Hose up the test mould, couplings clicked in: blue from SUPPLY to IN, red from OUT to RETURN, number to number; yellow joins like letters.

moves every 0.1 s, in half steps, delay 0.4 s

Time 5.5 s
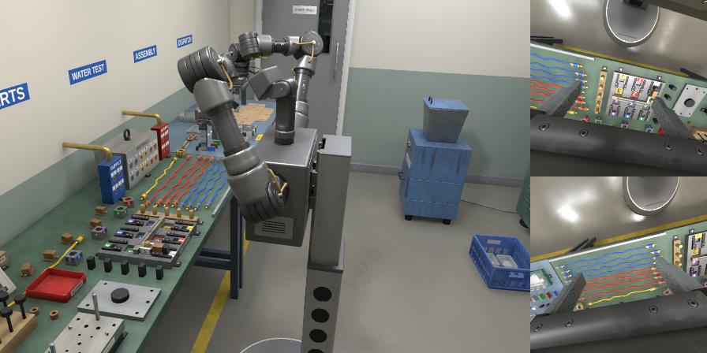C524 R478617682500600500481500402110e543556687 L457629601500600500481500402110e461554533

hold
B500500498
B500500492
B500500484
B500500476
R503500501 B500500468
B500500461
R503500501 B500500454
B500500449
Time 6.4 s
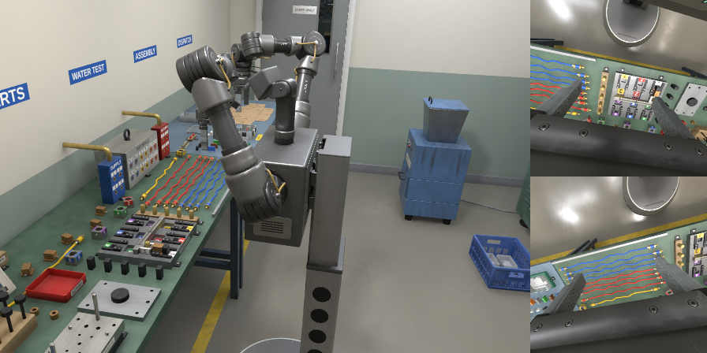C524 R482617684500600500478500403110e546556687 L457629603500600500478500402110e460554535

B500500442
L503500500 B500500437
B500500431
B500500427
R503500500 B500500424
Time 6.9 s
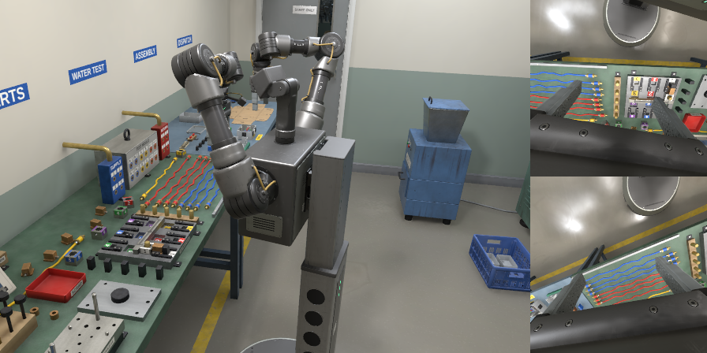C524 R502617690500600500462500408110e563556683 L464629615500600500462500408110e455554546

B500500422
L500498500 B500500419
B500500418
B500500418
B500500418
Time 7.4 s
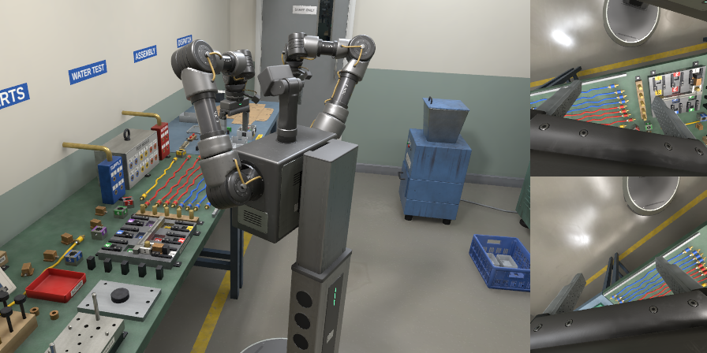C524 R535618694500600500438500421110e591556670 L478629632500600500438500421110e451554567

B500500418
B500500420
B500500424
B500500427
R498498500 B500500430
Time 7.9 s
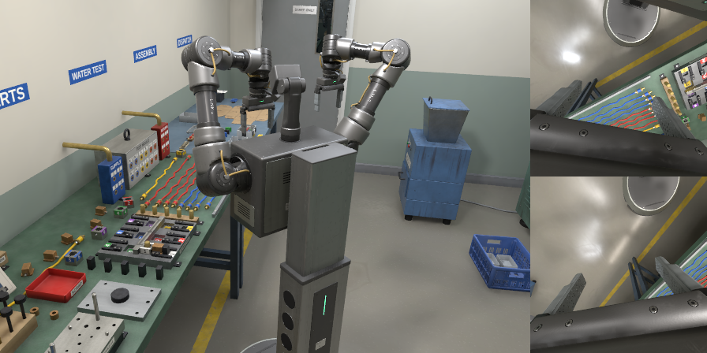C524 R572618687500600500417500444110e618557647 L499629645500600500417500444110e453554592

B500500435
B500500439
B500500446
R498500500 B500500451
B500500459
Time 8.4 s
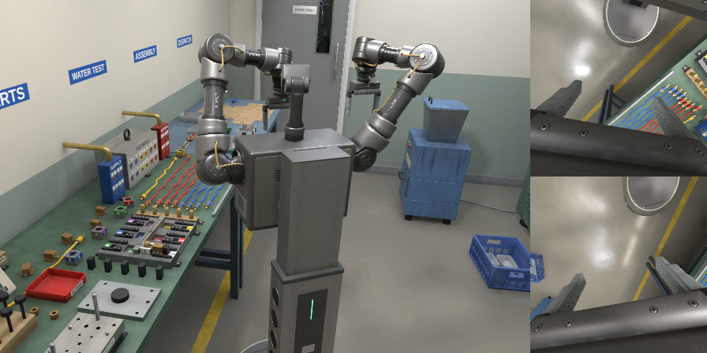C524 R602617671500600500405500470110e636557619 L520629651500600500405500470110e462554613

B500500466
B500500474
L496500501 B500500481
R496500501 B500500489
R497500503 B501500496
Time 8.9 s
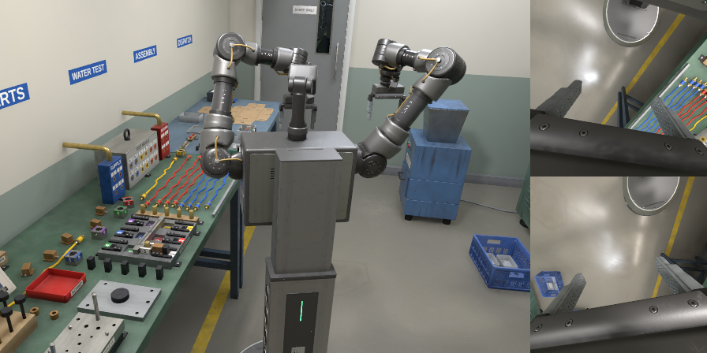C524 R619617655500600500401500488110e643556597 L535628652500600500401500488110e471554626

B506500500
B514500501
R499500504 L499502504 B523500501
B531500501
B539500500
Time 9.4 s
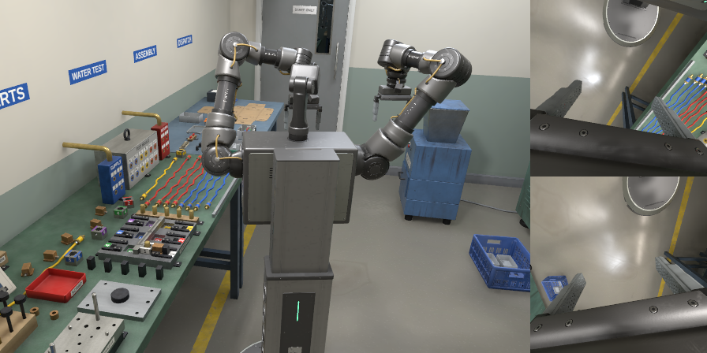C524 R623617651500600500400500493110e644556590 L539628652500600500400500493110e475554630

B546500500
B553500500
B558500501
B562500500
B566500500
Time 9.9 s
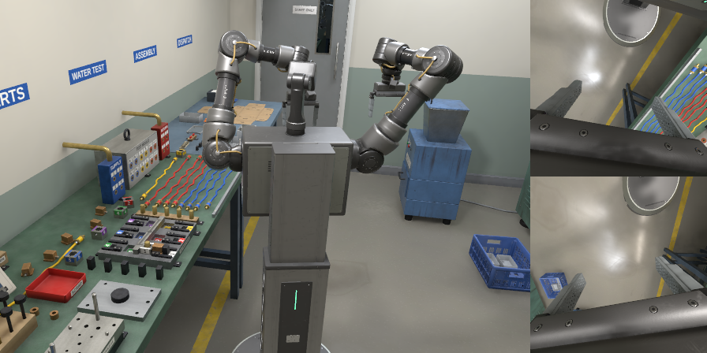C524 R622617668500600500400500493110e643556604 L538629668500600500400500493110e473554644

B567500500
B570500501
B569500501
B569500500
B566500500
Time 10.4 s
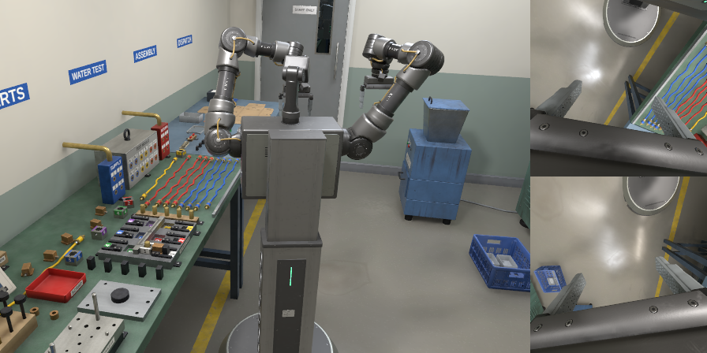C524 R619617701500600500400500493110e641556636 L535629701500600500400500493110e471554676

B562500500
B558500500
B553500500
B547500501
B539500501
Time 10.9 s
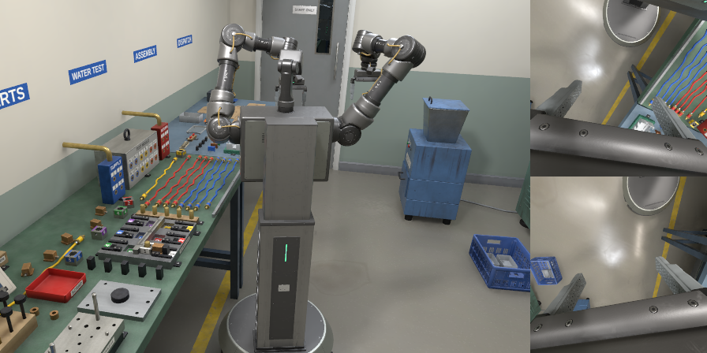C524 R617618739500600500400500493110e638556674 L532629739500600500400500493110e468554714

B531500500
B524500500
B515500500
hold
B501500503
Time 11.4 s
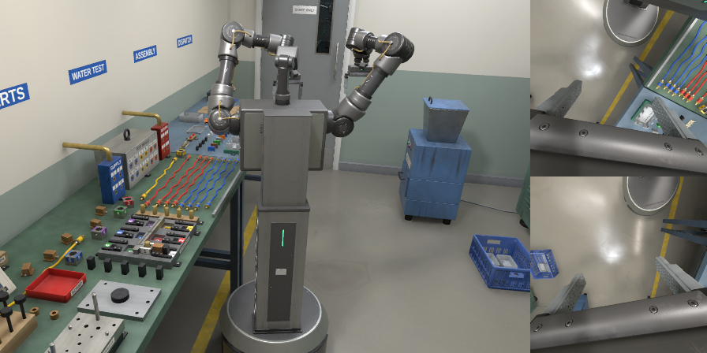C524 R615618766500600500400500493110e636556702 L530629766500600499400500492110e466554741

B500500510
B500500519
B500500527
B500500535
R496500503 B500500542
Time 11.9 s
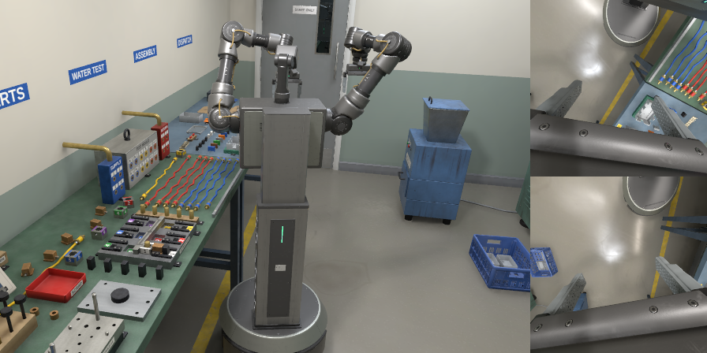C524 R614617771500600500400500492110e636556710 L530629770500600500400500492110e466554748

B500500548
B500500554
L498500498 B500500560
R498500502 L496500500 B500500567
B500500571
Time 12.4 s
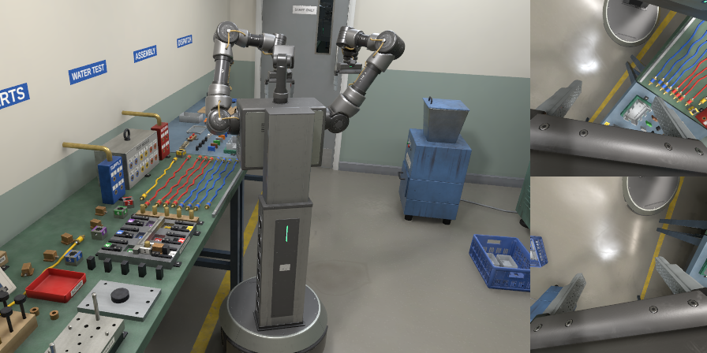C524 R603618782500600500402500480110e633556722 L520629771500600500402500479110e460554742

B500500574
B501500577
B501500580
B500500582
B500500581
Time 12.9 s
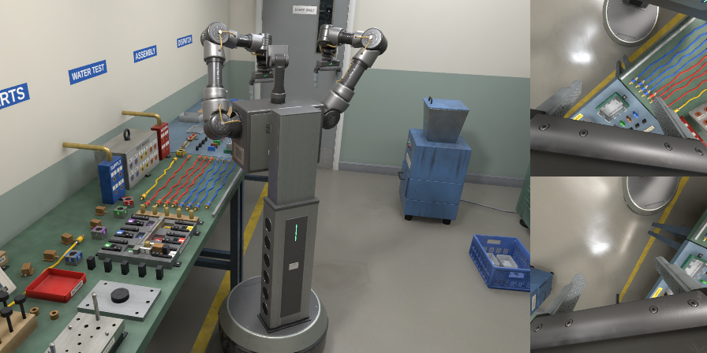C524 R578618799500600500410500456110e622556748 L500629768500600500410500456110e449554725

B500500583
R499498497 B500500582
B500500581
B500500578
B500500575
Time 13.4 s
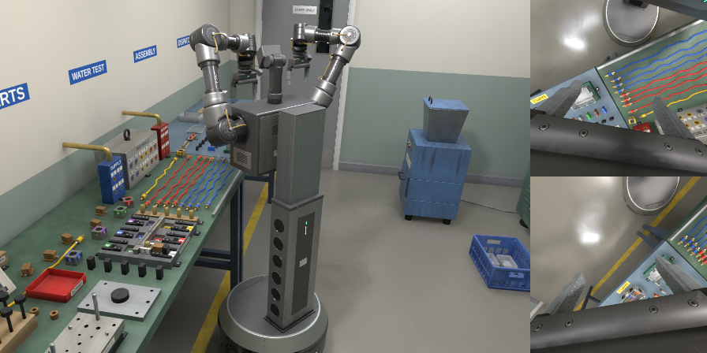C524 R542618811500600500428500431110e601556775 L478629757500600500428500431110e442554702

B501500571
B501500566
B500500560
R503500500 B500500555
B500500549
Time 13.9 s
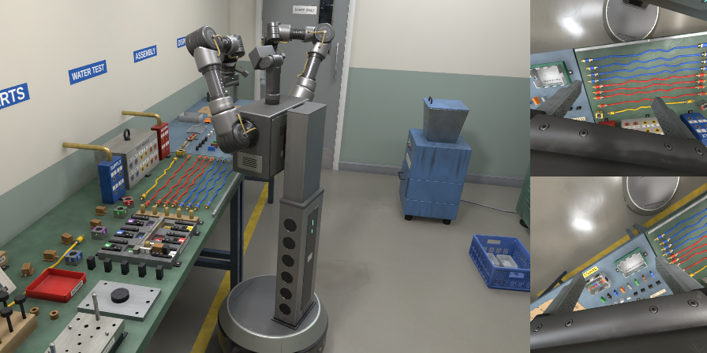C524 R506617812500600500451500413110e572556795 L460629741500600500451500413110e443554678

B500500542
L501500502 B500500534
B500500527
R501500502 B500500519
B500500512
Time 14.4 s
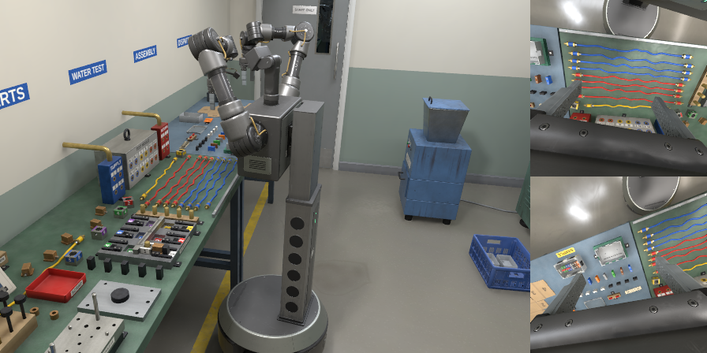C524 R481617806500600500471500404110e547556804 L451629727500600500471500404110e448554660

R503500501
hold
L501500502
hold
hold
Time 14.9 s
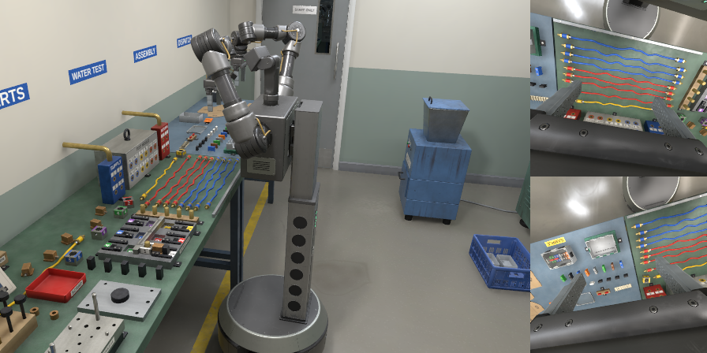C524 R472617802500600500479500402110e537556805 L448629721500600500479500402110e451554654

hold
R500498500 L500498500
R500492500e500492500 L500492500e500492500
R500480500e500480500 L500480500e500480500
R502466499e501466502 L502468499e497466499
R501454497e500456500 L501456497e500456500
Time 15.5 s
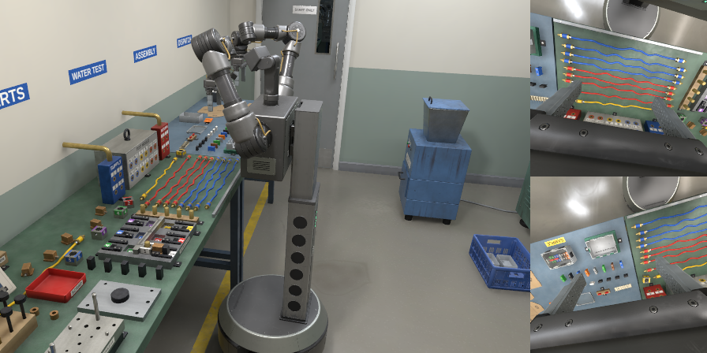C524 R472617802500600500478500402110e537556806 L449629722500600500479500402110e451554654

R501444497e499448494 L499446498e504450500
R500444500e499448491 L500442500e506450499
R500450500e500450496 L500448500e504452500
R500452500e499454498 L500452500e503454501
R500456500e500456500 L500456500e500456500
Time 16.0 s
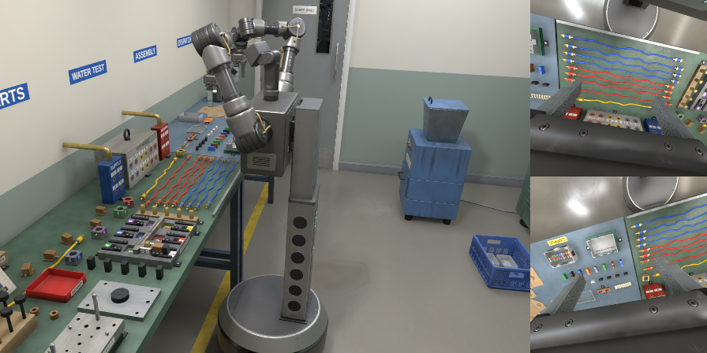C524 R473611802500600500478500402110e537550805 L449623722500600500479500402110e451548654

R500456500e500456500 L500456500e500456500
R500456500e500456500 L500456500e500456500
R500456500e499456503 L499456498e497456499
R500454500e500456500 L501454497e500456500
R500456500e500456500 L502456499e500456500
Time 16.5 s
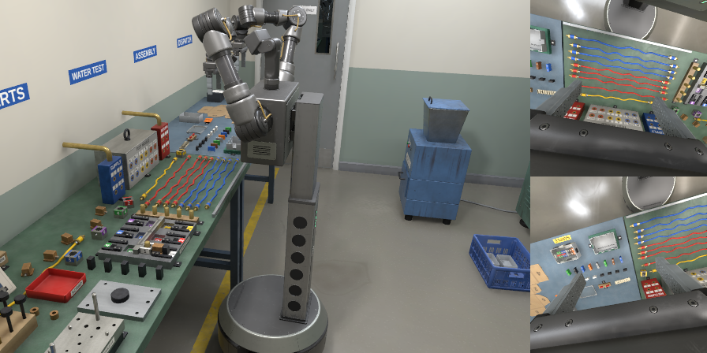C524 R473598802500600500478500402110e537538804 L449609722500600500479500402110e452536654

R500458500e500456500 L500458500e500456500
R500456500e500456500 L500456500e500456500
R500456500e500456500 L500456500e500456500
R499456498e501456502 L500456500e498456501
R501462497e501458506 L500464500e494458501
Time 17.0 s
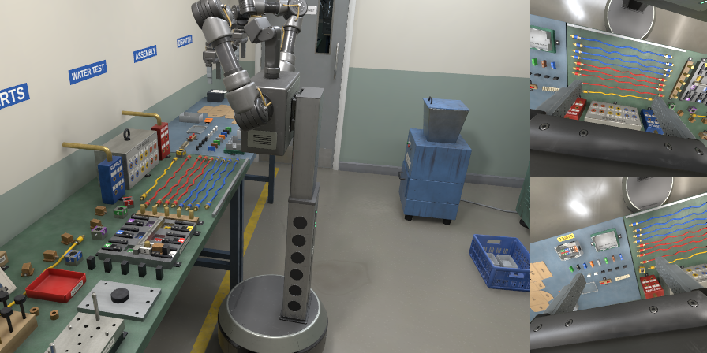C524 R472587802500600500478500402110e537527804 L449598722500600500479500402110e452524654

R502472499e501466513 L500474500e489464502
L500486500
L500496500
R498500501
hold
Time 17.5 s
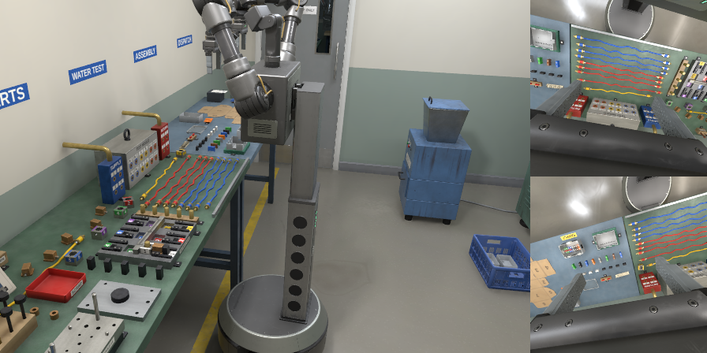C524 R472576802500600500478500402110e537516804 L449588722500600500479500402110e452513654

hold
hold
E505505
E525526
E553554
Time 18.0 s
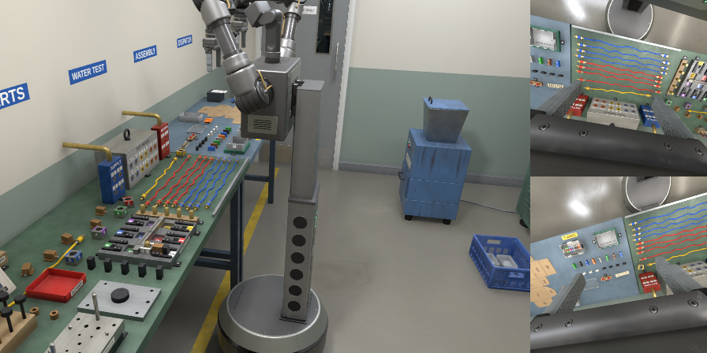C524 R472575803500600500478500402110e537514806 L449586722500600500479500402110e451511654

E575575
E578578
E558558
hold
hold
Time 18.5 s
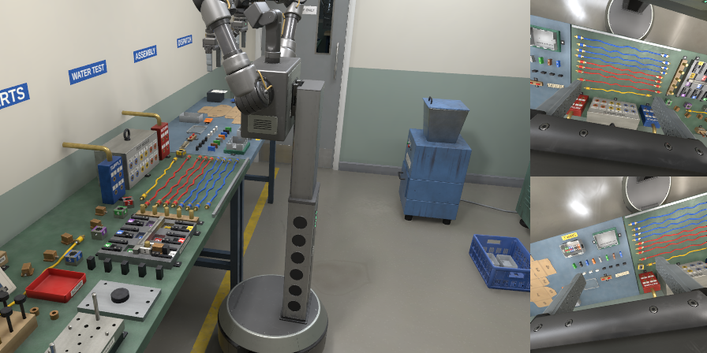C524 R472575803500600500478500402110e537514806 L449586722500600500479500402110e451511654

hold
hold
hold
hold
hold
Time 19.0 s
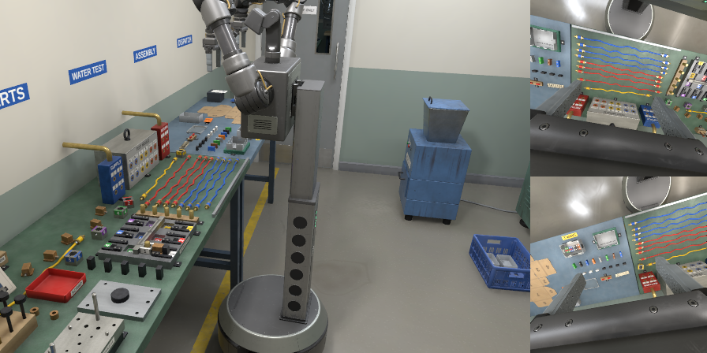C524 R472575802500600500478500402110e537514806 L449586722500600500479500402110e451511654

hold
R501502506500500502500
R504504515499500504500
R506508527497500505500
R510514537495500507500e524522523
R511520547495500509500e533528529
R515528554494500511500e538538537
R516536560494498513500e539546544
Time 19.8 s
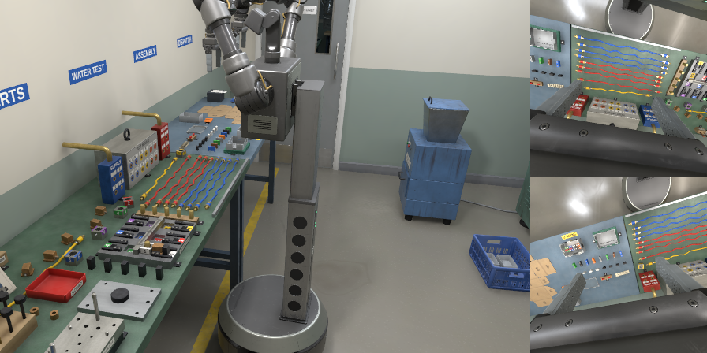C524 R473575804499600500478500402110e538515807 L449586722500600500479500402110e451511654

R516546564492498513500e542556550
R517558568492496513500e541564554
R517570568492494513500e539574557
R514584565492490513500e534586560
R509598559492488513500e528596562
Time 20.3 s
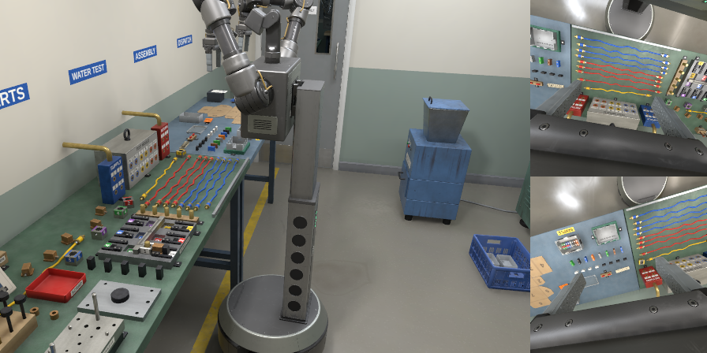C524 R476581816490599495479493402110e546523815 L449586722500600500479500402110e451511654

R502610550492486511500
R494622539494482511500
R484630525493476509500e494614562
R473638510495470509500e477616558
R463640494497466507500e460616555
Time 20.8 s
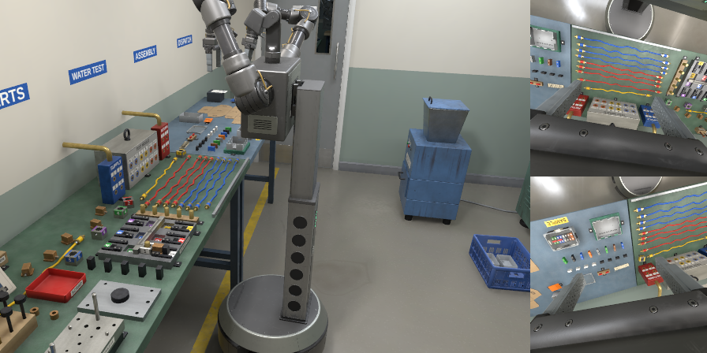C524 R479600832479597485487483402110e555543830 L449586722500600500479500402110e451511654

R454638477499462506500e447614549
R445632462503456506500e432606543
R440628451505450505500e415600538
R438618441509446505500e403588529
R435606435513442506500e396578520
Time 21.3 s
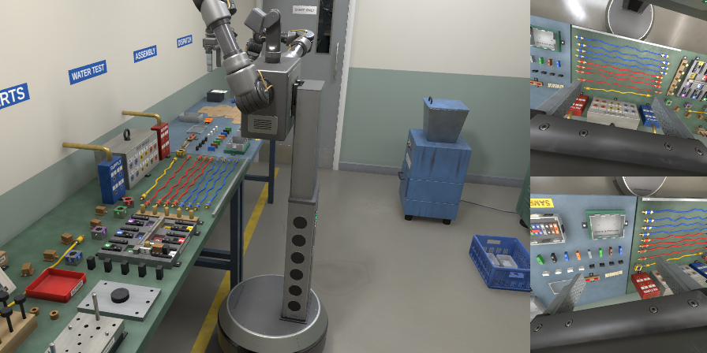C524 R475633837476594474511476403110e552571845 L449586722500600500479500402110e451511654

R437596433517440505500e388562511 Le498500500
R439586435521438505500e381546504
R440570443525436506500e378524497
R447560448527434506500e377512489
R451548459531434505500e382504482
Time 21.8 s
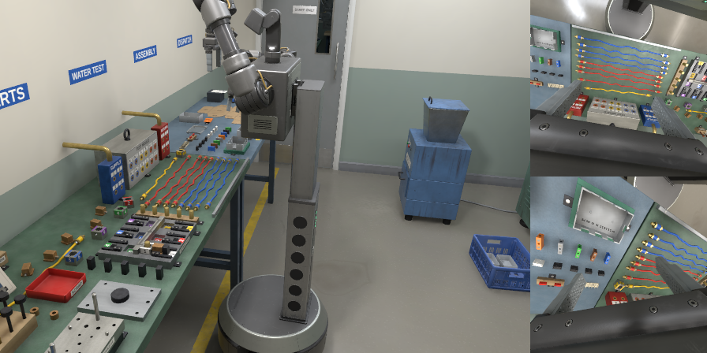C524 R460664825484594470552482416110e531595853 L449586722500600500479500402110e451511654

R455536471533436505500e385492476
R455526483533440505500e394478472
R456516493535442505500e402470469
R458508503537444504500e410468466
R461500510537448504500e419464464
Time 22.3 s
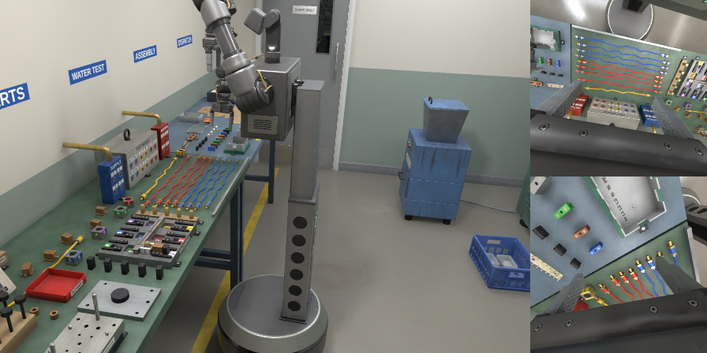C524 R445681812493599485590499456110e501601852 L449586722500600500479500402110e451511654

R462492516535452503500e427458463
R465486520535458503500e435458462
R467484523531464501500e446460464
R471482523529468502500e457462468
R475480522524474500500e465464473
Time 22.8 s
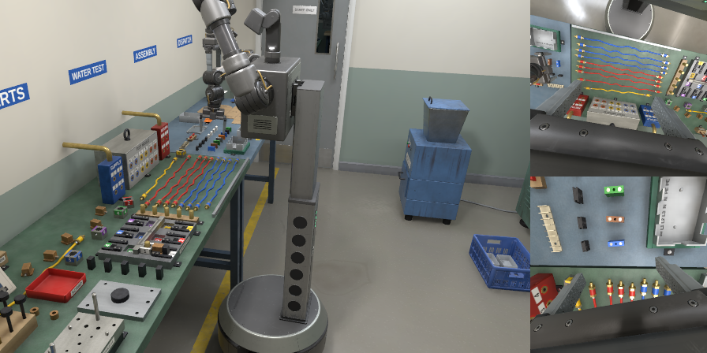C524 R434685810491599512599508506110e477594844 L449586722500600500479500402110e451511654

R481482519520478501500e472474476
R484484515516484501500e479480481
R489490510512488500500
R495494505
hold
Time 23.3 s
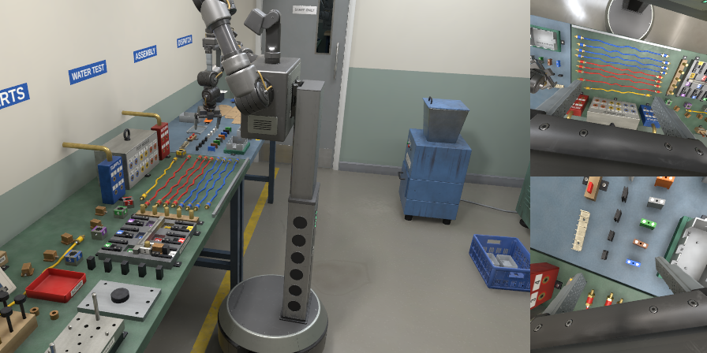C524 R426681816483593533592504538110e464584836 L449586722500600500479500402110e451511654

hold
R500500500
hold
L500500500500498500500
L500500500500468500500
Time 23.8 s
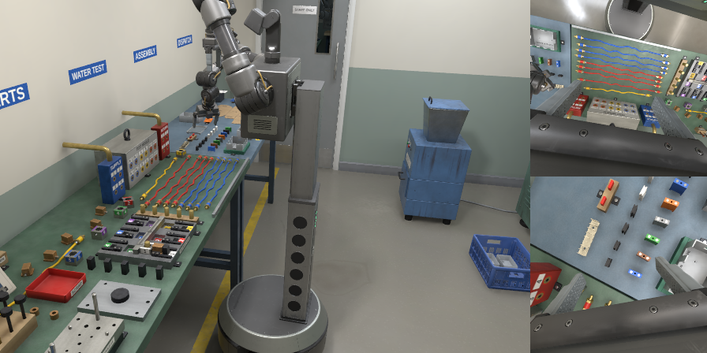C524 R424679818480590539589500546110e461582833 L449586722500600500479500402110e451511654

L500500500500424500500
L500500500500392500500
L500500498500384500500
L500500498500382500500
L500500500500380500500e489506506
L502500500500382500500
L502500500500380500500e500498502
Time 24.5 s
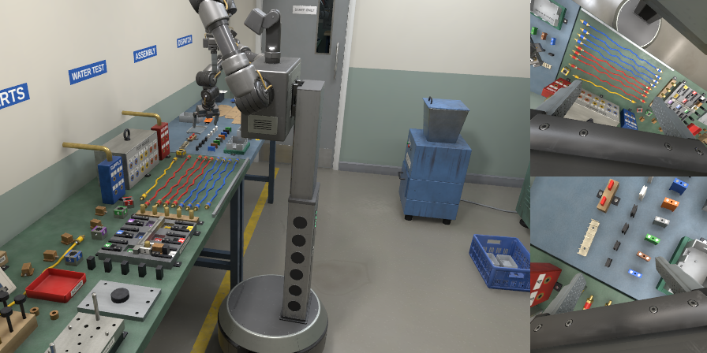C524 R424679818480590539589500546110e461582833 L449586722500600500522500402110e448513655

L500500500500382500500
L500498498500382500500e504498499
L500500498500382500500e502500500
L500500498500382500500e508494497
L502500500500382500500
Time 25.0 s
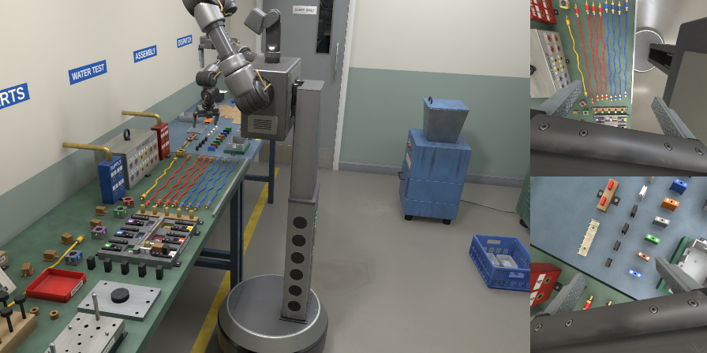C524 R424679818480590539589500546110e461582833 L449586722500600500595500468110e445515656

L502498500500380500500e502498500
L500500500500380500500
R500500500500500500460 L498500498500382500460e504498499
R492504489502504500460 L484526488498406502460
R482512475502508502460 L461560472495436507460
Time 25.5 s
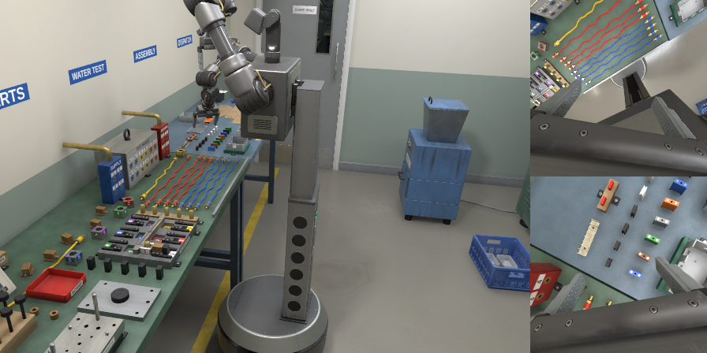C524 R424679818480590539589500546110e461581833 L449586722500600500577500564110e445515656

R472516464502512502460 L445588458493458509460e444534493
R470518462502514500460 L436594453493466509460
R470518462502514500460e445504444 L438594453493466509460
R474516464502514500471e443496436 L440594455491466509468
R477512467502514502500e450492437 L443592458491466509500
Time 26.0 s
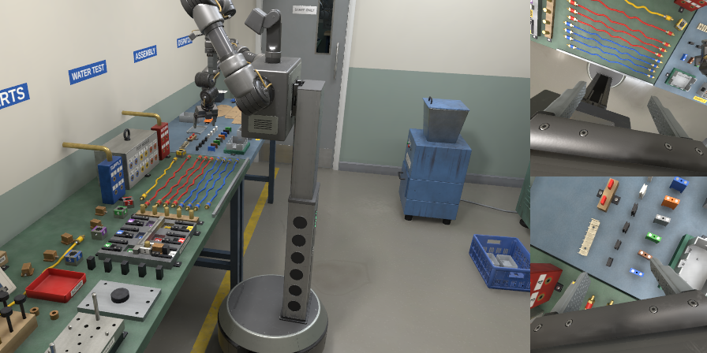C524 R423680816480589540590500544087e458582831 L446591720498600498501502600090e441517656

R477508467502514502500e459502446 L443592456493466509500e464536502
R477506467502514500500 L441590457493466509500e470532503
R475504468502514500500 L440588455493466509500e466538505
R475504470502514500500e468506448 L440590455493466509500
R477504471502514500500e469492444 L440590455493466509500
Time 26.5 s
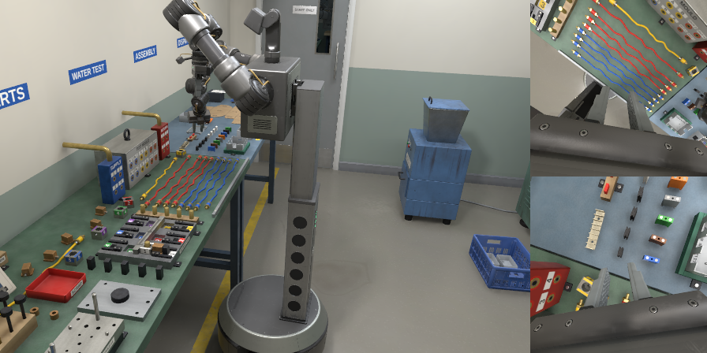C524 R415684807485588544594500533030e444583817 L430615708493599490471507595029e427528655

R477504469502514502500e471496446 L440590455491466509500
R477502469502512502500e476502453 L440590455491466509500
R477502469502512500500 L441590457494466511500
R477504471502514500500 L441590457494468511500
R477504469502514502500 L441588457493468509500
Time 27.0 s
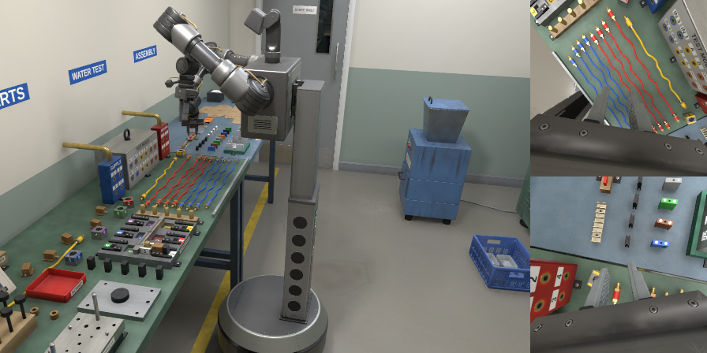C524 R409686799491588547598499521030e436584804 L415638697490598481443510582029e417539656

R479504469504514501500e480508449 L442590454491466509500
R477502467504514499500e481496442 L442590454491466509500
R477502469502514500500e483498444 L443588456494466511500
R475506468502514502500 L443588458494466511500
R475512468502512502500 L445588460494468511500
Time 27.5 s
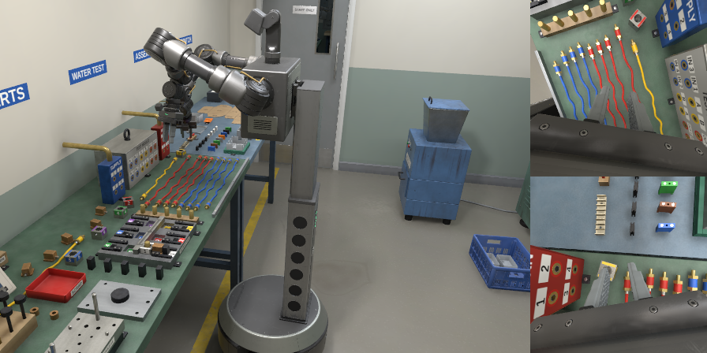C524 R403687792496587550600499509030e431586793 L400661686489595472422509561029e407557657

R472528464502512500500 L450586463493470509500
R469544460502512500500 L457580468493470509500
R467558455502512502500 L463574473495472507500
R467562455502510502500 L468568477495474507500
R477546467 L479546485497482507500
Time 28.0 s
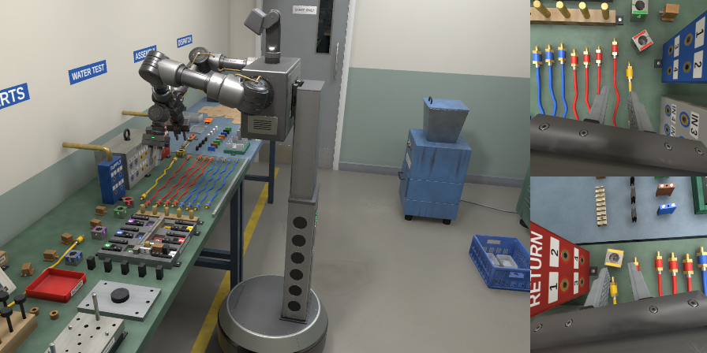C524 R397688784501585552600500497030e426588779 L386683675491592462406505535029e401578658

R490522485500502500500 L491520493
R498504498 L500502500
hold
hold
hold
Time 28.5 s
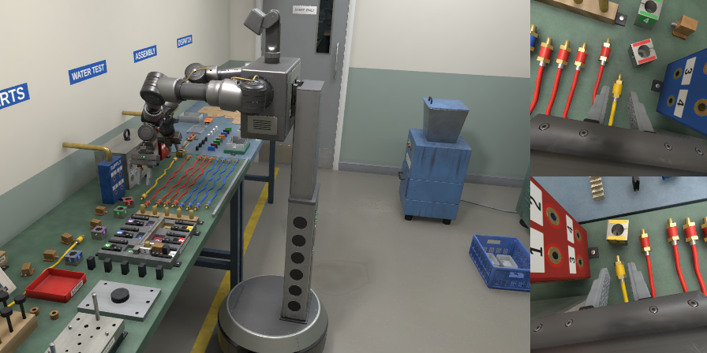C524 R390701774507584553599500488030e424604762 L377701669495590456401501512029e400596661

hold
L498500498
R500498500
hold
R500500498
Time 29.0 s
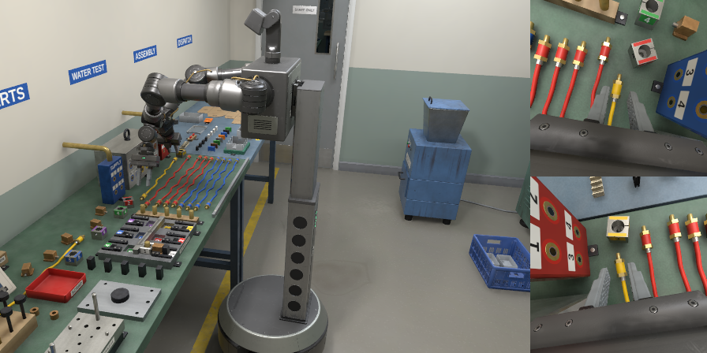C524 R389701774506585553599500488030e424605761 L377701669495590456401500512029e400596660

hold
hold
R500526502 L502526500
R503550504 L502550500
R503556506 L502556498e504558501
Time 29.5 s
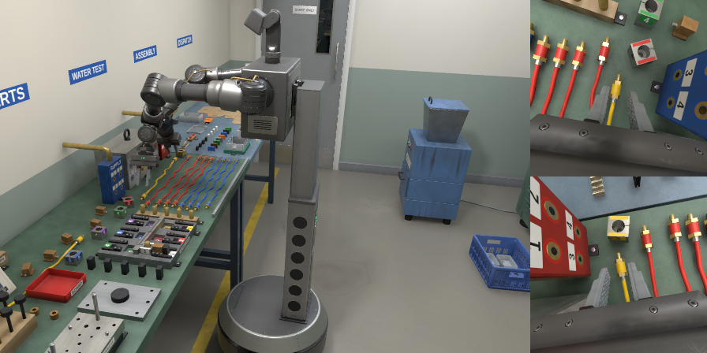C524 R389701773506585553599500488030e424605761 L377701669495590456401500512029e400596660

R501544504 L500544498e504550497
R498532500500500502500 L502532498e504534499
R502522498 L502524498500500500500
R502512500
L500504500
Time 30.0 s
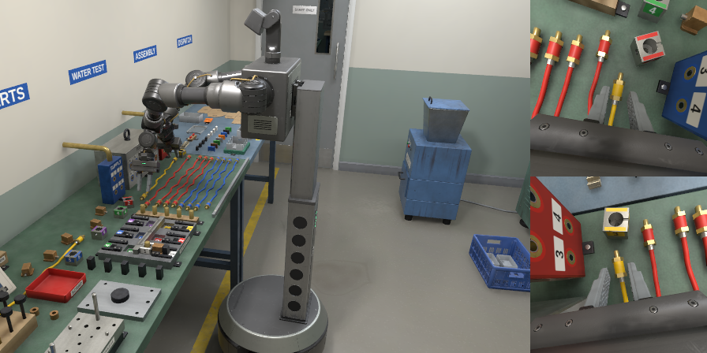C524 R390709774507585553599500488030e425611759 L377709669495590456401500512029e401603661

L500500502
R500500500500500500471 L500500502500500500471
L500500500
hold
hold
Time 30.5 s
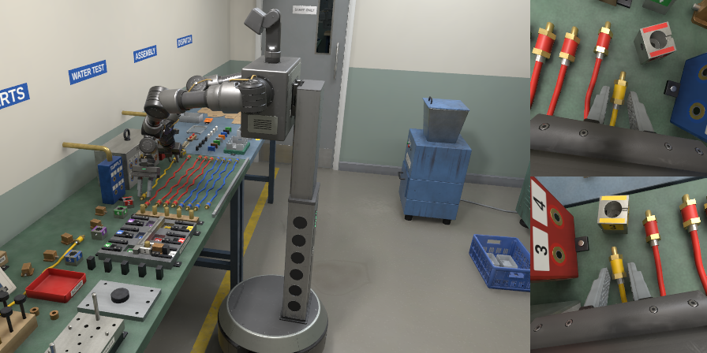C524 R390714774506585553599500488030e426616757 L377714668495590456401500512029e402609661

hold
hold
hold
hold
hold
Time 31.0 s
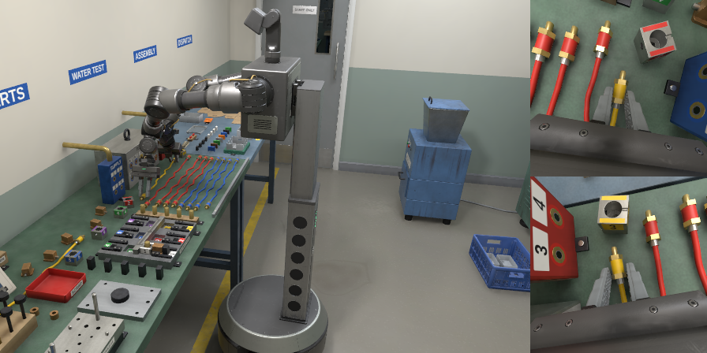C524 R390714774506585553599500488021e426616757 L377714668495590456401500512020e402609662

hold
R500500502
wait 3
R506464499500496502500 L504464501500504502500
R512432496498490502500 L509430503502510502500
R523420490495482507500 L517418505505520503500
R536432484493474509500 L528432510507530505500
R541438479492468511500 L530440511509536507500
R541442477489466510500 L530444511509536507500e495432470
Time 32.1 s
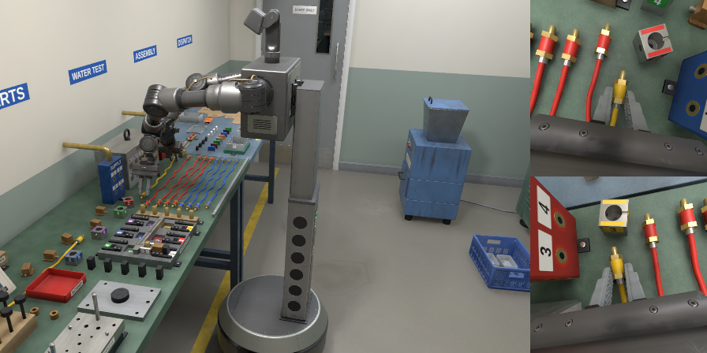C524 R390710774504585553599501490020e426614759 L377710668493590456401499514020e401607661

R541444477489466510500 L530444513509536507500e501430478
R541446477491468509500 L529446516509536507500
R534454474492468511500 L526452522509536505500
R524462470492468511500 L521460529509536505500
R509478464491468509500 L515474542509536507500
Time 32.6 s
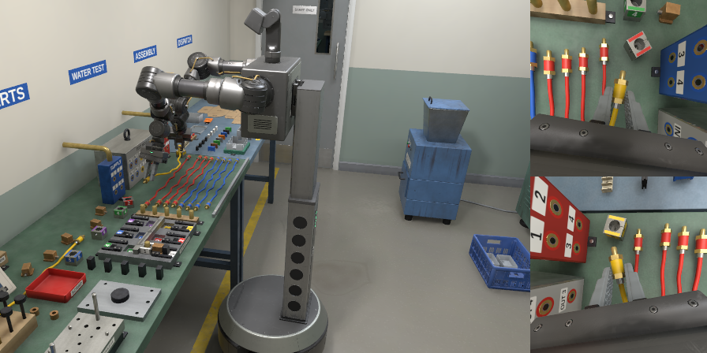C524 R398694770484587546598510514020e425592776 L383694670478592466409493540020e398589652

R494492460491468509500 L507486556509536507500
R483504456492466511500 L500496567509536507500
R479508455490466512500e502506512 L499500573509536507500e500510512
R478510451490468512500e502514514 L500502575511536506500e494528501
R478510449490466512500e504530528 L500502575511538506500e497524505
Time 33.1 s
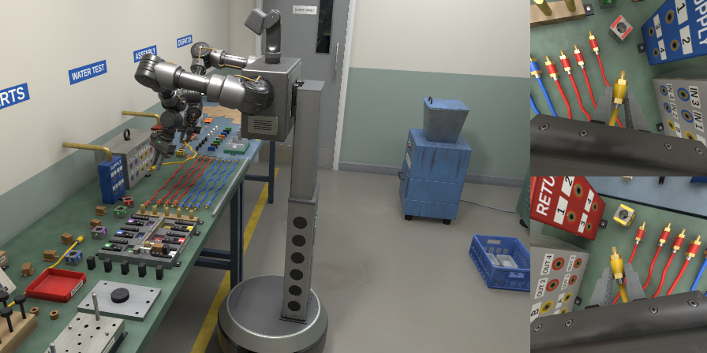C524 R404684762465588532589521540020e428582783 L389684678465592483426484565020e399577650

R477512447490466512500e508546541 L499504573511536506500e499516508
R478510451490468512500e511544543 L499504573509536507500e499516508
R478512453490468512500e512538541 L500502575509536507500e499516504
R476514453490466512500 L499502569511536508500e498514500
R473522456490466512500 L493506556511536506500e494520485
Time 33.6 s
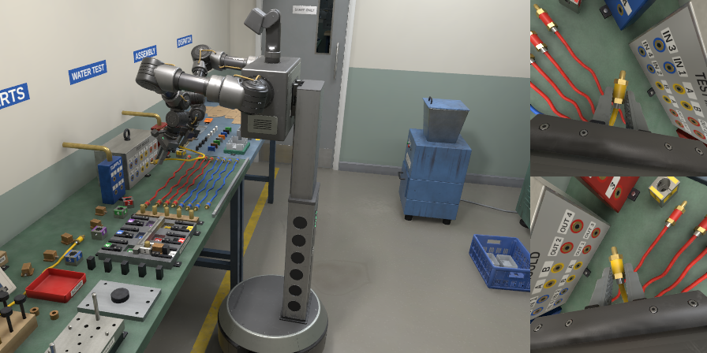C524 R399686750450585513572533562020e428585786 L388684696457590503451474584020e399580652

R469532458490466512500 L484512541511538506500e490522461
R464542463490466514500 L474514528511538506500e486530448
R461550468490466514500e529578544 L471516519511536506500e485540431
R461554470490466512500e530582536 L470518515509536507500e489552429
R461550472490468512500e525578520 L468516513509534507500
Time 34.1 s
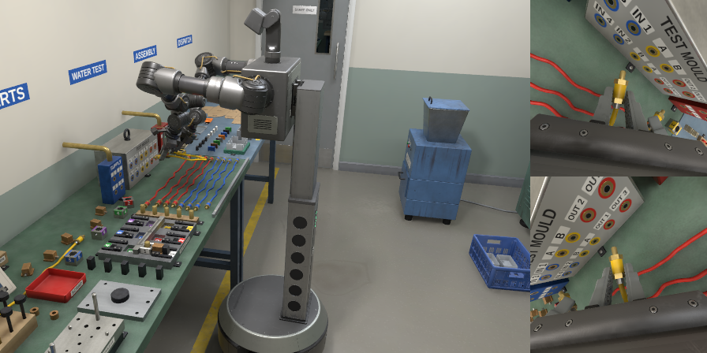C524 R393691739441580491548544576020e432595796 L388685713457587524481466592020e399584653

R454536481492476511500e520562509 L459510512509528507500
R452524491495484507500e510540498 L455506511507518505500
R461510498 L463502510502510502500
R478504499498496500500 L479502505
L492500503500500500500
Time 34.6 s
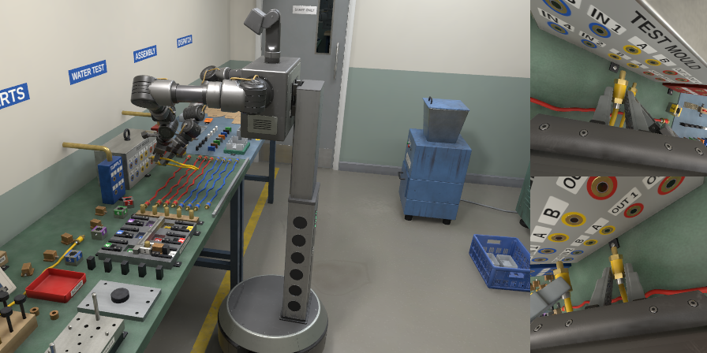C524 R382703731439573468521553582020e438613805 L380690717462582543511458590020e396593639

R500500500500500500500
L502498500
hold
hold
R496498501 L496500501
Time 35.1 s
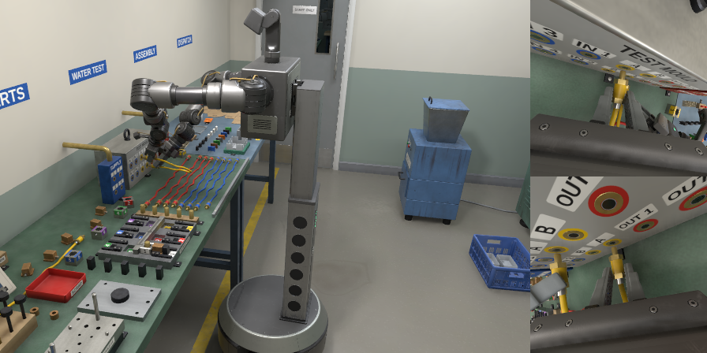C524 R376705731439571464515555582020e439618804 L373690719464581547518457588020e396595636

R490498502 L492500503500502500500
R482498503500500502500 L487500506
R480498503 L481500505
R486498500 L484498502
hold
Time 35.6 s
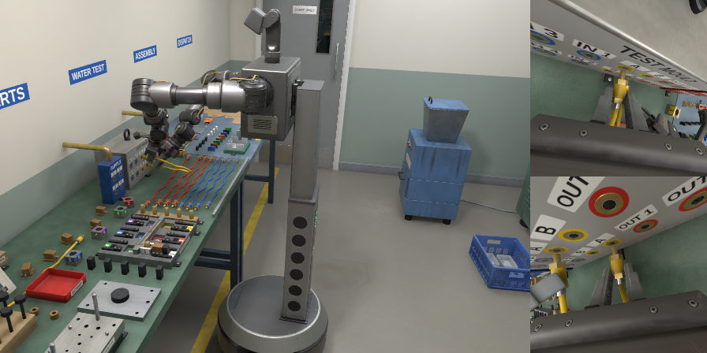C524 R375705731439571464515555582020e439618804 L373690719464581547518457588020e396595636

hold
R488500502500502500500 L476500504503498504500
R486500502 L462500506503498506500
R484500502 L453500507501498508500
R482500503 L445498509502496510500
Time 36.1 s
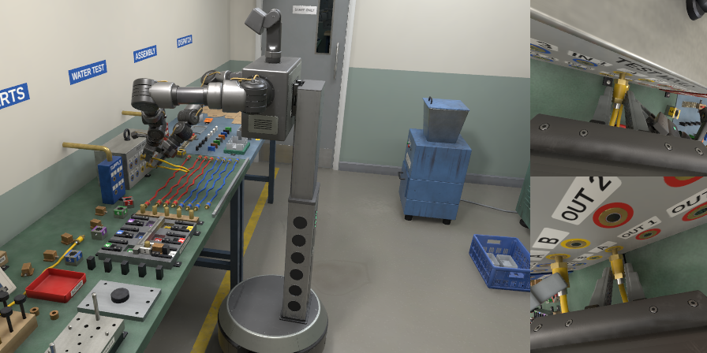C524 R373705731439571464515555582020e438618803 L371690720465581547519457588020e396596636

R480500503 L449498508
R478500503 L455498507
R466500505499502504500 L470498503503494506500
R455500507499502508500 L484498501503494504500
R451498508 L490500500502496502500
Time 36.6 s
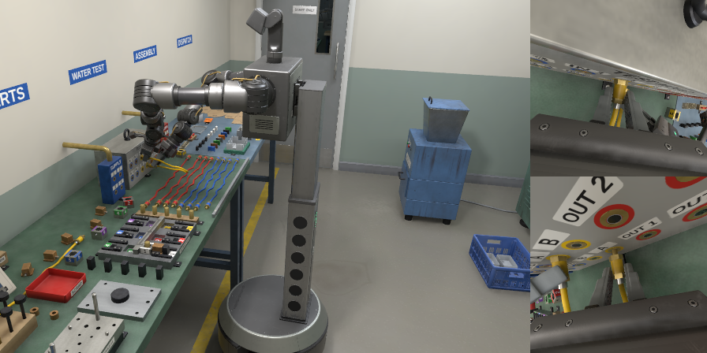C524 R373705731440571464516554582020e438618802 L368690720465581547520457588020e396597637

R445496511502504510500 L494500501
R445494513 L494500501
R457496509 L494500499
R480496503501506504500 L500500498500498498500
R502496500500506500500 L504500497
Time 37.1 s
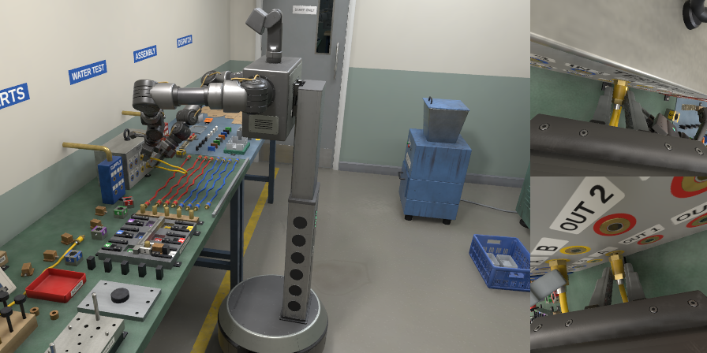C524 R371705732441571463514555582020e438618802 L368690720464580547519457588020e396597637

R506496499e501492506
R506498499 L504500497
R506498499 L502500498500500498500
hold
hold
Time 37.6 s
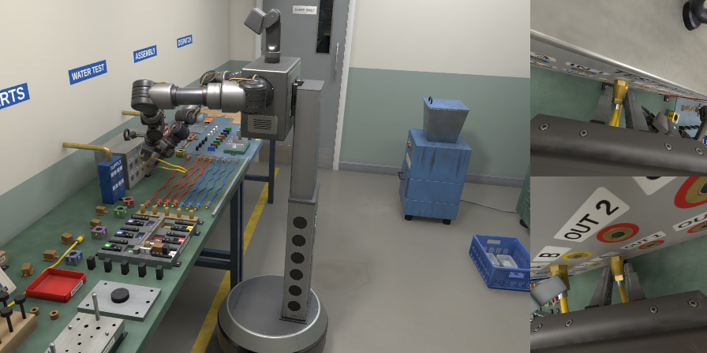C524 R370705732440571464515554583020e437618802 L368690720463580547518457588020e396597636

hold
R506498499500500500510 L504500497500500500510
R506498499500500500509 L504500497500500500509
hold
L504500497500498498500
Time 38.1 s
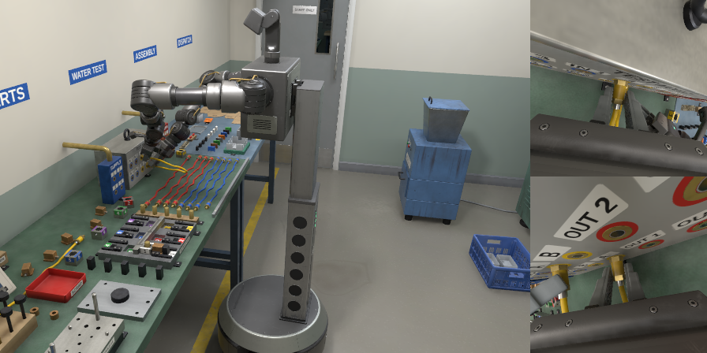C524 R370705732439571464515555582020e437617802 L368690720464580547518457588020e396597636

hold
hold
R508484511500504498500e498500500 L503486493500498500500e500482500
R523454529501510496500e507460531 L509460480498492498500
R533432539503516493500 L512450474495482497500
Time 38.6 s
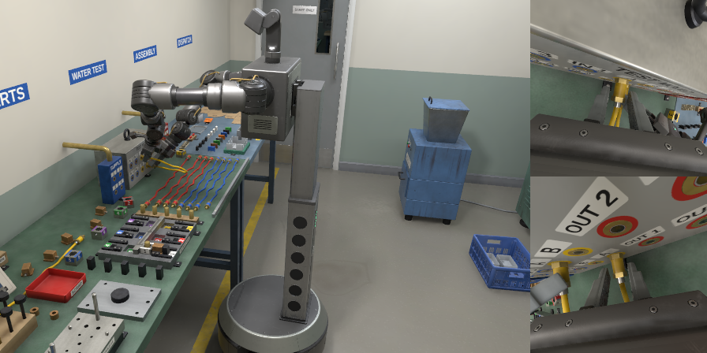C524 R371705732439571464515555582029e437617802 L369690720464580547518456588029e396597636

R534432539507526491500 L511462480491472495500
R532440534508532489500 L508478487489466496500
R526448534510534486500 L504484487489464496500
R524458535510534486500 L503490479489462494500
R524466537510536486500 L505494469489462494500
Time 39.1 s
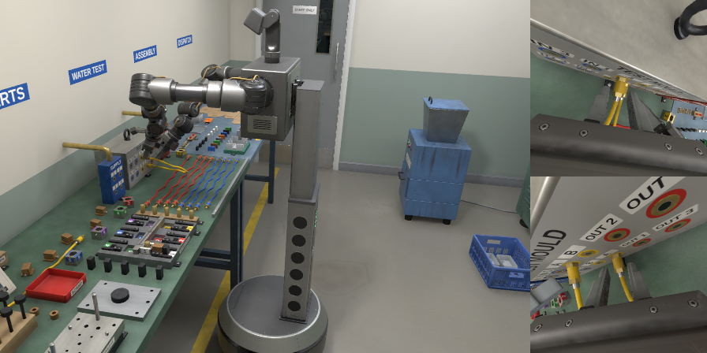C524 R375696737439573470524553581029e439611807 L370684716461582542509458590029e396591635

R526478536510536488500e478462463 L511500454489462494500
R526492536510536488500e475472459 L515506443489464496500
R524502537510536486500 L514510435489464496500
R522506537510536486500 L511512431489462494500e502498510
R522508537510536486500 L513512431489462494500e501498508
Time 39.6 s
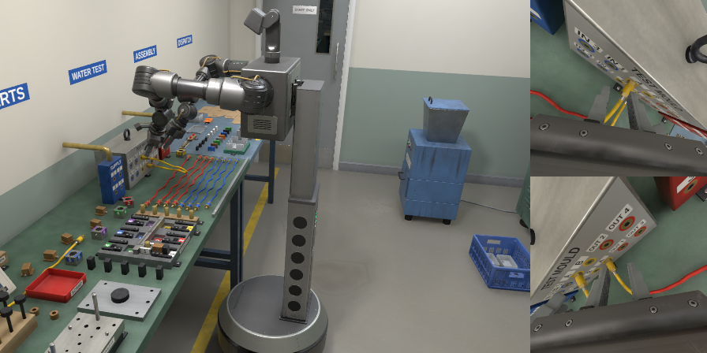C524 R382685746442581494552543574029e436599805 L371681711455587521478467592029e397586644

R524508539510536486500e483488458 L515512431489464494500e500498502
R526506538510536488500e483480456 L515512431489464494500e500502500
R528504538510536488500e485474456 L515512431489462494500
R528504536510536488500e487472455 L517512430489462496500e500498502
R528506536510536486500e487472457 L517512430489464494500e503488504
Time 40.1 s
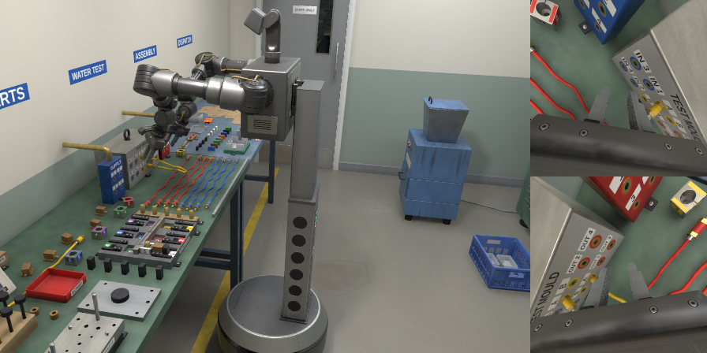C524 R387685755452586516576531557029e432594796 L375683694456590499449476583029e397585647

R526506536508536487500e489478457 L517512430489464494500e500496500
R526506536508534487500e492482461 L518512432489464494500e497506492
R526512534508534489500e492490465 L518518434489464494500e496516490
R528520534510534488500e493508467 L515524439489464494500e498512502
R528532536510536486500e492524477 L513536443489462494500e502516512
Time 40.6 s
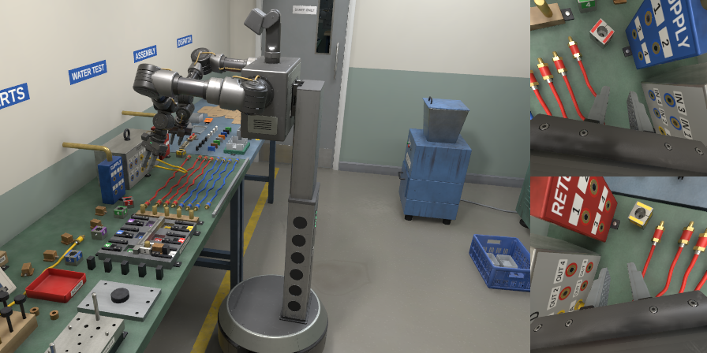C524 R394687764469588535593519533029e428589786 L379686677465591478424486564029e398585647

R526544538508536487500 L512544449489462496500e500530510
R527552540508534489500 L511552454489462496500e497546505
R526554538508534489500 L511552456491464493500
R522542527507526491500 L511542464493472495500
R512520512503514495500 L505522479495486497500
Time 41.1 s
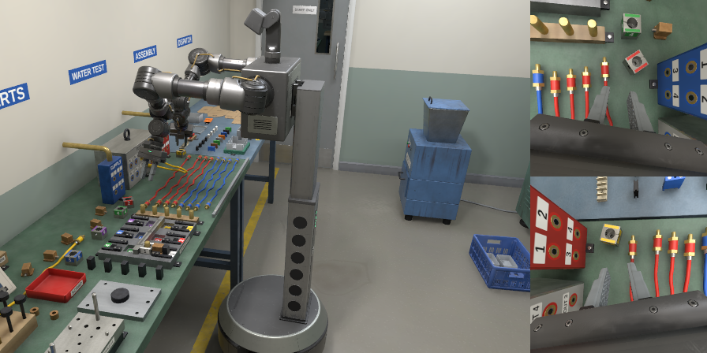C524 R401692773492587548600507504029e426588778 L383692661479589461407495538029e397587646

hold
L502498502
hold
hold
hold
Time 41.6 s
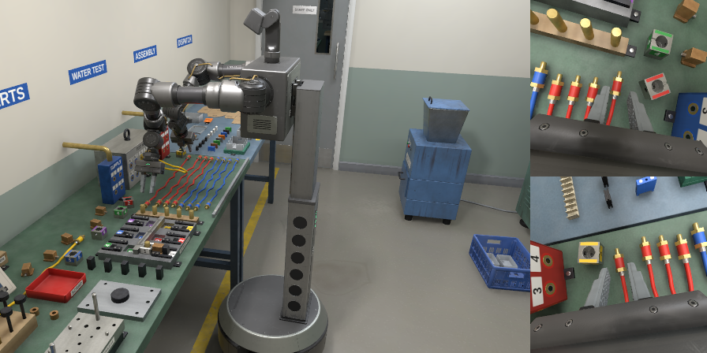C524 R405702780509585552599500483029e426599776 L384702653492587452401500516029e397597646

R498500500
hold
R500500500
hold
hold
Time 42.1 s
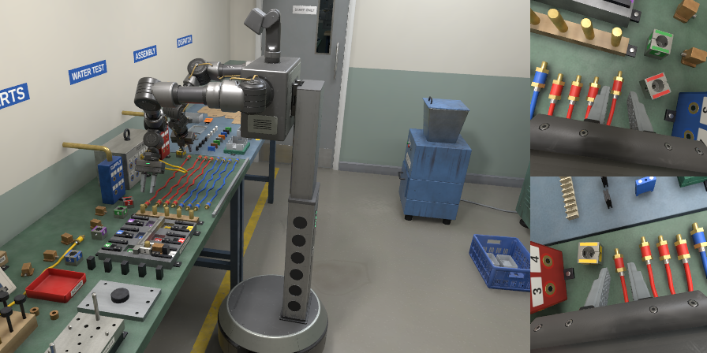C524 R406702780509585552599500483029e426600776 L385702653492587452401500516029e397597647

R501526506 L499526492
R502550514 L498550486
R502554514 L500556486
R500542512 L499544492500500502500
R501530506 L501532494
R503522504 L501522496
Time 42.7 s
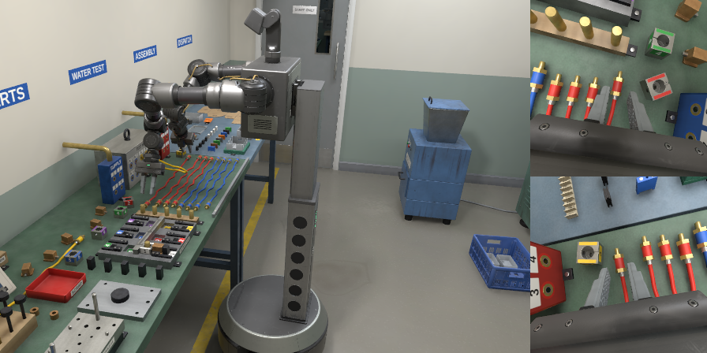C524 R406705781509585552599500483029e426601776 L385705652492587452401500516029e397598646

R502512502 L502512498
hold
hold
R498500500500500500471 L500500500500500500471
R500500500
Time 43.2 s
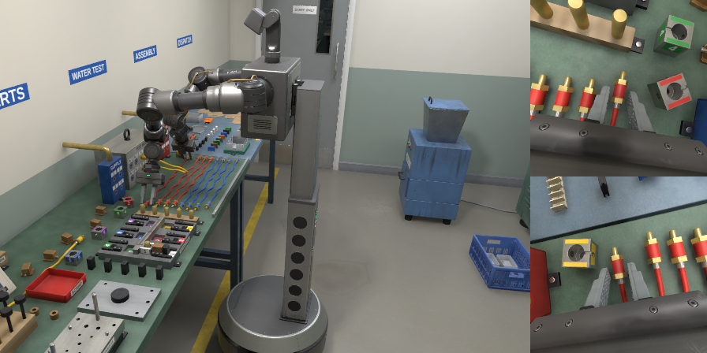C524 R406714783509585552599500483029e427609775 L384714651492587452401500516029e398607646

hold
hold
hold
hold
hold
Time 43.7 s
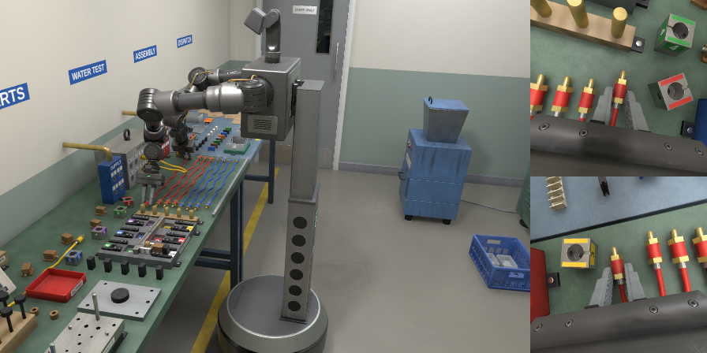C524 R406714783509585552599500483020e427610775 L384714651492587452401500516020e398607646

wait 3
R518470497 L516470498
R538446494 L536444494
R571450487 L565448490e493456481
R600476480e500472512 L591476486e496482490
R614492476e497478496 L603492484
R612490478500498498500e496484490 L600490490500502498500e502496512
R587464484498488500500e493456483 L580464508502512500500e504468540
R554436494495476505500e496460488 L554436534502524502500e510428565
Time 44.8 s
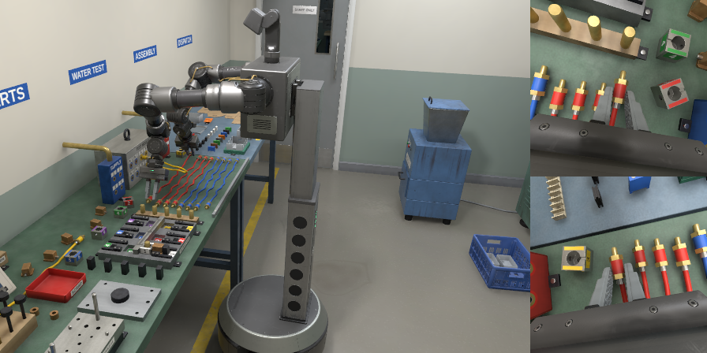C524 R413707782508585552599501483020e427603780 L391707650491587452401499516020e397601643

R521416503493468509500e503414506 L527414555502534502500e516404576
R497414509492466511500e509406517 L507412568502538502500e521402570
R482426513492464511500e514416524 L493426582504540501500
R471448511491462509500e518444538 L486446589504538501500
R463472512492462511500 L481470600504538501500
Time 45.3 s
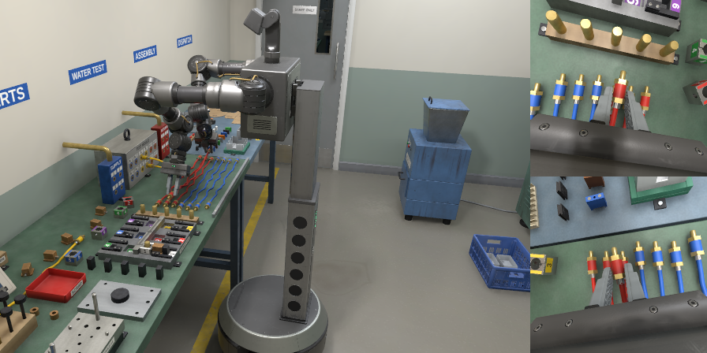C524 R435700777502585552600502492020e426595779 L412700650487588454403498524020e398595649

R458492515492462511500 L477488611505540503500
R456504515492464511500 L476500619505540503500
R455508513490464512500e534520590 L477502623505540503500
R457508513490462512500e547528606 L476504621505538503500
R459506512490462512500e564540624 L478504619507540503500
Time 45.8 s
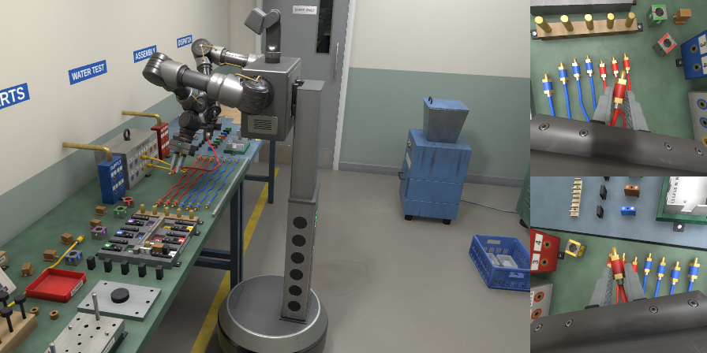C524 R431684780479588542597512523020e429578786 L411684670472589463416496555020e404577666

R457506511490462514500e581548631 L478504619507540503500
R457506511490462514500e600560634 L478502621507540503500
R457506513492462513500e610562622 L479502623505538503500e517530532
R460504514492462511500e612554606 L478502621505538503500e512538526
R459504512490462512500e609546586 L478504619507540503500e510542525
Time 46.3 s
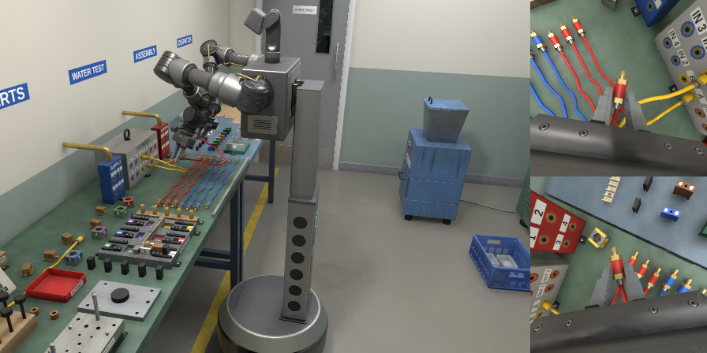C524 R420685783459588526583524551020e439583809 L405684700460589478440492579020e411579681

R459506508490462514500e595540566 L478506617507540505500e509550517
R456512503490462514500 L475512611507540503500e502564510
R453520495490462514500e538522520 L473524599507540503500e498574500
R449542484490462512500e519548507 L465550574507538503500e492588485
R445562470490464512500e496564490 L457572549505536503500e488598474
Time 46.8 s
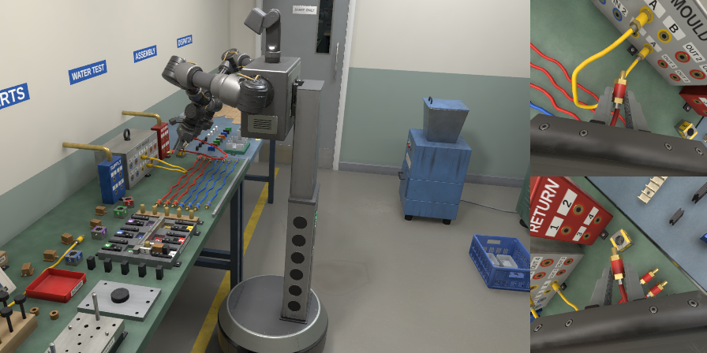C524 R410687787446584504560535572020e464595836 L400685731453588496470488595020e416585689

R442572465492466511500e476566477 L452582532505534503500e488598465
R440566465492470511500 L449578522505530503500e493578471
R442546477495480507500 L446554515504520501500
R446520490496490503500 L445524511
R455504499 L455504507e504518497
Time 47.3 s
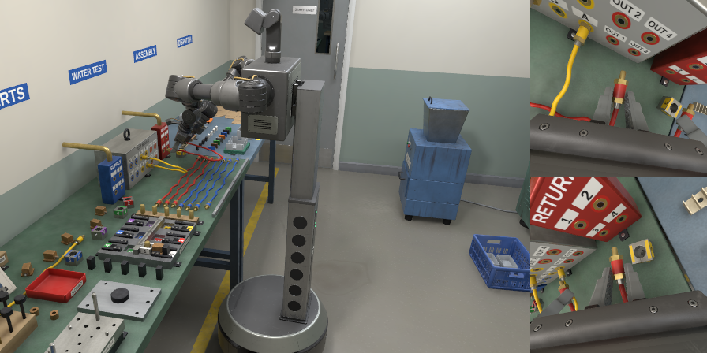C524 R398695786440578480531545584020e473606841 L392694753453587516503484599020e416604689

R468500503 L468500505e504518497
R482500501 L482500501
hold
hold
R492500501 L478500503501500506500
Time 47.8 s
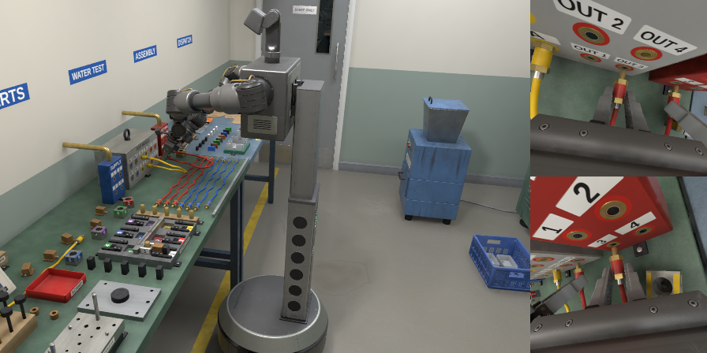C524 R384705782440574469516549586020e465614834 L379705758456586524518482597020e416616686

R488500502 L463500508501500508500
R486500502 L453498509504500510500
R484500502 L445498511504500512500
R482500503 L451498510
R480500503 L455498507
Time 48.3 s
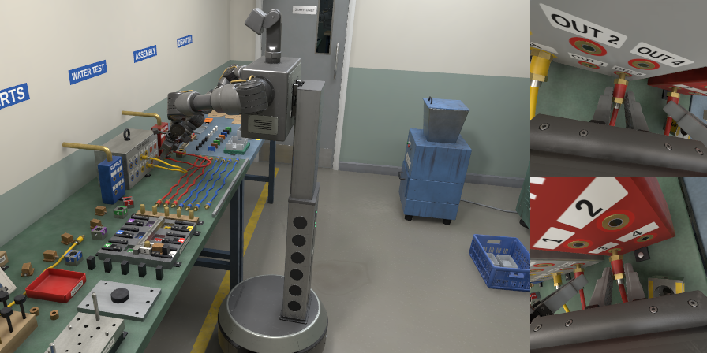C524 R382705782440574468515549586020e463614833 L377705758455586524519482597020e416617686

R470502505499500506500 L472498504503496506500
R459500507499502508500 L488498502503496504500
R455500507501502508500 L494498501502496502500
R451498508501504508500 L498498500
R453496508 L498500500502498500500
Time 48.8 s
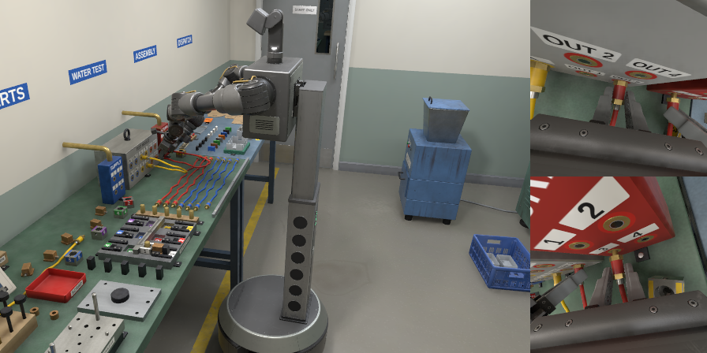C524 R382705782441574469516549586020e462614832 L375705758454585525520483596020e418618688

R457496507 L498500500
R480498503501504504500 L502502500
R502498500500504500500 L506502499499500496500
R506498497 L508502497
R506498497 L506502497
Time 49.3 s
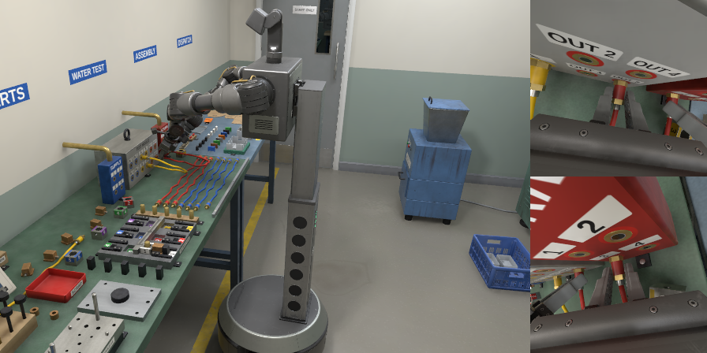C524 R379705783440573467514550586020e461615832 L375705758453585525519482597020e417618687

R506498497 L506502497
hold
hold
R506498499500502500510 L506502499500500498510
R506498497500500500509 L506502497500500498509
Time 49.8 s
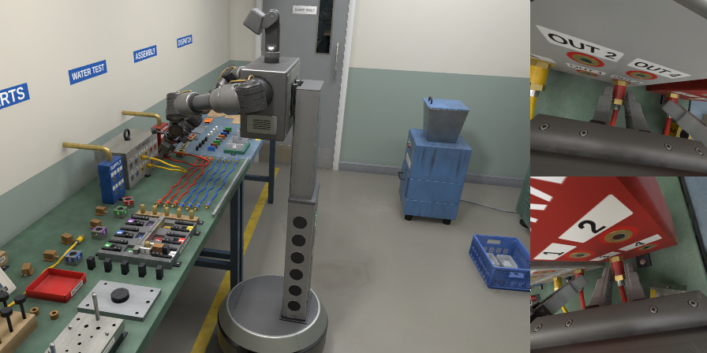C524 R379705782440573468515549586020e462615833 L375705758454585525519482597020e416617686

hold
R504498499
R507486507500504498500e505484507 L507478493500496498500
R517460520501510496500e518462522 L516440485500490498500
R524444527503518493500e520452525 L523412476498482498500
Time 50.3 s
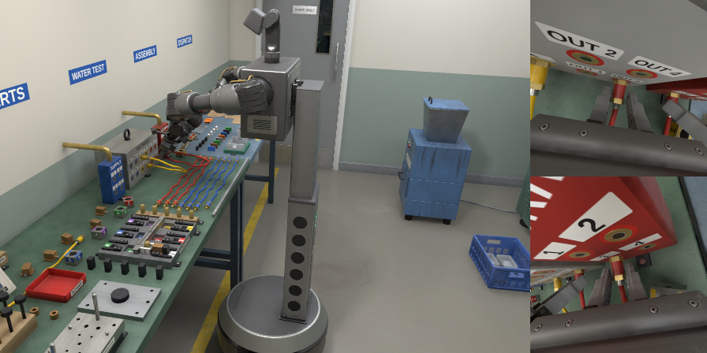C524 R380705782440573469516549586030e463615833 L376705758454585525519482596030e416618686

R526452524505528491500 L526410472498472498500
R521468517504534487500 L524428462497464496500
R518482511506536487500 L520454448497462494500
R517494507506536485500 L515478431495460495500e493480493
R521500505506536485500 L513498415495460495500e488474486
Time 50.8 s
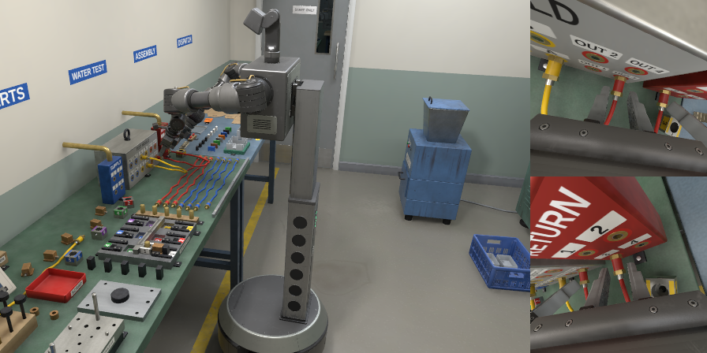C524 R383699786440575473522548585029e465609836 L378696756453586522513482598029e413611684

R525502504506538487500 L514508407495460497500e488472486
R529504504508538487500 L515514401495460497500e484476478
R529504504508536487500 L517514402495462495500e484474476
R527504504506536487500 L517514402495462495500e487474480
R525504504506538487500 L515514402495460495500e486470478
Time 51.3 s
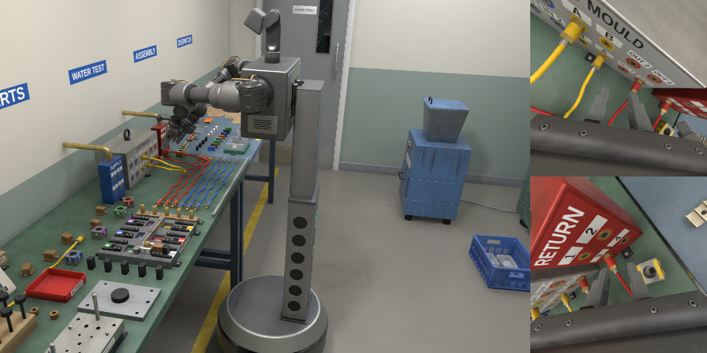C524 R388694789444582494552541575029e463604835 L383685742452588505481484597029e411604682

R527504502506538485500 L515516404495460495500e487468480
R529504504506538485500 L515516402495460495500e486470478
R531504503506536485500 L517514404497462494500
R529504502508536487500e458490450 L517514404497462494500e492470473
R530506499508538487500e455484442 L517516404495460495500e495466483
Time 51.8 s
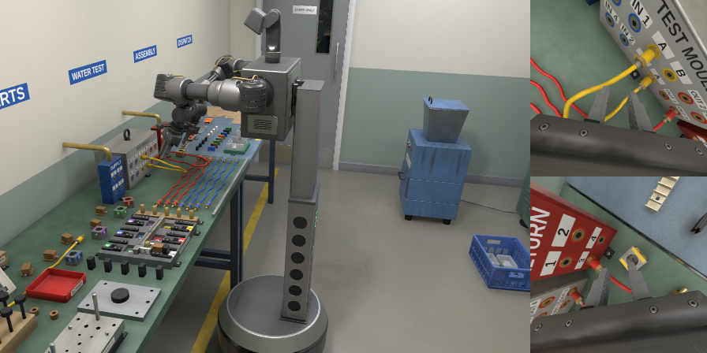C524 R395695790454588515577531556029e453602827 L387689718456589487450488586029e407597677

R529502502508538487500e456476440 L515512404495460495500e492470477
R531502503506538485500e463476447 L518512408497462494500e483496456
R533502501506538485500e468480448 L518514408497462496500e479504447
R538506500506538487500e472486452 L518516408495462497500e479514443
R547514503506536487500e475490455 L518522408495462495500e481522440
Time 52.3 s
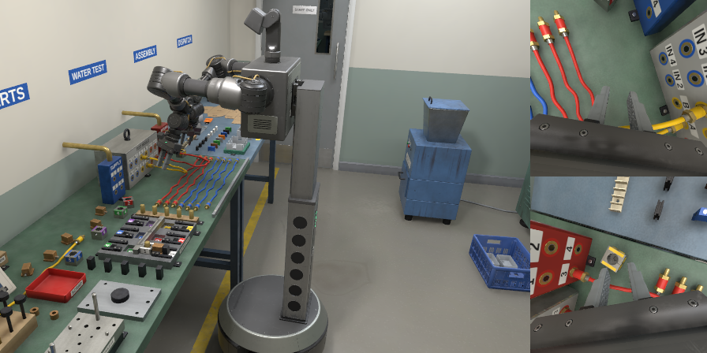C524 R402696790472591531593519530029e442600815 L391692694467590472424493565029e404590670

R559526505506536487500e480500463 L517530412497462494500e482528436
R559542505506532487500e488522474 L515532427497466496500
R547556505504524489500e493546481 L510526448497476496500
R530558497501514494500e495552483 L505516469498486498500
R512546484500506498500
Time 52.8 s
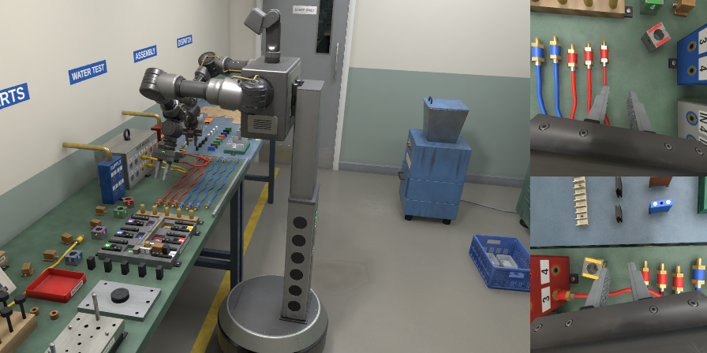C524 R411698791494591542600507499029e435595803 L395696671482590460407497536029e399591657

R497528470
R491512457
R493502459
R496498476
hold
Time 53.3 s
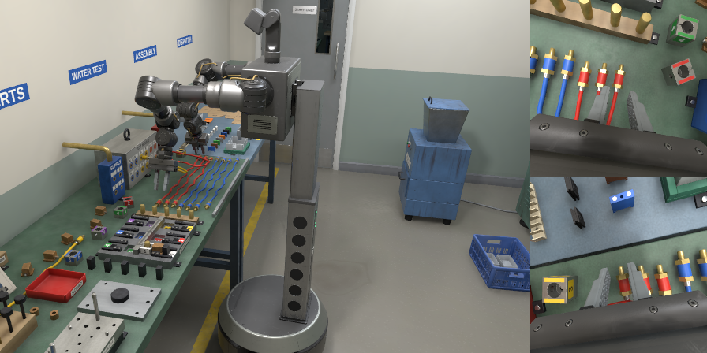C524 R421710791509589544598500481029e432604797 L397702659492590456402500518029e397596649

hold
hold
hold
L496526486
R500500498 L494548475
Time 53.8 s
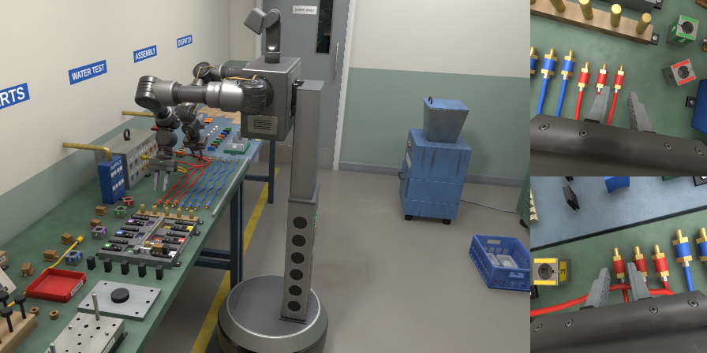C524 R420711784509589544598500481029e430606791 L397702659491590456402500518029e397596649

R500502498 L494554473
R500506498 L495544481
R500512500 L496532488
R500516502 L499524492
R500514502
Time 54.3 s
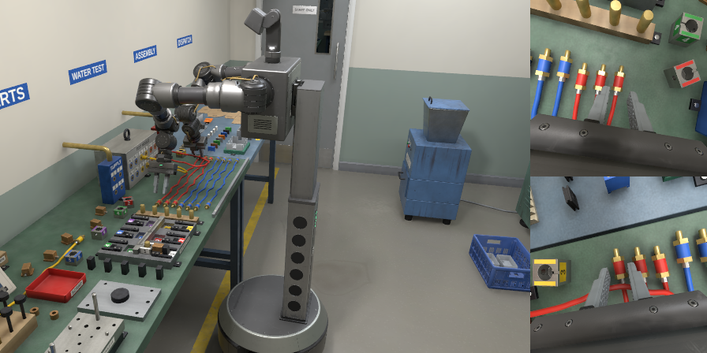C524 R420711784508590544598500481029e430606791 L396706657491589456402500519029e397600648

L500506498
hold
R502498498500500500471 L500500500500500500471
hold
R500500500
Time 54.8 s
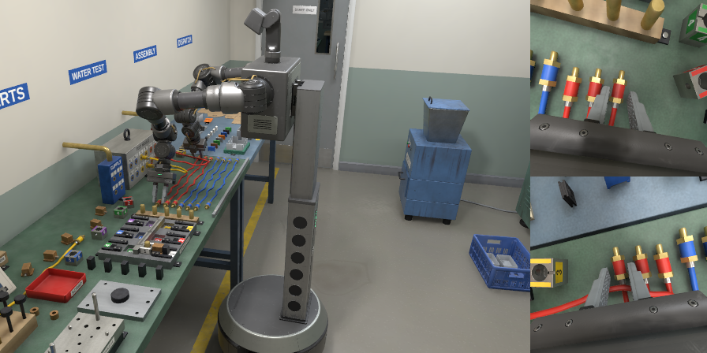C524 R420714784508590544598500481029e431608791 L396714654492589456402500519029e398606646

hold
hold
hold
hold
hold
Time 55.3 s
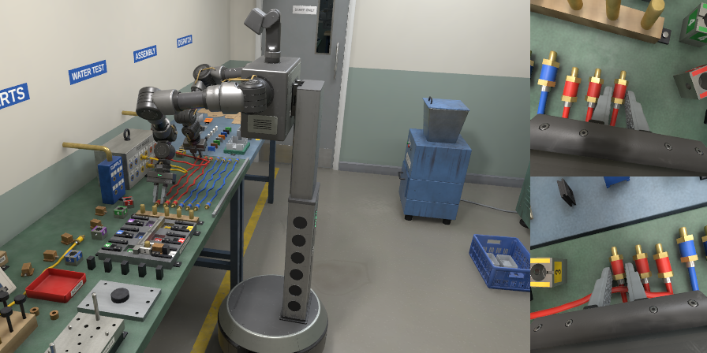C524 R420714784508590544598500481021e431608791 L395714654491590456402500519020e398606646

R516472498 L516470498
R536446494e501454516 L536446494
R567450487e497450507 L567452487
R597476483e495474493 L594478481
R610492479e494498489 L610492479e504514512
R604490482500498498500e490492475 L607490485500502498500e506500536
R577466486500486500500e487470472 L580466506500512498500e510468565
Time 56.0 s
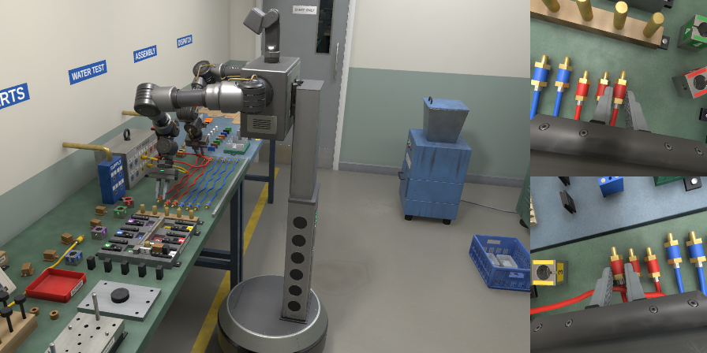C524 R424708783508590544598500481020e431604792 L400708654491590457402499519020e397602645

R541440492498474502500e488448474 L547438529500526498500e512440577
R503422495498466502500 L512420551500534500500e521408582
R476422500498464502500e501414494 L490420562500536500500e525406571
R460432502498462502500e507420503 L473432573498538500500e528418562
R452448502496462503500e512438512 L468450580500538498500e528444548
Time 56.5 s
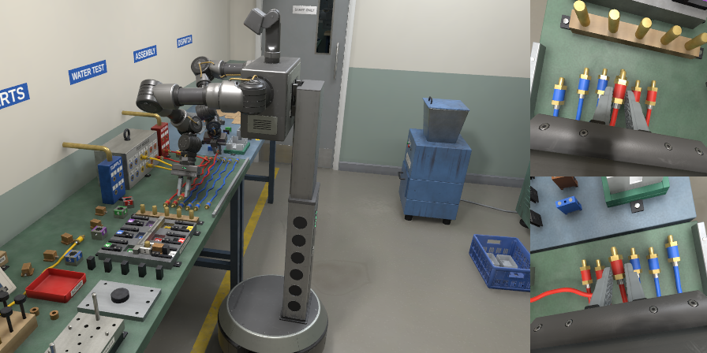C524 R446702778505590544599501488020e429599788 L423702651489590457403499524020e398600651

R448470502496462503500e514462522 L464472591500538500500e526466549
R446486502497462505500 L463486601500538500500e526482553
R444494505499462504500 L464496605500540500500e526492553
R444498505497462505500 L464500607502540500500e528496550
R443500501496462503500 L464502607502538500500e520510539
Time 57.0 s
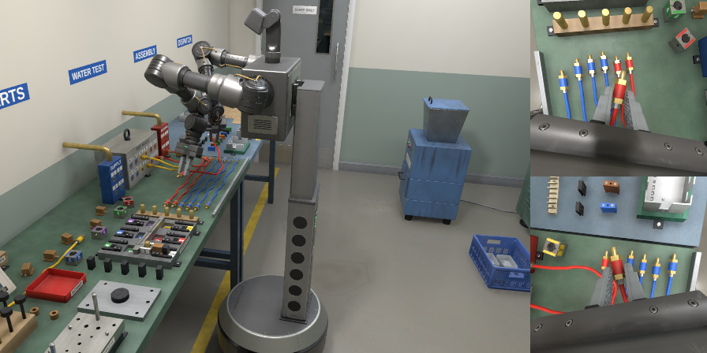C524 R439685778489591541598503520020e429581788 L419686669476590462416500554020e404580667

R443498501496462503500 L462500609502538502500
R445498499497462505500 L464500607502538502500
R445498500497462505500e530516564 L464500607502540500500
R445498500497462505500e536530573 L464500609500540500500e521514533
R446498502497462505500e542538576 L465500611500540500500e517526530
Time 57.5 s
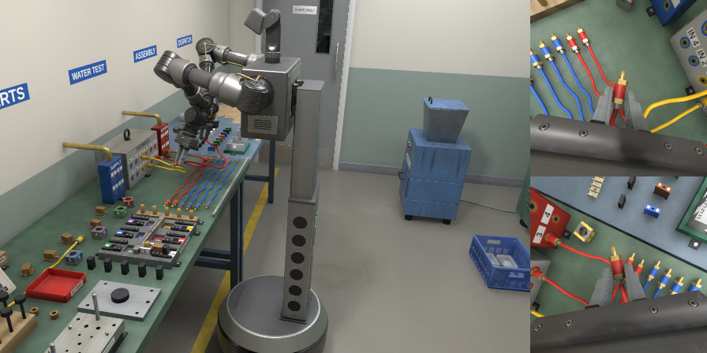C524 R425684779474591533586506551020e433578796 L410685695466590472438501579020e410578680

R446500502497462505500e543538570 L466502609502538502500e514534526
R445500500497460505500e542530562 L464502605502538502500e511540520
R445502500499460504500 L462512595502540500500e504556514
R447506500499462504500 L461528577502538500500e496566503
R449514500496462503500e516512522 L457554551502538500500e490578487
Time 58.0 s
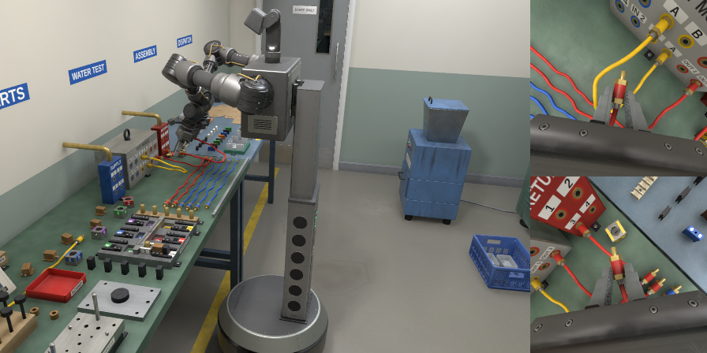C524 R411684780462590520565510575020e441583812 L401685722458590485468501595020e416582689

R449520500496462503500e527530532 L454572529502536502500e481588471
R450522502496466503500e525536529 L450582514502534502500e480592463
R450522506497470505500e515532518 L449576508502530502500e487582466
R448514506499480504500 L446552506500520500500e494562477
R449504508500490502500 L448524506e503540491
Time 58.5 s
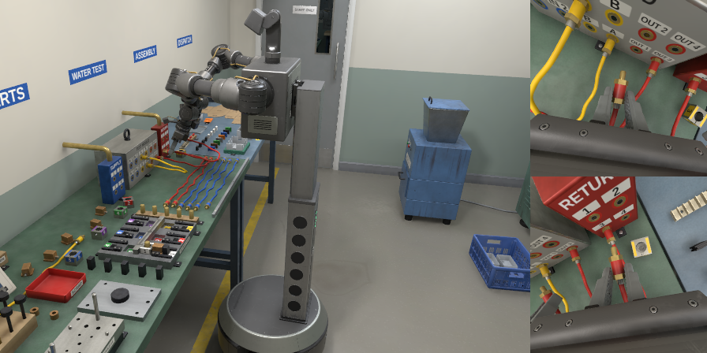C524 R398686780456590505537513592020e449588823 L391692742456590500501500600020e417596692

R457498507 L454506505e506520501
R466500505 L466502505
R482500503 L482500503
R492498501
hold
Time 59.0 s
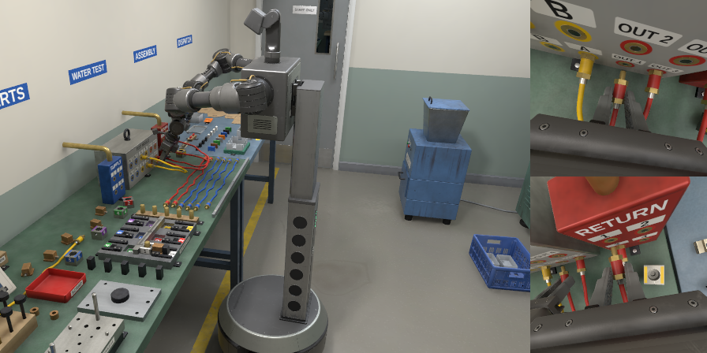C524 R385690782454589496519515597020e451594825 L378705745457590508518500598020e415613686

hold
R492498501 L478500503501500504500
R488498502500500500500 L462500506501502506500
R484500502 L453498509501502508500
R482500503 L445498511504500510500
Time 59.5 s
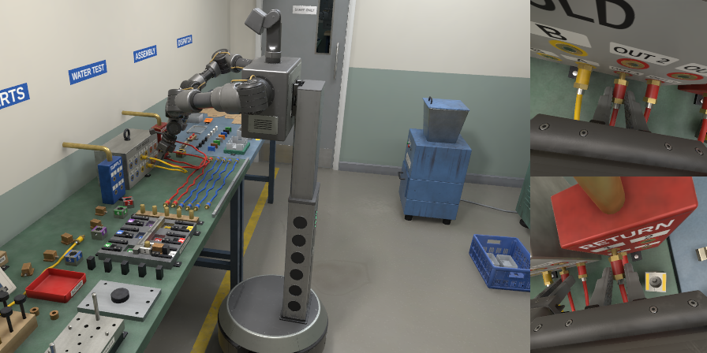C524 R382690782455589495519515597020e449594824 L376705745457590508518500598020e416615687

R482500503 L449498508
R478500503 L455498507
R468502505499500504500 L472498504503498508500e492506487
R457502507499500506500 L488500502503498506500
R453500507501502508500 L494500501502498502500
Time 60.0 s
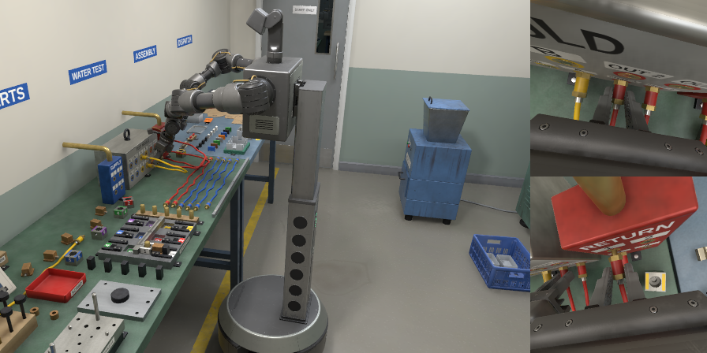C524 R382690782455589496519514597020e449594823 L373705746457590508520501598020e418616689

R449496510502504510500 L498500500
R453496509502504512500 L498500500
R461498508
R482498503501502508500 L502500500
R504498499500502502500 L506500497499500496500
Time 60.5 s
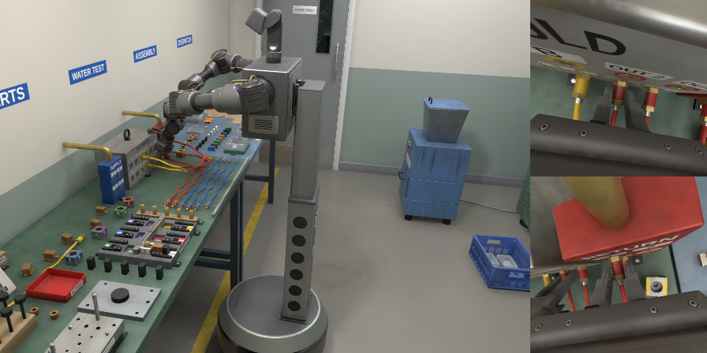C524 R380690783456590495518515597020e448594822 L373705746456589508519500598020e417617687

R508498499 L508500497
R508498497500502500500
R508498497 L506500497
hold
hold
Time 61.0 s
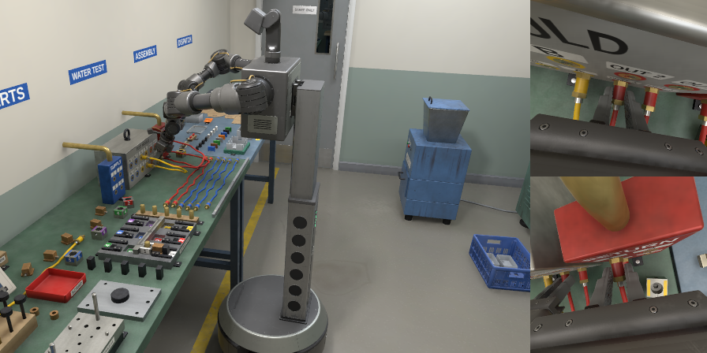C524 R379690783455589495518515597020e448594823 L373705746456589509519500598020e416616686

R508500497500502500510 L506502497500498500510
R508500499500502500509 L506502497500498500509
hold
R506498499
hold
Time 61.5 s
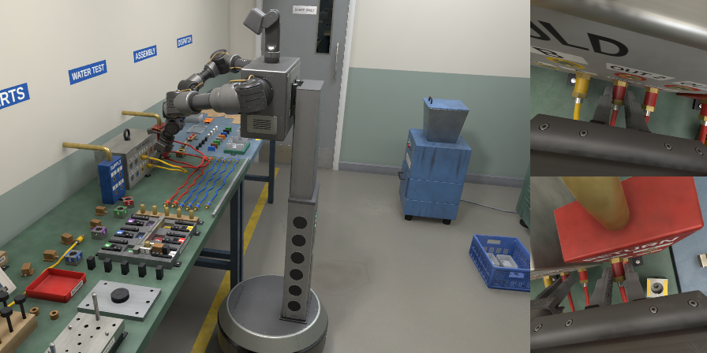C524 R379690783455589495519515597020e449594823 L373705746456590509519500598020e416616686

L500500500
R504482501500502500500 L506478499500496498500
R515452504500508498500 L519438495500490500500
R521436505502520498500 L527410492500480500500
R523446504502530498500 L530408487500470500500
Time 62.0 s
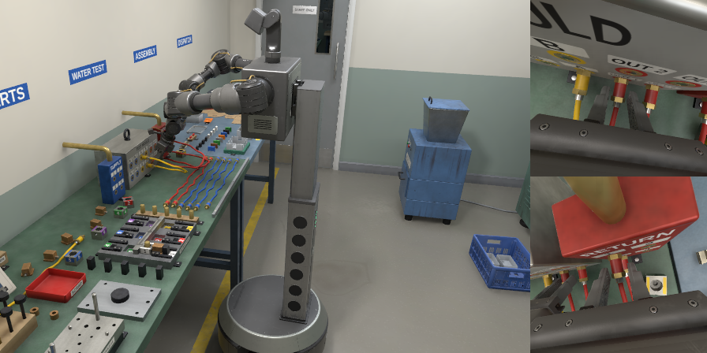C524 R381690783455589496520515597029e449595823 L374705746456590508519500598029e416616686

R522468501504536497500e482466476 L529428475500464500500
R522486501503540495500e475478470 L526454457498460500500e499464506
R526502498503540495500e472492466 L523480440498460500500e493468493
R532514495503540495500e472504466 L524498421498458500500e487474484
R538520494504540497500e470506462 L526510411500458498500e479478471
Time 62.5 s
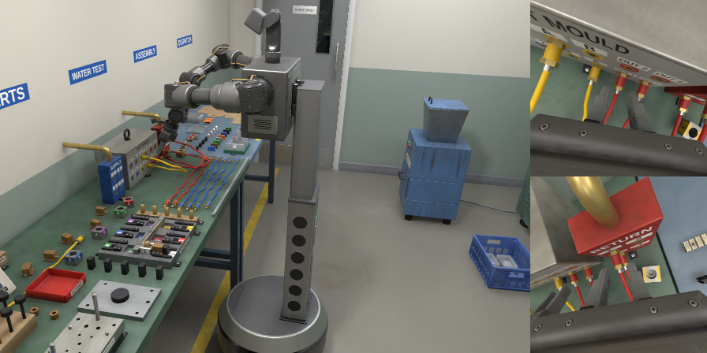C524 R384679784456590503534514593029e450588824 L379689744456590502503499600029e414608686

R539522492504540497500 L528514407500458498500e479478469
R537522492504540497500 L528516407500460498500e482472475
R537522492503540495500 L526514407498460500500e483476472
R539522492503538495500 L526514409498458500500
R541524493503540495500e472506454 L528516409498458498500e484480476
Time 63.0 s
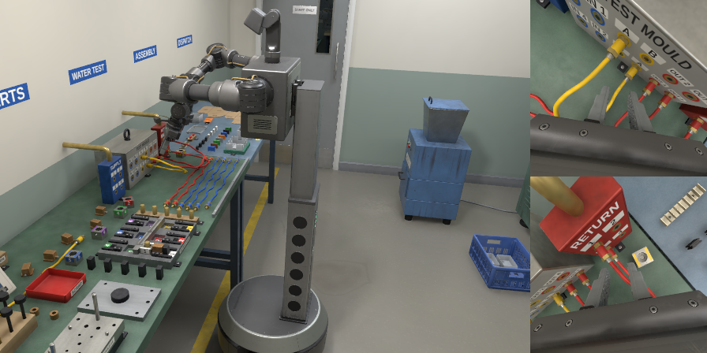C524 R392681783462590519564511576029e443586816 L385686727458590487469499595029e411601683

R539522492501540496500e471494446 L528516411500460498500e486470476
R539522492503540495500e473488444 L528514409500460500500e488470478
R539520492504538497500e476498449 L528514411500460500500e487470472
R541522492504540497500e481506454 L528514411500460498500e488472474
R541522492501540496500e481506456 L528514411500460498500e492474475
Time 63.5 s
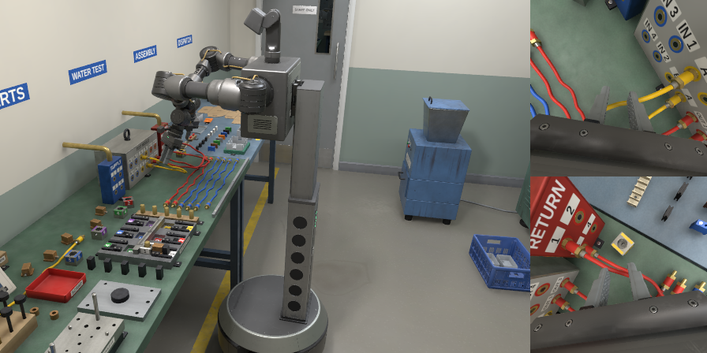C524 R402687781474591533586507551029e436589806 L391690704465590473438500579029e407596676

R541522492503540495500e484508460 L529516412500458498500e486490462
R543524489503540495500e487516468 L529518412500458498500e482506452
R551528488503538495500e490526475 L527522415500460498500e479520441
R557532487502538498500e492520473 L525528417500462500500
R565536486502538498500e492524477 L524534421500462500500
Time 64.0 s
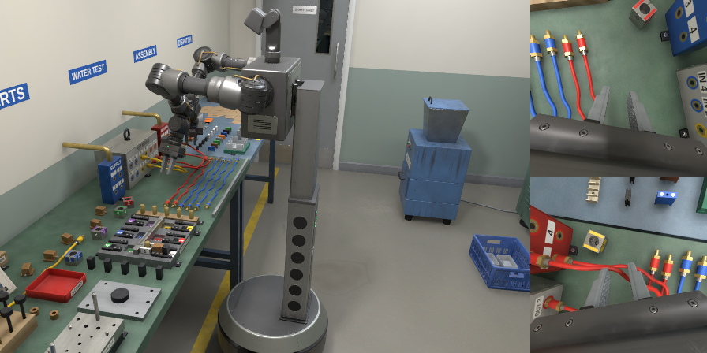C524 R412693779489591541598503519029e431588793 L398694682476590463415499553029e404588669

R555530489502530498500 L521530438498470500500
R531516493502516498500 L511516468498484500500
R508504499
hold
hold
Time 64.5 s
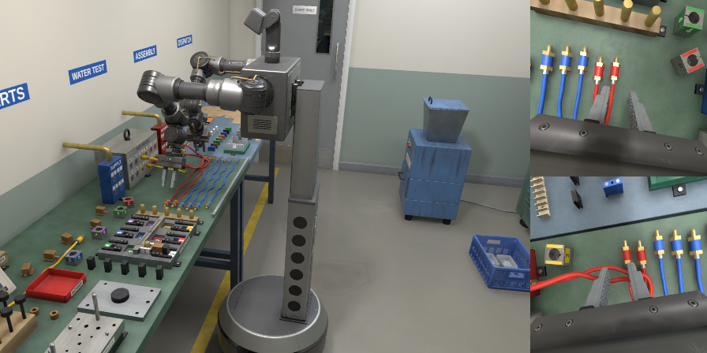C524 R425700776506590544599501486029e428593786 L405701661490590457402500522029e399593655

L500500500
hold
hold
L498500498
hold
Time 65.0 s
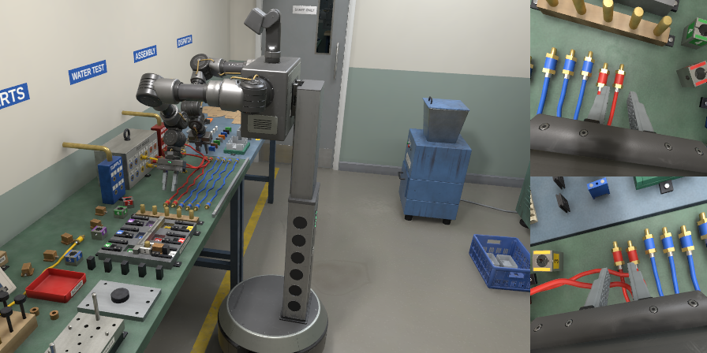C524 R427702776508589544598500482029e428596785 L406702659492589456402500518029e398595652

L500500500
R500500500
hold
R501504504500500500497 L500504498
R501528520 L496530485
R500550536 L491556471
R499552533 L492554475
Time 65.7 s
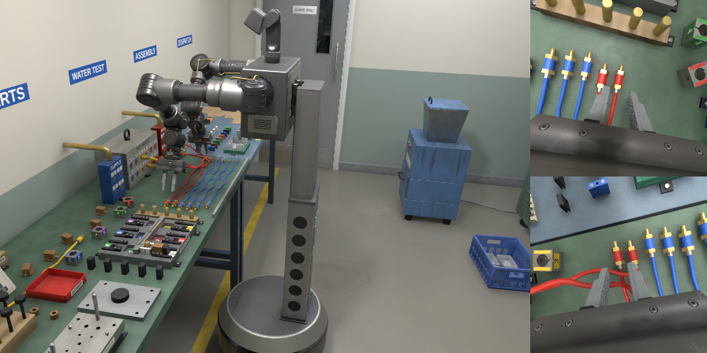C524 R427702775508589544598500482029e428596785 L405702659492589456402500518029e398595652

R496534515 L496532486502498500500
R494516503 L499518494
R492506499 L501514494
R496504501 L502510498
R502508500 L500508498
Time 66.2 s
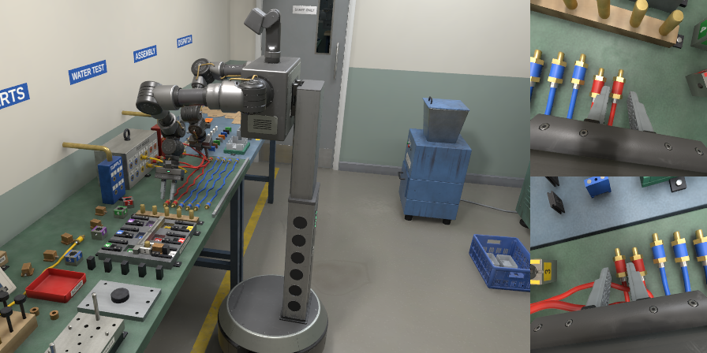C524 R427710781508589544598500482026e429601788 L404711655492589456402500518029e398601649

R504514499 L498508500
R502516500 L498506498
R500512500
hold
hold
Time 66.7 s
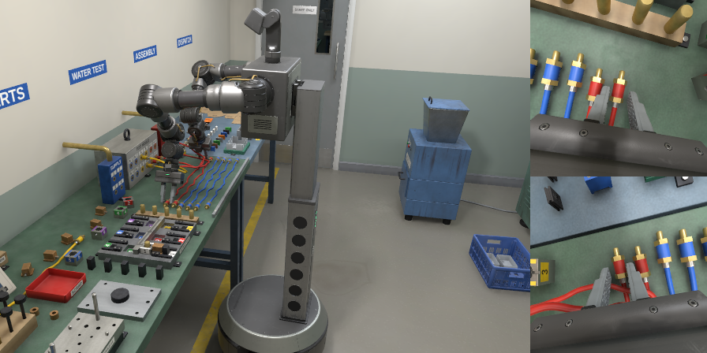C524 R427712781508589544598500482026e429604788 L404714654492590457401500517029e398604648

R502500500500500500474 L500500500500500500471
hold
hold
R500500500
hold
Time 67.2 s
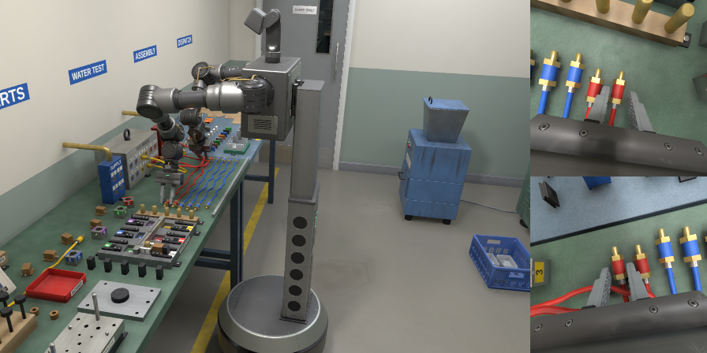C524 R427714781508589544598500482026e429605788 L404714654492590457401500517029e398605648

hold
hold
hold
L502500502
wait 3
R516472498 L516470498
R535446492e500456512 L534446495e496458499
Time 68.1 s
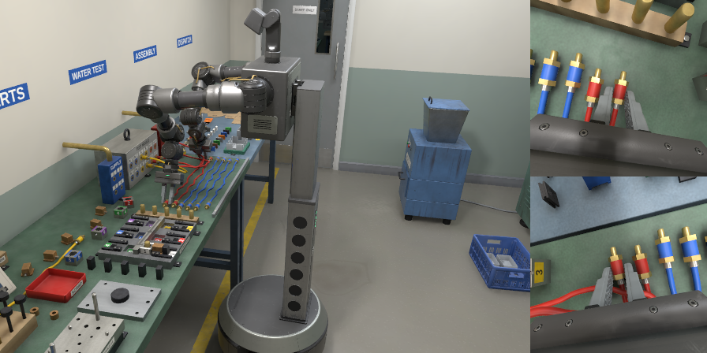C524 R427714781508589544598500482020e429605788 L404714654492590457401500517020e398605648

R569450487e499464508 L565450488e499468506
R595472483500500498500e498492498 L591472484498502500500e502492514
R595472485500492498500e496494490 L593470498500510500500e505496532
R571454489500482498500e490466473 L574454519502518500500e510478551
R526432500500472500500 L531432544502528500500
R489420508500466500500e498412484 L497420561502534502500e524406573
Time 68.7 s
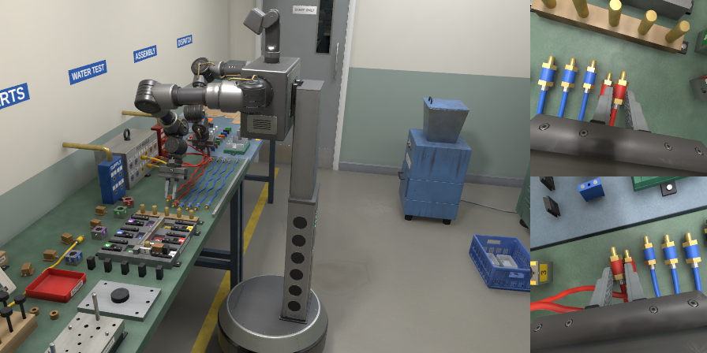C524 R433707780507590544598501482020e429600789 L410707653492590457401499517020e397599648

R465424512500464500500e506412499 L478424576502538502500e527402569
R457438513500462498500 L471438588505538503500e529422558
R452460516500462500500 L469460598505538503500e526452549
R448478516500462500500 L466478607505538503500e526472551
R448492516500462500500 L465492611504538501500e528488552
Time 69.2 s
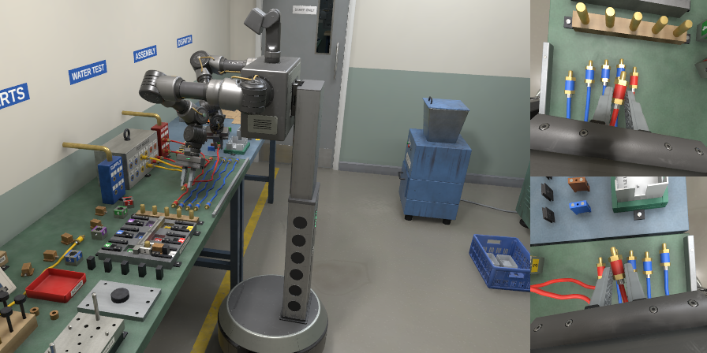C524 R446694778500590544600500499020e428590786 L424694659484590461406498535020e400590660

R448498516500462500500 L463496615507540503500
R448502516500462502500 L465498615507540503500
R450500516500462502500e520508551 L467498614505538503500e518512536
R448500516500462500500 L467500614505538503500e520514537
R448500516498462500500 L467500614507538503500e522510537
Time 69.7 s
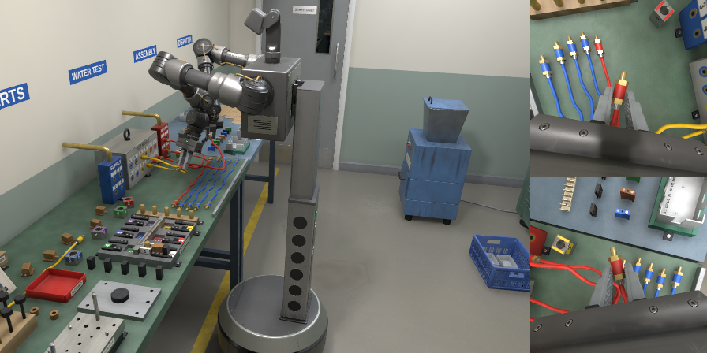C524 R434684782486590542595499532020e431578791 L416685683471591471423495563020e408578674

R450500514498462500500 L468500616507538503500e519512531
R452500514500462500500e534514561 L468498616507538503500e512528524
R450500514500462500500e539526569 L467498614507538503500e509534519
R450500514500462500500e546534572 L467498614507538503500e509538521
R450504514500462502500e547538568 L467500612505540503500e509548519
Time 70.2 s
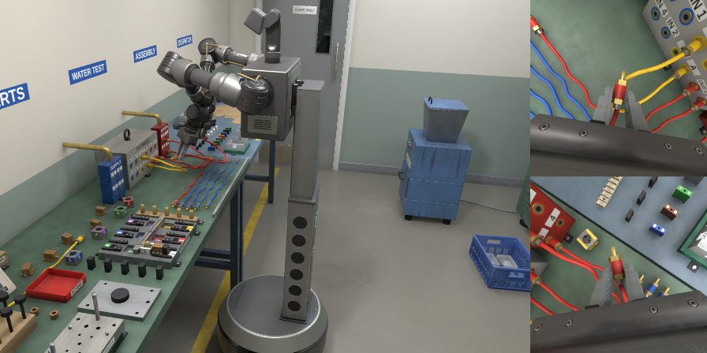C524 R421685786473590535579500561020e436579803 L408685712461591486448491585020e413579684

R450512514498462502500e546544562 L466504607505540503500e506550515
R448532514498462502500e540548550 L460510583507538503500e496546501
R447554512500462500500 L455518560507538503500e485548482
R449574508500464500500 L451526534507536503500
R448578504500466500500 L450528518505532503500e479536469
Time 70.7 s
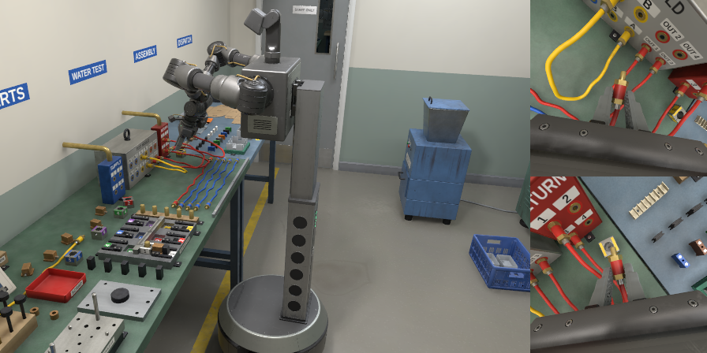C524 R409685790464590525555499583020e446585819 L399684741458591503479487597020e416588690

R448566506500476502500 L447520510504522501500
R451544508498486502500 L451512510502514500500
R464520504 L463502508
R482506501500498500500 L480502503
R493500497
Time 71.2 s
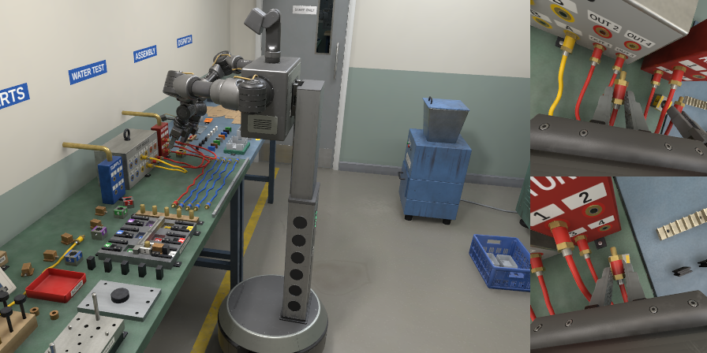C524 R395699793458590513528499596020e452598826 L389689756459589520511483598020e414598688

R498498498
hold
L500498500
hold
R500500500500498500500 L498498500
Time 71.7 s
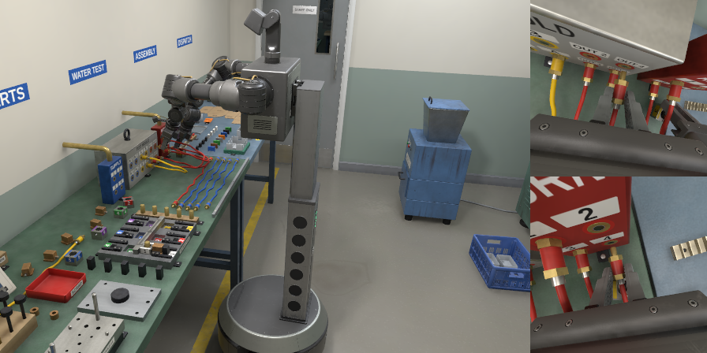C524 R388705794457590510522500598020e450603824 L381690757461589523517483597020e414601687

R496500501 L494500501502502502500
R488500502 L486500502
R480500503 L480500503
R480500503 L480498503
hold
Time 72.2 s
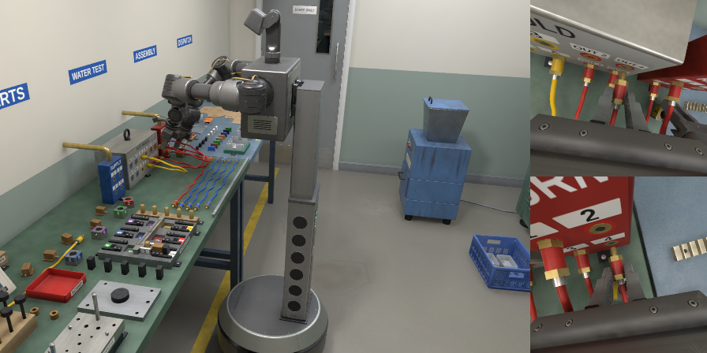C524 R387705794456590509521500598020e450603824 L380690757460589523517482597020e413600687

hold
hold
R490500502500500500500 L477500506501498504500
R486500502 L461500508501498508500
R484500502 L449498510504500510500e505518507
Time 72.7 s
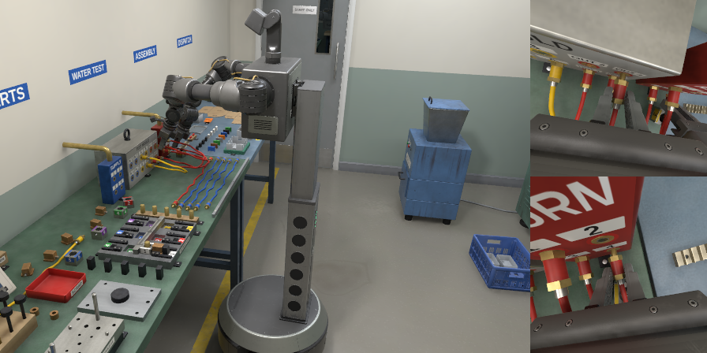C524 R385705795457590509521500598020e449603823 L378690758461589524518482597020e414601687

R482500503 L441498511504500512500e504522501
R480502503 L441498509e502520498
R478504503 L446498506
R468504505499502504500 L468498503503496508500
R457504509499502506500 L486500500503496504500
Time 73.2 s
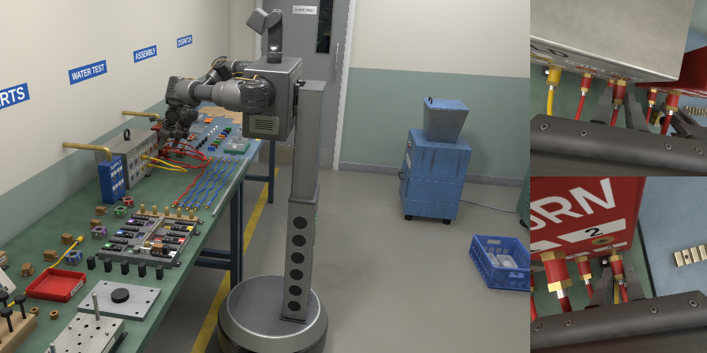C524 R385705795458590509520500598020e449603822 L376690759460589524518483597020e415603688

R451504508501500508500 L492500499
R445498509502502512500 L496500499
R447494508 L496500499502498500500
R453494508502502512500
R482498503501502506500 L500500498499498496500
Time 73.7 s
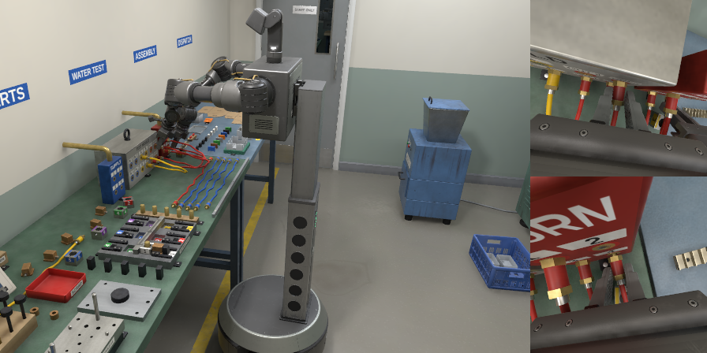C524 R383706795458590508520500598020e448604821 L375690759459588524519482597020e414605687

R504498497500502502500 L503500495
R508498497 L505500495499498496500
R508498497
R508498497 L503500495
hold
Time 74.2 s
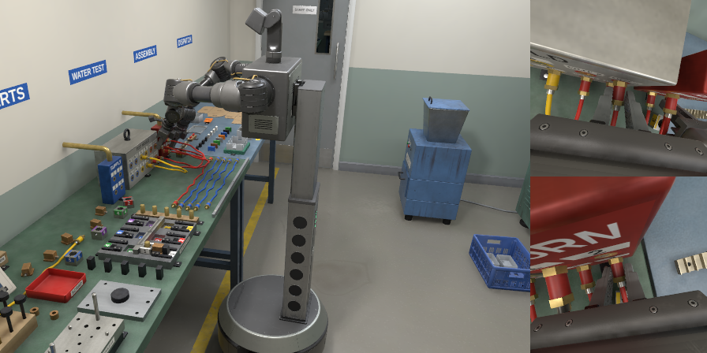C524 R382705795458590509520500598020e448604821 L375690759458587525518482597020e414605686

L503500495
R508498499500500500510 L503500495500498498510
R508498499500500500509
R508498497
hold
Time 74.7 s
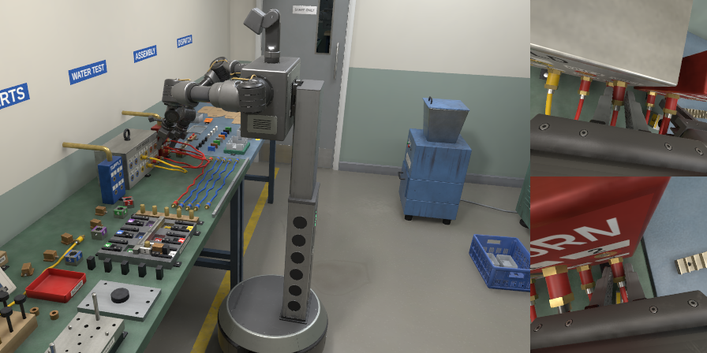C524 R382705795457590509521500598020e448604822 L375690759459588525518482597020e413604686

R506478497500504498500e498478502 L507480495498496500500
R518440497500510498500e504452510 L516446485498490500500
R527424494500518500500e504444510 L523432468498482498500
R536440486500528500500 L528454445498470498500
R538472484502536500500 L531486426495462497500
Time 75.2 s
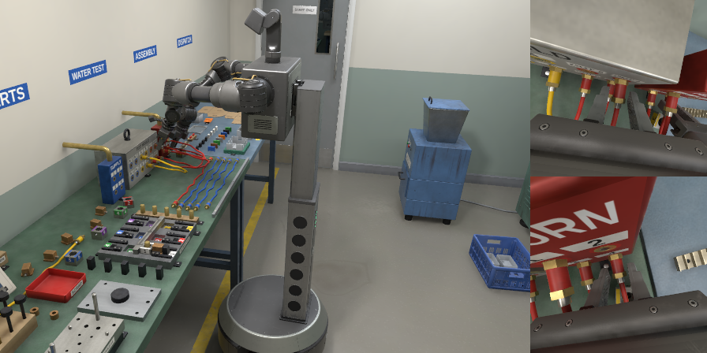C524 R383705795457590509521500598029e449604822 L376690758459588524517482597030e413604686

R536492484502538500500 L529508414495460497500e486498478
R534502485500538500500 L526518411495460497500e487484482
R536506484500538498500 L530522406495460497500e492470487
R540504484500540500500 L534518406495460497500e497462494
R542502481502540500500 L535518403495460497500e500458498
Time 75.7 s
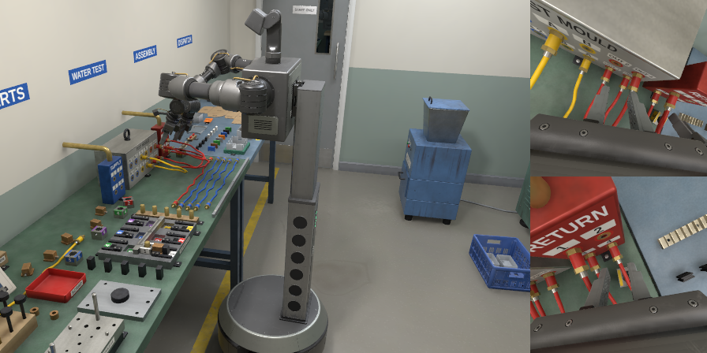C524 R391692793460590518542500591029e448595822 L382680747456589513495484599030e410597682

R542502483502540500500 L535520403493460495500e499468496
R538502482500538500500 L533518404493458495500e496476490
R540506482500538500500e471494454 L533520404495458495500e494482487
R542506481500538500500e467484446 L534520406495460497500e494486487
R542502481502540498500e469476444 L536518405495460497500e496492490
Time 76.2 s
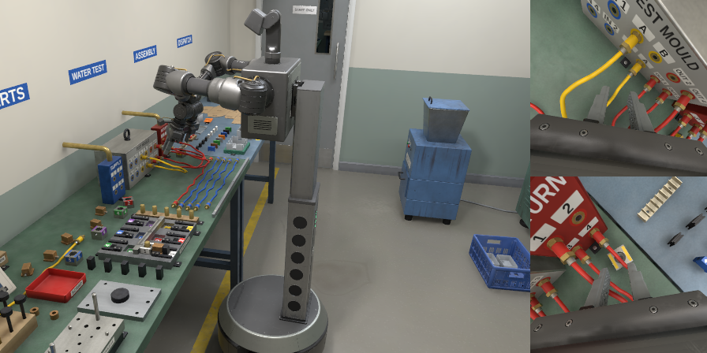C524 R400693789468590530569500572029e442596815 L390685724457590495463487592030e408591678

R543502479500538498500e473482445 L538518405495460495500e488504478
R542502481500538500500e476482449 L538518407495460495500e488502476
R544504481500538500500e478484451 L538520405495460495500e487508472
R541504479500538498500e480486452 L536518407493460497500e485514466
R541502479500538498500e486492460 L536518409495460497500e484510464
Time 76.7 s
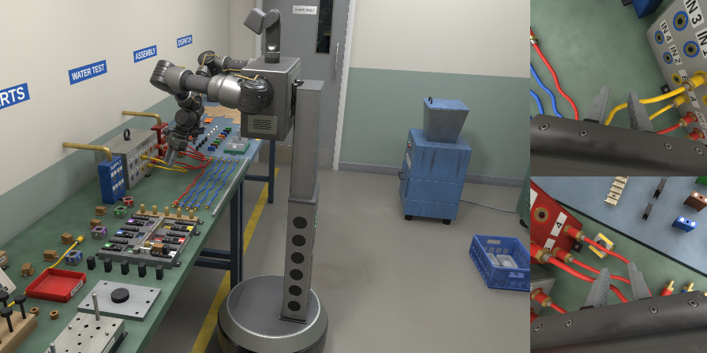C524 R410694784480590539589500546029e435594803 L398690701464591478433492574030e407586675

R545506479500538498500e489504469 L535520412495460497500e487504468
R553516475500538500500e488508465 L533524412495460497500e486510464
R560526472500538500500e487514457 L533530416495460497500
R566532469500536500500 L532536420495462497500
R557528475500528500500 L525530437497472496500
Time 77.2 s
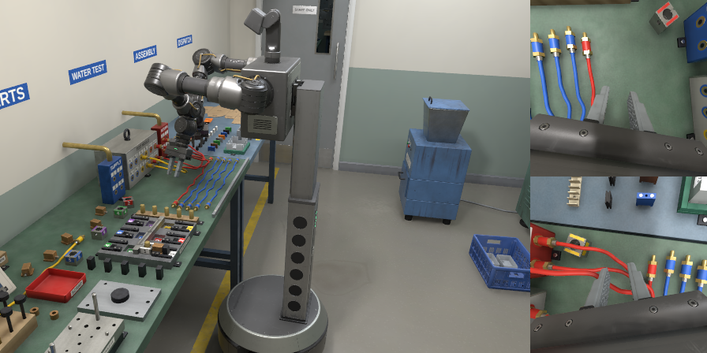C524 R420695779493590544599500514029e430590791 L407694677477591464412496547030e403588667

R532516485500516498500 L513518468498486498500
R510504498 L503504493
hold
L501498504500500500500
hold
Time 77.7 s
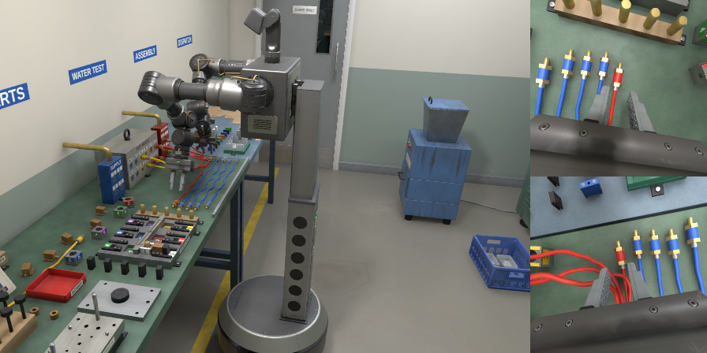C524 R434701773506590544599501486029e427595784 L414702659491590457402499519030e399594656

L500500498
R497500496 L497500496
hold
hold
hold
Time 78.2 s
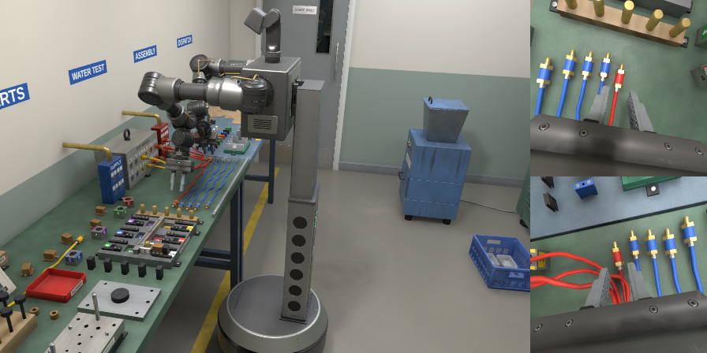C524 R435702773507590544599500485029e427596784 L414702659491590456402500518030e399594656

R502524512 L496524486
R504546524 L492548475
R504552526 L494554475
R501542518 L493544483
R502534512500500502500 L498532490
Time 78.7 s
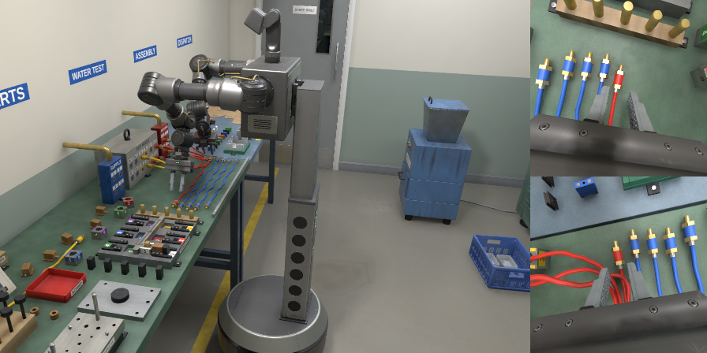C524 R434702773507590544599500485029e427596783 L414702659491590456402499519030e399594655

R504526510 L499524492e500526488
R503516506 Le500520490
R503514506 L500506500
hold
R503512506499500496471 L499500504500500500470
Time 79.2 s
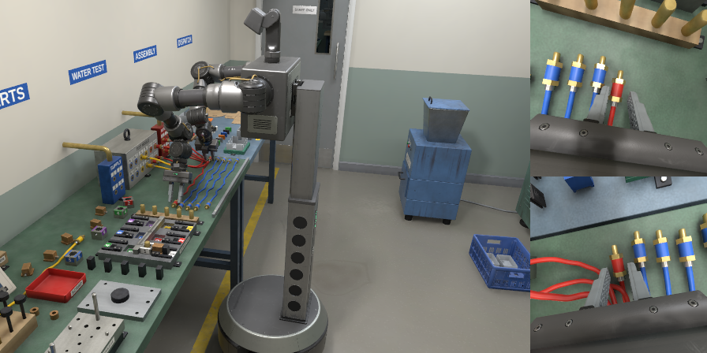C524 R435712777506590544599501485029e429604786 L413713654491590456402500519030e398603652

R503512506
hold
hold
hold
hold
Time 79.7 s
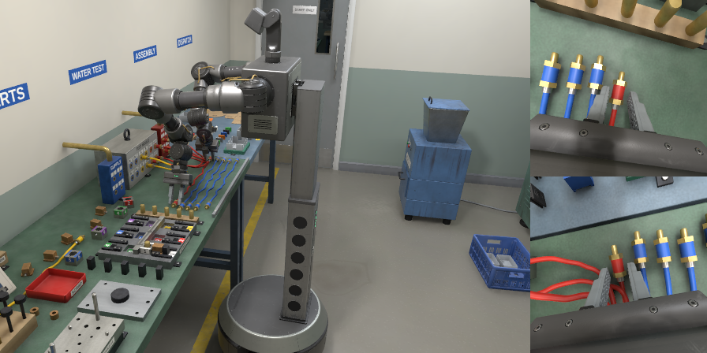C524 R435712777504589544599502485023e429605786 L413714653491590457402499518030e398606651

hold
hold
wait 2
L499498504
L499498506
hold
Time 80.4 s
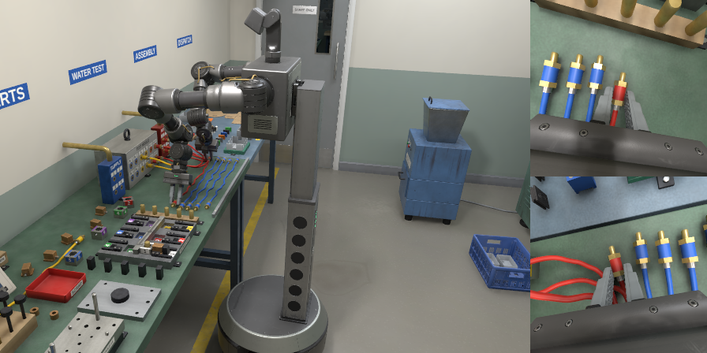C524 R434712778505589545599502485018e428605786 L413714653491590457402499518020e398606651

L499500504
hold
hold
R507518503497502496511
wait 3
R500502500
hold
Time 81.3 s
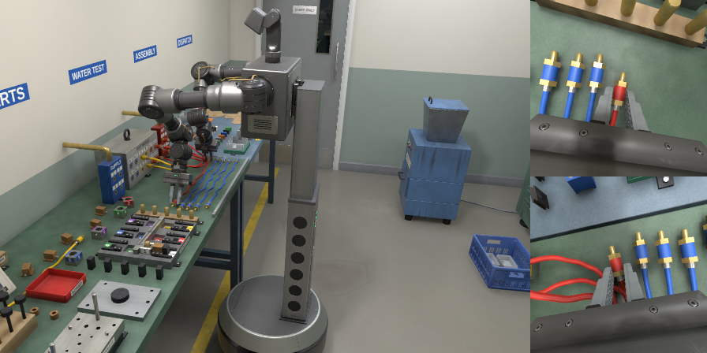C524 R434712778505589545599502485018e428605786 L413714654491590457402499518020e399606651

hold
R498476490
R497450478e492458485
R493436471e489444480
R496442472
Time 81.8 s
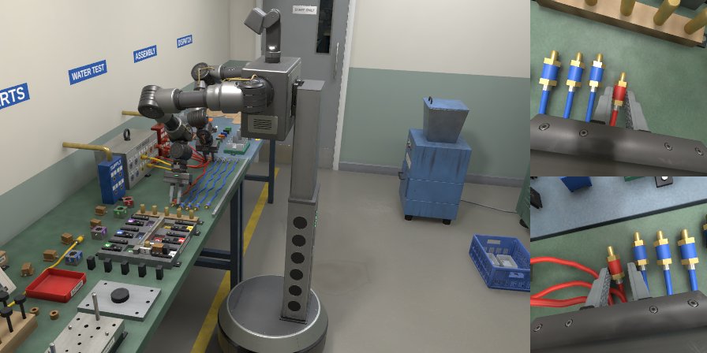C524 R435714778506589544599501485029e429606787 L412714654491590456402499518020e399606651

R497464482 L500500498
hold
hold
hold
R500498500
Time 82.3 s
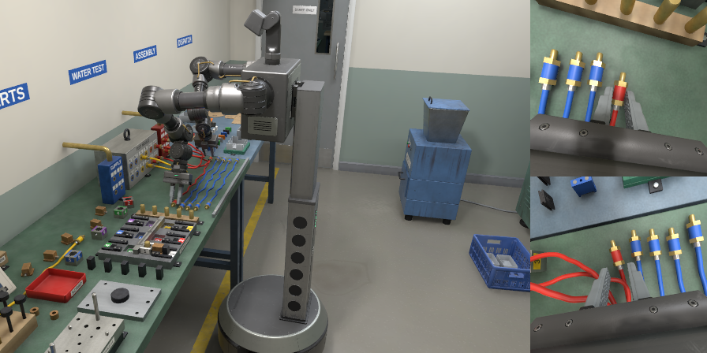C524 R435704773506590544599500485029e427598784 L413714654491590457402499519020e398606651

R501510508500496500500
R503534522500490500500
R505550530500488500500
R502550528500490500500
R501538518
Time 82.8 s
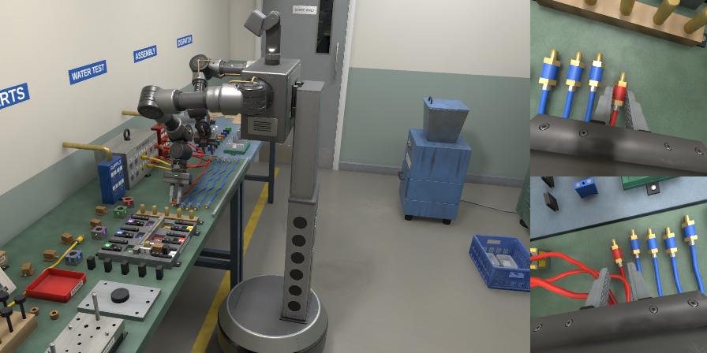C524 R434702773507590544599500484029e427596783 L412714654491590456402499518020e398606651

R502530510
R501520506
hold
hold
hold
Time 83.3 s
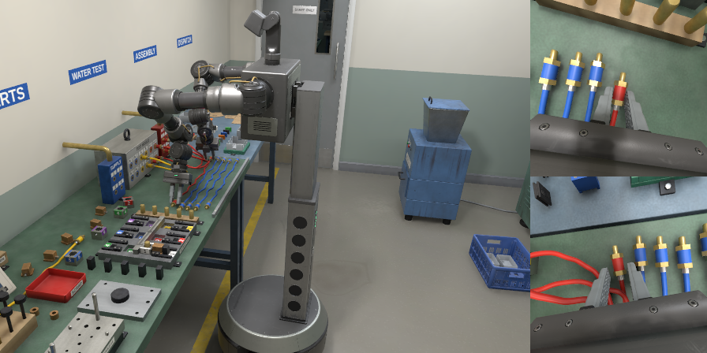C524 R435711778504590544600500492029e428604786 L412714654491590456402499518020e398606651

R500502500500500500471
hold
hold
hold
hold
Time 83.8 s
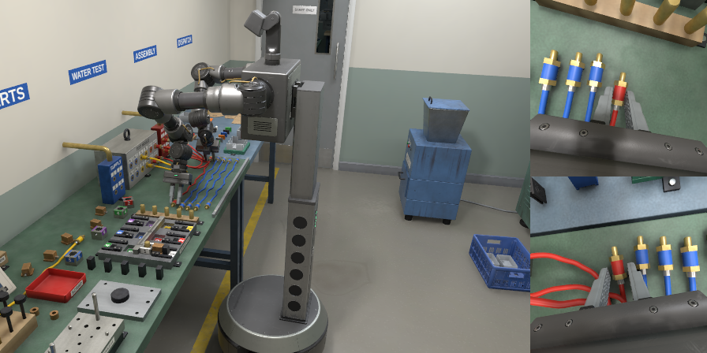C524 R435714779504589544600500492029e429606787 L412714654491590456402499518020e398606651

hold
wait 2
R514472498 L514470498
R534444495 L532444495
R561440490500494500500e495460493 L560440495500504498500
R577452488500488500500e492476477 L575452500500512498500
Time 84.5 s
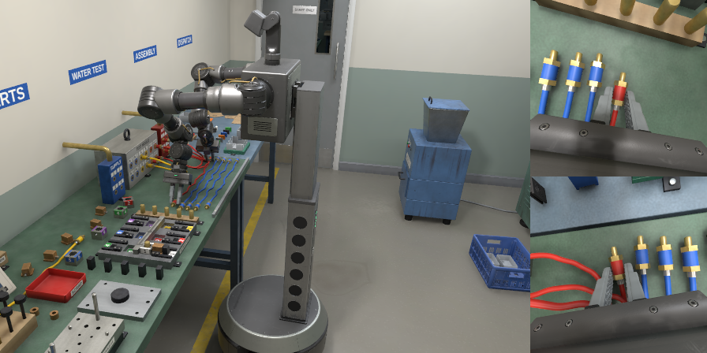C524 R435714779504589545600500492020e429606787 L412714654491590456402499518020e398606651

R550444494500478500500 L552444520500524500500
R505428503500470500500e494420475 L510428541498532500500e522416576
R475424510500466498500e502402486 L483424557498536498500e525400569
R465430512500464498500e509412503 L476430565500538498500e528416552
R461446512500464498500 L475446571500538500500e522442539
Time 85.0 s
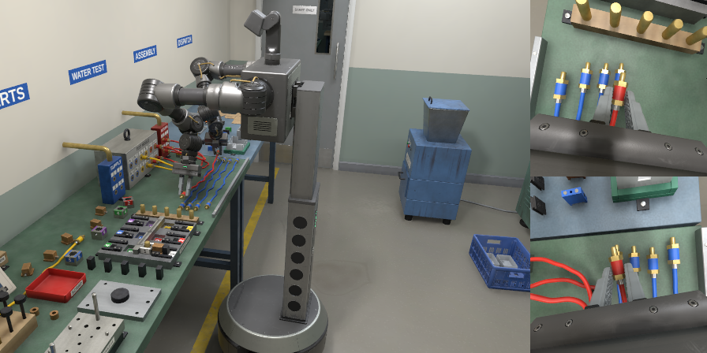C524 R447703777500590544600501498020e428600785 L424703654489590457403500524020e398600653

R457462513500464500500 L470462578500540500500e525458543
R454480515500464500500 L465480586500540500500
R450492516500464500500 L462490595502540500500
R448498518500464500500 L463496599502538500500
R450498516498464500500e524504561 L463498599502538500500
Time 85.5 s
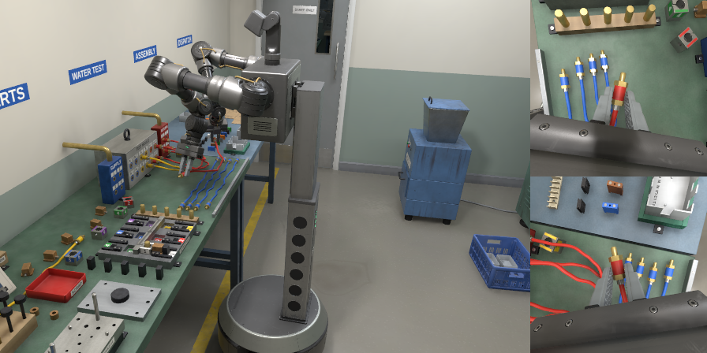C524 R441686779488590542596500527020e429581785 L420686669476590462415500553020e404581667

R452498516498464500500e529508566 L465500597500538500500
R452500516498462500500e530508562 L467500598502540502500
R450500516498462500500e532506562 L467500598502540502500e519512529
R450498514498462500500e537514569 L465498599502540500500e518510527
R452500514500464500500e544528574 L465500597500538500500e514514526
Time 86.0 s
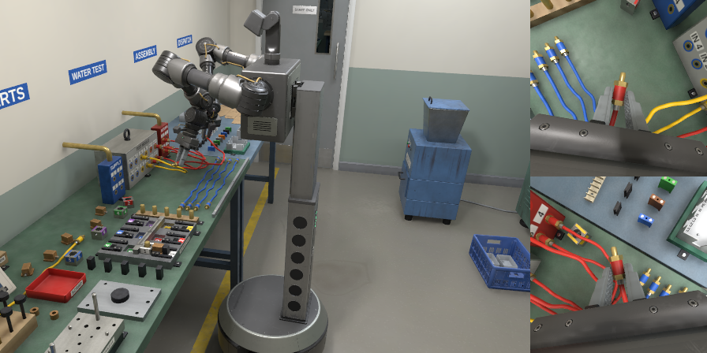C524 R428684783476590536583499556020e433578796 L411684692466590472438501578020e410578678

R452498514500464502500e546534576 L465498599502540500500e514516524
R452498516500462502500e547530568 L467498598502540500500e507528517
R452500516498462500500e548528561 L467498598502540500500e502536512
R450502514498462500500e547534555 L464502593502540500500e500546512
R445506513498464500500e540532546 L458508583502538502500e499550504
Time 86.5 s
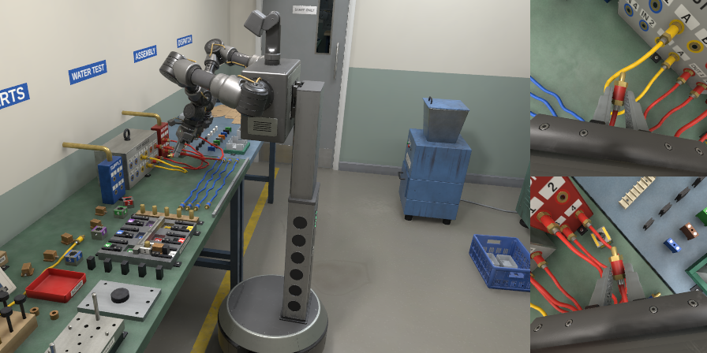C524 R416684787466590527561499579020e442581813 L402684717459590485468501595020e415580686

R437520514500464500500e527532530 L445520563502538502500e488558490
R427530513500464500500e512532514 L432532543502536500500e478558477
R427528511500474502500e500526502 L426530522500528500500e480554475
R435518510500484502500e491516491 L435520512500516500500e492536485
R456508505 L454510505e497516492
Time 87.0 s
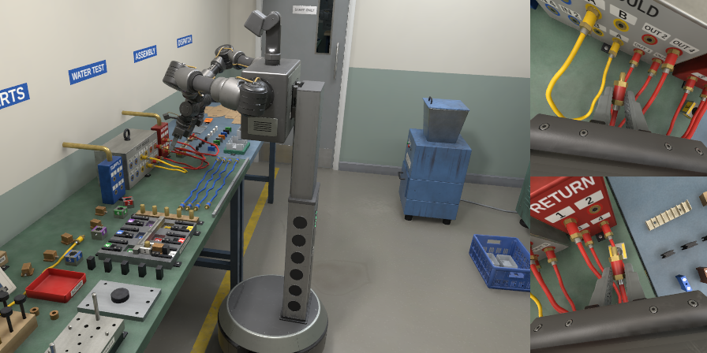C524 R403685791460590514534500594020e453589827 L393685740456590500501500600020e416589689

R478500503 L478502501502502500500
L494498501
R500498500
hold
hold
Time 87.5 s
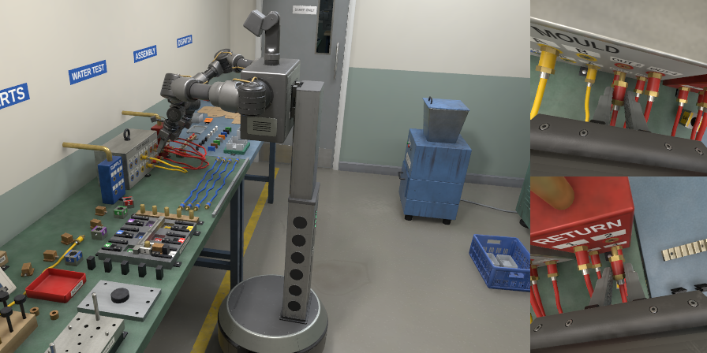C524 R388691794458590508518500598020e453594827 L378690745457590508518500598020e413599686

hold
hold
hold
R502498500 L504500497
hold
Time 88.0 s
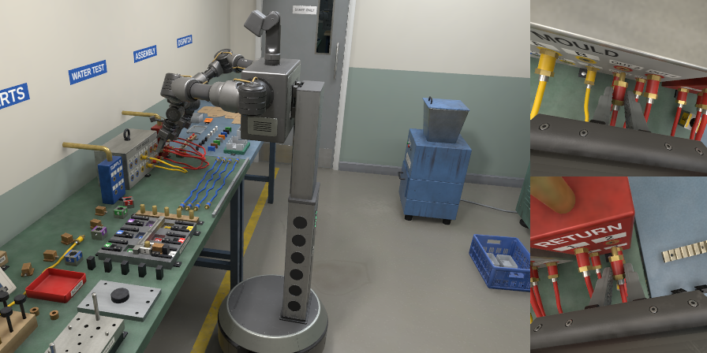C524 R387690794457590508518500598020e453594827 L377690745457590508518500598020e413599686

L502500498
hold
hold
R496500501 L496500499500502500500
R490500502500498500500 L490500500
R482500503 L482500503500502502500
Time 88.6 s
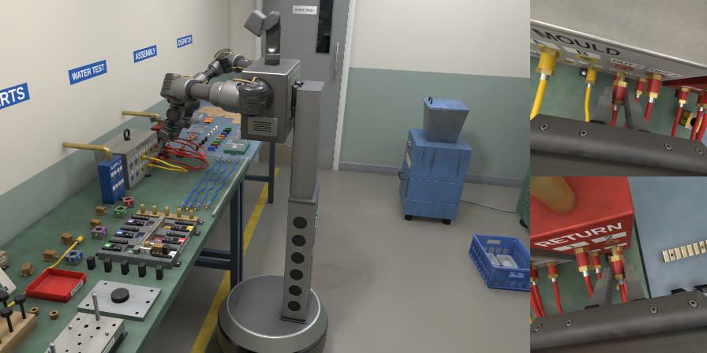C524 R388690794457590508518500598020e453594827 L378690745457590508518500598020e413599686

R480500503 L480500503
R486500502 L486500502
hold
hold
R494500501 L490500502
R492500501 L476500504501500504500
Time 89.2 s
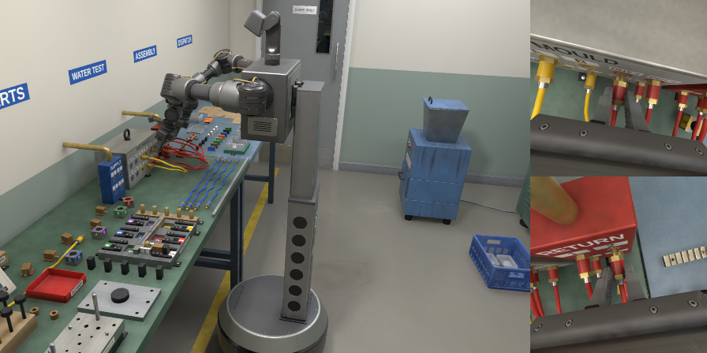C524 R385690795458590507517500599020e452594826 L375690745457590509519500598020e413600686

R488500502 L461500508501500508500
R486500502 L449498510502500510500e505522505
R482500503 L441498511504500512500e502524502
L440498507e498520498
R480504503 L446498506e498506498
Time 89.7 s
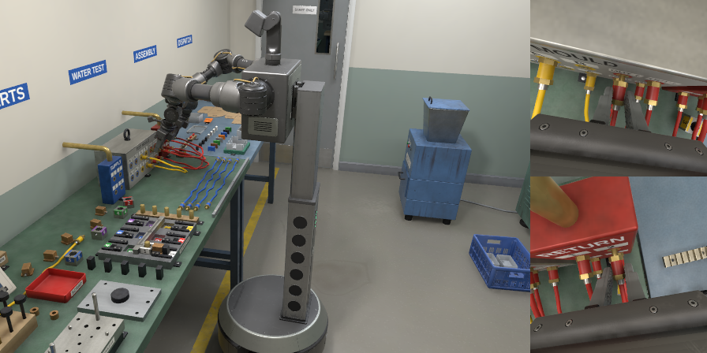C524 R385690795458590507517500599020e452595826 L375690746457590508519500598020e413600686

R469506507499500504500 L468500503503498508500e495500495
R457504509499500506500 L488500500503500504500
R455504509501500508500 L494502499500500502500
R449498510502502510500 L498502500500500500500
R455500507 L498502498
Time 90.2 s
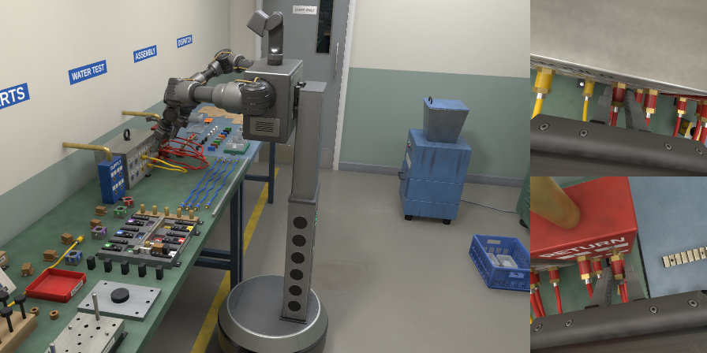C524 R385690795458590508517500599020e451595825 L372690746456589508520501598020e414604687

R460500506
R480500503501502508500 L504502497
R502500500500502502500 L508502497499498496500
R508500497
R508500497 L508502497
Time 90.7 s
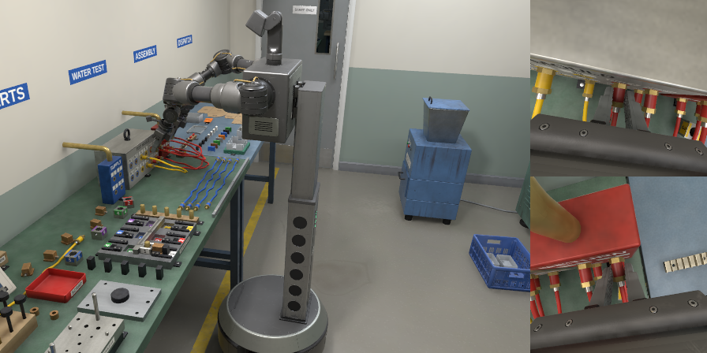C524 R382690795458591507517500599020e450595824 L372690746455589509520500598019e413604686

R506500497
R506500497
hold
R508500499 L500500498498500500500
R508500499 L486498502498500502500
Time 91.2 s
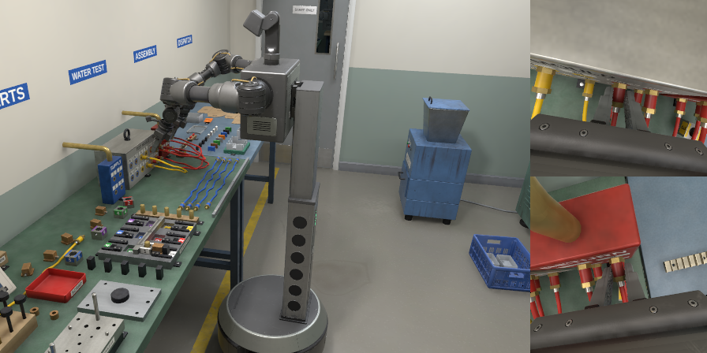C524 R382690795458590508518500598020e451595825 L372690746456589509519500598019e412603685

R508500497 L470498505501500506500
L453496507502500510500
L445496509502500512500
hold
L460496506504498512500
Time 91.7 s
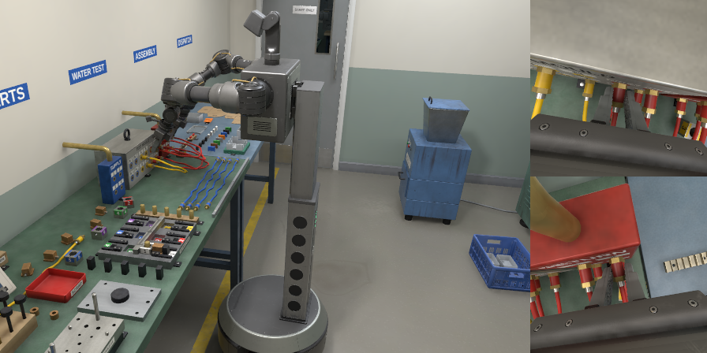C524 R382690795457590508517500598020e451595825 L372690746456589509519500598019e413603686

R492506503500500498500 L492506503500500498500 B500500500
hold
hold
hold
hold
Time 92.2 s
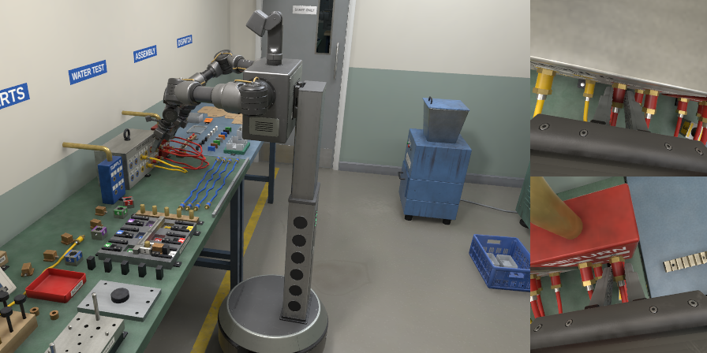C524 R382690795456589508518500598020e451595825 L372690746456590508520501598019e414604687

R491504506500500502510 L491506506500500500510
R490504504500500502509
hold
R492504503
hold
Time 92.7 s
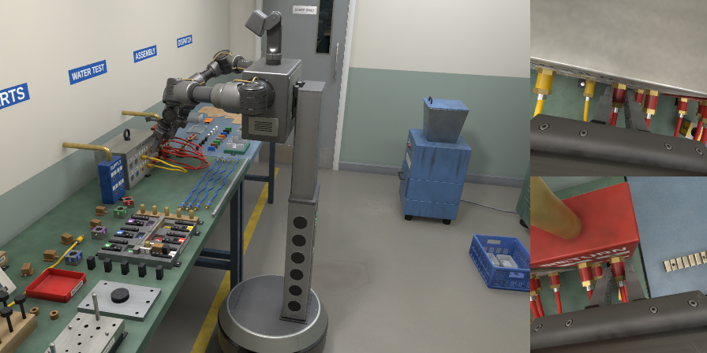C524 R382690795456590508518500598020e451595825 L372690746457590507520502598019e414604687

hold
R510476496500504500500 L510480496500498502500
R521440495500510500500 L519446495500492502500
R533426493500518500500 L529432481500482502500
R547448491502530500500 L540452457498470502500
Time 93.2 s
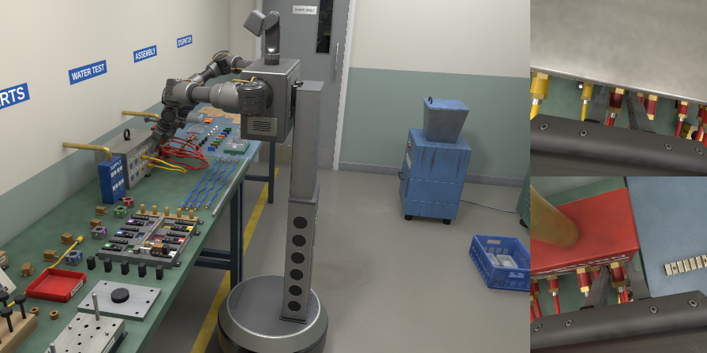C524 R381691796456589508518500598029e451596825 L370691747457590507520502598029e415604688

R556480485502538500500 L550482433498462502500e488472486
R560506481502540500500 L554506419498460502500
R564518480502542500500 L555516408498460502500
R566522482502542500500e463504459 L556522406498460502500e502452498
R566520482502540502500e462496451 L558520406496458503500e510432511
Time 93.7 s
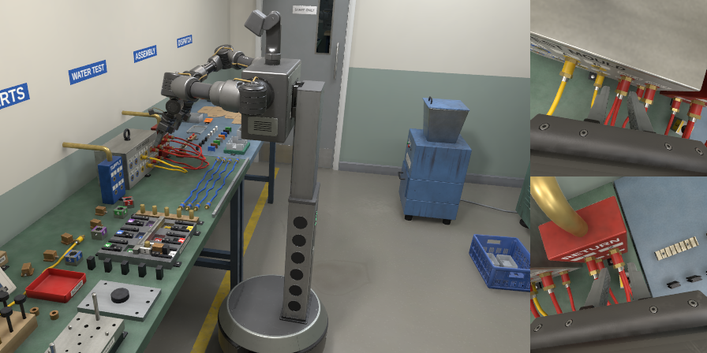C524 R388679794457589515533500595029e452589826 L377681741455589501505502600029e413598685

R568518481502540502500e456482438 L560518402496456501500e510448511
R570518481502542500500e452474427 L564518405496456501500e502478502
R566518480502542500500e453478422 L560518406496458503500e500486500
R565520478502542500500e455486420 L560520406498460502500e502494502
R568520479502542500500e459492421 L560522404498458500500e497500494
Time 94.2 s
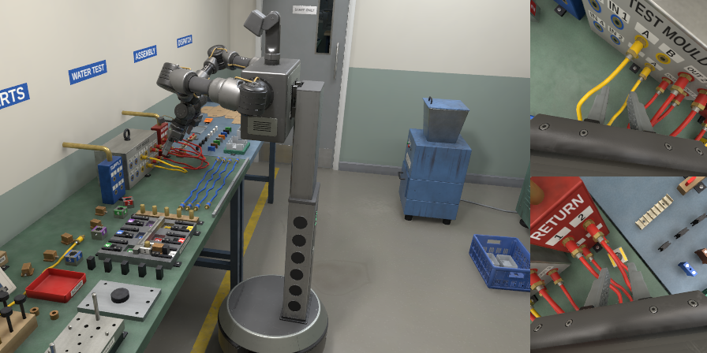C524 R404683789464588530563499578029e445588818 L391685719455588484471502596029e411589683

R568520481500542500500e465492418 L560520408496458501500e500498500
R570520481500540500500e470502426 L563520409496458501500e497504496
R570520479502540500500 L564520407498458502500
R567520477502542500500 L562518407498458502500
R567520477502542500500e481514442 L562520407498458502500
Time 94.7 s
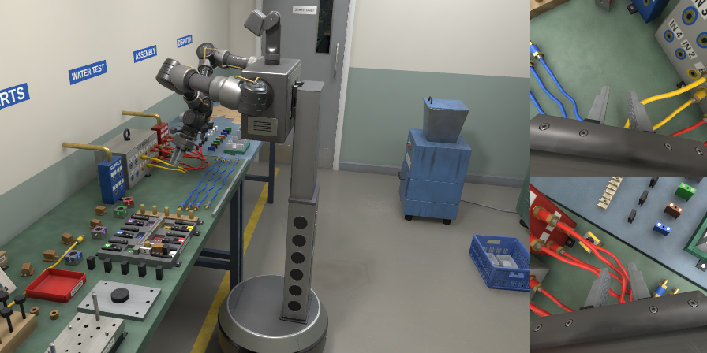C524 R421688784476588541586499551029e434584799 L405689696462587469439502580029e411586682

R567520477500542500500e485512440 L561520410496460501500e487522480
R570520479502540500500 L561522412496460501500e492514489
R576526478502540500500 L561524413498460502500e489524481
R576532478500538500500 L556530420498460502500e484540472
R575538476500536502500 L551536425498462502500
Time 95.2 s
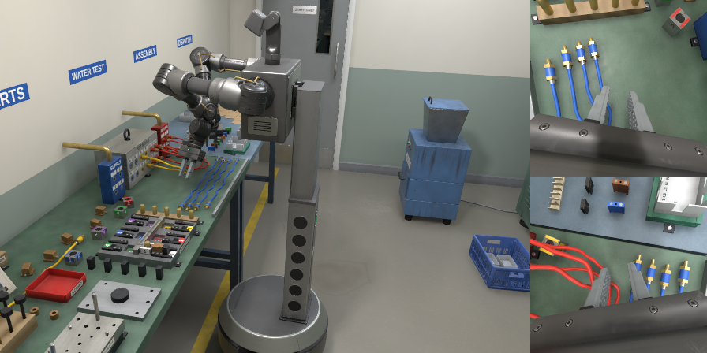C524 R438693779492587548598499518029e428587783 L421694674473586456415501553029e409590678

R561532478500530500500 L537532442498470500500
R536518486 L521520468
R512504496
R502500502500500500500
L502498502
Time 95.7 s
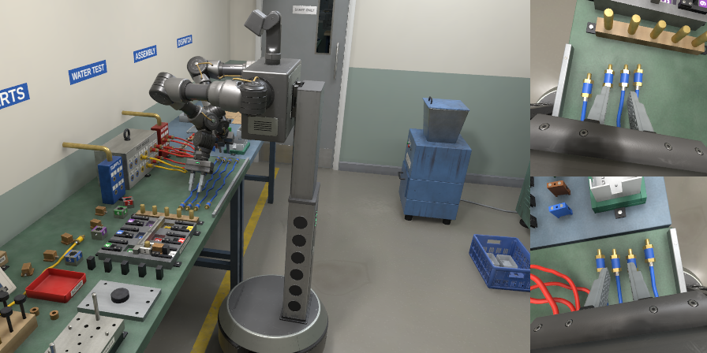C524 R456701773507587549599500486029e425597774 L435701654488585448403500523029e405598673

hold
hold
hold
R498500500 L498500500
R498500500
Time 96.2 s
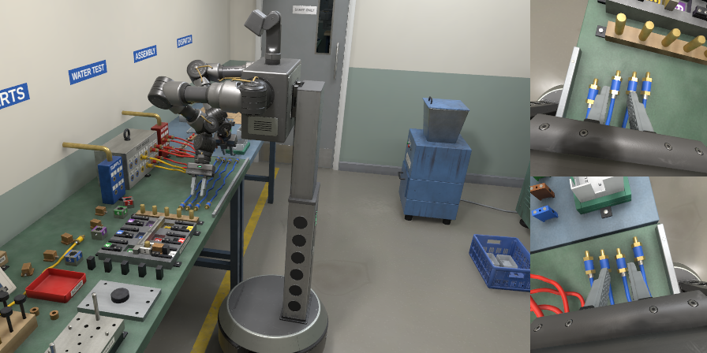C524 R459702773509587548598500481029e425601772 L436703651490584447402500519029e404601670

hold
hold
hold
R505524503500500500497 L505524491
R511548508 L509546482500498502500
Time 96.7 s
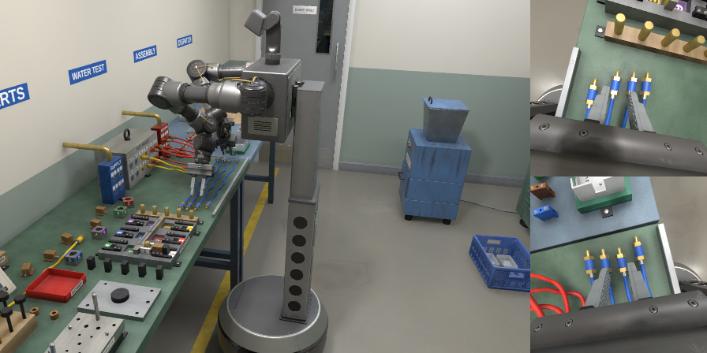C524 R459702773509587549598500481029e425601773 L436703651490584447402500519029e404601670

R512554510 L507552483
R505540507 L502540488
R503530504 L501530492502500500500
R503522504 L503522493
R502514502 L502514498
hold
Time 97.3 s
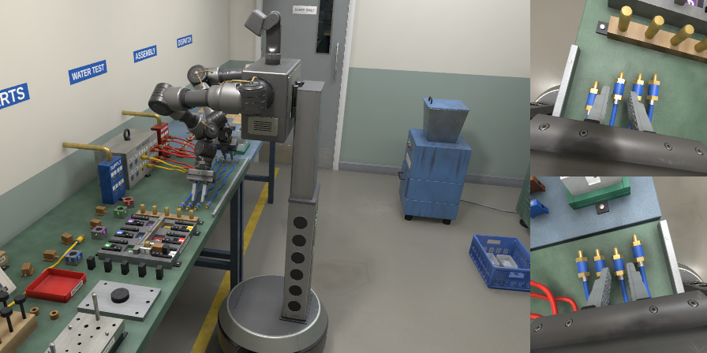C524 R460709774509587549598500481026e426608773 L437709649490584447402500518029e405608669

hold
R498498500498500500474 L500502500500500500471
hold
hold
R500500500
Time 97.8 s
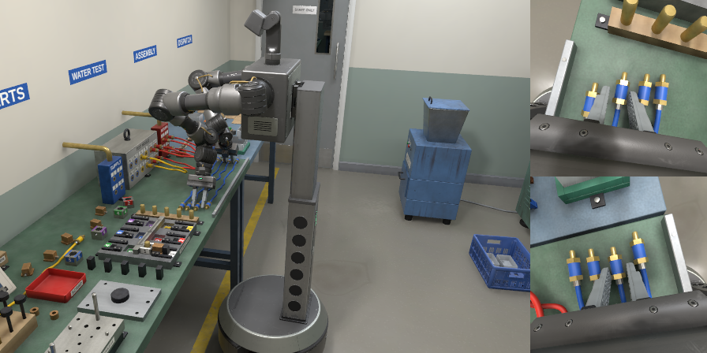C524 R461714774509587549598500481026e427612774 L437714647490585448402500518029e405613668

L498502500
R500500500
hold
hold
R493462495500496500500e494464485 L492464501502504502500
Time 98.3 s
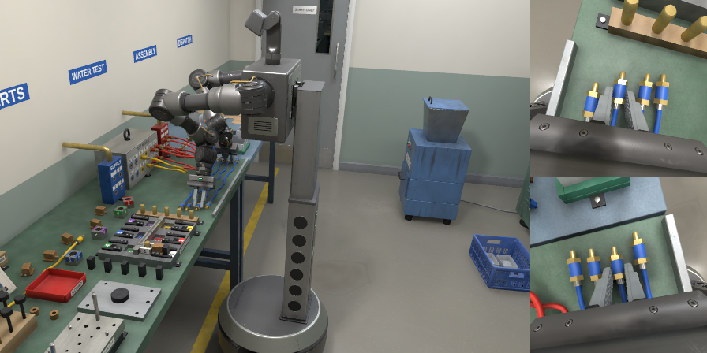C524 R461714774509587548598500481020e427612775 L438714647490585448402500518020e405613668

R480426487500490502500 L482428503505510503500
R459410474498480502500 L464412506507520505500
R442416463498470502500 L448416506507530507500
R430426452499464504500 L439426510509534507500e496410490
R425436445499462504500 L435436510511536508500
R425452437497462505500 L435452510511538508500
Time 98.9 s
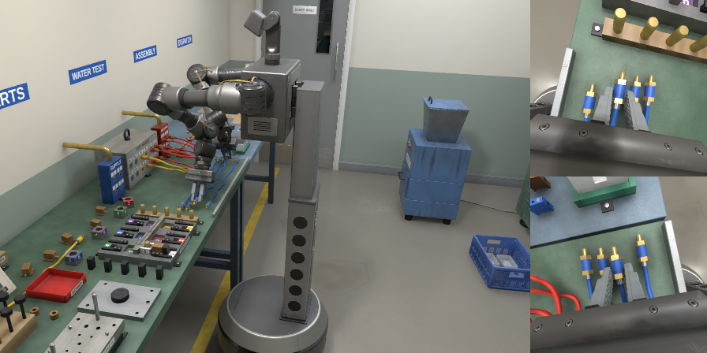C524 R458705773506587548599501486020e426605773 L435705648487586450403498523020e404607668

R426466429497462505500 L438468508511538508500
R425480421497462505500e504470449 L440484507511536508500
R424490413497462505500e504480447 L440494507511536508500
R425496408497464505500e504490447 L440500507511536508500
R425498408497464505500e503494455 L440500507513536508500
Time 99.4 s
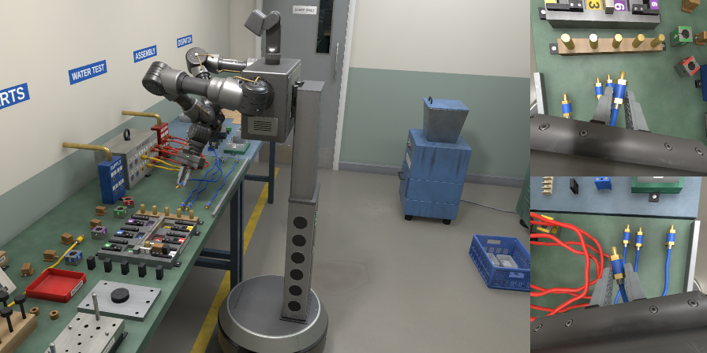C524 R440689760489588546598504517020e425586763 L420690650468588465414489551020e402586664

R425498410497464505500e504496459 L443500509513536508500
R425498410497462505500e504498463 L445500509511538508500
R425496408495462505500e506498463 L445500509511538508500e497522340
R427496408495462505500e505504469 L447500508513536508500e512544306
R427496408497462505500e499520482 L445498509513536508500e536564290
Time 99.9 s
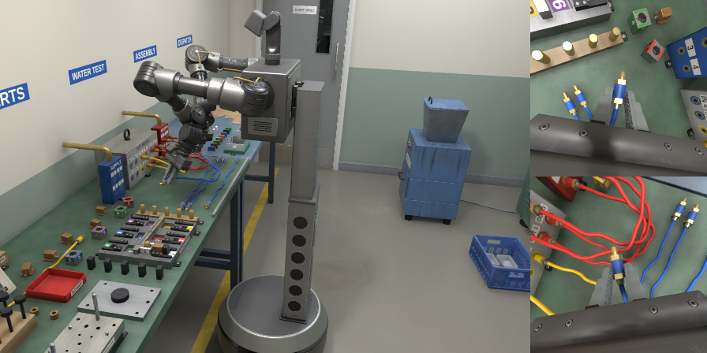C524 R421687738473589537588507547020e426581751 L405688652454588486435478573020e398583648

R427496408497462505500e498528486 L444498507511538508500e559574296
R427496408497464505500e497538492 L444498507511538508500
R430498412495464505500e497540492 L445498509513538508500
R431510422495462505500e496548499 L446504517513538508500
R433524432495462505500e495562509 L447516524514538510500
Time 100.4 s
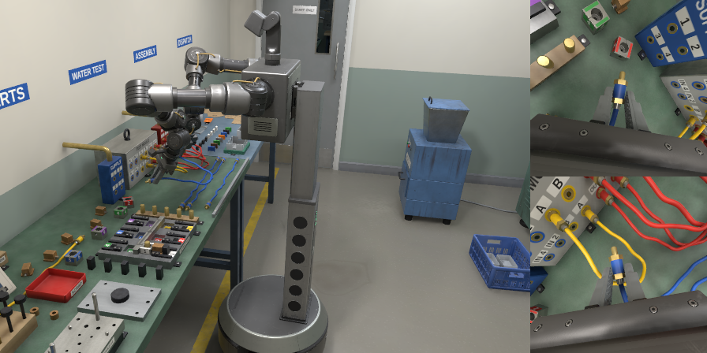C524 R402686715460588524568511573020e427582742 L391689655448585510463467587020e399591608

R438548451495464505500 L454540540514536510500
R441570473497464505500e497596535 L457560549513536508500
R446580488497466505500e500600540 L460568555513534506500
R447576498497472505500e505590542 L458564553511530506500
R446550504497482505500e505556521 L454544544509520505500
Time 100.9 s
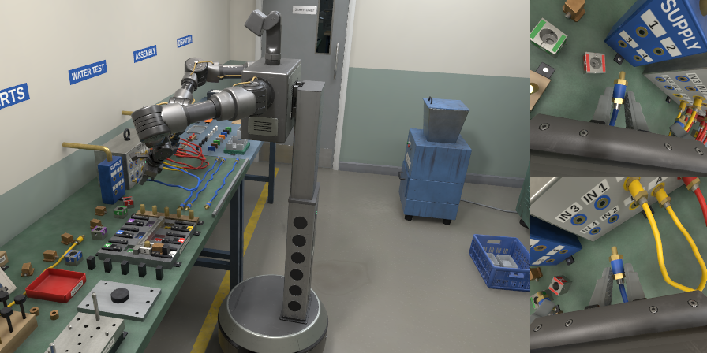C524 R385689695452587507541515590020e426593740 L377691657449579534494457590020e414604577

R449524508 L454520529504510501500
R457506509498498500500 L460504516
R468502505 L469500511
R483500505 L484500504
L490498502
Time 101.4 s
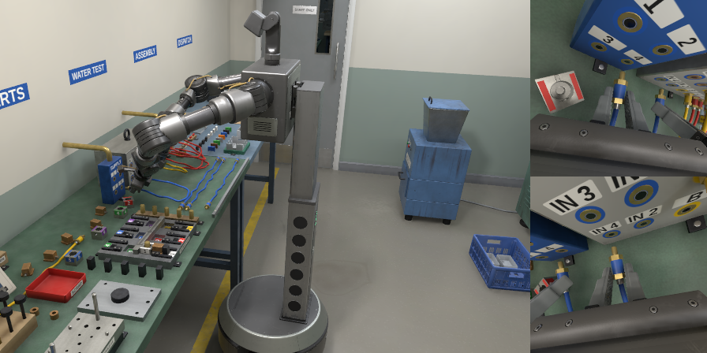C524 R371704693449586494519518597020e426613747 L365705668455573551516450585020e413616582

hold
hold
R490500502500500502500 L476498504
R488500502501498504500 L461498508
R484500502 L453498509501496504500
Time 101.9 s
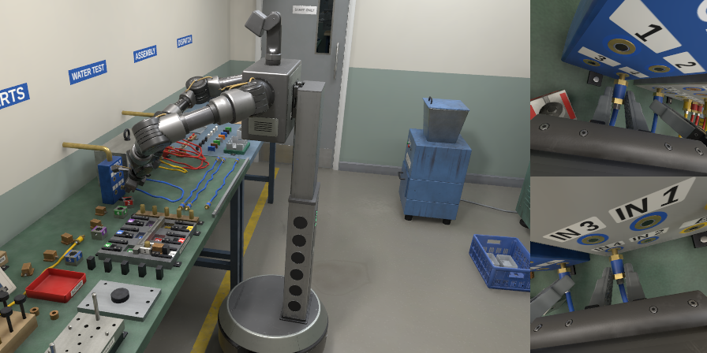C524 R366705694450586493518518597020e427615746 L361705670456574552517450585020e411617586

R482500503 L447498510503496508500
R482500501 L453498507504496510500
R480502501 L455498507
R468502503501500504500 L468498503501494506500
R457502507501500508500 L482498503500494502500
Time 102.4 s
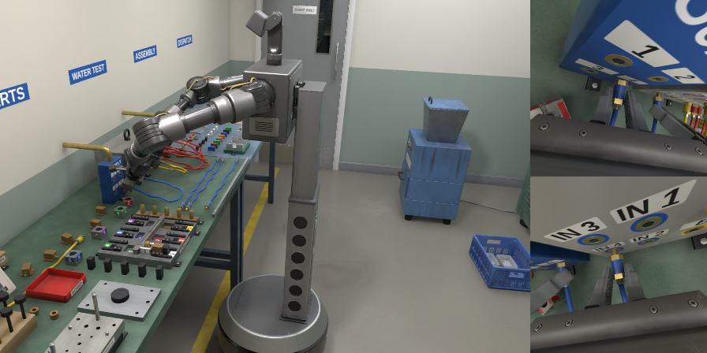C524 R366705694449586493517518597020e427615746 L359705670457574552517451585020e409617588

R450502506500500510500e503514495 L488498502
R445500509500502510500e506518499 L492500501502496502500
R451496510
R459496509 L492500503
R482498503499504506500 L498500500502498498500
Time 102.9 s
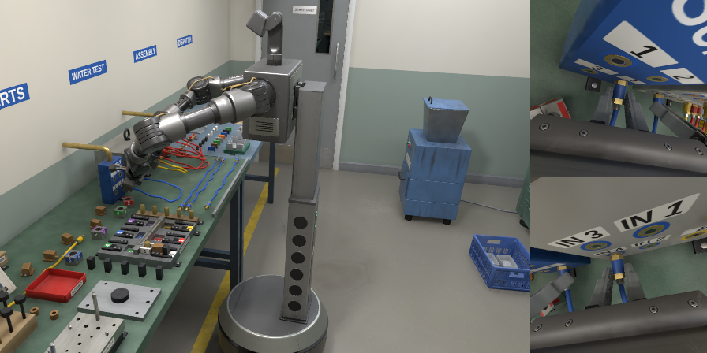C524 R363705694448585493516517597020e427615745 L359705670457574552517451585020e410617588

R504498499498504502500 L502500500
R508498499
R508498499
hold
hold
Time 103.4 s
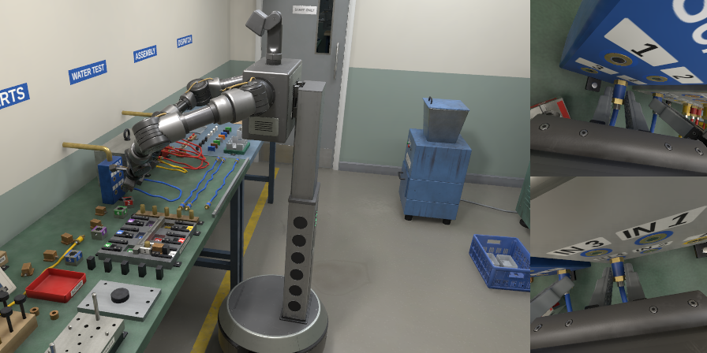C524 R362705694449586493517517597020e428617745 L359705670456574551516450585020e410617588

R508498499500500498510 L500500500500500500510
R508498499500500498509 L502500500500500500509
hold
hold
R509478505500504500500 L506486489498496498500
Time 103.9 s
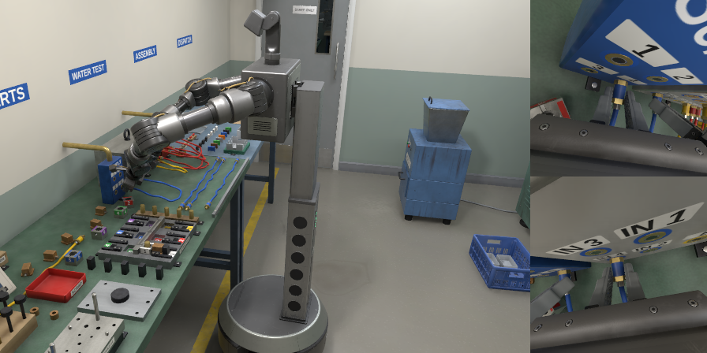C524 R362705694448585493517518597020e427617746 L359705670456574552516450585020e410617587

R522440509500508500500 L510460472497492496500
R533410515500516498500 L515444465495484495500
R546406521501528496500 L521450468493474493500
R556428534501536496500e493454505 L533468479491466491500e494468501
R568458546503538493500e495460505 L547484487490464489500e486474514
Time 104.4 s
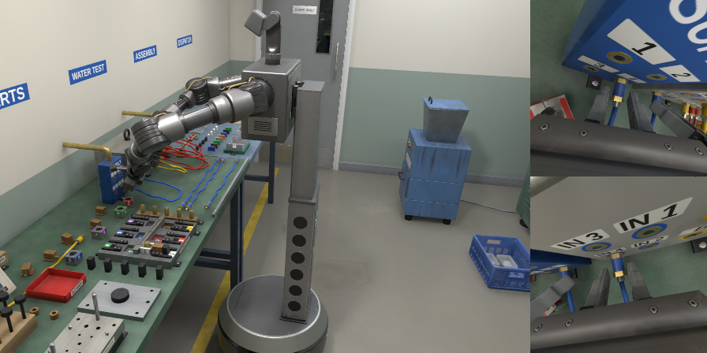C524 R364702694448585494519518597029e427616747 L359703669456574550514450586029e410616586

R578486561503538493500e497458507 L562494492490464489500e480478525
R586502570503538493500e497452505 L570500495488464490500e474488541
R593510575503538493500e498448502 L576504496488464490500e465488560
R595514576503540493500 L578504496488464490500
R595514576503540493500 L578502496488464490500
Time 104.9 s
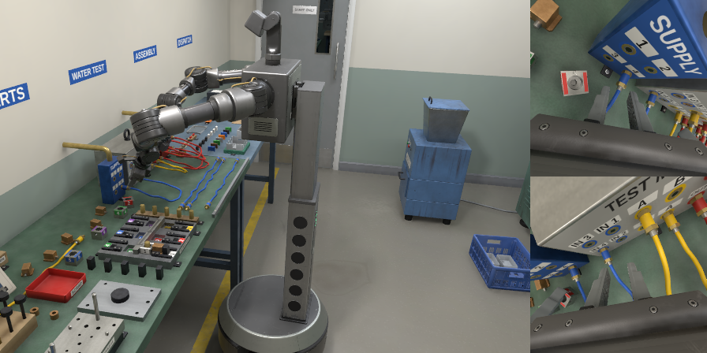C524 R378685702451587507543517589029e425604752 L367694662451580534489456589029e411608583

R595516576503540493500 L579504498488464490500
R597516578503538493500e507420467 L577504498488462490500e457472650
R597514576503538493500e508412458 L578504496488462490500e465458667
R597510576503540493500e506446475 L580500494488462490500e481450677
R600512571501540494500e501494506 L582502491488462490500e495450673
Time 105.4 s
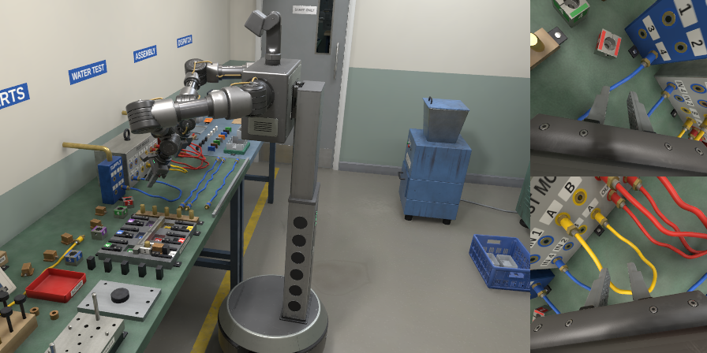C524 R400687720460589523570513570029e424596755 L386695661451586512459465584029e403605598

R597512576503540493500e497508517 L580502496486462490500e513456664
R597514578503540493500e496520525 L580502496486462488500e521466645
R597514574503540493500e496524527 L582502495486462488500e524484618
R598514570503538493500e499514518 L584502493488462490500e523498598
R598512568503538493500e500506510 L586502493488462490500e525502583
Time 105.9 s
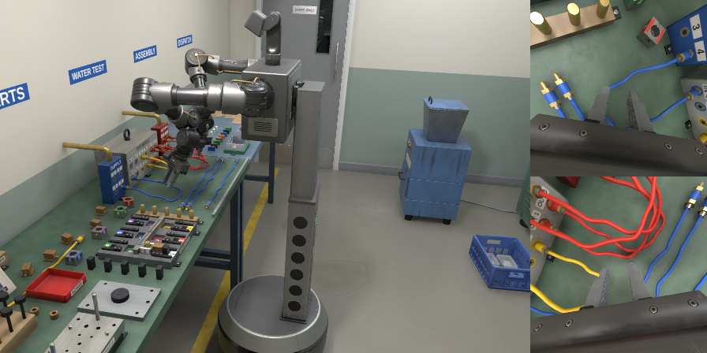C524 R424691737473590535589510545029e425585751 L406695660458590490432476569029e396595636

R598512568501538494500e499514518 L584504493488464490500e525508567
R591516567501538494500e497530533 L582508495490466489500e522516549
R585522564501536494500 L583514497490466489500
R578528559503532493500 L583524499490468489500
R571534552501530494500 L581532498491470491500
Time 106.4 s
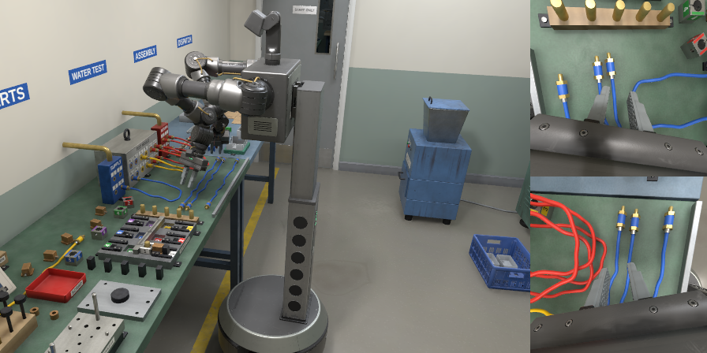C524 R448694755490590542599505513029e424589755 L426696658472591470412488546029e402592665

R553530538501524496500e507554547 L564530496495478493500
R527516520e507534529 L534516497
Re502510510 L510504498
hold
hold
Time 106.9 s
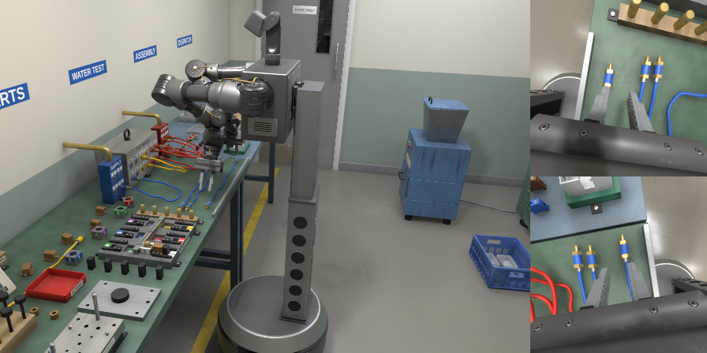C524 R467700770506590544599501485029e424599765 L446701658489590457402498521029e407600676

R502524510 L498524486
R503548522 L496548476
R504554526 L496554474
R501542518 L495542481
R502532512 L498532486500498500500
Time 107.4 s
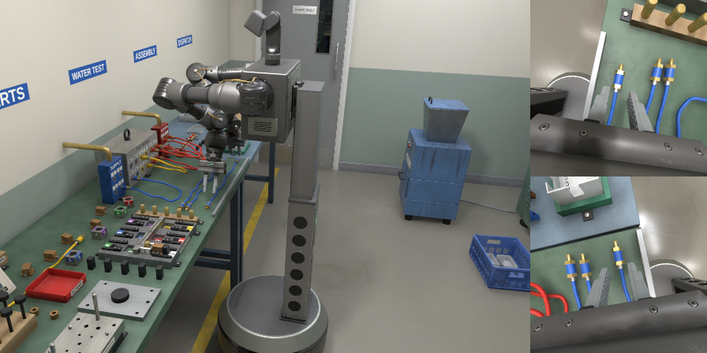C524 R469702771508590544598500482029e425603769 L448702657491590457402499518029e408603677

R503524506 L500524490
R503512504 L501514496
hold
hold
R500500500500500500471 L500500500500502500471
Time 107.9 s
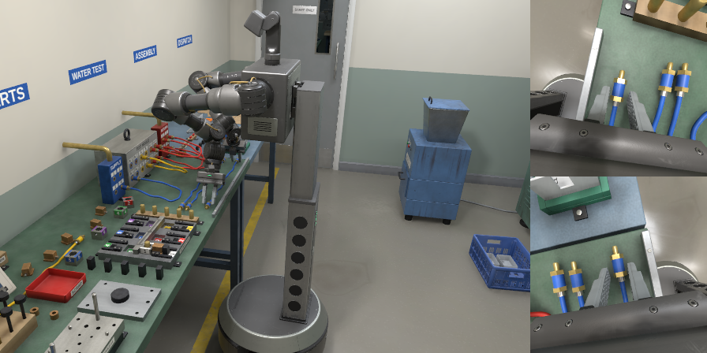C524 R470713776508590544598500482029e427613775 L447713652492590457402500518029e407614671

hold
hold
hold
hold
hold
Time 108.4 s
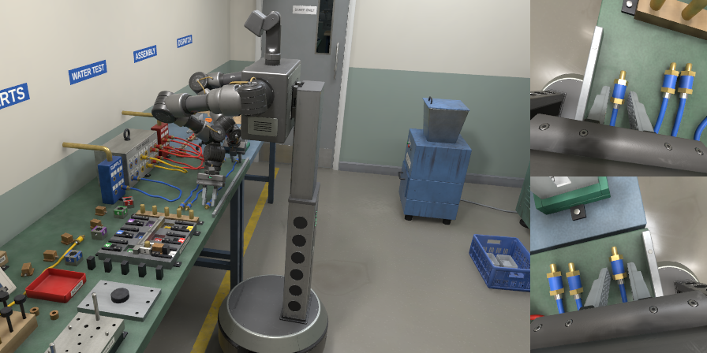C524 R470714776508590544598500482029e427615776 L448714652492590457402500518025e407615671

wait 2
R491464495500496500500 L492464501500502500500
R476432492500490500500 L478430503500508500500
R450420479500480500500 L453420507502520502500e486404498
R427428471500470500500 L433430512502530502500
R411436461500464500500 L419438515502536502500
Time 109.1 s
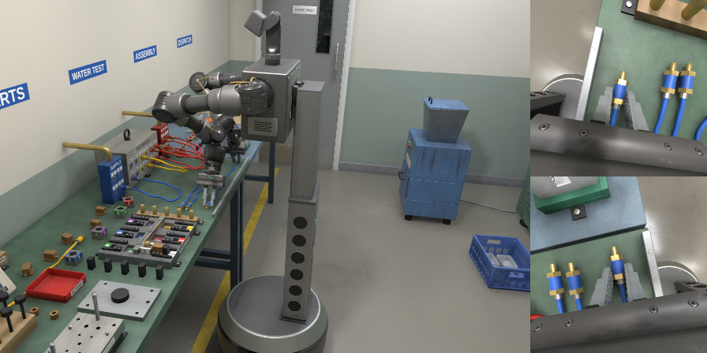C524 R470713776508590544598500482020e427615776 L448714652492590457402500518020e407616671

R408444456500462500500 L417444515502538502500
R409456447500462500500e500432464 L419454515505540503500
R414466439500462502500e501450455 L427466513505538503500
R416476426500462502500e500462449 L431476511505538503500
R421486419500462500500e500474449 L435484510503538504500
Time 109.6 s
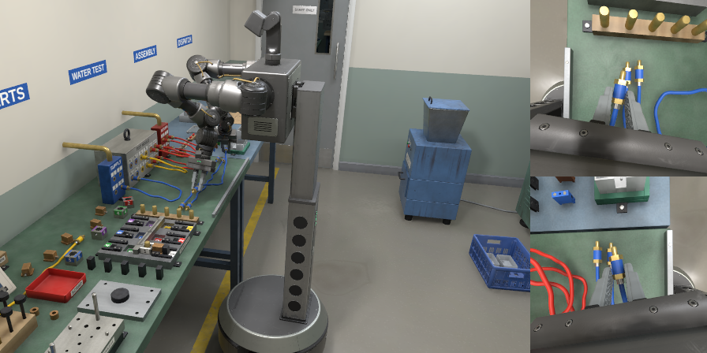C524 R454696770498590544600500504020e425595771 L433696655482590461408499539020e404595669

R420492415498462500500 L435488510503538504500
R422494413498462500500 L437492512504538501500
R422492415498462502500 L439492514504538501500
R422492413498462502500 L439492514505538503500
R422492413500464500500e505492457 L441492511505536503500
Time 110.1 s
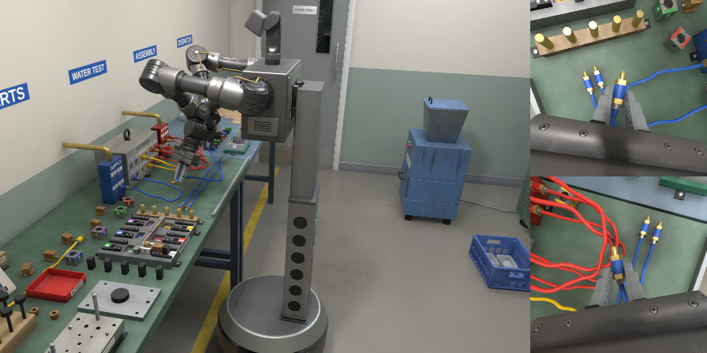C524 R433689753484589542593499537020e425583760 L415689658468591472426495567020e401583658

R422492413500464500500 L439490512505536503500
R422492413498462500500e502512471 L439490512504538501500e494512400
R422492415498462502500e500516476 L439490512504538501500e497526389
R422494413498462502500e500524476 L441492511504538501500e502532386
R422494413500462502500e500530476 L439492512505538503500e509526399
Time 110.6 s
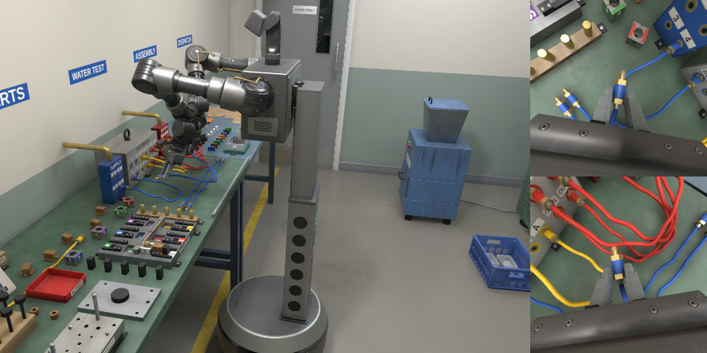C524 R413687731472590534577499564020e426581749 L400687661460591487451492587020e398580643

R425506423500462500500e498546488 L441496511505538503500
R428522438498462500500e496558499 L441500513505540503500
R436550465498462500500e493576519 L446510517503538504500
R444570489498464502500e494590537 L450518516502536502500
R450580504498468502500e498594539 L452522516502534502500
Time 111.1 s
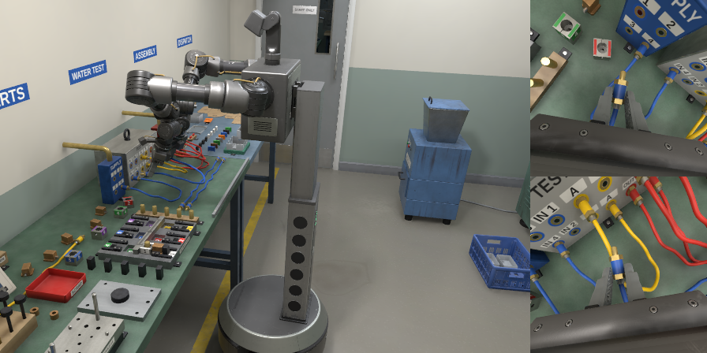C524 R393686710462589523552500585020e426585741 L385686664457590503482488598020e398585618

R451578512498472502500e501580534 L452522514504530501500
R451552512498482500500e503556522 L451514512502518502500
R449524512e503534508 L451506510502508502500
R455504511500498500500 L455500511
R467502509 L467500509
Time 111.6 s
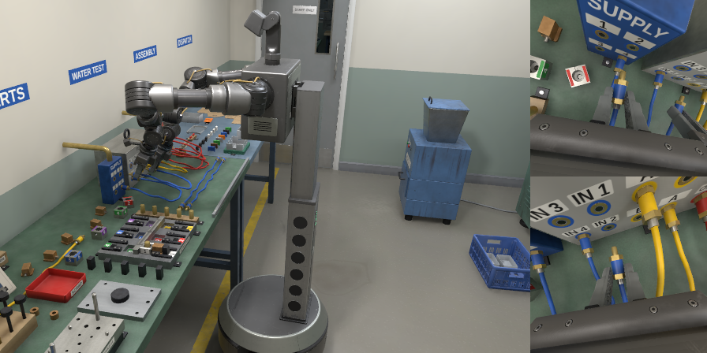C524 R378700704457590511524500597020e425604745 L371689667459589518513486598020e401590604

R483500505 L483498505
hold
hold
hold
R490500502500498502500 L476498504501500504500
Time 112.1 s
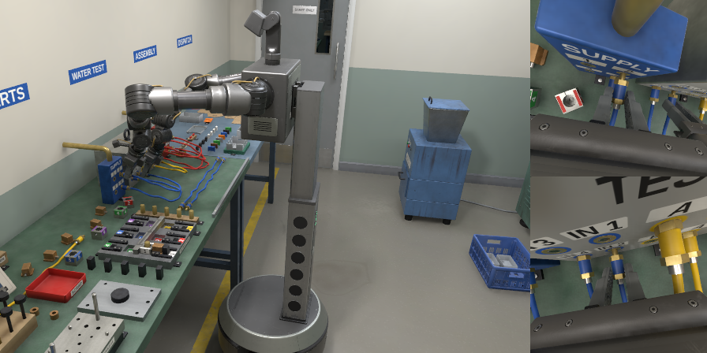C524 R368705706457590508518500598020e426612746 L361691669460589522519485597020e400593604

R488500502 L460498506
R484500500 L451498510501500506500
R482500501 L445498511502498510500
R482502501 L445498509
R478504501499500504500 L457498507
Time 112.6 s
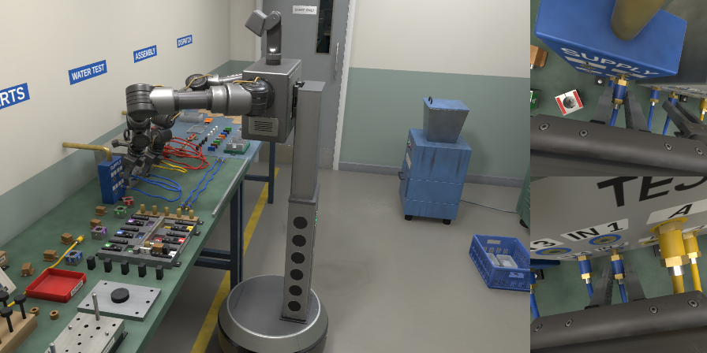C524 R368705706457590508517500598020e426612745 L360691670460589522519485597020e400593604

R468504503499500506500 L470500505503496508500
R454504505499498508500 L484500502503496504500
R451504508501498508500e504514497 L492500501
R445500511502500510500e504516497 L494500501500498502500
R447498512500502512500
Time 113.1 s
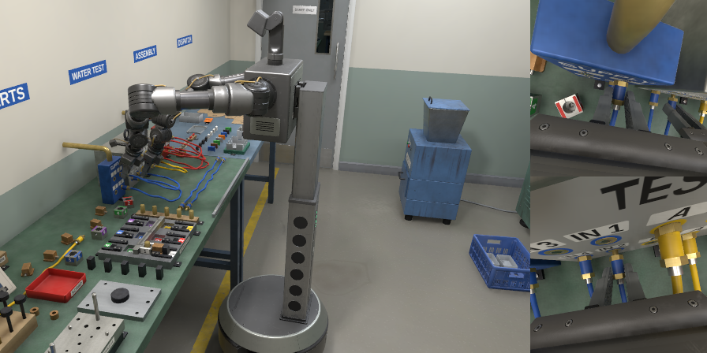C524 R368704706456590508518500598020e427613745 L358691670461589522520485597020e400594606

R461498510 L496502503
R485498504499502508500 L500502500
R506498499498502502500 L504502499500500498500
R512498498
L504502499
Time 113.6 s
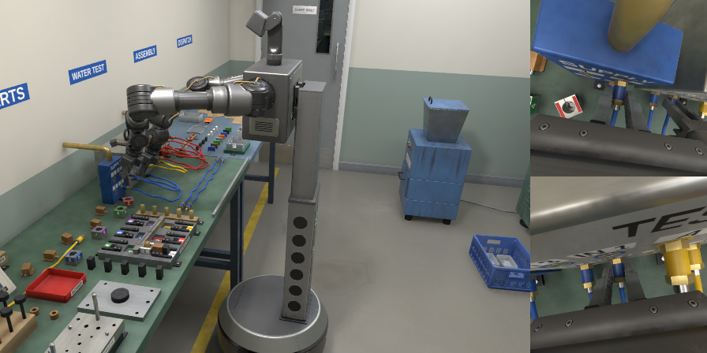C524 R364705707457590508516499599020e427615744 L358691670459589522519485597020e400594605

R510498498
hold
hold
R510500498500502498510 L504502499500498498510
R512500498500502498509 L504502499500498498509
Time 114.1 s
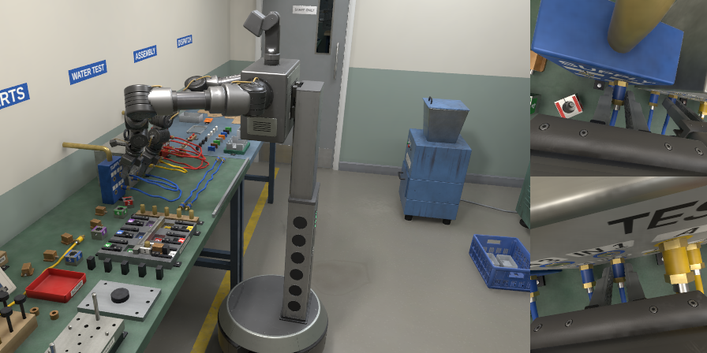C524 R364705707455589508517500599020e426614746 L358691670460589522519485597020e400594604

hold
L504500499500500500500
hold
hold
R506478499 L503484495500496500500
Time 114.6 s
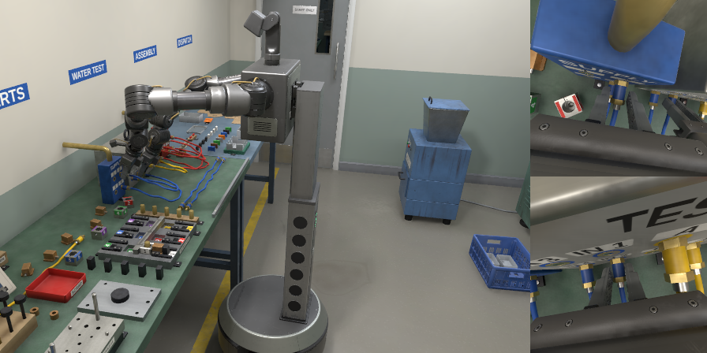C524 R365705706455589508517500599028e427614746 L359691670460589521519485597029e400594605

R518436497500504498500 L513452490500492500500e506464487
R531406501500512500500 L519436479500486498500e509448482
R541400506500522500500 L523446468502476498500
R546422519500526500500e494444513 L526468445501468496500
R542452538500528500500e496448515 L526484417501464496500
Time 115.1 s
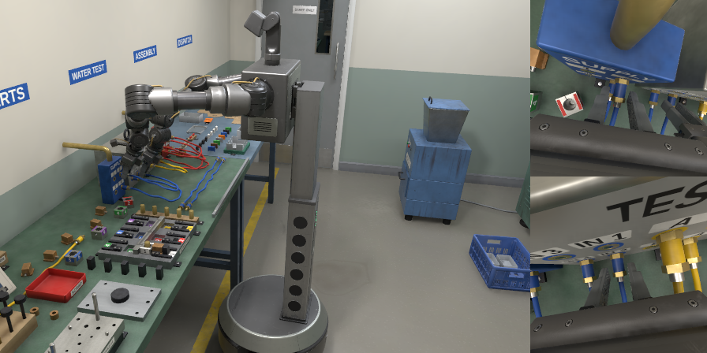C524 R367702706456589508518500598029e426613747 L359689669460589521517485597029e400593604

R542482550502528498500e497452519 L526496395499466496500e515492465
R545496554502526498500e499456516 L529502386499468496500e537498423
R547498555500526498500e500454514 L531500386502470498500e545502414
R547498557500526500500e500458516 L532502384502470498500e553516409
R547500555500524500500e502466516 L531502388502470498500e555520412
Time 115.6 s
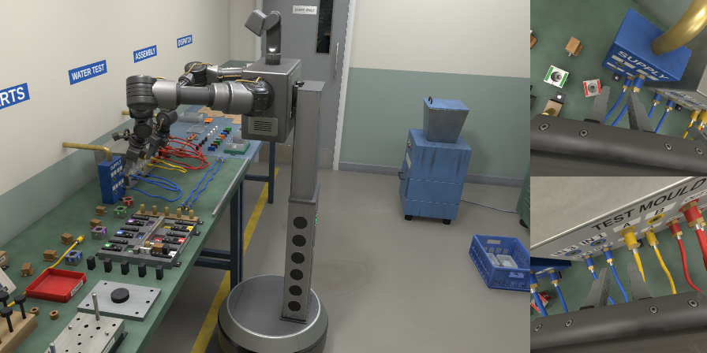C524 R376684711457589515536501593029e424599751 L365679656458590512494484598029e404585597

R545500556502524498500e502470514 L529502388501468496500e558520418
R543500556502524498500e502472514 L529502388499468496500
R543500556500526498500e504468512 L531502388499470496500
R545500554500526500500e503476520 L533502388500470498500
R545500556500524500500e503482520 L533500386502468498500
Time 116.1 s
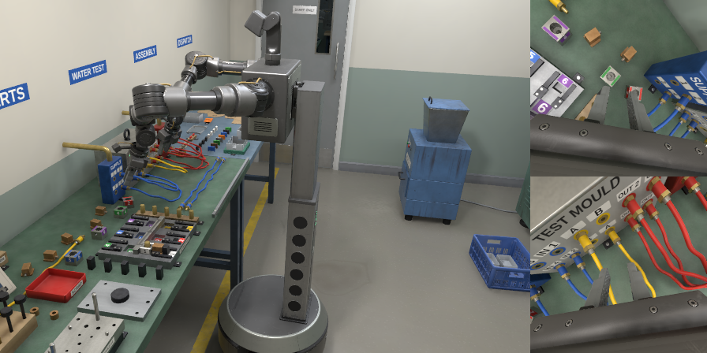C524 R388683724462589524555501584029e424589756 L373680627458591502467483593029e415586576

R547500553500524500500e503478518 L533500386501468496500e580524439
R545500554500524498500e504476516 L531502386499468496500
R545498554502524498500e503484522 L531502388499470496500
R545502554502524498500 L531502390500470498500
R545500556500526500500 L533502388500468498500
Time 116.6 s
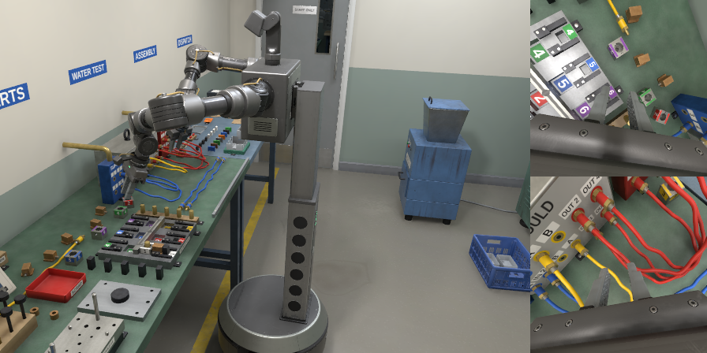C524 R399683738468589531571501570029e425582760 L380680599462592492443483581029e432589558

R545500554500524500500 L531500390500468498500
R545500554500524500500e505480521 L533500388499470496500
R545500554500524498500e507478517 L531500390499470496500
R545498554500524498500e508482523 L533502388499470496500
R546500551500524500500e506496538 L533502388502468498500
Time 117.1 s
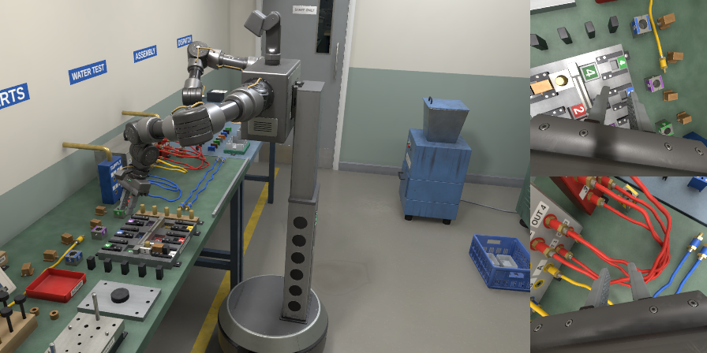C524 R410683752476589538585501553029e426579767 L388681570468593483423485562029e452595545

R545500554500524500500e508500535 L533502390502468498500
R545500554500526500500e508502539 L533500390500468498500
R545500554500526498500 L533500390499470496500
R545500554500524498500 L531500390499470496500
R545500554502524500500 L531502390499468496500
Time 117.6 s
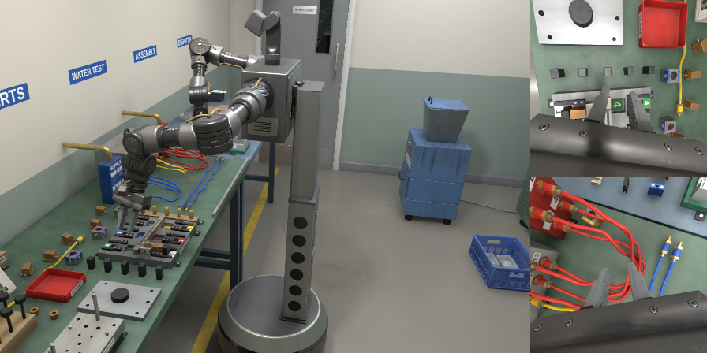C524 R422683765484590542594501535029e428576774 L396681542476594477409487540029e466599540

R545500552502524500500 L532502392500468498500
R547504553500524500500 L530506396500470498500
R549512557500522500500 L529514400500472498500
R550520559500520500500 L525524411497474496500
R550526559500520498500 L522530420497476496500
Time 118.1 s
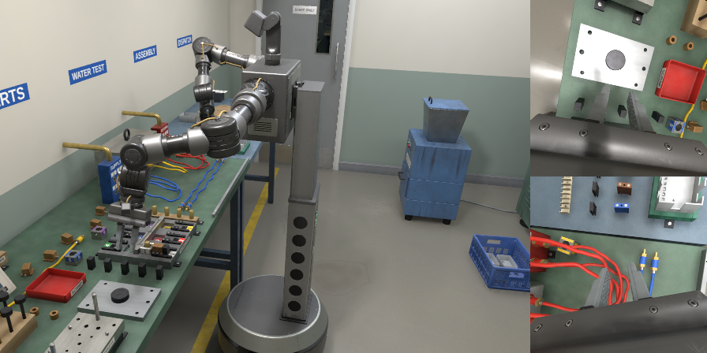C524 R433683778493589544599501514029e430576785 L404681514486595472401490514029e472600539

R540522546500516498500 L515526441498482498500
R520512525 L507514469
hold
L500502500500500500500
hold
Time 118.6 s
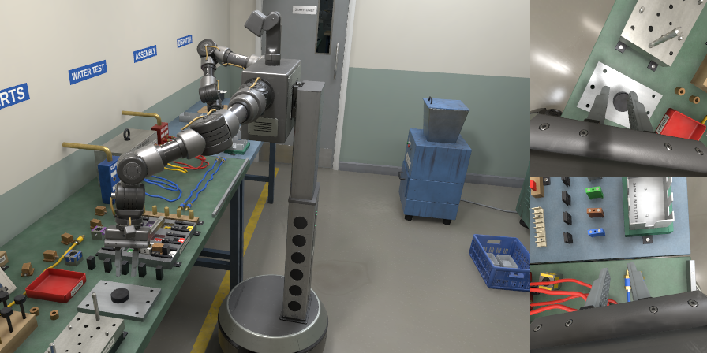C524 R445688792502590544600500495029e434580799 L411687492495595470401492491029e465599541

hold
hold
hold
R500500502 L500498502
hold
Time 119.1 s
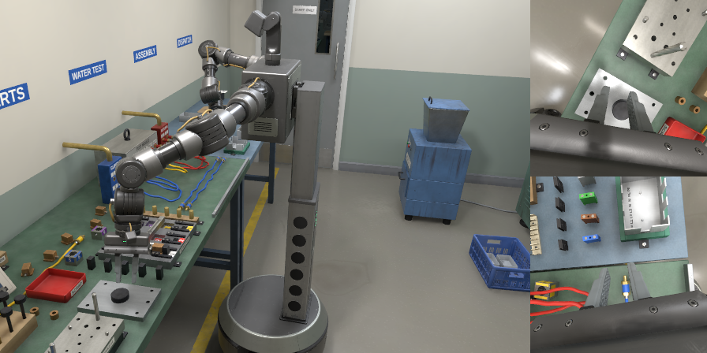C524 R446688793503590544600500494029e436582802 L412688489496595470401492489029e462599542

R500500502
hold
hold
B502500496
B509500483
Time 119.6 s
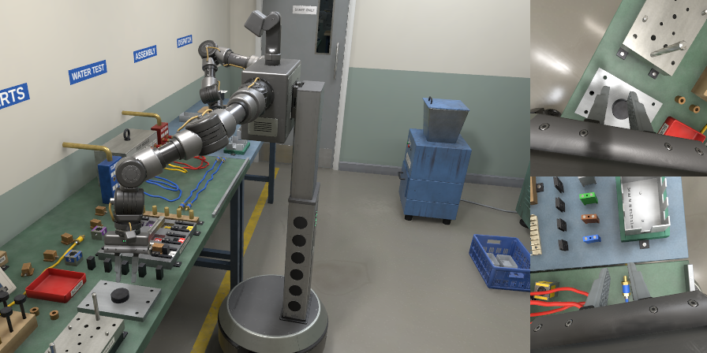C524 R446688794503590544600500494029e436582802 L412688489496595470401492489029e462599541

B518499465
R497504505 L489498508 B526499450
L486498511 B532498441
R496506507 L492498508 B533498439
B531498441
B526499452
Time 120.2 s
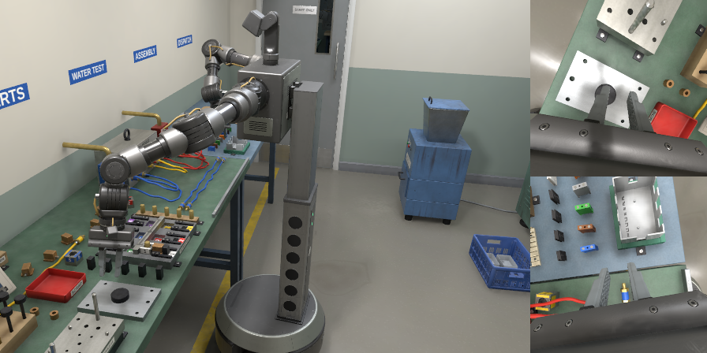C524 R450688800506589544599500486029e438582807 L393688499493595471400491496029e451599546

B519499466
L508500494 B509500482
L505500493
R502496495 L507500492
hold
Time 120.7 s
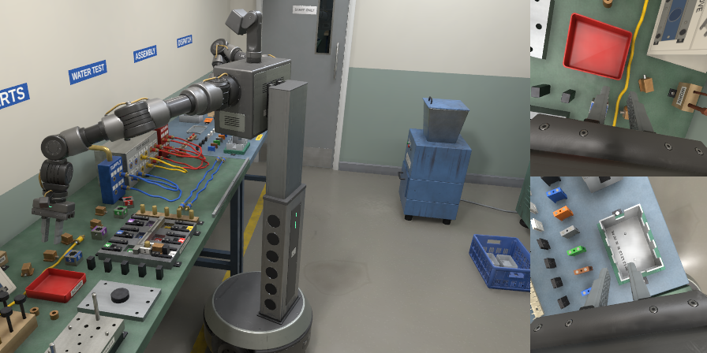C524 R458689819515590542594500466029e449582828 L338687537488595472402492517029e405599570

hold
hold
hold
hold
hold
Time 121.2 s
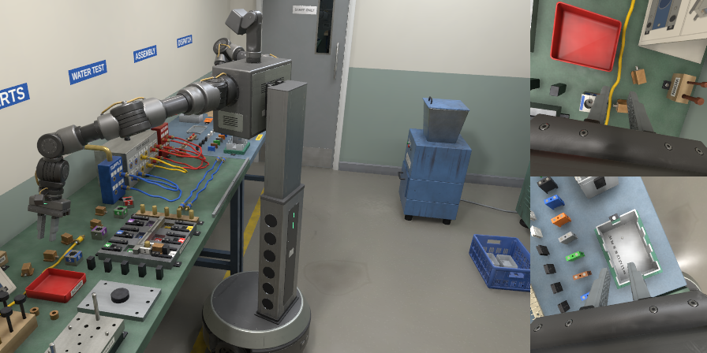C524 R459688819516590542593500464029e451582831 L336688539487595472402492518029e399599574

hold
hold
L496534495499498498493
L490568489500496496500
L488586484499496494500
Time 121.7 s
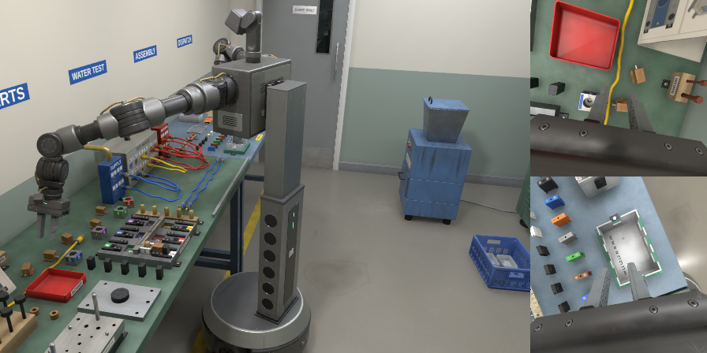C524 R459688820516590542593500464029e451582831 L335688540487595472402492519029e399599574

L486584485499496494500
L489578483e455580558
L493568486e469590551
L498548487
L501528493
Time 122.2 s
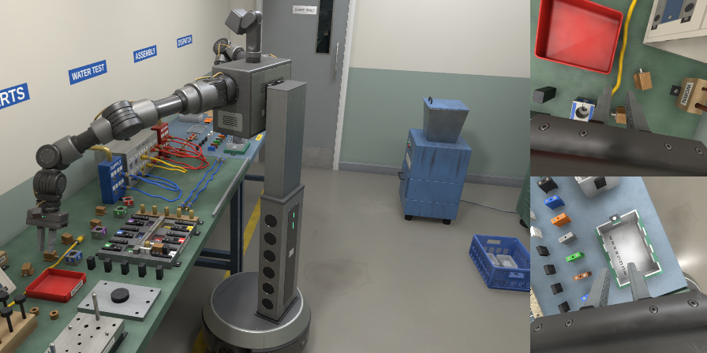C524 R459688820516590541593500464029e451582831 L334700537491596472401495516022e391603581

L500514496
L501512497
L499508498
hold
hold
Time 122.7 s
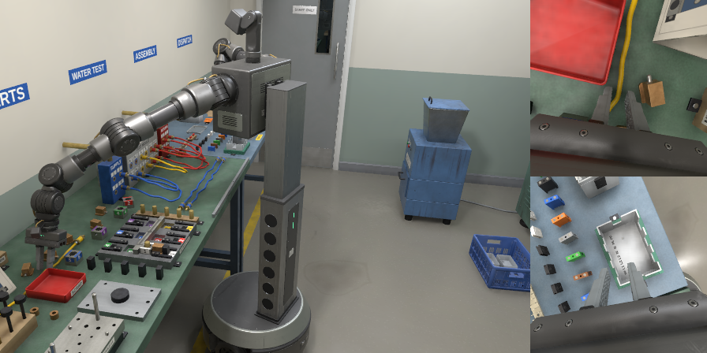C524 R459688820516590541593500464029e451582831 L332713535492596472401496515022e384621592

L500500500500500500493
hold
hold
hold
L502500499500500500494
hold
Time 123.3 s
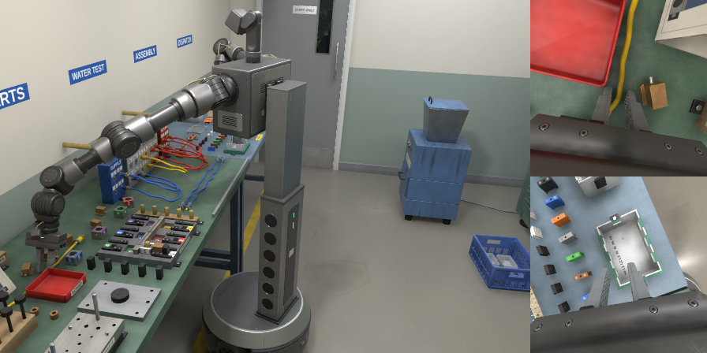C524 R459688820516590541593500464029e451582831 L332715534492596472401496515022e384624594

L500500500500500500497
hold
L500500500
hold
L500500500500500500497
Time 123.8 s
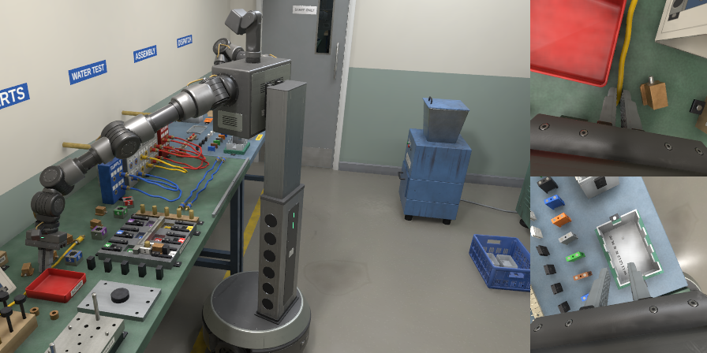C524 R459688820516590541593500464029e451582831 L332715534492596472401496515007e384624594

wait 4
L501500497
hold
hold
L499500498
hold
hold
L500460500500500504500
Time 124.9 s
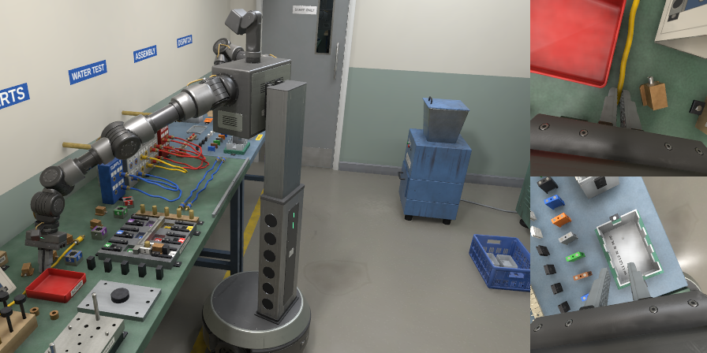C524 R459688820516590541593500464029e451582831 L332715534492596472401496516007e384624594

L500416500501500511500
L503388501502500513500
L508388503503500514500
L505390502503500514500
L501392502503500514500
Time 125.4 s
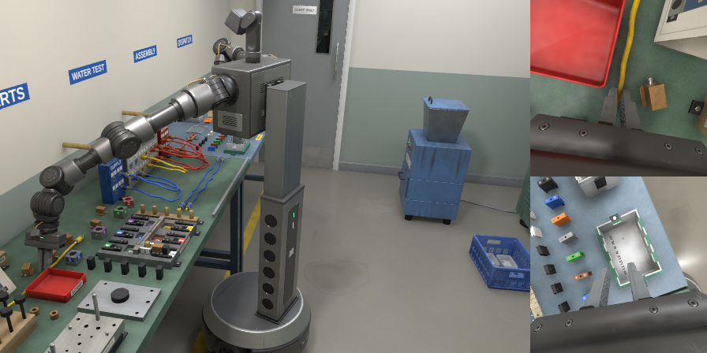C524 R459689820516590541593500464029e451582831 L332713534491595472401495515007e384621592

L499394503503500514500
L502392504503500516500
L506390508504500518500e568494467
L512390514503500519500e565500468
L519398526503500521500e571502467
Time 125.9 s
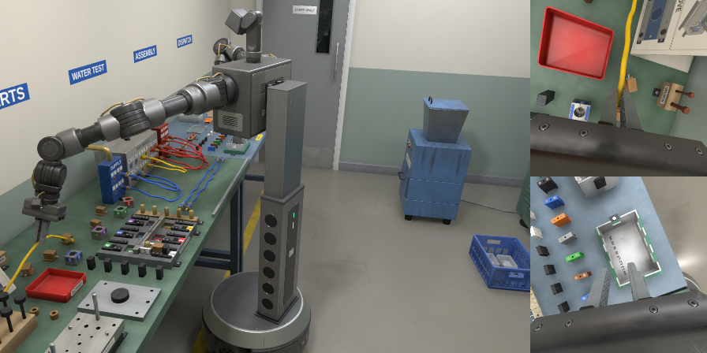C524 R459688820516590542593500464029e451582831 L333685534480594473403483515007e401599573

Re501500502 L526406539504500522500e581490469
Re500502500 L537420553505502524500e592480470
L546432567505502524500e601470475
L553446576505502524500e606460479
L557454584505504524500e602466486
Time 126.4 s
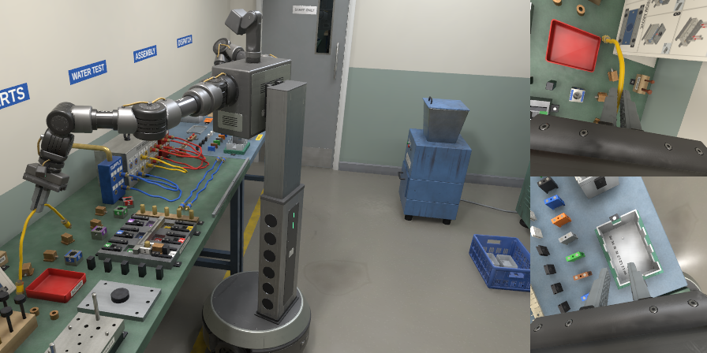C524 R459688820516590542593500464029e451582831 L335659537465590475407468515007e418598564

L557458585505504524500
L553462581506504522500
L533478553506502513500
L514494524
hold
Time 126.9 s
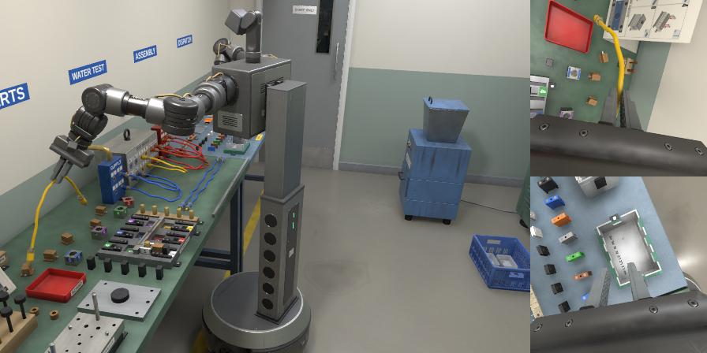C524 R459688820516590542593500464029e451582831 L346642553446581478416448515007e443591558

hold
hold
hold
hold
L502498504
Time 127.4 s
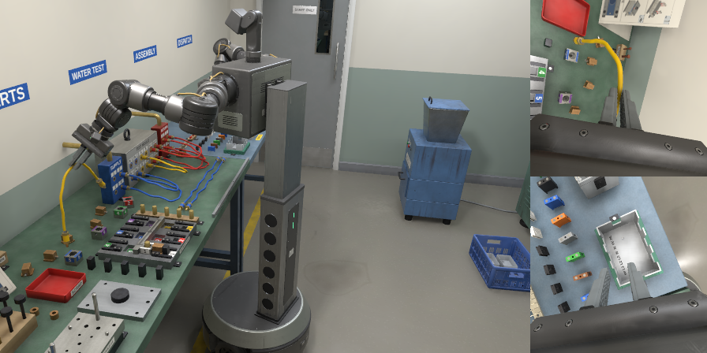C524 R459688820516590541593500464029e451582831 L354637564438576481422440515007e454591557

hold
hold
L500498500
hold
hold
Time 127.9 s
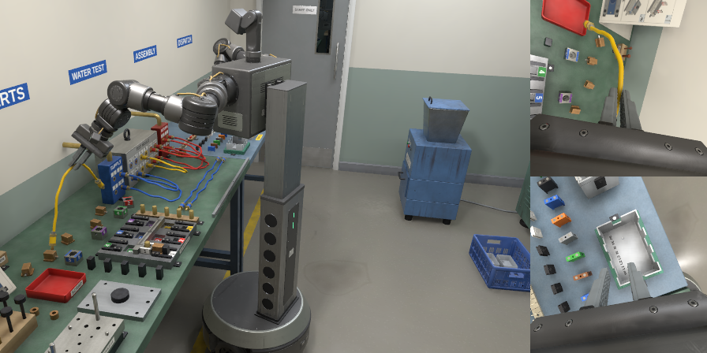C524 R459688820516590541593500464029e451582831 L354637564438576482421440514007e454591557

B499500501
B495500510
B487500526
R501498497 L506498495 B478499544
L511498491 B471498558
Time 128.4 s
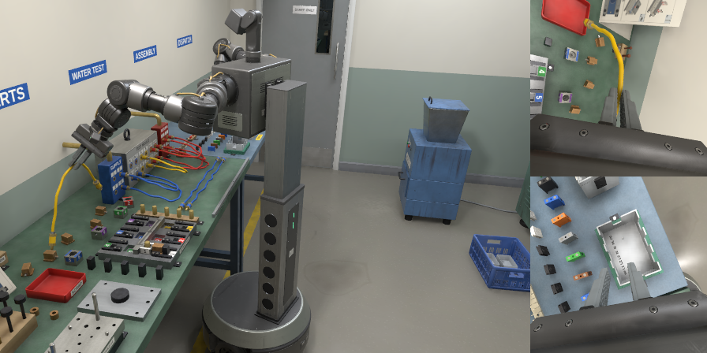C524 R459688820516590541593500464029e451582831 L354637564438576482421440514007e453590557

L513498490 B468498565
R505496496 L509498495 B468498562
L501498504499500502500 B470498556
B477499544
B485499528
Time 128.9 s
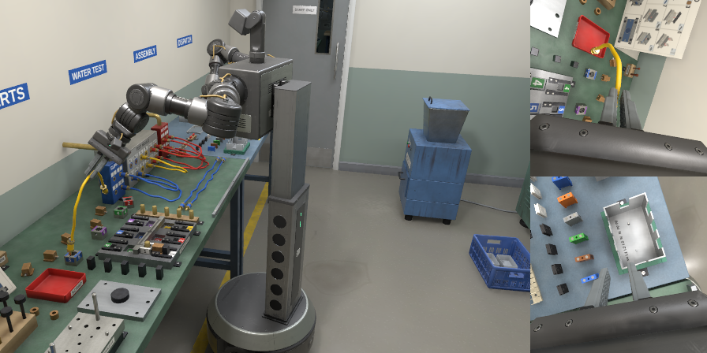C524 R452689811511590543597500476029e444582820 L378637544441577474420440505007e478590549

R497504505 L491498506 B494500511
L489500506500500498500
R496502503
L494500503
hold
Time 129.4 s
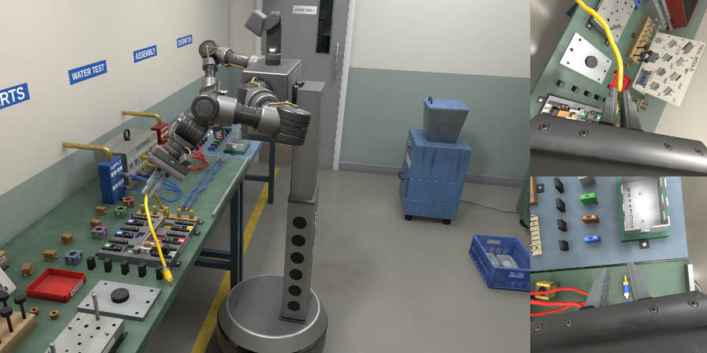C524 R446688793502590545600500494029e435582802 L424637517446576464422439490007e521591542

hold
hold
hold
hold
hold
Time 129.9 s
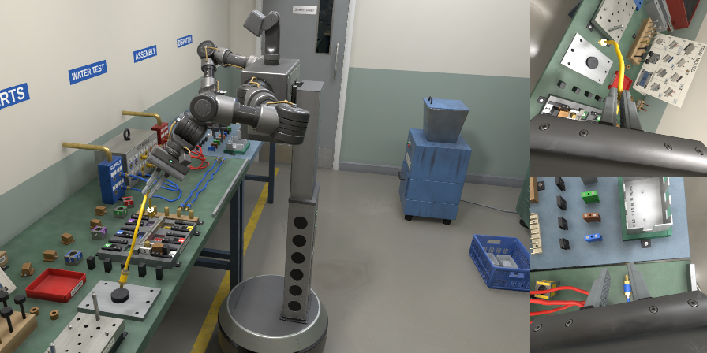C524 R445689793503590544600500494029e435582802 L422637518446576463421440490007e520590541

hold
hold
hold
hold
hold
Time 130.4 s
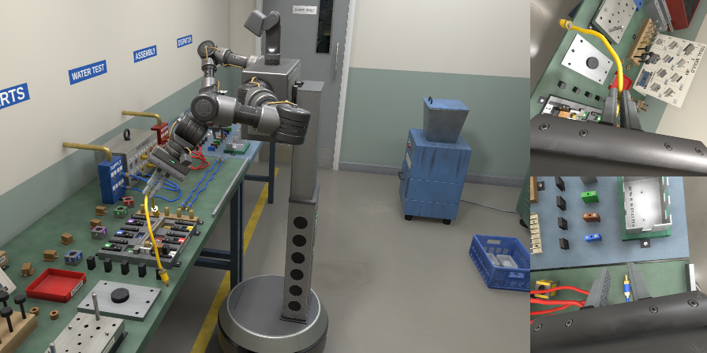C524 R445688793503590544600500494029e435582802 L422637518446576463421440490007e520590541

hold
L476500540501508506500
L449500578502518514500
L432500601503524518500
L430500601503524518500
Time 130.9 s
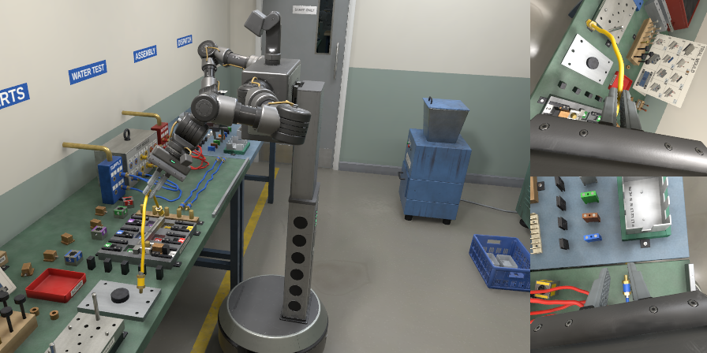C524 R446688793503590544600500494029e435582802 L423637518446576464421440490007e520590541

L431500603502524516500e462520491
L435500603504522516500e454524489
L436500601504520516500e450514487
L438500602504520514500e442510489
L441500604501518508500
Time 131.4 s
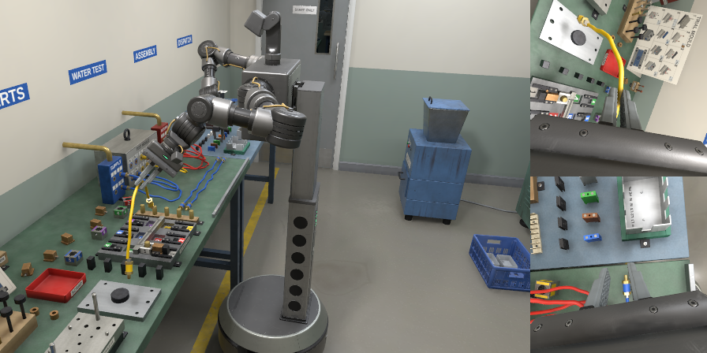C524 R446688793503590544600500494029e435582802 L411637535434570473427432500007e516593540

L445500605500514502500
L449500607502510498500
L451498606503506493500
L453500606501504492500
L457500602500502490500
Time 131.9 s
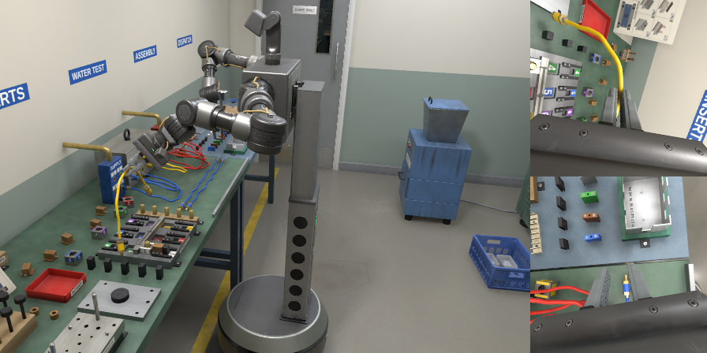C524 R446688793503590544600500494029e435582802 L395637560423563487436424510007e501596537

L469502577501502492500e370494538
Re502500500 L482498545499500494500e427478525
L493496523e462468518
L497494519500500498500e470472515
L495494521500500498500e468472517
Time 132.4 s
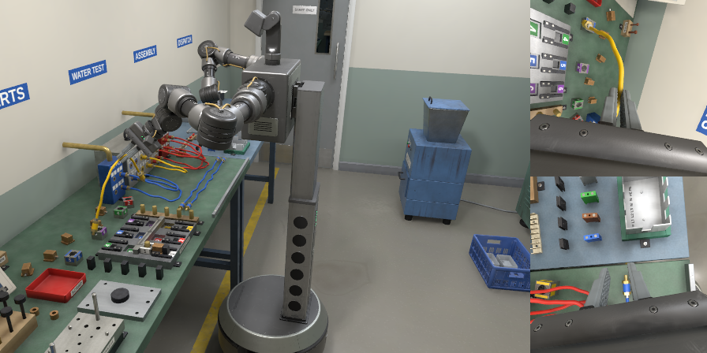C524 R446688793503590544600500494029e435582802 L383638586426567492433427513007e465594540

L493502523499500496500e468478517
L489500524499500496500e470476517
L491500524e472478516
L493498523500500498500e472480516
L492498542501502494500e455456535
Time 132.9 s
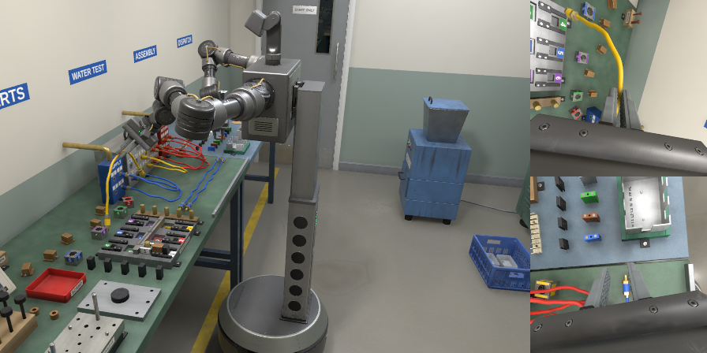C524 R446688793503590544600500494029e435582802 L381638595428569492430430513007e452589546

L487500575500502488500e423420566
L485498605499502482500e402390602
L493498618497502478500e405384623
L504498619496502474500e423384635
L515498615498502472500e439406633
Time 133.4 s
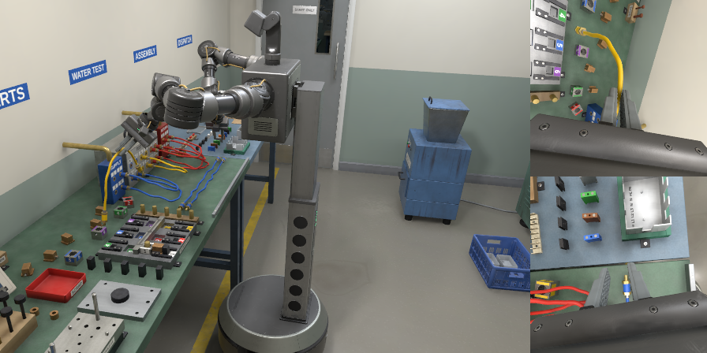C524 R446688793503590544600500494029e435582802 L378638601431572492428432513007e444582551

L523498610498502470500e450434625
L529500609498502470500e455456618
L529500611498502470500e463464615
L529500613498502470500e477458619
L535502612498502470500e485464616
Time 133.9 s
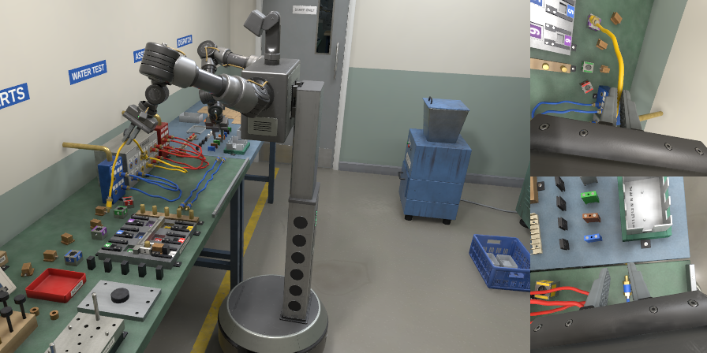C524 R445689794503590544600500494029e435582802 L377638629446583491416447516007e423555581

L543502609498500472500e486478609
L554504601498500476500e486492597
L565510595499500480500e489500591
L575516584499502482500e492504584
L584518576500502486500e495504578
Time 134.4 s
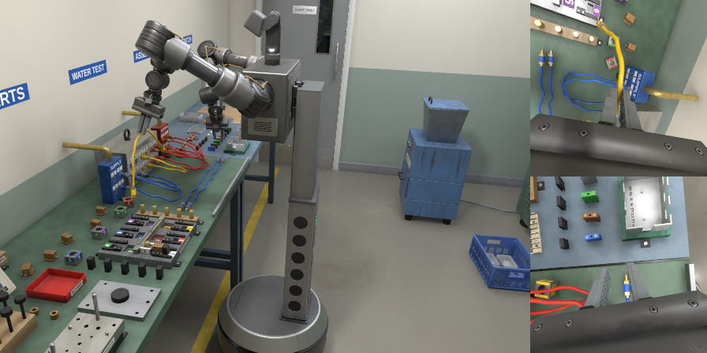C524 R445689793503590544600500494029e435582802 L385638656469594489406471518007e415544611

L591520569499500490500e499506577
L595522565499500492500e501508577
L596524562499500492500e504510578
L596524560499500492500e506512580
L596524560499500492500e510514583
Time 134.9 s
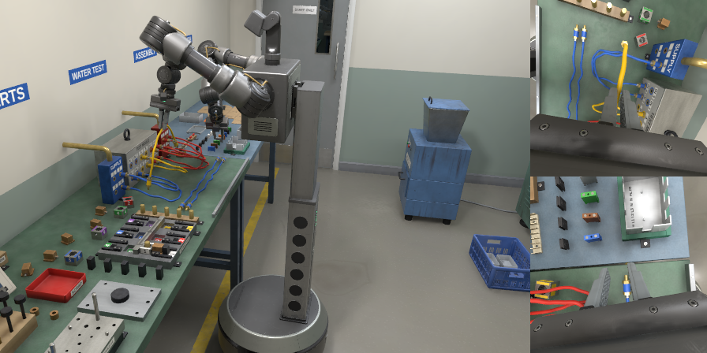C524 R446688793503590544600500494029e435582802 L401641679485598487402488519007e412544634

L594522561499500492500e517516584
L596524562501500492500e521518586
L596524560499500492500e517532584
L576518547499500492500
L540508524
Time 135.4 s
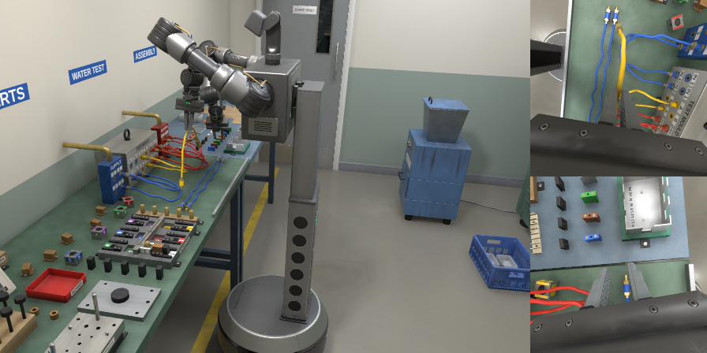C524 R446688793503590544600500494029e435582802 L425647695491599486402494518007e414546655

hold
L500500498
hold
hold
hold
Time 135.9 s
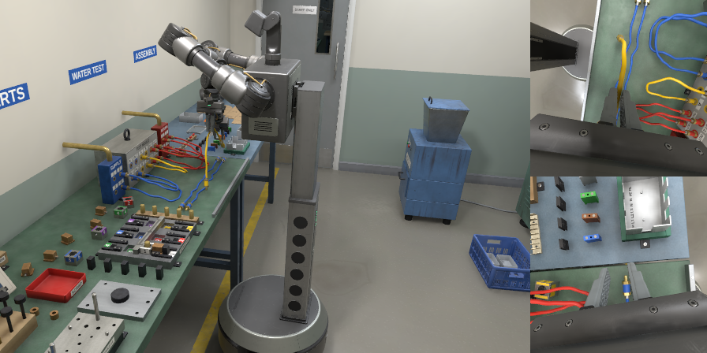C524 R446688794503590544600500494029e435582802 L445652708497599485402500518007e418552672

hold
hold
hold
hold
hold
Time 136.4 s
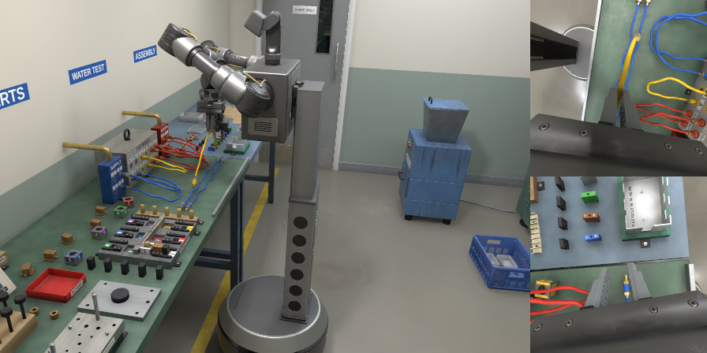C524 R446688793503590544600500494029e435582802 L445652708497599485402500518007e418552672

hold
hold
hold
hold
hold
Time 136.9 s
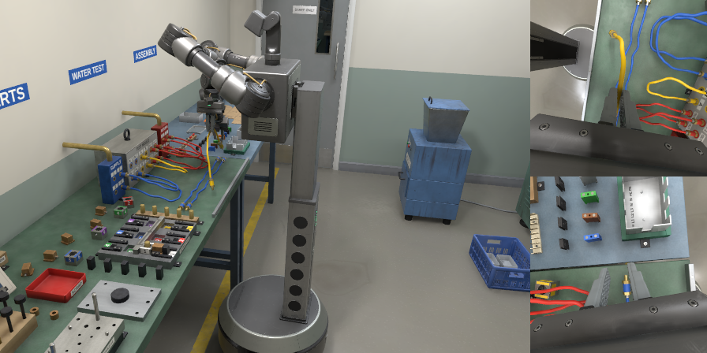C524 R446688793503590544600500494029e435582802 L445652708497599485402500518007e418552672

hold
hold
hold
hold
hold
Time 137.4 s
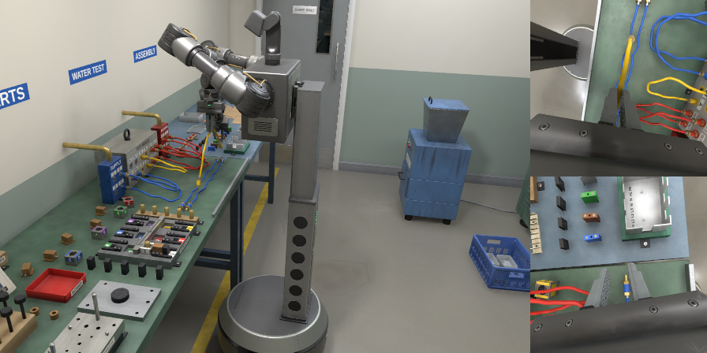C524 R446688793503590544600500494029e435582802 L445652708497599485402500518007e418552672

hold
hold
hold
hold
hold
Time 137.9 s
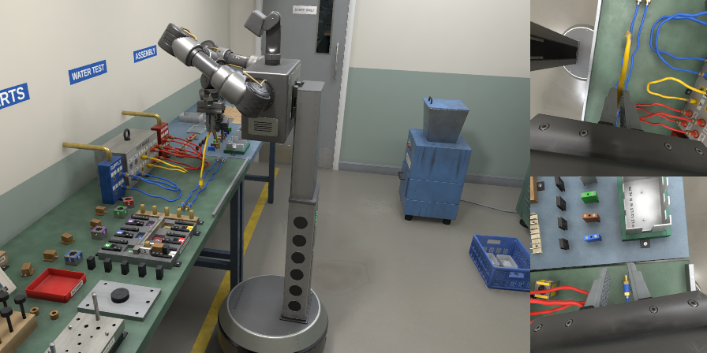C524 R446688793503590544600500494029e435582802 L445652708497599485402500518007e418552672

hold
hold
hold
hold
hold
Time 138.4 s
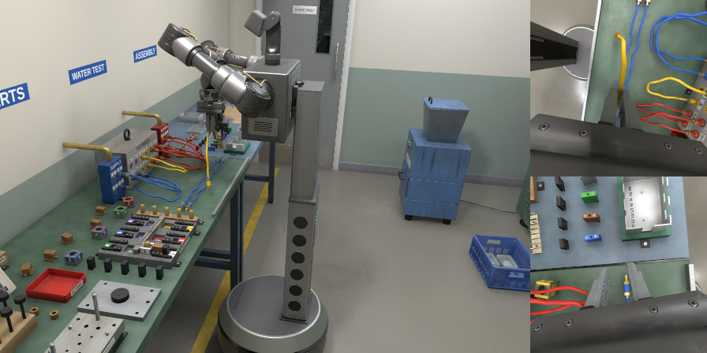C524 R446688793503590544600500494029e435582802 L445652708497599485402500518007e418552672

hold
hold
hold
hold
hold
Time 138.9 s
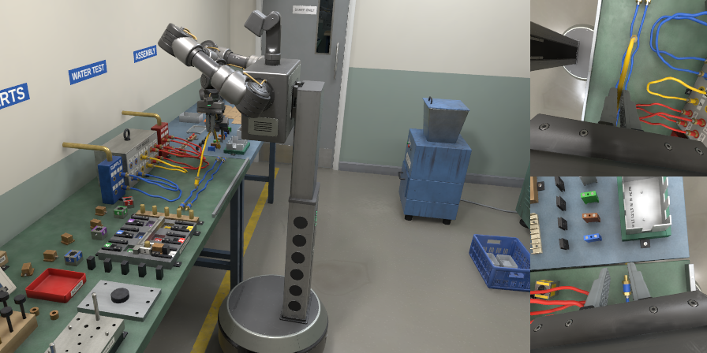C524 R446688793503590544600500494029e435582802 L445652708497599485402500518007e418552672

hold
hold
hold
hold
hold
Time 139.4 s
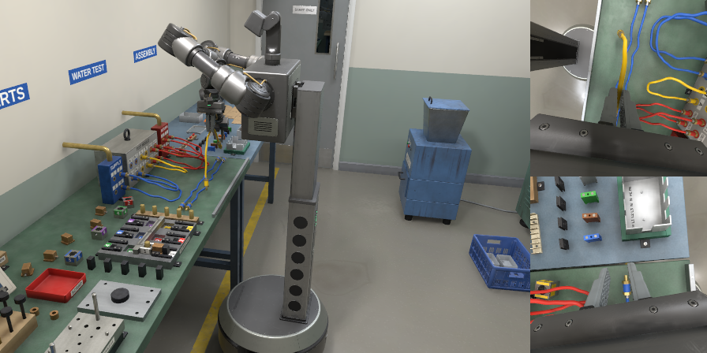C524 R446688793503590544600500494029e435582802 L445652708497599485402500518007e418552672

hold
hold
hold
hold
hold
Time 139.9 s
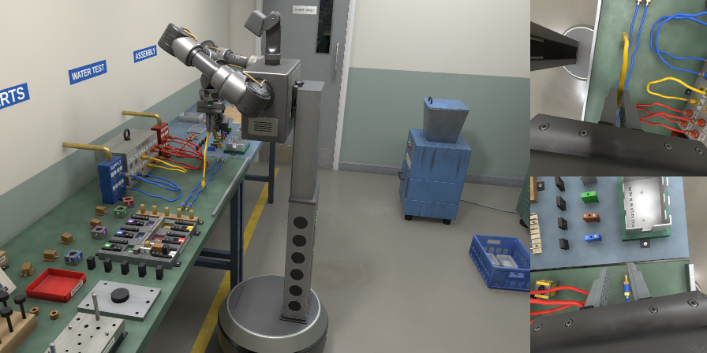C524 R446688793503590544600500494029e435582802 L445652708497599485402500518007e418552672

hold
hold
hold
hold
hold
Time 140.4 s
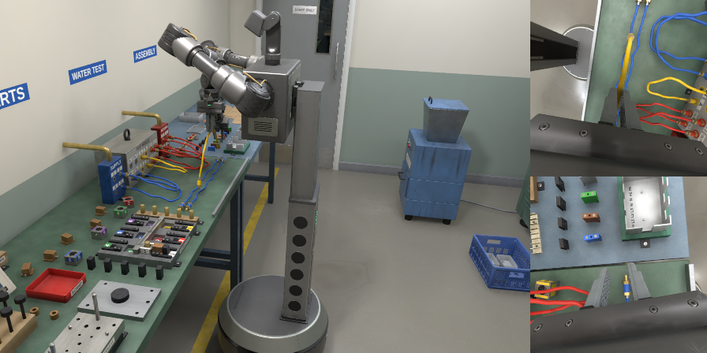C524 R446688793503590544600500494029e435582802 L445652708497599485402500518007e418552672

hold
hold
hold
hold
hold
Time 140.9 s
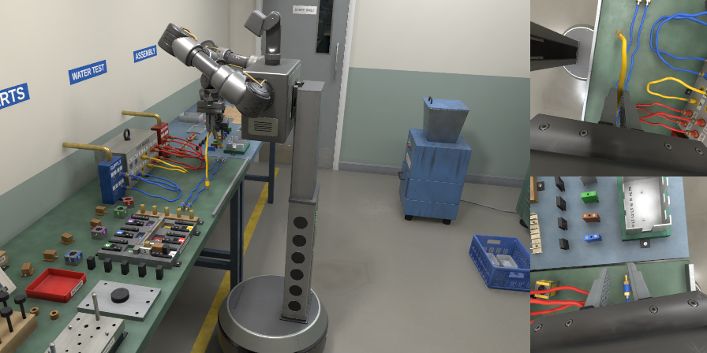C524 R446688793503590544600500494029e435582802 L445652708497599485402500518007e418552672

hold
hold
hold
hold
hold
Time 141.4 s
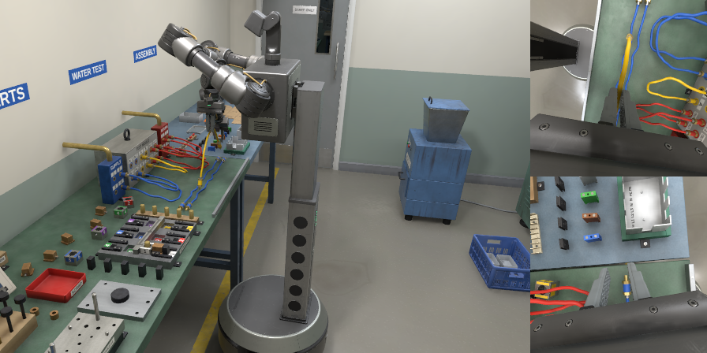C524 R446688793503590544600500494029e435582802 L445652708497599485402500518007e418552672

hold
hold
hold
hold
hold
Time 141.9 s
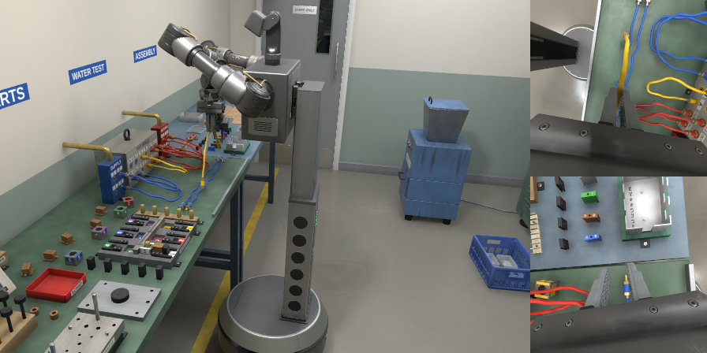C524 R446688793503590544600500494029e435582802 L445652708497599485402500518007e418552672

hold
hold
hold
hold
hold
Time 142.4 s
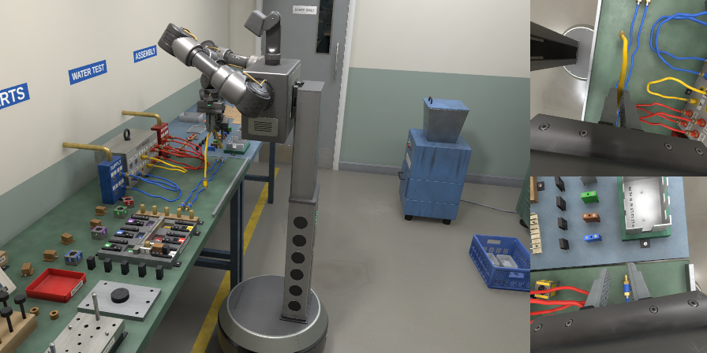C524 R446688793503590544600500494029e435582802 L445652708497599485402500518007e418552672

hold
hold
hold
hold
hold
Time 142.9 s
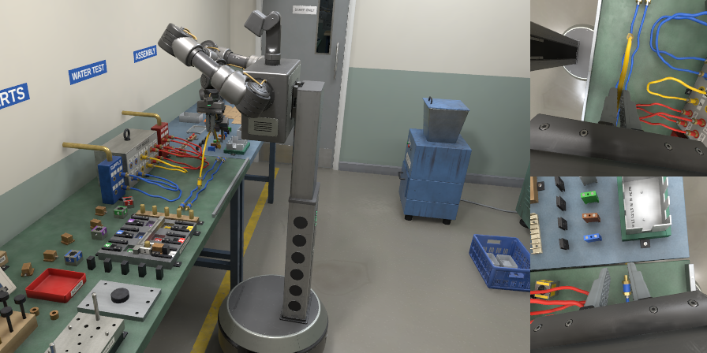C524 R446688793503590544600500494029e435582802 L445652708497599485402500518007e418552672

hold
hold
hold
hold
hold
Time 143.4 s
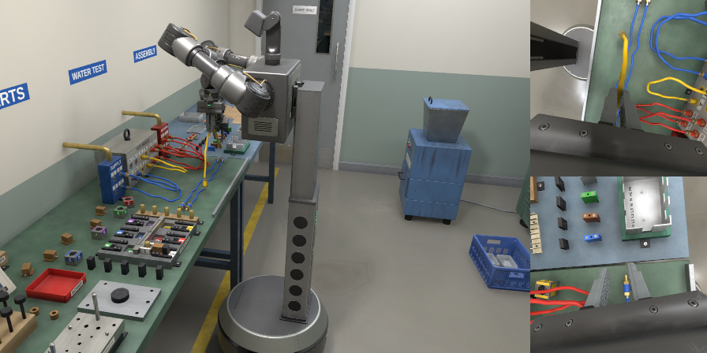C524 R446688793503590544600500494029e435582802 L445652708497599485402500518007e418552672

hold
hold
hold
hold
hold
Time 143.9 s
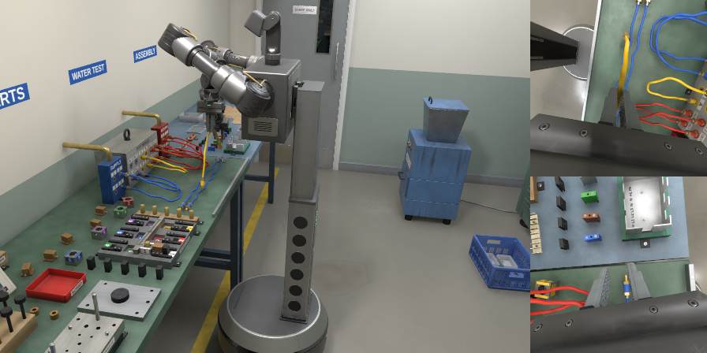C524 R446688793503590544600500494029e435582802 L445652708497599485402500518007e418552672

hold
hold
hold
hold
hold
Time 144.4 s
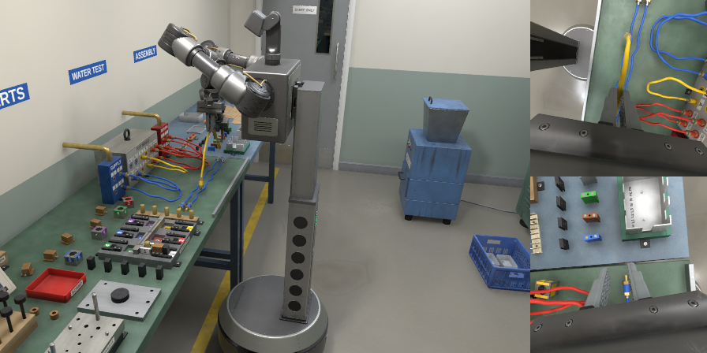C524 R446688793503590544600500494029e435582802 L445652708497599485402500518007e418552672

hold
hold
hold
hold
hold
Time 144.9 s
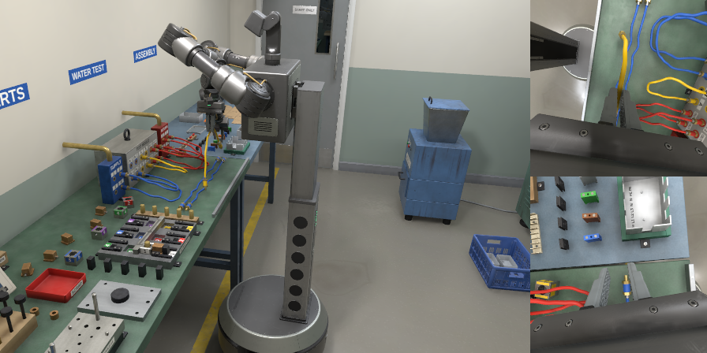C524 R446688793503590544600500494029e435582802 L445652708497599485402500518007e418552672

hold
hold
hold
hold
hold
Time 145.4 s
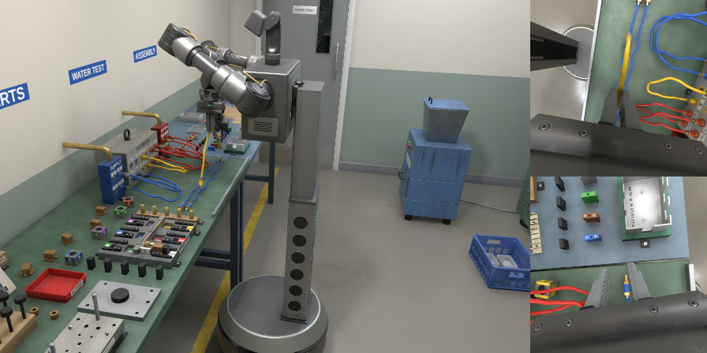C524 R446688793503590544600500494029e435582802 L445652708497599485402500518007e418552672

hold
hold
hold
hold
hold
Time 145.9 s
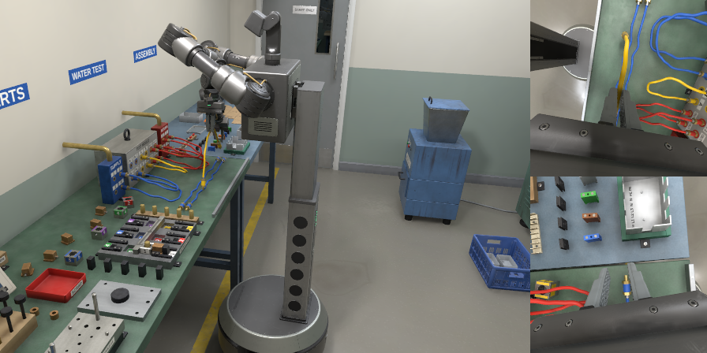C524 R446688793503590544600500494029e435582802 L445652708497599485402500518007e418552672

hold
hold
hold
hold
hold
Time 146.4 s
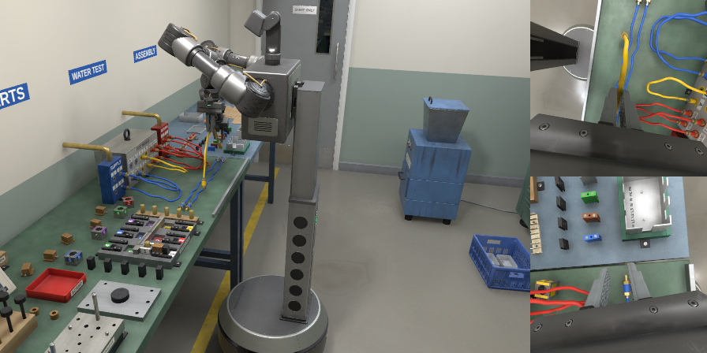C524 R446688793503590544600500494029e435582802 L445652708497599485402500518007e418552672

L512510472496500501500
L525526452494500503500
L531548463494500503500
L530564496
L523576533500500498500
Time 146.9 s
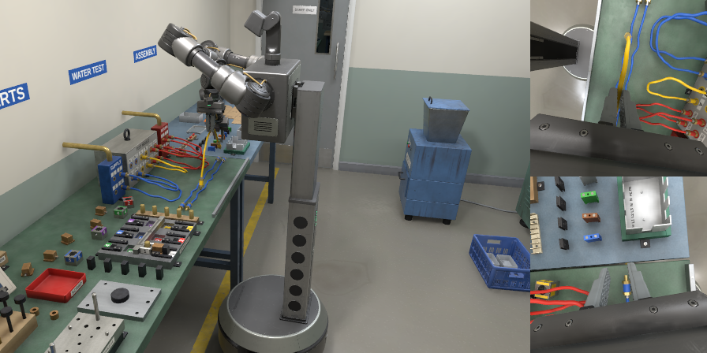C524 R446688793503590544600500494029e435582802 L445652708497599485402500518007e418552672

L517578556502500498500
L512580567504500499500
L511582563506500501500
L510586551e509586543
L508592539504500499500e496618527
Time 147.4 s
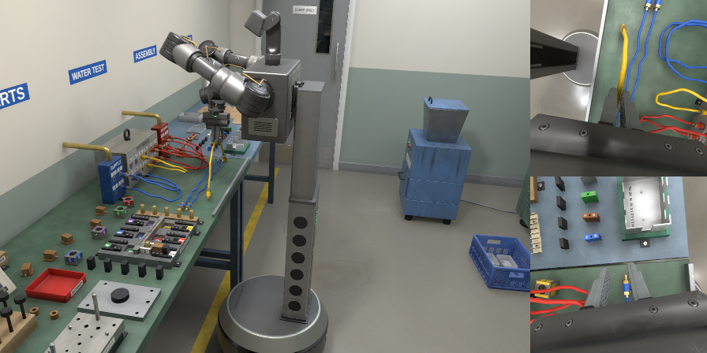C524 R446688793503590544600500494029e435582802 L451664704496598482402500518007e417562680

L504598526e487638510
L502602512e494634501
L499606504e501622496
L500600502e507602495
L502582500e512576498
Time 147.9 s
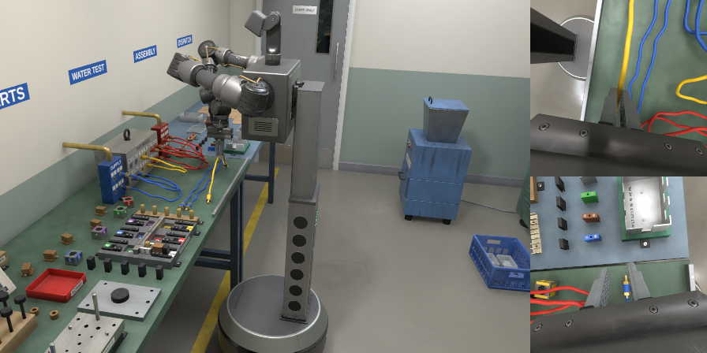C524 R446688793503590544600500494029e435582802 L454686718497599485402500518007e419584692

L502562500e510554497
L500534500e506530497
hold
hold
hold
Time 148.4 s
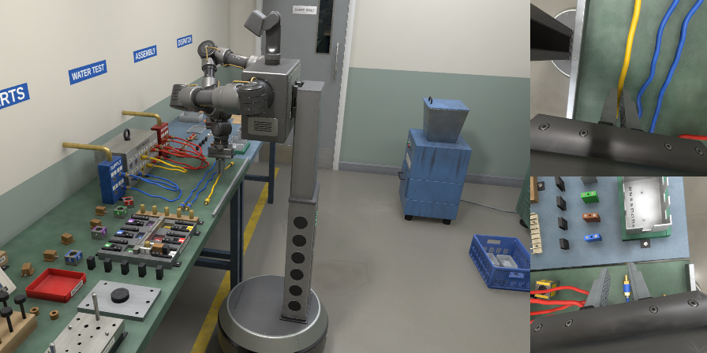C524 R446688793503590544600500494029e435582802 L454710720497599485402500518007e420612692

L498502500500500500522
hold
L500500500
hold
R506496489500502500500 L498480488498500500500
R518488469500504500500 L495448468494498501500
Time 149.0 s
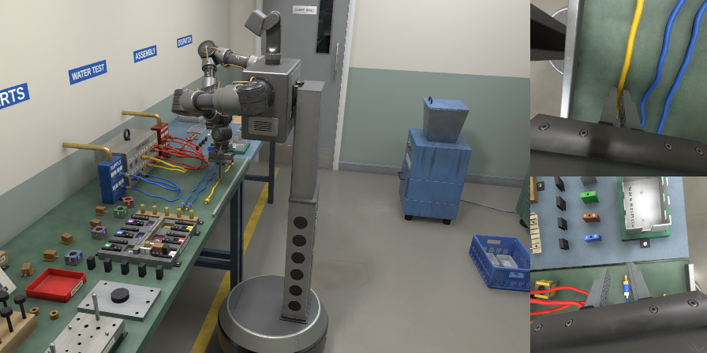C524 R446688793503590544600500494029e435582802 L454715720497599485402500518013e421616692

R528488455498506500500 L491432441488498502500e478432491
R529494451498508500500 L489440411482496503500e478432487
R529506453498512500500 L486464393478496503500e479458481
R527518453498512500500 L485482385476496504500e481470479
R528528455496512501500 L483494383474496502500e483476478
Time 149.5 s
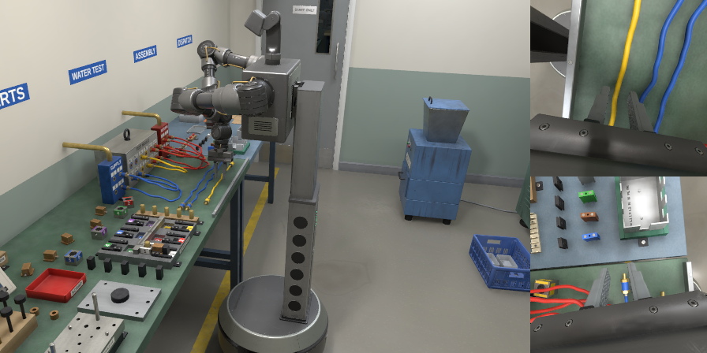C524 R447688791503590544600500493029e434581799 L454711718497599483402500518029e419613691

R527532453496510501500 L482496381476494502500e482488476
R529534451498510500500 L485500385476494504500
R530536447498510500500 L486500391478496503500
R532538445498510500500 L487500399480496503500
R534542442498510500500 L486500407482496503500
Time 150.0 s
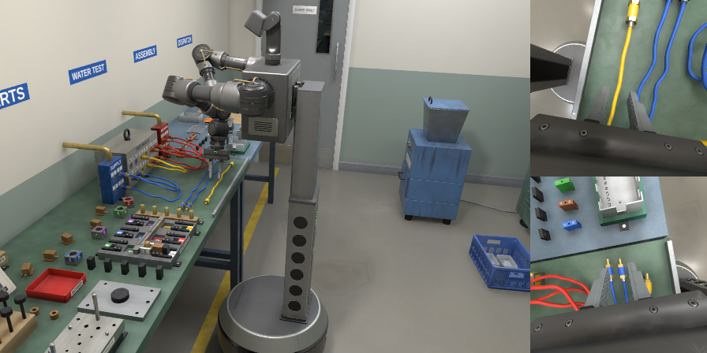C524 R454690779506591542599500484029e429586788 L450702692495594467401500515029e414602686

R529534453 L492500430486498502500
R517518475 L497500464
L499500490496500501500
R502500502498500500500
R500500502 L501498504
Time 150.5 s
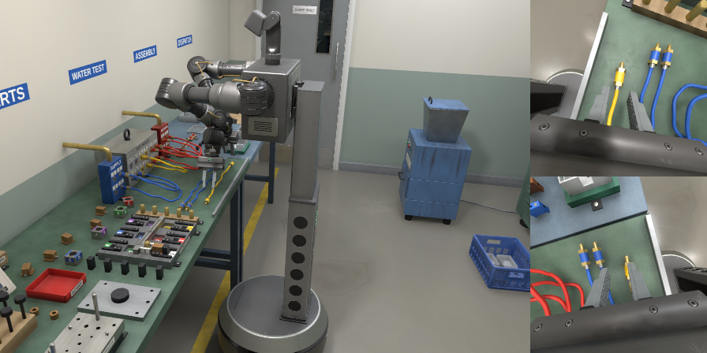C524 R462699766510591540597500476029e425599774 L446702666494587451401499511029e409604678

R500504500 L500504502
R498526500500502500500 L500524498496500499500
R498548502 L501546496490498500500
R501552504 L502550498
R501542504 L500542500494500501500e514534514
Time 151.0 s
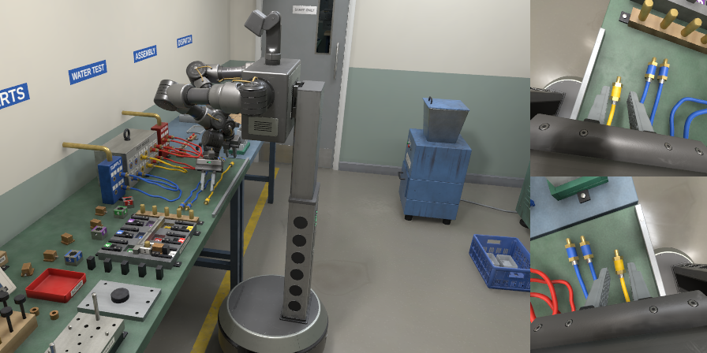C524 R464702763510592539597500475029e425602771 L445702661494585447401499511029e408605676

R501530504 L500530500
R500522500 L502524500
R500512498
L500506500
hold
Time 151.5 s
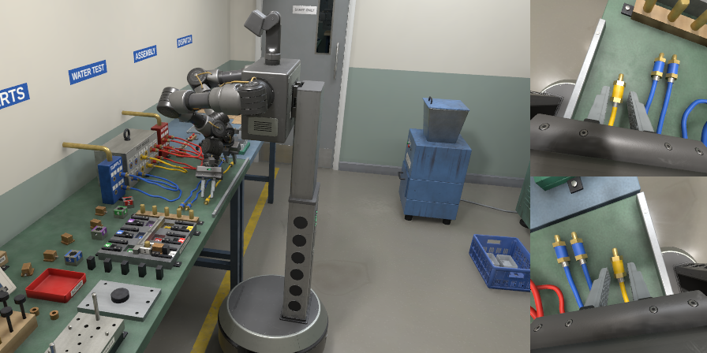C524 R464711764510592539596500474029e426611772 L445711661495582443400500510029e411613678

R502500502500500500471 L500500500500500500471
hold
hold
R500500500
hold
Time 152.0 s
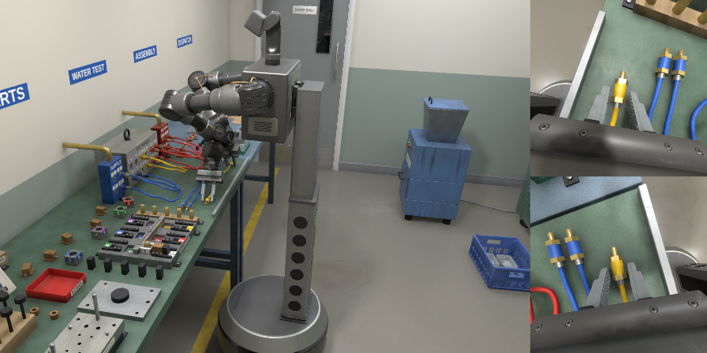C524 R464714763510592539596500474029e426613773 L445714661494582442401500510029e412616679

hold
hold
hold
L500500498
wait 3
R491464497498496500500e495462493 L492464503502504502500
R481430497498490502500e488426490 L483430507505510503500
R463420493497478505500 L464420516509522505500
R448434490495470507500 L453434521509530507500
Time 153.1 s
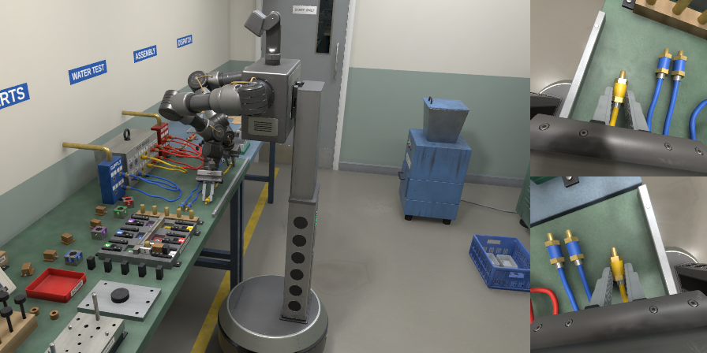C524 R464714764510592539596500474020e426613773 L445714661494582443401500510020e412616679

R438442489493464509500 L443444527511536508500
R434446490494464511500 L442450529511536508500e506422513
R431452484494464511500 L440454533513536508500e512418514
R432460478493464509500 L441462537513536508500e509430507
R431472470493462509500 L441474541513538508500e504454497
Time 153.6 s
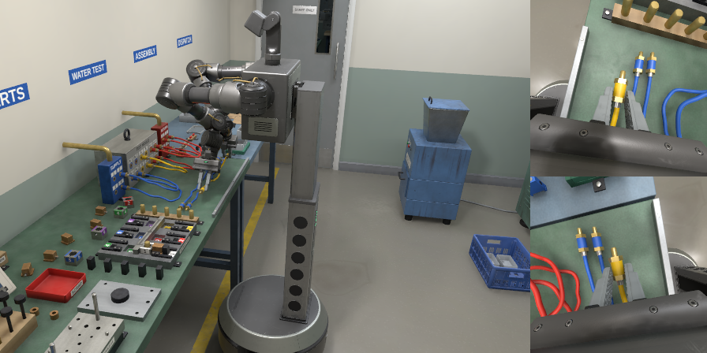C524 R457701762503593537599503487020e425599772 L439700663484584448403496523020e410602680

R426480467494462511500 L440484545513538508500e496470488
R423488461494464511500 L440492547513536508500e494484485
R423492459494464511500 L441498549513536508500e494490485
R425494459491464509500 L441500551511536508500e486494476
R427494458491464509500 L441498553513536508500e480504463
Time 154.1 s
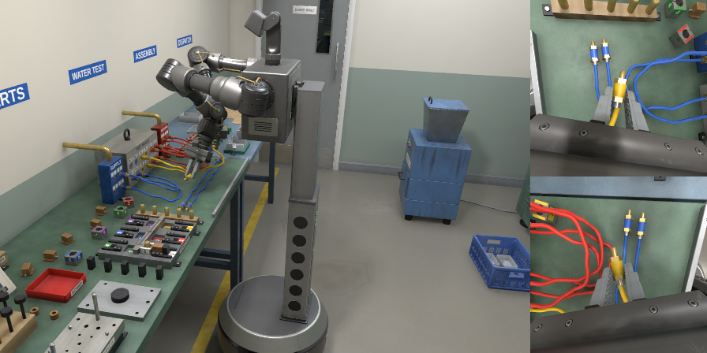C524 R440690758484594530598511518020e426585774 L424690672465587466416486552020e412585682

R425492459494464511500 L443496553513536508500e474506451
R425492457494464511500 L443496551513536508500
R424492455493462509500 L443498551513536508500
R426492454491462509500 L445498553515538508500e466520420
R427492458492462511500 L447498552513538508500e461542399
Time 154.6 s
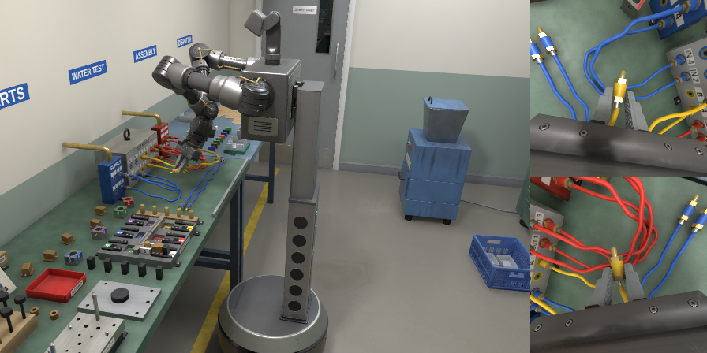C524 R421687748469593517586520547020e427583779 L410689684451587488437474573020e409583676

R429492458492464511500 L447498550513536508500e465546388
R432496462494464511500 L449508550513536508500e476544396
R436500467493462509500 L453518552515538508500e482554395
R448508477493462509500 L461534550515538508500e489576397
R454514489491462509500 L465548550513538508500e498594407
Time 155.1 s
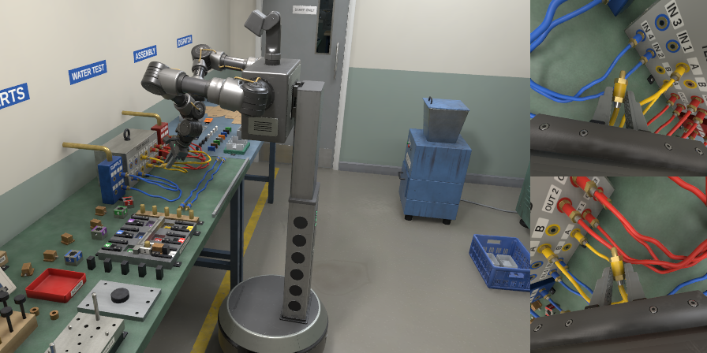C524 R403686737458591500565530570020e429585786 L396689698446583514465462586020e401587658

R459520494491464509500 L469558549513538508500e505594426
R457520498494464511500 L469558549513536508500e512592448
R454514503495472509500 L462544542513528506500e513572468
R452508505497482507500 L456528533509520505500e509544491
R462504506 L464514519
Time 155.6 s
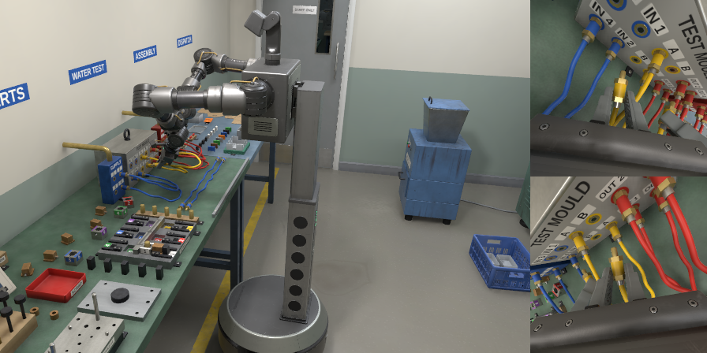C524 R388687730454587481537538584020e431591794 L384695710449577539495452587020e397603635

R478502503 L481506509
L494500503
hold
hold
hold
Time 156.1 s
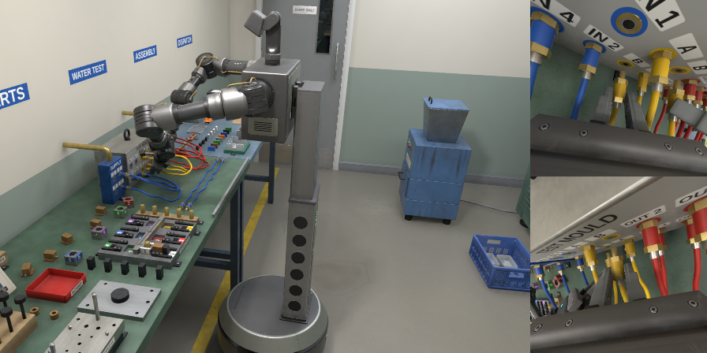C524 R377690731454583468517543589020e433596799 L374705719456571555516445582020e399617628

hold
R494498501498500500500 L496500503
R488498502 L491500505500502500500
R482498503 L485500506
R480500503e493496491 L481500505
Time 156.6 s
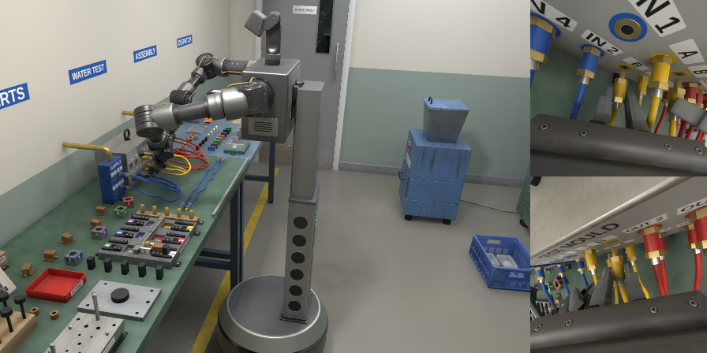C524 R376690731454583468517543589020e432596798 L374705719456571555515445582020e399617628

R484500502 L484498502
hold
hold
R490500501500500502500 L478498503
R488502502 L463498508501500504500
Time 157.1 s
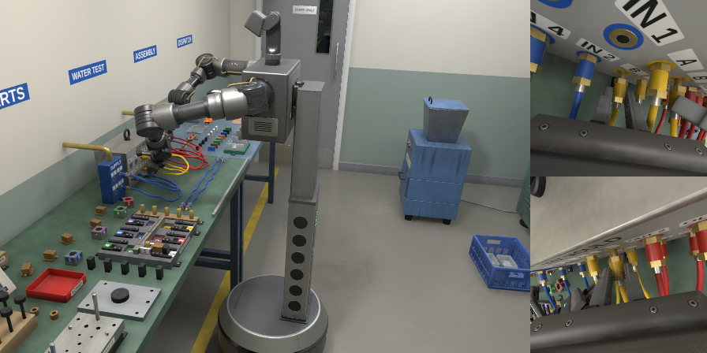C524 R373690732454583467517544588020e432596798 L371705720456571556516445582020e399617629

R484502502 L453498509501500506500
R482502503 L447498510503498510500
R480502503501500504500 L453498509
R478502503 L456498506503496508500
R468500505499500506500 L470498504501494504500
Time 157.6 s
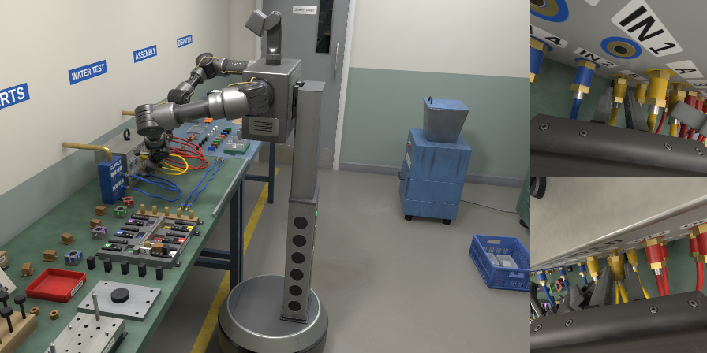C524 R373690732455583467517544588020e432596797 L370705720458571556517446582020e399617630

R455500507499502506500 L484498502500494502500
R451500507501502508500 L490500501
R447498510501504510500 L494500503502496500500
R453498509502504512500 L494500503502498500500
R457498511 L494500503
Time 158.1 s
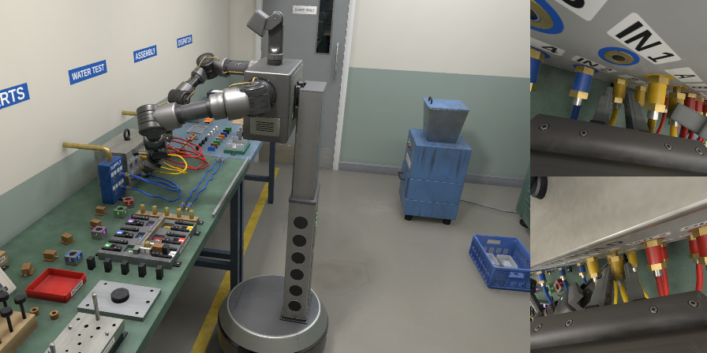C524 R372690732454583468516543589020e432597797 L368705721458571557518446582020e399618630

R479498505499506506500 L498500502
R500500502498506500500 L502500502502500498500
R506500499 L504500499
R506500499
hold
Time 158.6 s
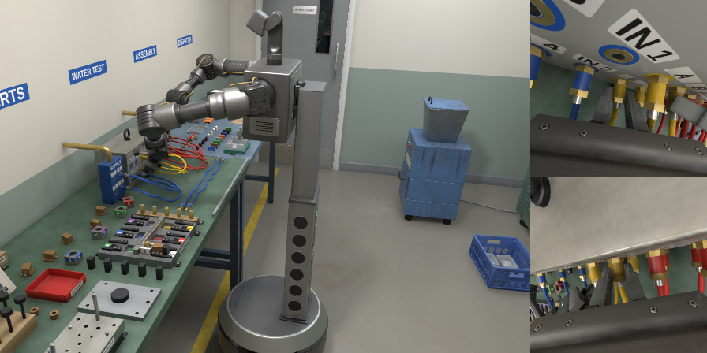C524 R370690732454583467514543589020e431597796 L368705721457571556517446582020e399618630

hold
hold
R506500499500500498510 L502502500500500500510
R506500499500500498509 Le499494506
hold
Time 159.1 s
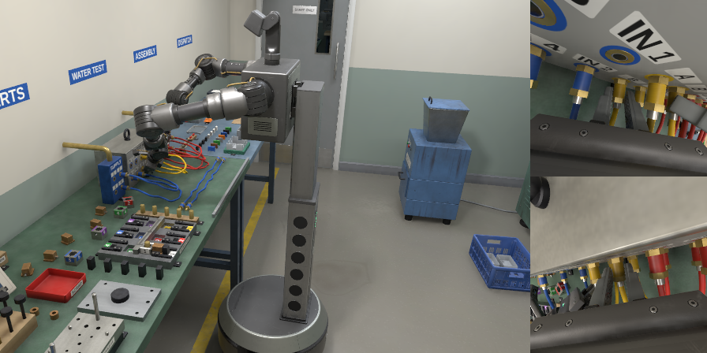C524 R370690732453582467516544588020e432597797 L368705721457571556516445582020e399618629

L502498502
R503496504500502500500 L504492497
R512474512502506500500 L509466478498494498500
R521450521504514497500 L516438455495488497500
R521448519505524495500e504446501 L516420447493478493500
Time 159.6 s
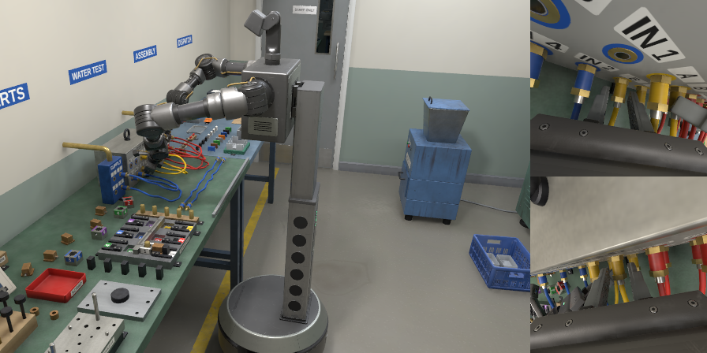C524 R370690732454582467516544588029e432597797 L369705720457571556516445582030e399617630

R516466514507532493500e492458477 L521422448491470491500
R516482512509534491500 L519434453490464489500
R518490515509536491500 L521448450488464490500
R532500524509536491500 L525470450488464490500e498454529
R545506528509536491500 L533486449488464490500e498462539
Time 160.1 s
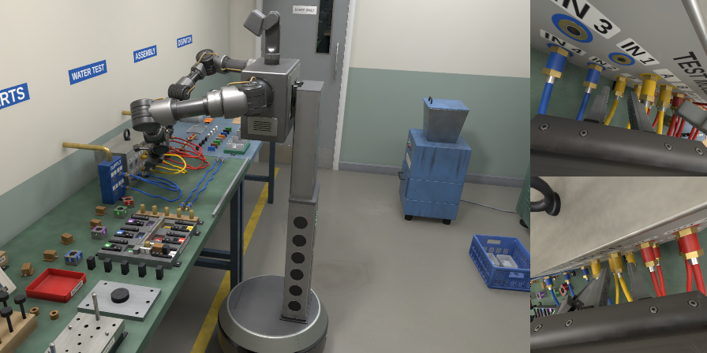C524 R373683735453584473525542587029e433590799 L371697713455574551508447584029e398609624

R558512536509536491500 L541500447488462490500
R564516539507538491500 L545508447488462488500
R569518540507538491500 L547514448488464488500
R569522540509536491500e493498481 L545516449486464490500
R571522540509536491500 L545516447486464490500e504478564
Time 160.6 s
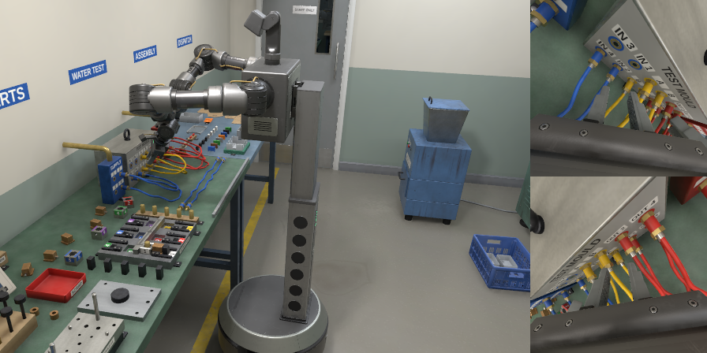C524 R380681740454589493553533578029e431585793 L377686701450581530478455587030e397597628

R571520540509536491500 L547516447486462490500e509462572
R571520540508536489500 L549516446488462490500e510464567
R571520540508538489500 L551516448488464490500e513468561
R573520540509538491500 L551516446488464488500e511476549
R570518538509536491500 L549512446486464488500e507490533
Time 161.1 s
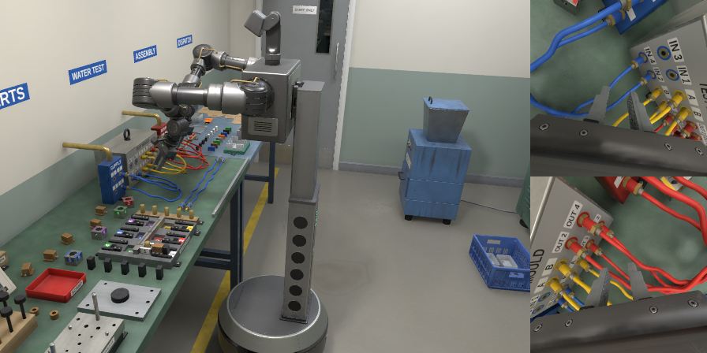C524 R397686749462592512577525559029e429585789 L388688689452588507449466579030e397594640

R570518536509536491500e492498477 L549512446486464488500e506504523
R572520536509536491500e494498477 L551516448488464488500e505504521
R572518538509536491500e496506486 L551514450488464490500e505498521
R570518538507536491500e498518500 L549514450488464490500e504500516
R570524538507538491500 L551520450488464490500
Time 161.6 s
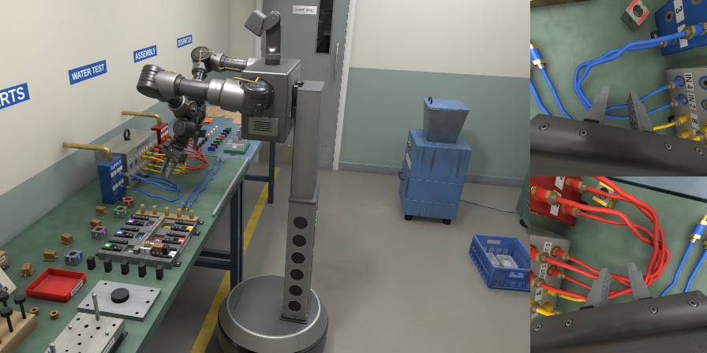C524 R414690759476593528593514533029e428587785 L400692676462591484424479562030e399587653

R568528536507538491500 L551526450488464490500
R566532535508536489500 L551532448490464487500
R559534532509534491500 L547532448490468489500
R539522520505522493500 L531522465493478493500
L514510486
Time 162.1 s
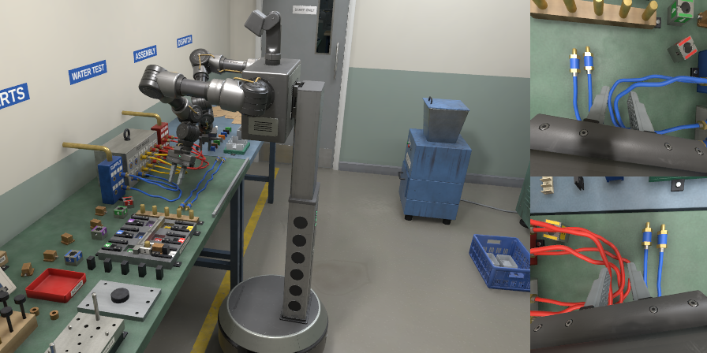C524 R432696769493592539600506503029e427590783 L413696663478591466407491537030e400589657

hold
hold
hold
hold
hold
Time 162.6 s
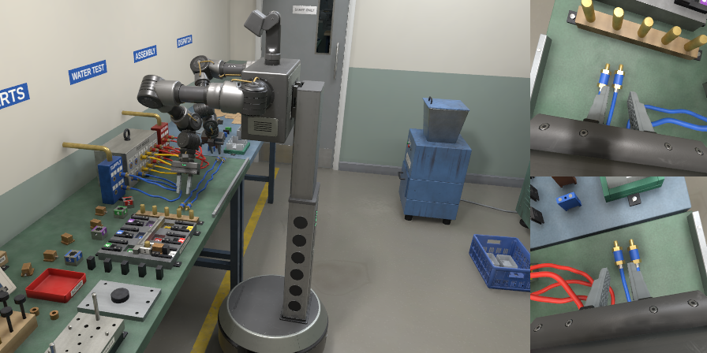C524 R444702775508590543598500481029e428598786 L422702653493590456401500516030e399596653

R500500498
hold
hold
hold
R500532516 L493524479500500500496
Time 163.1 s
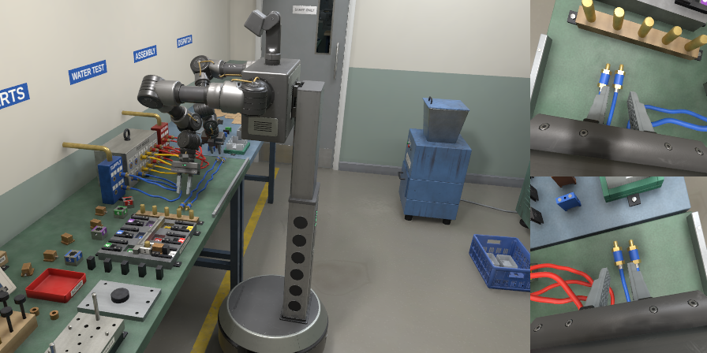C524 R444702775508590543598500481029e428598786 L422702653493590456401500516030e399596653

R500558530 L488548463
R502554526 L489550467
R500532514 L492534487
R501518506 L492516499
R503514504 L488506502
R500510502 L494504501
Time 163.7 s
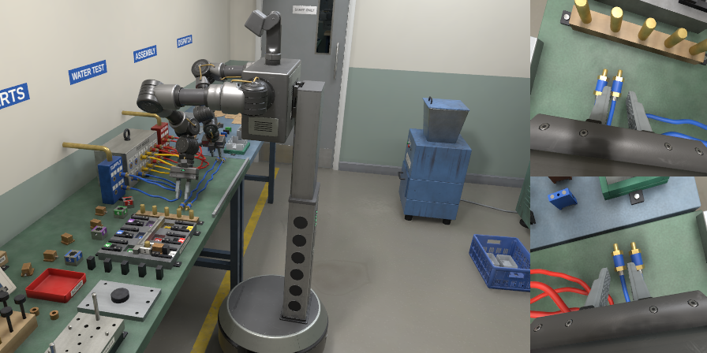C524 R444709778509590543598500481029e429602788 L420708649493589456401500516026e398600650

R500508502 L504506499
R500506502 L506514499
R500506502 L504520499
hold
L500506500
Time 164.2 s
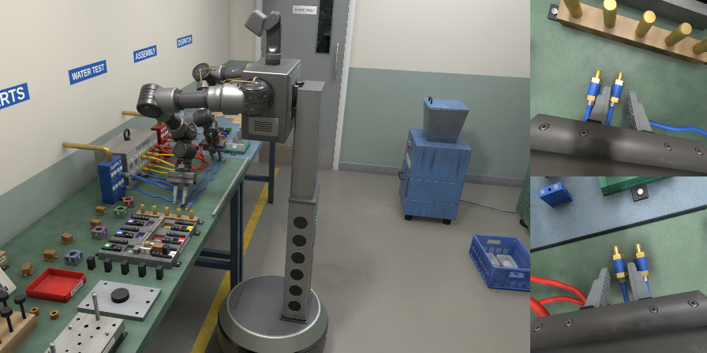C524 R444713780508590543598500481029e430607790 L418711648493590456401500516026e398604648

hold
R500500500500500500471 L500500500500500500474
hold
hold
hold
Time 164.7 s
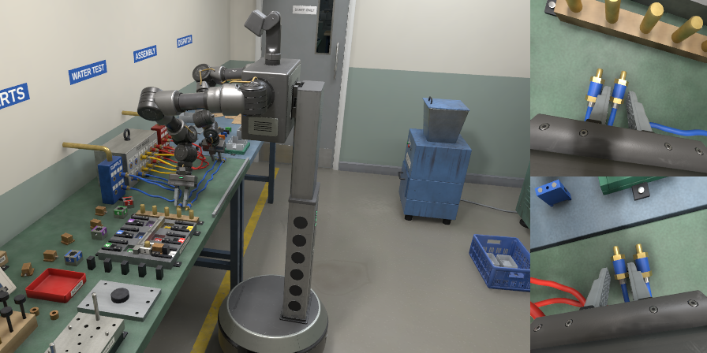C524 R444714780508590543598500481029e430608790 L419714648493590456401500516026e399607648

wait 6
R502498500
hold
hold
R500500500
hold
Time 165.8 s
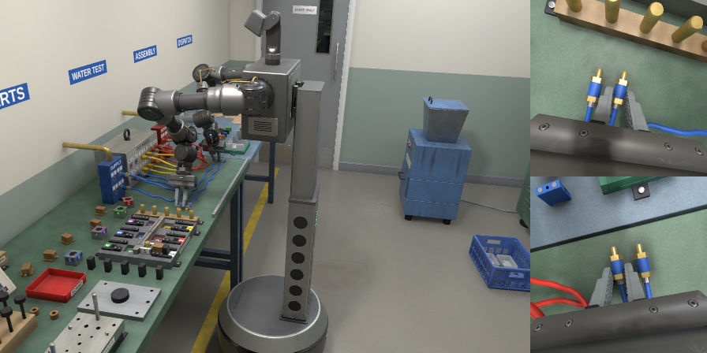C524 R444714780508590543598500481020e430608790 L419714648493590456401500516020e399607648

hold
R497460494500496502500e493462491 L500460500500504500500e496460501
R494420485500490502500 L496420501500510500500e494424499
R485396468498480502500 L490396500500522500500
R478398451498470502500e485394442 L488398500500530500500
R468406438499462504500e486394423 L482406501500536500500
R459418429499460504500e493410426 L474420502500540500500
R449440419496460503500e498438436 L466442501500540498500
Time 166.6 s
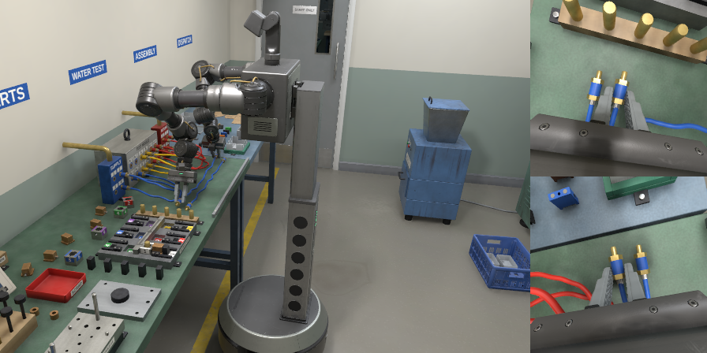C524 R443707779506590543599501484020e429601789 L418707649491590457402500519020e398600648

R443462414496460503500e498462436 L458462504500540498500
R435484407497460505500e496482432 L452484505500540500500
R431496401497460505500e496496432 L448496506500540502500
R428502396497460505500e496502436 L448504506500538500500
R428502398495460505500e500504443 L450504505500538500500
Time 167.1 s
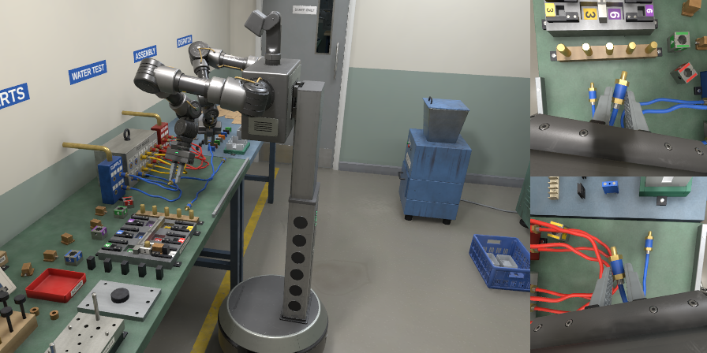C524 R435685763490591541599504515020e426579773 L413685649479590461412500548020e399579646

R428502398495460505500 L450502505500540500500
R428500400495460505500 L450502505500540502500
R430500399497462505500e500518458 L449502508500538502500
R430502397497460505500e501520455 L451504507502538500500e498512436
R430502395495460505500e500524462 L451502507502540500500e500522421
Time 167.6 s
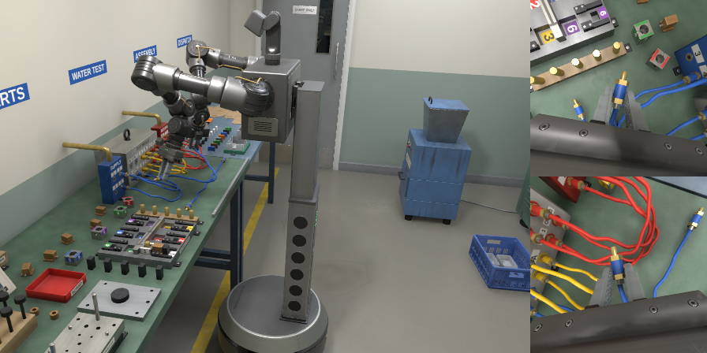C524 R418683739475591533588507547020e426577757 L401684650468590470433501575020e399577639

R428500396495460507500e500534472 L450504505502540500500e501534415
R430502399495460507500e499544478 L450504505500540500500e505538412
R431504405495460505500e498554484 L451510507500540500500e508546418
R432510427495460505500e496560501 L449530510500540500500e510558422
R434518453497462505500e496550515 L447554510500540500500
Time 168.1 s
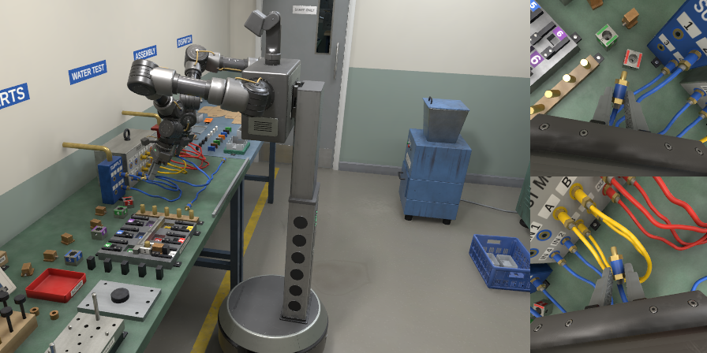C524 R400684713463591519566511574020e426581745 L388685652459590483462500593020e398579624

R438526481497464505500 L447574510500538500500
R445528496497466505500 L449582512500534502500
R446520506497474505500 L449570512502524502500
R449510510496486503500 L449546512502514502500
R463504508e498520514 L463522510
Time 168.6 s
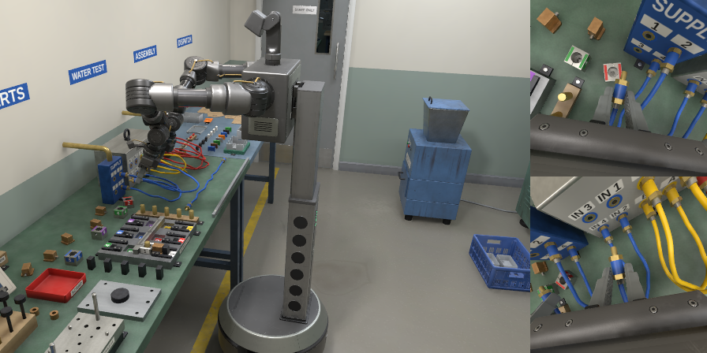C524 R383686693456590503537516592020e425593742 L375691654457590498496500600020e400592606

R479502507e500524510 L479508505500504500500
R492500503500500500500
hold
R502500500
hold
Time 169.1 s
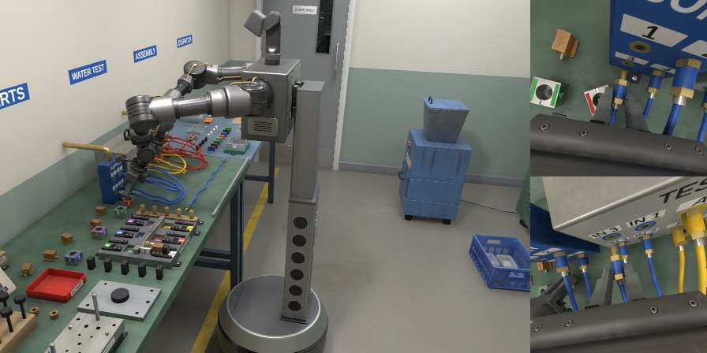C524 R370690693454589492519518596020e424598747 L362705656456590506514500599020e401603603

hold
R494498503 L496498503
R488498504500498500500 L491498505
R482498503 L482498505
R480498503 L481500505
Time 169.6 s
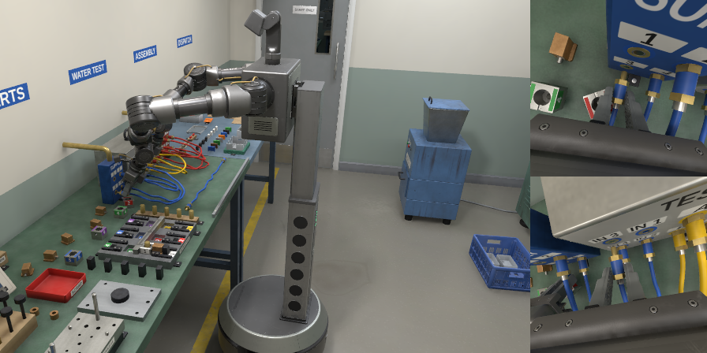C524 R369690693454589493519518596020e424600747 L362705656456590506514500599020e401603604

R486500502 L486500504
L492500501500500500500
R492500501 L492500501
hold
hold
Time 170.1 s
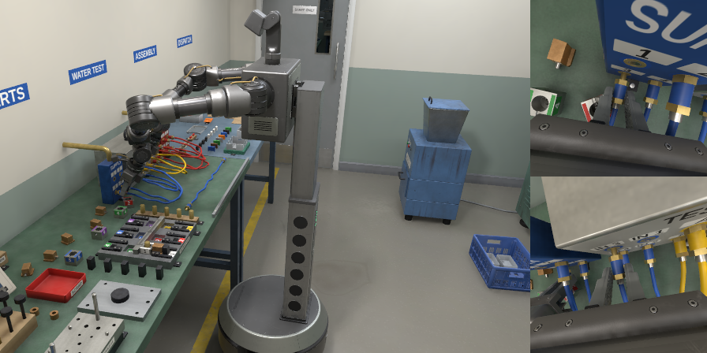C524 R366690694454589492518518597020e425600747 L359705657457590506514500599020e401603605

R490500501 L477500506501500504500
R486500502501502504500 L461500508501500508500
R482500503 L451498509501500510500
R480500503 L445496510504498512500
R480500503499500504500 L443496511
R478502503 L451496509
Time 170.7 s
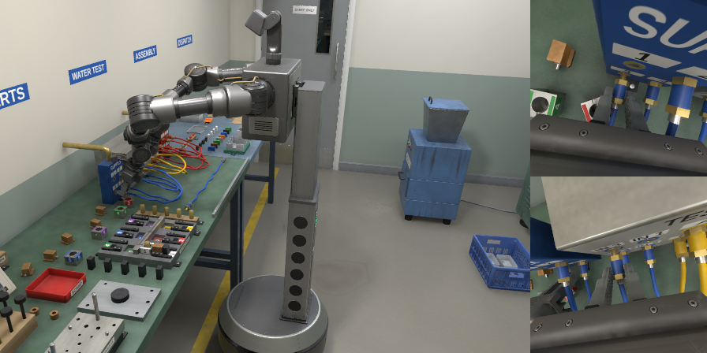C524 R366690694455589492518518597020e425601747 L358705657457590506515500599020e401603605

R467502507499500506500 L473498506501498508500
R455502509501500508500 L486498504501498504500
R451504509501500508500 L492498503
R443500513501502510500 L496498501500498502500
R447498514500502512500
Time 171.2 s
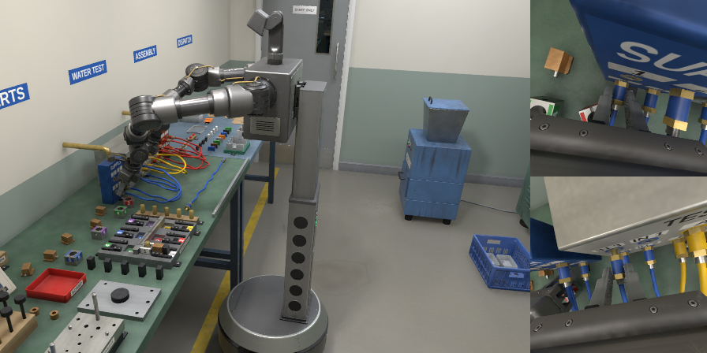C524 R366689694454588493518518597020e425601746 L356705657456590507515500599020e400604607

R459496512 L496498503
R481496507499504508500 L500500502
R504498501498504502500 L504500499502498498500e500490498
R508498501 L506500499
R508498501 L506500501500500498500
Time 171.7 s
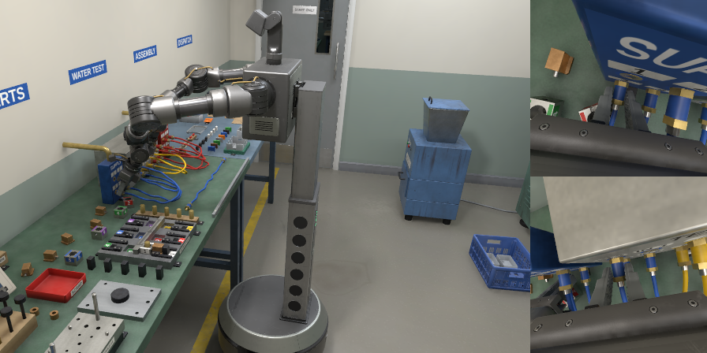C524 R362690694454588493517517597020e425602745 L356705657455589506515500599020e400604606

hold
R508498501500502498500
hold
hold
R508498501500500498510 L506500499500500498510
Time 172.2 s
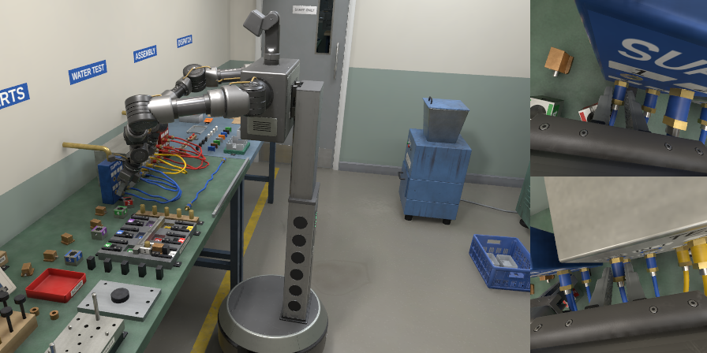C524 R362690694452587492518518597020e424601747 L356705657456589507515500599020e400603606

R508498501500500498509
hold
hold
hold
hold
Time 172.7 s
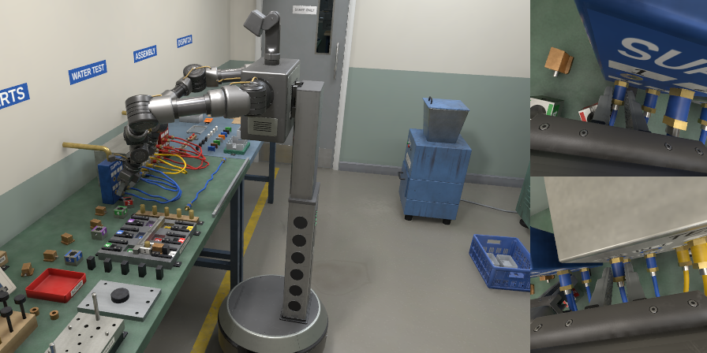C524 R362690694452587492518518597020e425601747 L356705657455589507515500599020e400603606

L502498500
R502500500
R509480503500504500500 L506478499500496500500
R522444509502510500500 L520438497500490500500
R538430523502520498500 L534422497500480500500
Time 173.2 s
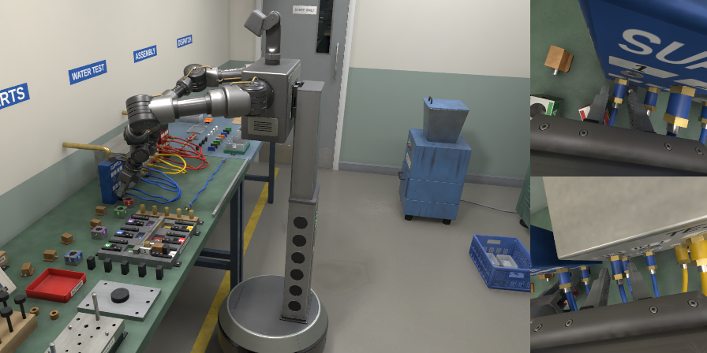C524 R363690694453588492518518597029e425601747 L357706657456590507515500599030e400603606

R557454542501530496500e497458523 L546440497500472500500
R568488561503538495500 L554472498500464500500
R571510572503540495500 L555492500498462500500
R574520576503542495500e499494522 L557502500498460500500
R578522577503542493500e500482516 L558504497500460498500e488498554
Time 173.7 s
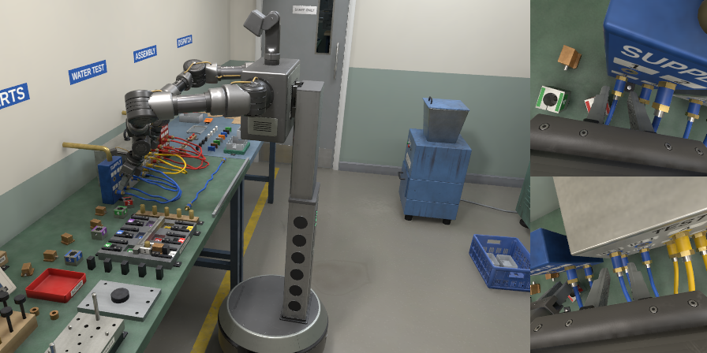C524 R367682696453588496524518595029e424595749 L360696657456590504508500600030e401597604

R582520577503542493500e502468502 L560504497500460498500e487494559
R584518576503542495500e502464498 L560502497500460500500e492486570
R582518577505542495500e502474500 L562504497498462500500e493484574
R582520577505540493500e502480500 L560504497498462500500e495482578
R580520577503540493500e501488508 L558504497500460500500e499480573
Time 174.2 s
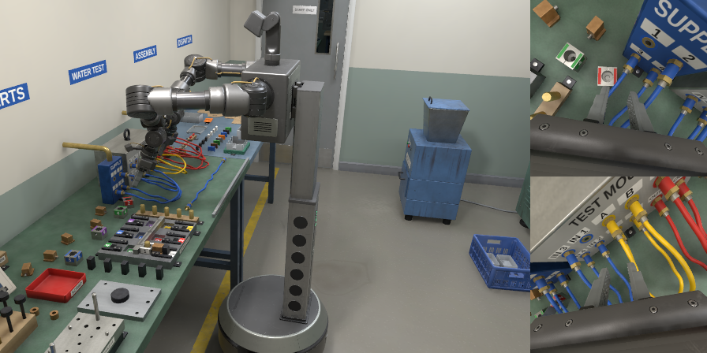C524 R385682713457590512555515582029e424591756 L374693656457590490476500597030e398595614

R582522577503542493500e501490508 L558504497500460500500e501480573
R584520576503542493500e501492508 L560504497500460498500e504482570
R584518574503542495500e500500516 L563502499500460498500e506484568
R584518574503542495500 L562502497500460500500e507490558
R582520573503542493500 L562502497500460500500e507502547
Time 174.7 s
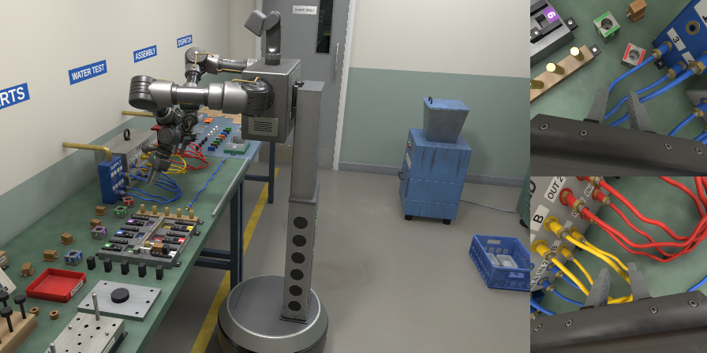C524 R405687731468591528580511559029e424584757 L389694655462589476446500584030e397591631

R582518573503540493500 L561504499500462498500
R581518571505540493500e501514534 L561506499500462498500e502510530
R581520571505540493500e501518534 L564510498500462500500e508504541
R579524567503538495500e503526544 L570516498500462500500e509510543
R574532564501538496500e504538552 L577524499500464500500e510528537
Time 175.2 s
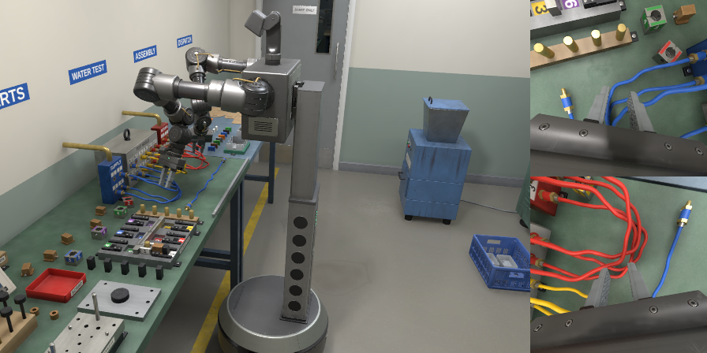C524 R426692749483591538596506527029e424586762 L404695654473590465420499561030e398588646

R567538559503536495500 L579532498500464498500
R549530543503528495500 L563528499500472498500
R525516520 L532516497
hold
L502500498
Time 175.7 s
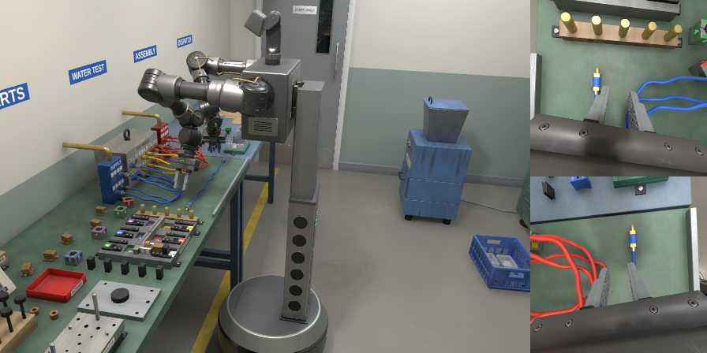C524 R446697766501590543600502494029e425592773 L421698654485590458405499532030e400592656

hold
R498502502 L500504500
R500524512 L498526488
R503546522 L496546476
R504552524 L496552474
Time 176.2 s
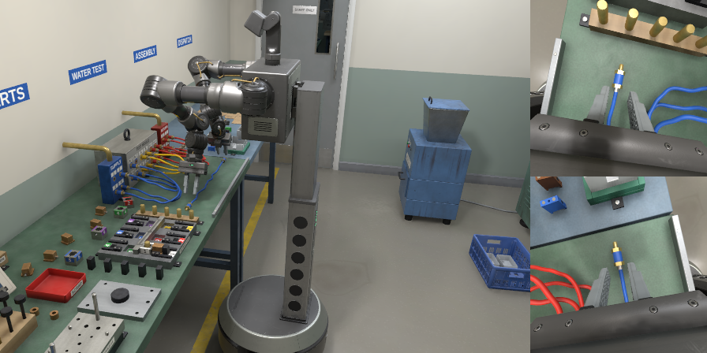C524 R452702772508589544598500481029e426597778 L429702653491590457402500520030e400598658

R503542518 L495544481
R502532512 L498532486
R503524508 L499522492500500502500
L501514496
R500504500
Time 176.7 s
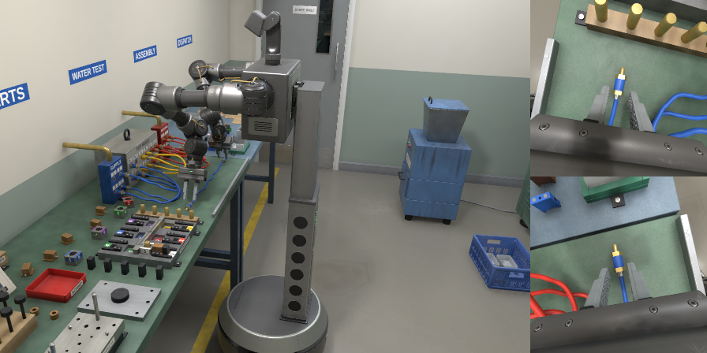C524 R452709775508589544598500481029e427603781 L428709650491590456402500520030e400604655

hold
R500500500498500500471 L500500500500500500470
hold
hold
hold
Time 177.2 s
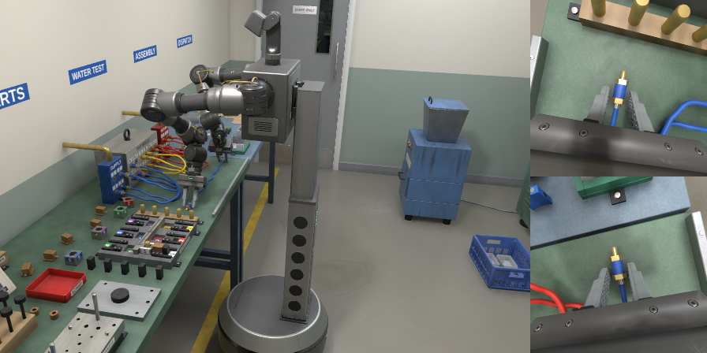C524 R453714777508589544598500481029e428608783 L428714648491590456402500520030e400609653

hold
hold
R495462495500496500500 L496460501500504500500
R486422488500490500500 L490420501500510500500e495424505
R472404474500478500500 L478402503500522500500
R462408463502466500500e489408451 L470408502500534500500
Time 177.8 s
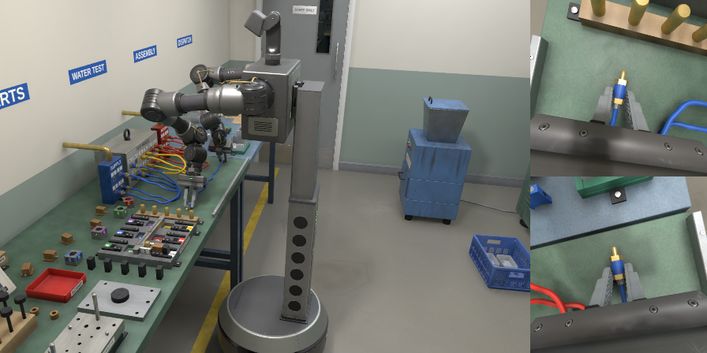C524 R453714777508590543598500482020e428608784 L428714648491590456402500520020e400609653

R453420455502460500500 L462420504500538500500
R446428447500460500500 L458428502500540500500
R442446440500460500500 L454444503500540500500
R438460435500460500500 L450460505500540500500
R434480427500460500500 L450480505500538500500
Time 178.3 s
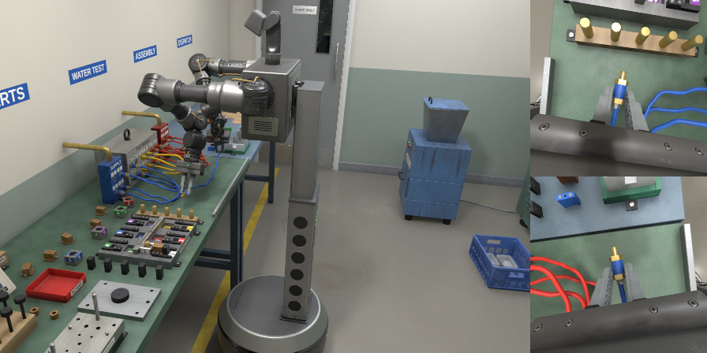C524 R448698773502590544600500495020e426592779 L424698649485590458406500534020e399593654

R430490422500460500500 L446492504500540500500
R429498418498460500500e500492443 L446498502500540500500e498490460
R429498416498458502500 L444498504500540500500e498490458
R429496416498458502500 L446498506500538500500
R431496417498458500500 L449498508500540500500
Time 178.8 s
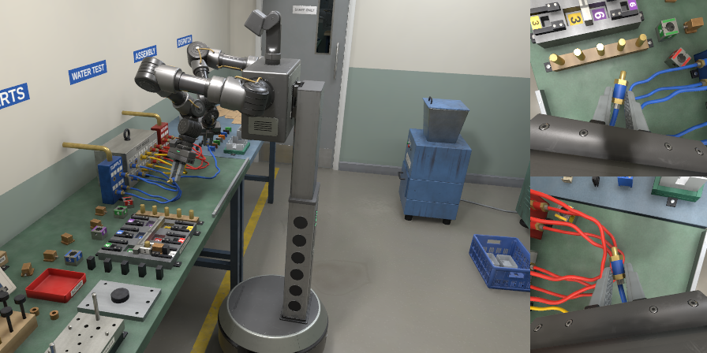C524 R433685758487590542595500530020e425579766 L413685650472590466423500564020e399580648

R431498417500460500500 L448498506502540500500
R431498417500460500500 L446498506502540500500
R430498413498460502500e501512467 L446498506500540500500e502510419
R431498415498460502500e499520478 L448498506500540502500e505524412
R431498415498458500500e499522478 L448498506500540500500e508536406
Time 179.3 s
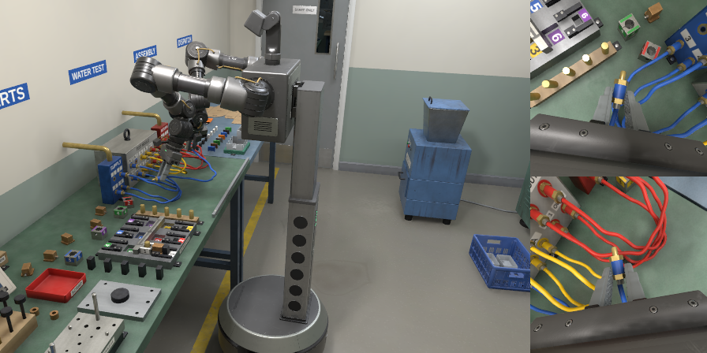C524 R415684737473590535579500562020e426578753 L399685651462590477449501586020e398578636

R431498417498458500500e498530484 L446498506500540500500e512534405
R428502426498458500500e497534490 L444504506500540500500
R426512440498460502500e494548501 L439512509502540502500
R423524469498462502500e492558526 L429524513502538502500
R420534496498466500500e490564540 L423532516500534500500
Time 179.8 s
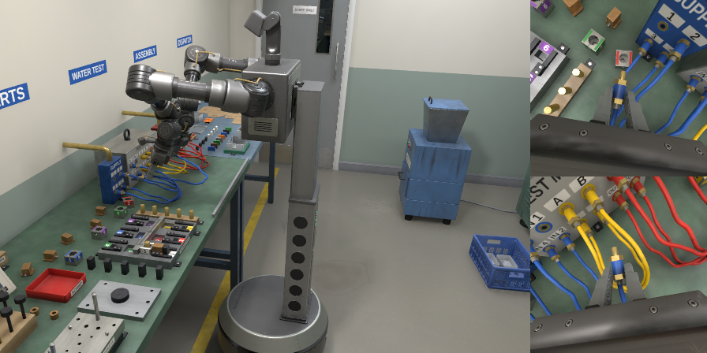C524 R398684716463590524553500585020e426581744 L386684653457590491481500598020e399582616

R423528512500476500500e493556533 L425526515500524500500
R434514516 L436510516
R451504511 L453502511
R467498507 L469496507
R484498502 L484498504
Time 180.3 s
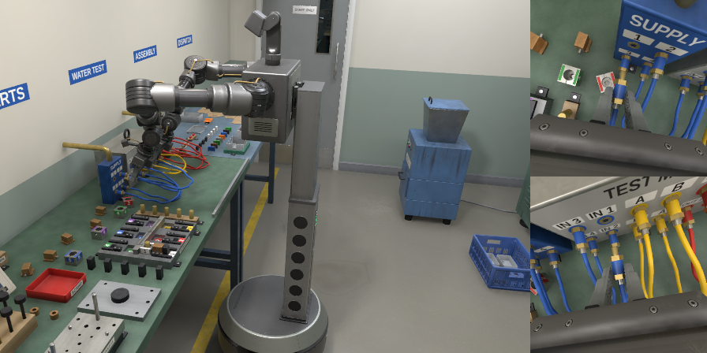C524 R379688704457590510522500598020e425593746 L369689654457590506513500599020e402589601

hold
hold
R490500501 L476500504501500504500
R486500502498498502500 L463500508501502506500
R484500502 L453498509501502508500
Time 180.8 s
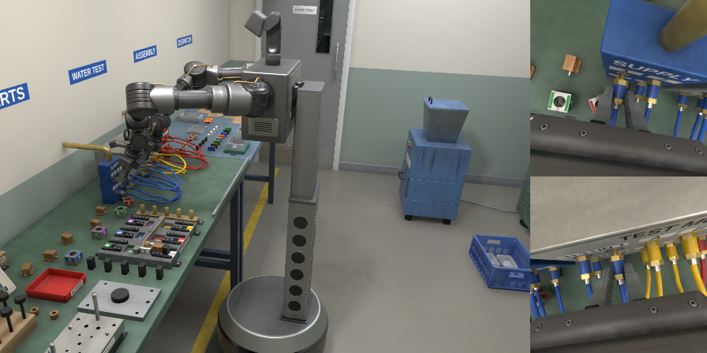C524 R368690706457590508517500598020e424598747 L359690657458590508518500598020e401592603

R482500503 L445498510502500512500
R482502503500500502500 L449498510
R480502503 L457498508
R468504505501500504500 L473498506503498508500
R457502508501500506500 L486498504503498504500
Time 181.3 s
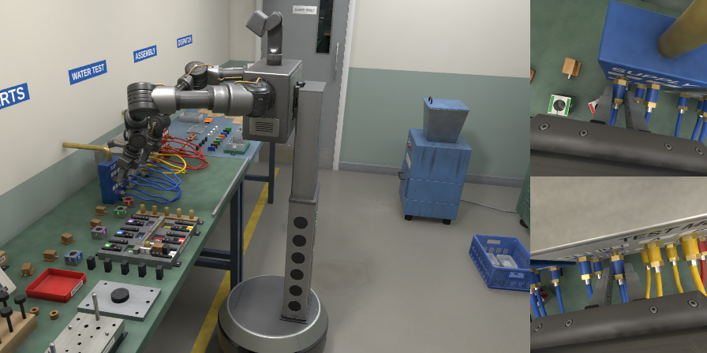C524 R368689706457590507517500599020e424599747 L357690657457590508520500598020e401592603

R451502509501500508500 L492498503
R447500510500500510500 L496498503502498502500
R451498511500502512500
R459498510e500508502
R492504501499500504500e498514514 L500500502
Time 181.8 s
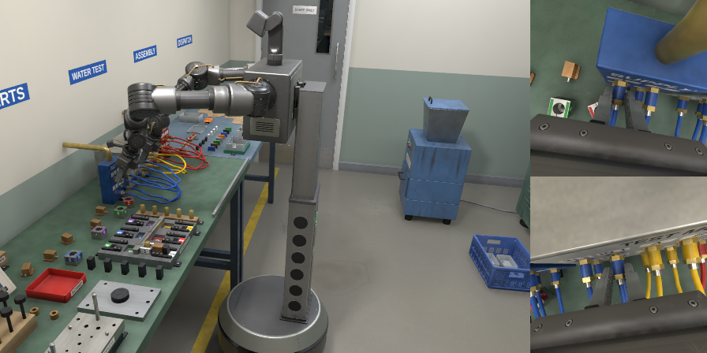C524 R366689706457590508516499599020e425599746 L356691657457590508520500598020e401593604

R514504498498500500500 L504500501500500498500
R519504495 L506500499
R519504495500498498500
R520504497 L504500501
hold
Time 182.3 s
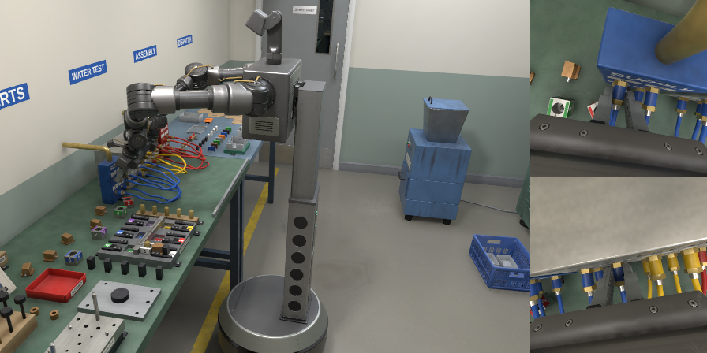C524 R363689707456589508517500599017e425600746 L356690657456589509519500598020e401592603

hold
R519504495
R519504495499500494513 L504500499500500500510
L506500499500500500509
hold
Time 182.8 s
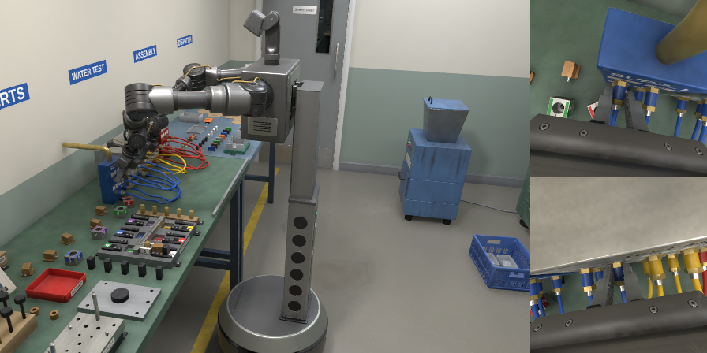C524 R363689707454588508517500599017e424601749 L356691657456590508519500598020e401592603

R512500498
R508482501499502496500 L508478499500498500500
R518446501500506498500 L518440497500496498500
R535426517500510500500 L529420492500490500500e509438491
R560440550500516500500 L542434484500484500500
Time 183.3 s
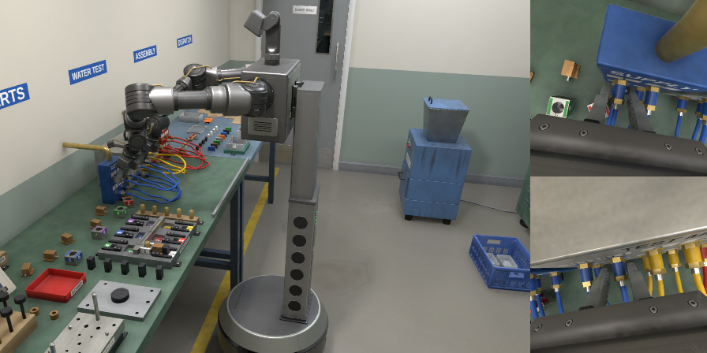C524 R365690706455589507516500599030e424601748 L357691657456590508519500598029e401592603

R575468580500520500500e498458571 L549464478500480500500
R577488594500522500500e504446568 L545486479500478500500
R573496596500522498500e507446560 L539496478500478500500
R575500596502522498500e511448557 L539500476500480498500
R577498596502522498500e512452553 L541498476500480498500
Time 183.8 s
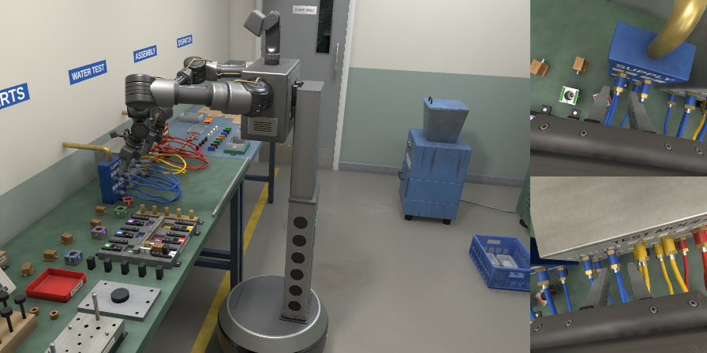C524 R372679710456589510523500597030e424592755 L362679655456590506513500599029e403583600

R579496597502522498500e513466557 L543498475498480500500
R579496597500522498500e515474560 L543496477498480500500
R578500600500522498500e518464550 L543498477500480500500
R573498594500522498500e519462544 L545498477500480500500
R572496588502520498500e517476548 L550498472500482500500
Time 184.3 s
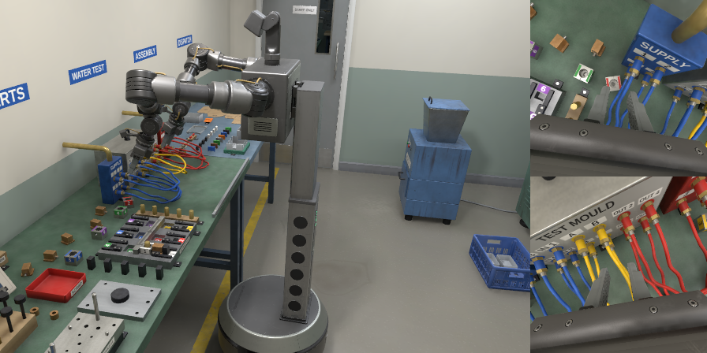C524 R391677733459589517540501592030e426580770 L373677650456590498494499600029e403580600

R569498583502518498500e518488550 L558498467500482500500
R564498577502518500500 L567496462500484500500
R550498561500514500500 L560496467498486498500e498480516
R527498532 L536498481e498482514
R508500511 Le498488512
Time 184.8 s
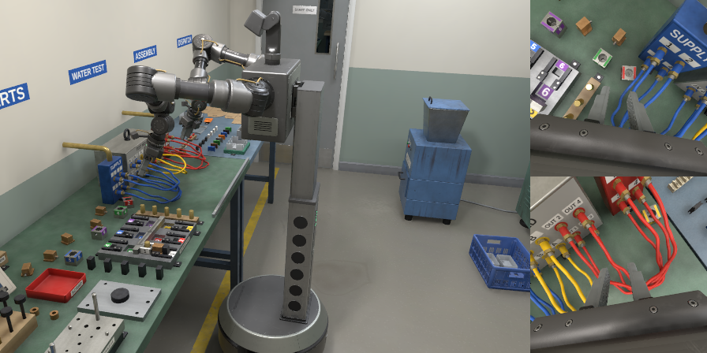C524 R409675756463590524556501583030e430572783 L384676643456590491478499597029e403578602

L500500498500500500500
hold
hold
R466502527500486500500
R429502555500470500500
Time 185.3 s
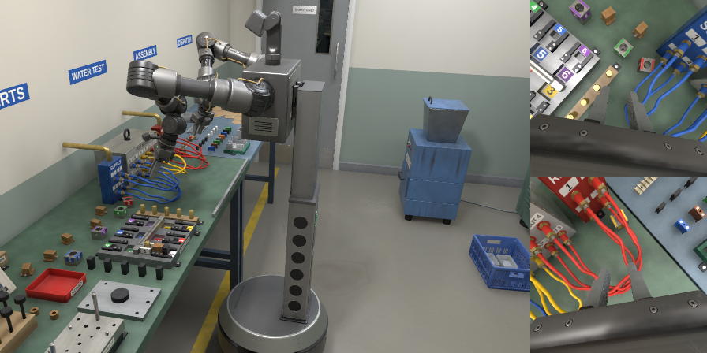C524 R420675768465590527563501578030e433571791 L395675637458590486469500595029e403575605

R408502574500462500500
R407502579500460500500e572540627 L499500506
R412500574500462502500
R417500567498462502500
R422500558498466502500
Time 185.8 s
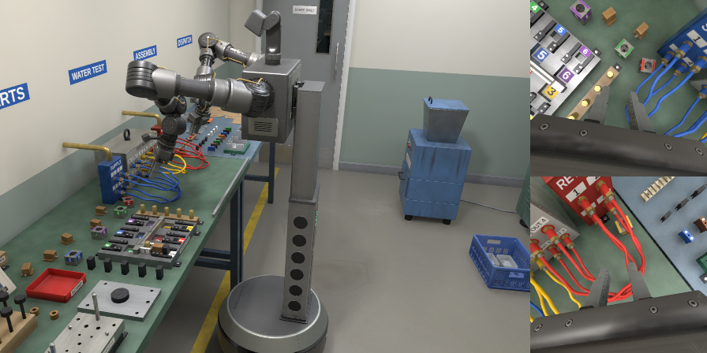C524 R413675772463590525556500583030e437573801 L395675636458590487469500595029e403575605

R431502553500470502500
R455502535500480502500
hold
R496500503
hold
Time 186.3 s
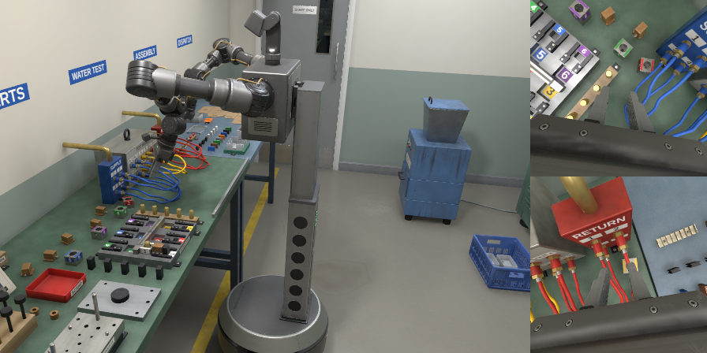C524 R392676790458590512527500596030e452581824 L395675637458590486469500595029e403575605

hold
hold
R486532502
R475562506e478540485
R479574505e478548485
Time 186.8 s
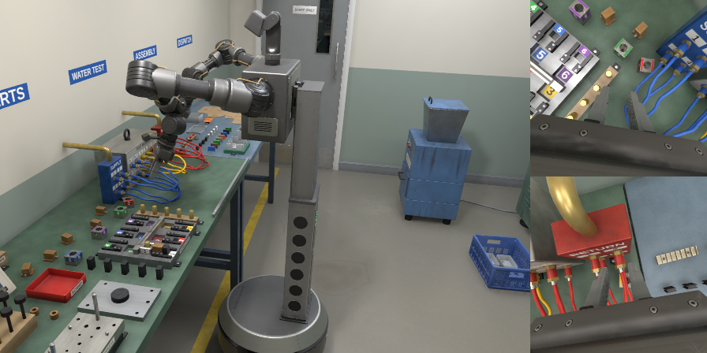C524 R386676794456590508519500598030e454583827 L395675637458590486469500595029e403575605

R488558502e486536490
R500536500
hold
hold
R500498500500500500471
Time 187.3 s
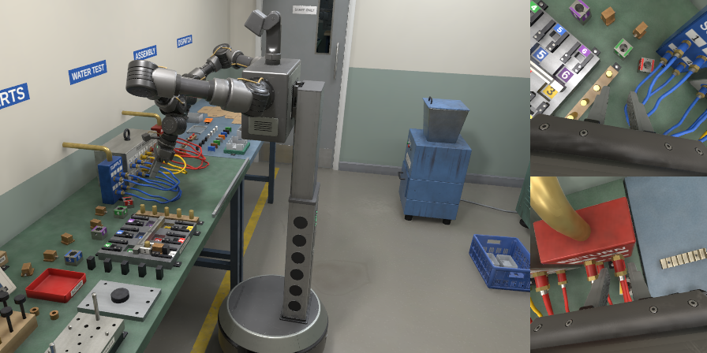C524 R383686795457590508519500598030e451589825 L395675637458590486469500595029e403575605

hold
hold
hold
hold
hold
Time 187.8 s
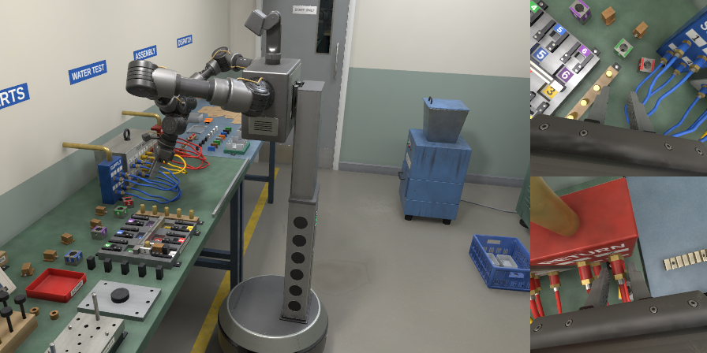C524 R383690795456590508519500598030e450592824 L395675637458590486469500595029e403575605

R488498502500502502500
R474498504
R460498506501502506500
R451498509501502510500
R453498509
R457498509 L490504501
R480500503501502504500
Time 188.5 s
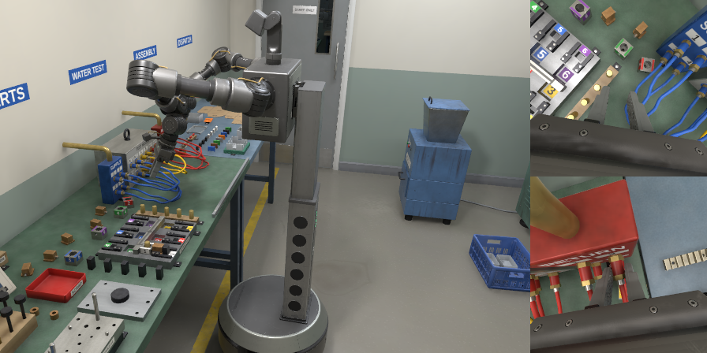C524 R382690795458590508519500598020e449592823 L396675637457589486469500595029e403575605

R502500500500502502500
R506500497500502500500
R506500499 L498502500
hold
R504500497
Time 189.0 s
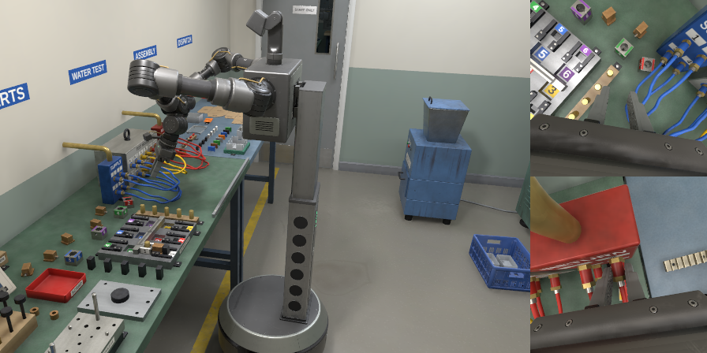C524 R382690795457590509519500598020e449592823 L396675637457589486469500595029e403575605

R504500499 L500500502
R504500499500500500510
R506500499500500500509 L500500500
R506500499
L502498498
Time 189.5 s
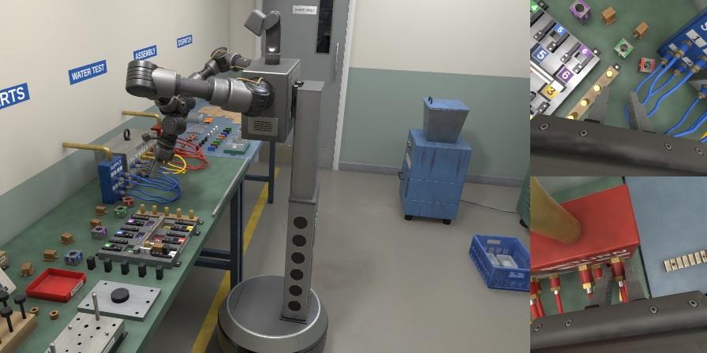C524 R382690795457590509520500598020e449592823 L395675637458590486469500595029e403575605

hold
hold
R504480497500502498500
R516444496500506500500e509458505
R539426504500512500500e522442515
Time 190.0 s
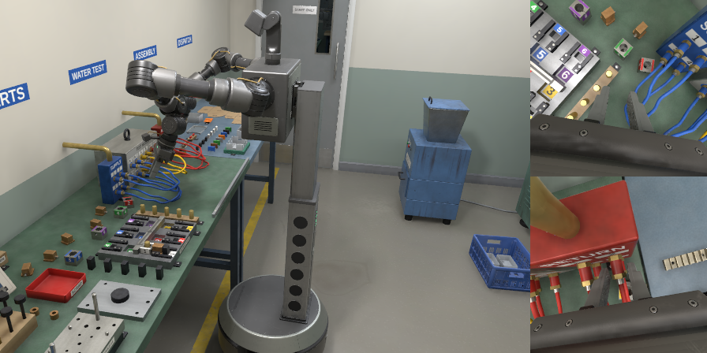C524 R383690795457590509520500598029e450592824 L395675637458590486469500595029e403575605

R568442520500522500500
R586466536500528500500
R594484545500530500500
R594494549500528500500e553504545
R594496547500528500500e555510544
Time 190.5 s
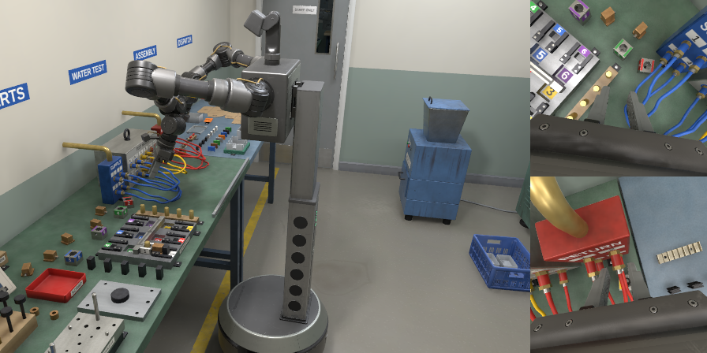C524 R387680796458590511526500597029e452585825 L395675637458590486469500595029e403575605

R590496545500526500500
R585494540500526500500
R581494538502524498500
R576494537502522500500
R557498528502516500500
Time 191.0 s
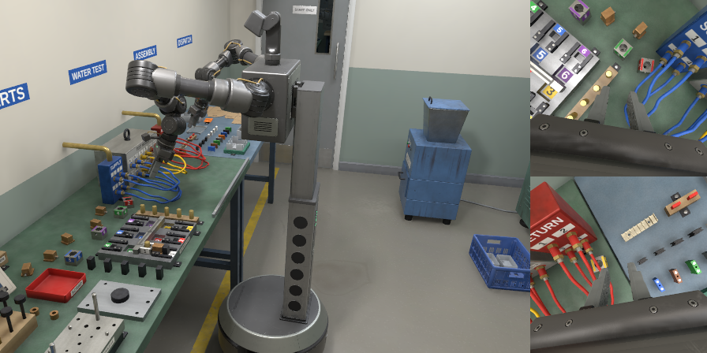C524 R410676806461590521548501588029e464583835 L395675637458590486469500595029e403575605

R528500514500510500500
R509500505500504498500
R500500500
hold
hold
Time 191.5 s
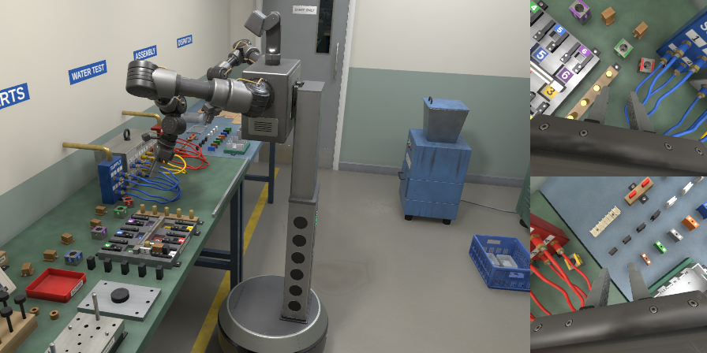C524 R428675814465589528563500578029e475583842 L395675637458590486469500595029e403575605

hold
hold
hold
hold
hold
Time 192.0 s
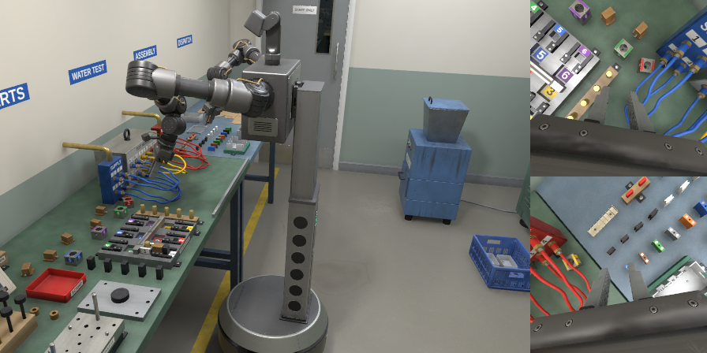C524 R428675815466590528564500577029e476583842 L395675637458590486469500595029e403575605

hold
hold
hold
hold
hold
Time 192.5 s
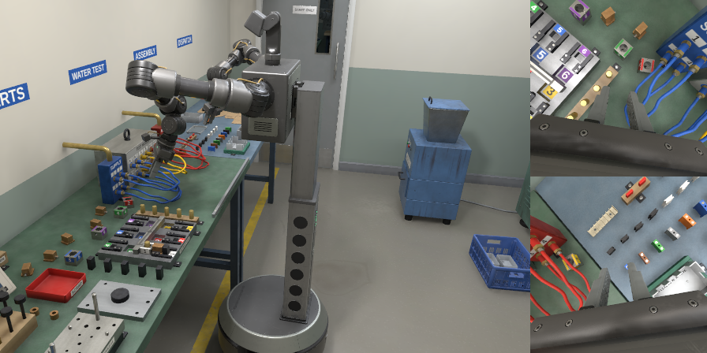C524 R428675815466590528564500577029e475583842 L395675637458590486469500595029e403575605

hold
hold
hold
hold
hold
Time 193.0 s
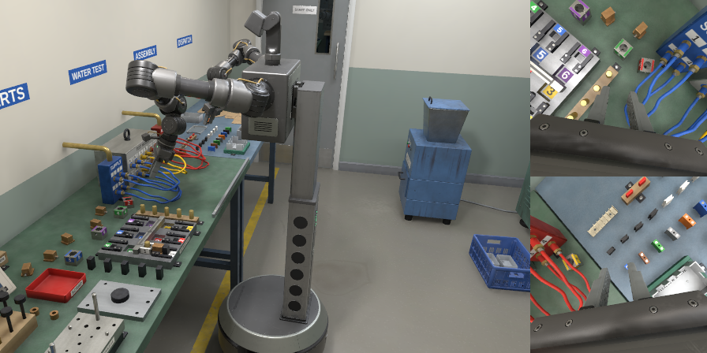C524 R428675815466590528564500577029e475583842 L395675637458590486469500595029e403575605

done
